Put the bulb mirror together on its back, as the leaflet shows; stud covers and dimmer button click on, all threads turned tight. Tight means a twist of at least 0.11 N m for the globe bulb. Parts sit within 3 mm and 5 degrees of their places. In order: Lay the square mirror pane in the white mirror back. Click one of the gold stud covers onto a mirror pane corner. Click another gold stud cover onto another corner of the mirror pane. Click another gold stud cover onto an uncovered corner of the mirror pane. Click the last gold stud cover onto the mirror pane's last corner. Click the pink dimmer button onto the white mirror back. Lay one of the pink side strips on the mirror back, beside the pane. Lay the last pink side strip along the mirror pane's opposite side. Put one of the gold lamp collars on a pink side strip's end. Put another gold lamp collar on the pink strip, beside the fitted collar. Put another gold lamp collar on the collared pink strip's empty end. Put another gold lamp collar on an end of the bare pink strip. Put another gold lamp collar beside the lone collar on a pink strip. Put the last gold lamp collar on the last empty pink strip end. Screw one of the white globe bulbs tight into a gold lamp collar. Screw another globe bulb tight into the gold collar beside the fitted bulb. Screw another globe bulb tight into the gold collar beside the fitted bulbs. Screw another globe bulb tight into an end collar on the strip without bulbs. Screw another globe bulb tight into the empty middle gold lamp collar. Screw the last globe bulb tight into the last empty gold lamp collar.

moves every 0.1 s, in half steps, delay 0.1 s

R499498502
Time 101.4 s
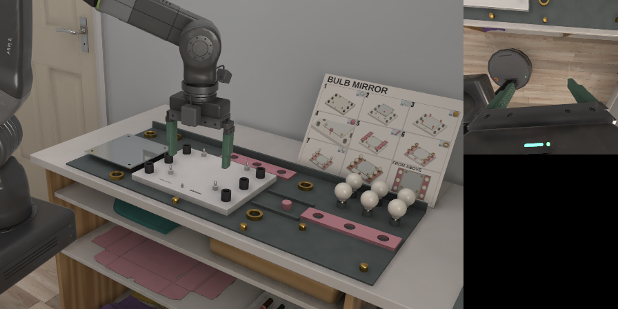C524 R490612493500600500590500457110e411507507

B499496500
R497500500 B495487500
B491474500
B487462500
B484453500
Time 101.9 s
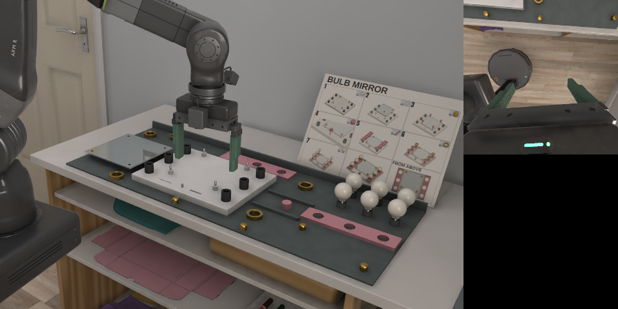C524 R499612484500600500590500457110e419507500

B481446500
B480443500
B481443500
B482446500
B484453501
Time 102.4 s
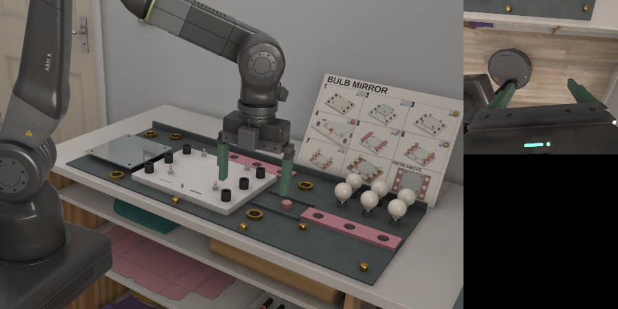C524 R522612461500600500590500457110e441507477

B486462501
B490473500
B495485500
hold
hold
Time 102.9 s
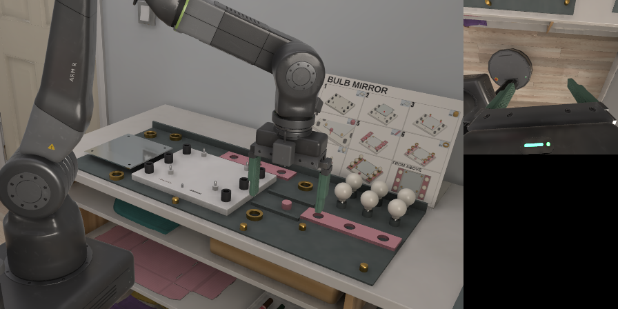C524 R529612454500600500590500457110e450507468

hold
hold
hold
hold
hold
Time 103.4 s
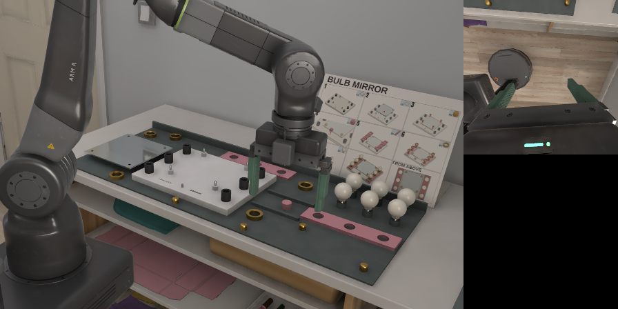C524 R530612454500600500590500457110e451507468

hold
R499500507501500498500
R502502520503502497500
R505504532505506497500
R506506546507508495500
R507508560508508494500
R506508572511510493500
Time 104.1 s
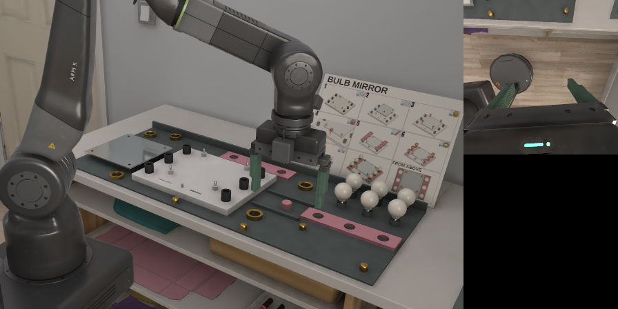C524 R531614464504600505588499452110e450507470

R505508585515512491500
R504508596519514492500
R499508608521518494500
R493508619522520495500
R485508628525522495500
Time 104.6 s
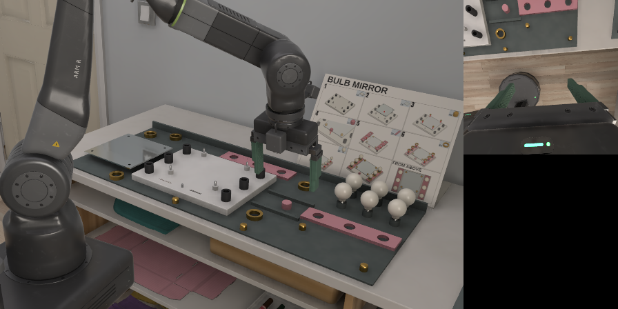C524 R532616492512597520580503439110e449506475

R477506634528524497500
R468504639530526501500
R460500643533528504500
R447498646535530508500
R437498645537532512500
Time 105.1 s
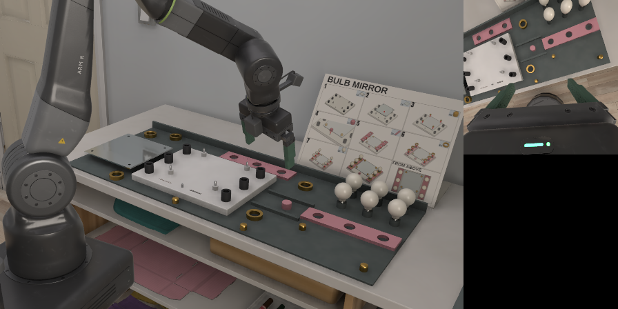C524 R525618526518590540564520426110e444506482

R427496642536532516500
R416494636537534521500
R407494628536534525500
R405498619534534525500
R407502613531532525500
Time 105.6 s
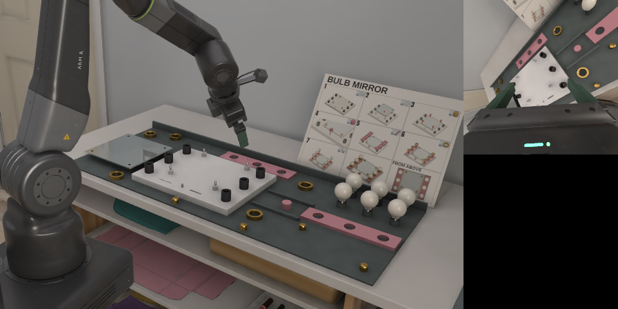C524 R503617563519577561531554422110e437506489

R408508605528530523500
R412512601526528519500
R417518595523526513500
R419526589519524508500
R420528582517522504500
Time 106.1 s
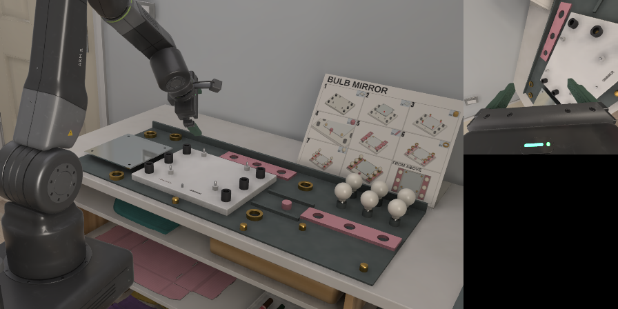C524 R480622591525565572500574433110e432509504

R416528573517520501500
R414526564518518500500
R413526552518516497500
R412524541518514497500
R412522528518514497500
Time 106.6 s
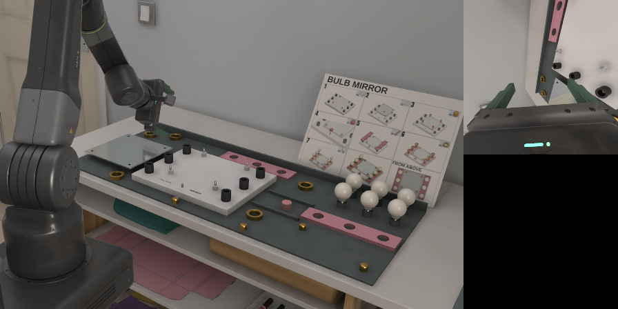C524 R457630609539553576489584447110e421517522

R412520518519514495500
R414518510519512495500
R418516502519508495500
R423512496518508497500
R427508491517508496500
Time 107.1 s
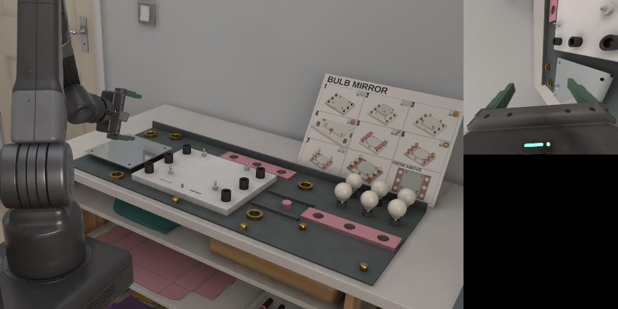C524 R431636612550536579487593466110e402526533

R433506487517506496500
R439506483517504496500
R446504481517504496500
R451500481514502496500
R457500483513502497500
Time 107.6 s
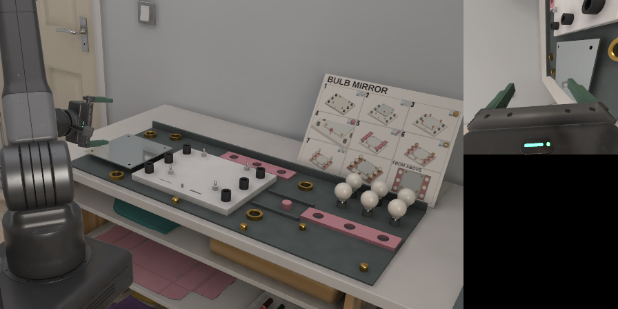C524 R416637609555523581490597479110e387533536

R464500484511502496500
R471498484510500498500
R479498488507500498500
R486500491
R494500495503500500500
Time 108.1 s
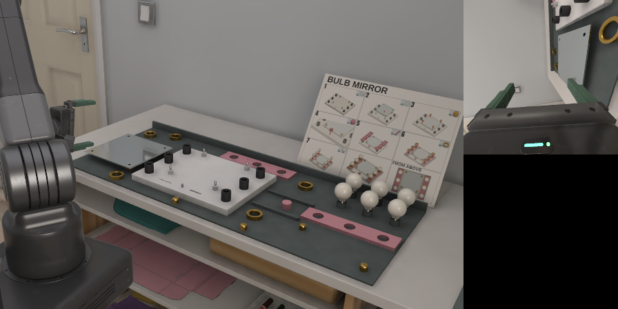C524 R407637605556515582492599488110e379537537

hold
hold
R501498498
hold
hold
R503496497
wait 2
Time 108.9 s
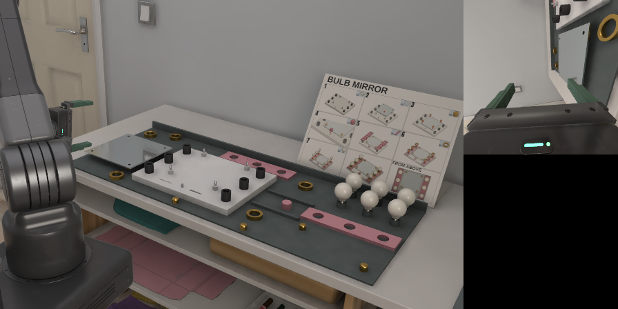C524 R407637605556514582492599489110e379537536

hold
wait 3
R503512500500500500460
R503524503
R503528505
R505528504
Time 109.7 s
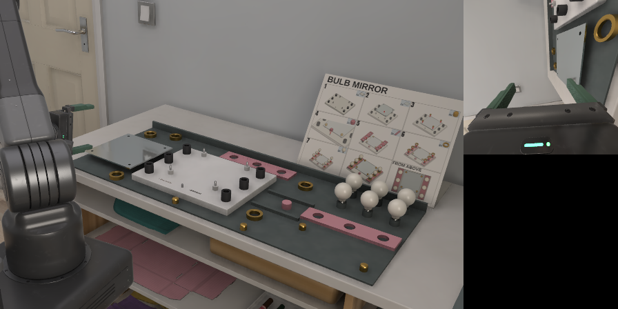C524 R407641606556514582492599488085e378540540

R506528502
R505528504
R505528504
R505526504
R505528504
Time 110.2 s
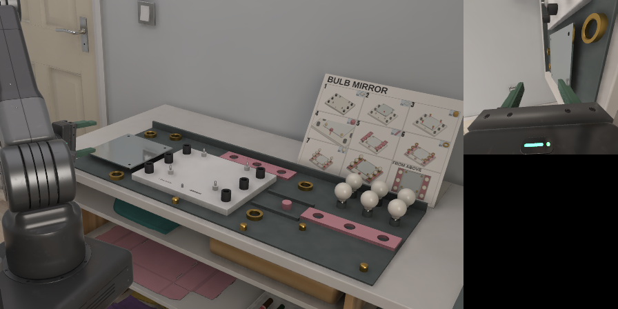C524 R409650608556514582492599488070e376548545

R505528504
R505528504
R505526504
R506526505
R506526508
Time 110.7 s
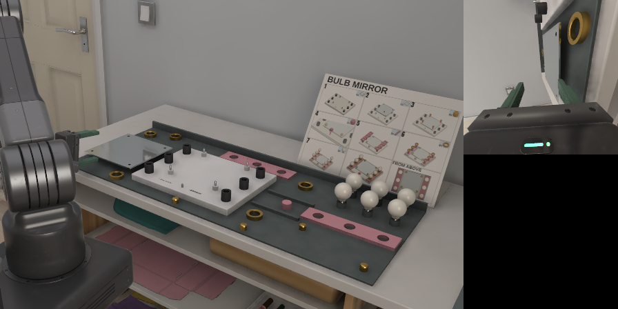C524 R409657609556514582492599488070e375555550

R513520516
R518514522
R521506528
R523500529
R521498528
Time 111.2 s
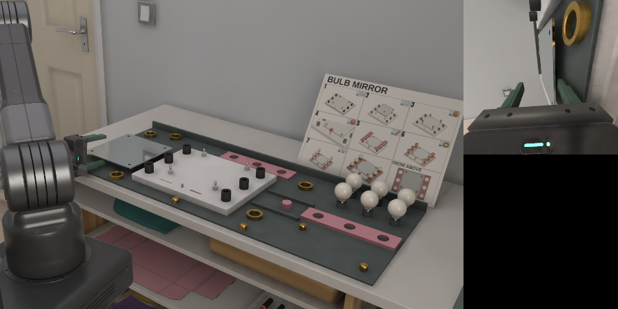C524 R414661616556514582492599489070e379559554

R518498525
R513498513
hold
hold
hold
R501498498
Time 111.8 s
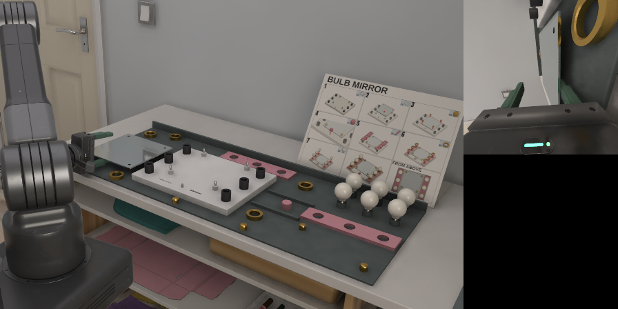C524 R417661620556514582492599488070e382560556

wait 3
R500498497500500500460
R500498497500500500460
R501498498500500500460
R501498498
R501498498500500500460
R501498498500500500466
hold
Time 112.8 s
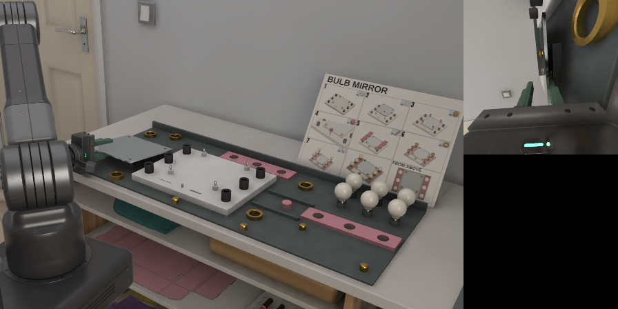C524 R417661620556514582492599488030e382560556

hold
hold
R500494497
R500482497503500500500
R500460497
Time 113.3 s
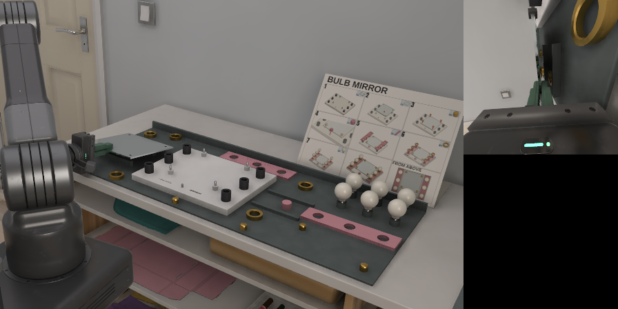C524 R417661620556515582492599487004e383558555

R504440495
R512430492
R534440481
R562466466
R582488454
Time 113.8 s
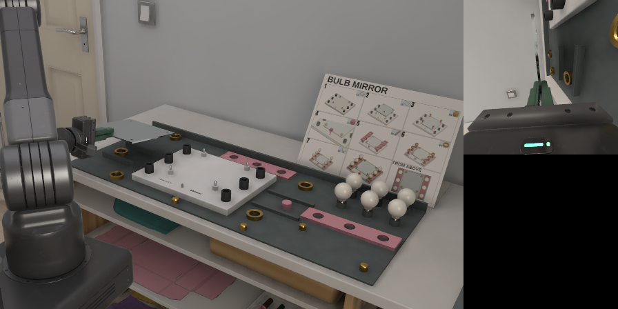C524 R422647617555515582491599488004e390545549

R592498449
R594500445500502500500
R597500445
R597500445
R597502445498500499500
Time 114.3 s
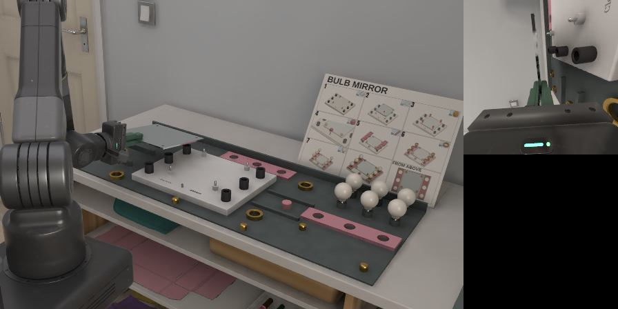C524 R447647603555516582491599487004e406544552

R596502447
R597500445500502500500
R590500447
R581500452
R562508463501502498500
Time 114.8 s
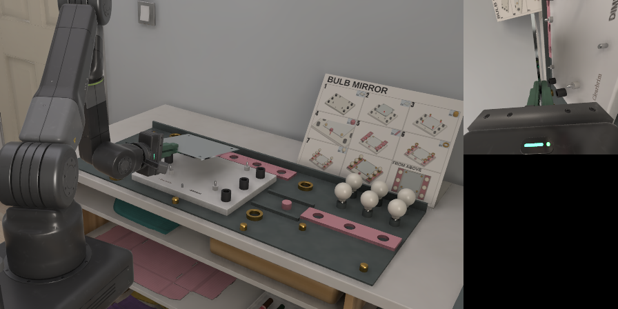C524 R473648589555518582490598485004e430546554

R538518476
R516518490
R505506497
hold
hold
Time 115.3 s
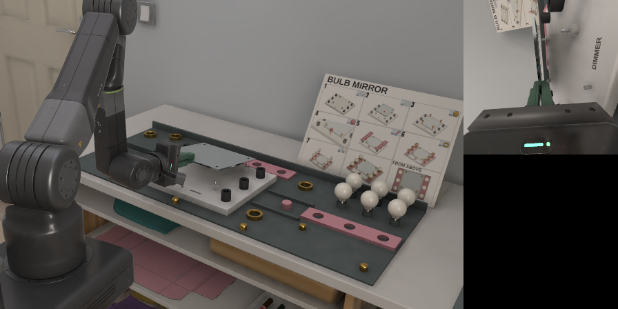C524 R480652585555518581489598485004e436550555

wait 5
R500498497
hold
hold
hold
R500504500
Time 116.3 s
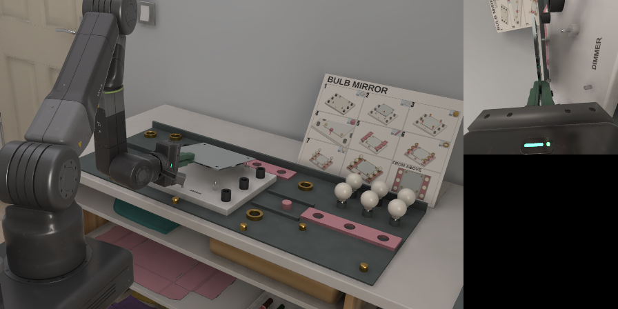C524 R480652585555518581489598485004e436550555

R499510502
R499514502
R498512499
R500512497
R500512497
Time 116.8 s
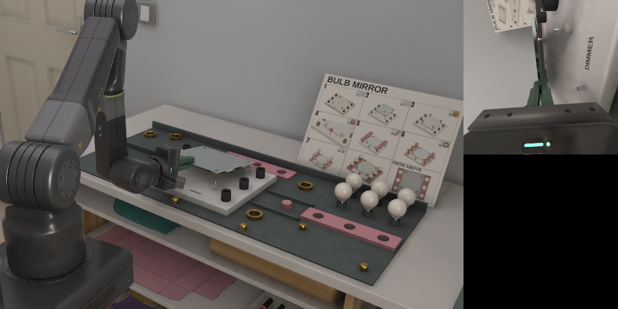C524 R480655586555518581489598485004e436555558

hold
hold
hold
R501498498500500500540
R501498498500500500540
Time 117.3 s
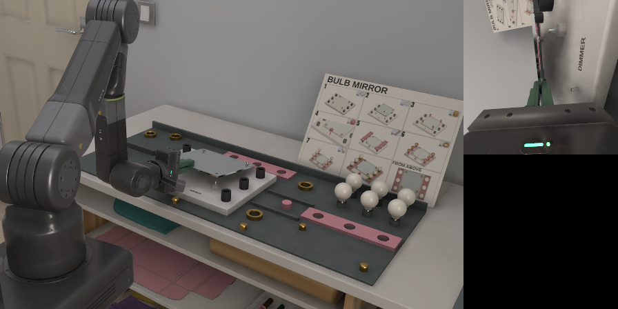C524 R480657586555519581489598484004e436556559

R500498497501500498540
R498498499501500498540
R498498499501500498540
R500498497500500500538
hold
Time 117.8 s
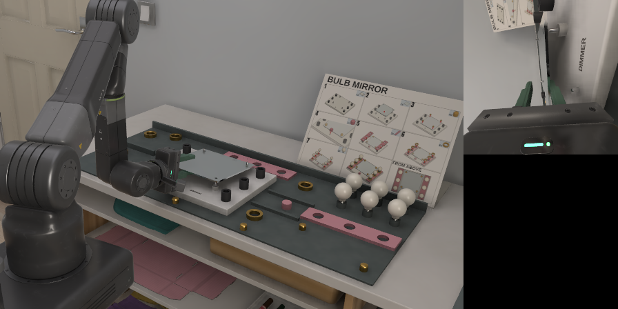C524 R480657586555518581490598485044e436556559

hold
hold
hold
hold
hold
R494498492
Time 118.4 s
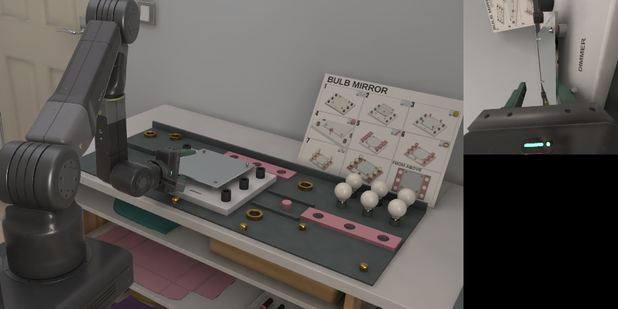C524 R480657586555519581490598485061e436556559

R488498480
R481498469
R478498467
R480492471
R483482476
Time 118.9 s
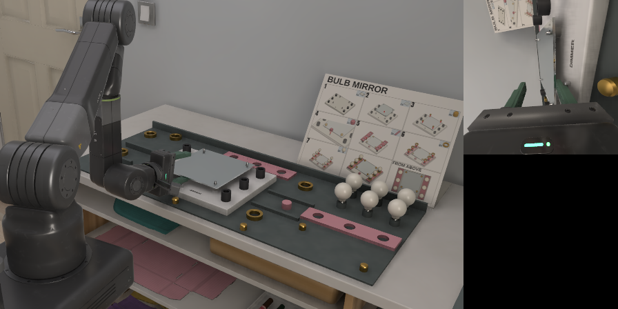C524 R476657580555519581490598484061e432558561

R490460481
R496432492
R500412497
R500406497
R498416499
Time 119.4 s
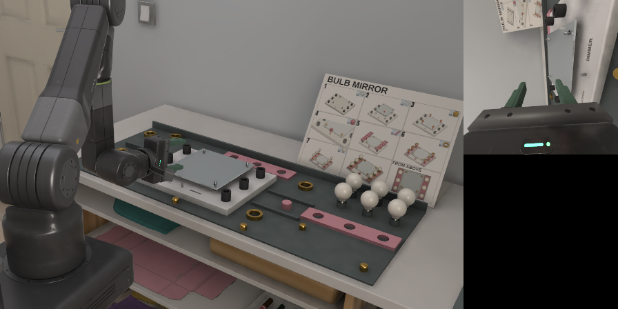C524 R474638577555519581490598485061e429536545

R501436498
R501462498
R500484500
R500496500
hold
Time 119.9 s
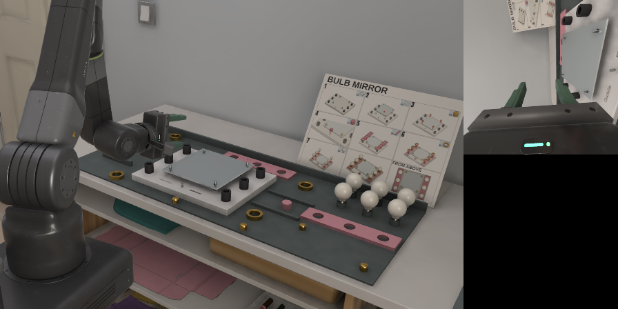C524 R474629577555519581490598484061e428526534

R500498497
B503498500
B513492500
B526483500
B536475500
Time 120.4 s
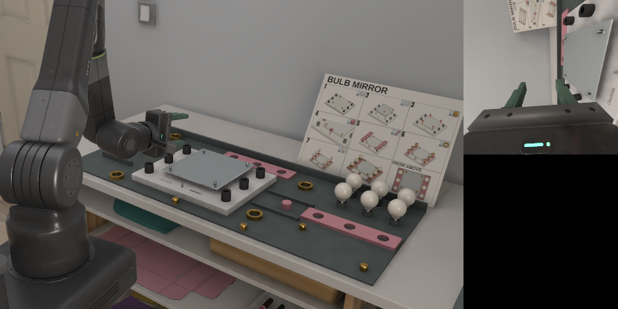C524 R479628580555518581490598485061e433526538

B542471500
B544470500
B540473500
B531478500
B520487500
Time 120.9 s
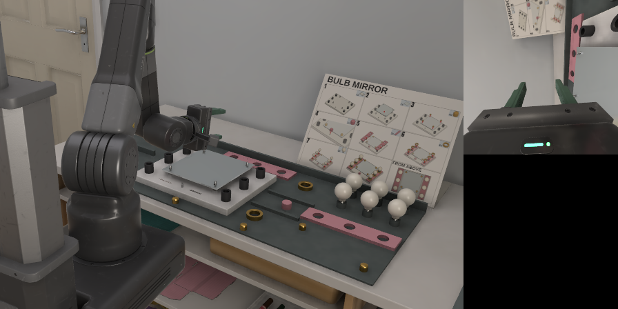C524 R503629594555519581489598484061e456526551

hold
hold
hold
hold
hold
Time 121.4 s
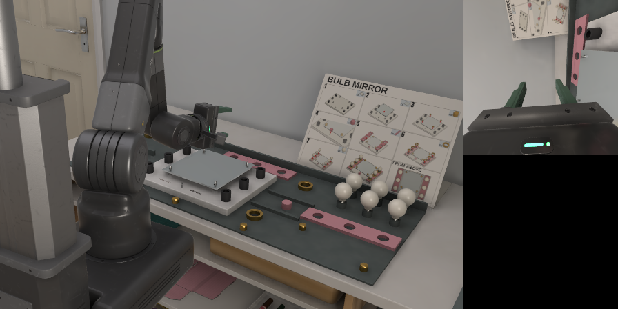C524 R504629595555519581490598485061e458526552

hold
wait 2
R504502498498500499500
R511508499493500496500
R523516501485500496500
R534522500481502495500
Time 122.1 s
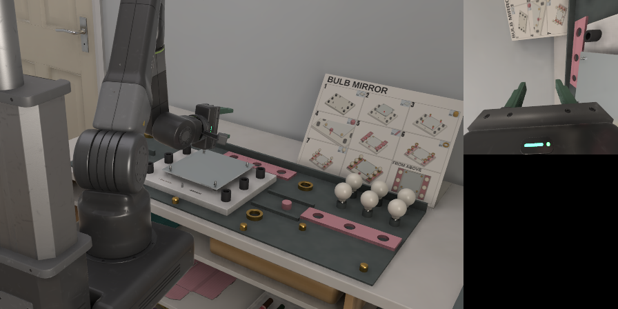C524 R506630595556521580491598481061e460526552

R545530498474500491500
R555536496468498489500
R564540491462498489500
R572542485458496488500
R580544478452492489500
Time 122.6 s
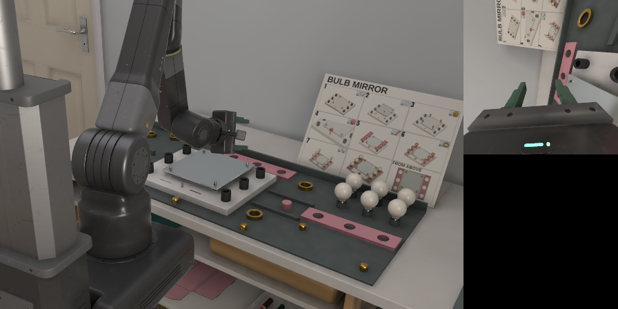C524 R523641594558540571502586449061e472526549

R586544468449488489500
R591542456446484490500
R595538444444480493500
R597534430443476494500
R594528414444472495500
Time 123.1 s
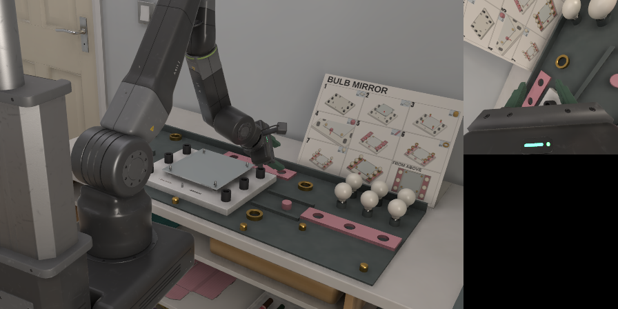C524 R546652583553565555518554418061e489525538

R591522402446470500500
R586516387448468504500
R579508373451466506500
R571502364454464509500
R560496358459466513500
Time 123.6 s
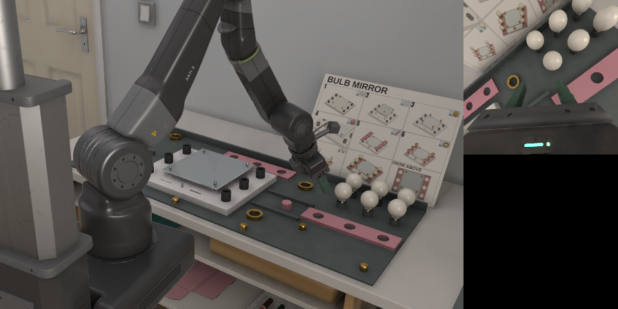C524 R572657550536589529549508413061e504525521

R546490356462468515500
R535484360466468519500
R523480366472470518500
R512478375478472518500
R505476387482476519500
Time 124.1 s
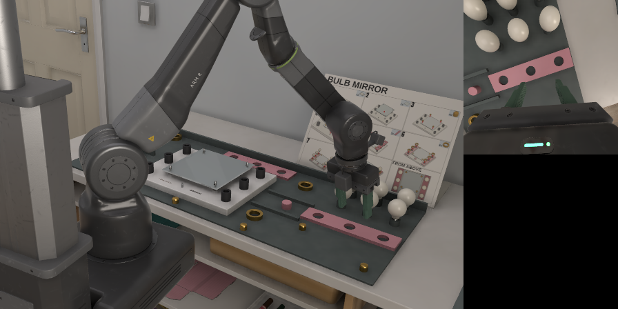C524 R581653515516598510571496430061e512525505

R501476402483480517500
R497480419489484514500
R493482440493488512500
R494486456495492509500
R496492476496496505500
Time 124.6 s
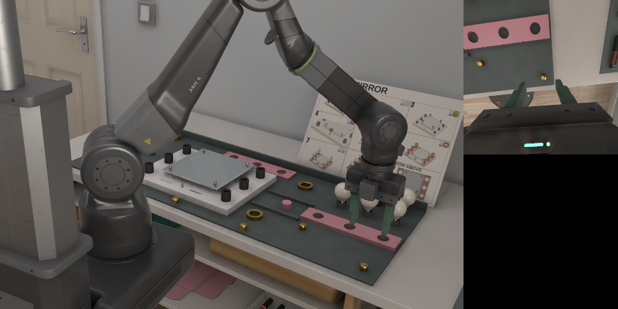C524 R581648492501600501582500443061e514524496

R496498492
hold
hold
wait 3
R496498502
hold
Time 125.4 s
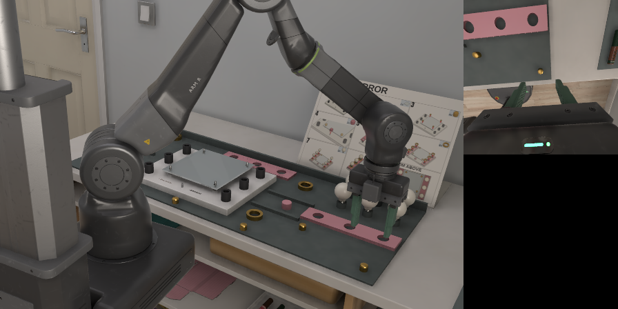C524 R580647490500600500582500443061e514524496

hold
hold
R497520500500500500468
R497542500
R497560500
R496568499
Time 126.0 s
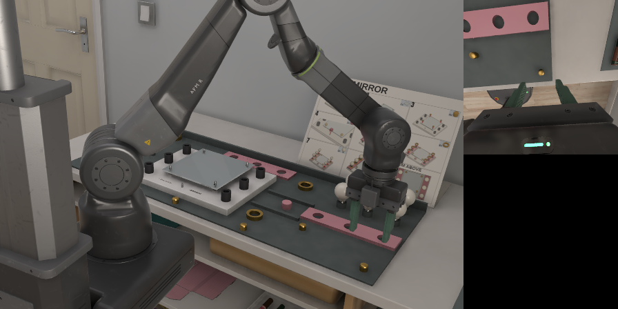C524 R580656490500600500582500443044e518528497

R496558499
R497540500
R497518500
R497504500
hold
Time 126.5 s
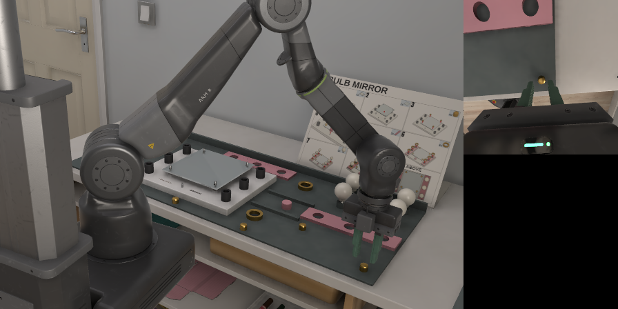C524 R580665490500600500582500443029e523533497

hold
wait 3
R498512499
R501526498
R501530498
R500524497
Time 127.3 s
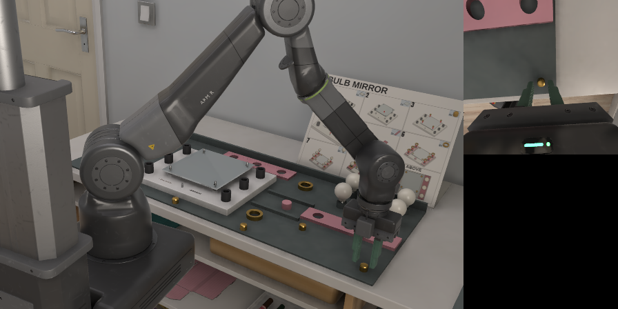C524 R580670490500600500582500443029e526536498

R498514499
hold
hold
hold
R498498499500500500471
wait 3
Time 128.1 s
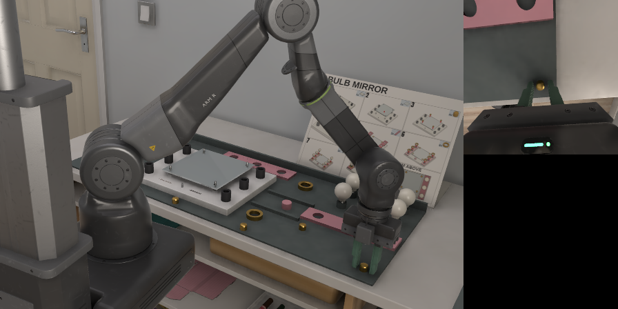C524 R580672490500600500582500443029e527537498

hold
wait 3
R497498500
hold
hold
R485482511
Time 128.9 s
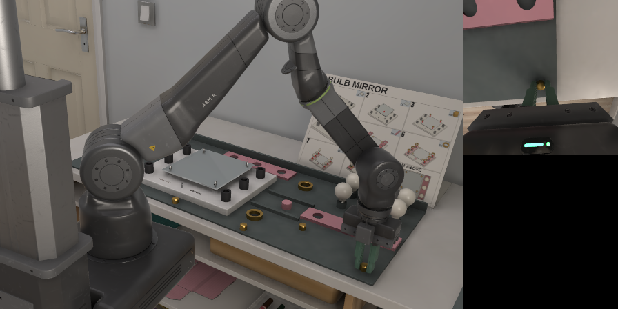C524 R580672490500600500582500443016e527537498

R469466529
R443466554
R419476573
R408482583
R407484584
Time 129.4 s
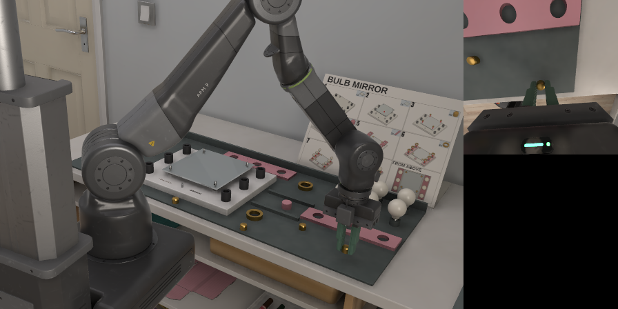C524 R566665503500600500582500443016e515527507

R410484584
R410484584
R407484584
R409482586
R409482586
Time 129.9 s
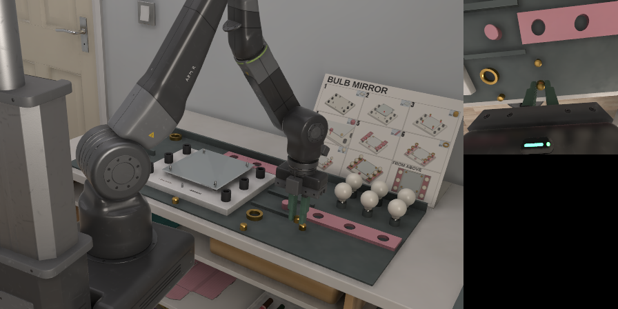C524 R541661527500600499582499443016e497520520

R409484585
R409484585
R407484584
R409482586
R410484584
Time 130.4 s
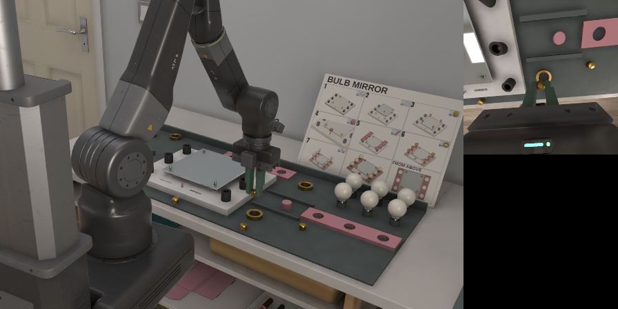C524 R517657550501600499582499443016e478516529

R411486582
R418494578
R443514554
R471530528
R491524511
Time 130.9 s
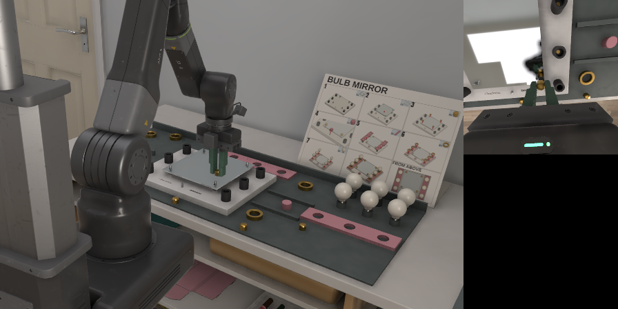C524 R497657568500600500583499444016e468517537

hold
hold
hold
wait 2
R501500496
hold
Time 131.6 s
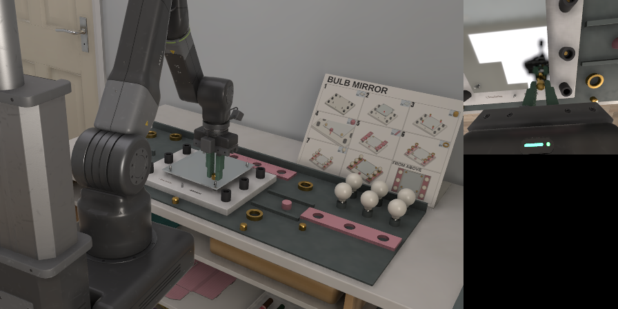C524 R496659569500600500582500443016e468518538

hold
hold
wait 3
R501502498
R501506498
R501512498
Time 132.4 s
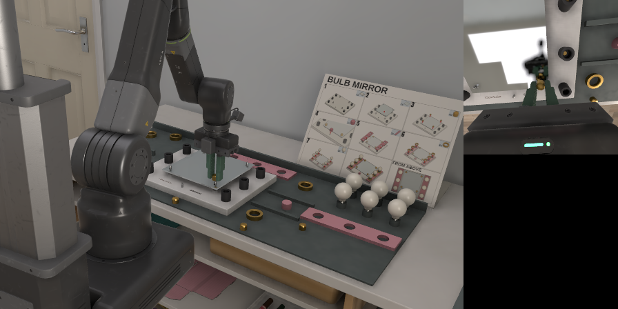C524 R497660569500600500582500443016e468519539

R501516498
R500518497
R498516499
R498510499
hold
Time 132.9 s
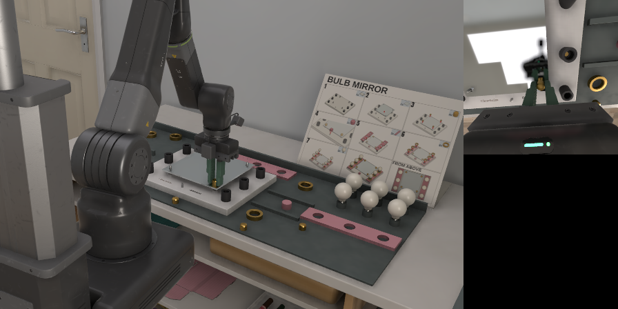C524 R497663569500600500582500443016e469520542

hold
R500504500
R500500500500500500513
hold
hold
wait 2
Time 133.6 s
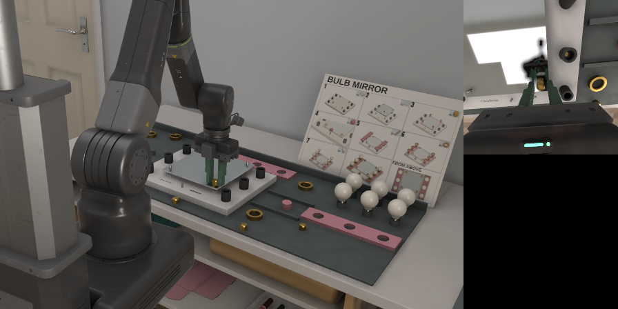C524 R497663569500600500582500443029e469520542

hold
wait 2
R500466497
R502440488
R517448452
R534476414
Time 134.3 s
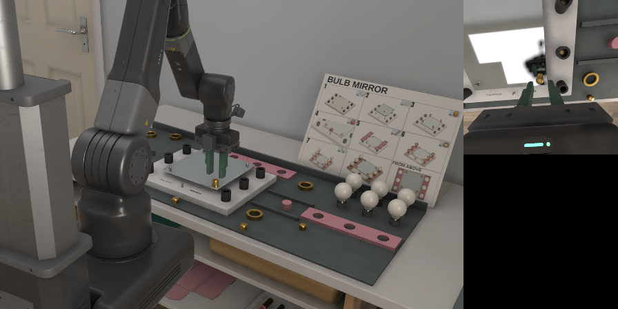C524 R498654564500600500582500443029e468515532

R545508395
R547532386
R546542385
R542540389
R532534415
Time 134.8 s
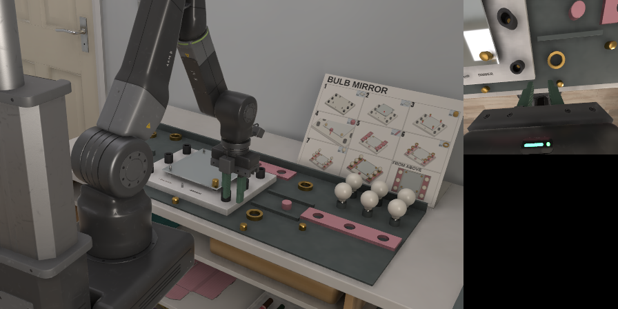C524 R511661535499600501582501443029e482515525

R520528444
R510518472
hold
hold
hold
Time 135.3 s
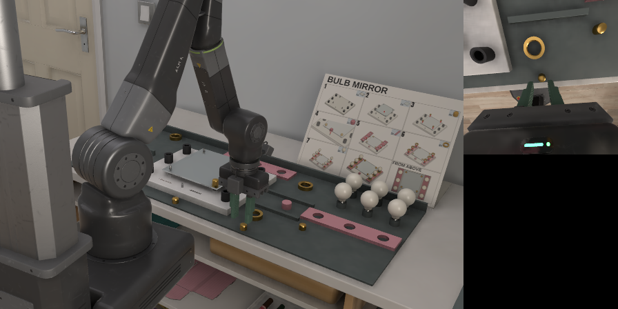C524 R514666527500600500582500443029e488518525

hold
hold
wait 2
R505508504
R509518505
R507528504
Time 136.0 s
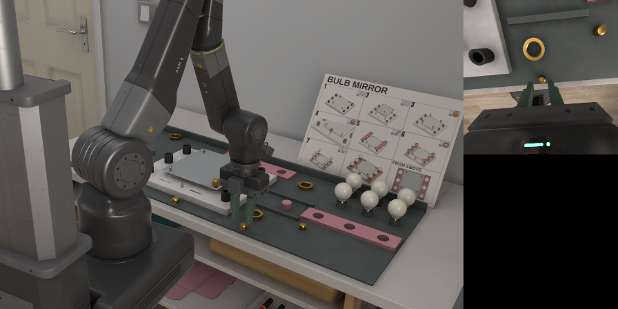C524 R515668528500600500582500443029e490520527

R502532501
R499522502
hold
hold
hold
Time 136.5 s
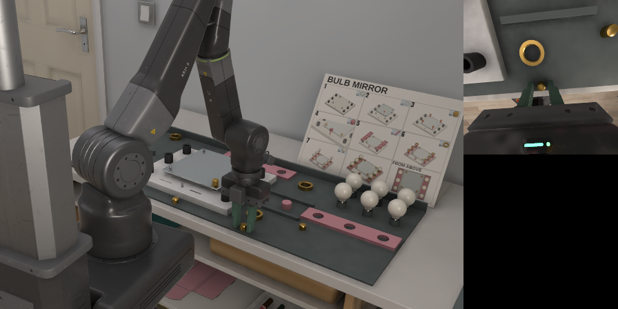C524 R515672528500600500582500443029e494523531

R498498499500500500471
hold
hold
hold
R498500499
hold
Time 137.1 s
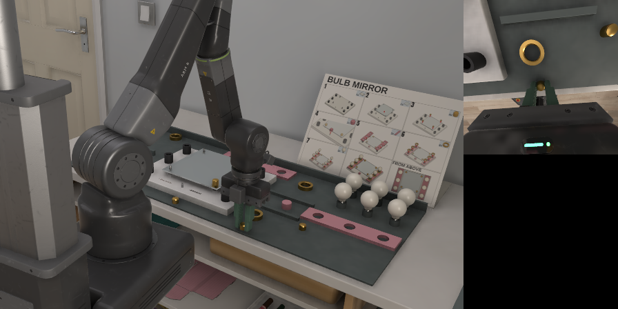C524 R515672528500600500582500443017e494523530

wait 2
R496472502
R490446512
R465444539
R442456567
R429470586
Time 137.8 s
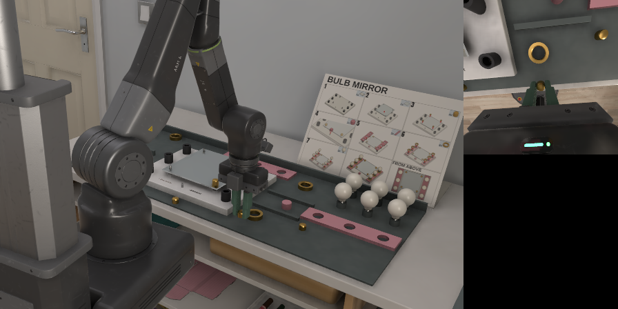C524 R510663534500600500582500443017e480515527

R424482593
R422488594
R424488593
R424486593
R422488594
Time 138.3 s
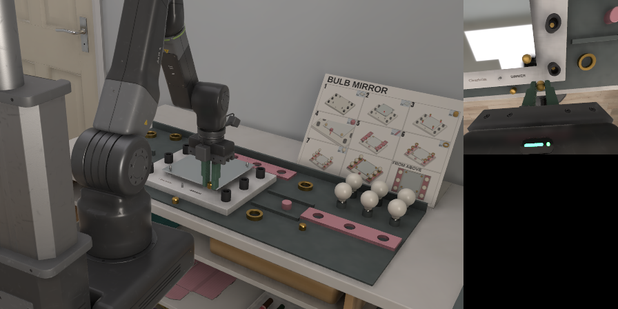C524 R490658559501600499582499443017e462514533

R422488594
R424488593
R425492591
R432500586
R453518557
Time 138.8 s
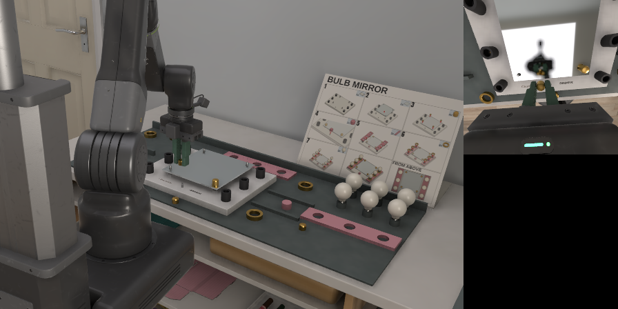C524 R469655585501600500582499443017e450518542

R477532528
R494524508
hold
hold
R501498498
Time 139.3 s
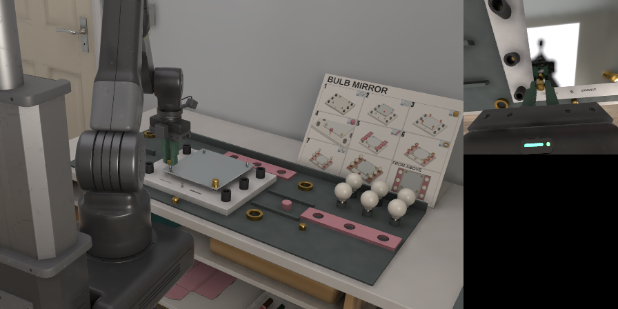C524 R465660591500600500582500443017e448521547

hold
hold
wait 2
R500502497
R500506497
R500512497
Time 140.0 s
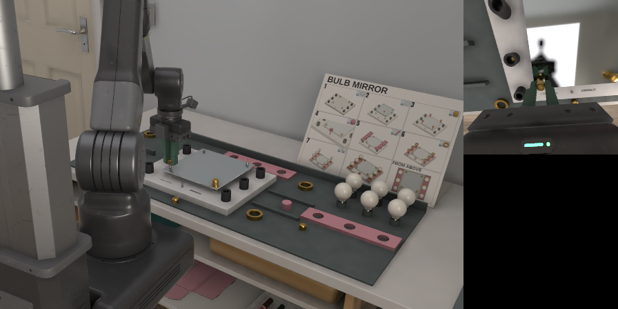C524 R465660591500600500582500443017e448522547

R500516497
R500518497
R500516497
R501510498
hold
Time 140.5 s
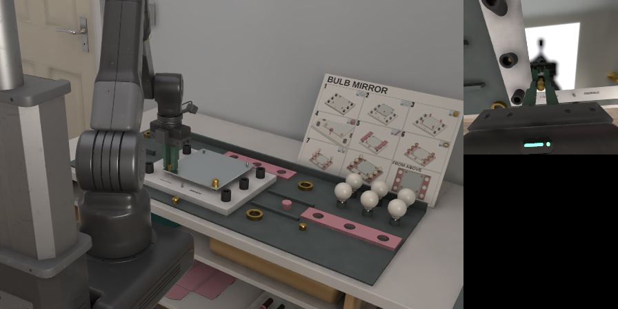C524 R465663591500600500582500443017e448523550

hold
R500504497
R500500497500500500512
hold
hold
hold
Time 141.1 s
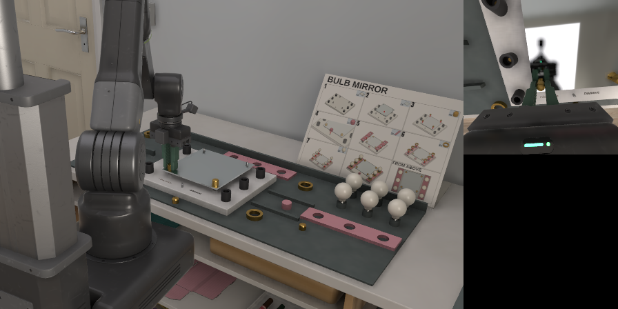C524 R465663591500600500582500443028e448523550

R500498500
hold
hold
hold
R500472497
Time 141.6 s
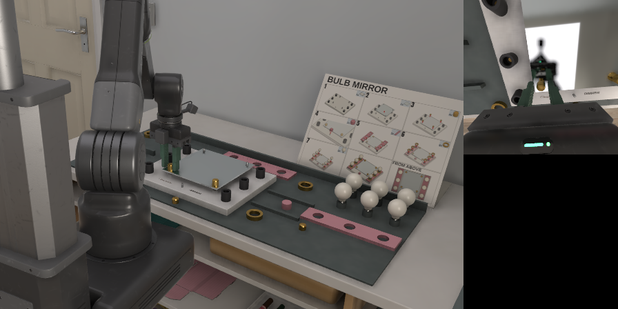C524 R465663591500600500582500443029e448523550

R501448493
R506440471
R512452445
R516494420
R519536404
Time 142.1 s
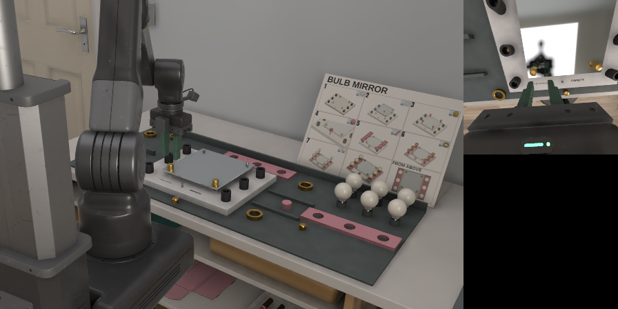C524 R467655577500600500582500443029e449515536

R522554401
R521552406
R516538427
R509524451
R505512475
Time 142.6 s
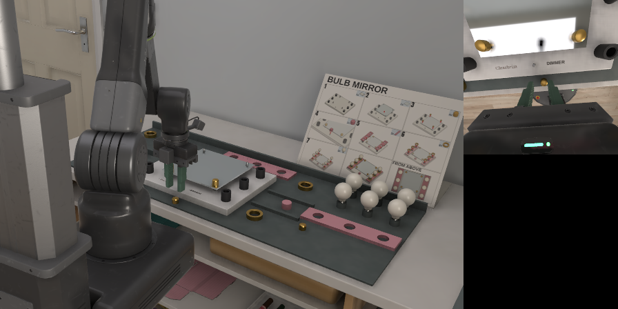C524 R471665559500600500582500443029e453517541

R502504491
R500500497
hold
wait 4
R500514500
R497528500
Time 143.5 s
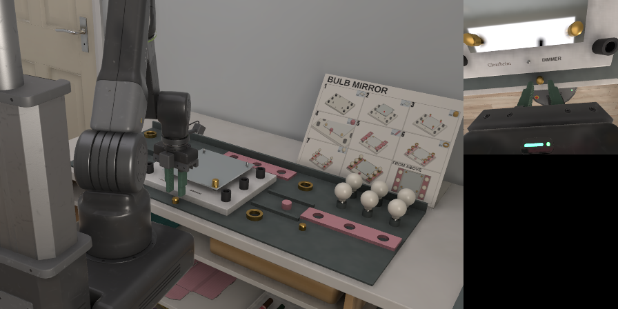C524 R472667558500600500582500443029e454519542

R497530500
R498524499
R500514500
hold
hold
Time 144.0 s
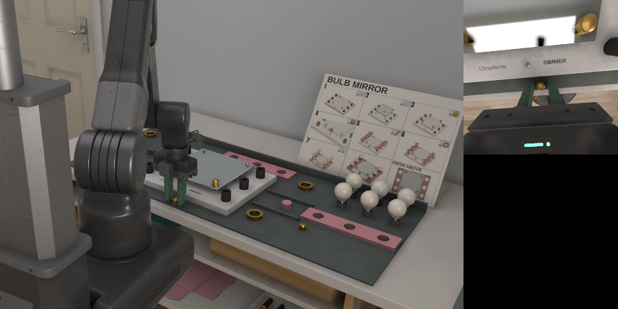C524 R471672558500600500582500443029e454523549

hold
R500500497500500500471
hold
hold
hold
hold
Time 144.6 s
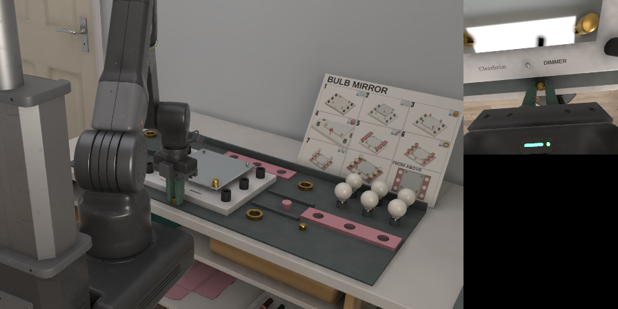C524 R471672558500600500582500443017e454523549

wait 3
R502472501
R502446510
R510440542
R519450578
R526468604
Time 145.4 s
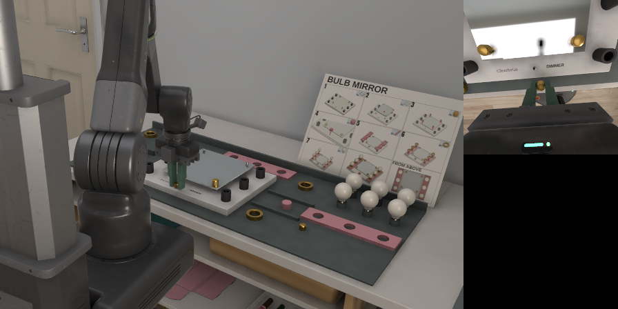C524 R473661567500600500582500443017e454516539

R528482614
R528490617
R528490617
R527490615
R527490615
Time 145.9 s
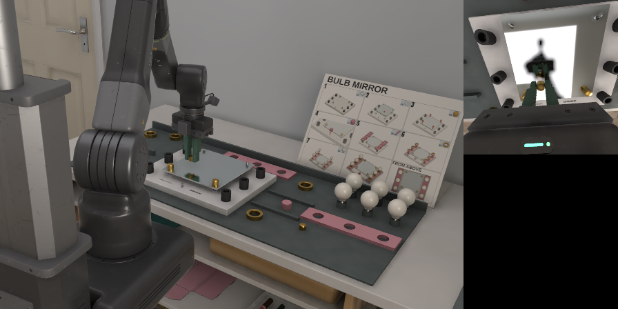C524 R481657600500600499582500443017e458524550

R526490613
R526494604
R517510571
R509524536
R504518511
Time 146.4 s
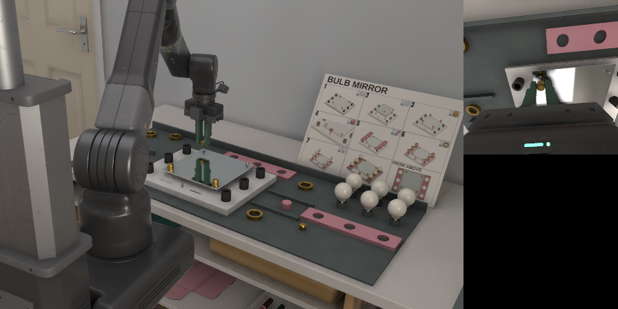C524 R487659623500600499582500443017e460535562

R502506501
hold
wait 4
R500500497
R500504497
R500510497
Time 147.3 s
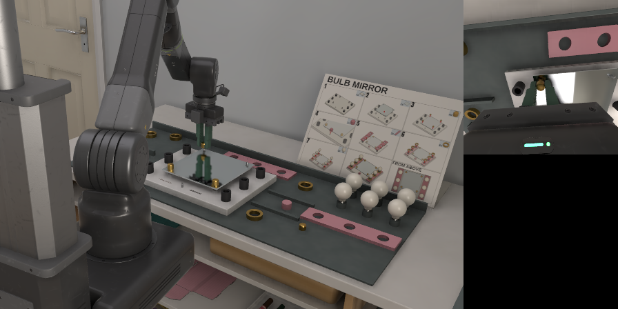C524 R487660623500600500582500443017e461536563

R500516497
R500518497
R501516498
hold
R498508499
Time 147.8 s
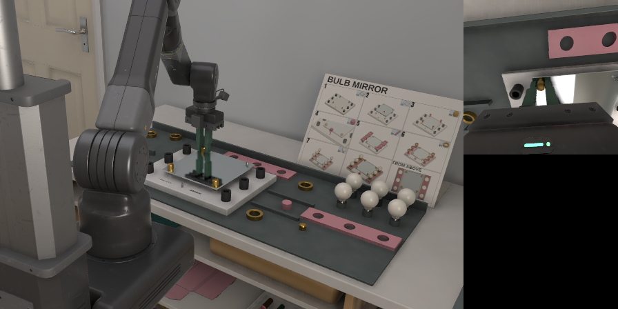C524 R487663623500600500582500443017e461538564

hold
hold
R498504499
R498500499500500500512
hold
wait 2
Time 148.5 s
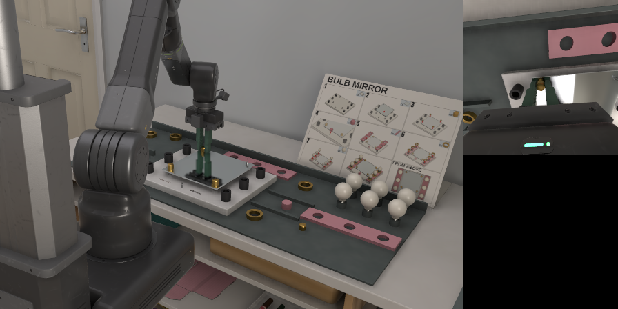C524 R487663623500600500582500443017e461538564

hold
R501498498
hold
hold
R500498497
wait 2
R500468497
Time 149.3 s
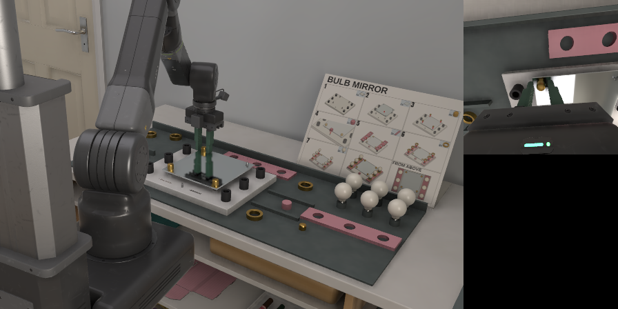C524 R487664623500600500582500443029e461538564

R505440491
R526436462
R550454430
R564480407
R570502397
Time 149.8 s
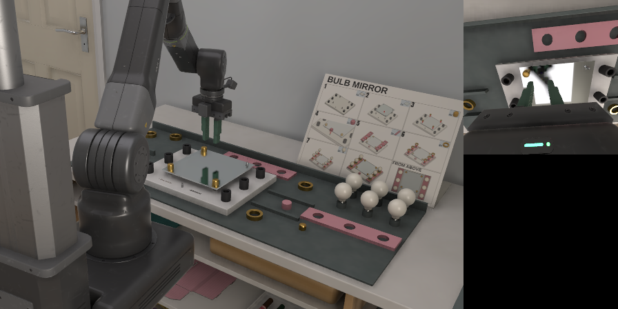C524 R498652607500600500582500443029e465527552

R572512394
R574514395
R572514394
R572514394
R571512395
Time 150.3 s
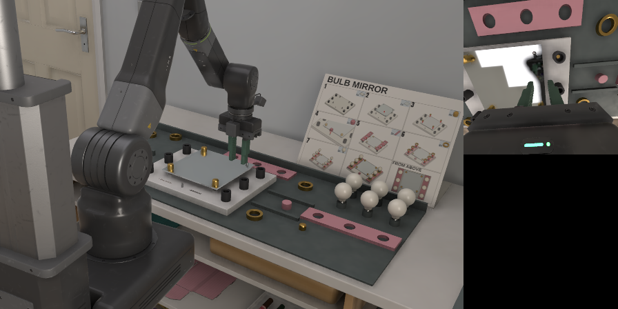C524 R516655581500600500582500443029e477522541

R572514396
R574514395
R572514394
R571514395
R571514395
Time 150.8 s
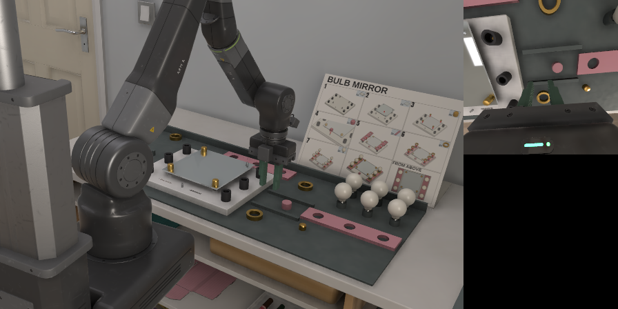C524 R536659552500600500582501443029e492522530

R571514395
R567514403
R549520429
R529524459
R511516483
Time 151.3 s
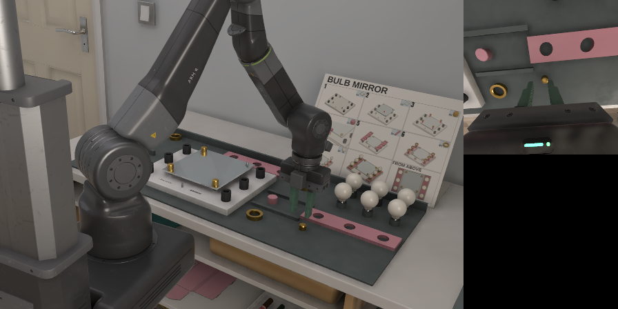C524 R551665531499600500582501443029e506526521

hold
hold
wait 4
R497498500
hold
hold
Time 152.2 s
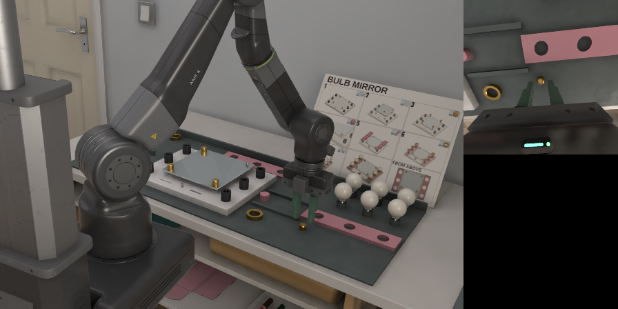C524 R551666530500600500582500443029e506526521

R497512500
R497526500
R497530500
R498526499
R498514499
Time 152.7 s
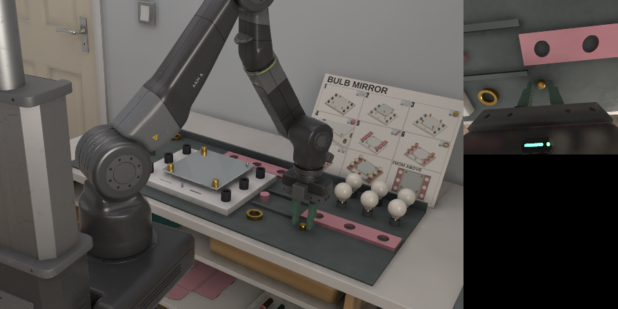C524 R551672530500600500582500443029e510530524

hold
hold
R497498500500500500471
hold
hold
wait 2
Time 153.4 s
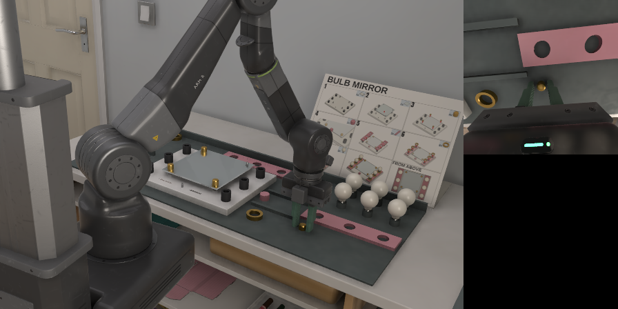C524 R551672530500600500582500443017e510531524

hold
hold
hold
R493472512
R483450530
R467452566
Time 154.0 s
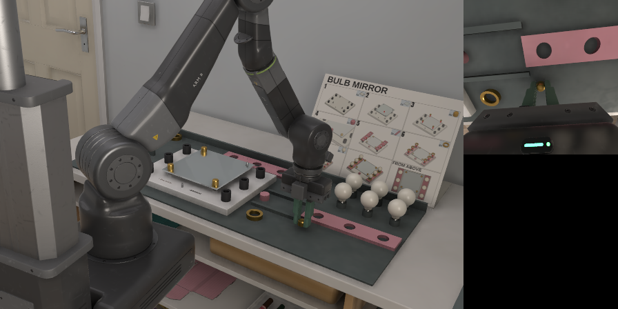C524 R549666535500600500582500443017e506527524

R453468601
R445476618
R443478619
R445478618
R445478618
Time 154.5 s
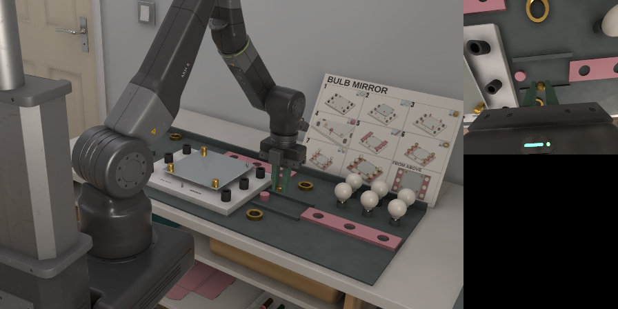C524 R536660564500600499582499443017e491525536

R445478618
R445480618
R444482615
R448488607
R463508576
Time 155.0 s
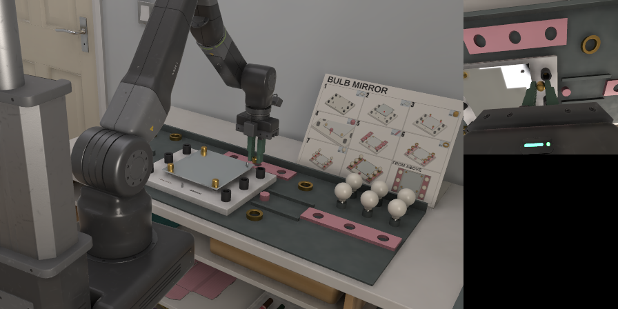C524 R521655596500600499582499443017e480529549

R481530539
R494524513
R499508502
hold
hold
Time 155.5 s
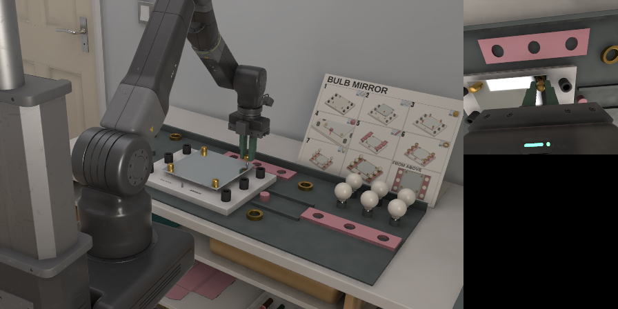C524 R519660601500600500582500443017e479532553

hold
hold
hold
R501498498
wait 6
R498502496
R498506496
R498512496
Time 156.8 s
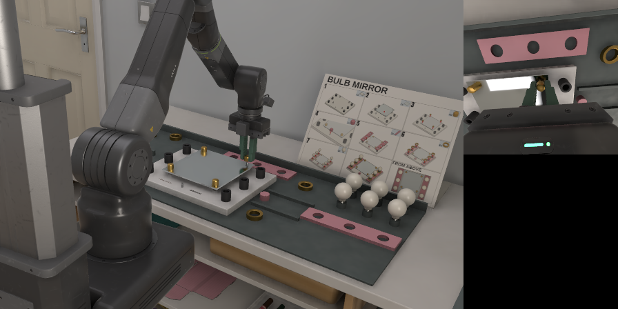C524 R519660601500600500582500443017e479533554

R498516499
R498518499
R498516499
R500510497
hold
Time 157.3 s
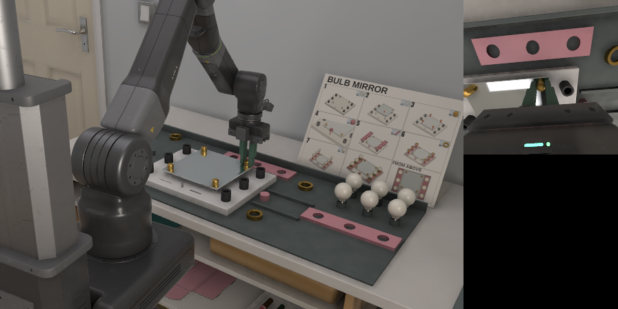C524 R519663601500600500583500443017e480534555

hold
R498504496
R497500497500500500512
R497498497
hold
hold
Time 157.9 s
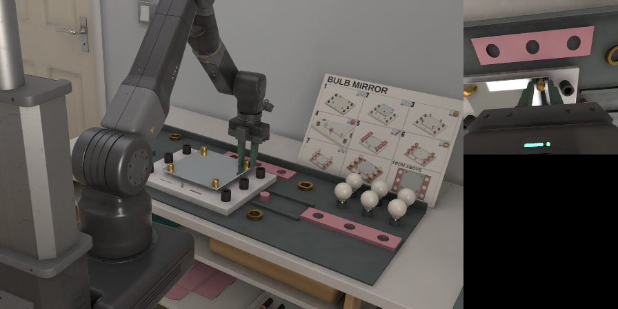C524 R519663601500600500583500444029e480534555

hold
hold
R501470498
R502446494500506500508
R509444471500536500500
R516460446500568500500
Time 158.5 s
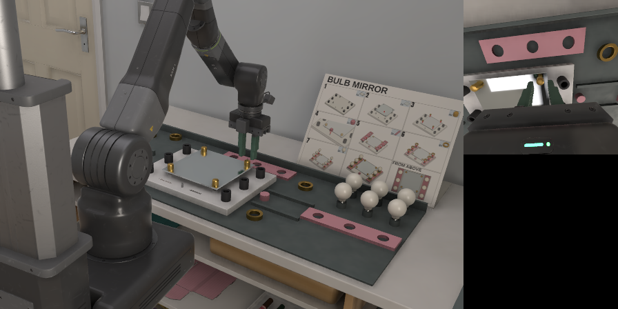C524 R520655599500600500575500434029e479529550

R522488433500586500500
R523514428500594500500
R524526427500598500500
R523526425500598500500
R523526425500598500500
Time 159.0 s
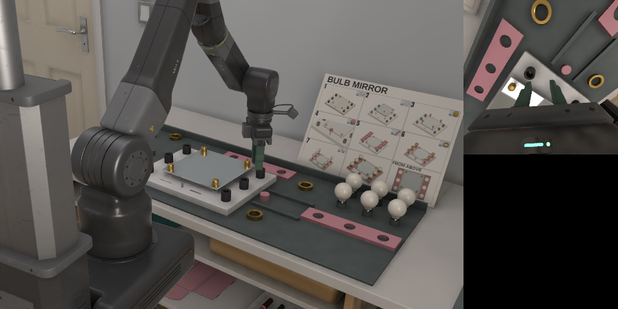C524 R526657579500600500497500400037e484525542

R522526430500594500500
R516530446498570499500
R510532466498544499500
R503520484500520500500
hold
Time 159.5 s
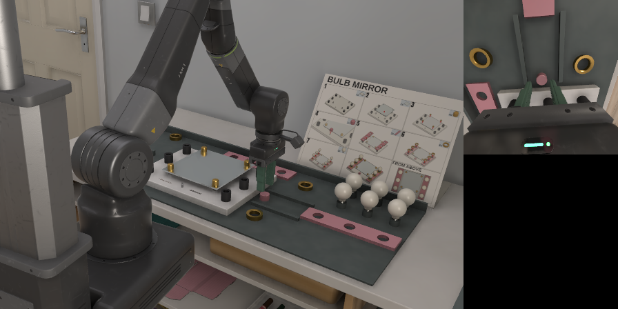C524 R530665567500600500444500417037e490527541

hold
R498498499
hold
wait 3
R498514499
R498530499
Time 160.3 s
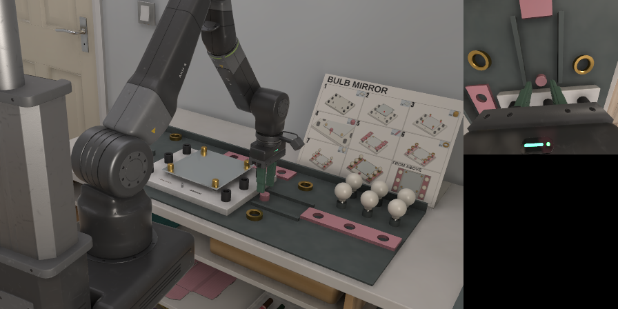C524 R530666567500600500444500417037e491528541

R498534499
R497526497
R497514497
hold
hold
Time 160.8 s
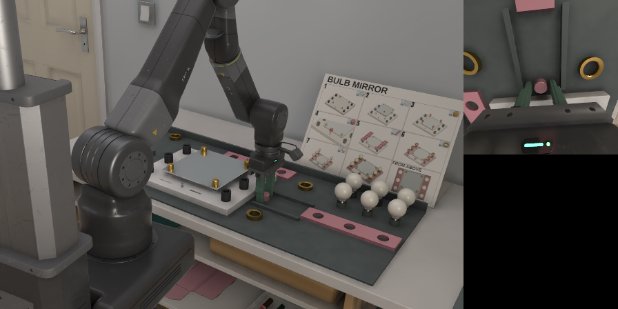C524 R530672567500600500444500417037e493532544

hold
hold
R498498499500502500463
hold
hold
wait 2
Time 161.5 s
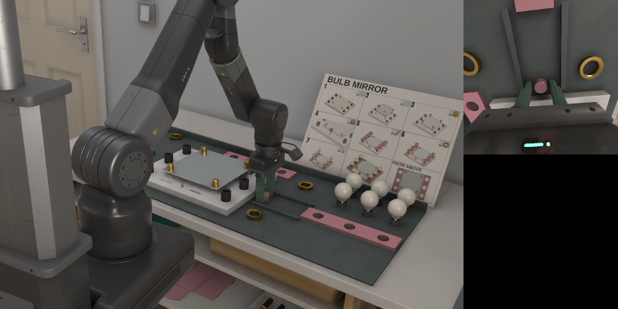C524 R530672567500600500443500418029e493532544

hold
R498500499
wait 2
R498472499
R496444499500496500500
R474424500500484500500
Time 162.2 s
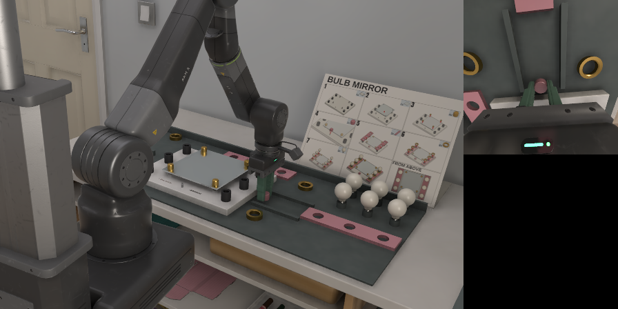C524 R530666567500600500444500417024e490528541

R449420502500470500500
R418442505500450500500
R391472506500432500500
R381486509500426500500
R380488507500426500500
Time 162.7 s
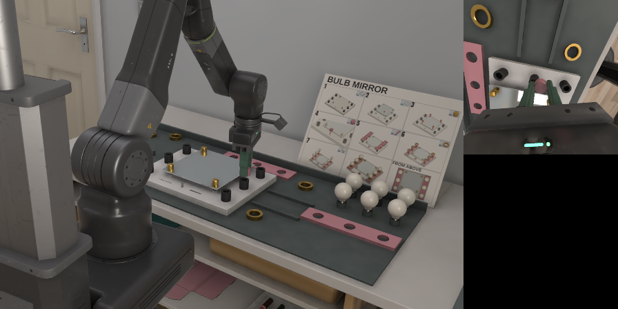C524 R510654568500600500485500401024e472516534

R381488506499424502500
R382492504499426502500
R394516506500434503500
R412540506500444503500
R448550504502466501500
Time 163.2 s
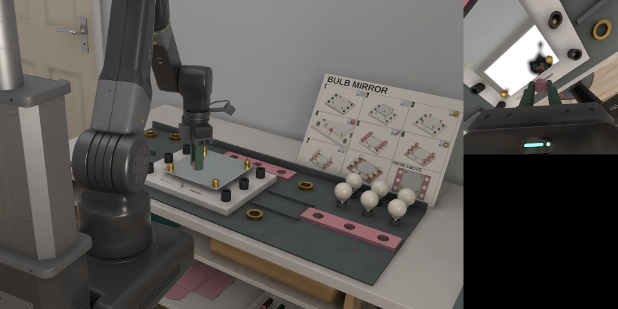C524 R477656571500600499553499415024e456515535

R479546501502486501500
R496528499
hold
hold
hold
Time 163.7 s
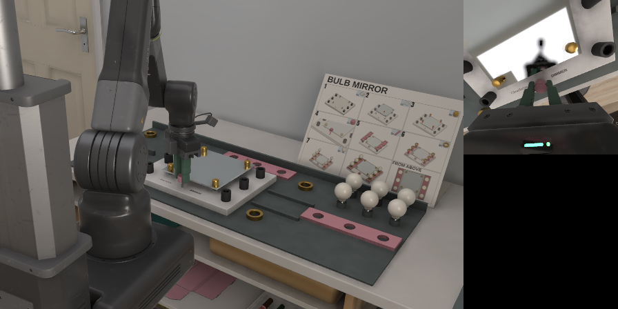C524 R475662571500600500558500419024e455518542

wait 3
R500504497
R500510497
R500512500
R500512500
R500514497
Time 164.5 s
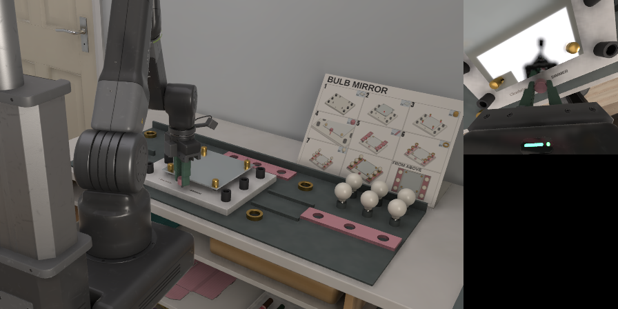C524 R475665571500600500558500419024e455520544

R500514497
R500518500
R500514500
hold
hold
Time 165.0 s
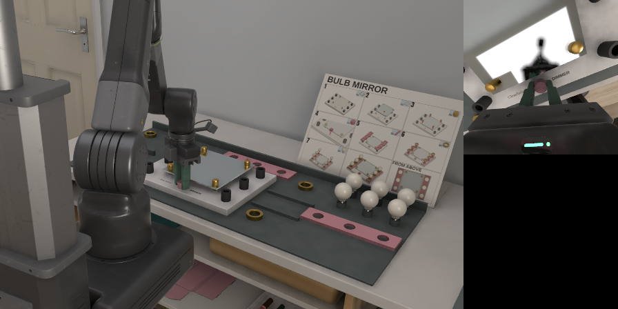C524 R475667571500600500558500419024e455521547

R500506500
R500500500500500500513
hold
hold
hold
hold
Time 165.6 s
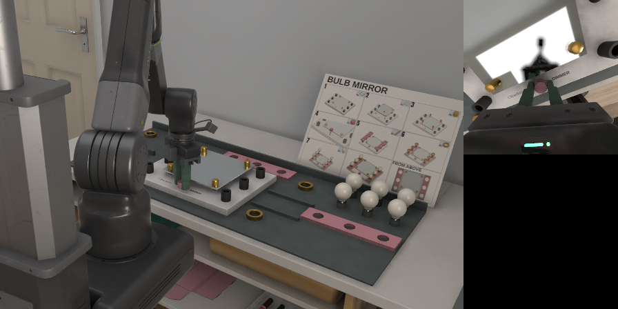C524 R475667571500600500558500419037e455521546

hold
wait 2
R501464498500500500528
R508434496500504500500
R545432483500518500500
R585452472500534500500
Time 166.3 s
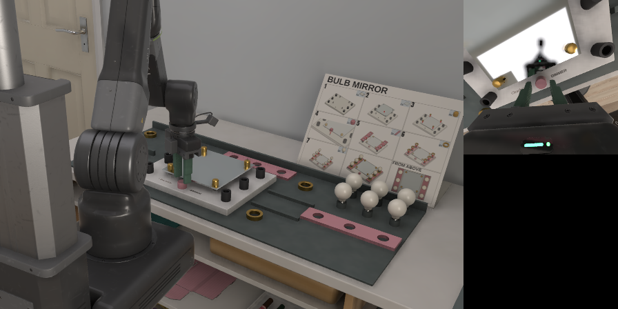C524 R476658570500600500556500417047e457515536

R613482466500546500500
R627508462500550500500
R631518460498552499500
R632518459500552497500
R632518459500552497500
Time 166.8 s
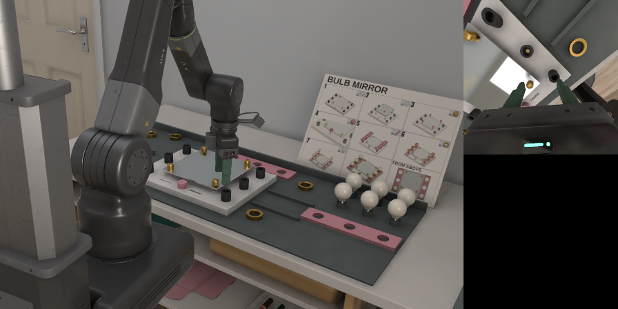C524 R509656561499600500515500401065e477517532

R632520459498552499500
R630520459498552499500
R630520459500554497500
R630520459500552497500
R623520461500548497500
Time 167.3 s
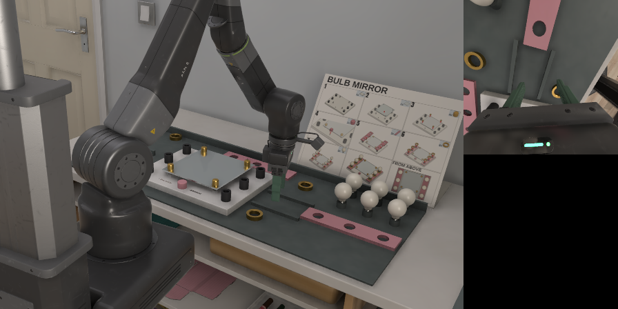C524 R544662550499600500466500406065e501526529

R591524471501538498500
R555528483500524500500
R525520492498510499500
hold
hold
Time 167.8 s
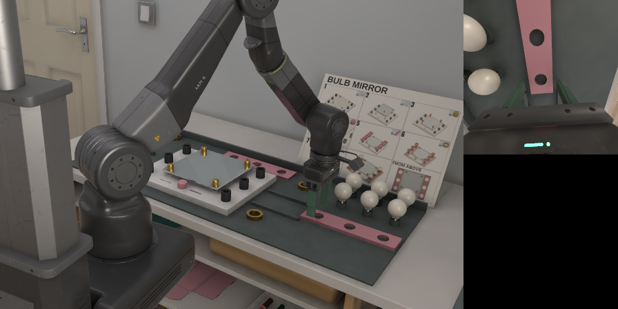C524 R562667544499600500444499417065e511533528

hold
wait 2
R497498500
R496498502
hold
hold
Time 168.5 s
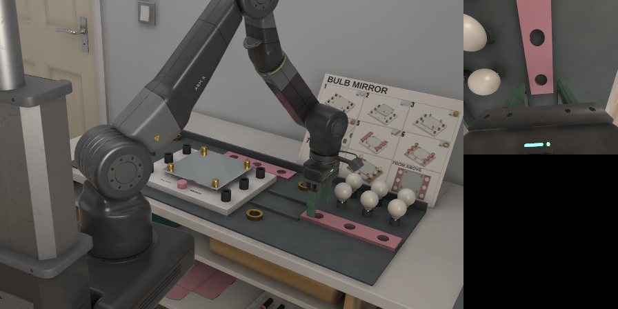C524 R562667545500600500444500417065e511533529

hold
R496510499
R496520499
R497522500
R497518497
R497510497
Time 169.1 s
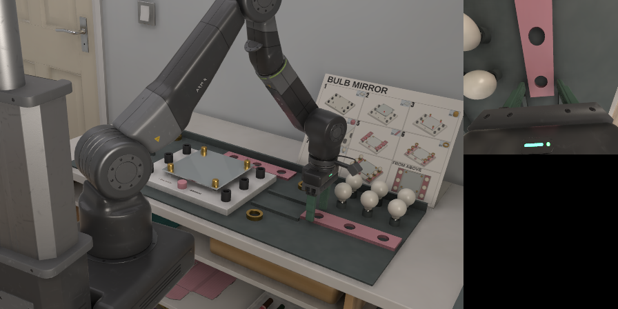C524 R562671545500600500444500417065e513536530

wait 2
R497498500500500500460
R497498500500500500460
R498498499501500498460
R498498499
R498498499500500500460
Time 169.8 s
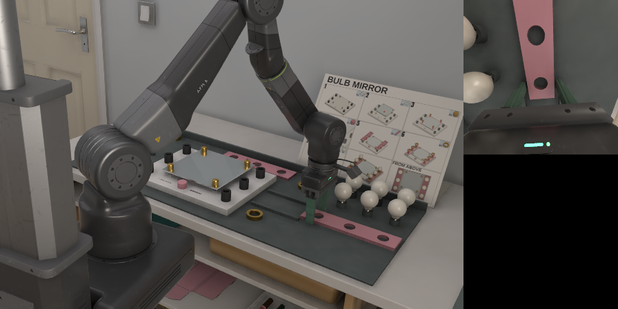C524 R562672545500600500444500417054e513536530

R497498500500500500490
R497498500500500500490
R497498500500500500490
R498498499
hold
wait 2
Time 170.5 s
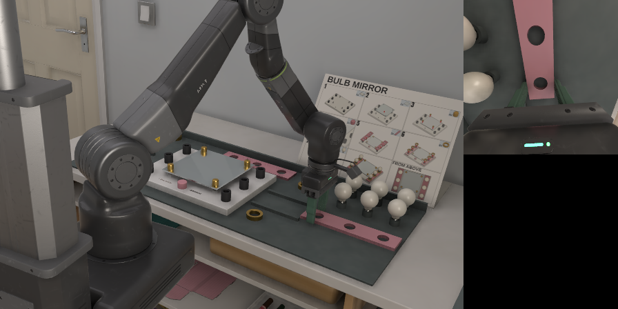C524 R562672545500600500444500417053e513536530

hold
R497466500
R494432501500498500500
R482408500500488500500
R463406504500474500500
R441434509500458500500
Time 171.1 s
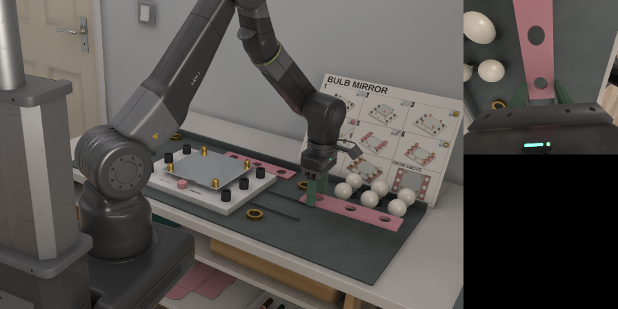C524 R557653546500600501456501410053e502525524

R426470511498444499500
R420488515498438499500
R419492513500438500500
R417494512499440502500
R417494512500440500500
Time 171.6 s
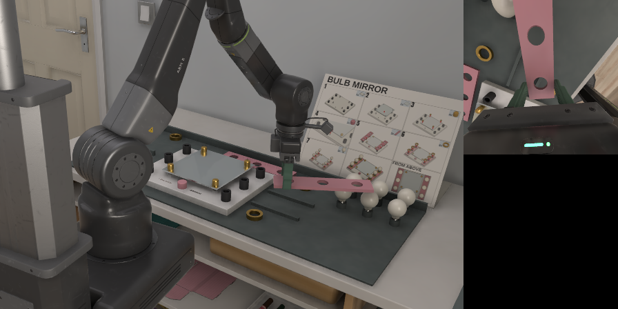C524 R537651549500600500508500400053e488517524

R419494511500438500500
R420494512502438501500
R419492513502440501500
R419496513500440500500
R420510512500440500500
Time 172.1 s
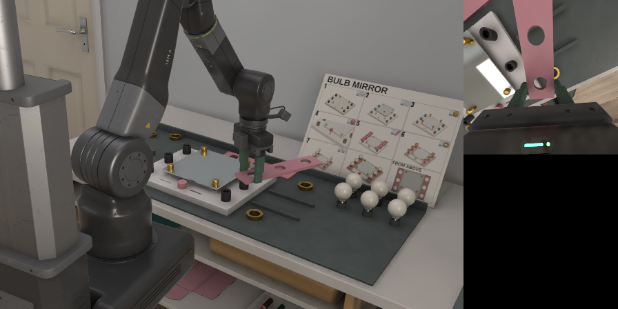C524 R513650553500600500567500425053e475512523

R426526511500444500500
R449542505500462500500
R476548501502482501500
R493530499
R497508500500500500500
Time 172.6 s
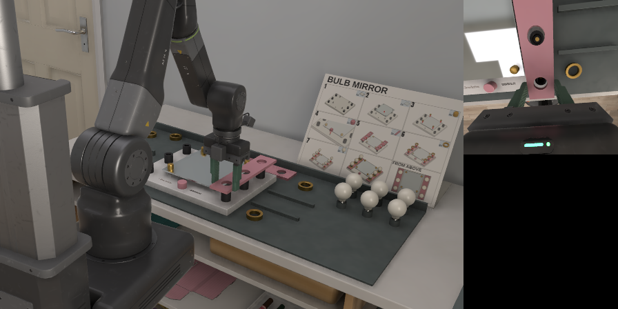C524 R504659554500600500583500444053e473516532

hold
hold
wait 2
R501500498
hold
hold
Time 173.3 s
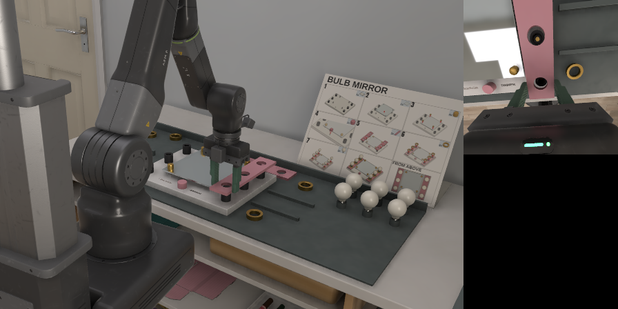C524 R504659554500600500583500444053e473516532

R500498497
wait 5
R498500499
R497506497
R498510496
R500510497
R498508499
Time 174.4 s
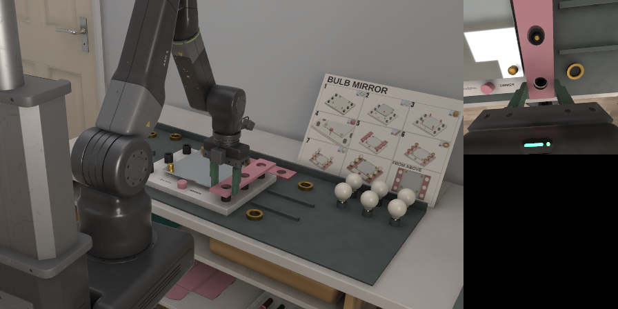C524 R504661554500600500583500444053e474517534

R498508499
R498508499
R500510500
R500510500
R498508499
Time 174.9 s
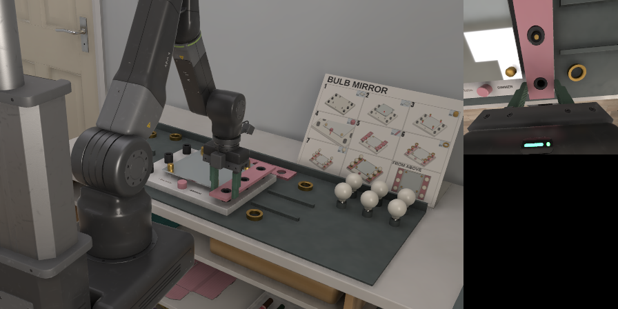C524 R503664554500600500583500444053e475519536

R498508499
R498508499
R500508500
R500510497
R500508497
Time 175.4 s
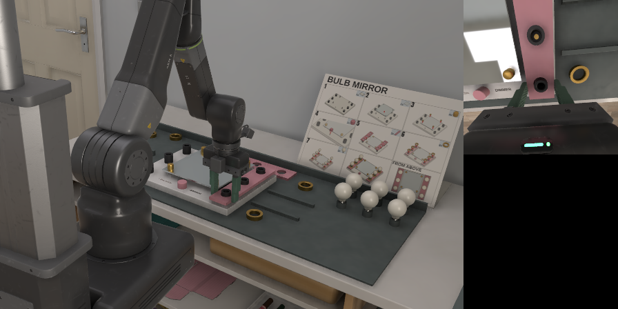C524 R503667554500600500583500444053e477521539

R498504499
hold
hold
R500498500500500500510
R500498500500500500509
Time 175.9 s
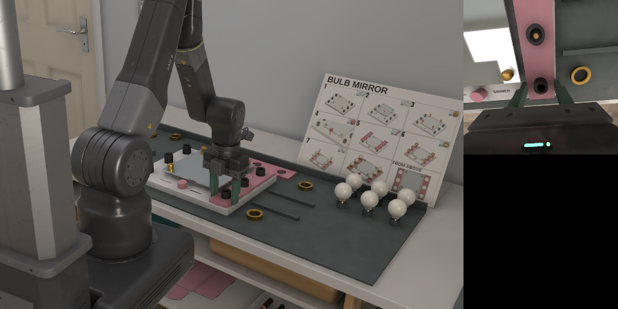C524 R503667554500600500583500444053e477521539

hold
hold
hold
hold
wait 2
R500470497
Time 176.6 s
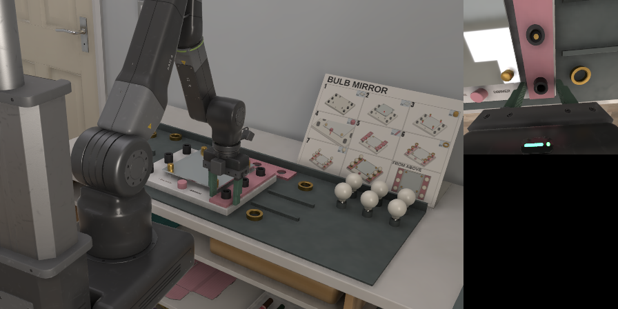C524 R503667554500600500583500444062e477521539

R505442504500494500500
R524434530500470500500
R550446562500444500500
R569472583500428500500
R577494592500418500500
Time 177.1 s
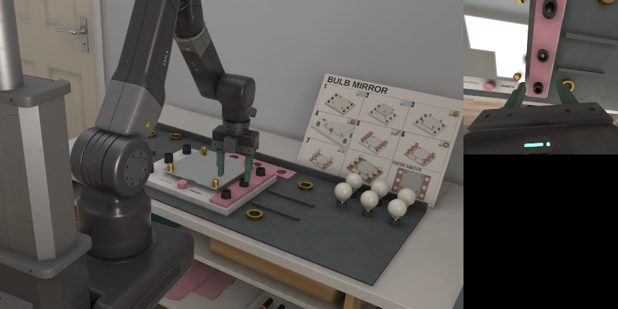C524 R515654569500600500599500485062e476517533

R580504597500414500500
R580504597500414500500
R579504596501414498500
R579506596501414498500
R574516592501418498500
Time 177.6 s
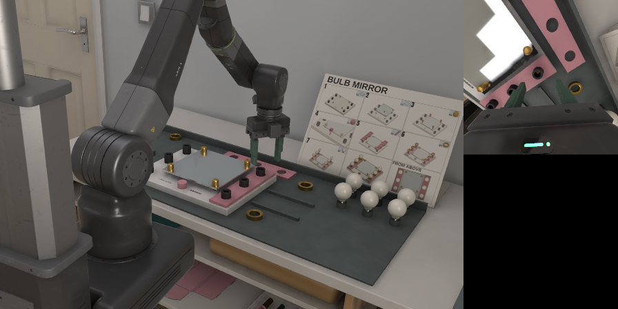C524 R536655593500600499583500556062e488531548

R568528582500426500500
R543540551503452500500
R516544521503480500500
R502526504501494498500
R499508502
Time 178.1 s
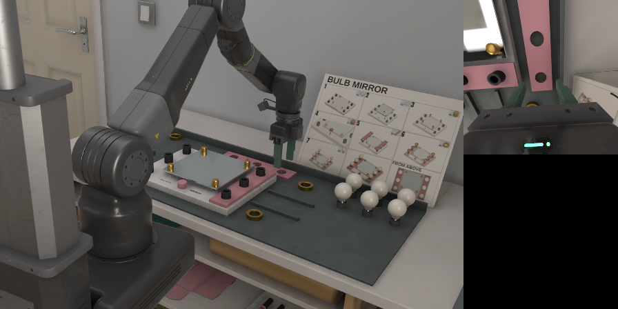C524 R546665605500600499556501583062e495545557

hold
hold
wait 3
R500514497
R498528496
R498532496
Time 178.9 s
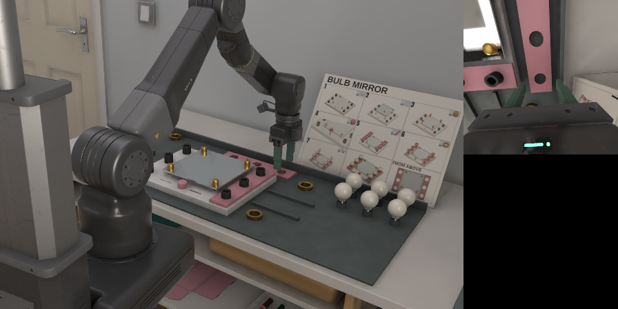C524 R546667605500600500556500583062e496547558

R500526497
R500516497
hold
hold
hold
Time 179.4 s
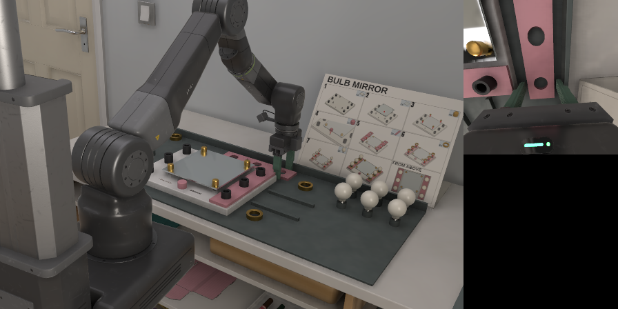C524 R546672605500600500556500583062e497549560

R498498499500500500460
R498498499500500500460
R498498499500500500460
hold
R498498499500500500460
R498498499500500500490
R498498499500500500490
R498498499500500500490
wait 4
R497468500
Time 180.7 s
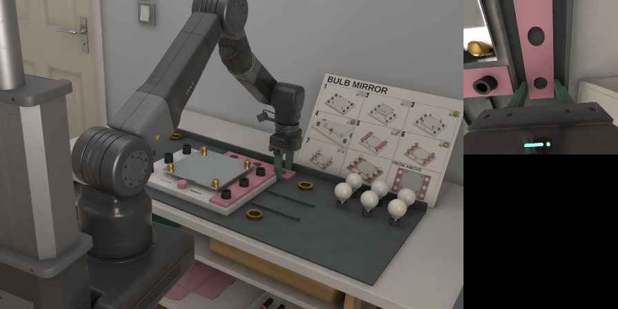C524 R546671605500600499556501583053e497549560

R491436498501504498500
R460422493501518498500
R422430488500534500500
R391452485499548502500
R375476482500558503500
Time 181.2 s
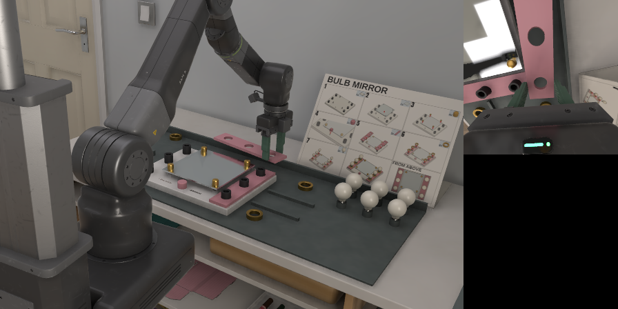C524 R527655603500600500578500562053e485534552

R368488481502560501500
R368490481500560500500
R369490480499560502500
R370488481500560503500
R370488481502560501500
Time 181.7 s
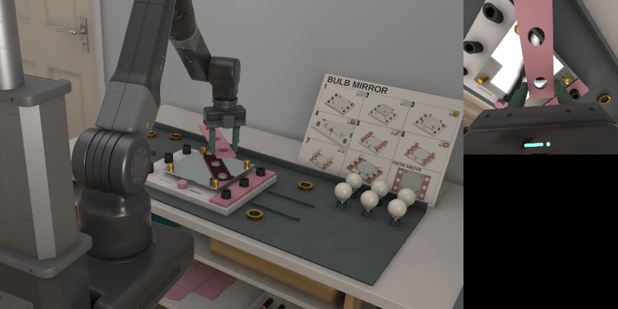C524 R495653598501600500599499515053e464523547

R369488480502562501500
R369490480500562503500
R370490481500560503500
R375500482500558503500
R385514483499554502500
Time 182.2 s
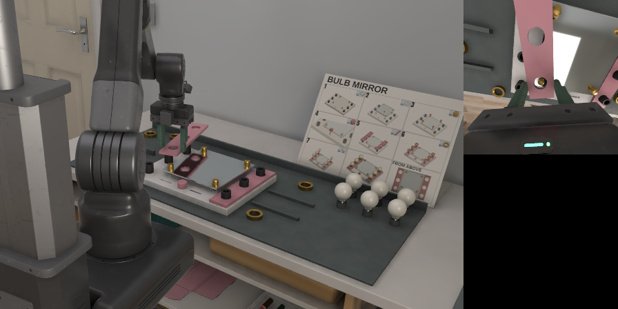C524 R456652593500600500589499454053e445517541

R424532489500536500500
R465542495502516501500
R491530498
hold
hold
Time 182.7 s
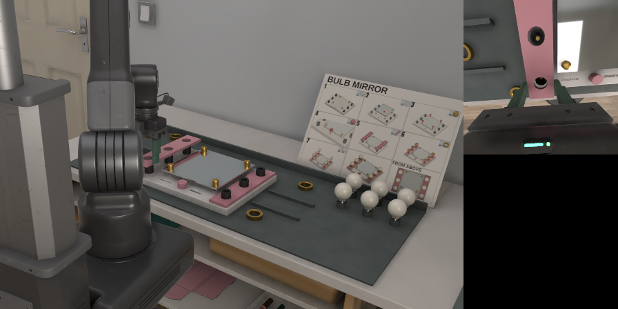C524 R448658592500600500583500444053e439520545

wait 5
R501502498
R503506497
R503508497501502498500
R503508497
R500510497
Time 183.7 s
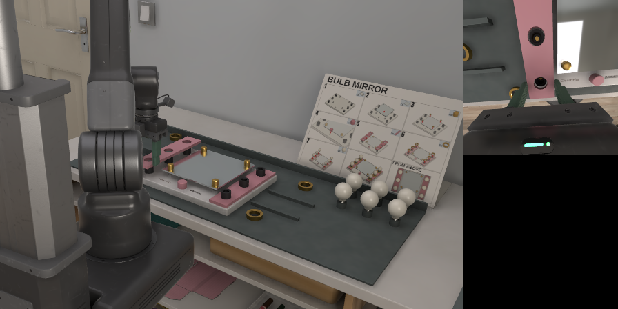C524 R449660592500600500583500444053e439521546

R500510497
R500508497
R501508498
R501510498
R501510498
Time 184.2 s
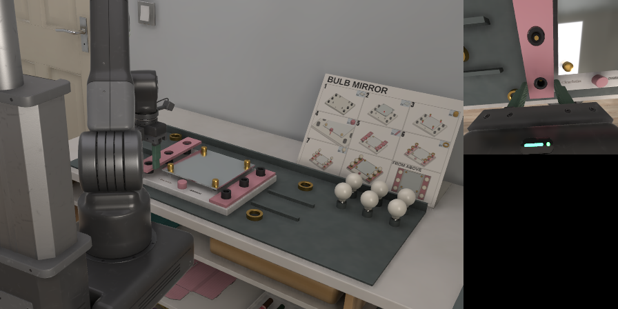C524 R449663592501600500583500444054e438523548

R501508498
R500508497
R500508497
R501508498
R501508498
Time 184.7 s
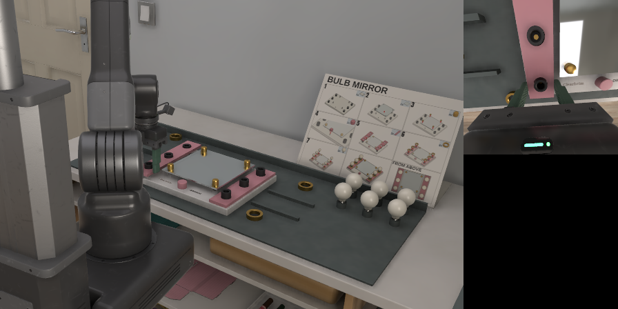C524 R449666592501600500583500444053e438525551

hold
R500500497
hold
hold
R501500498500498500510
R501500498500498500509
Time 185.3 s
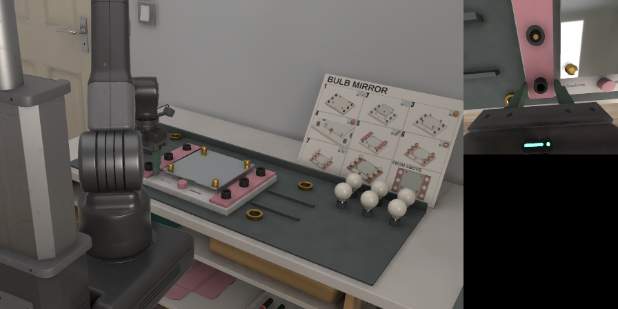C524 R449667592500600500583500444053e438525551

hold
hold
hold
hold
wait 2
R500468497
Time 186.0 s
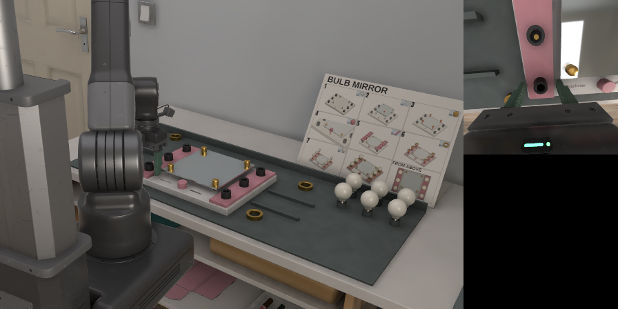C524 R449666592500600500583500444062e438525551

R491438498500500500491
R454432499
R416450501
R402498502
R411542501
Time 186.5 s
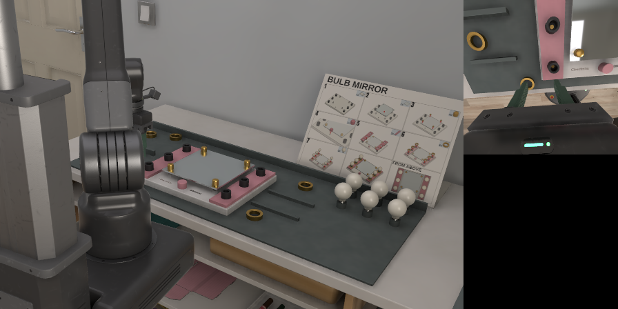C524 R433655592501600500583499444053e431519541

R445562501
R480556499
R498532499
R503510497
hold
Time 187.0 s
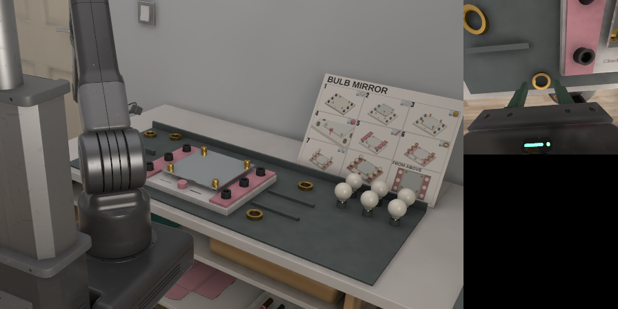C524 R426667592501600500583499444053e424526549

hold
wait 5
R503510497
R504522498
R503526500
R501522498
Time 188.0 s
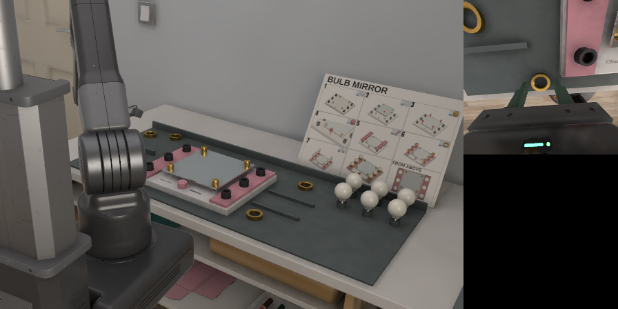C524 R426670592501600500583499444053e424529552

hold
R501502498
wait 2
R500498497500500500460
R500498497500500500460
R501498498502500501460
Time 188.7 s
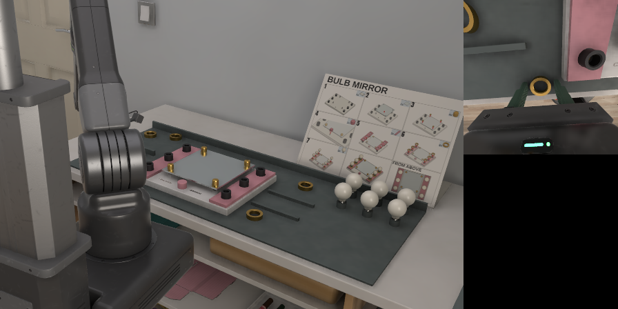C524 R426672592501600500583499444053e423530553

hold
R501498498500502500460
R500498497500502500490
R500500497500500500490
R501500498500500500490
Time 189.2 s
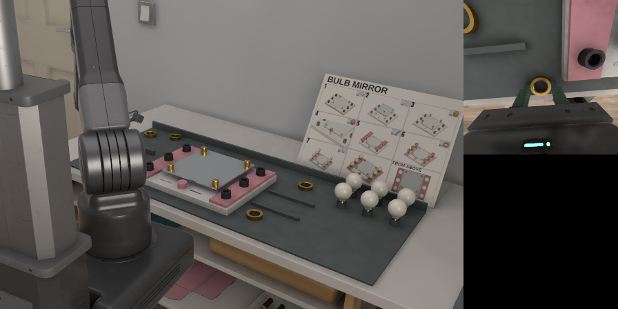C524 R426672592500600500583500444041e423530553

R501498498
hold
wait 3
R501472498
R507446498
R533430498500506500500
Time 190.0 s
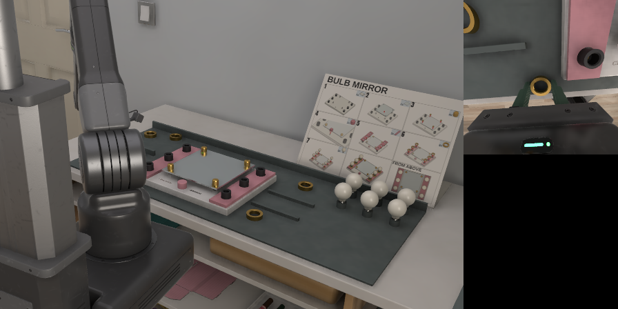C524 R426668592500600500583500444041e425526549

R562430500500514500500
R590448501500520500500
R598476500500520500500
R574506501500516500500
R541524500498508499500
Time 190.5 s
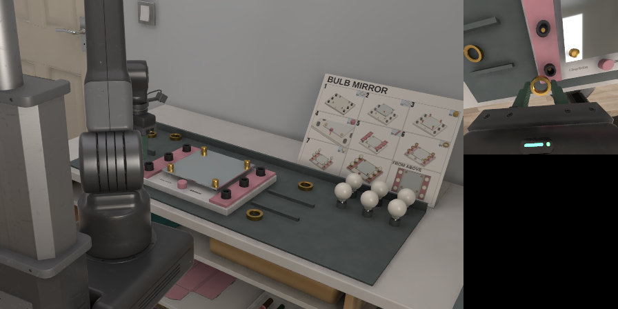C524 R446656593499600500574501432041e439520544

R517520498
R504506498501502498500
hold
R500498497500500500500
hold
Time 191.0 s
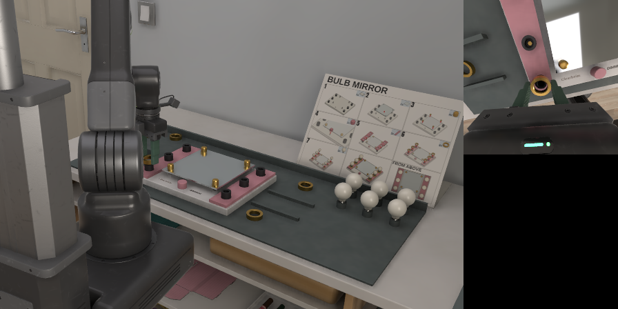C524 R450659593500600500572500430041e440521546

hold
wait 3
R500502497
R498504496
R498508496
R500510497
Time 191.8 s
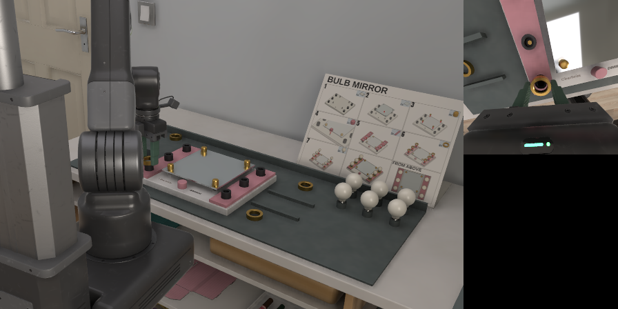C524 R449660593500600500572500430041e439522547

R501510498
R501508498
R501508498
R500510497
R500510497
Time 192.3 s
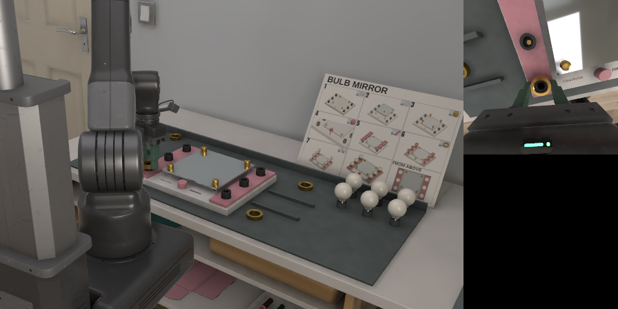C524 R449664593500600500572500430041e439524549

R501510498
R501506498
R501502498
hold
hold
R500498497500500500511
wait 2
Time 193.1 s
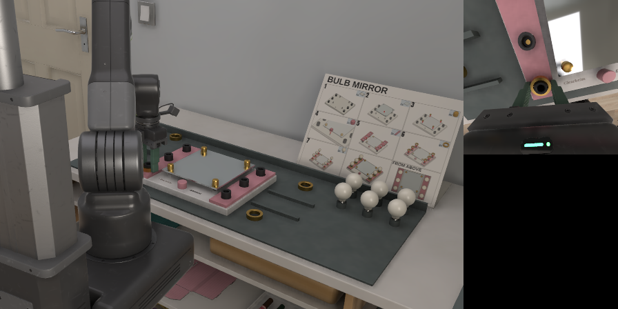C524 R449665593500600500572500430041e439525551

hold
hold
hold
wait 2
R501474498
R497450503
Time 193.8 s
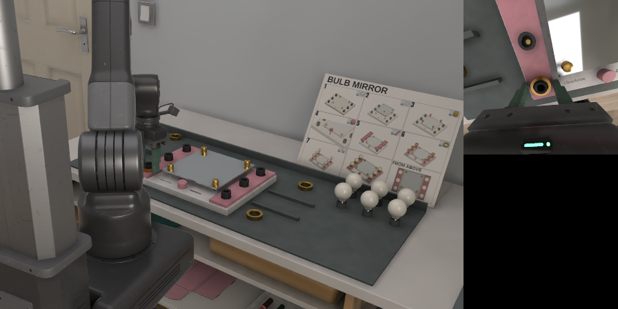C524 R449663593500600500572500430052e439523549

R481446526
R464458553
R448488576
R442520587
R439534590
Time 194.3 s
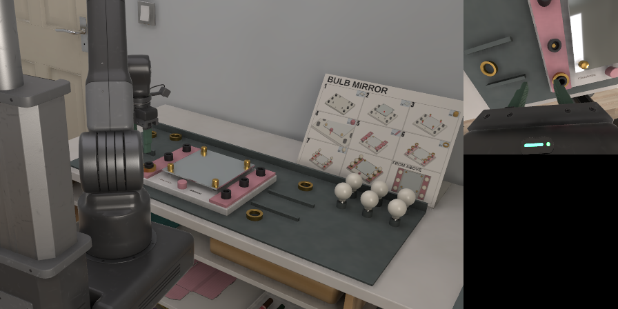C524 R439657608500600499572499430052e434526551

R439534590
R442532587
R447530580
R459522562
R473514540
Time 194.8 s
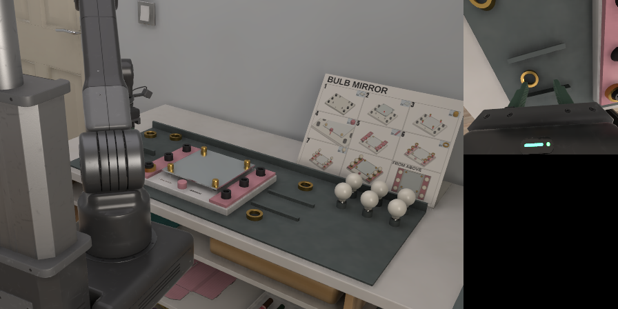C524 R423666632501600499572499430052e425542565

R486504517
R496500505
hold
hold
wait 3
R501510496
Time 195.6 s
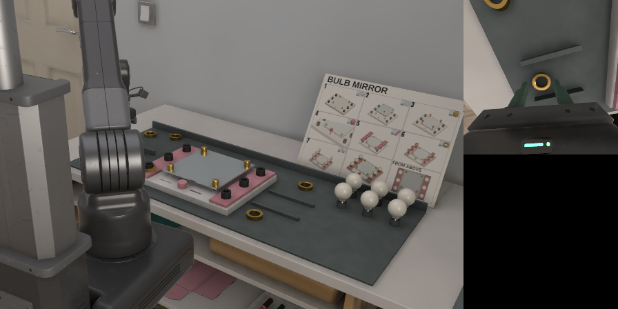C524 R422667634500600500572500430052e424544567

R502522494
R501526496
R501520496
R501510496
hold
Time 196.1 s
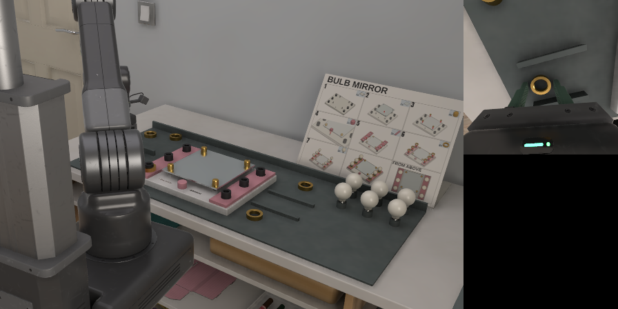C524 R422672633500600499572499430052e424547569

R501498498
hold
R501498498502500501460
R501498498502500501460
R500498497500500500460
R500498497500500500460
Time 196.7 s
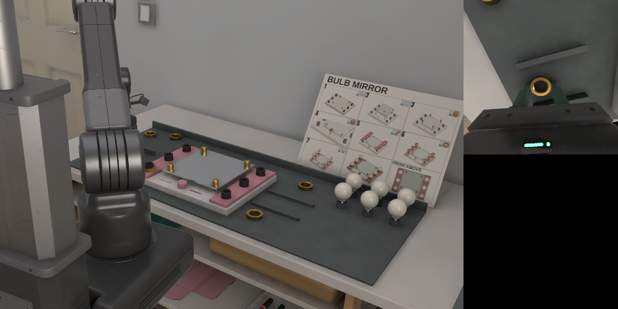C524 R422672633500600500572500430040e424547569

R501498498500500500500
hold
hold
R500498497
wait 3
R516478490500506500500
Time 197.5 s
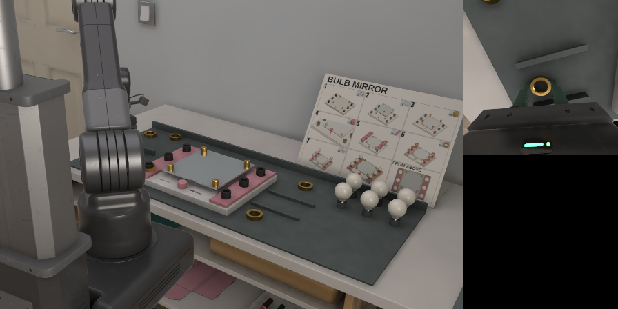C524 R422672633500600500572500430040e424547569

R533458478500516500500
R563452461500532500500
R590456447500546500500
R604458440500552500500
R603460437500552500500
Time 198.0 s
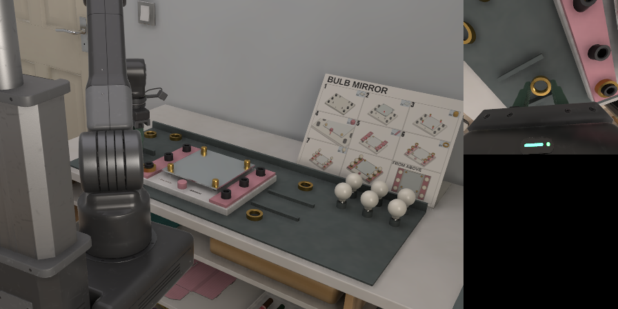C524 R441661622499600500545500411040e435534560

R599464439498550499500
R594472443498548499500
R567498459498534499500
R535522480500518500500
R512522492
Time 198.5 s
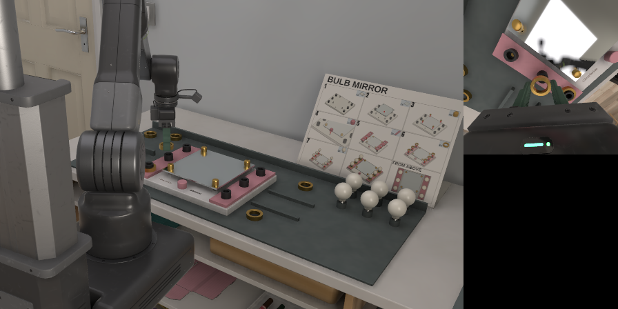C524 R461658611499600500511500401040e446527555

hold
R500498497501500498500
hold
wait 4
R500500497
R501504496
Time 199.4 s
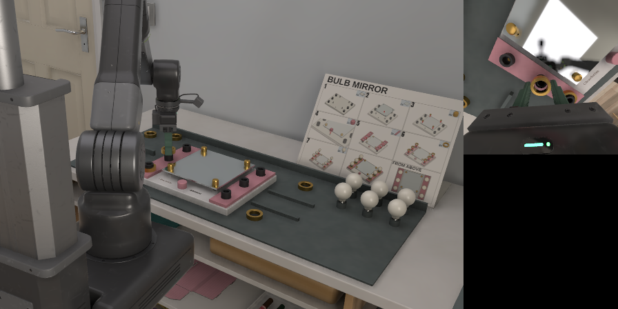C524 R461659610500600500510500401040e446528555

R501508496498500499500
R501510498
R501510498
R501510498
R500508497
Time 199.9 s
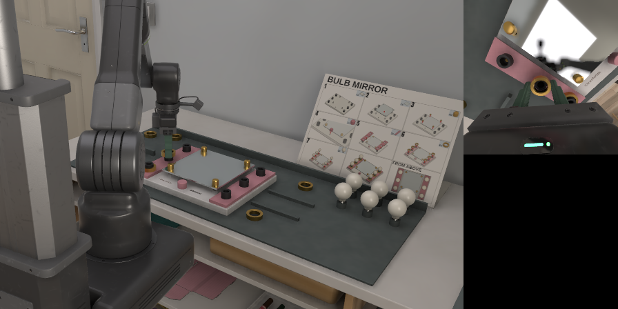C524 R461662610501600499510499401040e446529557

R500508497
R500508497
R501510498
R501508498
hold
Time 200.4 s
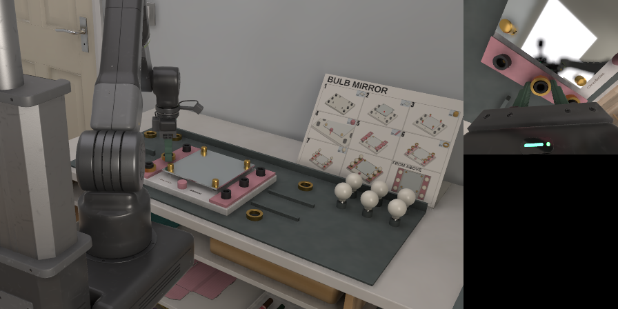C524 R461665610501600499510499401040e446531559

hold
hold
hold
R500498497501500498512
hold
hold
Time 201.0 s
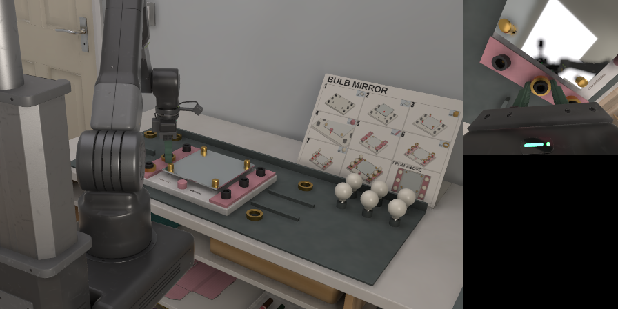C524 R461665610501600500510500400040e446531558

hold
hold
hold
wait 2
R500472500
R498448506
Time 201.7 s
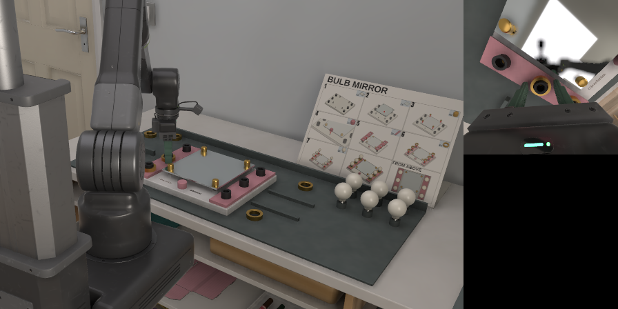C524 R461663610501600500510500401052e446530557

R486448535
R474464572
R465492596499500502500
R463514604
R462524606
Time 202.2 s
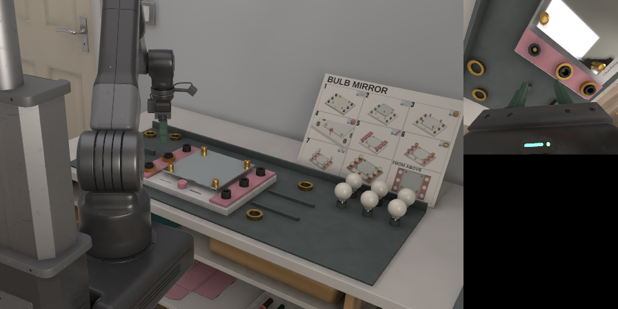C524 R454657630501600499510499401052e442536563

R461522608
R459522606
R462524606
R464522603
R465520596
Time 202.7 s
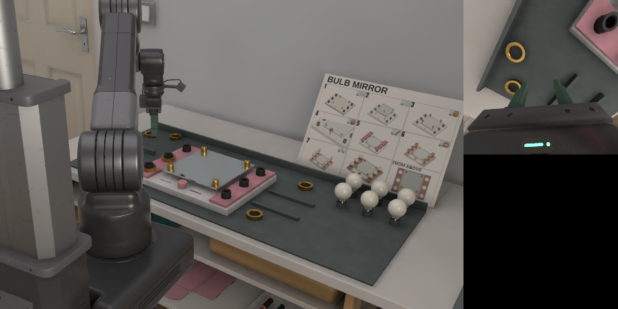C524 R444664660501600499510499401052e437560580

R472516575
R482512550
R494504523503500503500
hold
R501496498
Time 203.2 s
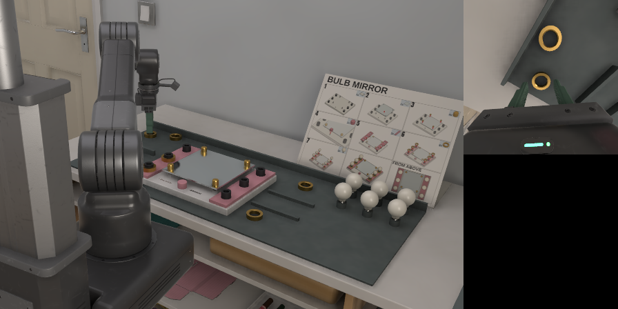C524 R439667672500600500510500401052e434574586

hold
hold
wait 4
R501508498
R503520497
R503526497
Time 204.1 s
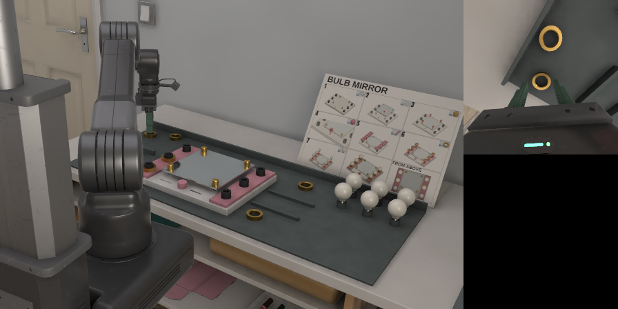C524 R439668672500600500510500401052e434575586

R501522496
hold
hold
hold
hold
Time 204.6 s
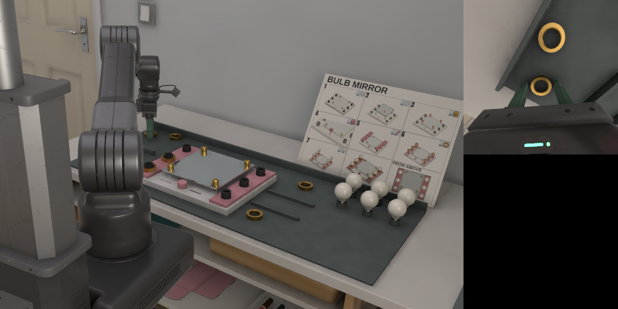C524 R439672672500600500510500401052e434577587

R501498498500500500460
R501498498500500500460
R503498497500500500460
R501498496
R500498497500500500490
R500498497500500500490
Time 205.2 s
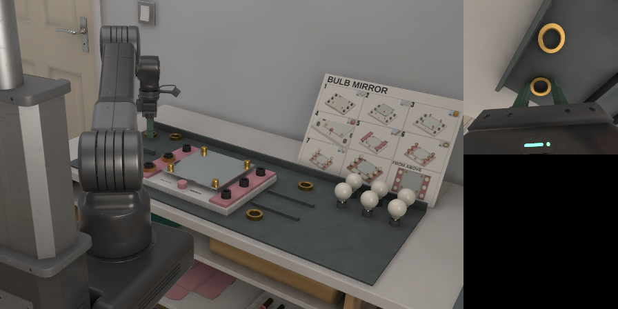C524 R439672672500600500510500401040e434577587

R501498498500500500490
hold
hold
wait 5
R500496497
hold
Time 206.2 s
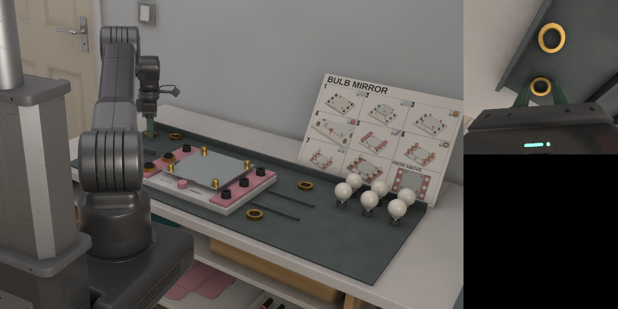C524 R439672672500600500510500401040e434577587

hold
hold
R510478485
R521460471
R541458443
R561468420
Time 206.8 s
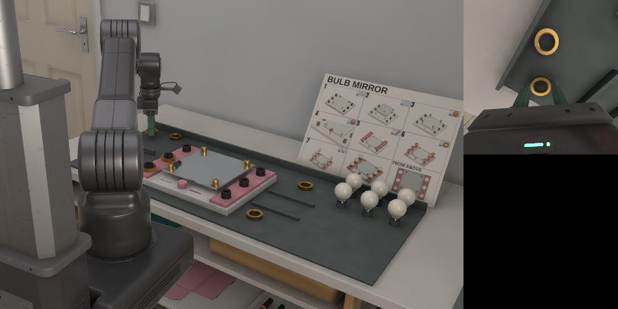C524 R442667668500600500510500401040e437566583

R569470409
R569470407
R569470407
R571470408
R569472409
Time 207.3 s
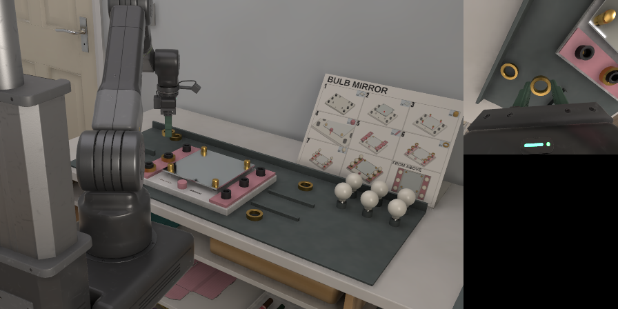C524 R461659644500600500510500401040e447543569

R562478416
R544498440
R524518468
R510518488
hold
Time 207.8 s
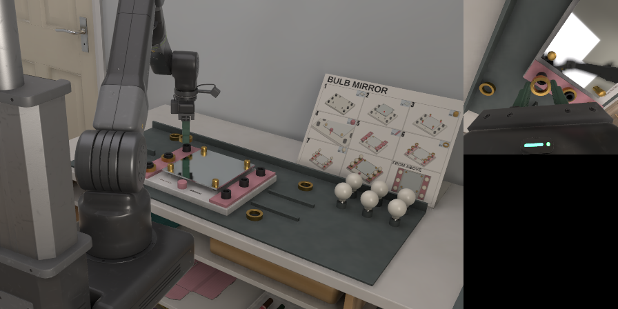C524 R473659628500600500510500401040e453536564

R500498497
hold
hold
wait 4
R501500498
R501504498502500501500
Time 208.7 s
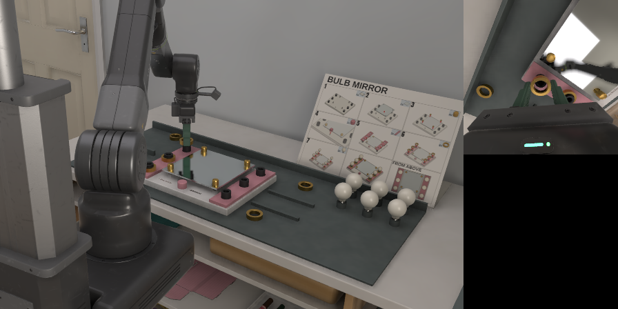C524 R473659628500600500510500401040e453536564

R503508497
R501510496
R500510497
R498510499
R501510498
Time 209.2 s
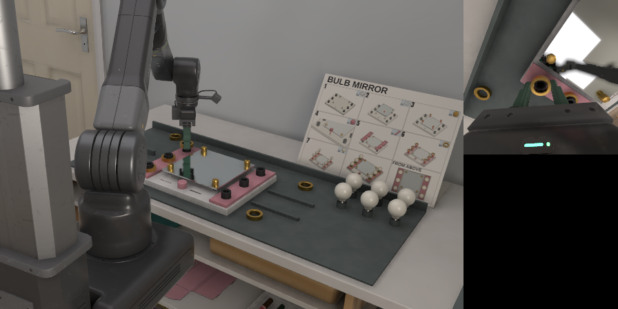C524 R473663628499600500510500401040e453538565

R501508498
R501508498
R500510497
hold
R498502499
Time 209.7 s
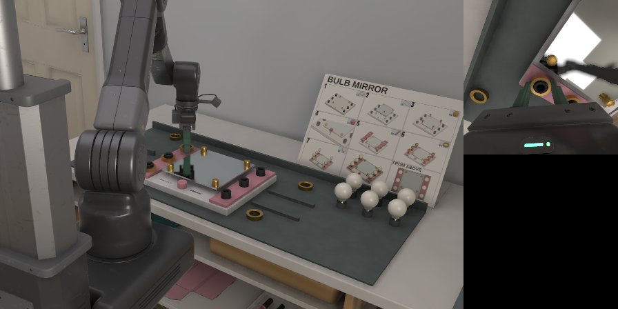C524 R473665628499600500510500401040e453539566

hold
R501498498
hold
R501498498500500500512
hold
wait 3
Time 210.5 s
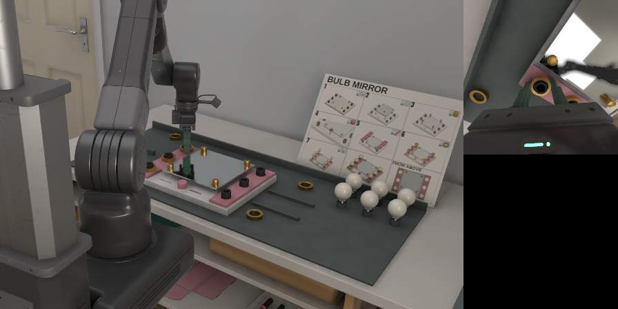C524 R473665628499600500510500401052e453539567

hold
hold
hold
R500468497
R498442506500496500500
R488448539500482500500
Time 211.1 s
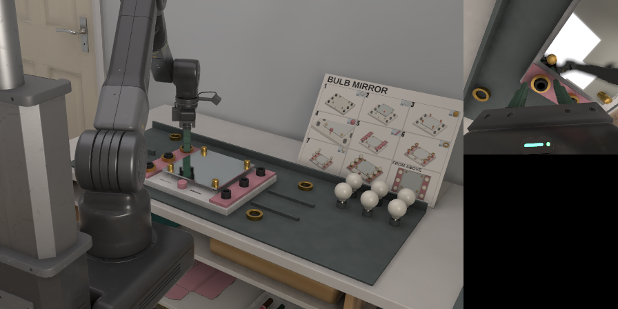C524 R473659628499600500511500401052e453536564

R476474576500466500500
R469506601500456500500
R465530609500452500500
R465542609500452500500
R467540603501454498500
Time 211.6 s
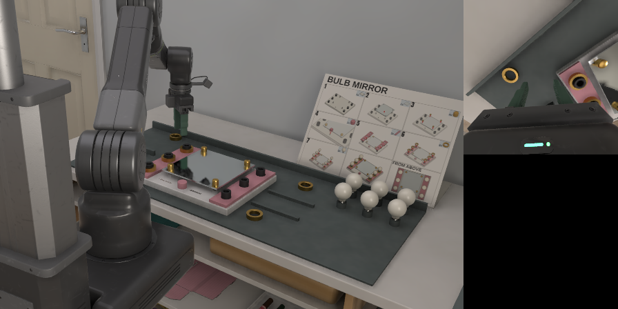C524 R464663658500600499553499415052e448555578

R475530581503464500500
R484520554502476501500
R492508525502488501500
hold
hold
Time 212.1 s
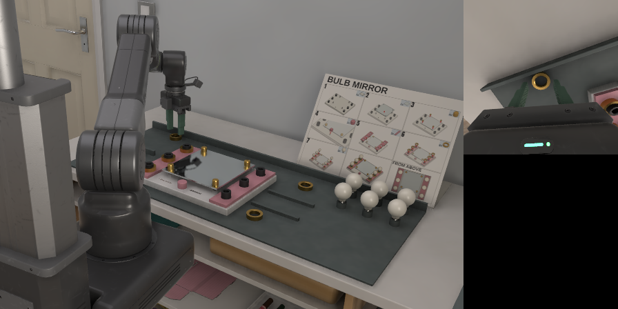C524 R461666668500600500565500424052e446569585

R501498498
hold
hold
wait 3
R500510497
R501522496
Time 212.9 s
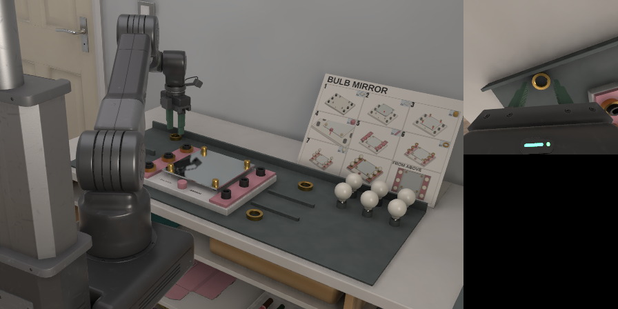C524 R461667668500600500565500424052e446570585

R501526496
R503520497
R501512498
hold
R500498497
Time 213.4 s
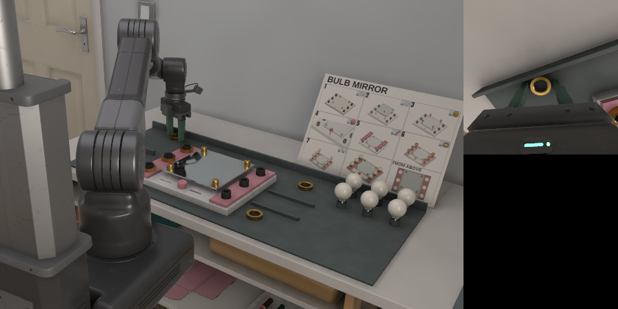C524 R461672668500600500565500424052e446573586

hold
R500498497500500500460
R501498498500500500460
R503498497500500500460
hold
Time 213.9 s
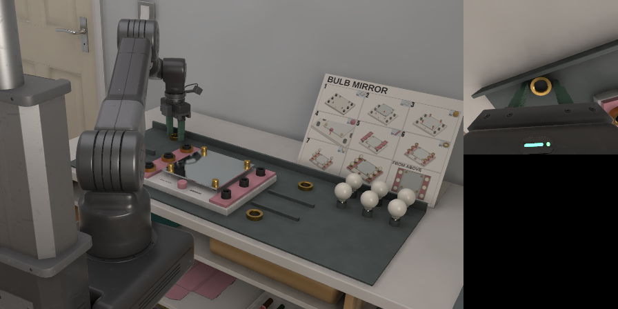C524 R461672668500600499565500424041e446573586

R500498497500500500460
hold
hold
hold
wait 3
R510472488501502498500
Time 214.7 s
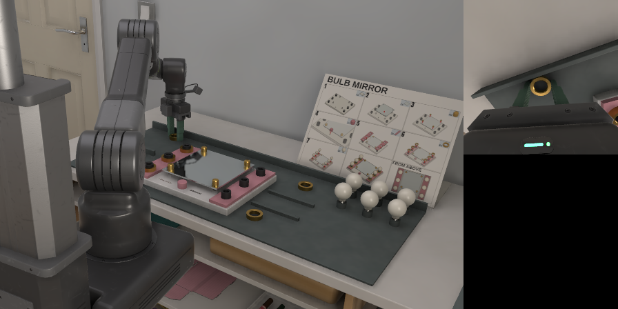C524 R461672668500600499565499424041e446573586

R522450474501504498500
R549452444502512501500
R572472416499518502500
R583480405500522500500
R583482402500522500500
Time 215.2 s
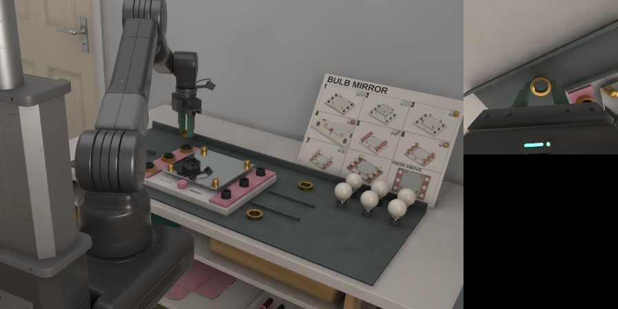C524 R475663652500600500555500416041e454553577

R583482402500522500500
R583482403498522499500
R583482403498522499500
R583482403500522500500
R583482403500522500500
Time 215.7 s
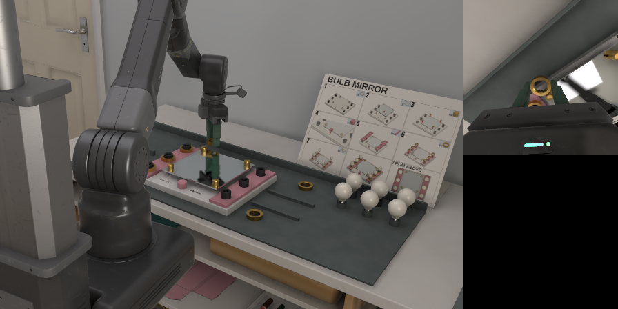C524 R500658623500600501534501406041e467538563

R583482403498520499500
R582484404498520499500
R582484404500522500500
R582486404500522500500
R575492412498520499500
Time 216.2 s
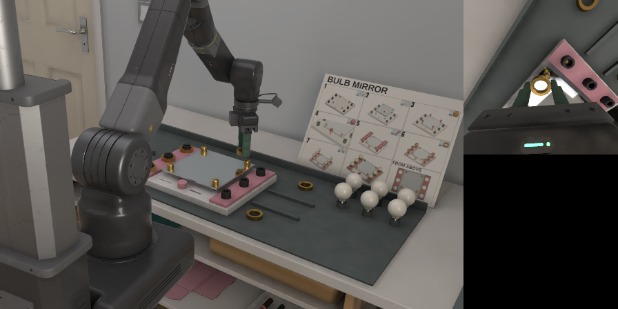C524 R521655599500600501517501401041e479529550

R551512438498514499500
R525530469
R508526491
R500508497
hold
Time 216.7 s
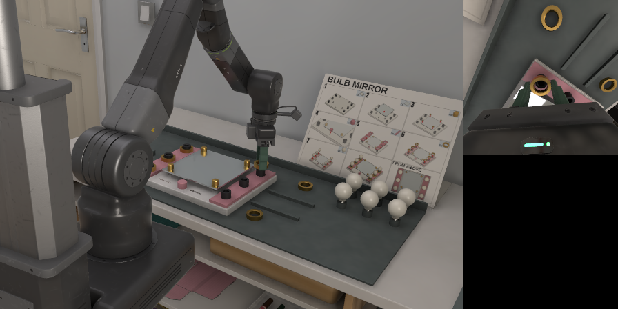C524 R528659590500600500511500401041e485530548

hold
hold
hold
R497500500
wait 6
R498502499
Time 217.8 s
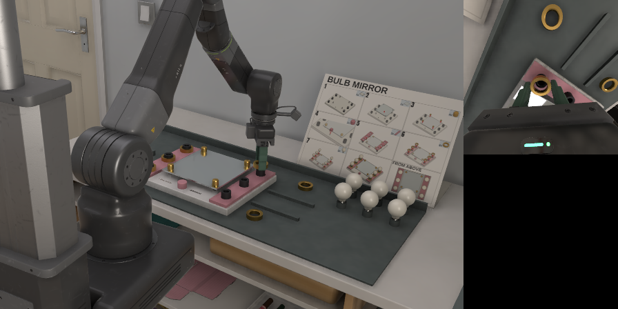C524 R528659591500600500511500401041e485530548

R500506497499502502500
R500508497
R500508497
R500508497
R498510499
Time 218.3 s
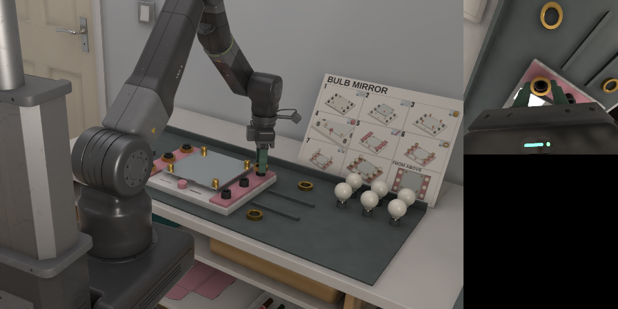C524 R528662590499600500510500400041e486532549

R498510499
R498510499
R500510497
R498510499
R500506500
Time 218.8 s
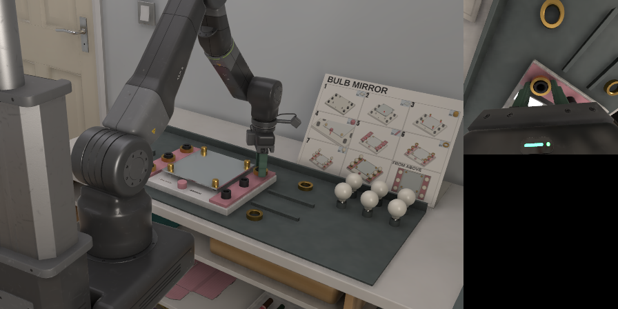C524 R528665590499600499510499400041e487534551

hold
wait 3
R498498499500500500511
hold
hold
hold
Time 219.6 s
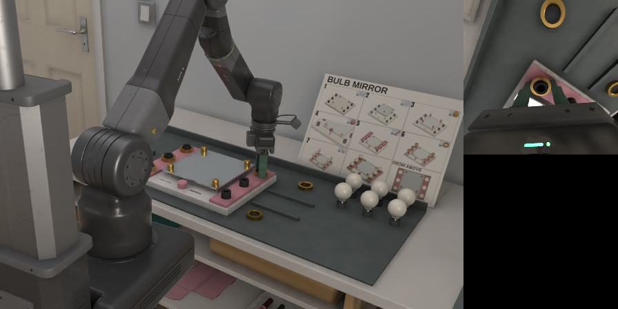C524 R528665590499600499510499400052e487534551

hold
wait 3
R501468498
R511444496
R550460489
R592496485
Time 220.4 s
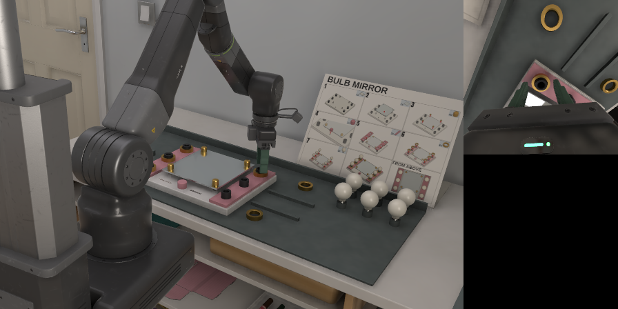C524 R531658590500600500510500400052e487531547

R615526483500500500500
R613540482
R588536484
R559526489
R528512494
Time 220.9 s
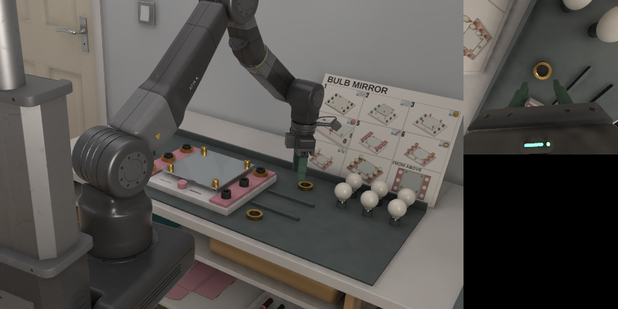C524 R559666586499600500510500400052e504543548

hold
hold
hold
hold
hold
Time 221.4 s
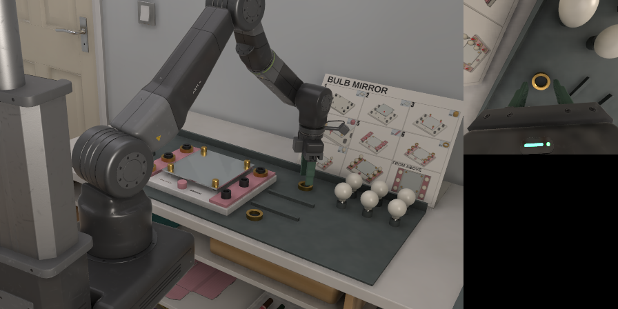C524 R560666586500600500510500400052e505543548

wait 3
R497510497
R497522497
R496526499
R496522499
R497512497
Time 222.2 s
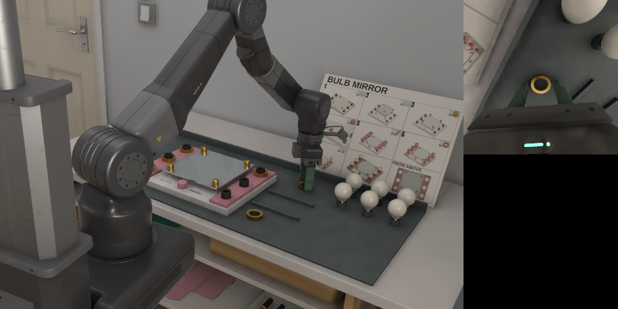C524 R560672586500600500510500400052e506546550

hold
hold
hold
R497498500501500498460
R497498500501500498460
R498498499500500500460
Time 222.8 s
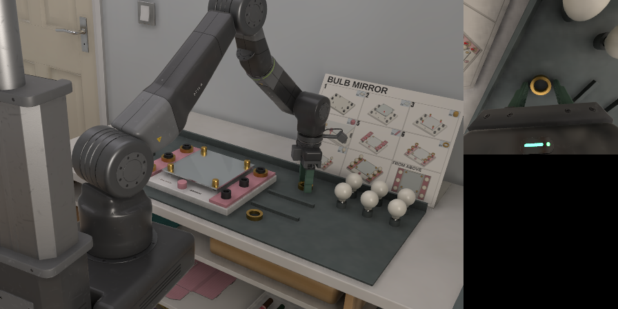C524 R560672586500600500510500400052e506546550

hold
hold
R498498499500500500490
R498498499500500500490
R498498499500500500490
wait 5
R487474497
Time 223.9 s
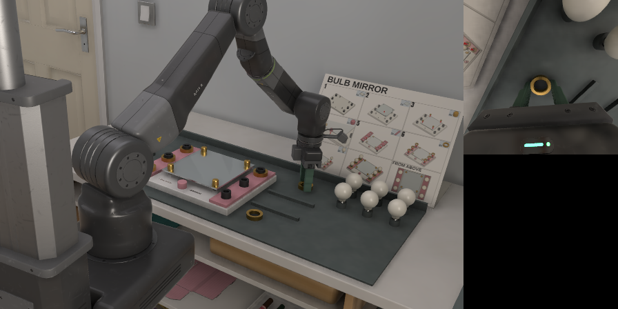C524 R560672585500600500510500400040e506546550

R469450493
R434446482
R400458470
R383466466
R382468465
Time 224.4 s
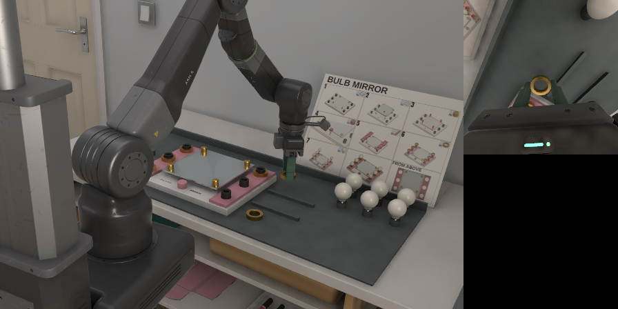C524 R540661580500600500510500400040e492531544

R385470467
R392474468
R421496476
R456518487
R484518494
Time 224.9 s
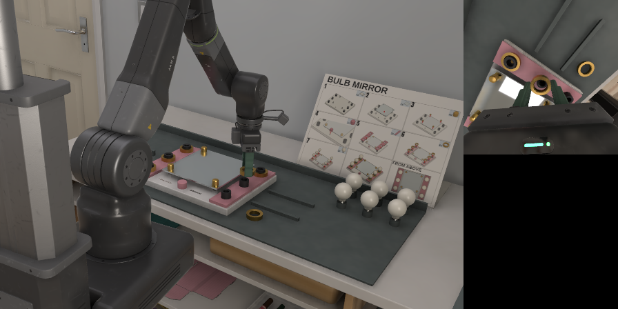C524 R516658573500600500510500400040e479522539

R494506498
hold
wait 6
R500500497
hold
hold
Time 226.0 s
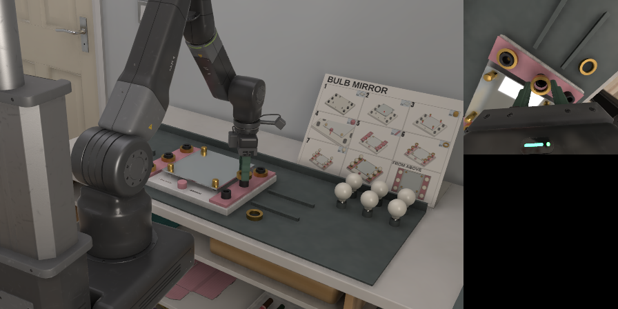C524 R516659573500600500510500400040e479522540

hold
R498500499
R500504497
R500508497
R500510497
R498508499
R498508499
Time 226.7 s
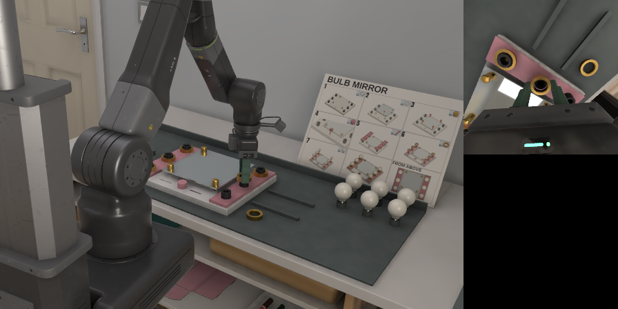C524 R516661573500600500510500400040e480523541

R498510499
R498510499
R498510499
R498510499
R498506499
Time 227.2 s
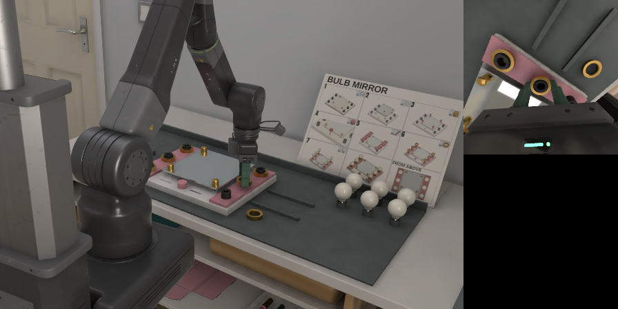C524 R516665573500600500510500400040e481525544

hold
R500500497
hold
hold
R498498499500500500512
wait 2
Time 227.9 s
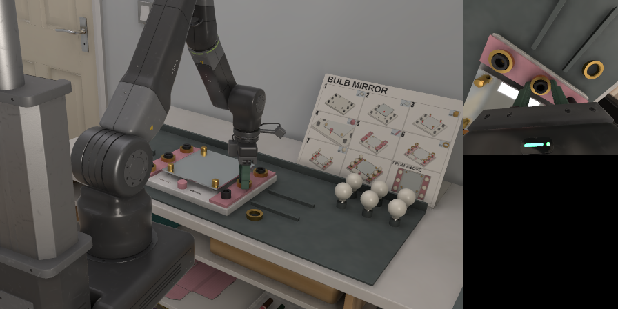C524 R516665573500600500510500400040e481526544

hold
hold
hold
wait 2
R500466497
R502440488
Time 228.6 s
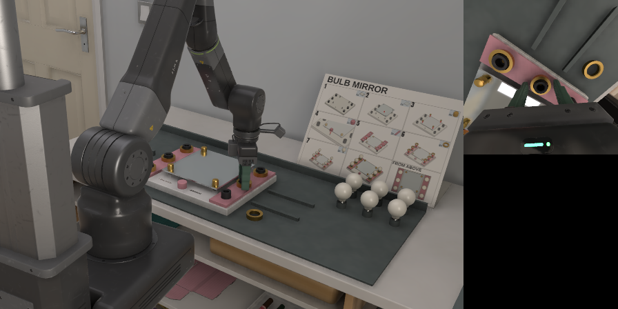C524 R516662573500600500510500400052e480524542

R509452451
R518486409
R525518388
R525538388
R516544415
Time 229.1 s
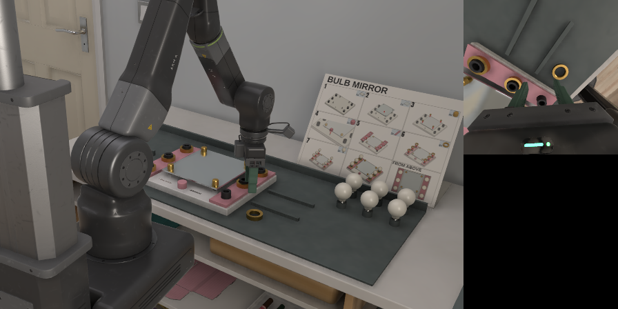C524 R522662547499600500510500400052e485519531

R508540450
R502524478
hold
hold
hold
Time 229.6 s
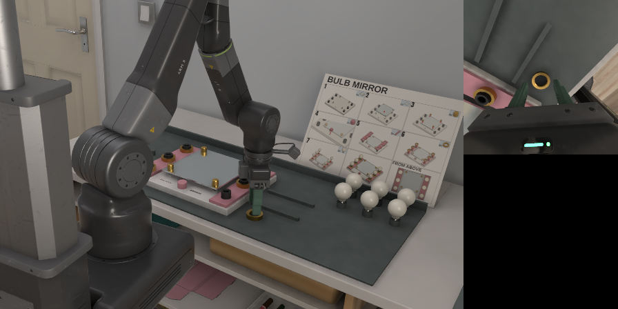C524 R522666543500600500510500400052e490522531

hold
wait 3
R500512497
R500526497
R500528500
R500522500
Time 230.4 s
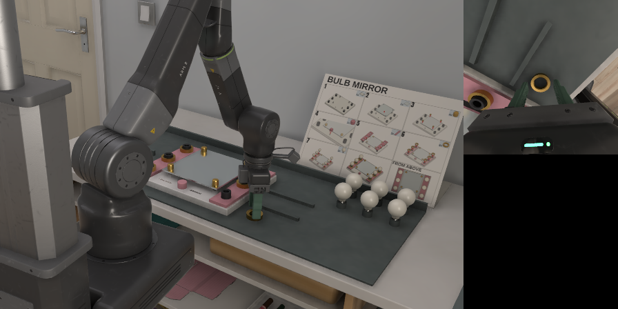C524 R523671543500600500510500400052e493525534

R498512499
hold
hold
R498498499501500498460
R498500499500500500460
R498500499500500500460
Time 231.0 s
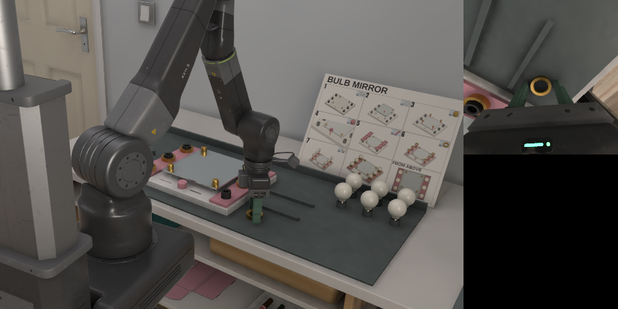C524 R523672543500600500510500400052e494526536

hold
hold
R498498499500500500460
hold
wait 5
R493476502
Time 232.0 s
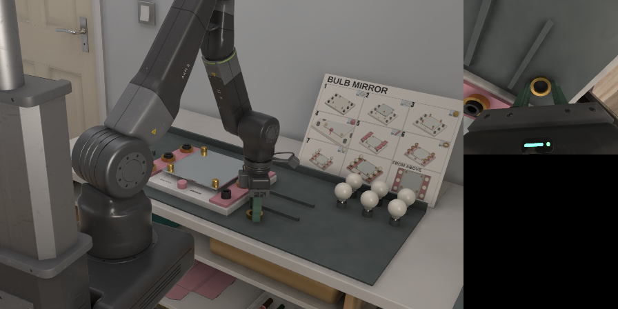C524 R523672543500600500510500400040e494526536

R485452509
R461438522
R440436538
R428444547
R428462544
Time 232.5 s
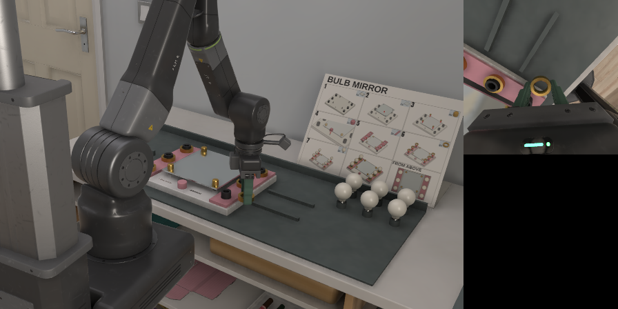C524 R513659550500600500510500400040e477516529

R452494530
R479522513
R495522503
R497508500
hold
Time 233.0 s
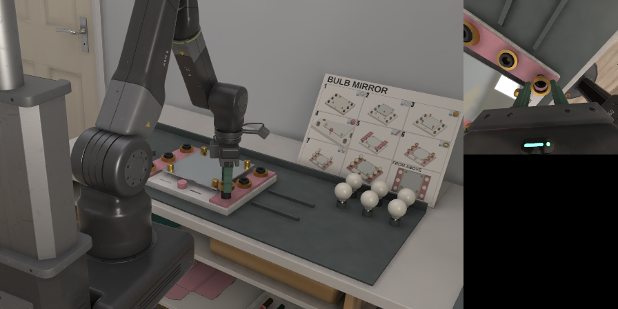C524 R504659555500600500510500400040e474516532

hold
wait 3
R501502498
R500506497
R498508499
R498510499
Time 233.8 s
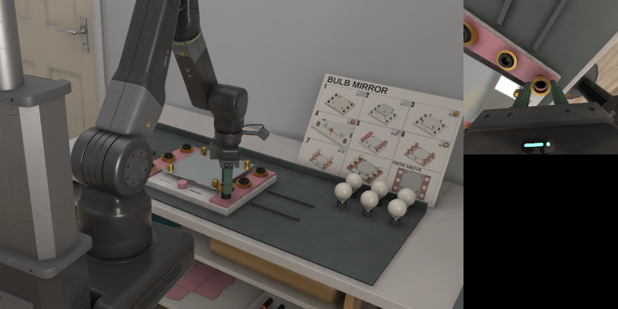C524 R504660555500600500510500400040e474517534

R498510499
R500510497
R500510497
R500510500
R500510500
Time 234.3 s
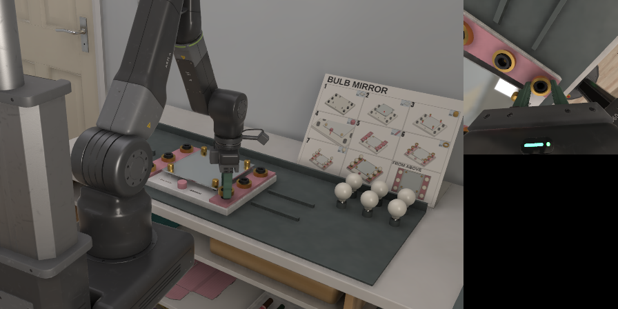C524 R504663555500600500510500400040e476519536

R498510499
R498506499
R498502499
hold
hold
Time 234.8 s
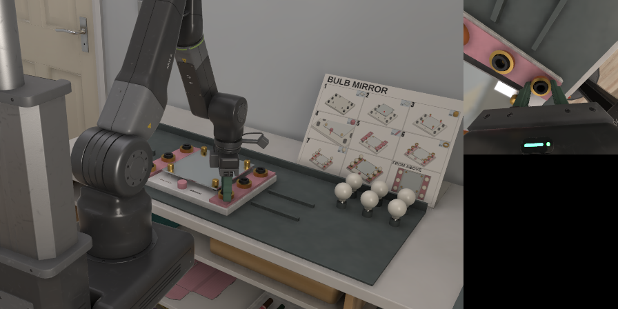C524 R504665555500600500510500400040e477520538

R498498499499500502512
hold
hold
hold
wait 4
R501472498
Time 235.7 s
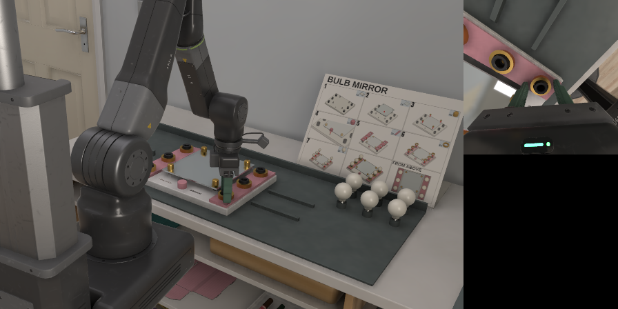C524 R504665555499600499510499400052e477520538

R508446499503494500506
R538436501503468500500
R574440504500442500500
R603460507500424500500
R616478507500414500500
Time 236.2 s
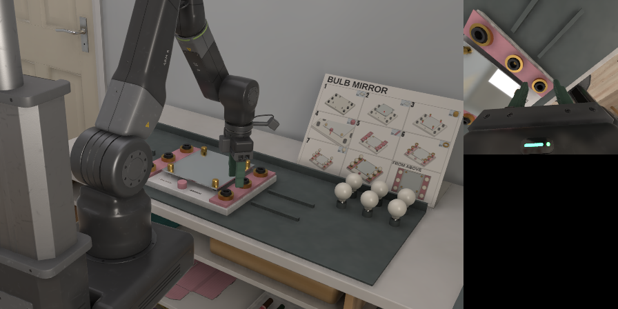C524 R519651556499600501547501412058e478515527

R620488506498408499500
R619488507500408497500
R619488507501408498500
R619486507501408498500
R620486508500408497500
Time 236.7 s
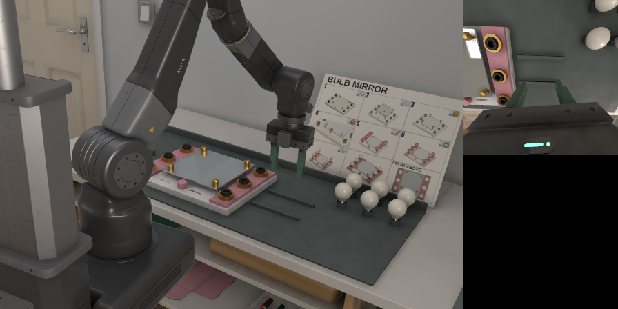C524 R549648558499600500595501470058e495523528

R619488507500408497500
R611502506501412498500
R599516506501422498500
R564532504501450498500
R526538500500478497500
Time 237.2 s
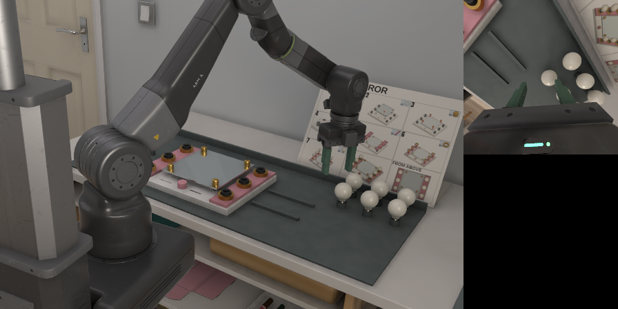C524 R580650560499600500587501549058e512536531

R503524500
hold
R497500500500500500500
hold
hold
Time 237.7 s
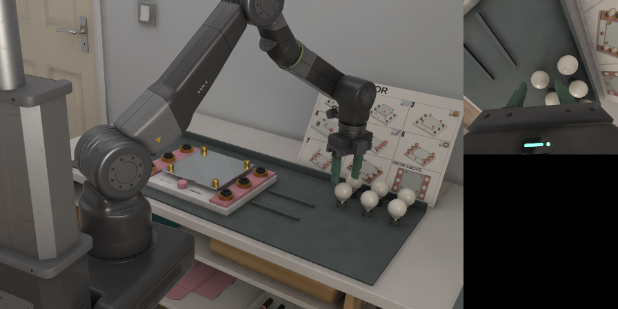C524 R581654560500600500586500551058e514538532

hold
hold
R496496499
hold
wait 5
R498514499
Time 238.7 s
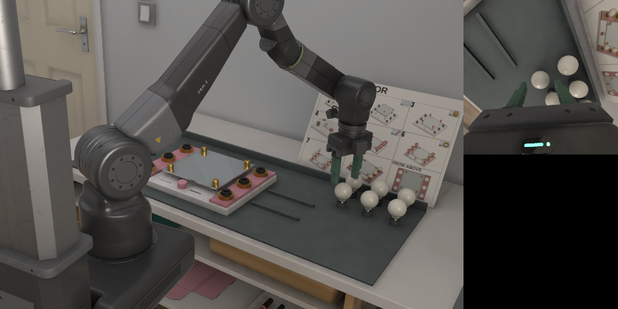C524 R581654560500600500586500551058e513538532

R497532497
R497540497
R498538499
R497534497
R497528497
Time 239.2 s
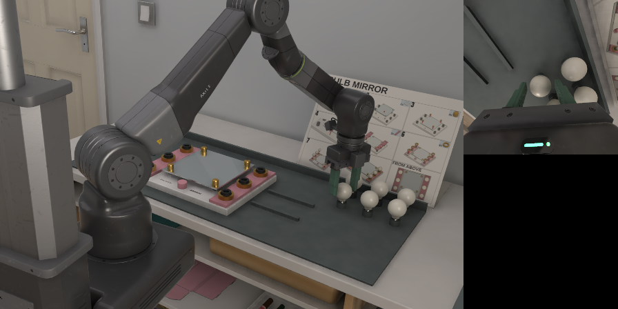C524 R581664560500600500586500551058e517543534

R497516497
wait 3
R498498499500500500460
R498498499500500500460
R497498500500500500460
R497498500
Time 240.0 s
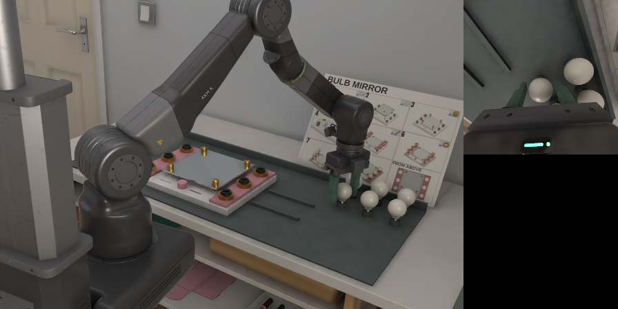C524 R581666560500600500586501551058e518544535

hold
R498498499501500498460
R498498499501500498490
R498498499500500500490
R497498500500500500490
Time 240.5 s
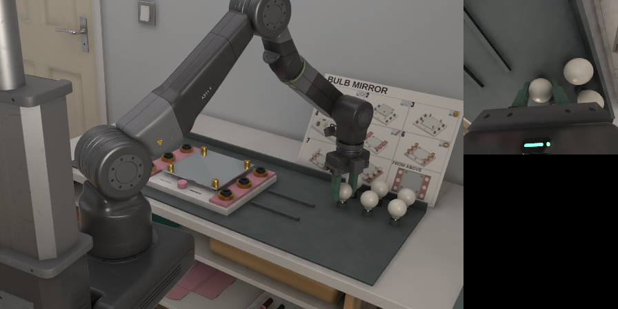C524 R581666560500600500586500551043e518544535

hold
hold
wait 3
R497466497
R489436501500496500500
R450434511500474500500
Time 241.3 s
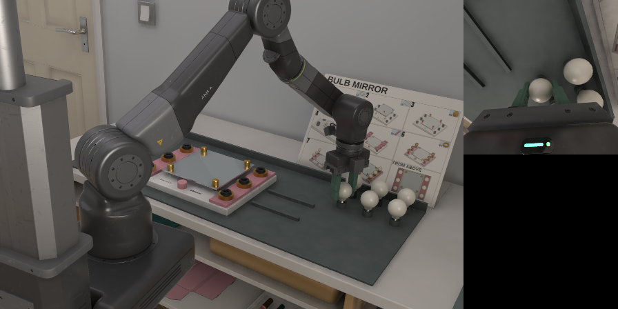C524 R581661560500600500586500552043e515540533

R407452522500450500500
R381472529500436500500
R371488531499432502500
R370494532499430502500
R368494531500428500500
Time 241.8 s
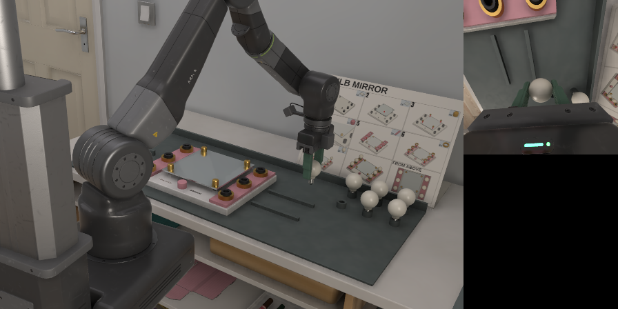C524 R549652568500600500542500591043e495526535

R368494531502428501500
R368494531502430501500
R368496531500430500500
R368496531500428500500
R368494531500428503500
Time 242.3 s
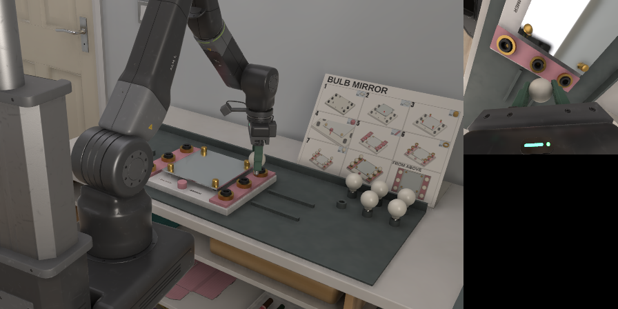C524 R517652576501600500482501598043e474519537

R370494532500430503500
R370496532502430501500
R370494532502428501500
R368494531499428502500
R370494532499430502500
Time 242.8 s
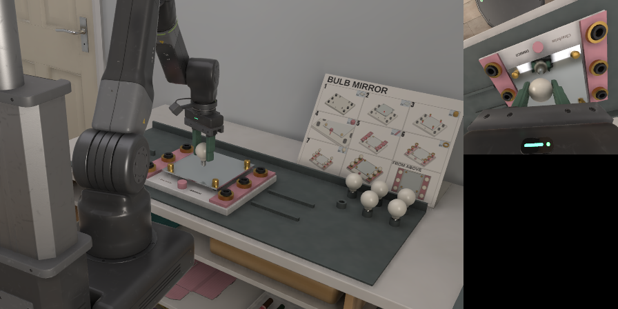C524 R481650585501600500424501565043e455516538

R370496532500430503500
R376498530500434503500
R408508523502452501500
R446516515502470501500
R476514507500486503500
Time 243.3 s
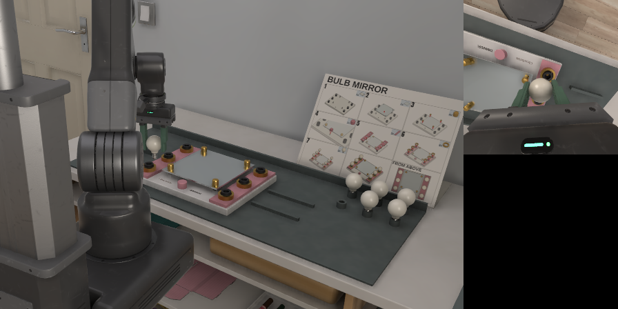C524 R450652592501600500401501512043e440517540

hold
hold
hold
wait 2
R503498500
R504500498
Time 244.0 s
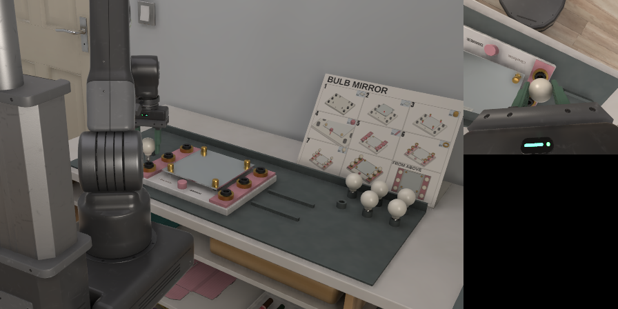C524 R449653593500600500401500510043e440518541

hold
hold
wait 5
R500504497
R500508497
R500510497
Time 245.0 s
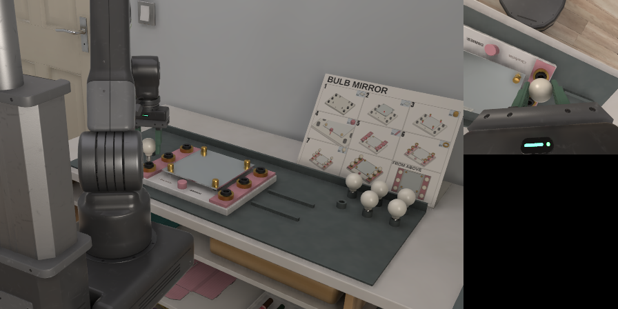C524 R449653593500600500401500510043e440518542

R501508498
R501508498
R501508498
R500508497
R500506497
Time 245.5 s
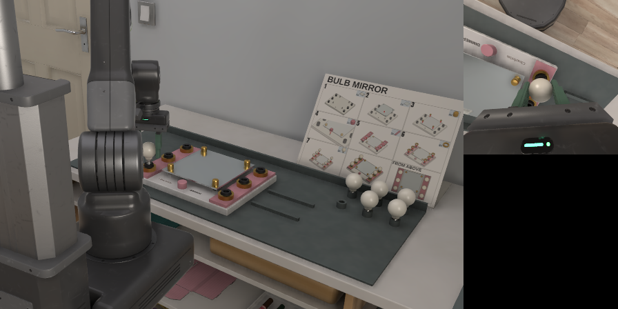C524 R449656593500600500401500510043e440520544

hold
hold
R501500498500548500500
R500500497500598500500
R498500499500616500500
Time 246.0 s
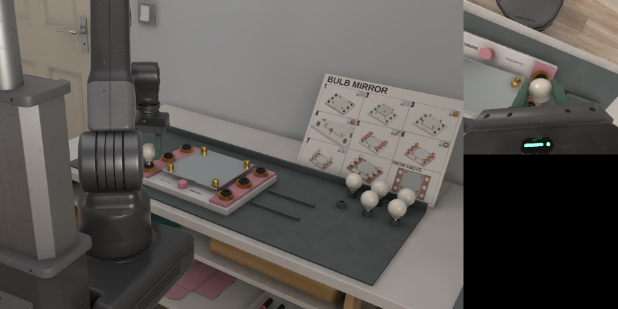C524 R449657592500600500406500535043e440520544

R500500500500618500500
R501500498500618500500
R501500498500618500500
R501500498500618500500
R501500498500616500500
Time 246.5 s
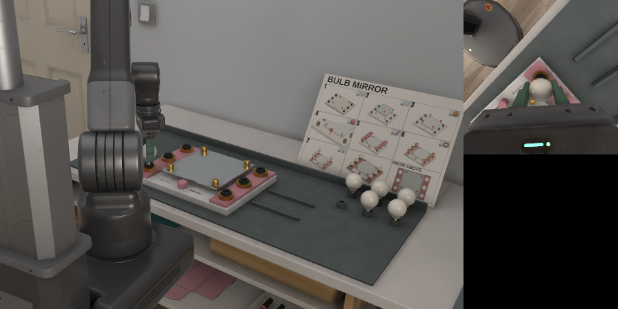C524 R449657593500600500502500600043e440520544

R501500498500616500500
R501500498500618500500
R501500498500618500500
R501500498500618500500
R501500498500618500500
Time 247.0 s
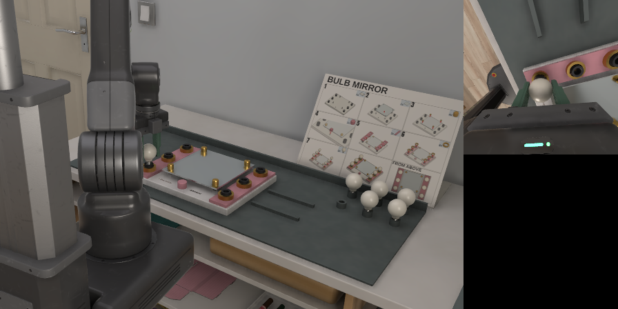C524 R449657593500600500585500552043e440520544

R501500498500618500500
R501500498500616500500
R501500498500616500500
R500500497500618500500
R500500497500618500500
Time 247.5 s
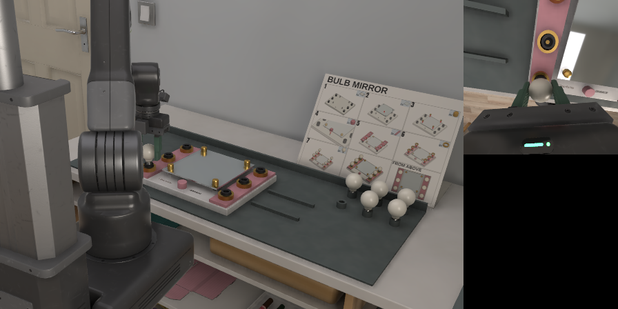C524 R449657593500600500585500447043e440520544

R500500497500618500500
R500500497500618500500
R500500497500618500500
R500500497500618500500
R500500497500616500500
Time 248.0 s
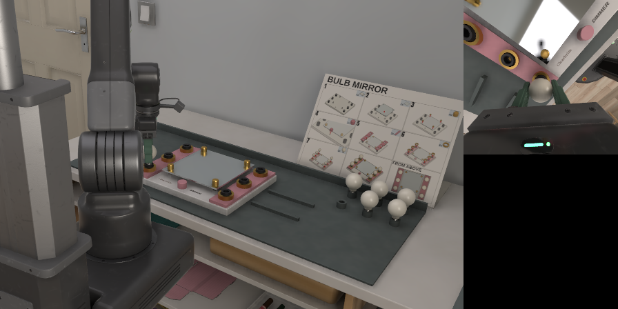C524 R449657593500600500488500401043e440520544

R500500497500616500500
R500500497500618500500
R500500497500610500510
R500500497500568500509
R500500497500524500500
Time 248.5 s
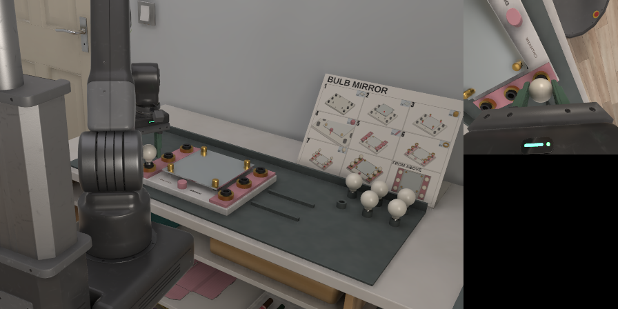C524 R449657592500600500407500462043e440520545

hold
hold
hold
R501498498500492500500
R501498498502450501500
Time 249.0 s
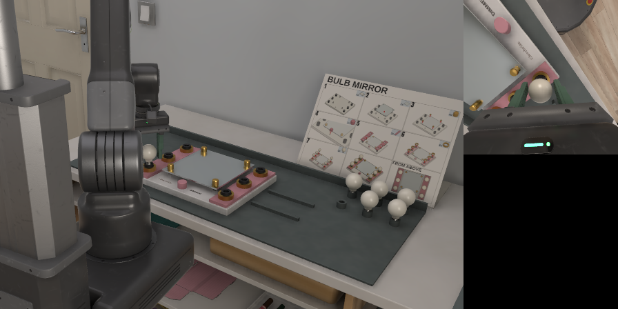C524 R449658592500600500408500462052e440520545

R501500498502406501500
R501500498500386500500
R501498498500382500500
R500498500500382500500
R501498498500382500500
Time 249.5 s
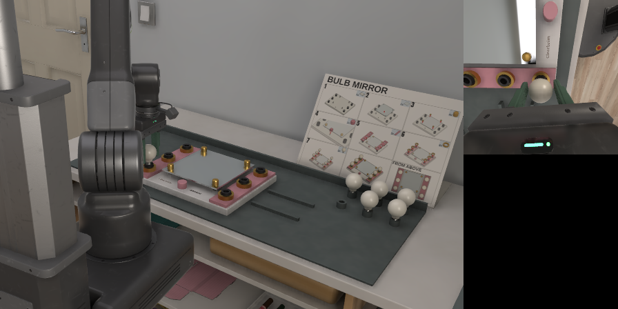C524 R449658593500600500473500404052e440520545

R501498498500382500500
R501498498500384500500
R500500497500384500500
R500500497500382500500
R500498497500382500500
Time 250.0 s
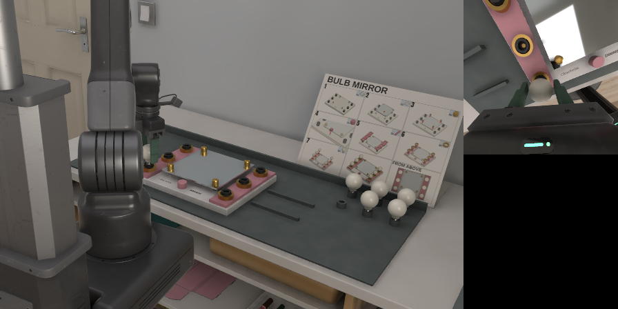C524 R449658593500600500575500434052e440520545

R501498498500382500500
R501498498500382500500
R500500497500384500500
R500500497500384500500
R501498498500382500500
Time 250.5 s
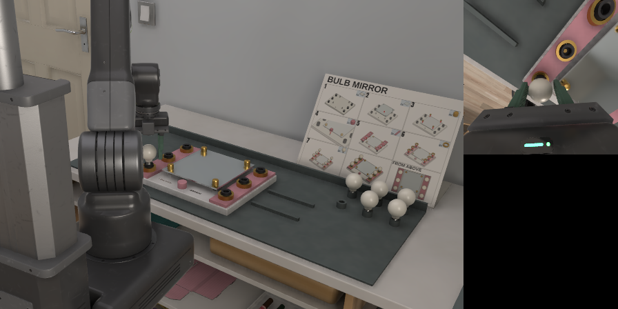C524 R449658592500600500593500538052e440520545

R501498498500382500500
R500498497500382500500
R500498497500382500500
R501498498500392500484
R501500498500432500500
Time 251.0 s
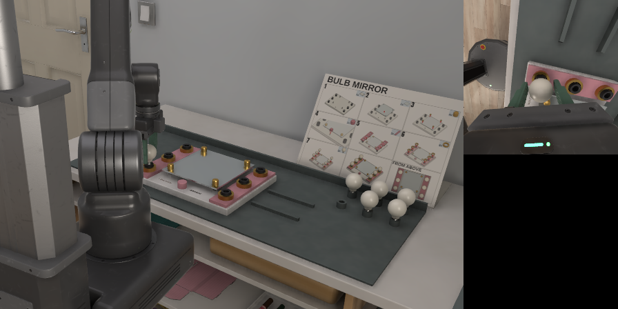C524 R449658592500600500507500600052e440520545

hold
hold
R500498497500508500500
R500500497502550501492
R500500497502594501500
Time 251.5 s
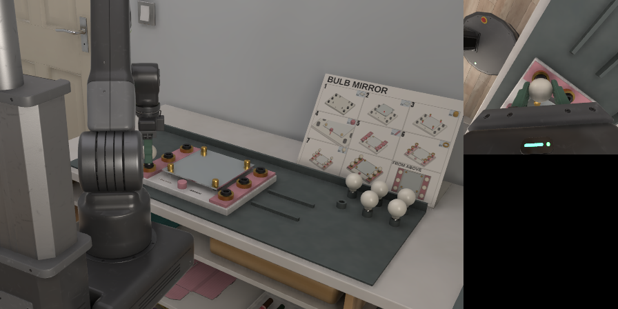C524 R449658593500600500494500600044e440520545

R501500498500614500500
R501500498500618500500
R501500498501618498500
R501500498501618498500
R501500498500618500500
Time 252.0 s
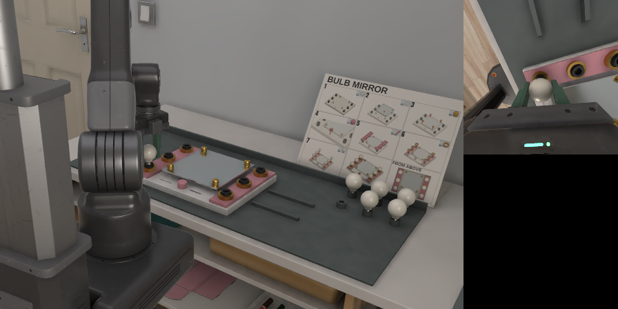C524 R449658593500600500585500552044e440520545

R501500498500616500500
R501500498501616498500
R501500498500618500500
R501500498500618500500
R500500497498618499500
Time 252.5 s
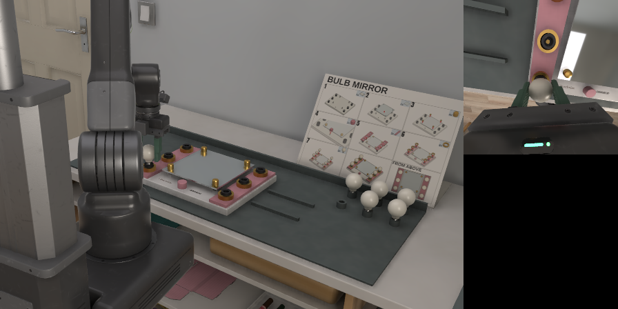C524 R449658593499600500584500446044e440520545

R500500497500618500500
R501500498500618500500
R501500498498618499500
R501500498500618500500
R500500497500616500500
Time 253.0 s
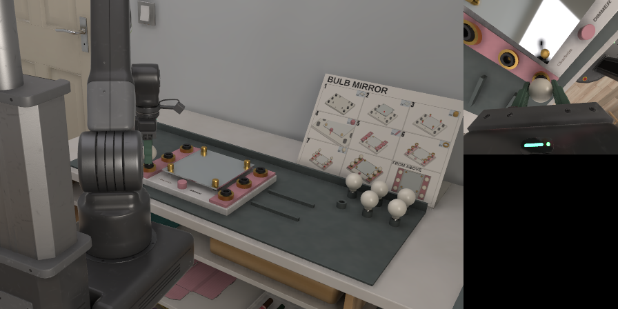C524 R449658593500600500488500401044e440520545

R500500497500616500500
R500500497500618500500
R500500497500610500510
R500500497500568500509
R500500497500524500500
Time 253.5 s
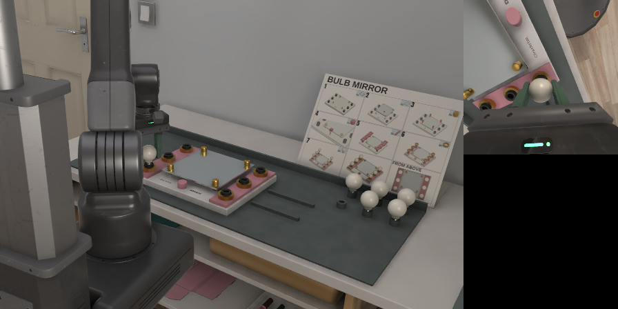C524 R449658593500600500408501460043e439520545

hold
hold
R501498498
hold
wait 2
R501498498500450500500
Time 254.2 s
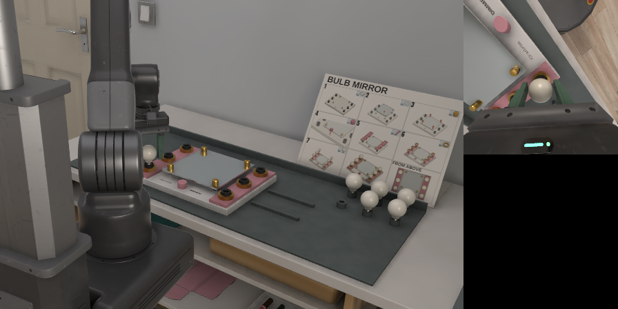C524 R449658593501600500407500464052e439521545

R501498498499400502500
R501498498499384502500
R500500497502384501500
R500500497502382501500
R500498497500382500500
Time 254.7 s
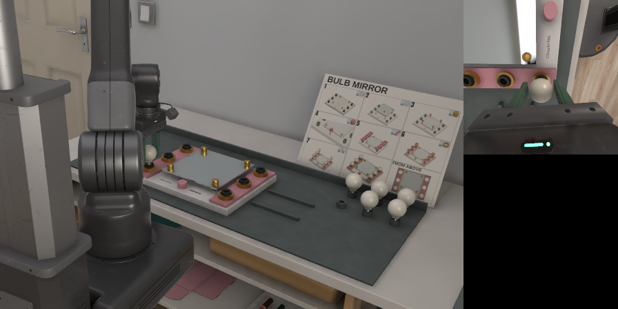C524 R449658592500600500473500404053e440521545

R501498498500382500500
R501498498500382500500
R501498498500384500500
R500498497500384500500
R500500497500382500500
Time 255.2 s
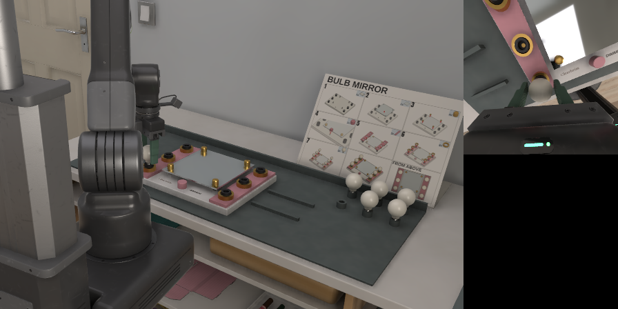C524 R449658593500600500582500442053e440520545

R501500498500382500500
R501498498500382500500
R501498498500382500500
R500498497500384500500
R500500497500384500500
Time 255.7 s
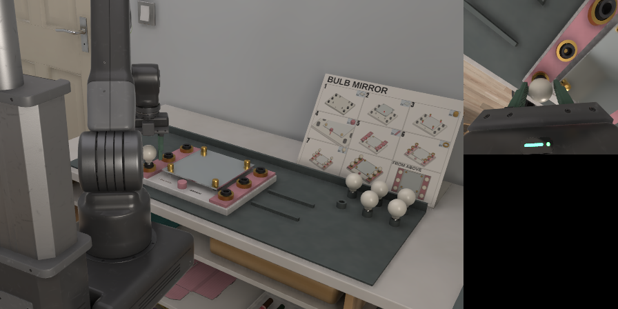C524 R449658593500600500592500538053e440521545

R501500498500382500500
R501498498500382500500
R501498498500382500500
R500498497500390500483
R500498497500432500500
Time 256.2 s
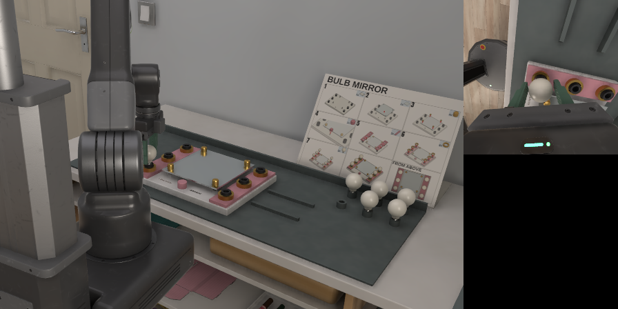C524 R449658593500600500507500600053e440521545

hold
hold
R501500498502500501500
hold
R501500498500508500500
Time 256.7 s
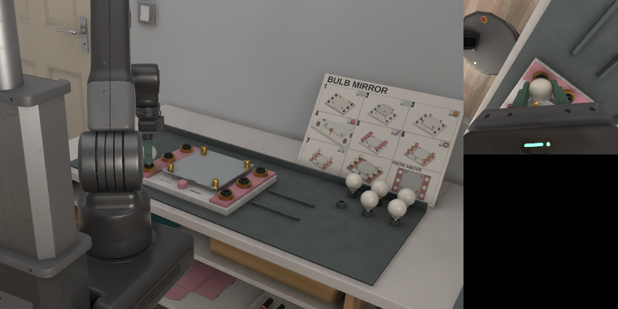C524 R449658593500600500487500599043e440521545

R501500498500550500500
R501500498500594500500
R501500498501614498500
R501500498501616498500
R501500498500618500500
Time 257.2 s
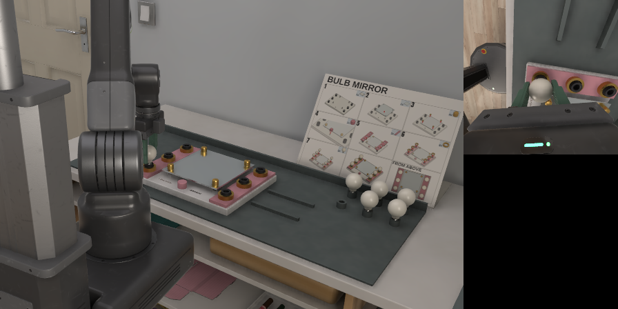C524 R449658593500600500563500578043e440521545

R501500498500618500500
R501500498501618498500
R500500497501618498500
R500500497500618500500
R500500497500616500500
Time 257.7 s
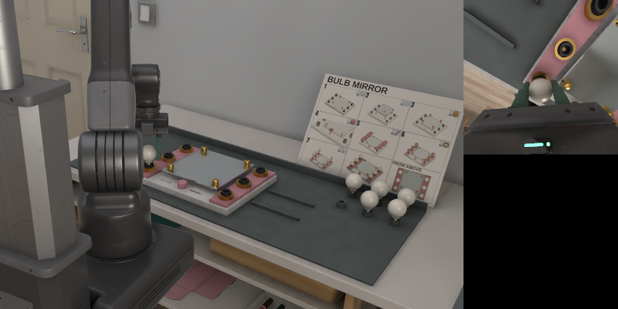C524 R449658593500600500597500477043e440521545

R500500497500616500500
R500500497500618500500
R500500497500618500500
R500500497500618500500
R500500497500618500500
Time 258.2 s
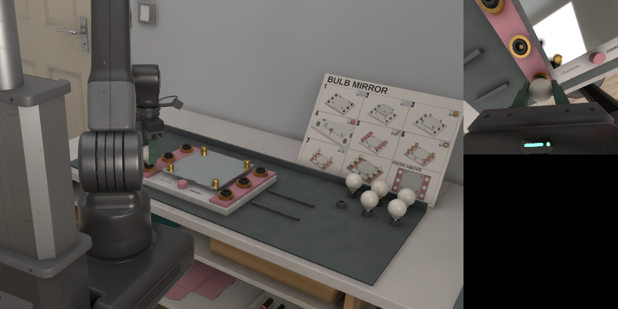C524 R449658593500600500533500406043e440521545

R500500497500618500500
R500500497500618500500
R500500497500618500500
R500500497499618502500
R500500497499608502510
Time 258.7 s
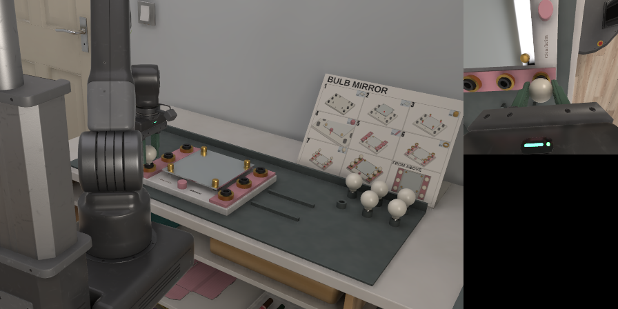C524 R449659593500600500429500429043e440521545

R498500499500568500509
hold
hold
hold
R501498498
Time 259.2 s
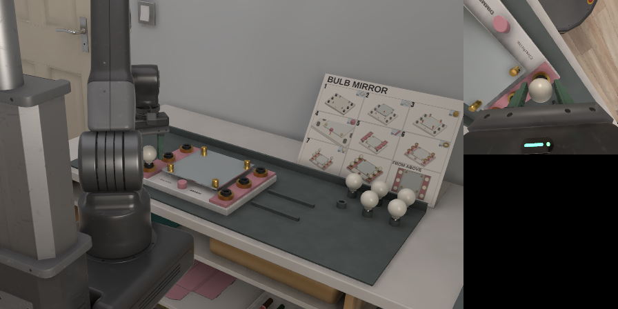C524 R449659593500600500407500464053e439521545

R501498498500492500500
R501498498500452500500
R501498498500406500500
R501498498500386500500
R500500497500382500500
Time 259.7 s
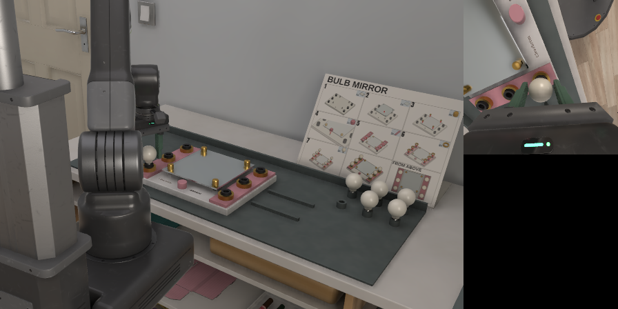C524 R449659593500600500434500425052e439521545

R500500497500382500500
R501498498500382500500
R501498498499382502500
R500498497499384502500
R500500497500384500500
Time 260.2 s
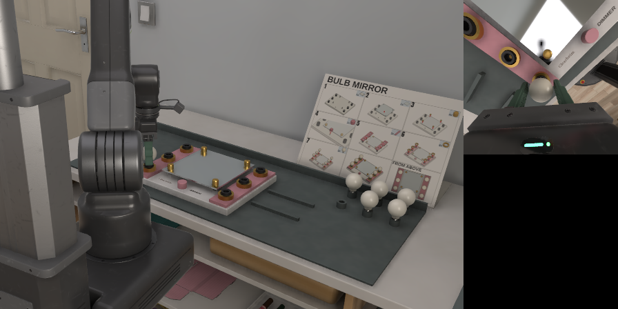C524 R449659593500600500549500413052e440521546

R501498498500382500500
R501498498500382500500
R501498498500382500500
R500500497500382500500
R500500497500382500500
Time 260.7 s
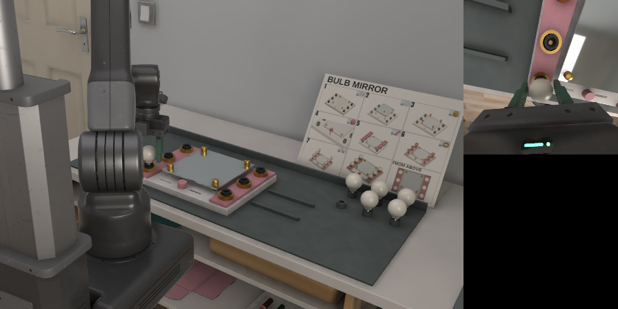C524 R449659593500600500600500495052e439521546

R501498498500384500500
R501498498500384500500
R501498498500382500500
R500500497500382500500
R500498497500382500500
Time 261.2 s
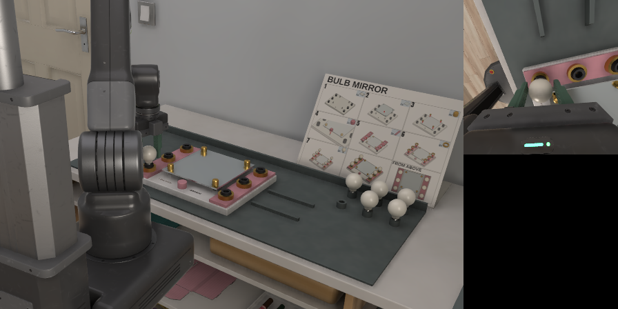C524 R449659593500600500548500587052e439521546

R501498498500390500483
R501498498502432501500
hold
R501498496500498500500
hold
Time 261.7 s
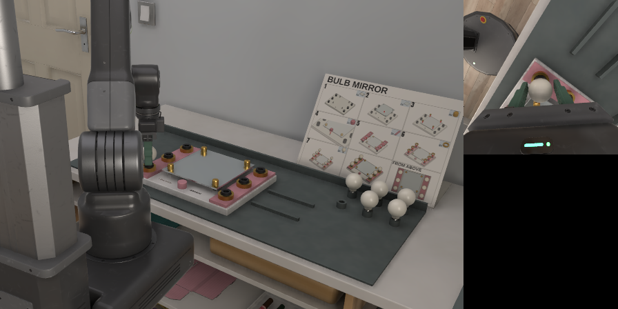C524 R449659593500600500487500599044e440521545

hold
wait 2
R501500498500550500500
R501500498500600500500
R501500498500616500500
R501500498500616500500
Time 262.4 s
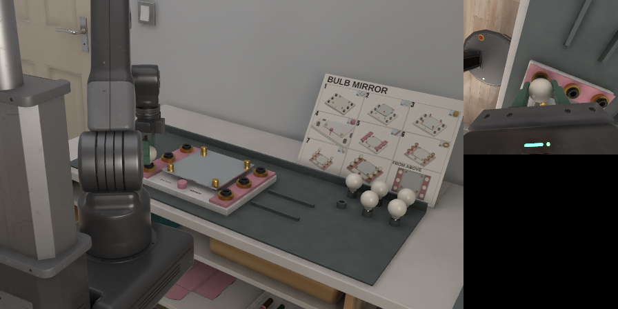C524 R449659593500600500534500594043e440521545

R500500497500616500500
R500500497500618500500
R500500497500618500500
R500500497500618500500
R500500497500618500500
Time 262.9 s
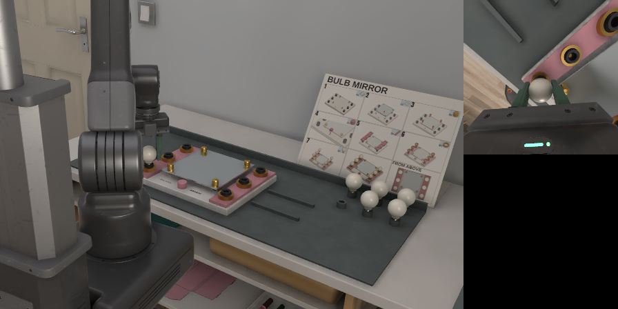C524 R449659593500600500599500511043e439521546

R500500497500618500500
R500500497500618500500
R500500497500616500500
R500500497500616500500
R500500497500618500500
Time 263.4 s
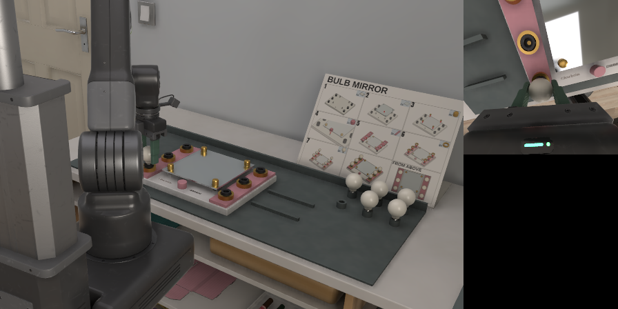C524 R449659593500600500544500410043e439521546

R500500497500618500500
R500500497500618500500
R500500497500618500500
R500500497500618500500
R500500497500618500500
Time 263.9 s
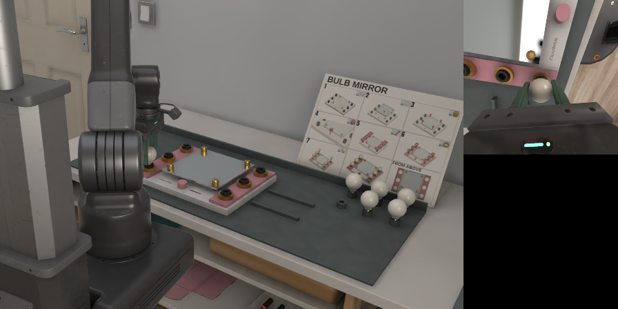C524 R449659593500600500447500415043e440521546

R500500497500610500500
R501500498500570500500
hold
hold
hold
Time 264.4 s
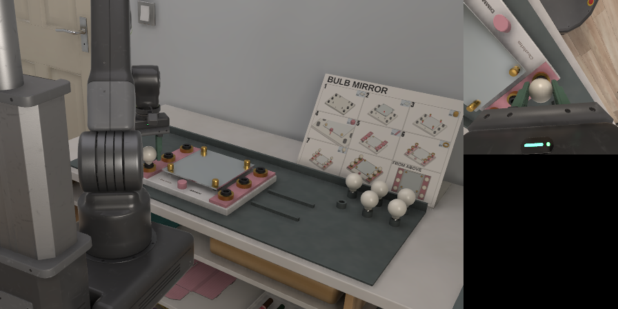C524 R449659592500600500407500462044e440521546

R500500500500504500512
hold
hold
hold
hold
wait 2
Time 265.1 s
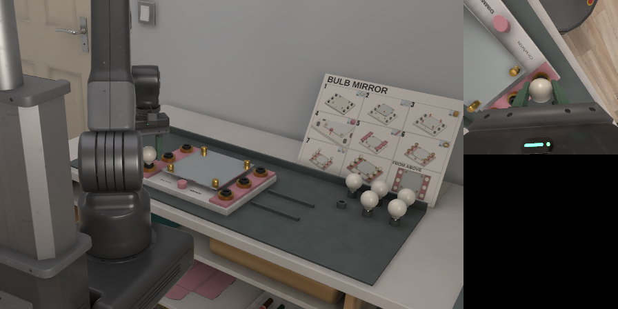C524 R449659593500600500407500463056e440521546

R500498497
hold
hold
hold
R501468498
R501432498
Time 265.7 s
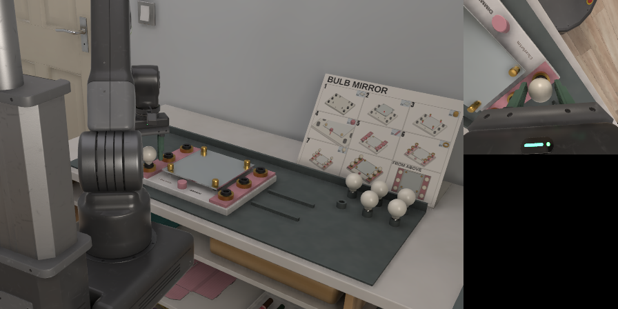C524 R449659593500600499407500464056e440520544

R503398497
R511386496500494500500
R552410491500470500500
R595448485500446500500
R621482486500434500500
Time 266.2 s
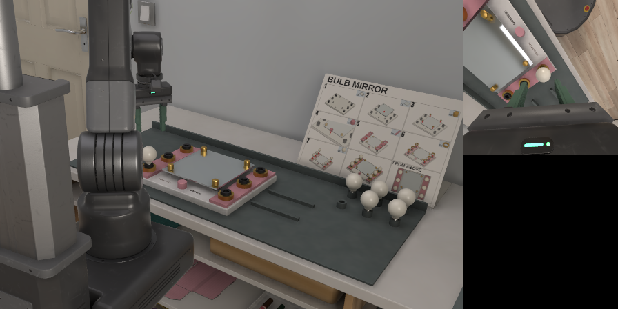C524 R457634591500600500413500450056e446510526

R629502485500428500500
R633510483498424499500
R633512483500424497500
R633512483501426498500
R633512483500426500500
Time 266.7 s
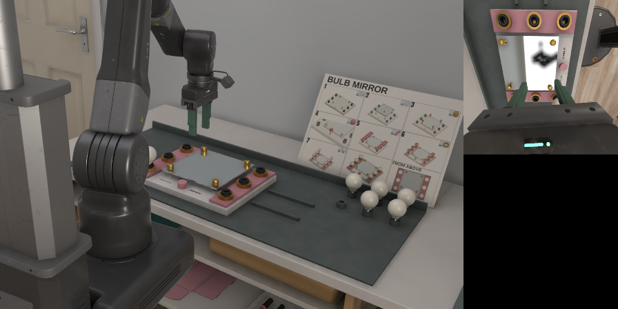C524 R495635587499600500471500404056e462512529

R633514483498424499500
R633514483500424497500
R633512483501424498500
R635510481501424498500
R633512483500426497500
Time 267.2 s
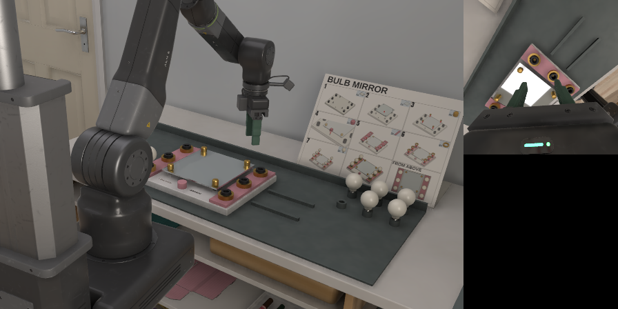C524 R532638583499600500541501409056e481519534

R632512482500426497500
R632512482500426497500
R631512483498426499500
R631512483500426500500
R628514483501426498500
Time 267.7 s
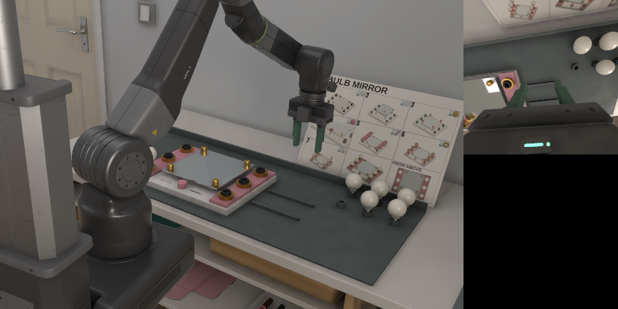C524 R565641579499600500587500451056e503533537

R621526483501430498500
R607540487500438497500
R567552491500460497500
R527550496501482498500
R503530500
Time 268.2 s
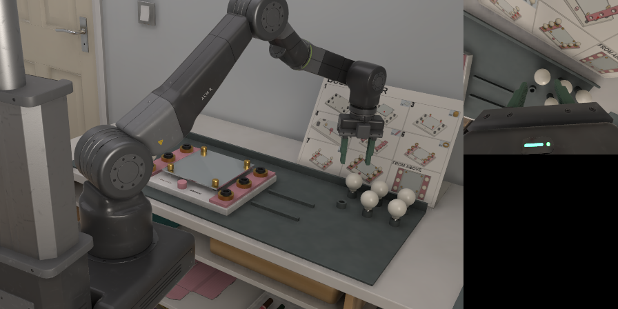C524 R591651575499600500600501501056e519549539

hold
R497500500
hold
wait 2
R496496499
R494496501
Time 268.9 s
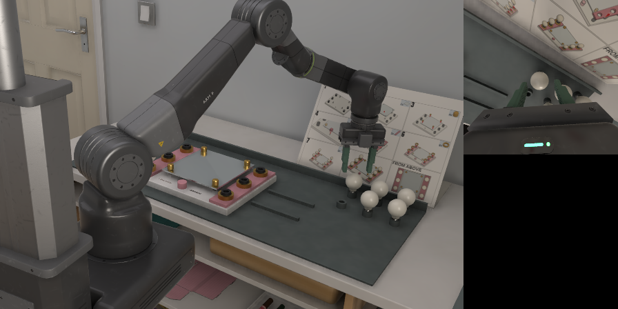C524 R592654576500600500600500502056e519549540

hold
hold
hold
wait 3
R495506496
R494516492
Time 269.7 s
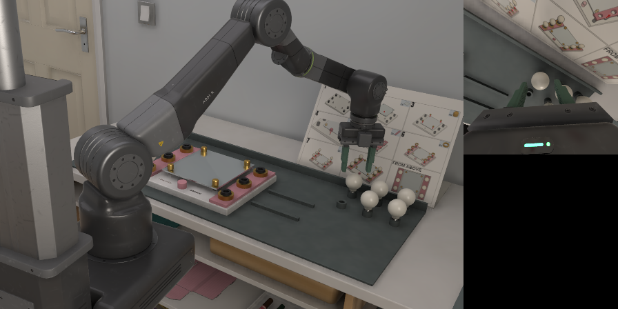C524 R591654576500600500600500502056e519549540

R495524493
R497528497
R498530499
R498532499
R498530499
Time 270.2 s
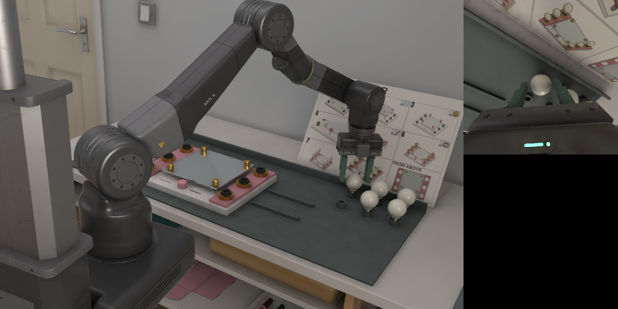C524 R591663575500600500600500502056e521553541

R497522500
R497512500
hold
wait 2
R497496497500500500460
R497496497500500500460
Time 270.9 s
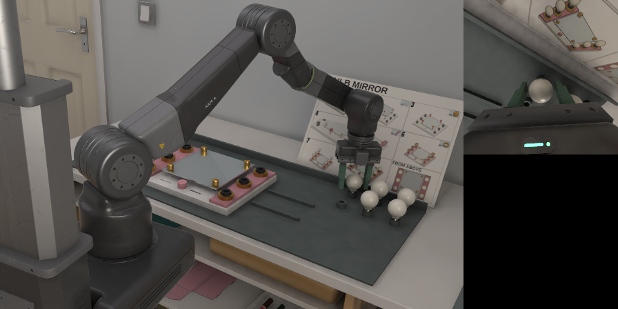C524 R591666575500600500600500502056e522555542

R498498499498500499460
hold
R497498500500500500460
R497498500500500500490
R498498499500500500490
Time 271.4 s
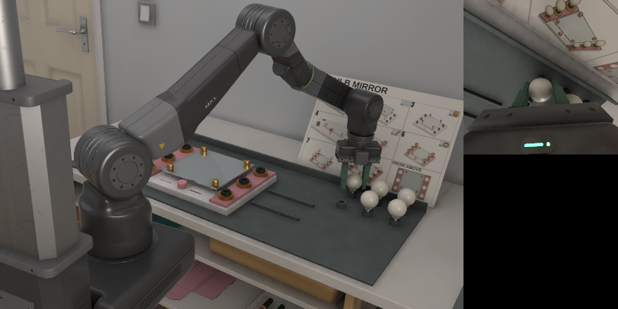C524 R591666575500600500600500502043e522555542

R498498499500500500490
hold
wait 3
R497466500
R490436502501494498500
R454430512501472498500
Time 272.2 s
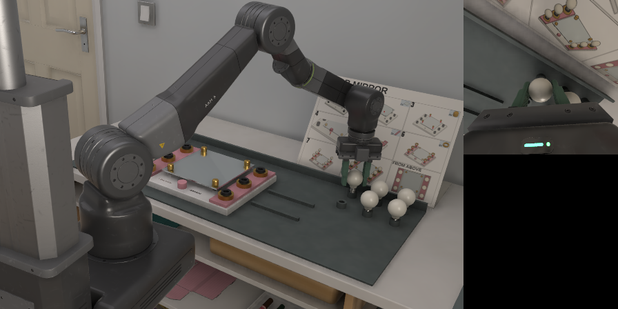C524 R590659575500600500600500504043e519551540

R413446521500446500500
R386468531499430502500
R374488533499422502500
R370496535500418500500
R368496534500416500500
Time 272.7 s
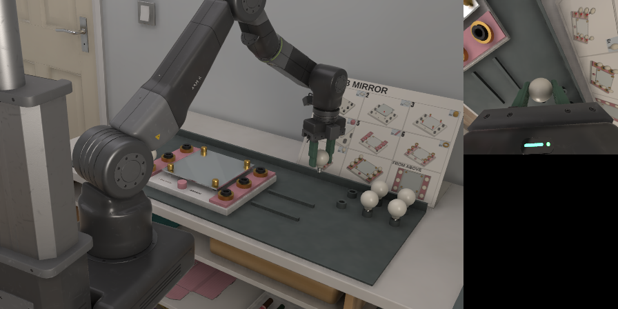C524 R561652583500600500577500564043e501535542

R370496532500416500500
R371498534502418501500
R371498534500418503500
R370498535499418502500
R370496535500418500500
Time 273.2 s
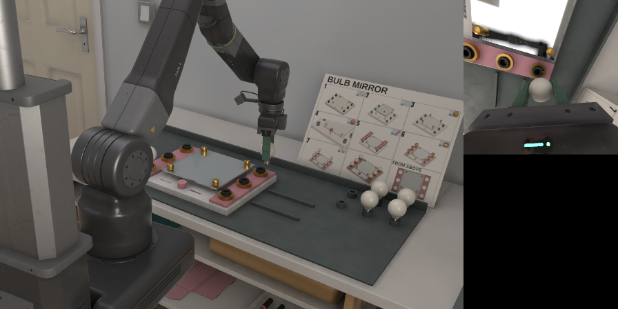C524 R525652593500600499508500600043e481527546

R371496534502418501500
R371498534500418500500
R371498534500418500500
R371498534499418502500
R374498533500418503500
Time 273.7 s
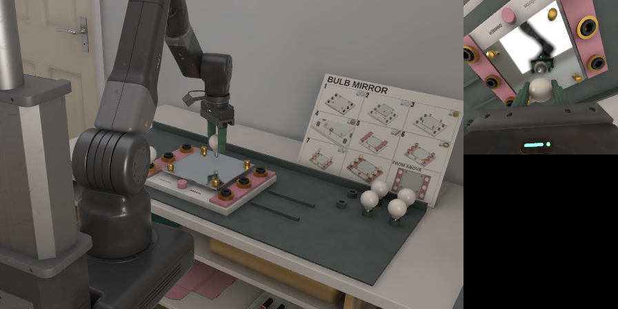C524 R486651604501600499429501570043e461523548

R374498533500418503500
R379498530500422500500
R407504525500440500500
R440508516500462503500
R474506507500482503500
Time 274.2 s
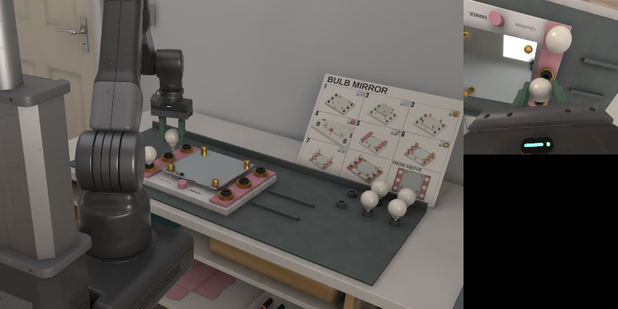C524 R462652610501600500403501523043e447524551

hold
hold
hold
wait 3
R503498497
hold
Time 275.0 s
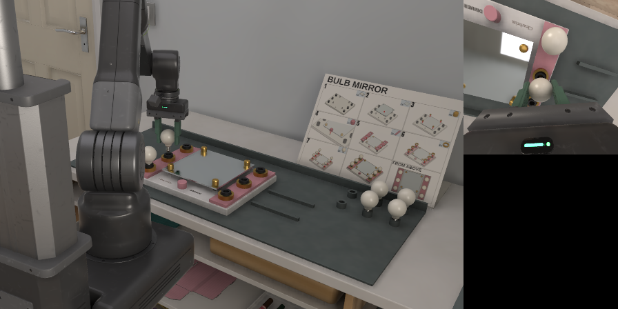C524 R461653610500600500402501521043e446524551

hold
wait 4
R501502498
R500506497
R500508497
R500508497
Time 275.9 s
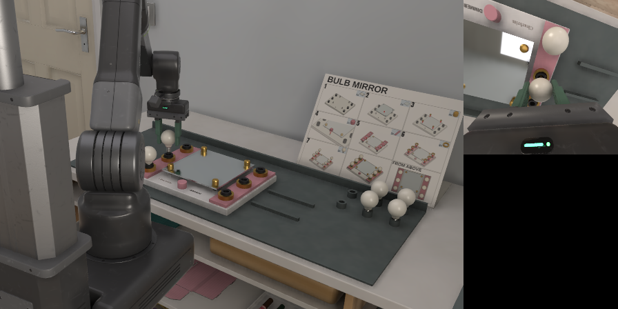C524 R461654610500600500402501521043e446525552

R500508497
R500508497
R501508498
R501510498
hold
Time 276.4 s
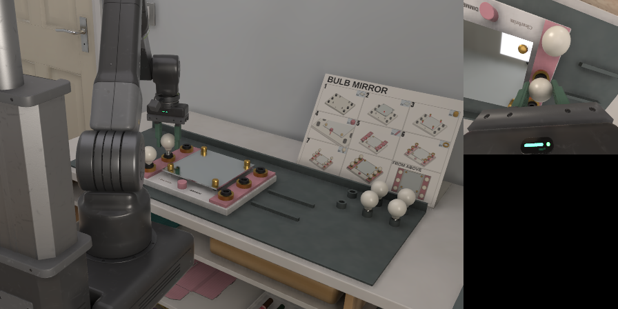C524 R461657610500600500402501521043e446526554

R500502497
hold
hold
R500502497500550500500
R500502497500598500500
R500502497500616500500
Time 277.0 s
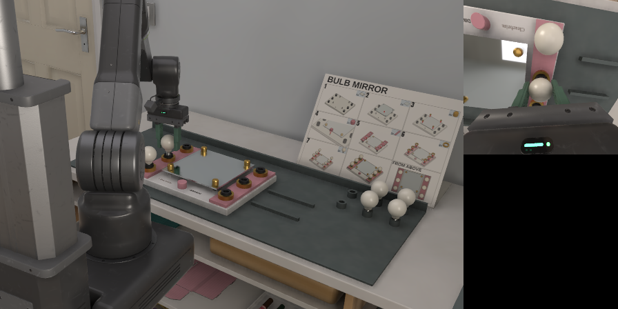C524 R461657610501600500416501554043e446527554

R500502497500618500500
R500502497500618500500
R500502497500620500500
R500502497500620500500
R500502497500618500500
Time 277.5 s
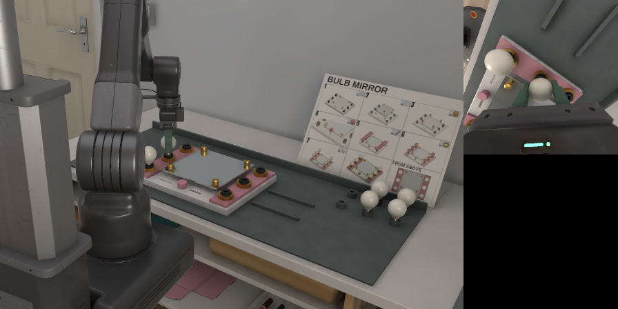C524 R461657610500600499523501597043e446527554

R500502497500618500500
R500502497500620500500
R500502497500620500500
R500502497500618500500
R500502497500618500500
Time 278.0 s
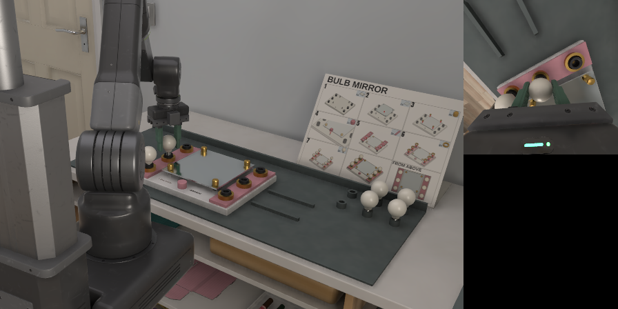C524 R461657610499600500595501533043e447527554

R501502498500618500500
R501502498500618500500
R501502498500620500500
R501502498500620500500
R501502498500618500500
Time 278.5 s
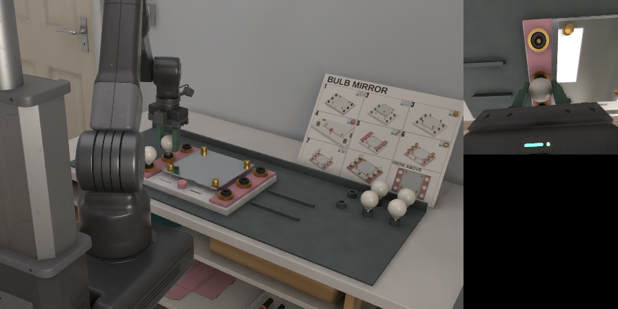C524 R461657610500600500571501429043e447527554

R501502498500618500500
R501502498500618500500
R501502498500618500500
R501502498500620500500
R501502498500620500500
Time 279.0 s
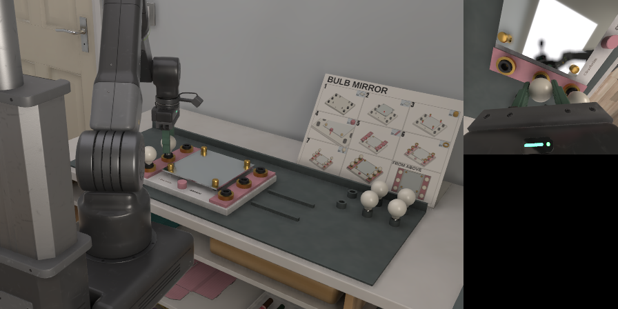C524 R461657610500600500457501410043e446527554

R501502498500618500500
R501502498500618500500
R501502498500610500510
R501502498500570500509
R501502498500526500500
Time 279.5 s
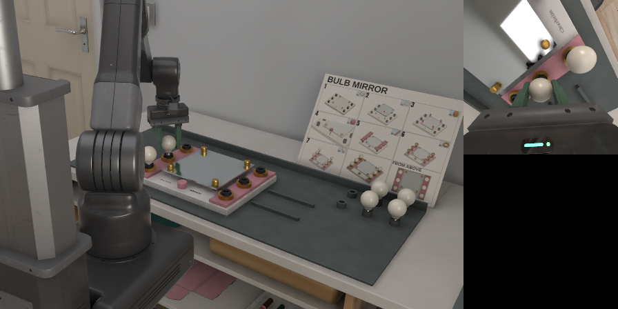C524 R461658610501600500404501472043e446527554

hold
hold
hold
R500498497500492500500
R500498497500450500500
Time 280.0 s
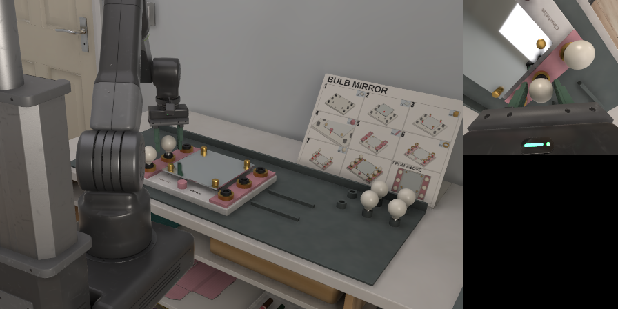C524 R461658610501600500404500472052e446527554

R500498497500406500500
R500498497500386500500
R500498497502382501500
R501498498502382501500
R501498498500384500500
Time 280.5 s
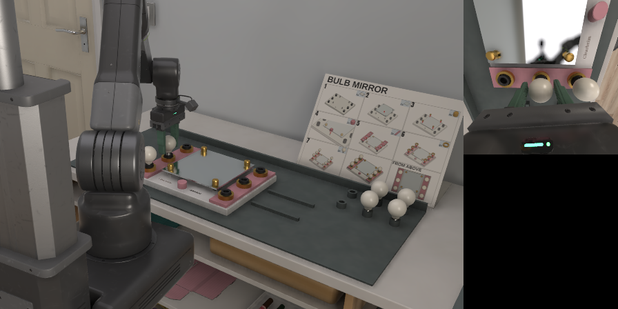C524 R461658610500600501473501404052e446527554

R500500497500384500500
R500500497500382500500
R500498497500382500500
R500498497500382500500
R501498498500382500500
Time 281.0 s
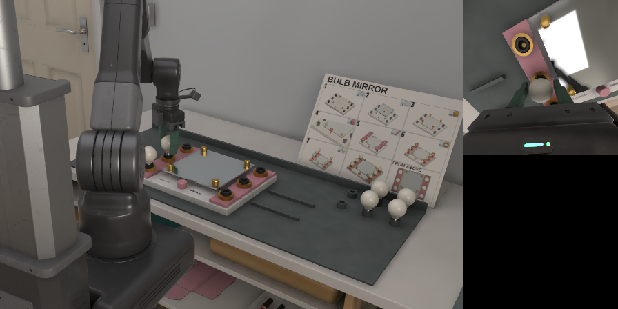C524 R461658610499600500575501434052e446527554

R501498498500382500500
R500498497500382500500
R500498497500384500500
R501498498500384500500
R501500498500382500500
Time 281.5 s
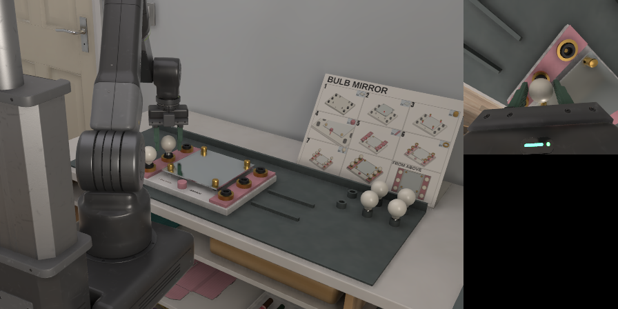C524 R461658610499600499592501538052e447527554

R501500498500382500500
R500498497500382500500
R500498497500382500500
R500498497502390501484
R501498498502432501500
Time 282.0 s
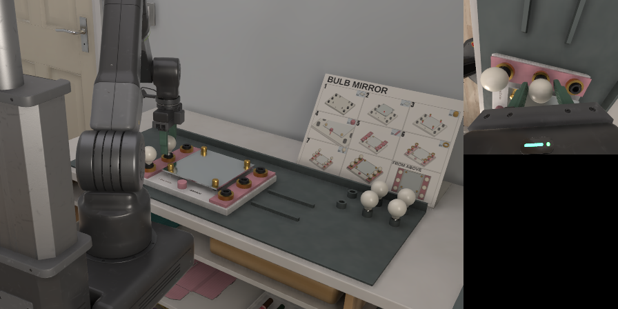C524 R461658610500600499508501600052e446527554

hold
hold
R500498497500500500500
hold
R500498497500508500491
R500498497500550500500
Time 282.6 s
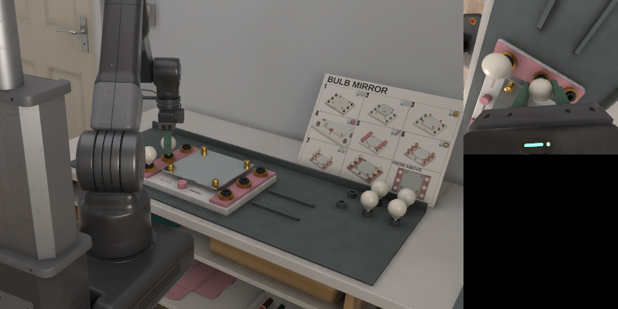C524 R461658610500600499505501600044e446527554

R500500497500594500500
R500500497500614500500
R500500497500616500500
R501500498500618500500
R501500498500618500500
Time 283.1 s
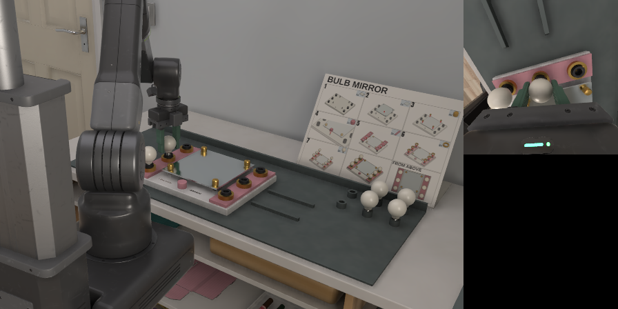C524 R461658610499600500585501553044e447527554

R501500498500618500500
R501500498500618500500
R501500498500618500500
R500500497500616500500
R500500497500616500500
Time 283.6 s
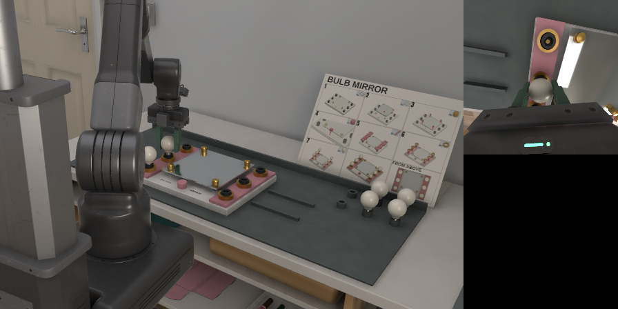C524 R461658610499600501585501447044e447527554

R501500498500618500500
R501500498500618500500
R501500498500618500500
R501500498500618500500
R501500498500618500500
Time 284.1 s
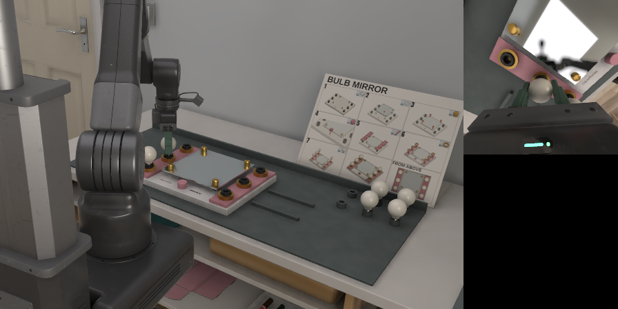C524 R461658610500600501478501402044e446527554

R500500497500618500500
R500500497500618500500
R500500497500618500500
R501500498500608500510
R501500498500568500509
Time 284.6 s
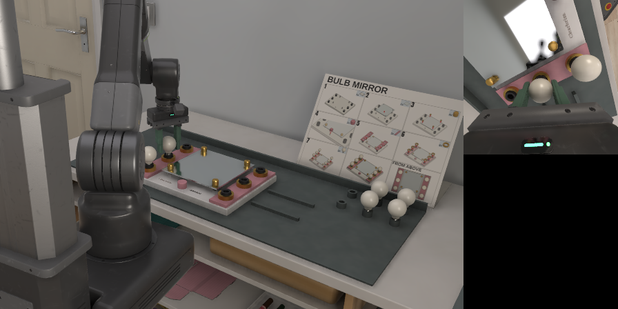C524 R461658610501600500405501470044e446527554

hold
hold
R500498497
hold
hold
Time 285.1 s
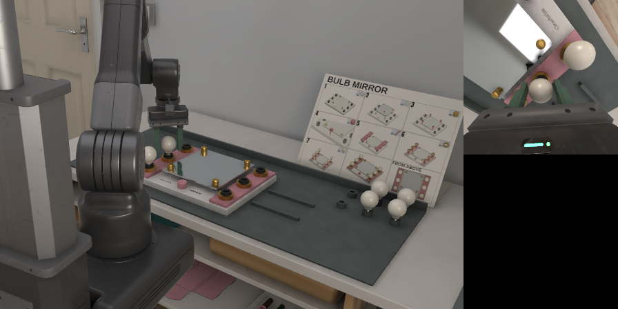C524 R461658610501600500403501474053e446527554

hold
R501498498502452501500
R501498498502402501500
R501498498500384500500
R500500497500382500500
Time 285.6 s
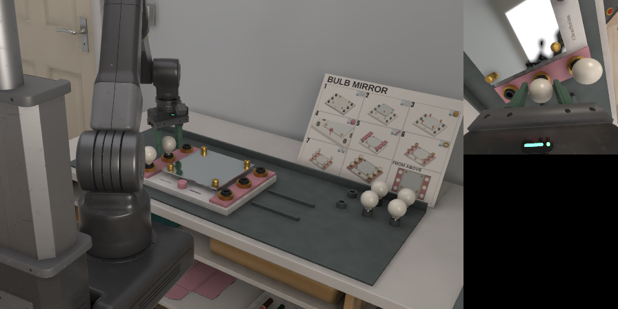C524 R461658610500600501443501418053e446527554

R500500497500382500500
R500498497500382500500
R500498497500382500500
R501498498500382500500
R501498498500382500500
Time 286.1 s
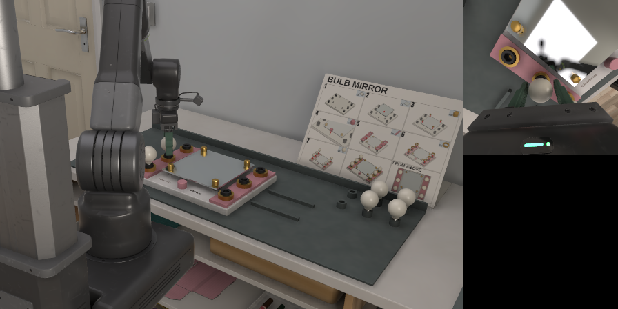C524 R461658610500600501539501408053e446527554

R500498497500384500500
R500500497500384500500
R500500497500382500500
R501498498500382500500
R501498498500382500500
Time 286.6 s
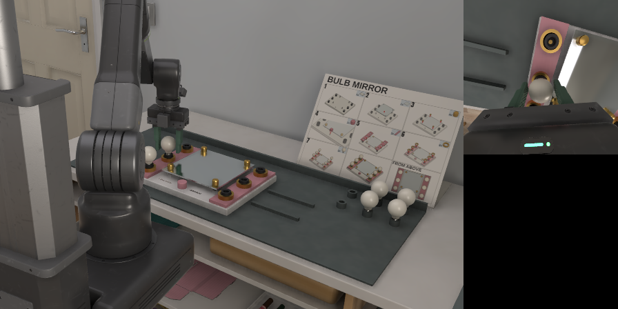C524 R461659610499600500600501495053e447527554

R501498498500382500500
R500498497500382500500
R500498497500382500500
R501498498500382500500
R501498498500384500500
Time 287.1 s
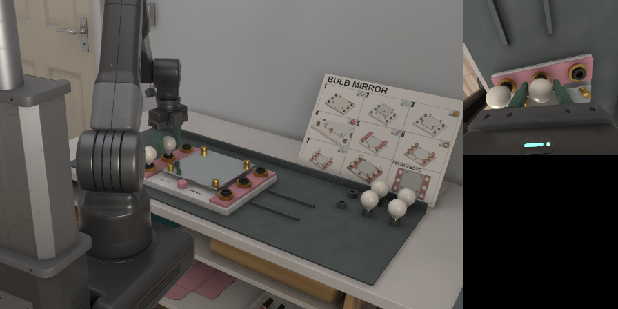C524 R461658610500600499538501593053e447527555

R500498497500392500483
R500500497500432500500
R501500498502476501500
R501498498
hold
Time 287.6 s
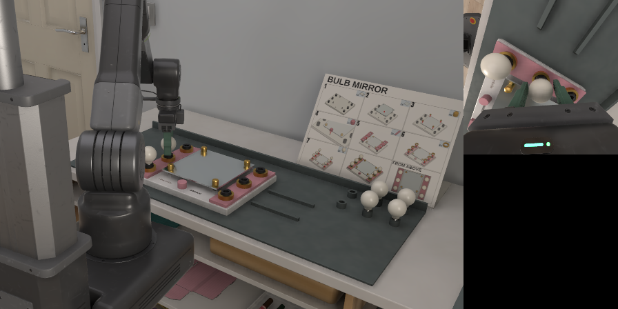C524 R461659610500600499497501600044e447527555

hold
R500498497500508500500
R500498497500550500500
R500498497500594500500
R500498497500614500500
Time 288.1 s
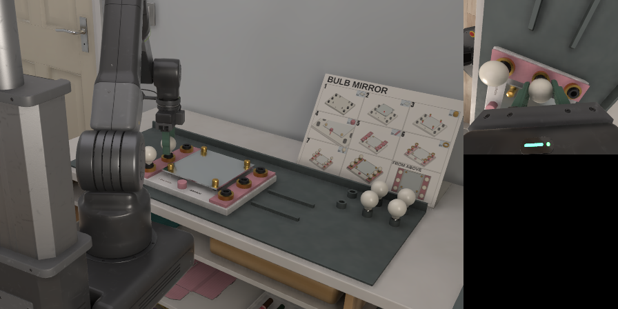C524 R461659610499600499534501594044e447527555

R500498497500618500500
R500498497500618500500
R501498498500616500500
R501498498500616500500
R501498498500618500500
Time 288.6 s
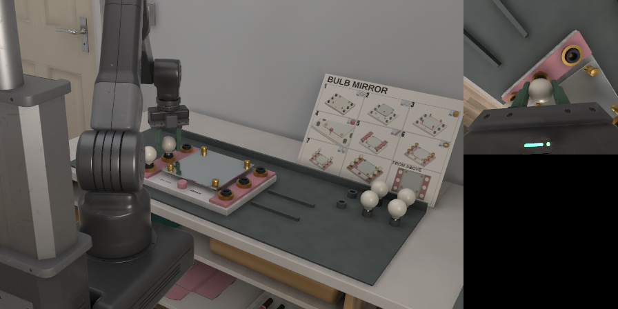C524 R461659610499600500600501500044e447527554

R501498498500618500500
R501498498500618500500
R501498498500618500500
R501498498500618500500
R501498498500618500500
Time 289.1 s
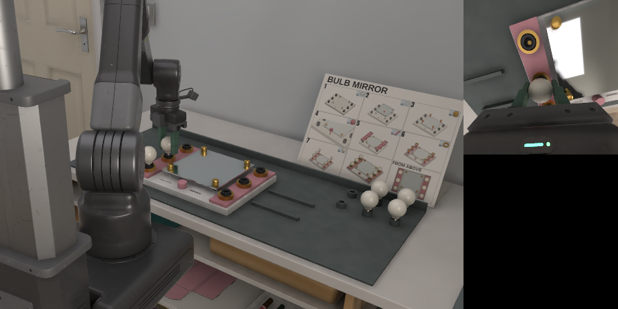C524 R461659610500600501543501410044e446527554

R501498498500618500500
R501498498500618500500
R501498498500616500500
R501498498500616500500
R501498498500618500500
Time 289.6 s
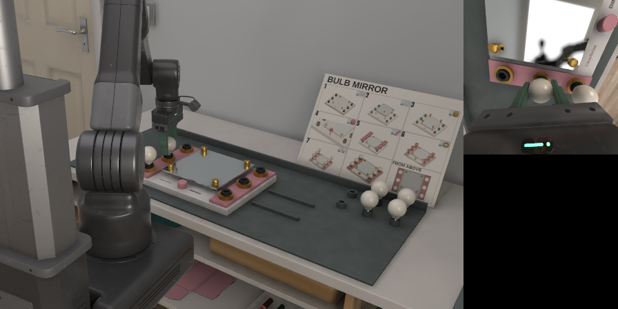C524 R461659610501600501447501415044e446527555

R500498497500618500500
R500498497500610500510
R500498497500568500508
R500498497500524500500
hold
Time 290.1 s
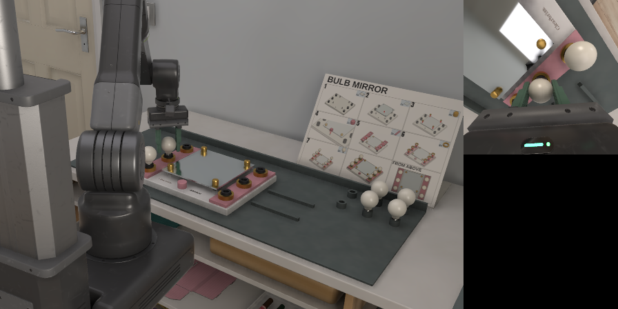C524 R461659610501600500403501475044e446528555

hold
hold
hold
hold
hold
R501498498
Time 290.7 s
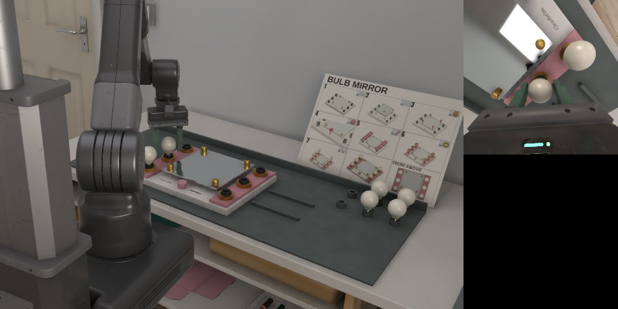C524 R461659610501600500403501474052e446527555

R501498498502492501500
R501498498502450501500
R503498497500406500500
R500498497500386500500
R500498497500382500500
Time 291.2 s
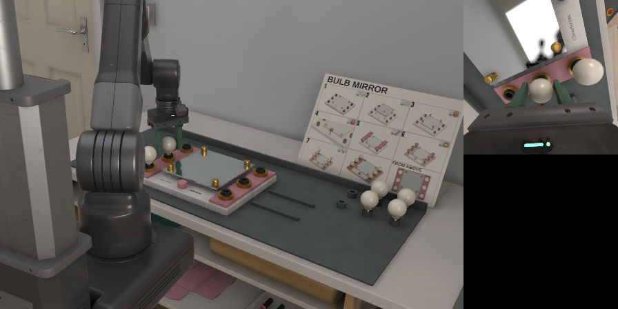C524 R461659610500600500434501425052e446527555

R500498497500382500500
R501500498500384500500
R501500498500384500500
R500498497500382500500
R500498497500382500500
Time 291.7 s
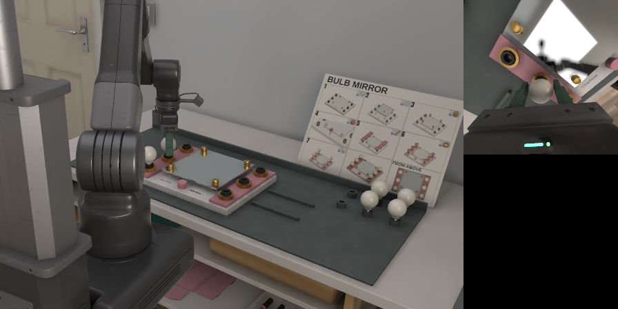C524 R461659610500600501539501408052e446527555

R500498497500382500500
R501498498500382500500
R501498498500382500500
R500498497500382500500
R500498497500384500500
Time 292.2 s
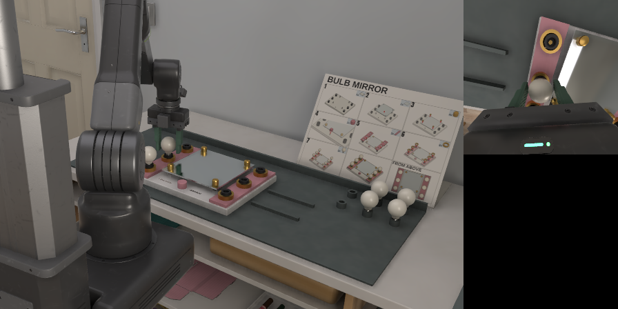C524 R461659610499600500600501506052e447527555

R500498497500384500500
R501500498500382500500
R501500498500382500500
R501498498500382500500
R500498497500382500500
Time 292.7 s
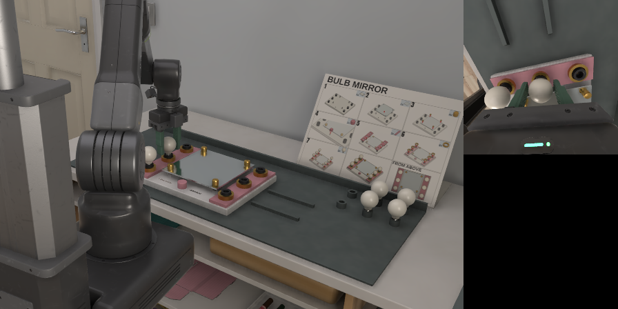C524 R461659610500600499538501592052e447528555

R498498499500390500484
R501498498500432500500
R501498498
hold
hold
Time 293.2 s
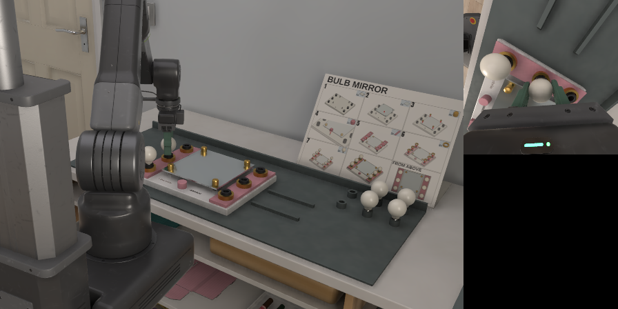C524 R461659610500600499498501600044e446528555

hold
R500500497500550500492
R500500497500598500500
R500500497500616500500
R501500498501618498500
R501500498501618498500
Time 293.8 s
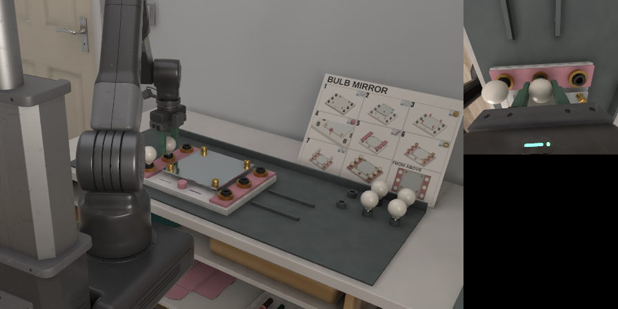C524 R461659610499600499571501570044e447528555

R501500498500616500500
R501500498501616498500
R501500498501618498500
R501500498500618500500
R501500498500618500500
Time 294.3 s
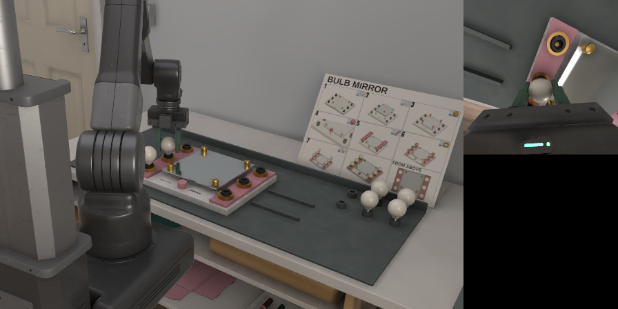C524 R461659610499600500594501467044e447528555

R501500498500618500500
R501500498500618500500
R500500497498618499500
R500500497498616499500
R501500498500616500500
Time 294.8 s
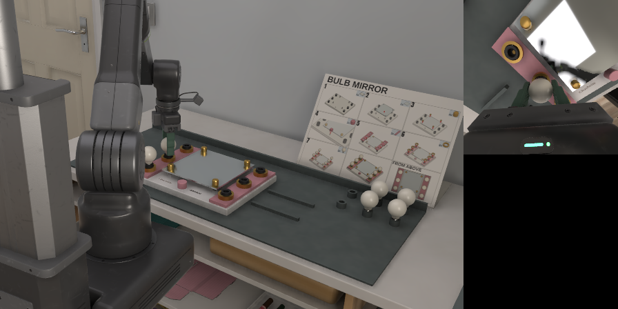C524 R461659610500600501511501401044e446527555

R501500498500618500500
R500500497500618500500
R500500497500618500500
R500500497500618500500
R500500497500610500500
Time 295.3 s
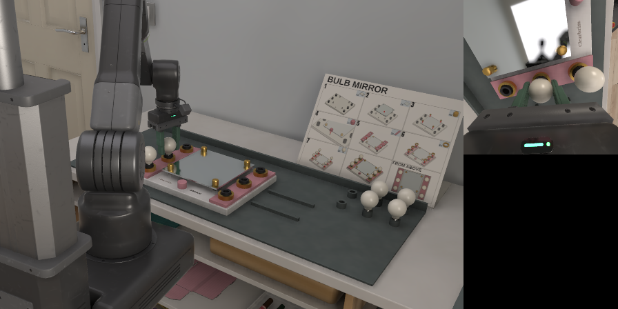C524 R461659610501600501416501446045e446528555

R500500497500570500500
hold
R501498496500506500500
hold
R500498497500504500512
hold
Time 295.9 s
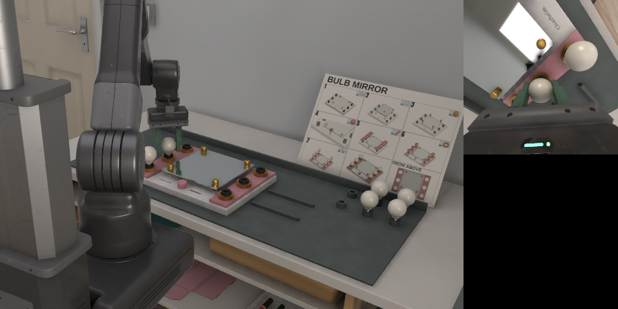C524 R461659610501600500404501473044e446528555

hold
hold
hold
hold
R501468498
R503432497
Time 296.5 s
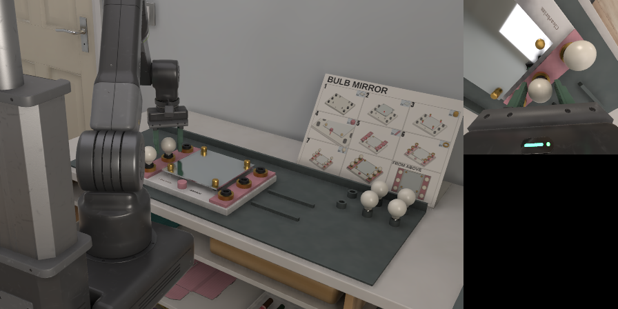C524 R461659610501600500403501475056e446526553

R503398497500498500500
R511384493500492500500
R548410477500470500500
R588452459499448502500
R614488449499434502500
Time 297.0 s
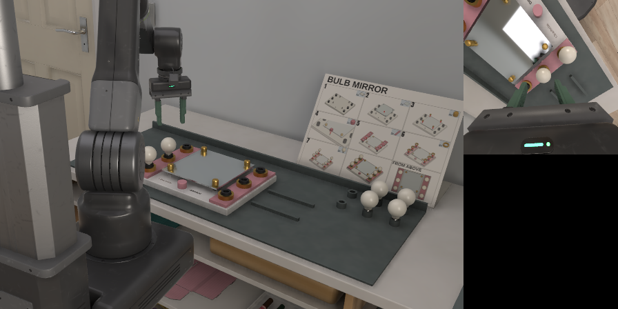C524 R468634607501600501409501459056e451516538

R620508446500426500500
R620514443500424500500
R621516441498426499500
R621516444498426499500
R621516444498426499500
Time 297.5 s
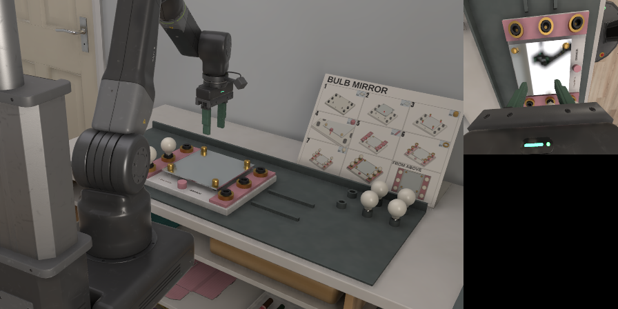C524 R504637591500600500462500407056e466516534

R621516444500426500500
R621516444500424500500
R621516444500424497500
R621514444500426497500
R620516443501426498500
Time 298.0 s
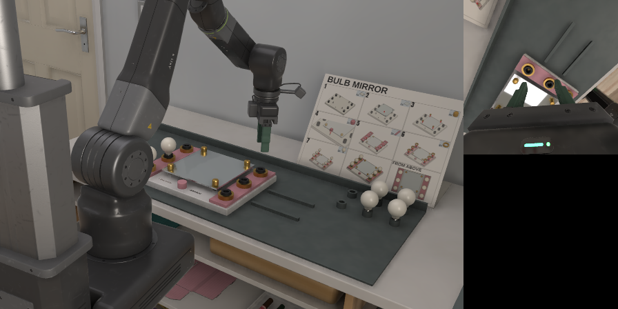C524 R538641576500600500532500405056e485520533

R621516444500426500500
R621516444498426499500
R620516446500424497500
R620514446500424497500
R620514446500426497500
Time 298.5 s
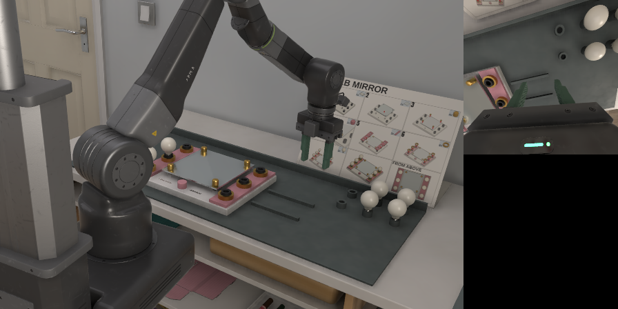C524 R571646561500600500586500449056e505530530

R617516446500426500500
R609518450500430500500
R576526464500450497500
R539532481500474497500
R514522493500488497500
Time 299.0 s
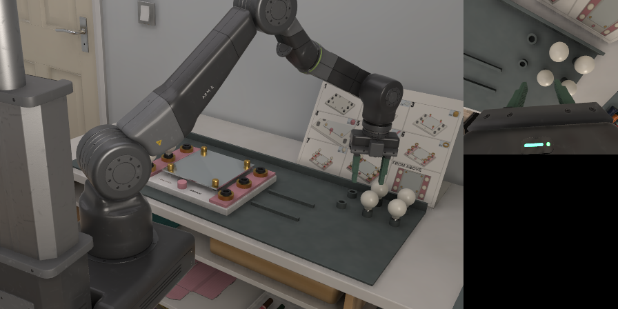C524 R596653550499600500600501498056e522543527

hold
hold
hold
hold
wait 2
R494498501
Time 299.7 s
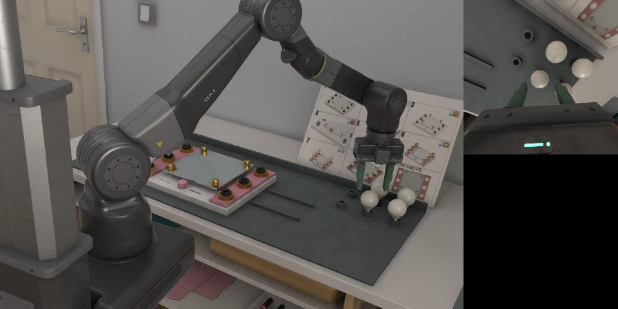C524 R596654550500600500600500500056e522543527

hold
hold
hold
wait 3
R498514499
R498532499
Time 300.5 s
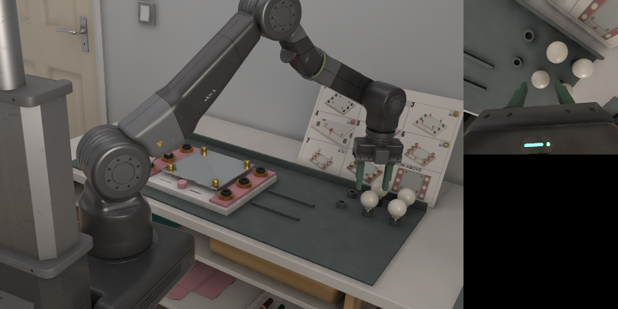C524 R596655550500600500600500500056e523544527

R496540499
R497536500
R497534500
R498528499
R497516497
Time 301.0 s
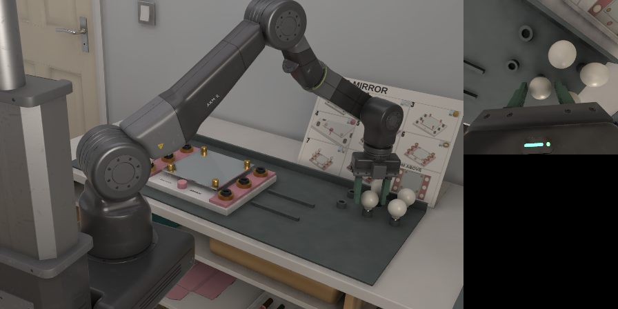C524 R596665550500600500600500500056e526549529

hold
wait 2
R497498500500500500460
R497498500500500500460
R498498499500500500460
R498498499500500500460
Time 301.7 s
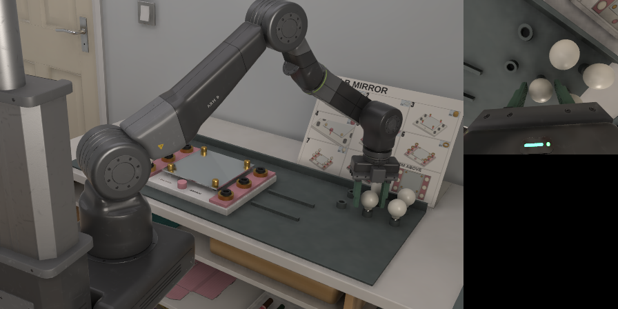C524 R596666550500600500600500500044e526549529

R498498499500500500490
R497498500500500500490
R497498500500500500490
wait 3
R498498499
hold
hold
R498466499
R492436504501496498500
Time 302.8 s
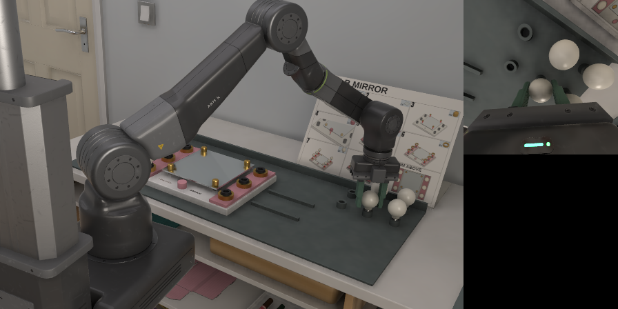C524 R596664550500600500600500500043e525548529

R462426521501478498500
R430436541500456500500
R405460559499440502500
R393486567499430502500
R389498569500426500500
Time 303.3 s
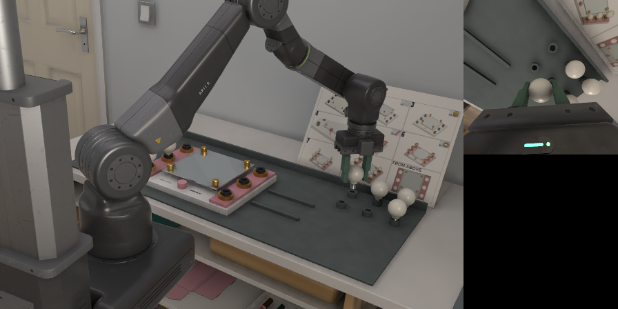C524 R577651562500600500590500543043e510535532

R386496569500426500500
R386496569502426501500
R387498571502426501500
R389498569500426500500
R387496571500428500500
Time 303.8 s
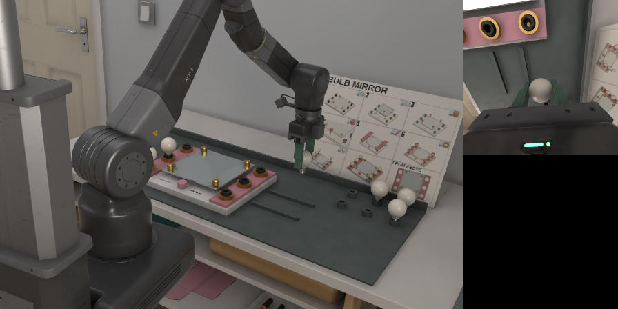C524 R549651580500600500547500588043e492528540

R387496571502428501500
R389498569502426501500
R389496569502426501500
R387496571500426500500
R389498569500426500500
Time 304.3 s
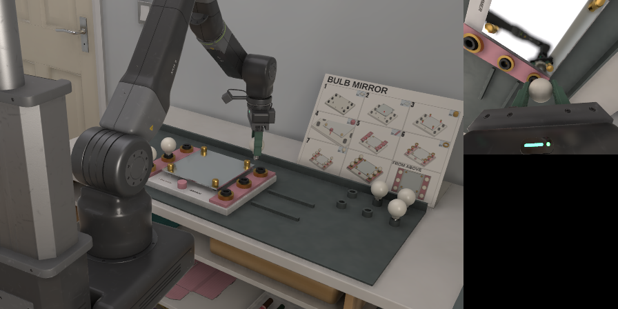C524 R515650601501600500471500596043e475526548

R389498569499426502500
R389498569500428503500
R389498569502428501500
R390498567502428501500
R397500565502432501500
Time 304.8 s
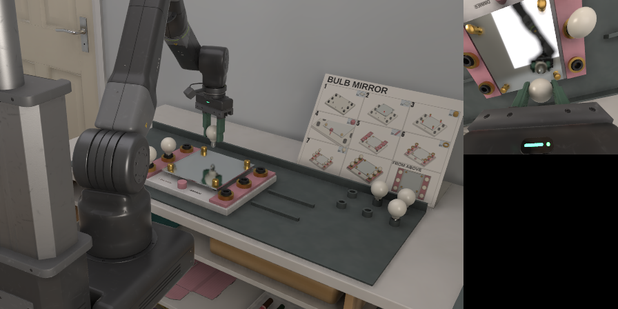C524 R488650619501600500420501560043e459529556

R425508547502450501500
R454518527500470500500
R481514510502486501500
R496504502
hold
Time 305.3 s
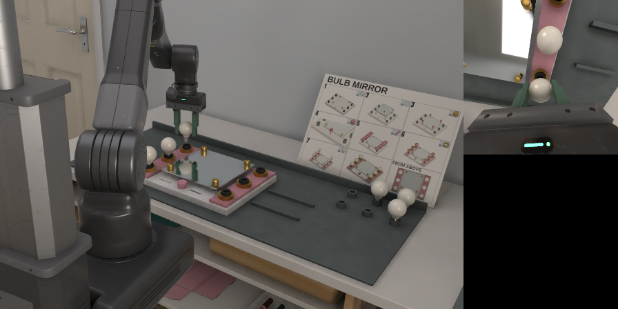C524 R473653628500600500404500529043e453533561

hold
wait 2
R503498497
R504498495
hold
hold
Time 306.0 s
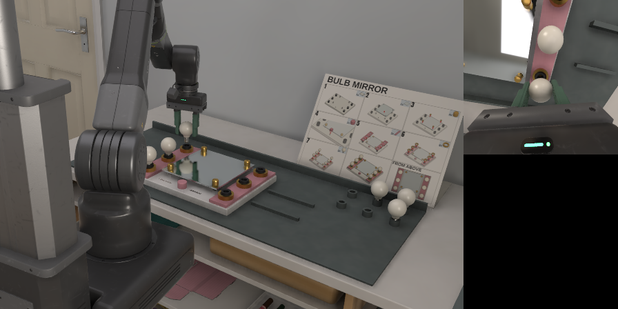C524 R473653628500600500405500530043e453533561

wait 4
R500502497
R500506497
R500508497
R500508497
R500508497
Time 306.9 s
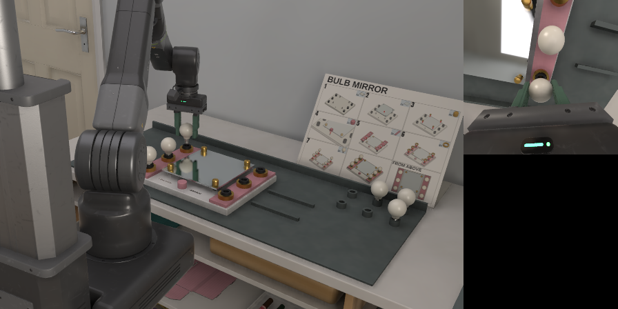C524 R473655628500600500405500530043e453534561

R501508498
R501508498
R501508498
R500506497
hold
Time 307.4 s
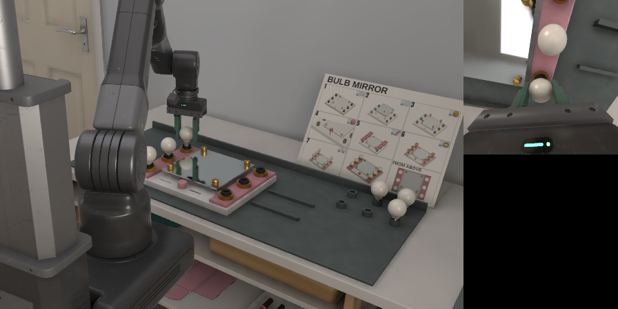C524 R473657628500600500405500530043e453535563

hold
R500502497500548500500
R500502497500598500500
R500502497500616500500
R500502497500618500500
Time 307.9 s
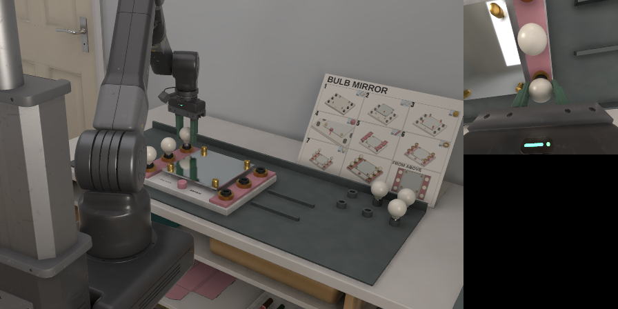C524 R473657628500600500436500577043e453535563

R501502498500620500500
R501502498500620500500
R501502498500618500500
R501502498500618500500
R501502498500620500500
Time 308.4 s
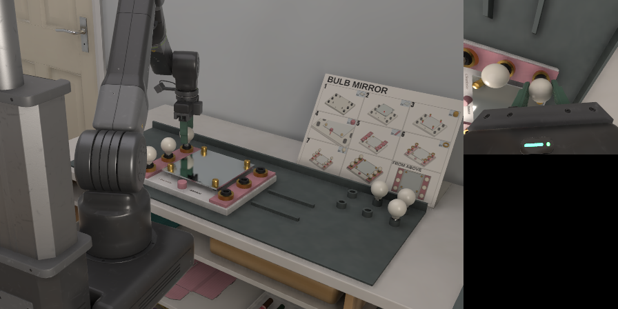C524 R473657628500600500542500591043e453535563

R501502498500620500500
R501502498502618501500
R501502498500618500500
R501502498500620500500
R501502498500620500500
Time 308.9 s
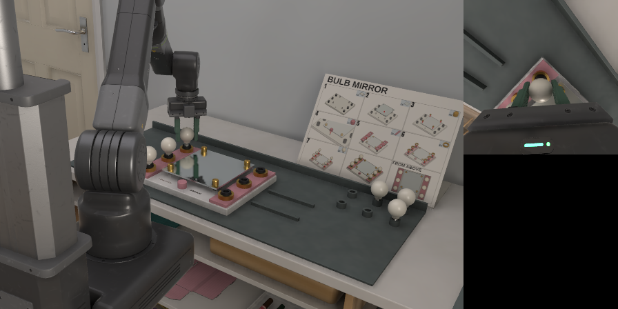C524 R473657628500600500600500491043e453536563

R501502498500618500500
R501502498500618500500
R501502498500618500500
R501502498501618498500
R501502498501620498500
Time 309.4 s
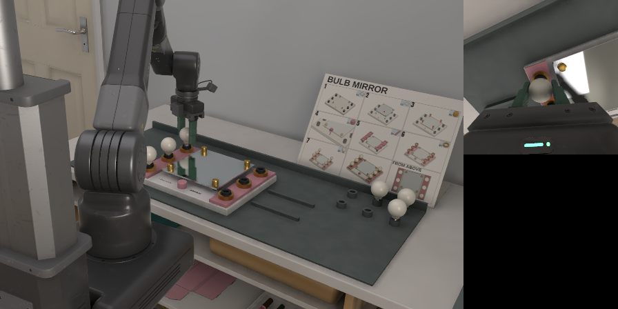C524 R473657628500600500536500407043e453535563

R501502498500620500500
R500502497500618500500
R500502497500618500500
R500502497500620500500
R500502497500620500500
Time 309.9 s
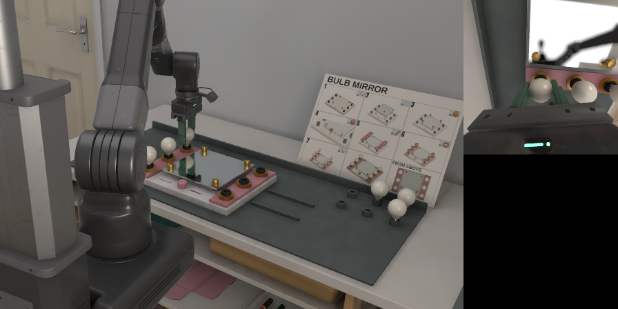C524 R473657628500600500440500420043e453535563

R500502497500618500500
R500502497500610500510
R501502498500570500509
hold
hold
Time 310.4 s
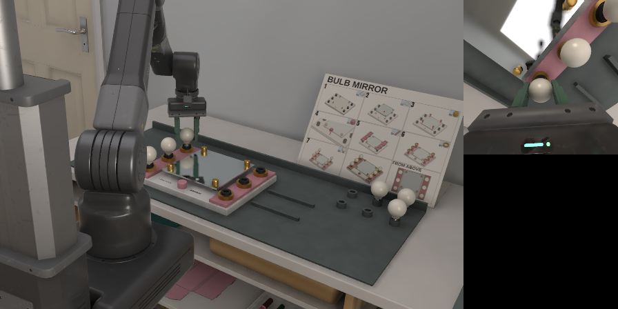C524 R473658628500600500401500483044e453536563

hold
R500498497
R500498497500492500500
R500498497500452500500
R500498497500406500500
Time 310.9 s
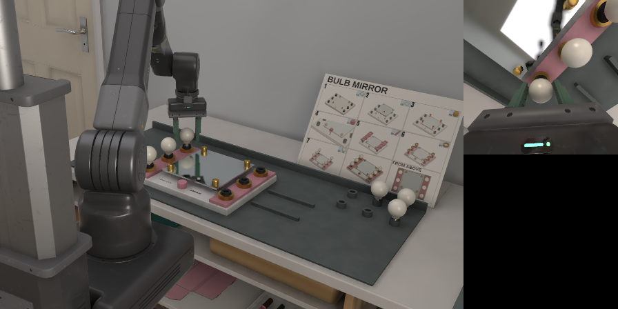C524 R473658628500600500405500468052e453536563

R500498497500386500500
R501498498502384501500
R501498498502382501500
R501498498500382500500
R498498499500382500500
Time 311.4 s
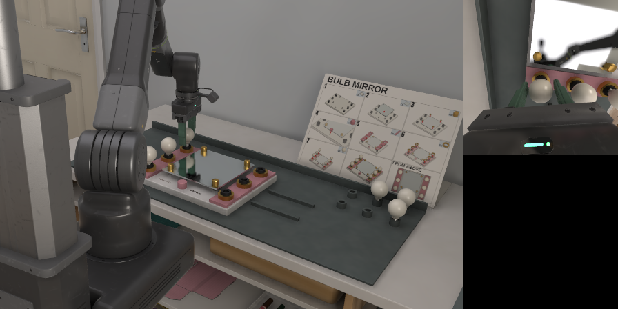C524 R474658628500600500486500401052e453536563

R498500499500382500500
R501500498500384500500
R501498498500384500500
R500498497500382500500
R500498497500382500500
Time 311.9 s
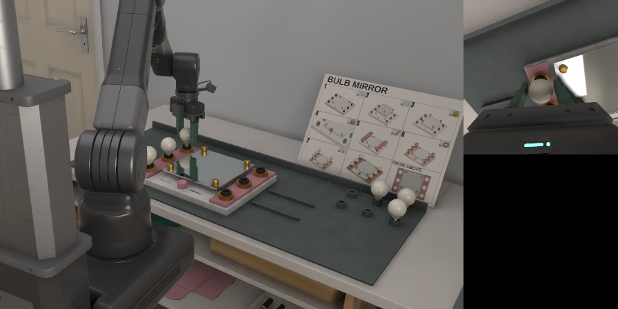C524 R473658628500600500583500444052e453536563

R500498497500382500500
R501498498500382500500
R500498497500382500500
R500498497500384500500
R500498497500384500500
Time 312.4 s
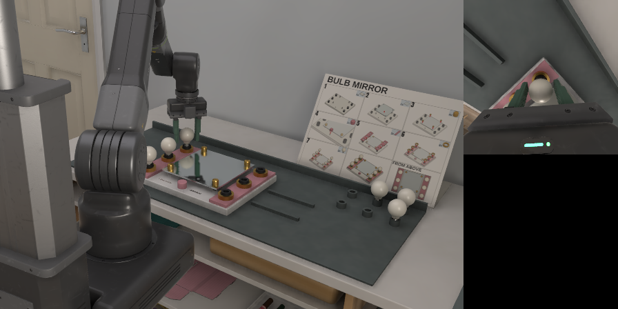C524 R473658628500600500586500550052e453536563

R501498498500382500500
R501500498500382500500
R501500498500390500484
R500498497500432500500
hold
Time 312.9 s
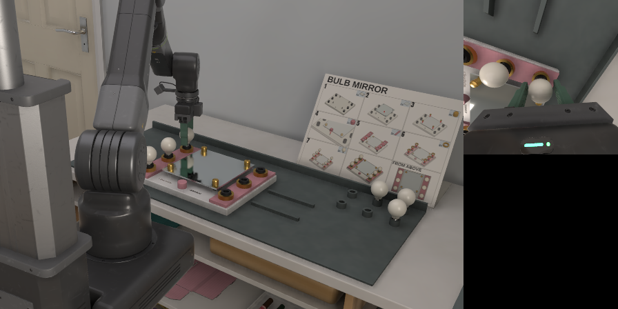C524 R473658628500600499507501600047e453536563

hold
R501498498502500501500
hold
R501498498500508500491
R501498498501550498500
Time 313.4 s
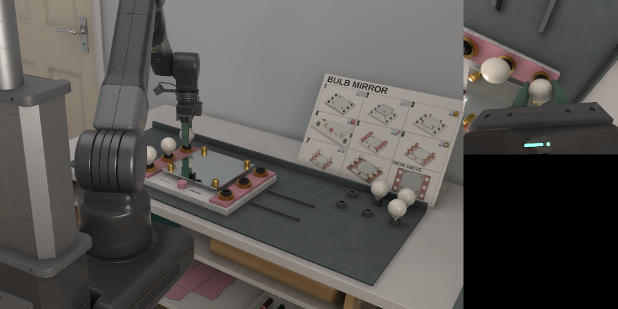C524 R473658628500600499509501600044e453536563

R501498498501594498500
R501500498500614500500
R501500498500616500500
R501500498501616498500
R501500498501618498500
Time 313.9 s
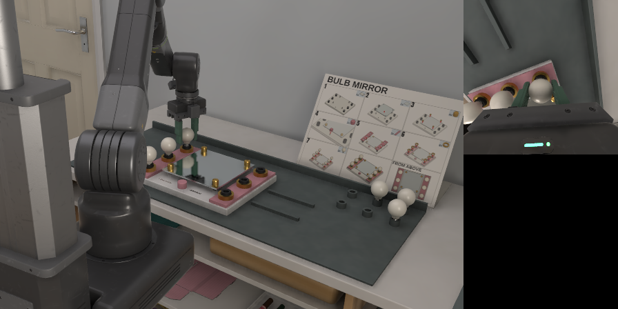C524 R473658628500600500589501545044e453536563

R501500498500618500500
R500500497500618500500
R500500497501618498500
R500500497500618500500
R500500497500618500500
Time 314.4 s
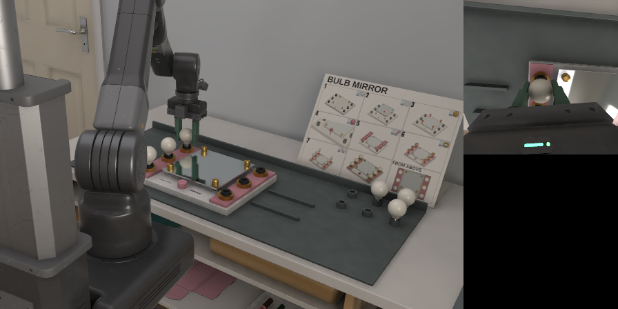C524 R473658628500600500579501439044e453536563

R500500497498616499500
R500500497500616500500
R500500497500618500500
R500500497500618500500
R500500497500618500500
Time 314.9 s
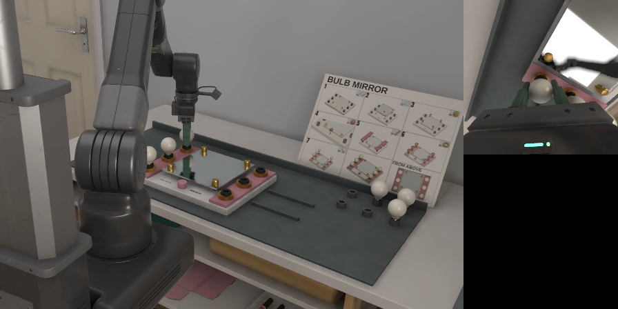C524 R473658628500600501480501402044e453536563

R498500499499618502500
R498500499499618502500
R498500499500618500500
R498498499500610500510
R500498500499568502509
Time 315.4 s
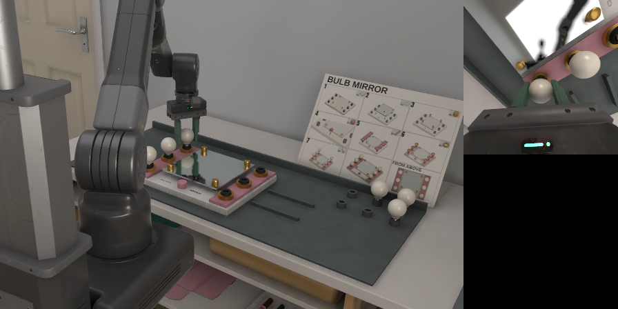C524 R473658628501600500402501479044e453536563

hold
R500498500
R500498500502500501500
hold
R501498496
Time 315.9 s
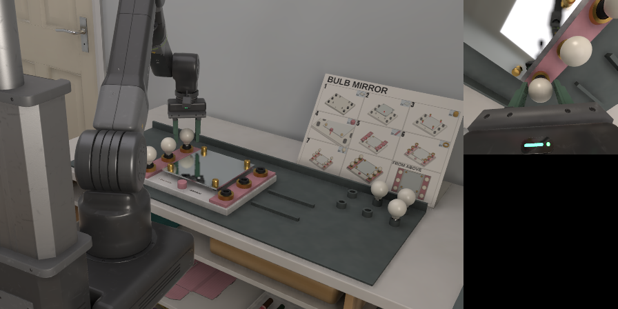C524 R473658628500600500401500483053e453536563

hold
hold
hold
R500498500500450500500
R498498499500400500500
R500498497500384500500
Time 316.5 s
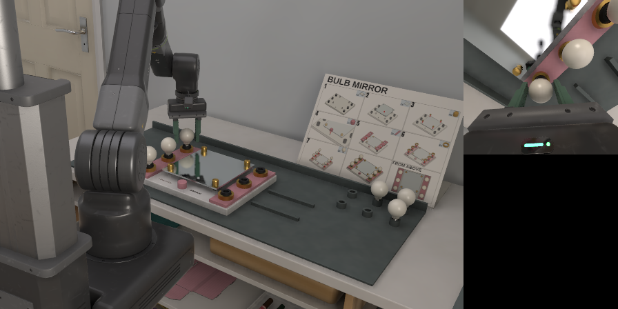C524 R473658628500600500409500458053e453536564

R500498497500384500500
R501498498500382500500
R501498498500382500500
R501498498500382500500
R500500497500382500500
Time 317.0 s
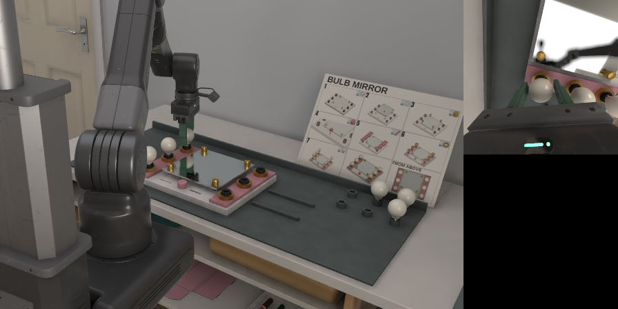C524 R473658628500600500497500400053e453536563

R500500497500382500500
R500498497500384500500
R501498498500384500500
R501498498500382500500
R500498497500382500500
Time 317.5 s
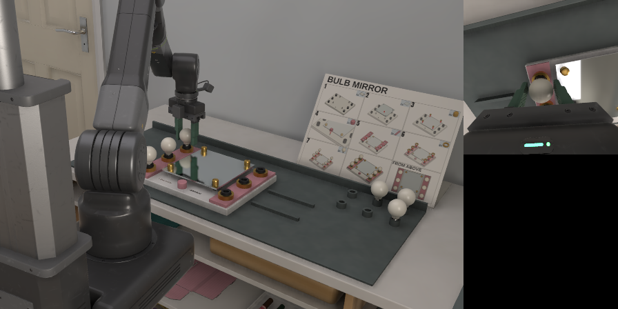C524 R473659628500600500589500454053e453536563

R500498497500382500500
R500498497500382500500
R501498498500382500500
R501498498500384500500
R501498498500384500500
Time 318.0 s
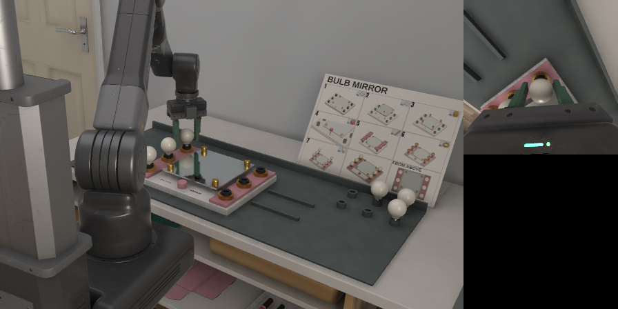C524 R473658628500600500580500560053e453536563

R500498497500382500500
R500500497500390500483
R500500497500432500500
R501498498500476500500
hold
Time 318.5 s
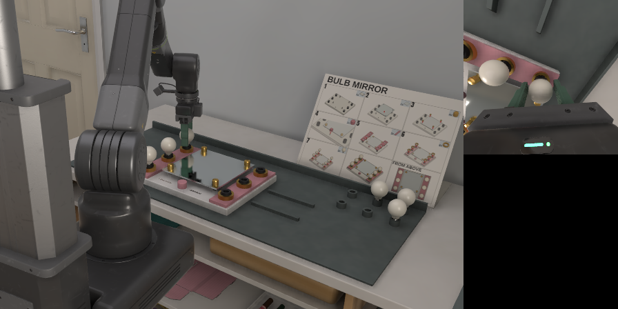C524 R473659628500600500507500600051e453536564

hold
hold
R501498498500510500491
R501498498501550498500
R501498498501594498500
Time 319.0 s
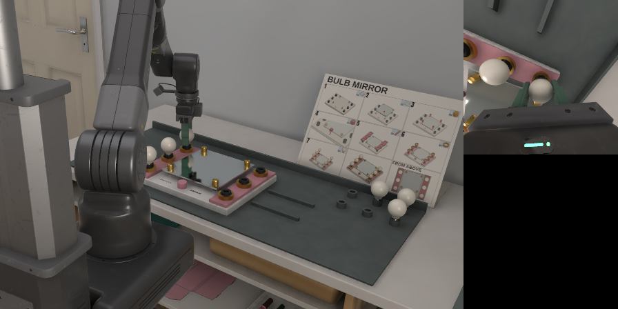C524 R473659628500600499532500595044e453536564

R501498498500614500500
R501498498500616500500
R501498498501618498500
R501498498501618498500
R501498498500618500500
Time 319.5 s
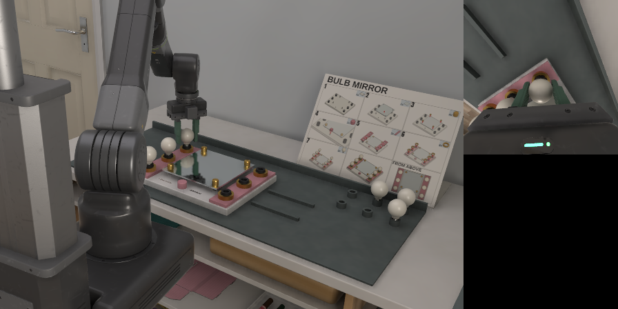C524 R473659628500600500599500513044e453536564

R500498497501618498500
R500498497501618498500
R500498497500616500500
R500498497500616500500
R500498497500618500500
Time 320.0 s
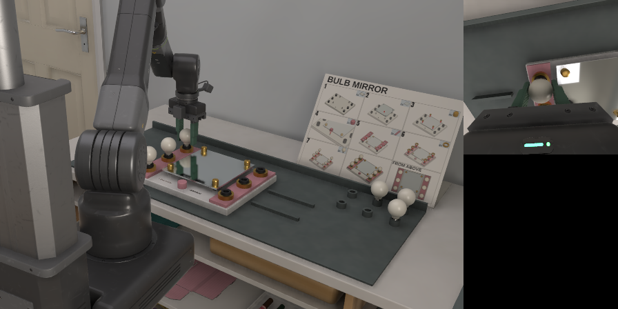C524 R473659628500600500564500423044e453536564

R500498497500618500500
R500498497500618500500
R500498497500618500500
R500498497500618500500
R500498497500618500500
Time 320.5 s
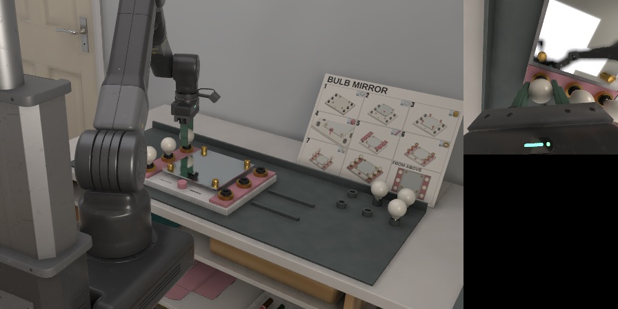C524 R473659628500600500459500409044e453536563

R500498497500616500500
R500498497500616500500
R500498500500610500510
R500498500500568500508
R500498500500524500500
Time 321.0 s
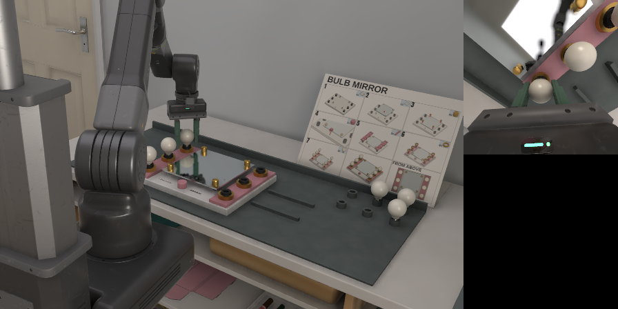C524 R473659628500600500402500483044e453536564

hold
hold
R500498497
R501498496500492500500
R501498496500450500500
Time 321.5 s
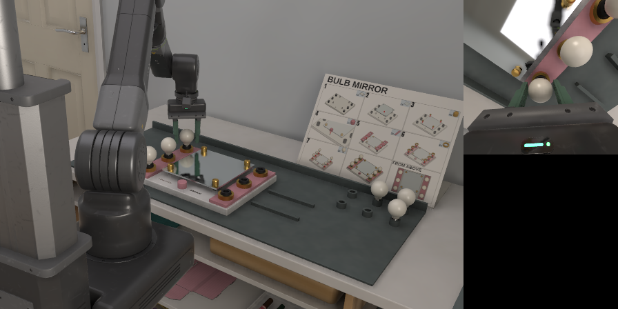C524 R473659628500600500402500481052e453536564

R501498498500406500500
R501498498500386500500
R500498497500382500500
R500498497500382500500
R501498498499382502500
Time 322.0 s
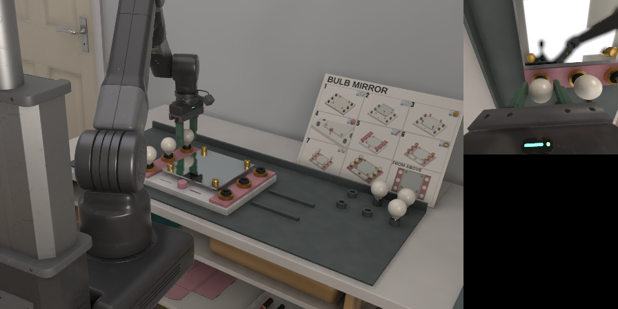C524 R473659628501600500465500406052e453536564

R501498498499382502500
R500500497500384500500
R500498497500384500500
R500498497500382500500
R501498498500382500500
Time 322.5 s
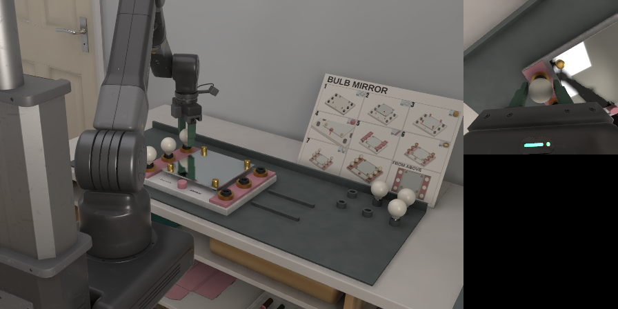C524 R473659628500600500576500435052e453536564

R501498498500382500500
R500498500500382500500
R500498497500384500500
R500498497500384500500
R500498497500382500500
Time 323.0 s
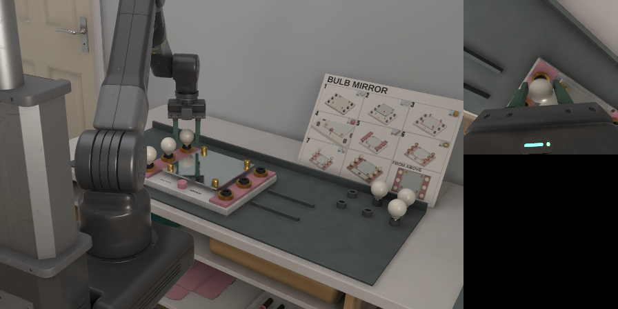C524 R473659628500600500596500530052e453536564

R501500498500382500500
R501500498500382500500
R500498497500382500500
R500498497500390500484
R500498497500432500500
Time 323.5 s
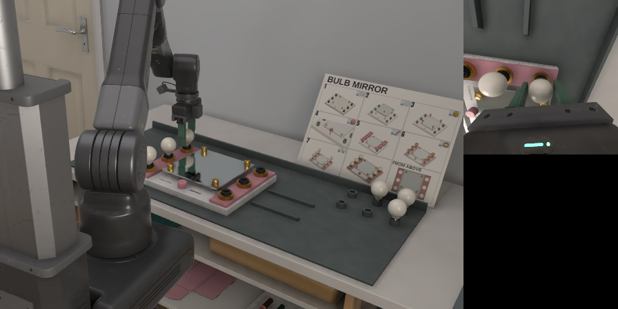C524 R473659628500600500517500599052e453536564

hold
hold
R501498498500500500500
R501498498500500500491
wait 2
R501498498500550500500
R501498498500600500500
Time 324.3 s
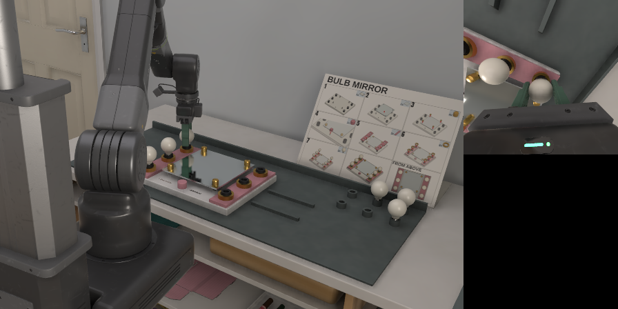C524 R473659628500600500512500599044e453536564

R501498498500616500500
R501498498500616500500
R500498497500618500500
R500498497500618500500
R500498497500618500500
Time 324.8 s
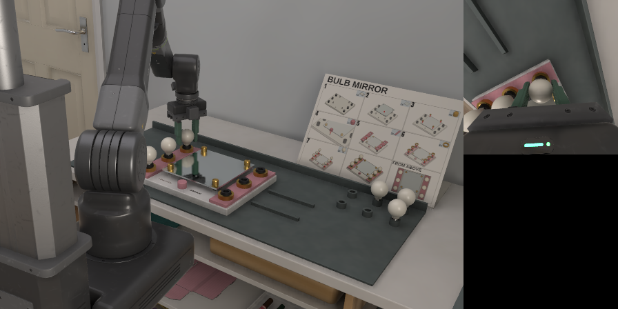C524 R473659628500600500594500534044e453536564

R500498497500618500500
R500498497500616500500
R500498497500616500500
R500498497500618500500
R500498497500618500500
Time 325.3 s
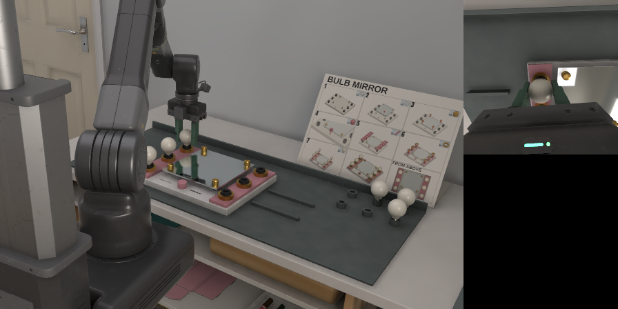C524 R473659628500600500572500431044e453536564

R500498497500618500500
R500498497500618500500
R500498497500618500500
R500498497500618500500
R500498497500618500500
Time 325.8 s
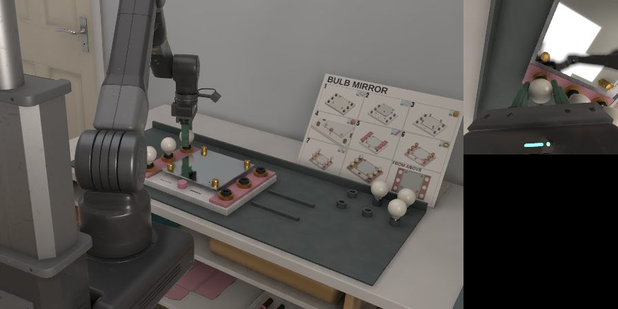C524 R473659628500600500469500405044e453536564

R500498497500616500500
R500498497500616500500
R500498500500610500500
R500498500500570500500
R500498497500528500500
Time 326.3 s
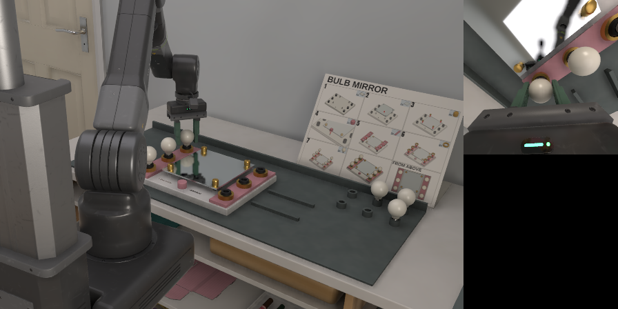C524 R473659628500600500402500479044e453537564

hold
hold
R501500496500504500512
hold
hold
hold
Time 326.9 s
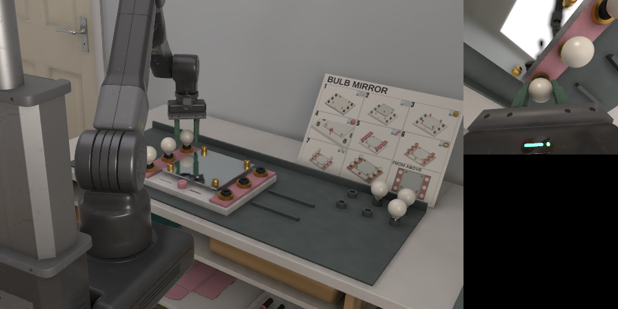C524 R473660628500600500402500483056e453536564

R501498498
hold
hold
hold
R500466497
R500430497
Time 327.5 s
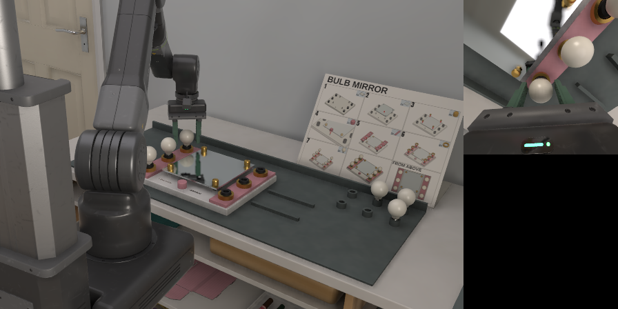C524 R473655628500600500401500483056e453535563

R500396497
R508382494500494500500
R545406477500474500500
R586444459500452500500
R610482448499438502500
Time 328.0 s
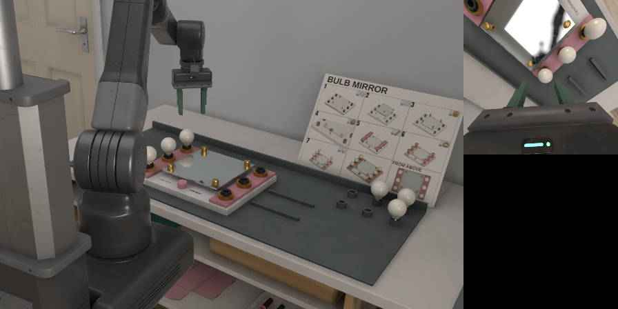C524 R486632622500600501409501459056e457524550

R618504442499432502500
R619516440500428500500
R619514440501428498500
R619514440498428499500
R619514440498428499500
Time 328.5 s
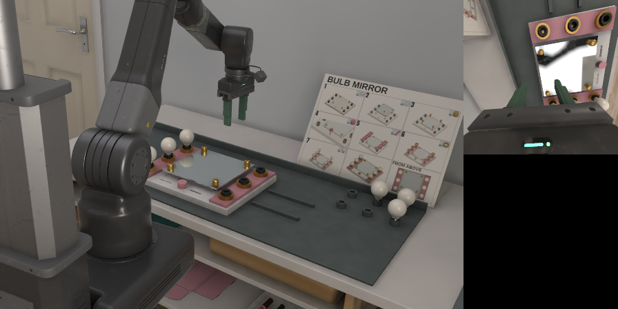C524 R516636608500600500448500414056e473524545

R621516442500430500500
R621514442500430500500
R621514442500428497500
R618514442500428497500
R618514442500430500500
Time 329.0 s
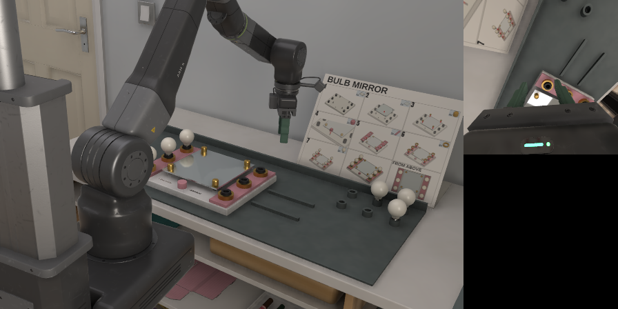C524 R549640592500600500513500401056e491529542

R618514442500430500500
R618514442501428498500
R618514442500428497500
R620514443500428497500
R617514443498430499500
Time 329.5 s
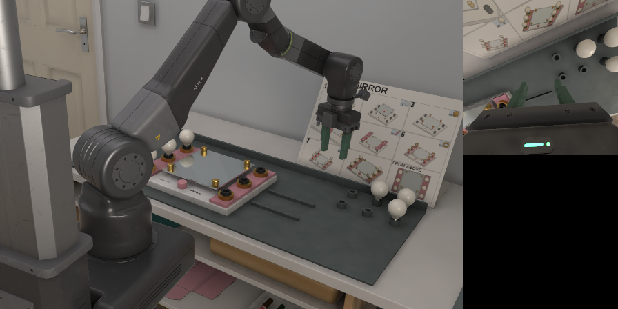C524 R582645576500600500573500431056e511540538

R615516442500430500500
R609520447501434498500
R575532463500456497500
R534540481500478497500
R509526495500490497500
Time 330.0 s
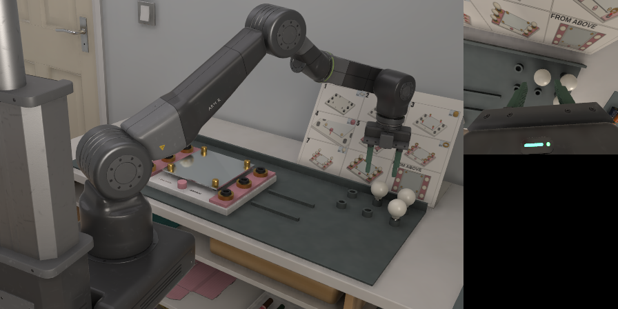C524 R606654565500600500596500473056e527555534

hold
R497498500500500500500
hold
hold
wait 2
R494496501
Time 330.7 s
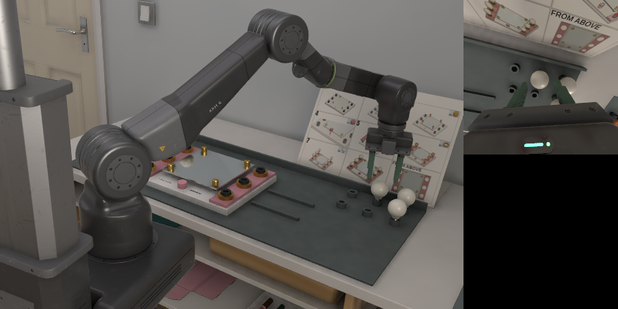C524 R606654565500600500596500474056e528556535

R493496502
hold
hold
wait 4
R497514497
R497530497
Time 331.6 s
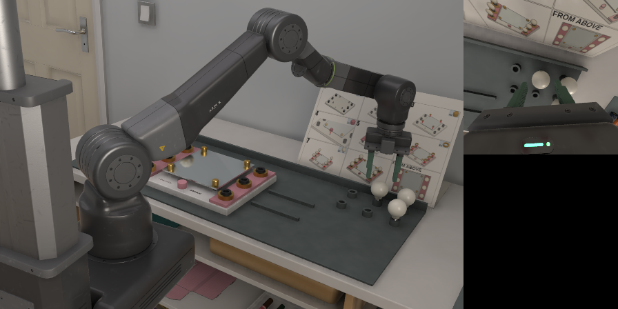C524 R606654565500600500596500474056e528556535

R497540497
R497540497
R497536497
R497528497
R497516500
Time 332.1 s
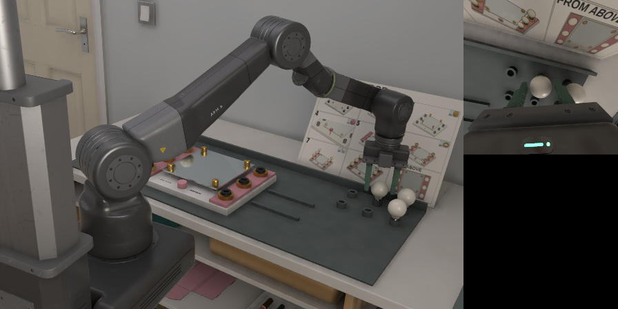C524 R606665564500600500596500474056e530561536

R497504500
hold
hold
R498496499500500500460
R498496499500500500460
R498498499501500498460
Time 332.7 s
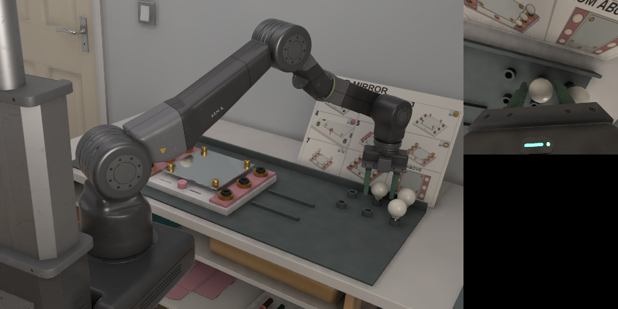C524 R606666565500600500596500474056e530562536

hold
R496498499500500500460
R497498500500500500490
R497498500500500500490
R498498499500500500490
hold
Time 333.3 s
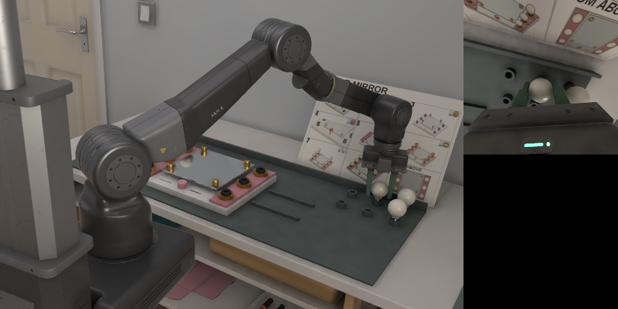C524 R606666565500600500596500474043e530562536

hold
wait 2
R497468500
R490440500500494500500
R453434495500468500500
R414450491500436500500
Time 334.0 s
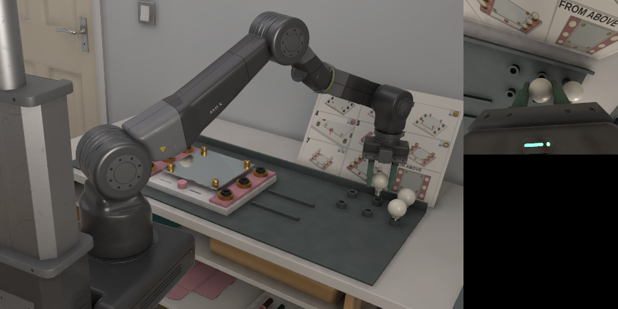C524 R602657564500600500599500484043e526553535

R387470490500416500500
R374488489500408500500
R370496488500404500500
R370498488500402500500
R371498487499402502500
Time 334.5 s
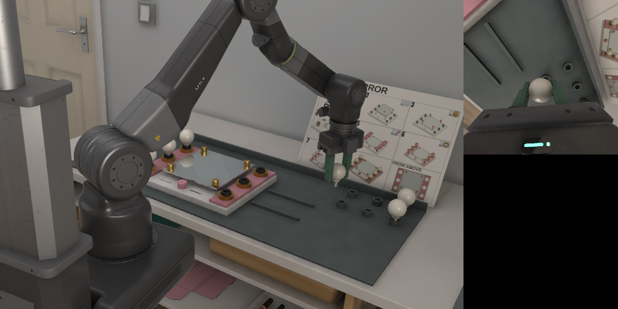C524 R565653561500600500569499572043e506532532

R371498487499402502500
R370496488500402500500
R370496488500404500500
R371496487499404502500
R371498487499402502500
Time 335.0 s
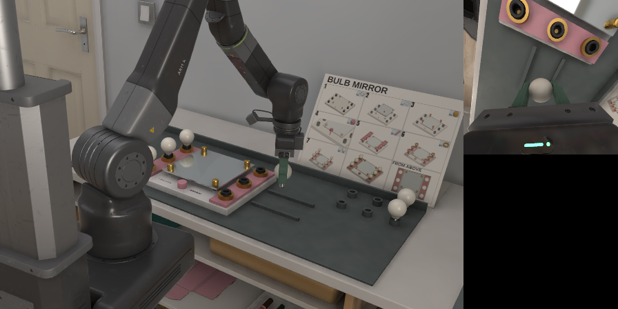C524 R533653558501600500493500600043e487519529

R372498488500404500500
R380498489502410501500
R405498489500428503500
R435498493499452502500
R468498497499476502500
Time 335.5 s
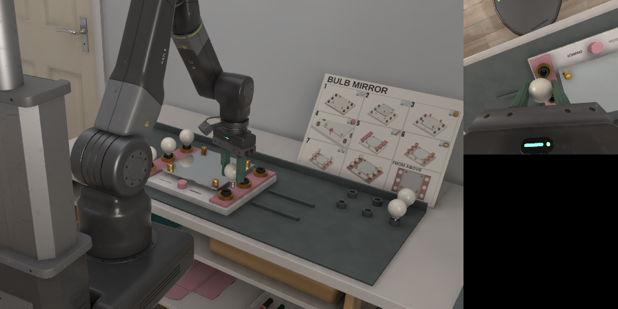C524 R504652556501600499426501568043e471513527

hold
R500500500
hold
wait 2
R501500498
hold
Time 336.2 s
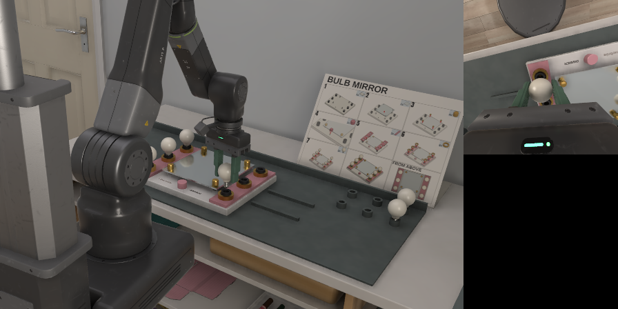C524 R504653556500600499426500567043e470513527

hold
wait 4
R500502497
R498506496
R498508496
R498510499
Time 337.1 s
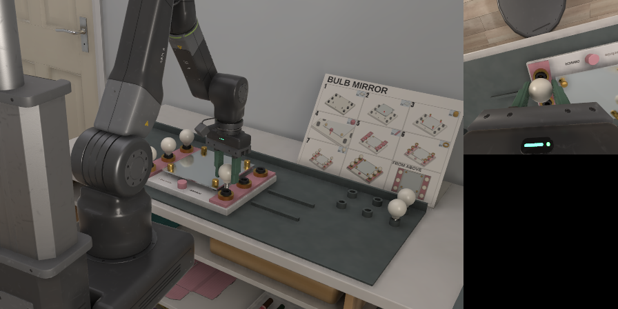C524 R504654555500600499426500567043e471513528

R498510499
R498508499
R500508500
R500510500
R498508499
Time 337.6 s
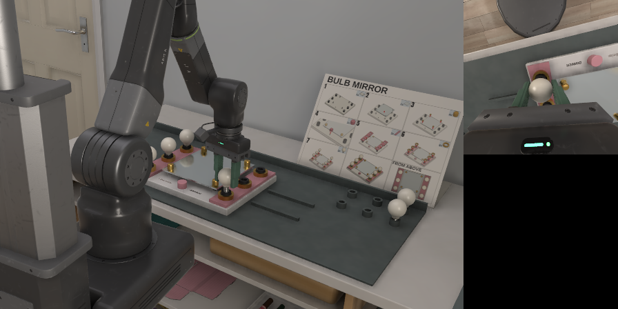C524 R504657555500600499426500567043e473515531

hold
hold
R500502500501548498500
R500502500501598498500
R498502499500616500500
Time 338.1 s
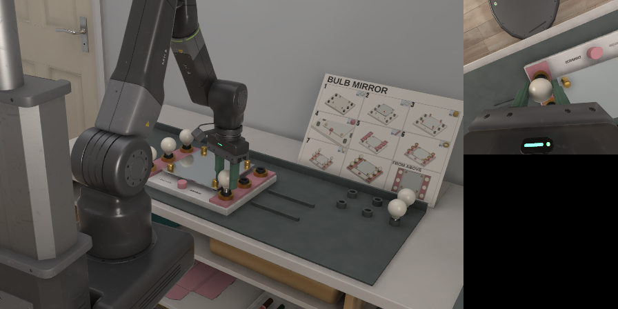C524 R504657555500600500464500593043e473515531

R498502499500618500500
R498502499500620500500
R500502500500620500500
R500502500500618500500
R500502500500618500500
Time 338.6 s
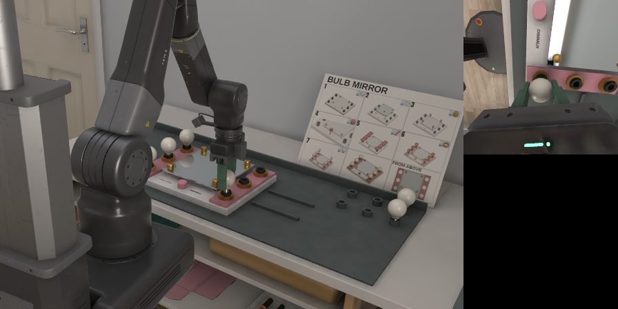C524 R504657555500600500559500581043e473515531

R500502500500620500500
R500502500500620500500
R500502500500618500500
R500502500500618500500
R500502500500620500500
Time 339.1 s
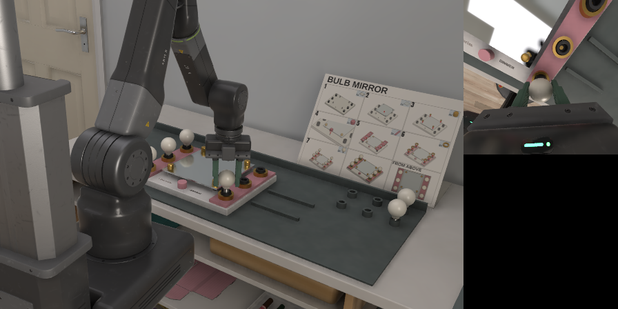C524 R504657555500600500598500482043e473515531

R500502500500620500500
R500502500500618500500
R500502500500618500500
R500502500500618500500
R500502500500620500500
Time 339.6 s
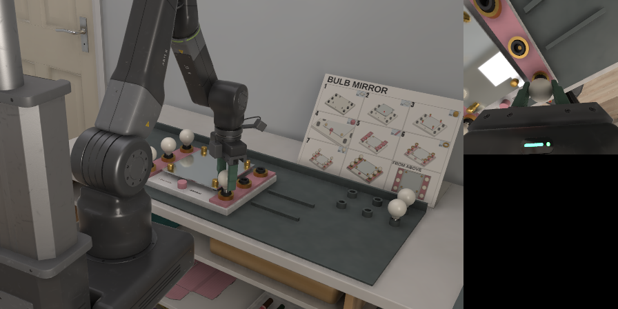C524 R504657555500600500527500404043e473515531

R500502500500620500500
R500502500500618500500
R500502500500618500500
R500502500500618500500
R500502500500620500500
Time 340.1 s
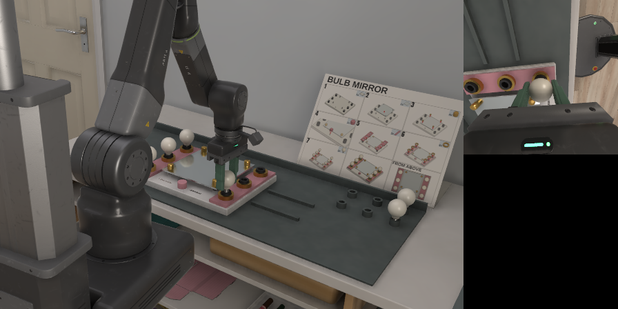C524 R504657555500600500425500433043e473515531

R498502499500620500500
R498502499500618500500
R498502499500610500510
R498502499500570500509
hold
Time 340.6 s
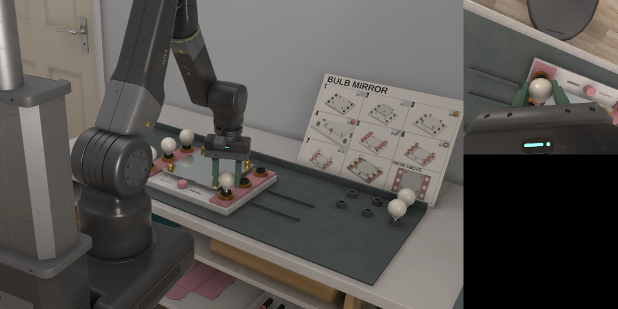C524 R504658555500600500403500525053e473515531

R500502500500504500500
R500500500500492500500
R498498499500450500500
R500498497500406500500
R500498497500388500500
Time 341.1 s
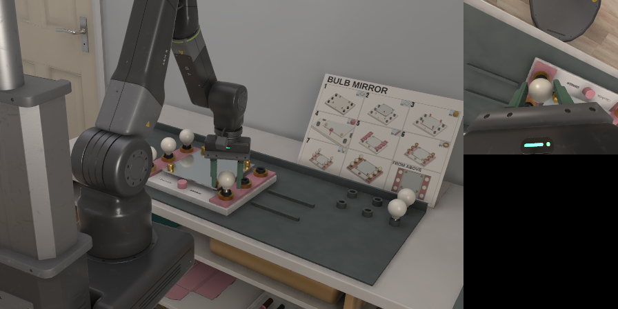C524 R504658555500600500403500477052e473516531

R500500500500384500500
R500500500500382500500
R498498499500382500500
R498498499500382500500
R498500499500382500500
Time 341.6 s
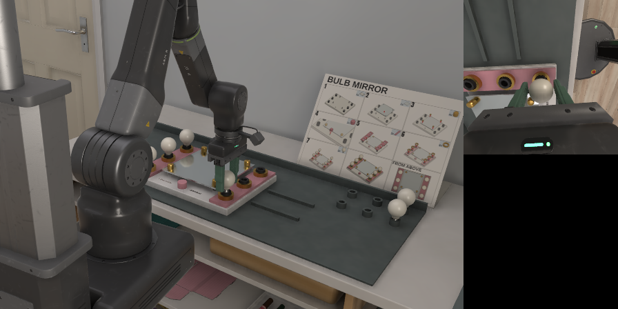C524 R504658555500600500467500406052e473515531

R498500499500382500500
R498498499500382500500
R498498499500384500500
R498500499500384500500
R500500500500382500500
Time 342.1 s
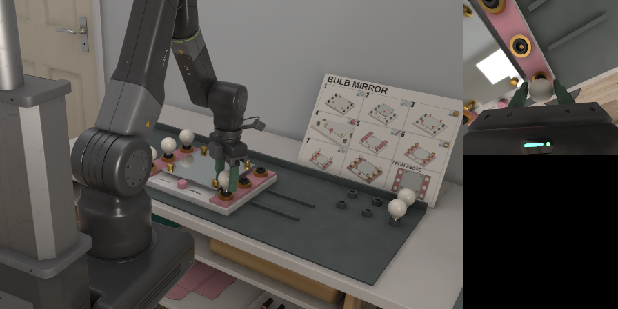C524 R504658555500600500578500437052e473515531

R500500500500382500500
R500498497500382500500
R500498497500382500500
R498498499500382500500
R500500500500382500500
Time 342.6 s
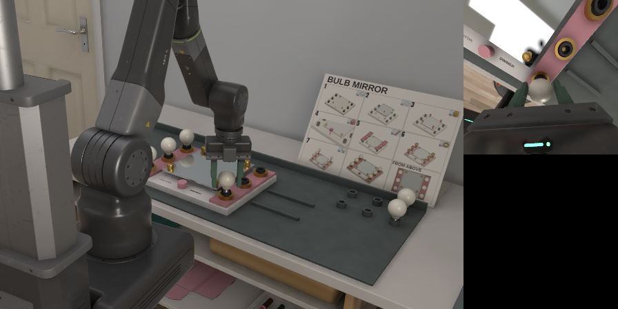C524 R504658555499600500595501533052e473516531

R500500500500384500500
R498500499500392500484
R498498499501432498500
R498498499501476498500
hold
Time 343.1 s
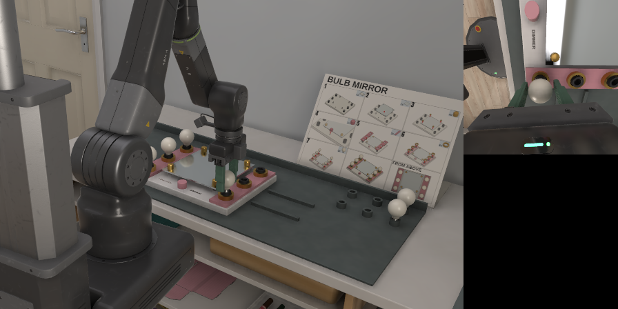C524 R504658555500600500547500588044e473515531

R500500500
hold
R500500500500508500491
R500500500500550500500
R500500500500594500500
R500500500500614500500
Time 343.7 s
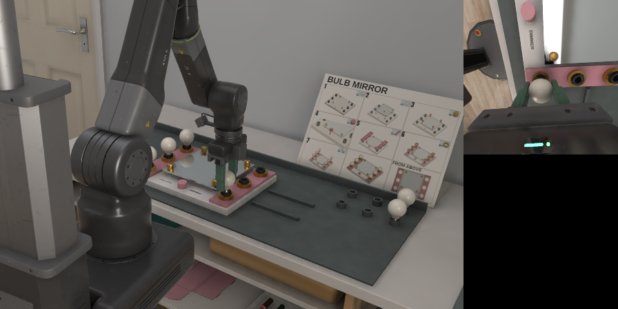C524 R504658555500600500568500573044e473516531

R500500500500618500500
R500500500500618500500
R500500500500616500500
R500500500500618500500
R500500500500618500500
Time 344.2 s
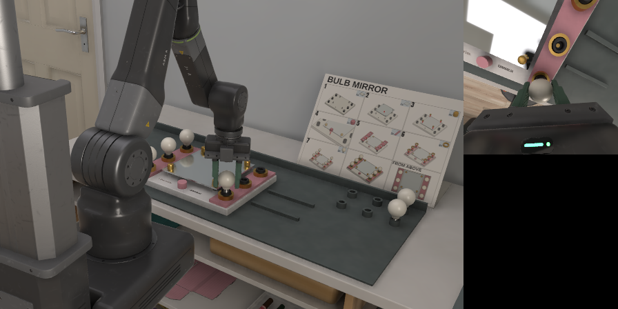C524 R504658555500600500596500471044e473516532

R498500499500618500500
R498500499500618500500
R500500500500618500500
R500500500500618500500
R500500500500616500500
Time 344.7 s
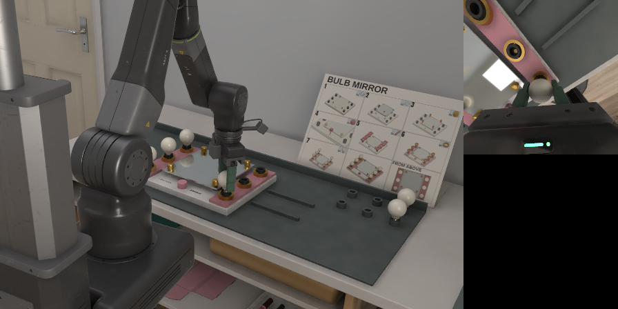C524 R504658555500600500515500401044e473516532

R500500500500616500500
R500500500500618500500
R500500500500618500500
R500500500500618500500
R500500500500618500500
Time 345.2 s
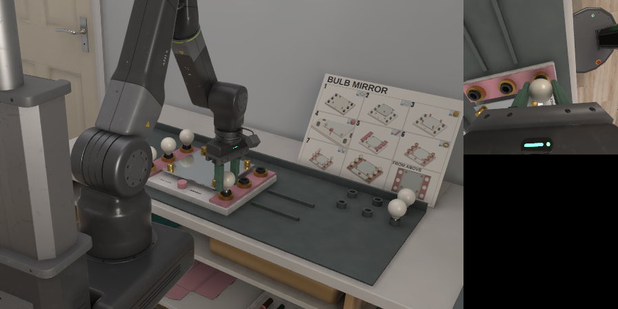C524 R504658555500600500418500443044e473516532

R500500500500618500500
R500500500500608500510
R500500500500568500509
hold
hold
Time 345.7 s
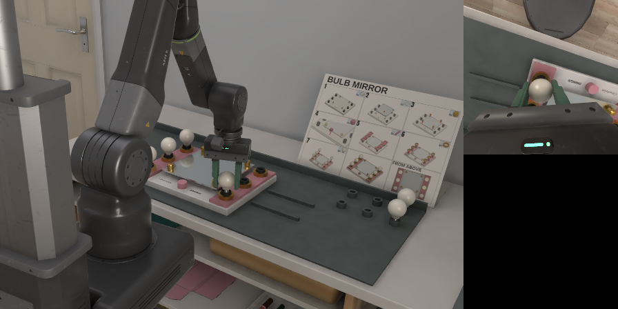C524 R504658555500600500403500525044e473516532

hold
R498500499500500500500
hold
hold
R498498499500450500500
R498498499500400500500
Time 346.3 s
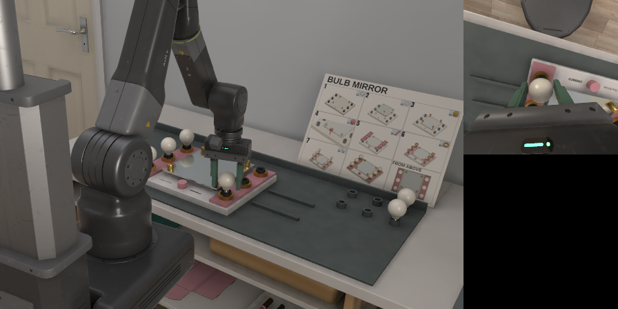C524 R504659555500600500401500511053e473516532

R498498499500384500500
R498500499500382500500
R500500497500382500500
R500498497500382500500
R498498499500382500500
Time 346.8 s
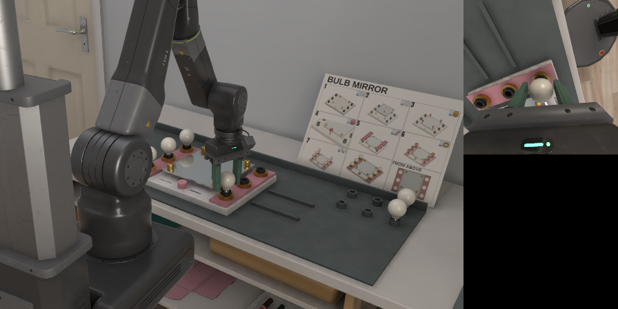C524 R504659555500600500438500422053e473516532

R498500499500384500500
R498500499500384500500
R498498499500382500500
R498498499500382500500
R500500500500382500500
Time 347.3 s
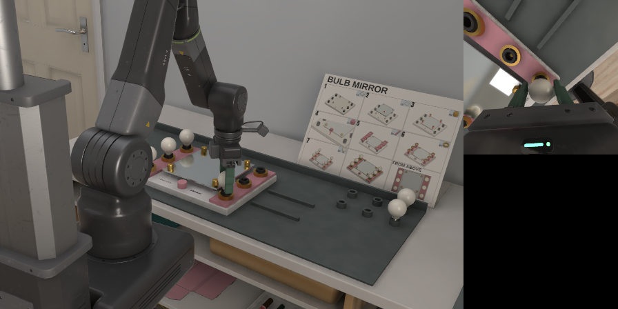C524 R504658555500600500543500410053e473516532

R500500500500382500500
R500498497500382500500
R500498497500384500500
R498500499500384500500
R500500500500382500500
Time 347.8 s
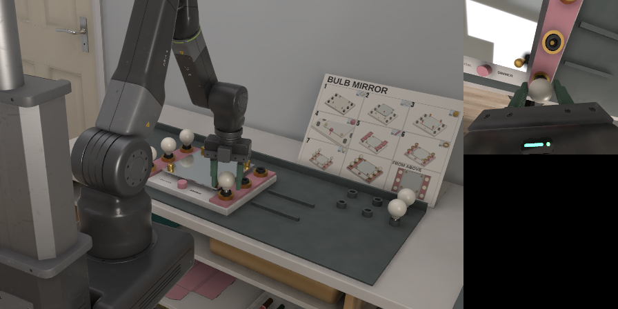C524 R504658555500600500600500499053e473516532

R500498500500382500500
R498498499500382500500
R498500499500390500483
R498500499500432500500
hold
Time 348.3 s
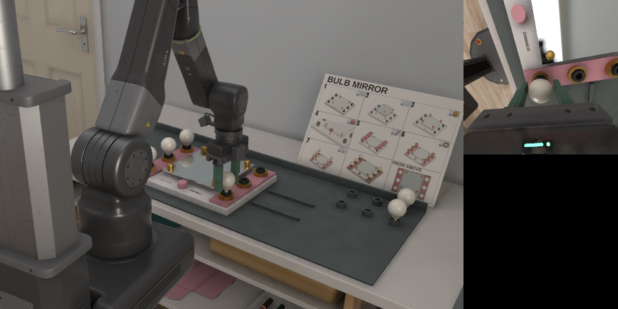C524 R504659555499600499548501588053e473516532

R500498497501498498500
R500498500
hold
R500498500500508500491
R500498500500548500500
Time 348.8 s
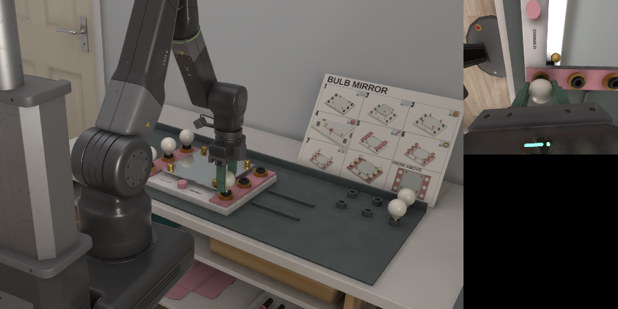C524 R504659555500600499553501584044e473516532

R500498500501594498500
R500498500501614498500
R500498500500618500500
R500498500501618498500
R500498500501618498500
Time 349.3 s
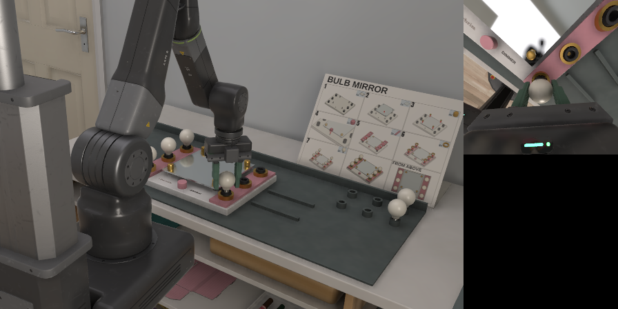C524 R504659555499600500600501493044e473516532

R500498500500618500500
R498498499500616500500
R498498499500616500500
R498498499500618500500
R498498499500618500500
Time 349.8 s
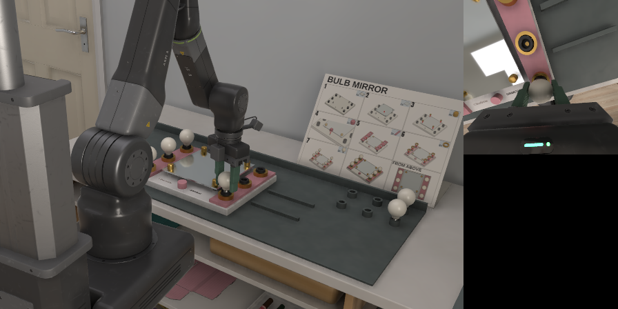C524 R504659555500600500547501412044e474516532

R498498499500618500500
R498498499500618500500
R498498499500618500500
R498498499500618500500
R498498499500618500500
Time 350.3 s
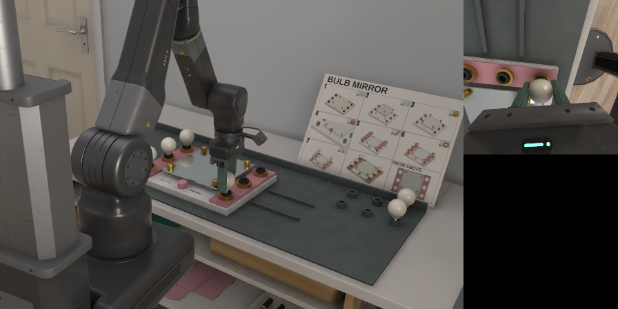C524 R504659555500600501441501419044e474516532

R498498499500618500500
R500498500500618500500
R499498502500616500500
R499498502500608500510
R500498500500568500508
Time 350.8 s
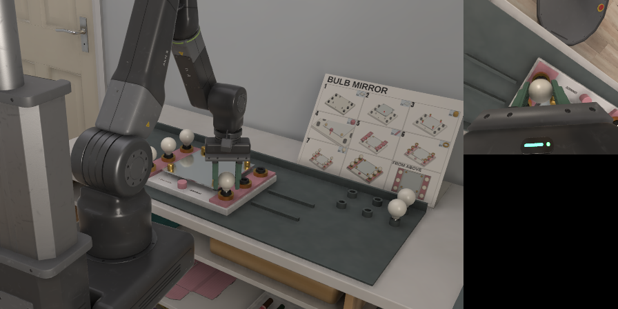C524 R504659555501600500402501521044e473516532

R500498500500524500500
hold
R498500499500492500500
R498500499500450500500
R498500499500406500500
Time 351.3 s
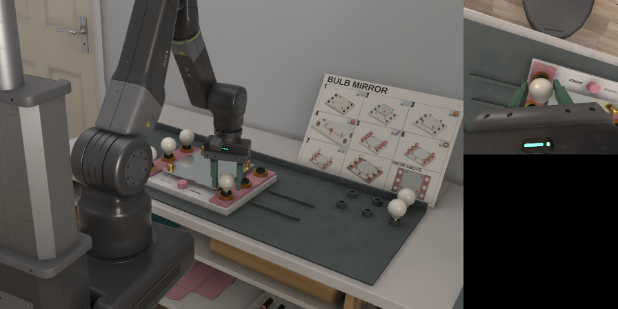C524 R504659555501600500400501509052e473516532

R498498499500386500500
R498498499500382500500
R498500499500382500500
R498500499500382500500
R500498497499382502500
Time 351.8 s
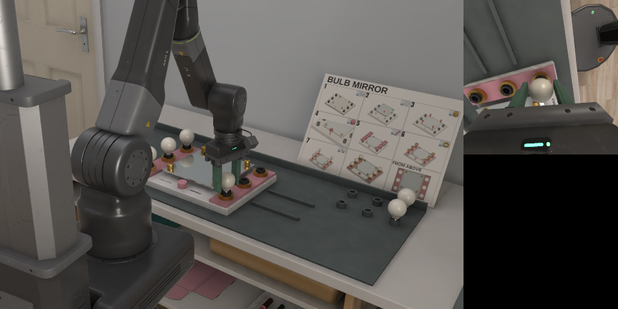C524 R504659555501600500447501415052e473516532

R500498497499384502500
R500500500500384500500
R498500499500382500500
R498498499500382500500
R498498499500382500500
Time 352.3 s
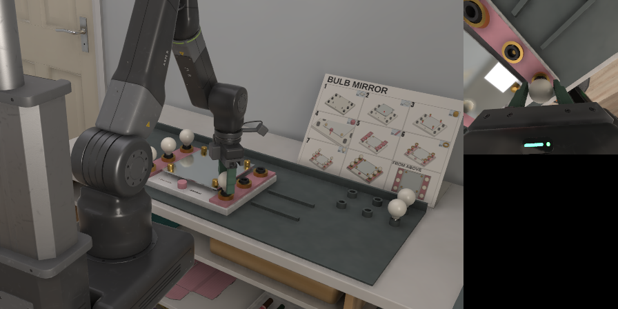C524 R504659555500600500553500415052e474516532

R498500499500382500500
R498500499500382500500
R500498500500384500500
R501498498500384500500
R500500497500382500500
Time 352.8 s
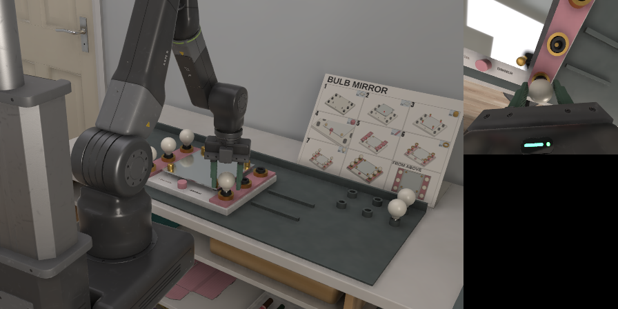C524 R504659555500600500599500510052e474516532

R498500499500382500500
R498498499500382500500
R498498499500390500484
R498500499500432500500
hold
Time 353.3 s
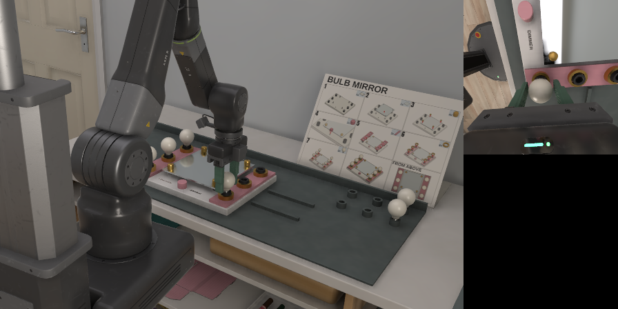C524 R504659555500600499547501588052e474516532

hold
R500498500
R500498500500500500500
R500498500501500498491
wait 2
R500498500500548500500
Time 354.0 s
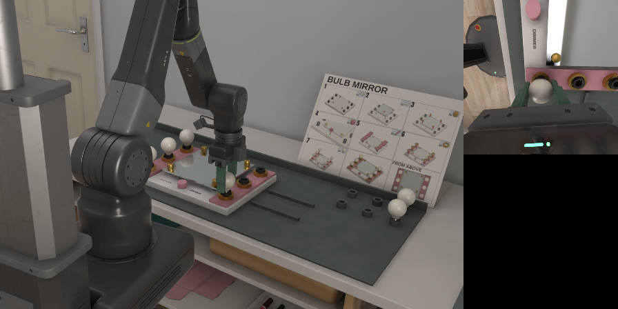C524 R504659555500600499547501588044e474516533

R500498500500598500500
R500498500501616498500
R500498500501618498500
R500498500500618500500
R500498500500618500500
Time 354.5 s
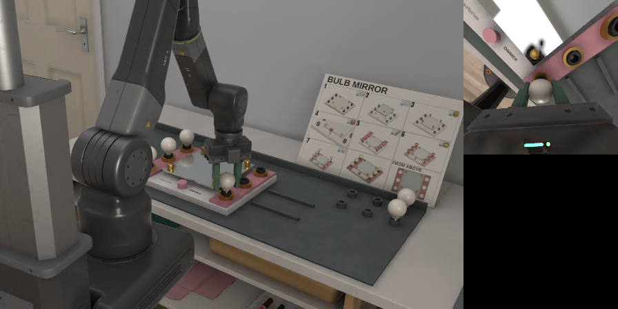C524 R504659555499600500599501515044e474516533

R498498499501618498500
R498498499501618498500
R498498499500618500500
R498498499500616500500
R498498499500616500500
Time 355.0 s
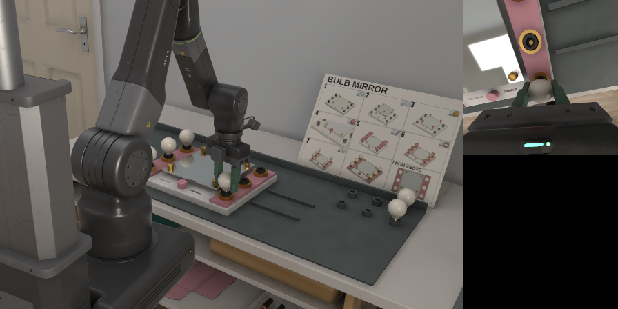C524 R504659555500600500548501412044e474516532

R498498499500618500500
R498498499500618500500
R498498499500618500500
R498498499500618500500
R498498499500618500500
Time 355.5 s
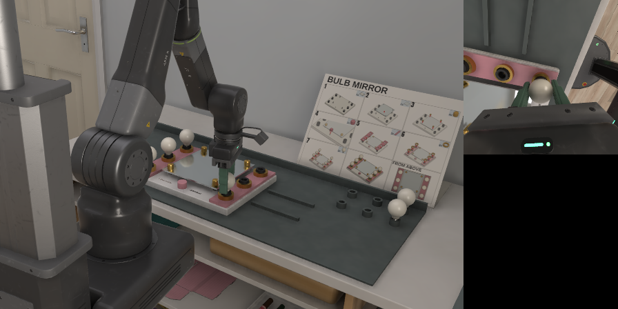C524 R504660555500600500442501419044e474516533

R498498499500618500500
R500498500500618500500
R500498500500618500500
R500498500500610500500
R500498500500568500500
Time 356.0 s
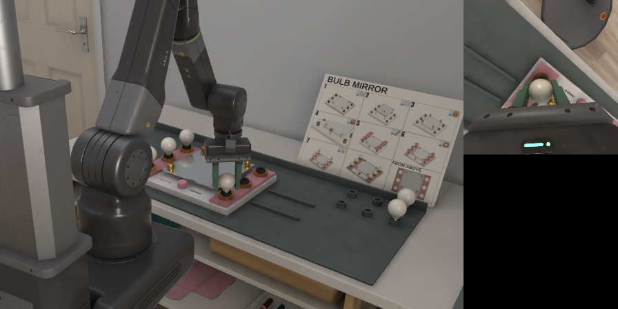C524 R504660555500600500401500514045e474516533

R500498500500526500500
hold
hold
R498500499500504500512
hold
hold
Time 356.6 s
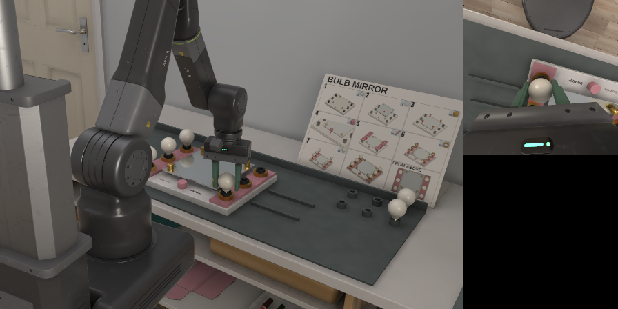C524 R504660555500600500403500524053e474516533

hold
hold
hold
R498470499
R498436499
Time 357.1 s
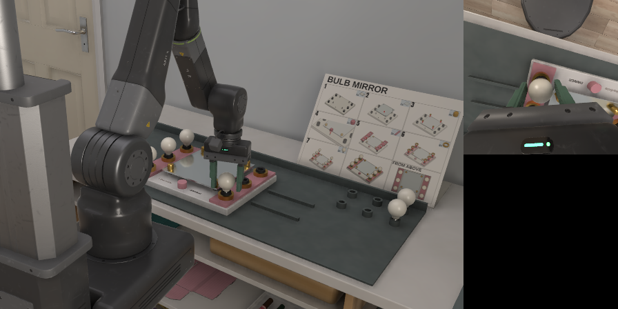C524 R504657555500600499403500525056e473515531

R500404497
R507390498500494500500
R536406494500470500500
R571436489500444500500
R602476486499422502500
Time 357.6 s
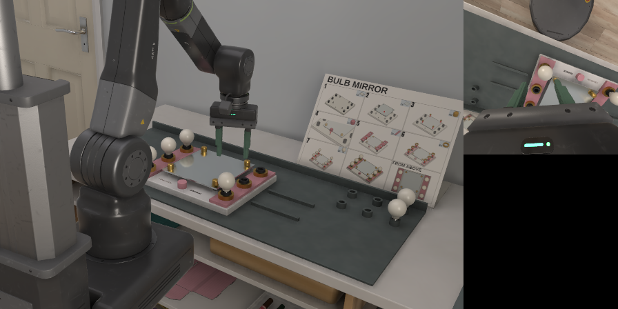C524 R512633554501600500400501503056e466507512

R618508483499410502500
R623522482500406500500
R623522482501404498500
R623522480498402499500
R623522480498404499500
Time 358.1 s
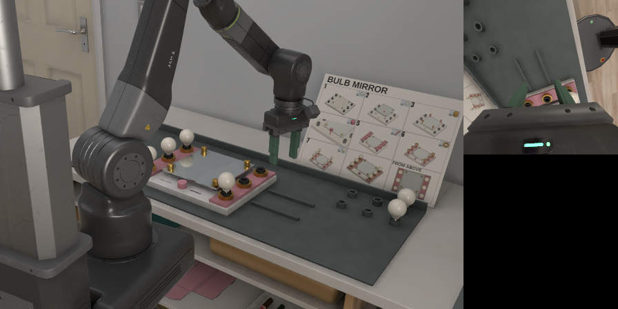C524 R549638549499600500442499419056e487515519

R622522481501404498500
R622522481501404498500
R622522481500404497500
R621520483500404497500
R619520481501402498500
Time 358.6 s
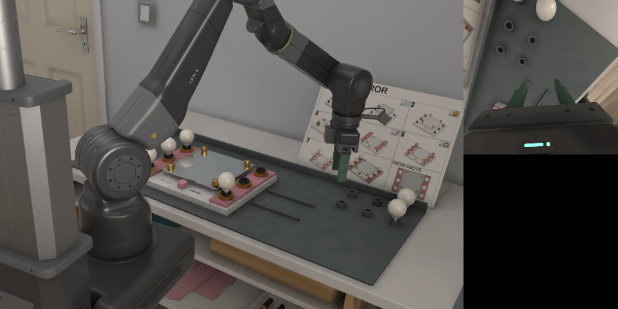C524 R580644544499600500520500402056e510529521

R619520481500404500500
R618520483500406497500
R608522483500412497500
R573530487500438497500
R536534494501468498500
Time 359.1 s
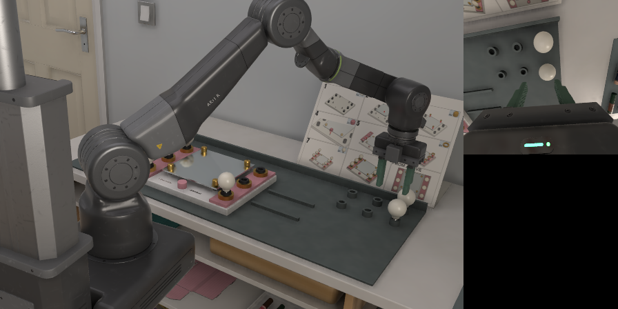C524 R609651540499600500584500446056e529548521

R511522499501486498500
hold
hold
hold
hold
hold
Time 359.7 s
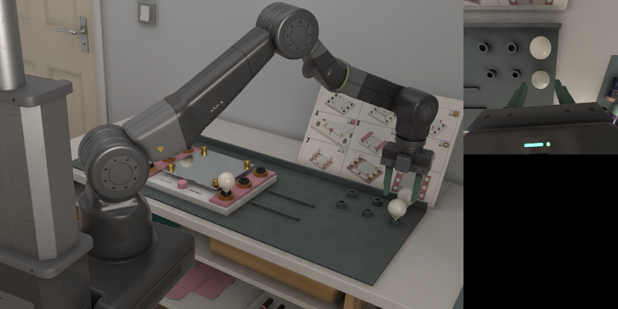C524 R611654540500600500587500451056e531551522

R497496500
hold
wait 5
R497514500
R496530499
R497538497
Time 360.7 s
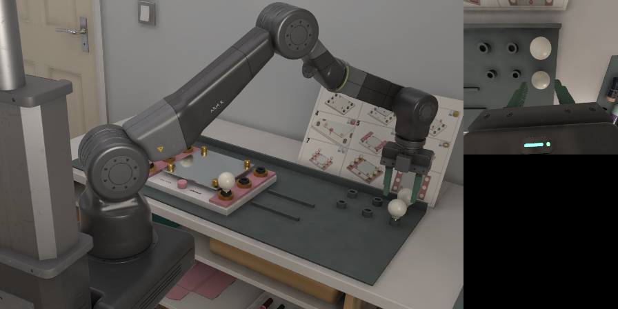C524 R611656540500600500587500451056e532552522

R498538499
R498534499
R496530499
R497516500
hold
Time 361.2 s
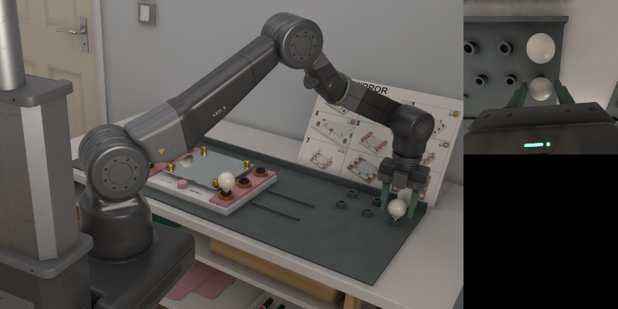C524 R611666540500600500587500451056e534557523

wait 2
R497498497500500500460
R497498497500500500460
R498498499500500500460
R498498499500500500460
R498498499500500500490
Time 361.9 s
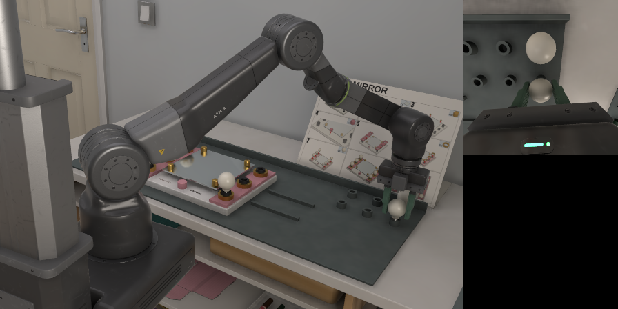C524 R611666540500600500587500451043e534557523

R497498500500500500490
R497498500500500500490
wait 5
R498466499
R492438501500494500500
R456434513500464497500
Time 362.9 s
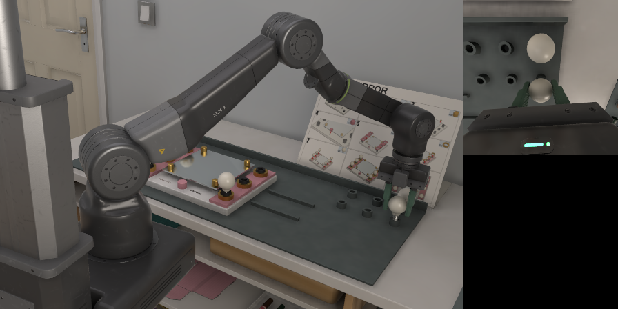C524 R610660540500600500588500452043e532553523

R417452528500430500500
R391472537500408500500
R383490541500400500500
R380496541500396500500
R382496540499394502500
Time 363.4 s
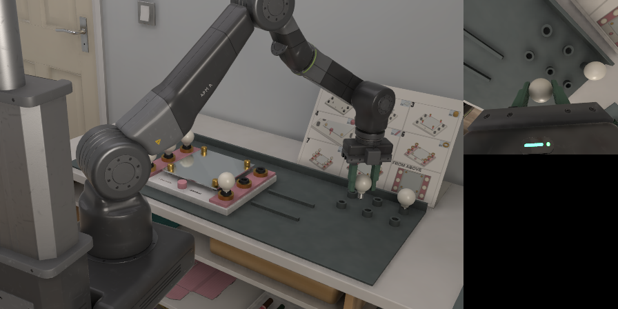C524 R583653550501600500594499534043e514535526

R380496539499396502500
R379498540500396500500
R380498541500394500500
R380496541499396502500
R380496541499396502500
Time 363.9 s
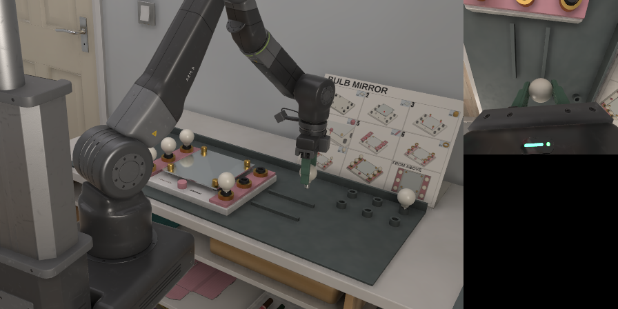C524 R550653561501600499522501598043e496525532

R382498540499396502500
R382498540499396502500
R387496539502400501500
R411498530502422501500
R438498519500446503500
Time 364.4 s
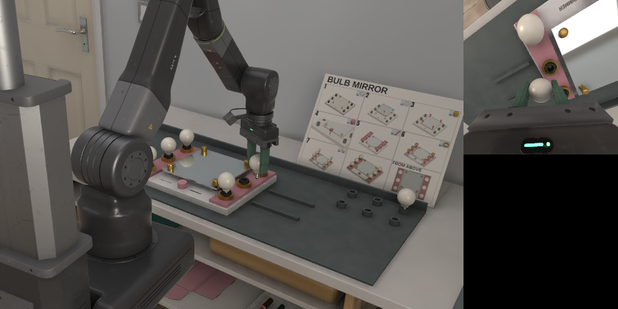C524 R520653572501600499436502577043e478519535

R468498510500472503500
R490498502500492500500
hold
hold
hold
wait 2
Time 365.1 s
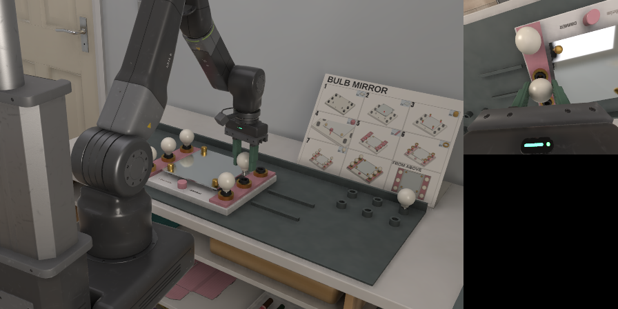C524 R516653573501600499427501568043e476519536

R501500498
hold
R500498497
hold
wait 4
R498502499
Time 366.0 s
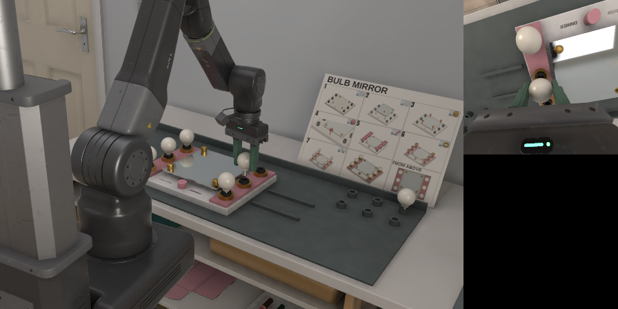C524 R516653573501600499427501568043e477519536

R498506496
R498508496
R498510499
R498510499
R498508499
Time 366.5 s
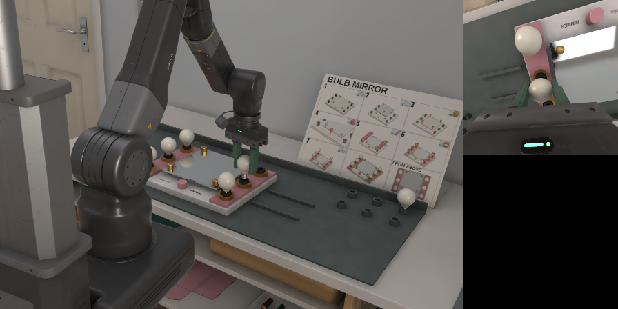C524 R516655573501600499427501568043e477520538

R500508497
R498508499
R498506499
hold
hold
R500502500500548500500
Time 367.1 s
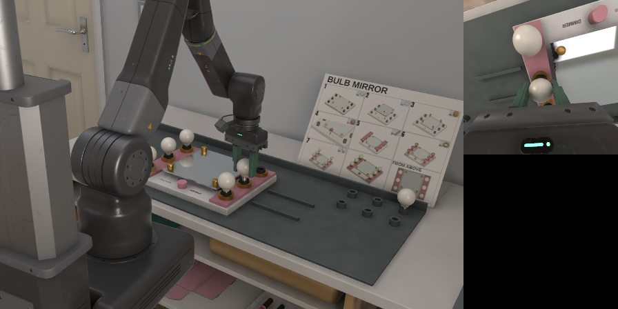C524 R516657573501600499427501568043e478521539

R500502500500598500500
R500502500501616498500
R500502500501618498500
R500502500500618500500
R500502500500620500500
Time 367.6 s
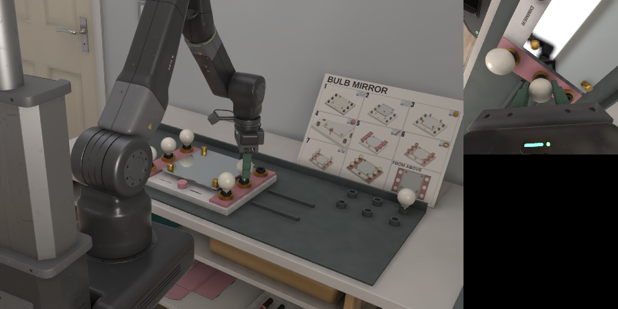C524 R516657573500600499509501600043e478521539

R500502500501620498500
R500502500500618500500
R500502500500618500500
R500502500501618498500
R500502500500618500500
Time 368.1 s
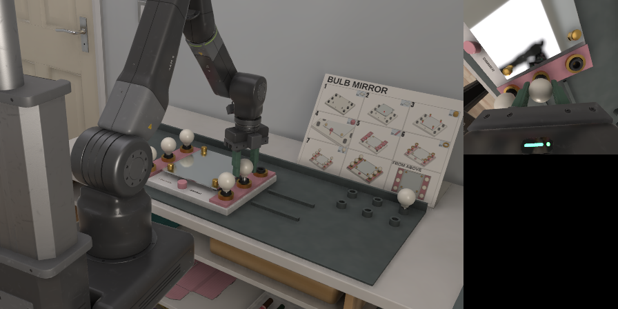C524 R516657573499600500597501525043e479521539

R500502500500620500500
R500502500501620498500
R500502500500618500500
R501502498500618500500
R501502498500618500500
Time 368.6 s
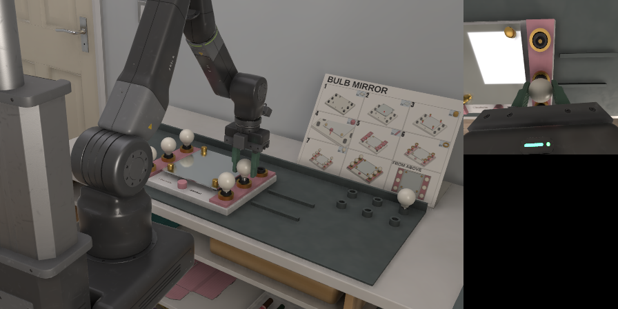C524 R516657573499600501565501424043e479521539

R501502498500618500500
R500502500498618499500
R498502499498618499500
R498502499500618500500
R500502497500620500500
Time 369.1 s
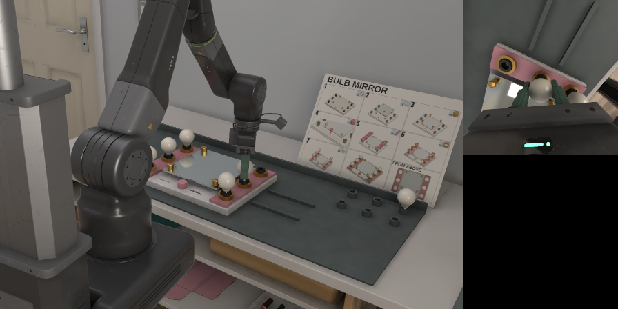C524 R516657573500600501461501408043e479521538

R498502499500620500500
R498502499500618500500
R498502499500618500500
R498502499500618500500
R498502499500610500510
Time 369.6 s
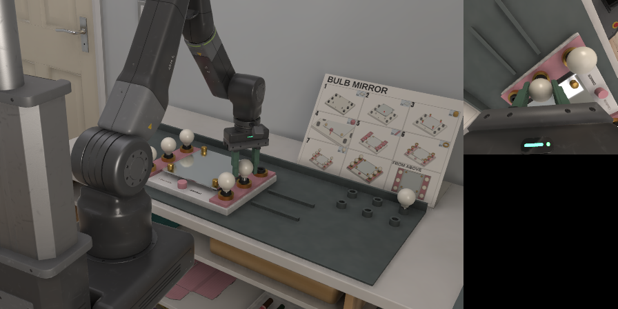C524 R516658573501600500400501495043e478521539

R498502499500570500509
hold
hold
R498500499500492500500
R498498499500452500500
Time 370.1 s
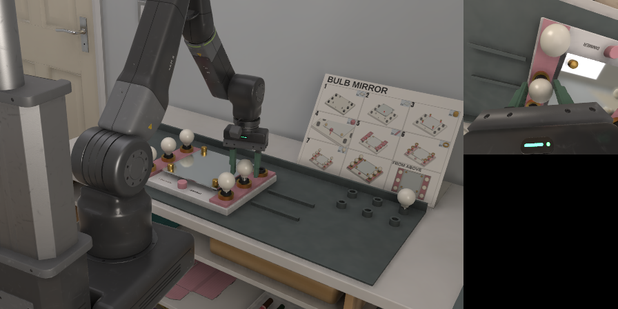C524 R516658573501600500403501525052e478522539

R500498497500406500500
R500498497500386500500
R498498499500382500500
R500498500500382500500
R500500500500382500500
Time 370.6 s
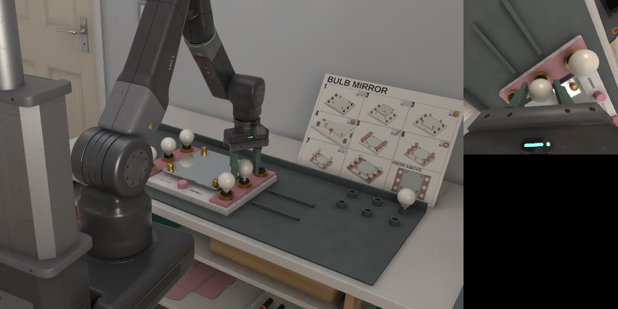C524 R516658573501600500422501438052e478521539

R498500499500382500500
R498498499500382500500
R498498499500382500500
R498498499500384500500
R498498499499384502500
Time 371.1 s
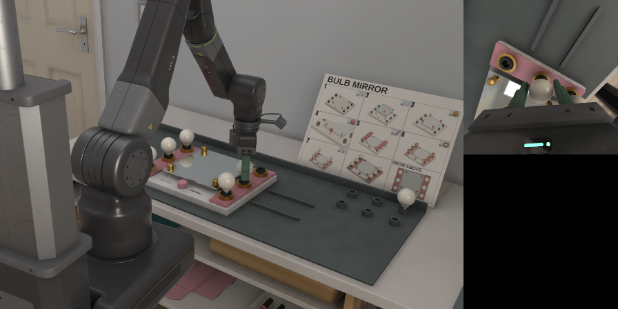C524 R516658573500600501522501402052e479521539

R498498499500382500500
R498500499500382500500
R497500497500382500500
R498498499500382500500
R500498497500382500500
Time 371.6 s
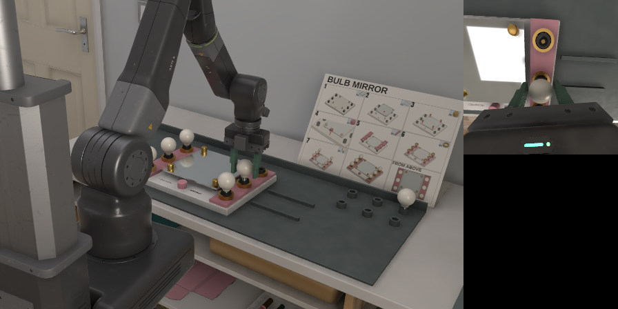C524 R516658573499600500597501477052e479522539

R500498497500382500500
R498500499500382500500
R498500499500382500500
R500498497500390500484
R500498497501432498500
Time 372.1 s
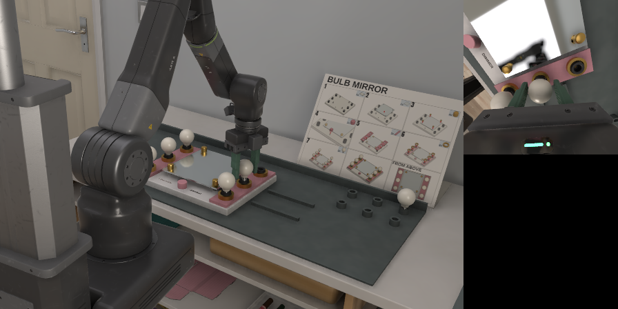C524 R516658573499600499564502577052e479522539

hold
R498498499500498500500
hold
hold
R498498499500508500491
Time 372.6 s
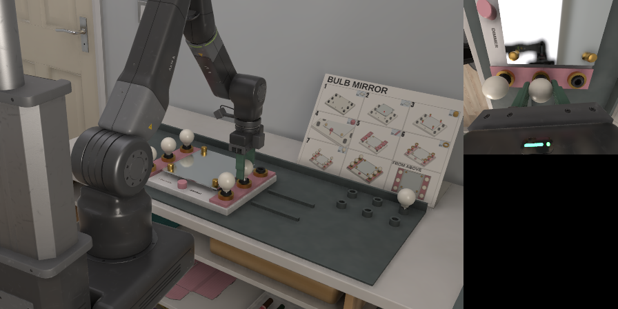C524 R516658573500600499547501588044e479522539

R497498500500550500500
R497500500500594500500
R497500500500614500500
R499500502500618500500
R499500502500618500500
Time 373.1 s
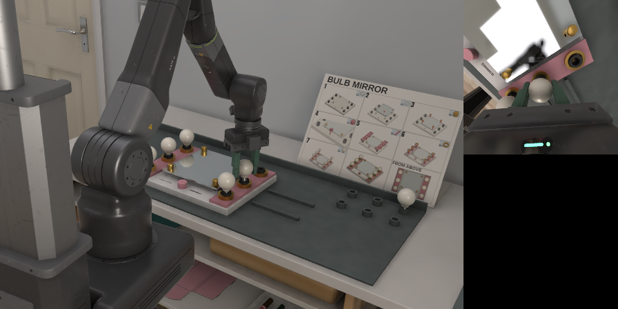C524 R516658573499600499599501516044e479522539

R500500500500618500500
R500500500500620500500
R500500500500620500500
R500500500500618500500
R500500500500618500500
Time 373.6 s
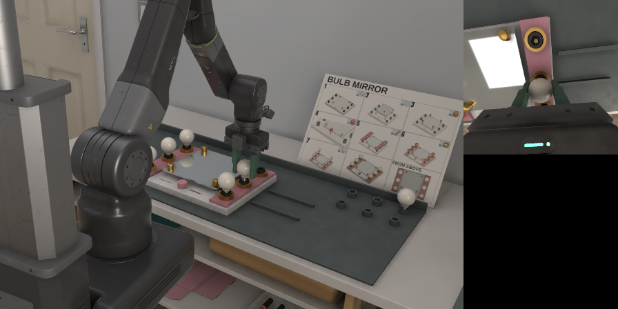C524 R516658573499600500566501425044e479522539

R500500500500618500500
R500500500500618500500
R500500500500618500500
R500500500500618500500
R501500498500618500500
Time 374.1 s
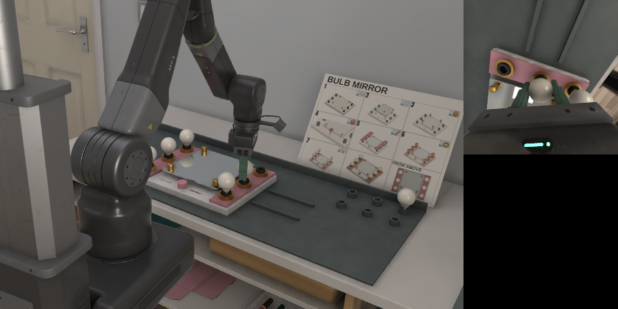C524 R516658573500600501451501413044e479522539

R501500498500618500500
R501500498500618500500
R501500498500618500500
R500500497500618500500
R500500497500610500510
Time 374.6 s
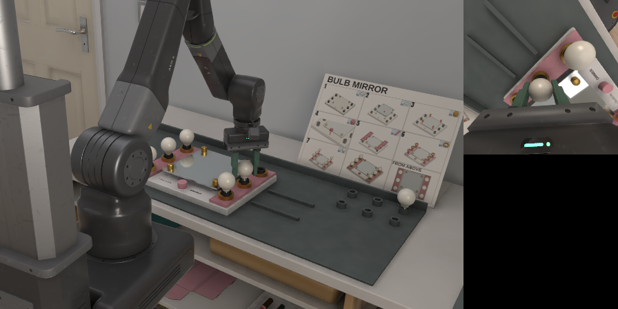C524 R516658573501600500400501495044e479522539

R500500497500568500509
R498498499500524500500
hold
hold
R500500497
hold
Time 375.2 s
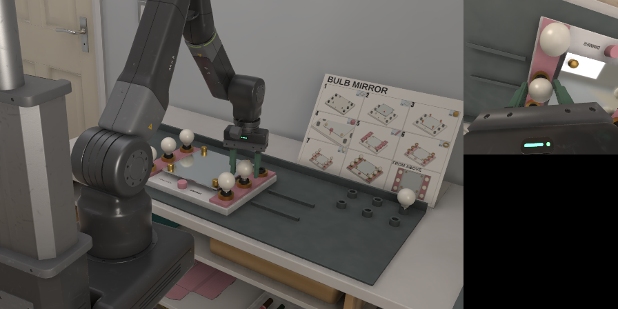C524 R517659573501600500403501526053e479522539

hold
R498498499
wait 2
R498498499500450500500
R498498499500400500500
R498498499500384500500
R498500499500384500500
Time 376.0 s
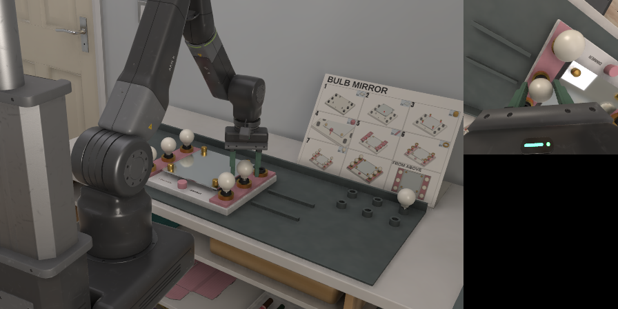C524 R516658573501600500402501478053e479522539

R498500499500382500500
R498498499500382500500
R500498497500382500500
R500498497500382500500
R498498499500382500500
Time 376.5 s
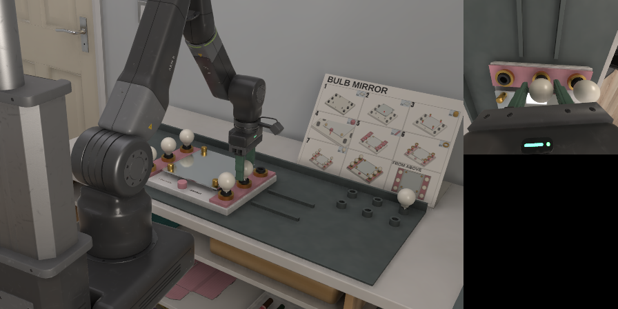C524 R516658573500600501477501403053e479522539

R498498499500382500500
R498500499500382500500
R498500499500384500500
R498498499500384500500
R498498499500382500500
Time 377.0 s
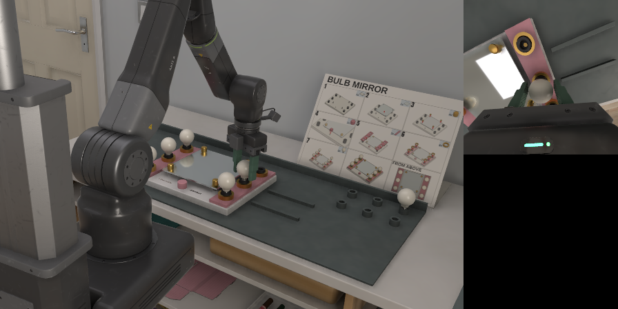C524 R516659573499600501577501437053e479522539

R500498497500382500500
R500498497500382500500
R498498499500382500500
R498500499500382500500
R498500499500382500500
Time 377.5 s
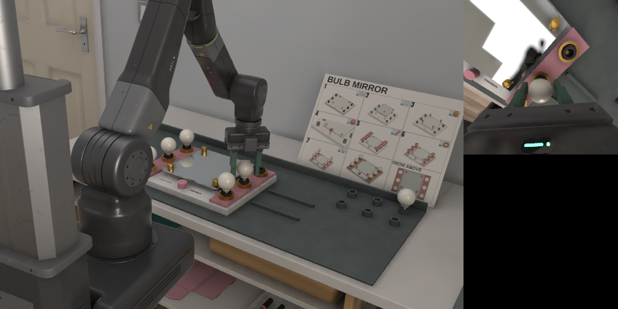C524 R516658573499600499585501552053e479522540

R500498497500390500483
R500498497501432498500
hold
R498498499500498500500
hold
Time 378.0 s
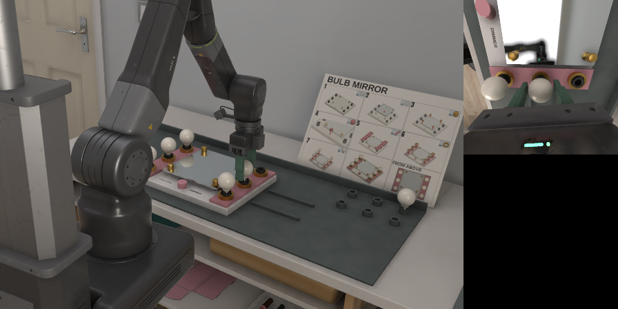C524 R516658573500600499547501588053e479522540

hold
hold
hold
R498500499500508500500
R498500499500548500500
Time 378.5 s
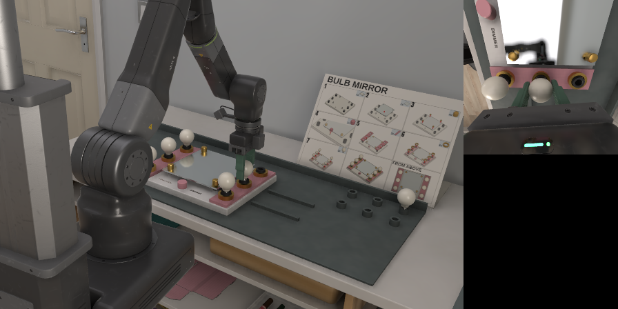C524 R516658573499600499550501587044e479522540

R497500500500594500500
R497500500500614500500
R499500502501618498500
R500500500500618500500
R500500500500618500500
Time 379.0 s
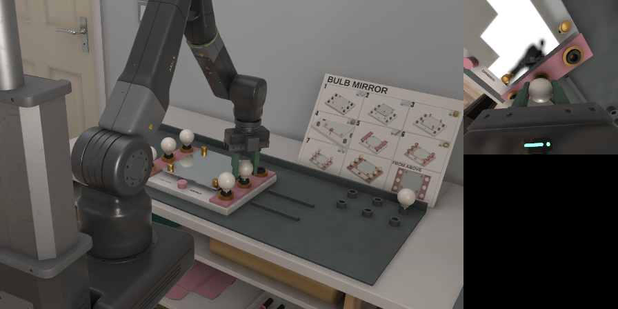C524 R516658573499600500599501515044e479522540

R500500500501618498500
R500500500501616498500
R500500500500616500500
R500500500500618500500
R500500500500618500500
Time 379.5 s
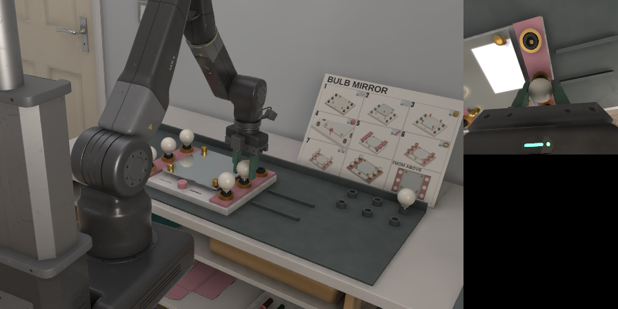C524 R516659573499600501557501418044e479522539

R500500500500618500500
R500500500500618500500
R500500500500618500500
R501500498500618500500
R501500498500618500500
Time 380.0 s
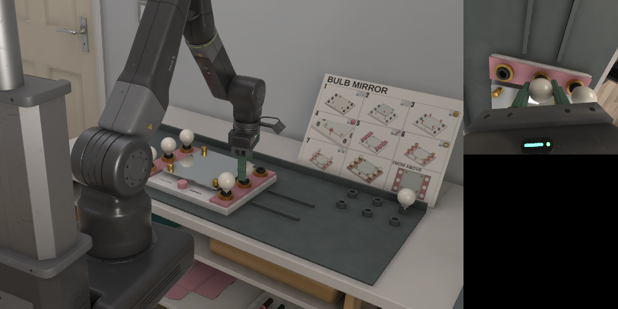C524 R516659573501600501441501419044e479522539

R501500498500618500500
R500500497500616500500
R500500497500616500500
R500500497500610500510
R498500499500568500508
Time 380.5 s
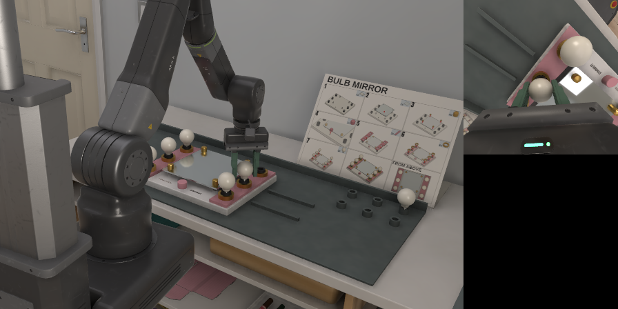C524 R516659573501600500400501506044e479522540

R498500499500524500500
hold
hold
hold
R500498497500492500500
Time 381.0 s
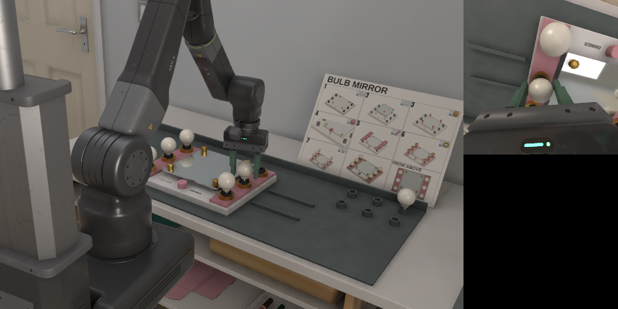C524 R516659573501600500403501526052e479522540

R500498497500450500500
R498498499500406500500
R498498499500386500500
R498498499500382500500
R498498499500382500500
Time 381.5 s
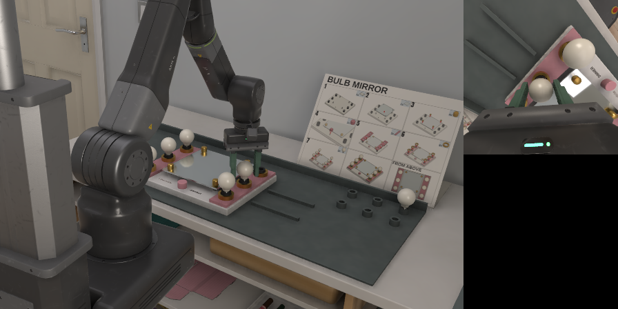C524 R516659573501600500415501447052e479522540

R498498499500382500500
R498500499500382500500
R498500499500382500500
R498498499500382500500
R498498499499382502500
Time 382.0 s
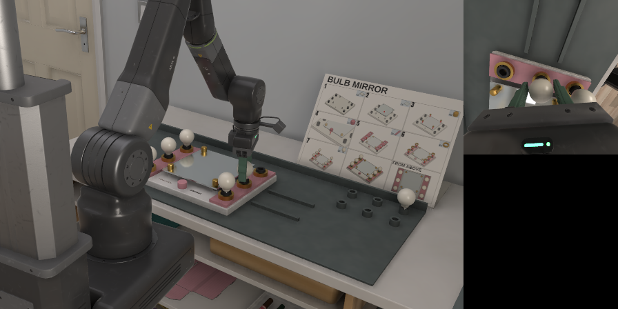C524 R516659573500600501511501401052e479522540

R500498497500384500500
R500500497500384500500
R498498499500382500500
R498498499500382500500
R498498499500382500500
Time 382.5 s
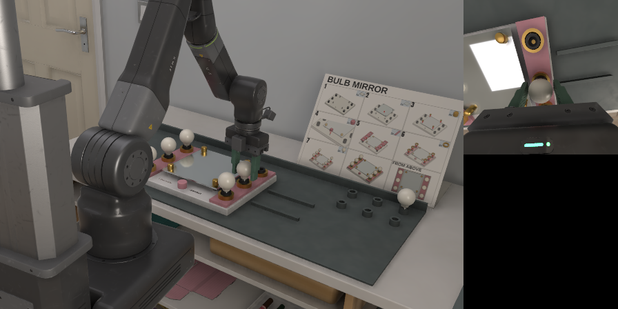C524 R516659573499600500594501466052e479522540

R498498499500382500500
R498500499500382500500
R500500497500382500500
R500498497500382500500
R498498499500390500484
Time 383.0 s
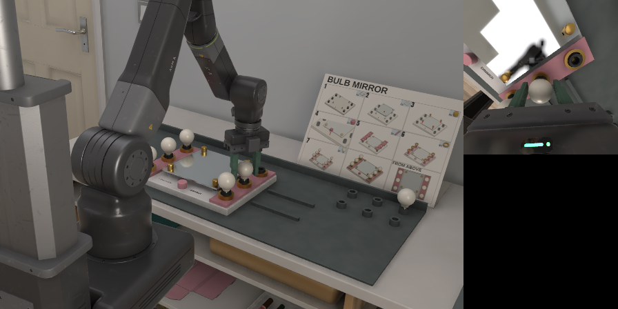C524 R516659573499600499579501562052e479522540

R498498499501432498500
hold
hold
R498498499500500500500
R498498499500500500492
hold
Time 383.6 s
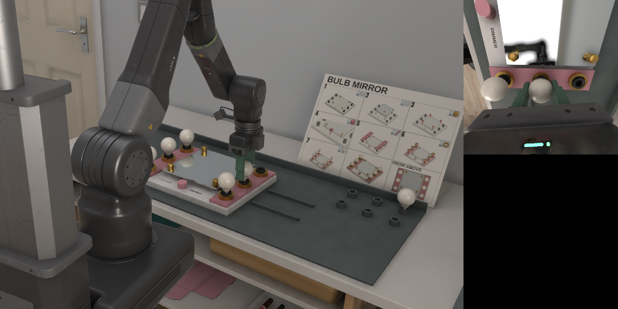C524 R516659573500600499547501588044e479522540

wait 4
R498498499500550500500
R498498499500600500500
R498498499500616500500
R498498499500616500500
R500498500500618500500
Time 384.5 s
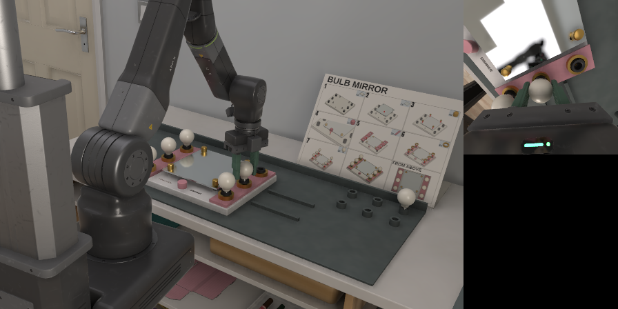C524 R516659573499600499596501526044e479522540

R500498500500618500500
R500498500500618500500
R500498500500618500500
R500498500501618498500
R500498500500618500500
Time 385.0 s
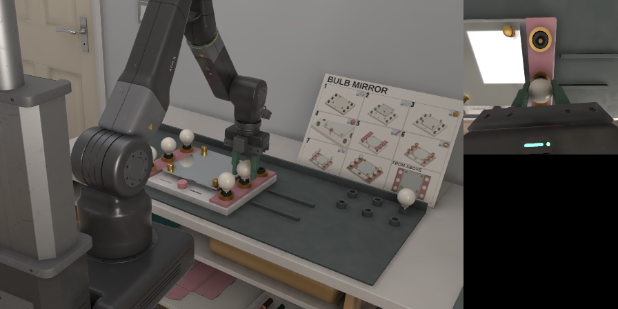C524 R516659573499600500573501432044e479522540

R500498500500616500500
R500498500500616500500
R500498500500618500500
R500498500498618499500
R500498500498618499500
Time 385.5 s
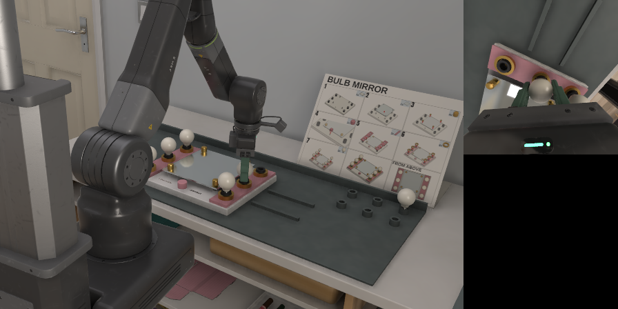C524 R516659573500600501461501408044e479522540

R498498499500618500500
R498498499500618500500
R498498499500618500500
R498498499500618500500
R498498499500610500500
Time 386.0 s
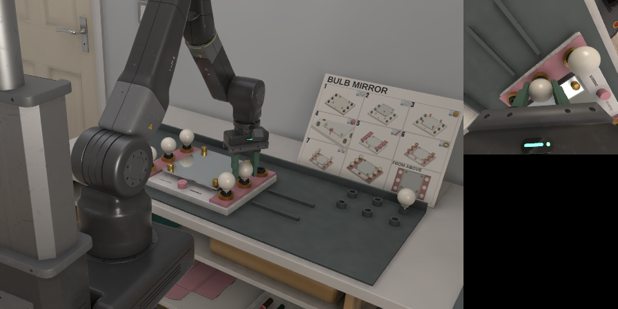C524 R516659573501600500400501495044e479522540

R500498500500568500500
R498500499500528500500
R500500497
hold
R500500497500502500512
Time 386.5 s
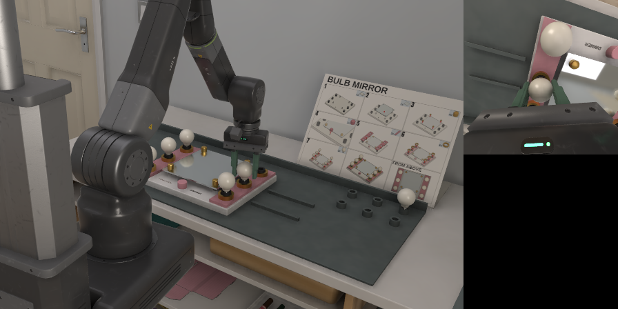C524 R516659573501600500403501525044e479522540

hold
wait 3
R498498499
hold
hold
hold
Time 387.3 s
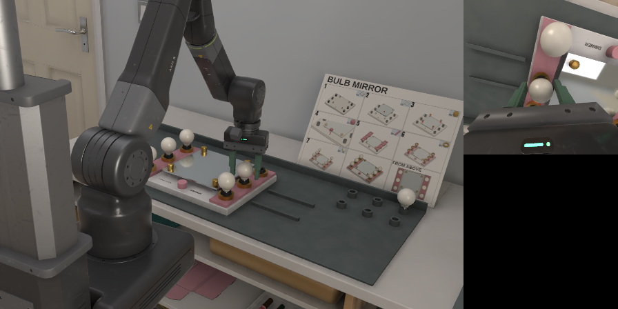C524 R516659573501600500403501526056e479522540

R498466499
R498428499
R503394497500498500500
R514382496500490500500
R556414489500456500500
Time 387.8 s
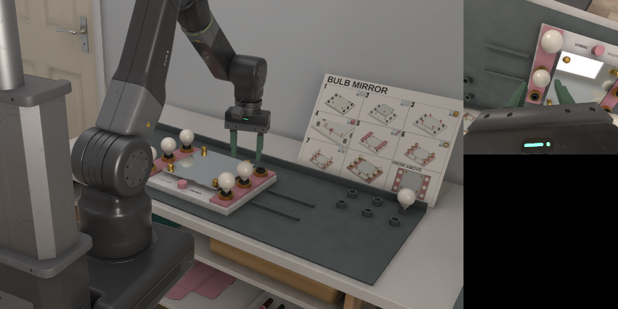C524 R519636572501600500402501518056e472513527

R601462482500420500500
R627498478499400502500
R631514476499396502500
R631520476500394500500
R631520476500394500500
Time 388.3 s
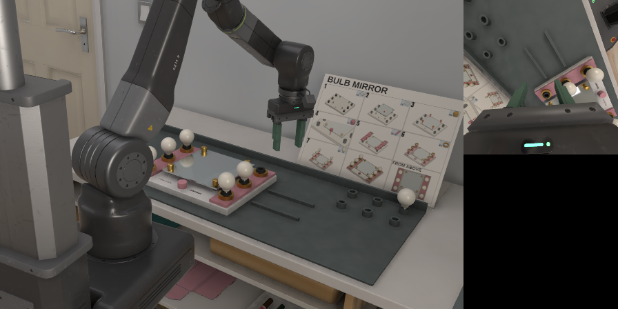C524 R550637567500600500421500438056e490520528

R633520474498394499500
R631520473500392497500
R630518475501392498500
R630518478500394500500
R630520478498394499500
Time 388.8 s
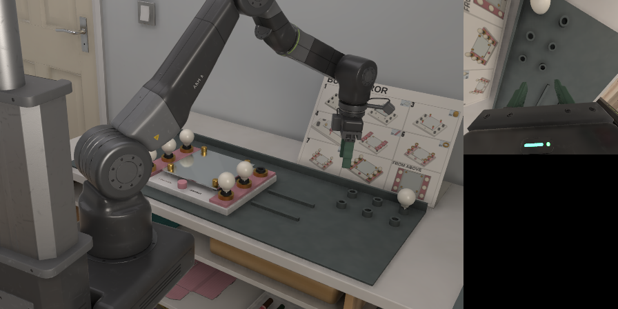C524 R587642561499600500511500401056e514537530

R630520478501394498500
R628520476501396498500
R620524477501402498500
R581536484500432497500
R539542493500464497500
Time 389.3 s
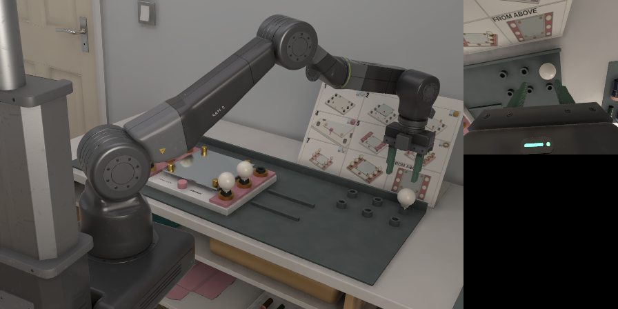C524 R619650555499600500583501445056e535563529

R511526499
R501508498501496498500
hold
R497498500
hold
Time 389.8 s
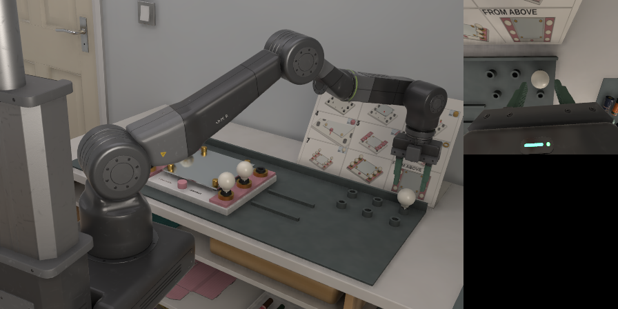C524 R621654555500600500587500450056e536566529

hold
R496498502
R496496502
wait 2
R496498499
hold
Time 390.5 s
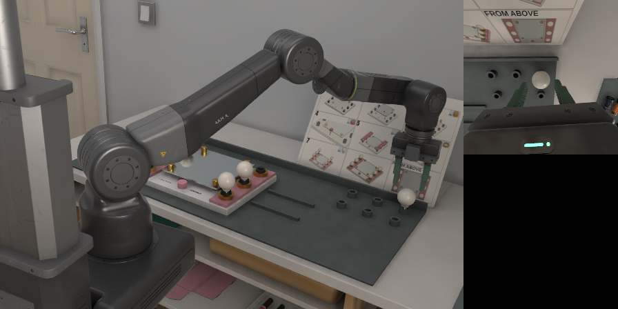C524 R621654555500600500587500450056e536566530

hold
hold
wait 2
R498514499
R498530499
R498540496
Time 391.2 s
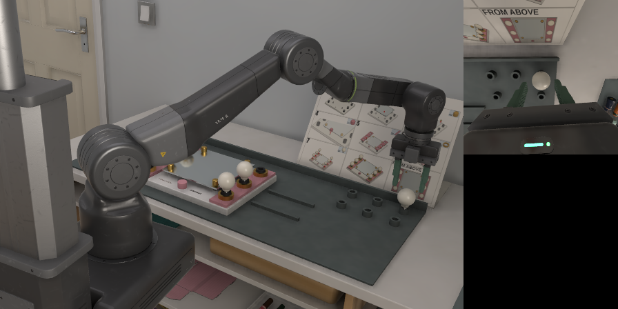C524 R621657555500600500587500450056e537567530

R500538497
R498534499
R497530500
R498516499
hold
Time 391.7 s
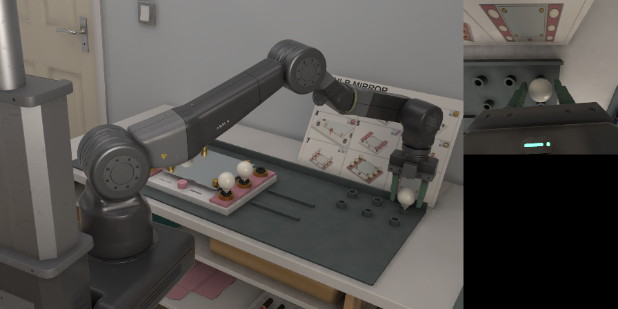C524 R621666555500600500587500450056e538572531

R497498497
R496498499
R497498500500500500460
R497496500500500500460
R497498500500500500460
hold
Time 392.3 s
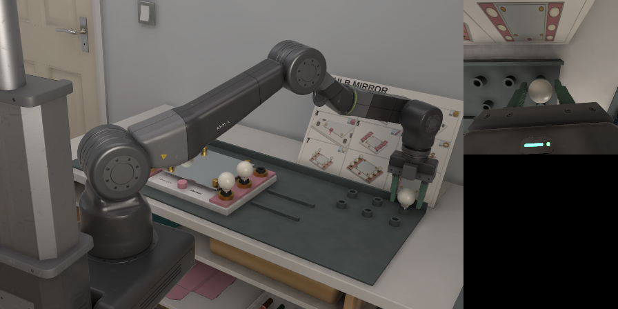C524 R621666555500600500587500450044e538572531

R497498497500500500490
R497498497500500500490
R498498499500500500490
hold
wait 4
R497468500
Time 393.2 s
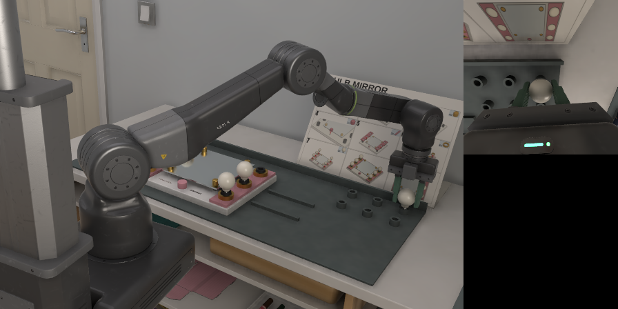C524 R621666555500600500587500450043e538572531

R490440502500494500500
R457434514501464498500
R419450529500430500500
R394470540498410499500
R383488544500400500500
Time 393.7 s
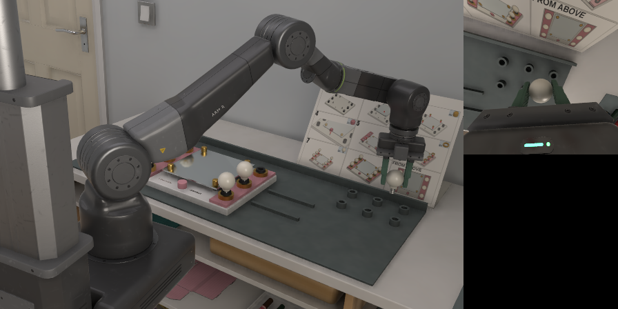C524 R606653560501600500600499494043e527554532

R381496544500396500500
R383496544500396500500
R382496545499396502500
R381496544499394502500
R381496544500394500500
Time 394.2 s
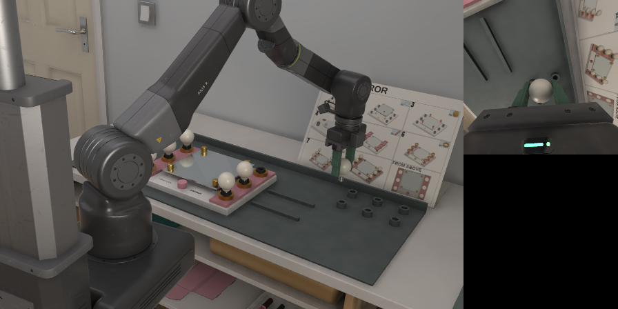C524 R574653573500600500559500581043e509538538

R383496544502396501500
R383498544500396500500
R383498544500396500500
R383496544499398502500
R389496541499402502500
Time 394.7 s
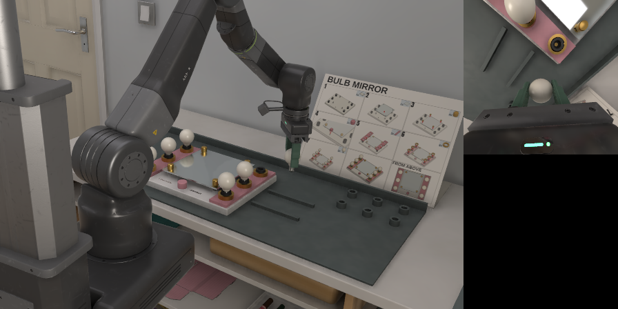C524 R539653587501600499456501590043e491529543

R411498533502420501500
R438498522502446501500
R470498511502472501500
hold
hold
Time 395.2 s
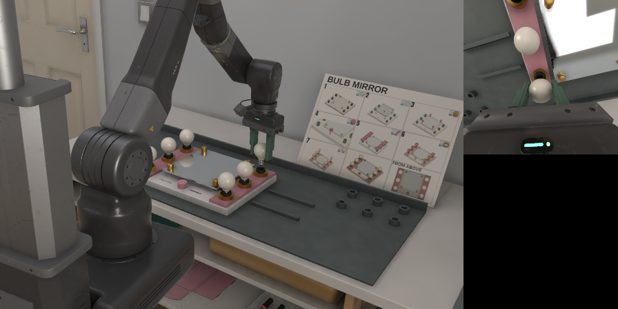C524 R528652591500600500427500569043e483527545

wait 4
R500500497
hold
R500498497
hold
hold
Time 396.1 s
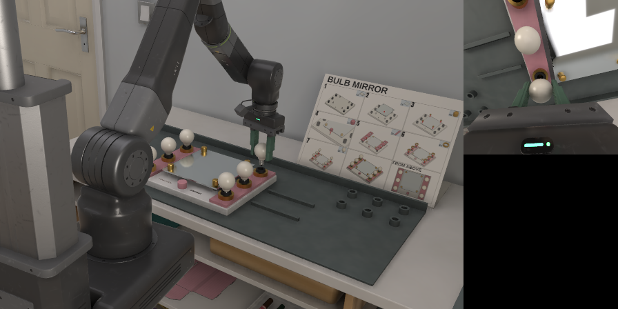C524 R528652591500600500428500569043e483527545

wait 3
R498502499
R498506496
R497508495
R498508496
R498508499
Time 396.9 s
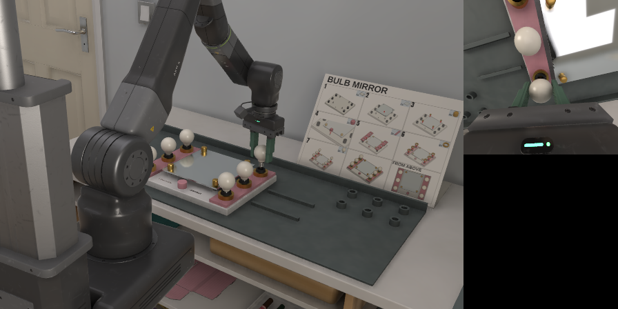C524 R528654590500600500428500569043e483528545

R498510499
R498510499
R498508499
R498506499
hold
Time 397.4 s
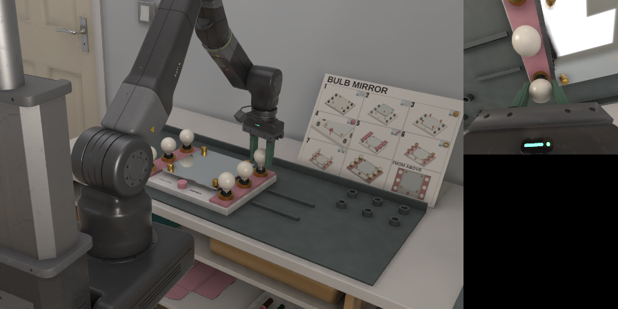C524 R528657590500600500428500569043e484529547

hold
R498502499500550500500
R498502499500600500500
R498502499500616500500
R498502499500618500500
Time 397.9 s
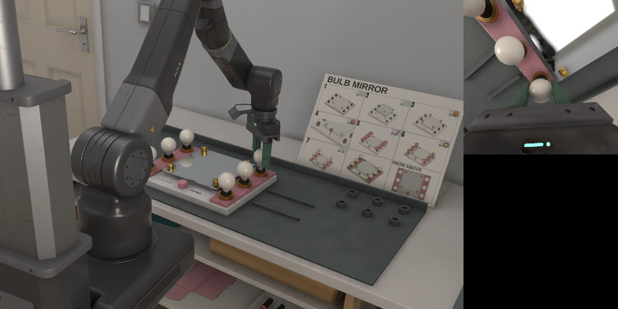C524 R528657590500600500478500598043e484529547

R500502500500618500500
R500502500499618502500
R500502500500620500500
R500502500500620500500
R500502500500618500500
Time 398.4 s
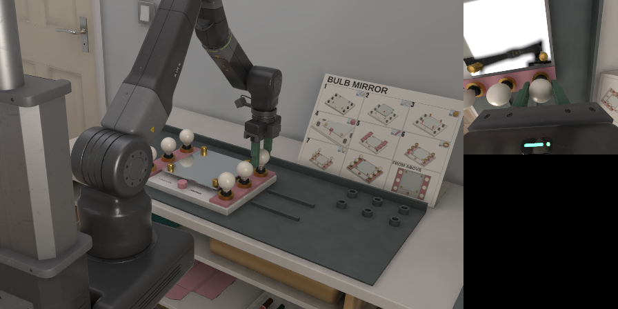C524 R528657591500600500578500562043e484529547

R500502500500618500500
R500502497500618500500
R500502497500620500500
R500502497500620500500
R500502497500618500500
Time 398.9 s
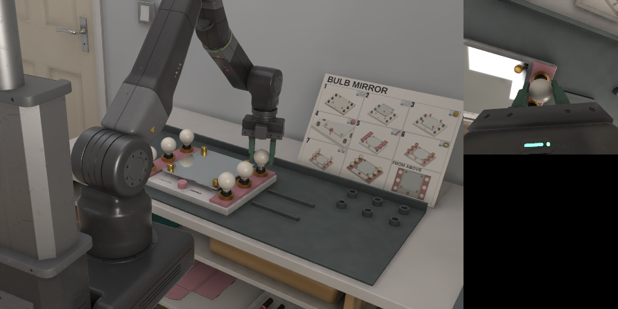C524 R528657591500600500585500447043e484529547

R500502497502618501500
R500502497502620501500
R500502497500620500500
R498502499500618500500
R497502497500618500500
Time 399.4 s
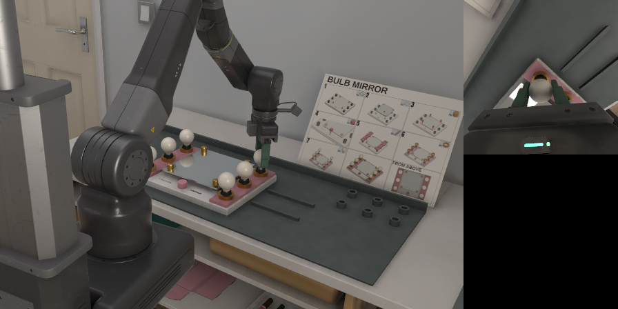C524 R529657590500600500490500401043e485530547

R497502497500620500500
R497502497500620500500
R497502497501618498500
R497502497501618498500
R498502499500620500500
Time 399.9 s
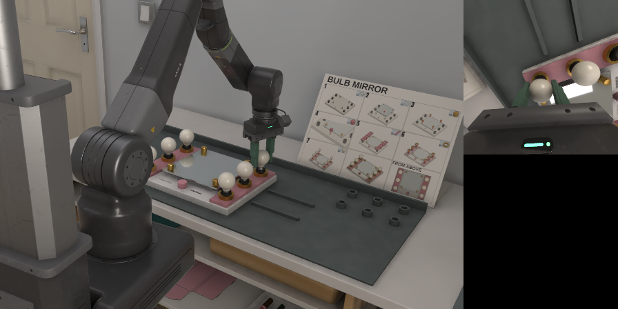C524 R528657590500600500411500455043e484529547

R498502499500620500500
R497502500501610498510
R497502500501568498509
R498502499500526500500
hold
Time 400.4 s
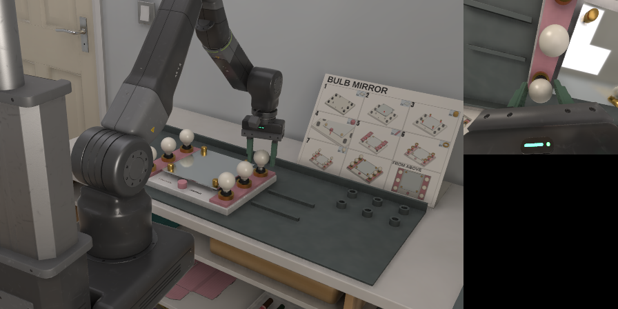C524 R528658590500600500404500529053e484530547

R500496497501492498500
R498496499501450498500
R498498499500406500500
R500500500500386500500
R501500498500382500500
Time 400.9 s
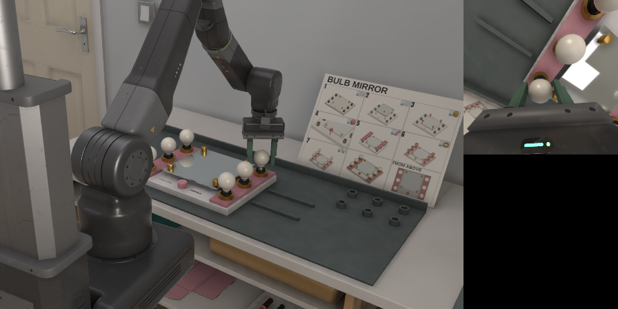C524 R528658590500600500404500471052e484529547

R500498500500382500500
R500498500500382500500
R498498499500384500500
R498498499500384500500
R498498499500382500500
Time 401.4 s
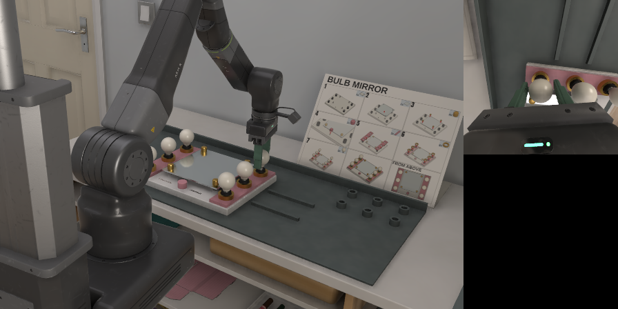C524 R528658590500600500495500400052e484529547

R498500499500382500500
R498500499500382500500
R498498499500382500500
R498498499500384500500
R498498499500384500500
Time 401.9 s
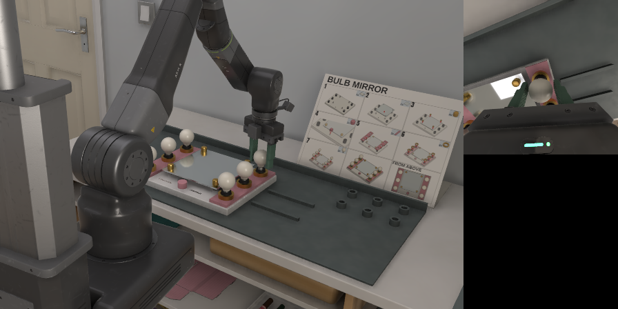C524 R528658590500600500588500452052e485530547

R498500499500382500500
R498500499500382500500
R498498499500382500500
R498498499500382500500
R498498499500382500500
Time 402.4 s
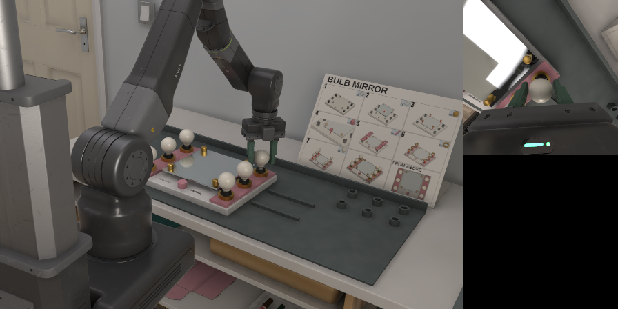C524 R528658590499600500587501549052e485530547

R498498499501392498484
R498498499501432498500
hold
hold
R500500497500508500500
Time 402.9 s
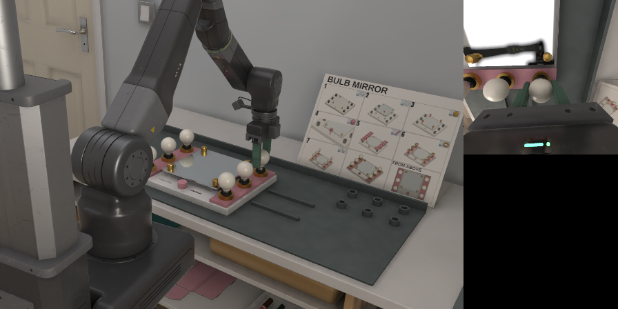C524 R528658591500600500552500586044e484530547

R500500497500550500492
R500500497500594500500
R498500499500614500500
R498500499500618500500
R498500499500618500500
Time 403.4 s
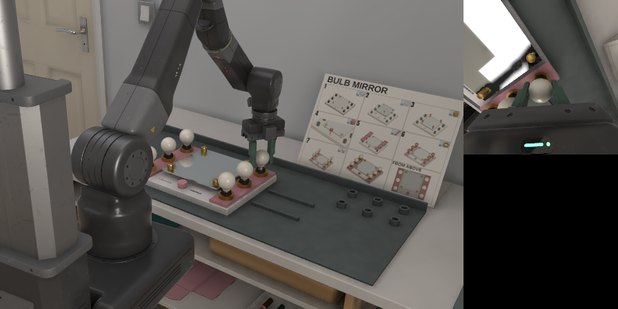C524 R528658591500600500599500510044e484530547

R500500497500618500500
R498500499500618500500
R498500499500616500500
R497500497500616500500
R497500497500618500500
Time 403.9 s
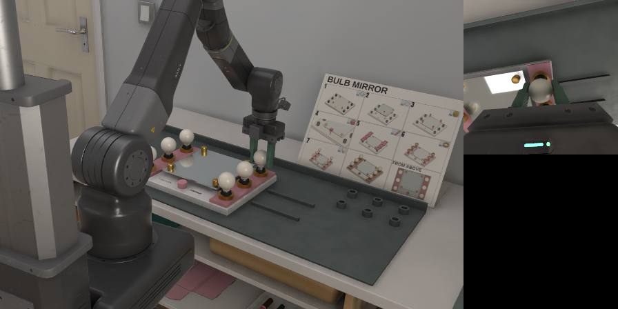C524 R528658591500600500562500422044e485530547

R497500497500618500500
R498500499500618500500
R498500499500618500500
R498500499500618500500
R498500499500618500500
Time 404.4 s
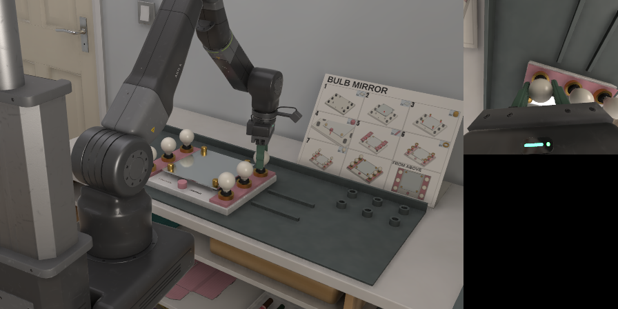C524 R528658590500600500457500410044e485530547

R498500499500616500500
R498500499500616500500
R498500499500618500500
R498500499500618500500
R498500499500610500510
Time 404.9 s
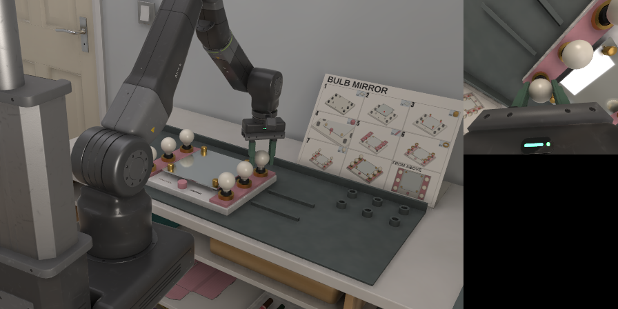C524 R528658590500600500400500510044e485530547

R498500499500568500509
R498500499500524500500
hold
hold
hold
hold
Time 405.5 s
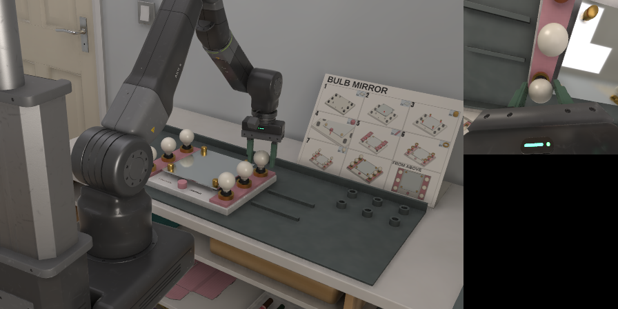C524 R528658590500600500404500530053e485530548

hold
R498498499500450500500
R498498499500400500500
R500498500500384500500
R500498500500382500500
R498498499500382500500
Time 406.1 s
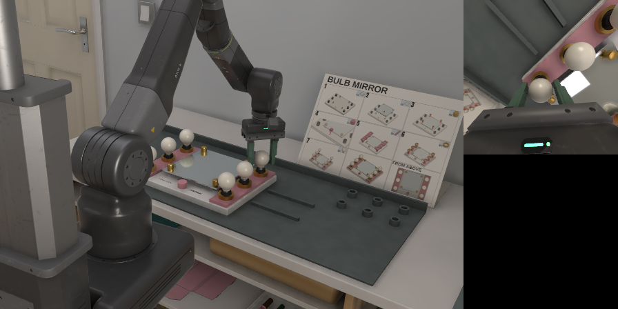C524 R528658591500600500413500450053e485530548

R498498499500384500500
R498500499500384500500
R498500499500382500500
R498498499500382500500
R498498499500382500500
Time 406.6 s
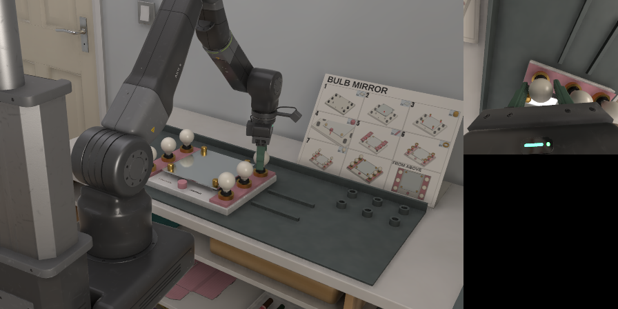C524 R528658591500600500517500402053e484530548

R500498497500382500500
R500500497500382500500
R498498499500384500500
R498498499500384500500
R498498499500382500500
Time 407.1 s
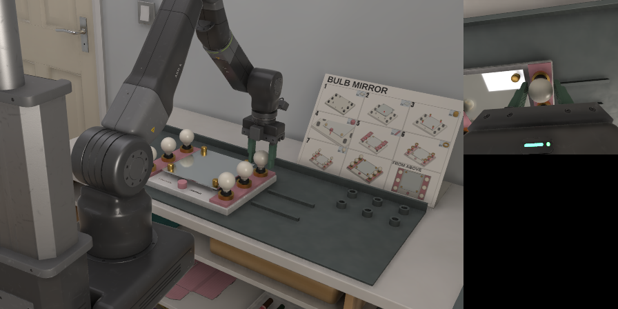C524 R528658590500600500596500472053e485530548

R498500499500382500500
R498500499500382500500
R498498499500382500500
R498498499500382500500
R498498499500392500483
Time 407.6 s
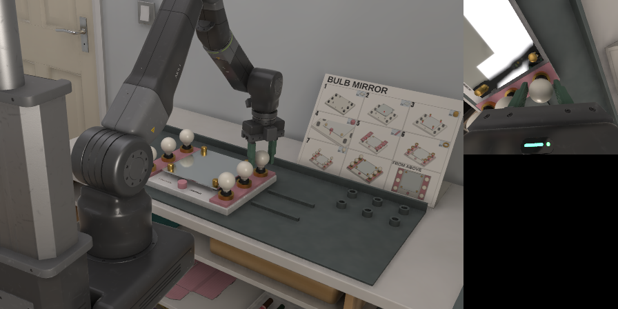C524 R528658590500600500567501574053e485530548

R500498497500434500500
R500498497501476498500
hold
R498500499500508500500
R498500499500550500500
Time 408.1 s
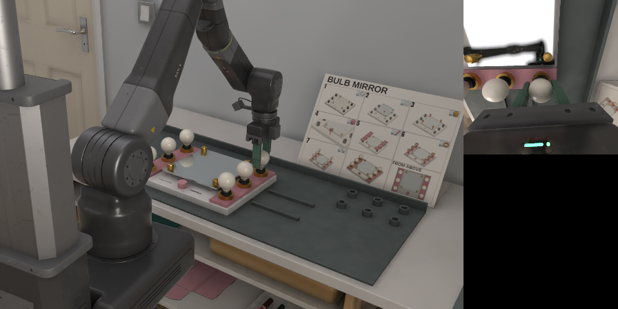C524 R528658590500600499553501585044e485530548

R498500499500596500500
R498500499500614500500
R498500499500616500500
R498500499500618500500
R498500499500618500500
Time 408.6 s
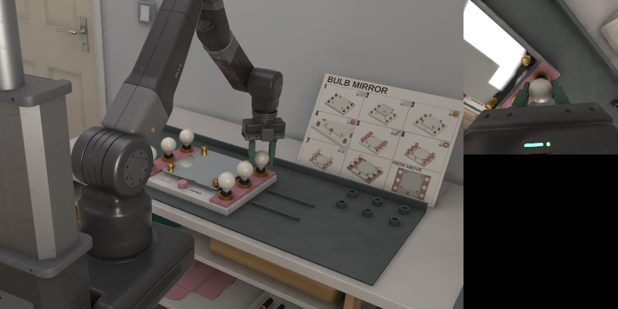C524 R528658591500600500600500499044e485530548

R498500499500618500500
R498500499500618500500
R498500499500618500500
R498500499500616500500
R498500499500616500500
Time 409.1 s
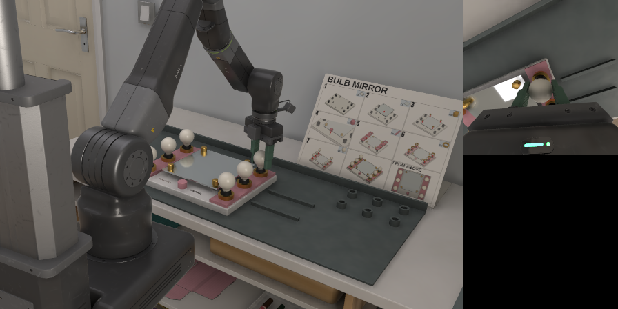C524 R528658591500600500543500410044e485530548

R498500499500618500500
R498500499500618500500
R498500499500618500500
R498500499500618500500
R498500499500618500500
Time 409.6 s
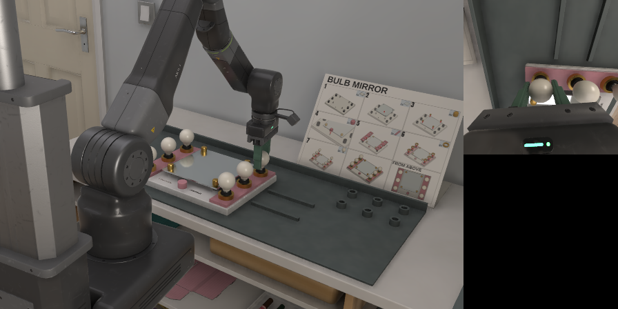C524 R528659590500600500429500429044e485530548

R498500499500618500500
R498500499500616500500
R498500499500616500500
R498500499500610500510
R498500499500568500509
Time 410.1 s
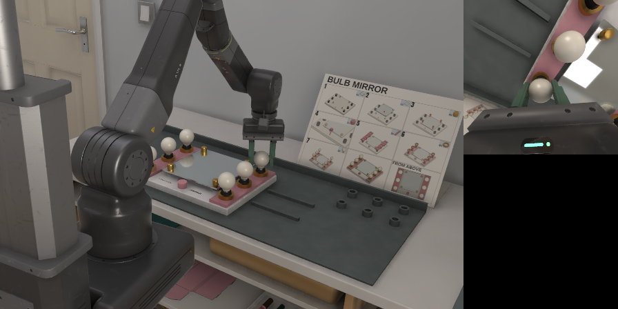C524 R528659590500600500402500519044e485530548

R498500499500524500500
hold
hold
hold
R498498499500492500500
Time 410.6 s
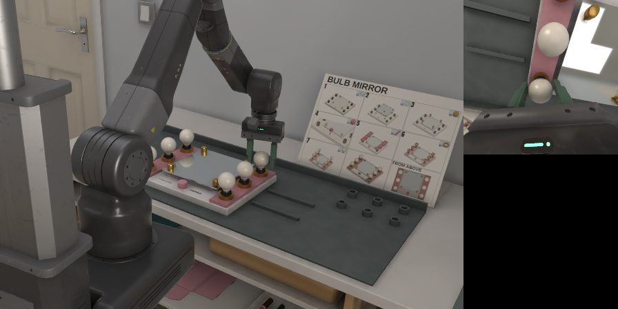C524 R528659590500600500404500529053e485530548

R498498499500450500500
R498498499500406500500
R498498499500386500500
R498498499500382500500
R498498499502382501500
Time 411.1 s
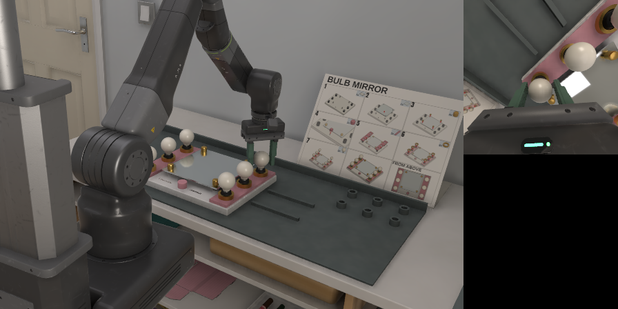C524 R528659590500600500419500441053e484530548

R500498500500382500500
R501498498500384500500
R498500499500384500500
R498500499500382500500
R498498499500382500500
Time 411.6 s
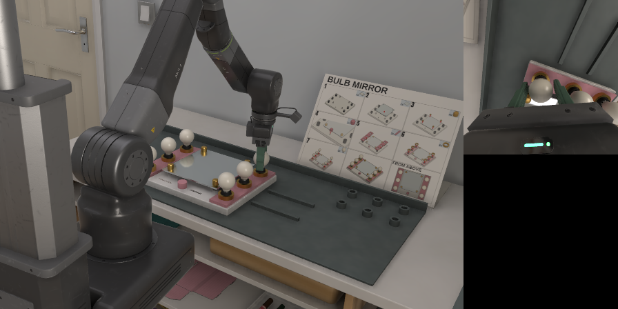C524 R528659591500600500518500402053e485530548

R498498499500382500500
R500498497500382500500
R498498499500384500500
R498498499500384500500
R498500499500382500500
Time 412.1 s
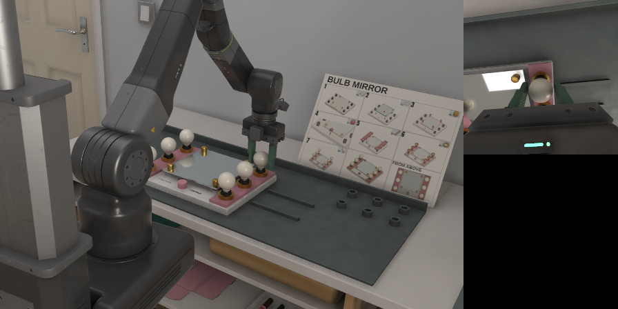C524 R528659591500600500592500462053e485530548

R500500497500382500500
R500498497500382500500
R498498499500382500500
R498498499501382498500
R498498499501392498483
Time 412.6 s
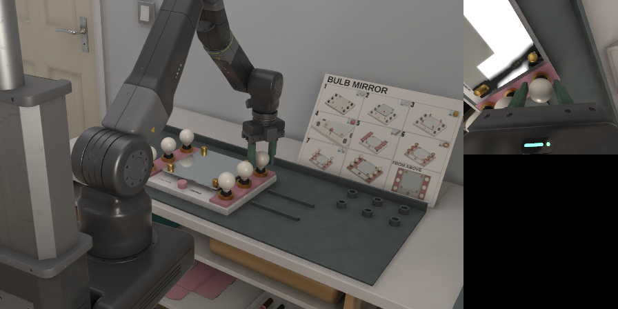C524 R528659590500600500567500574053e485530548

R498498499500434500500
R498500499500476500500
hold
hold
hold
R498500499500550500500
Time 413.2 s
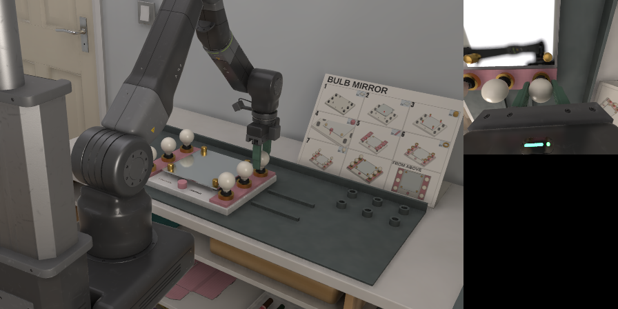C524 R528659590500600500551500586044e485530548

R498500499500600500500
R498500499500616500500
R498500499500618500500
R498500499500618500500
R498500499500618500500
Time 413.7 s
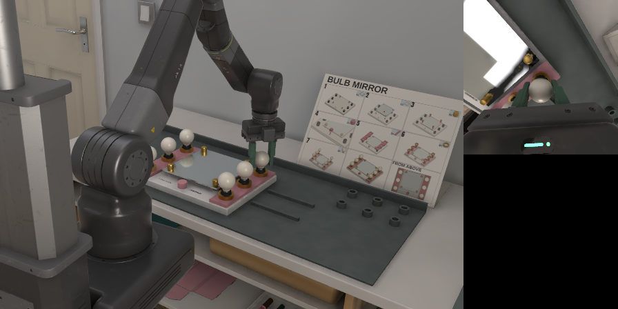C524 R528659591500600500599500510044e485530548

R498500499500618500500
R498500499500616500500
R498500499500616500500
R498500499500618500500
R498500499500618500500
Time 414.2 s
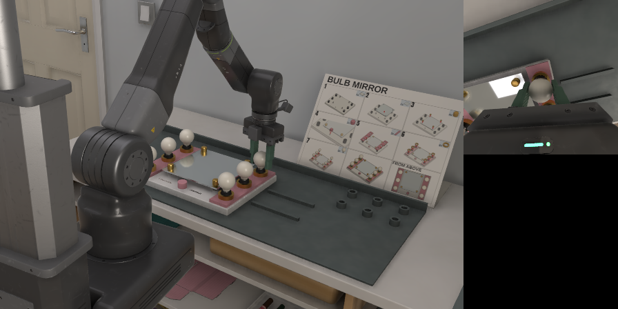C524 R528659591500600500553500415044e485530548

R498500499500618500500
R498500499500618500500
R498500499500618500500
R498500499500618500500
R498500499500616500500
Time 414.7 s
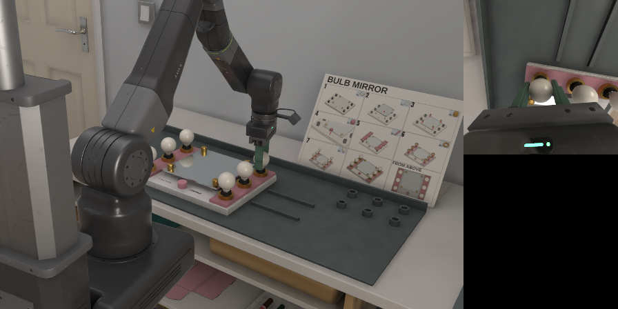C524 R528659590500600500438500422044e485530548

R498500499500616500500
R498500499500618500500
R498500499500618500500
R498500499500610500500
R498500499500570500500
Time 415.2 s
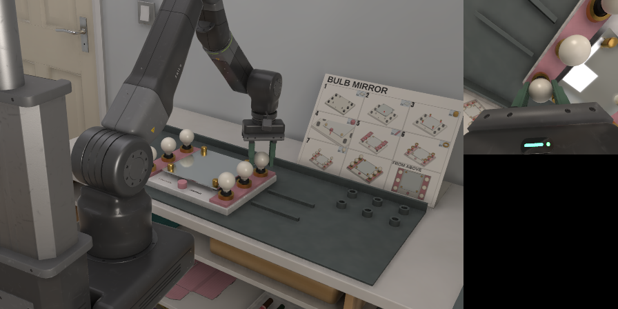C524 R528659590500600500402500518045e485530548

hold
hold
hold
R498500499500504500512
hold
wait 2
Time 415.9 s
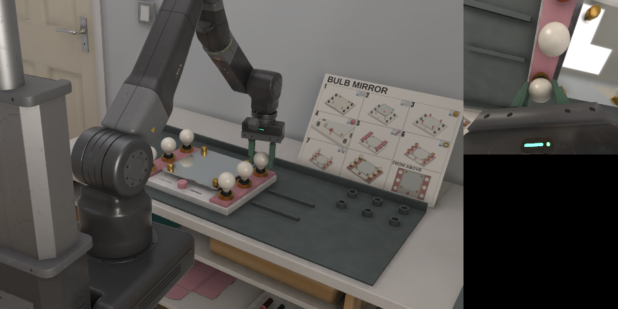C524 R528659590500600500404500529047e485530548

hold
hold
hold
hold
R498472499500500500514
R498444499
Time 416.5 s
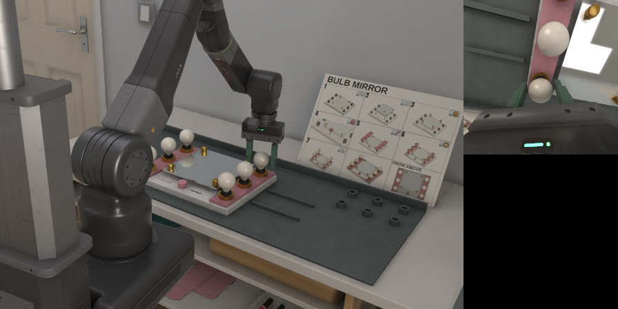C524 R528655591500600500405500530056e484529547

R498414499
R497398497500498500500
R481392492500494500500
R459402484500488500500
R431428474500480500500
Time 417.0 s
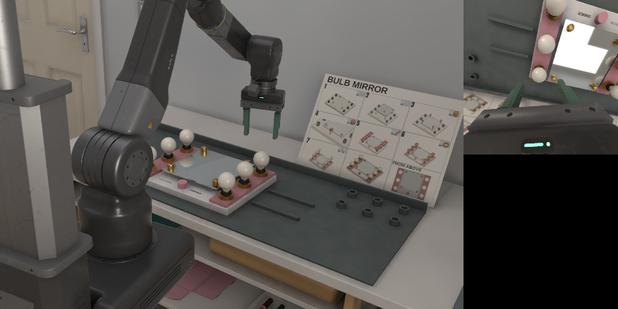C524 R522629588501600500403500523070e475517533

R407454465500472500500
R398468463499470502500
R403472464499472502500
R425478472500478500500
R450486479502486501500
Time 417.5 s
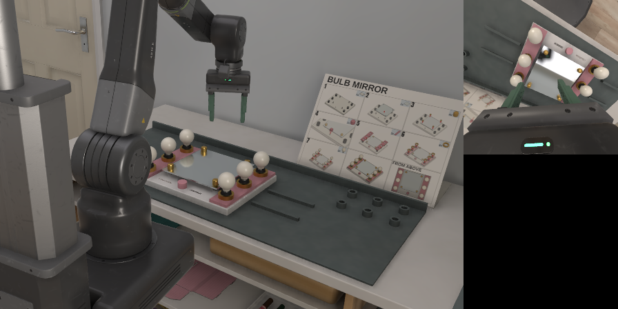C524 R498622579501600500400501499070e460507518

R476494491500492503500
hold
R498500499
hold
hold
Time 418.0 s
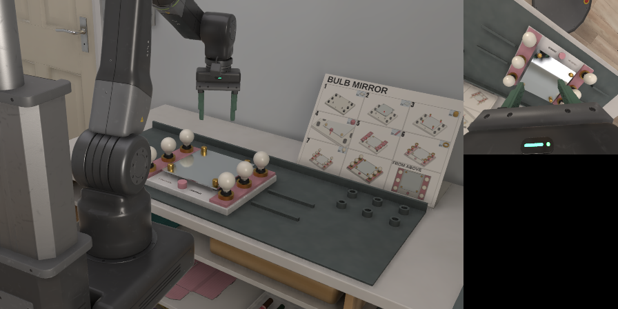C524 R497621579500600500400500497070e458507515

hold
hold
hold
hold
hold
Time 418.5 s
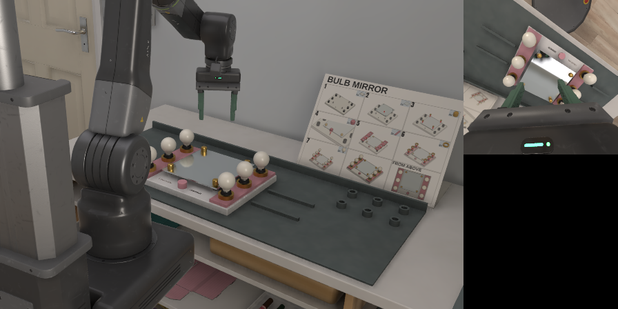C524 R497621579500600500400500497070e458507516

hold
hold
hold
hold
hold
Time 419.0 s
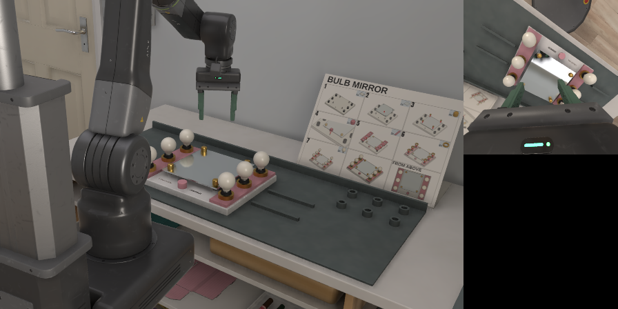C524 R497621579500600500400500497070e458507516

done
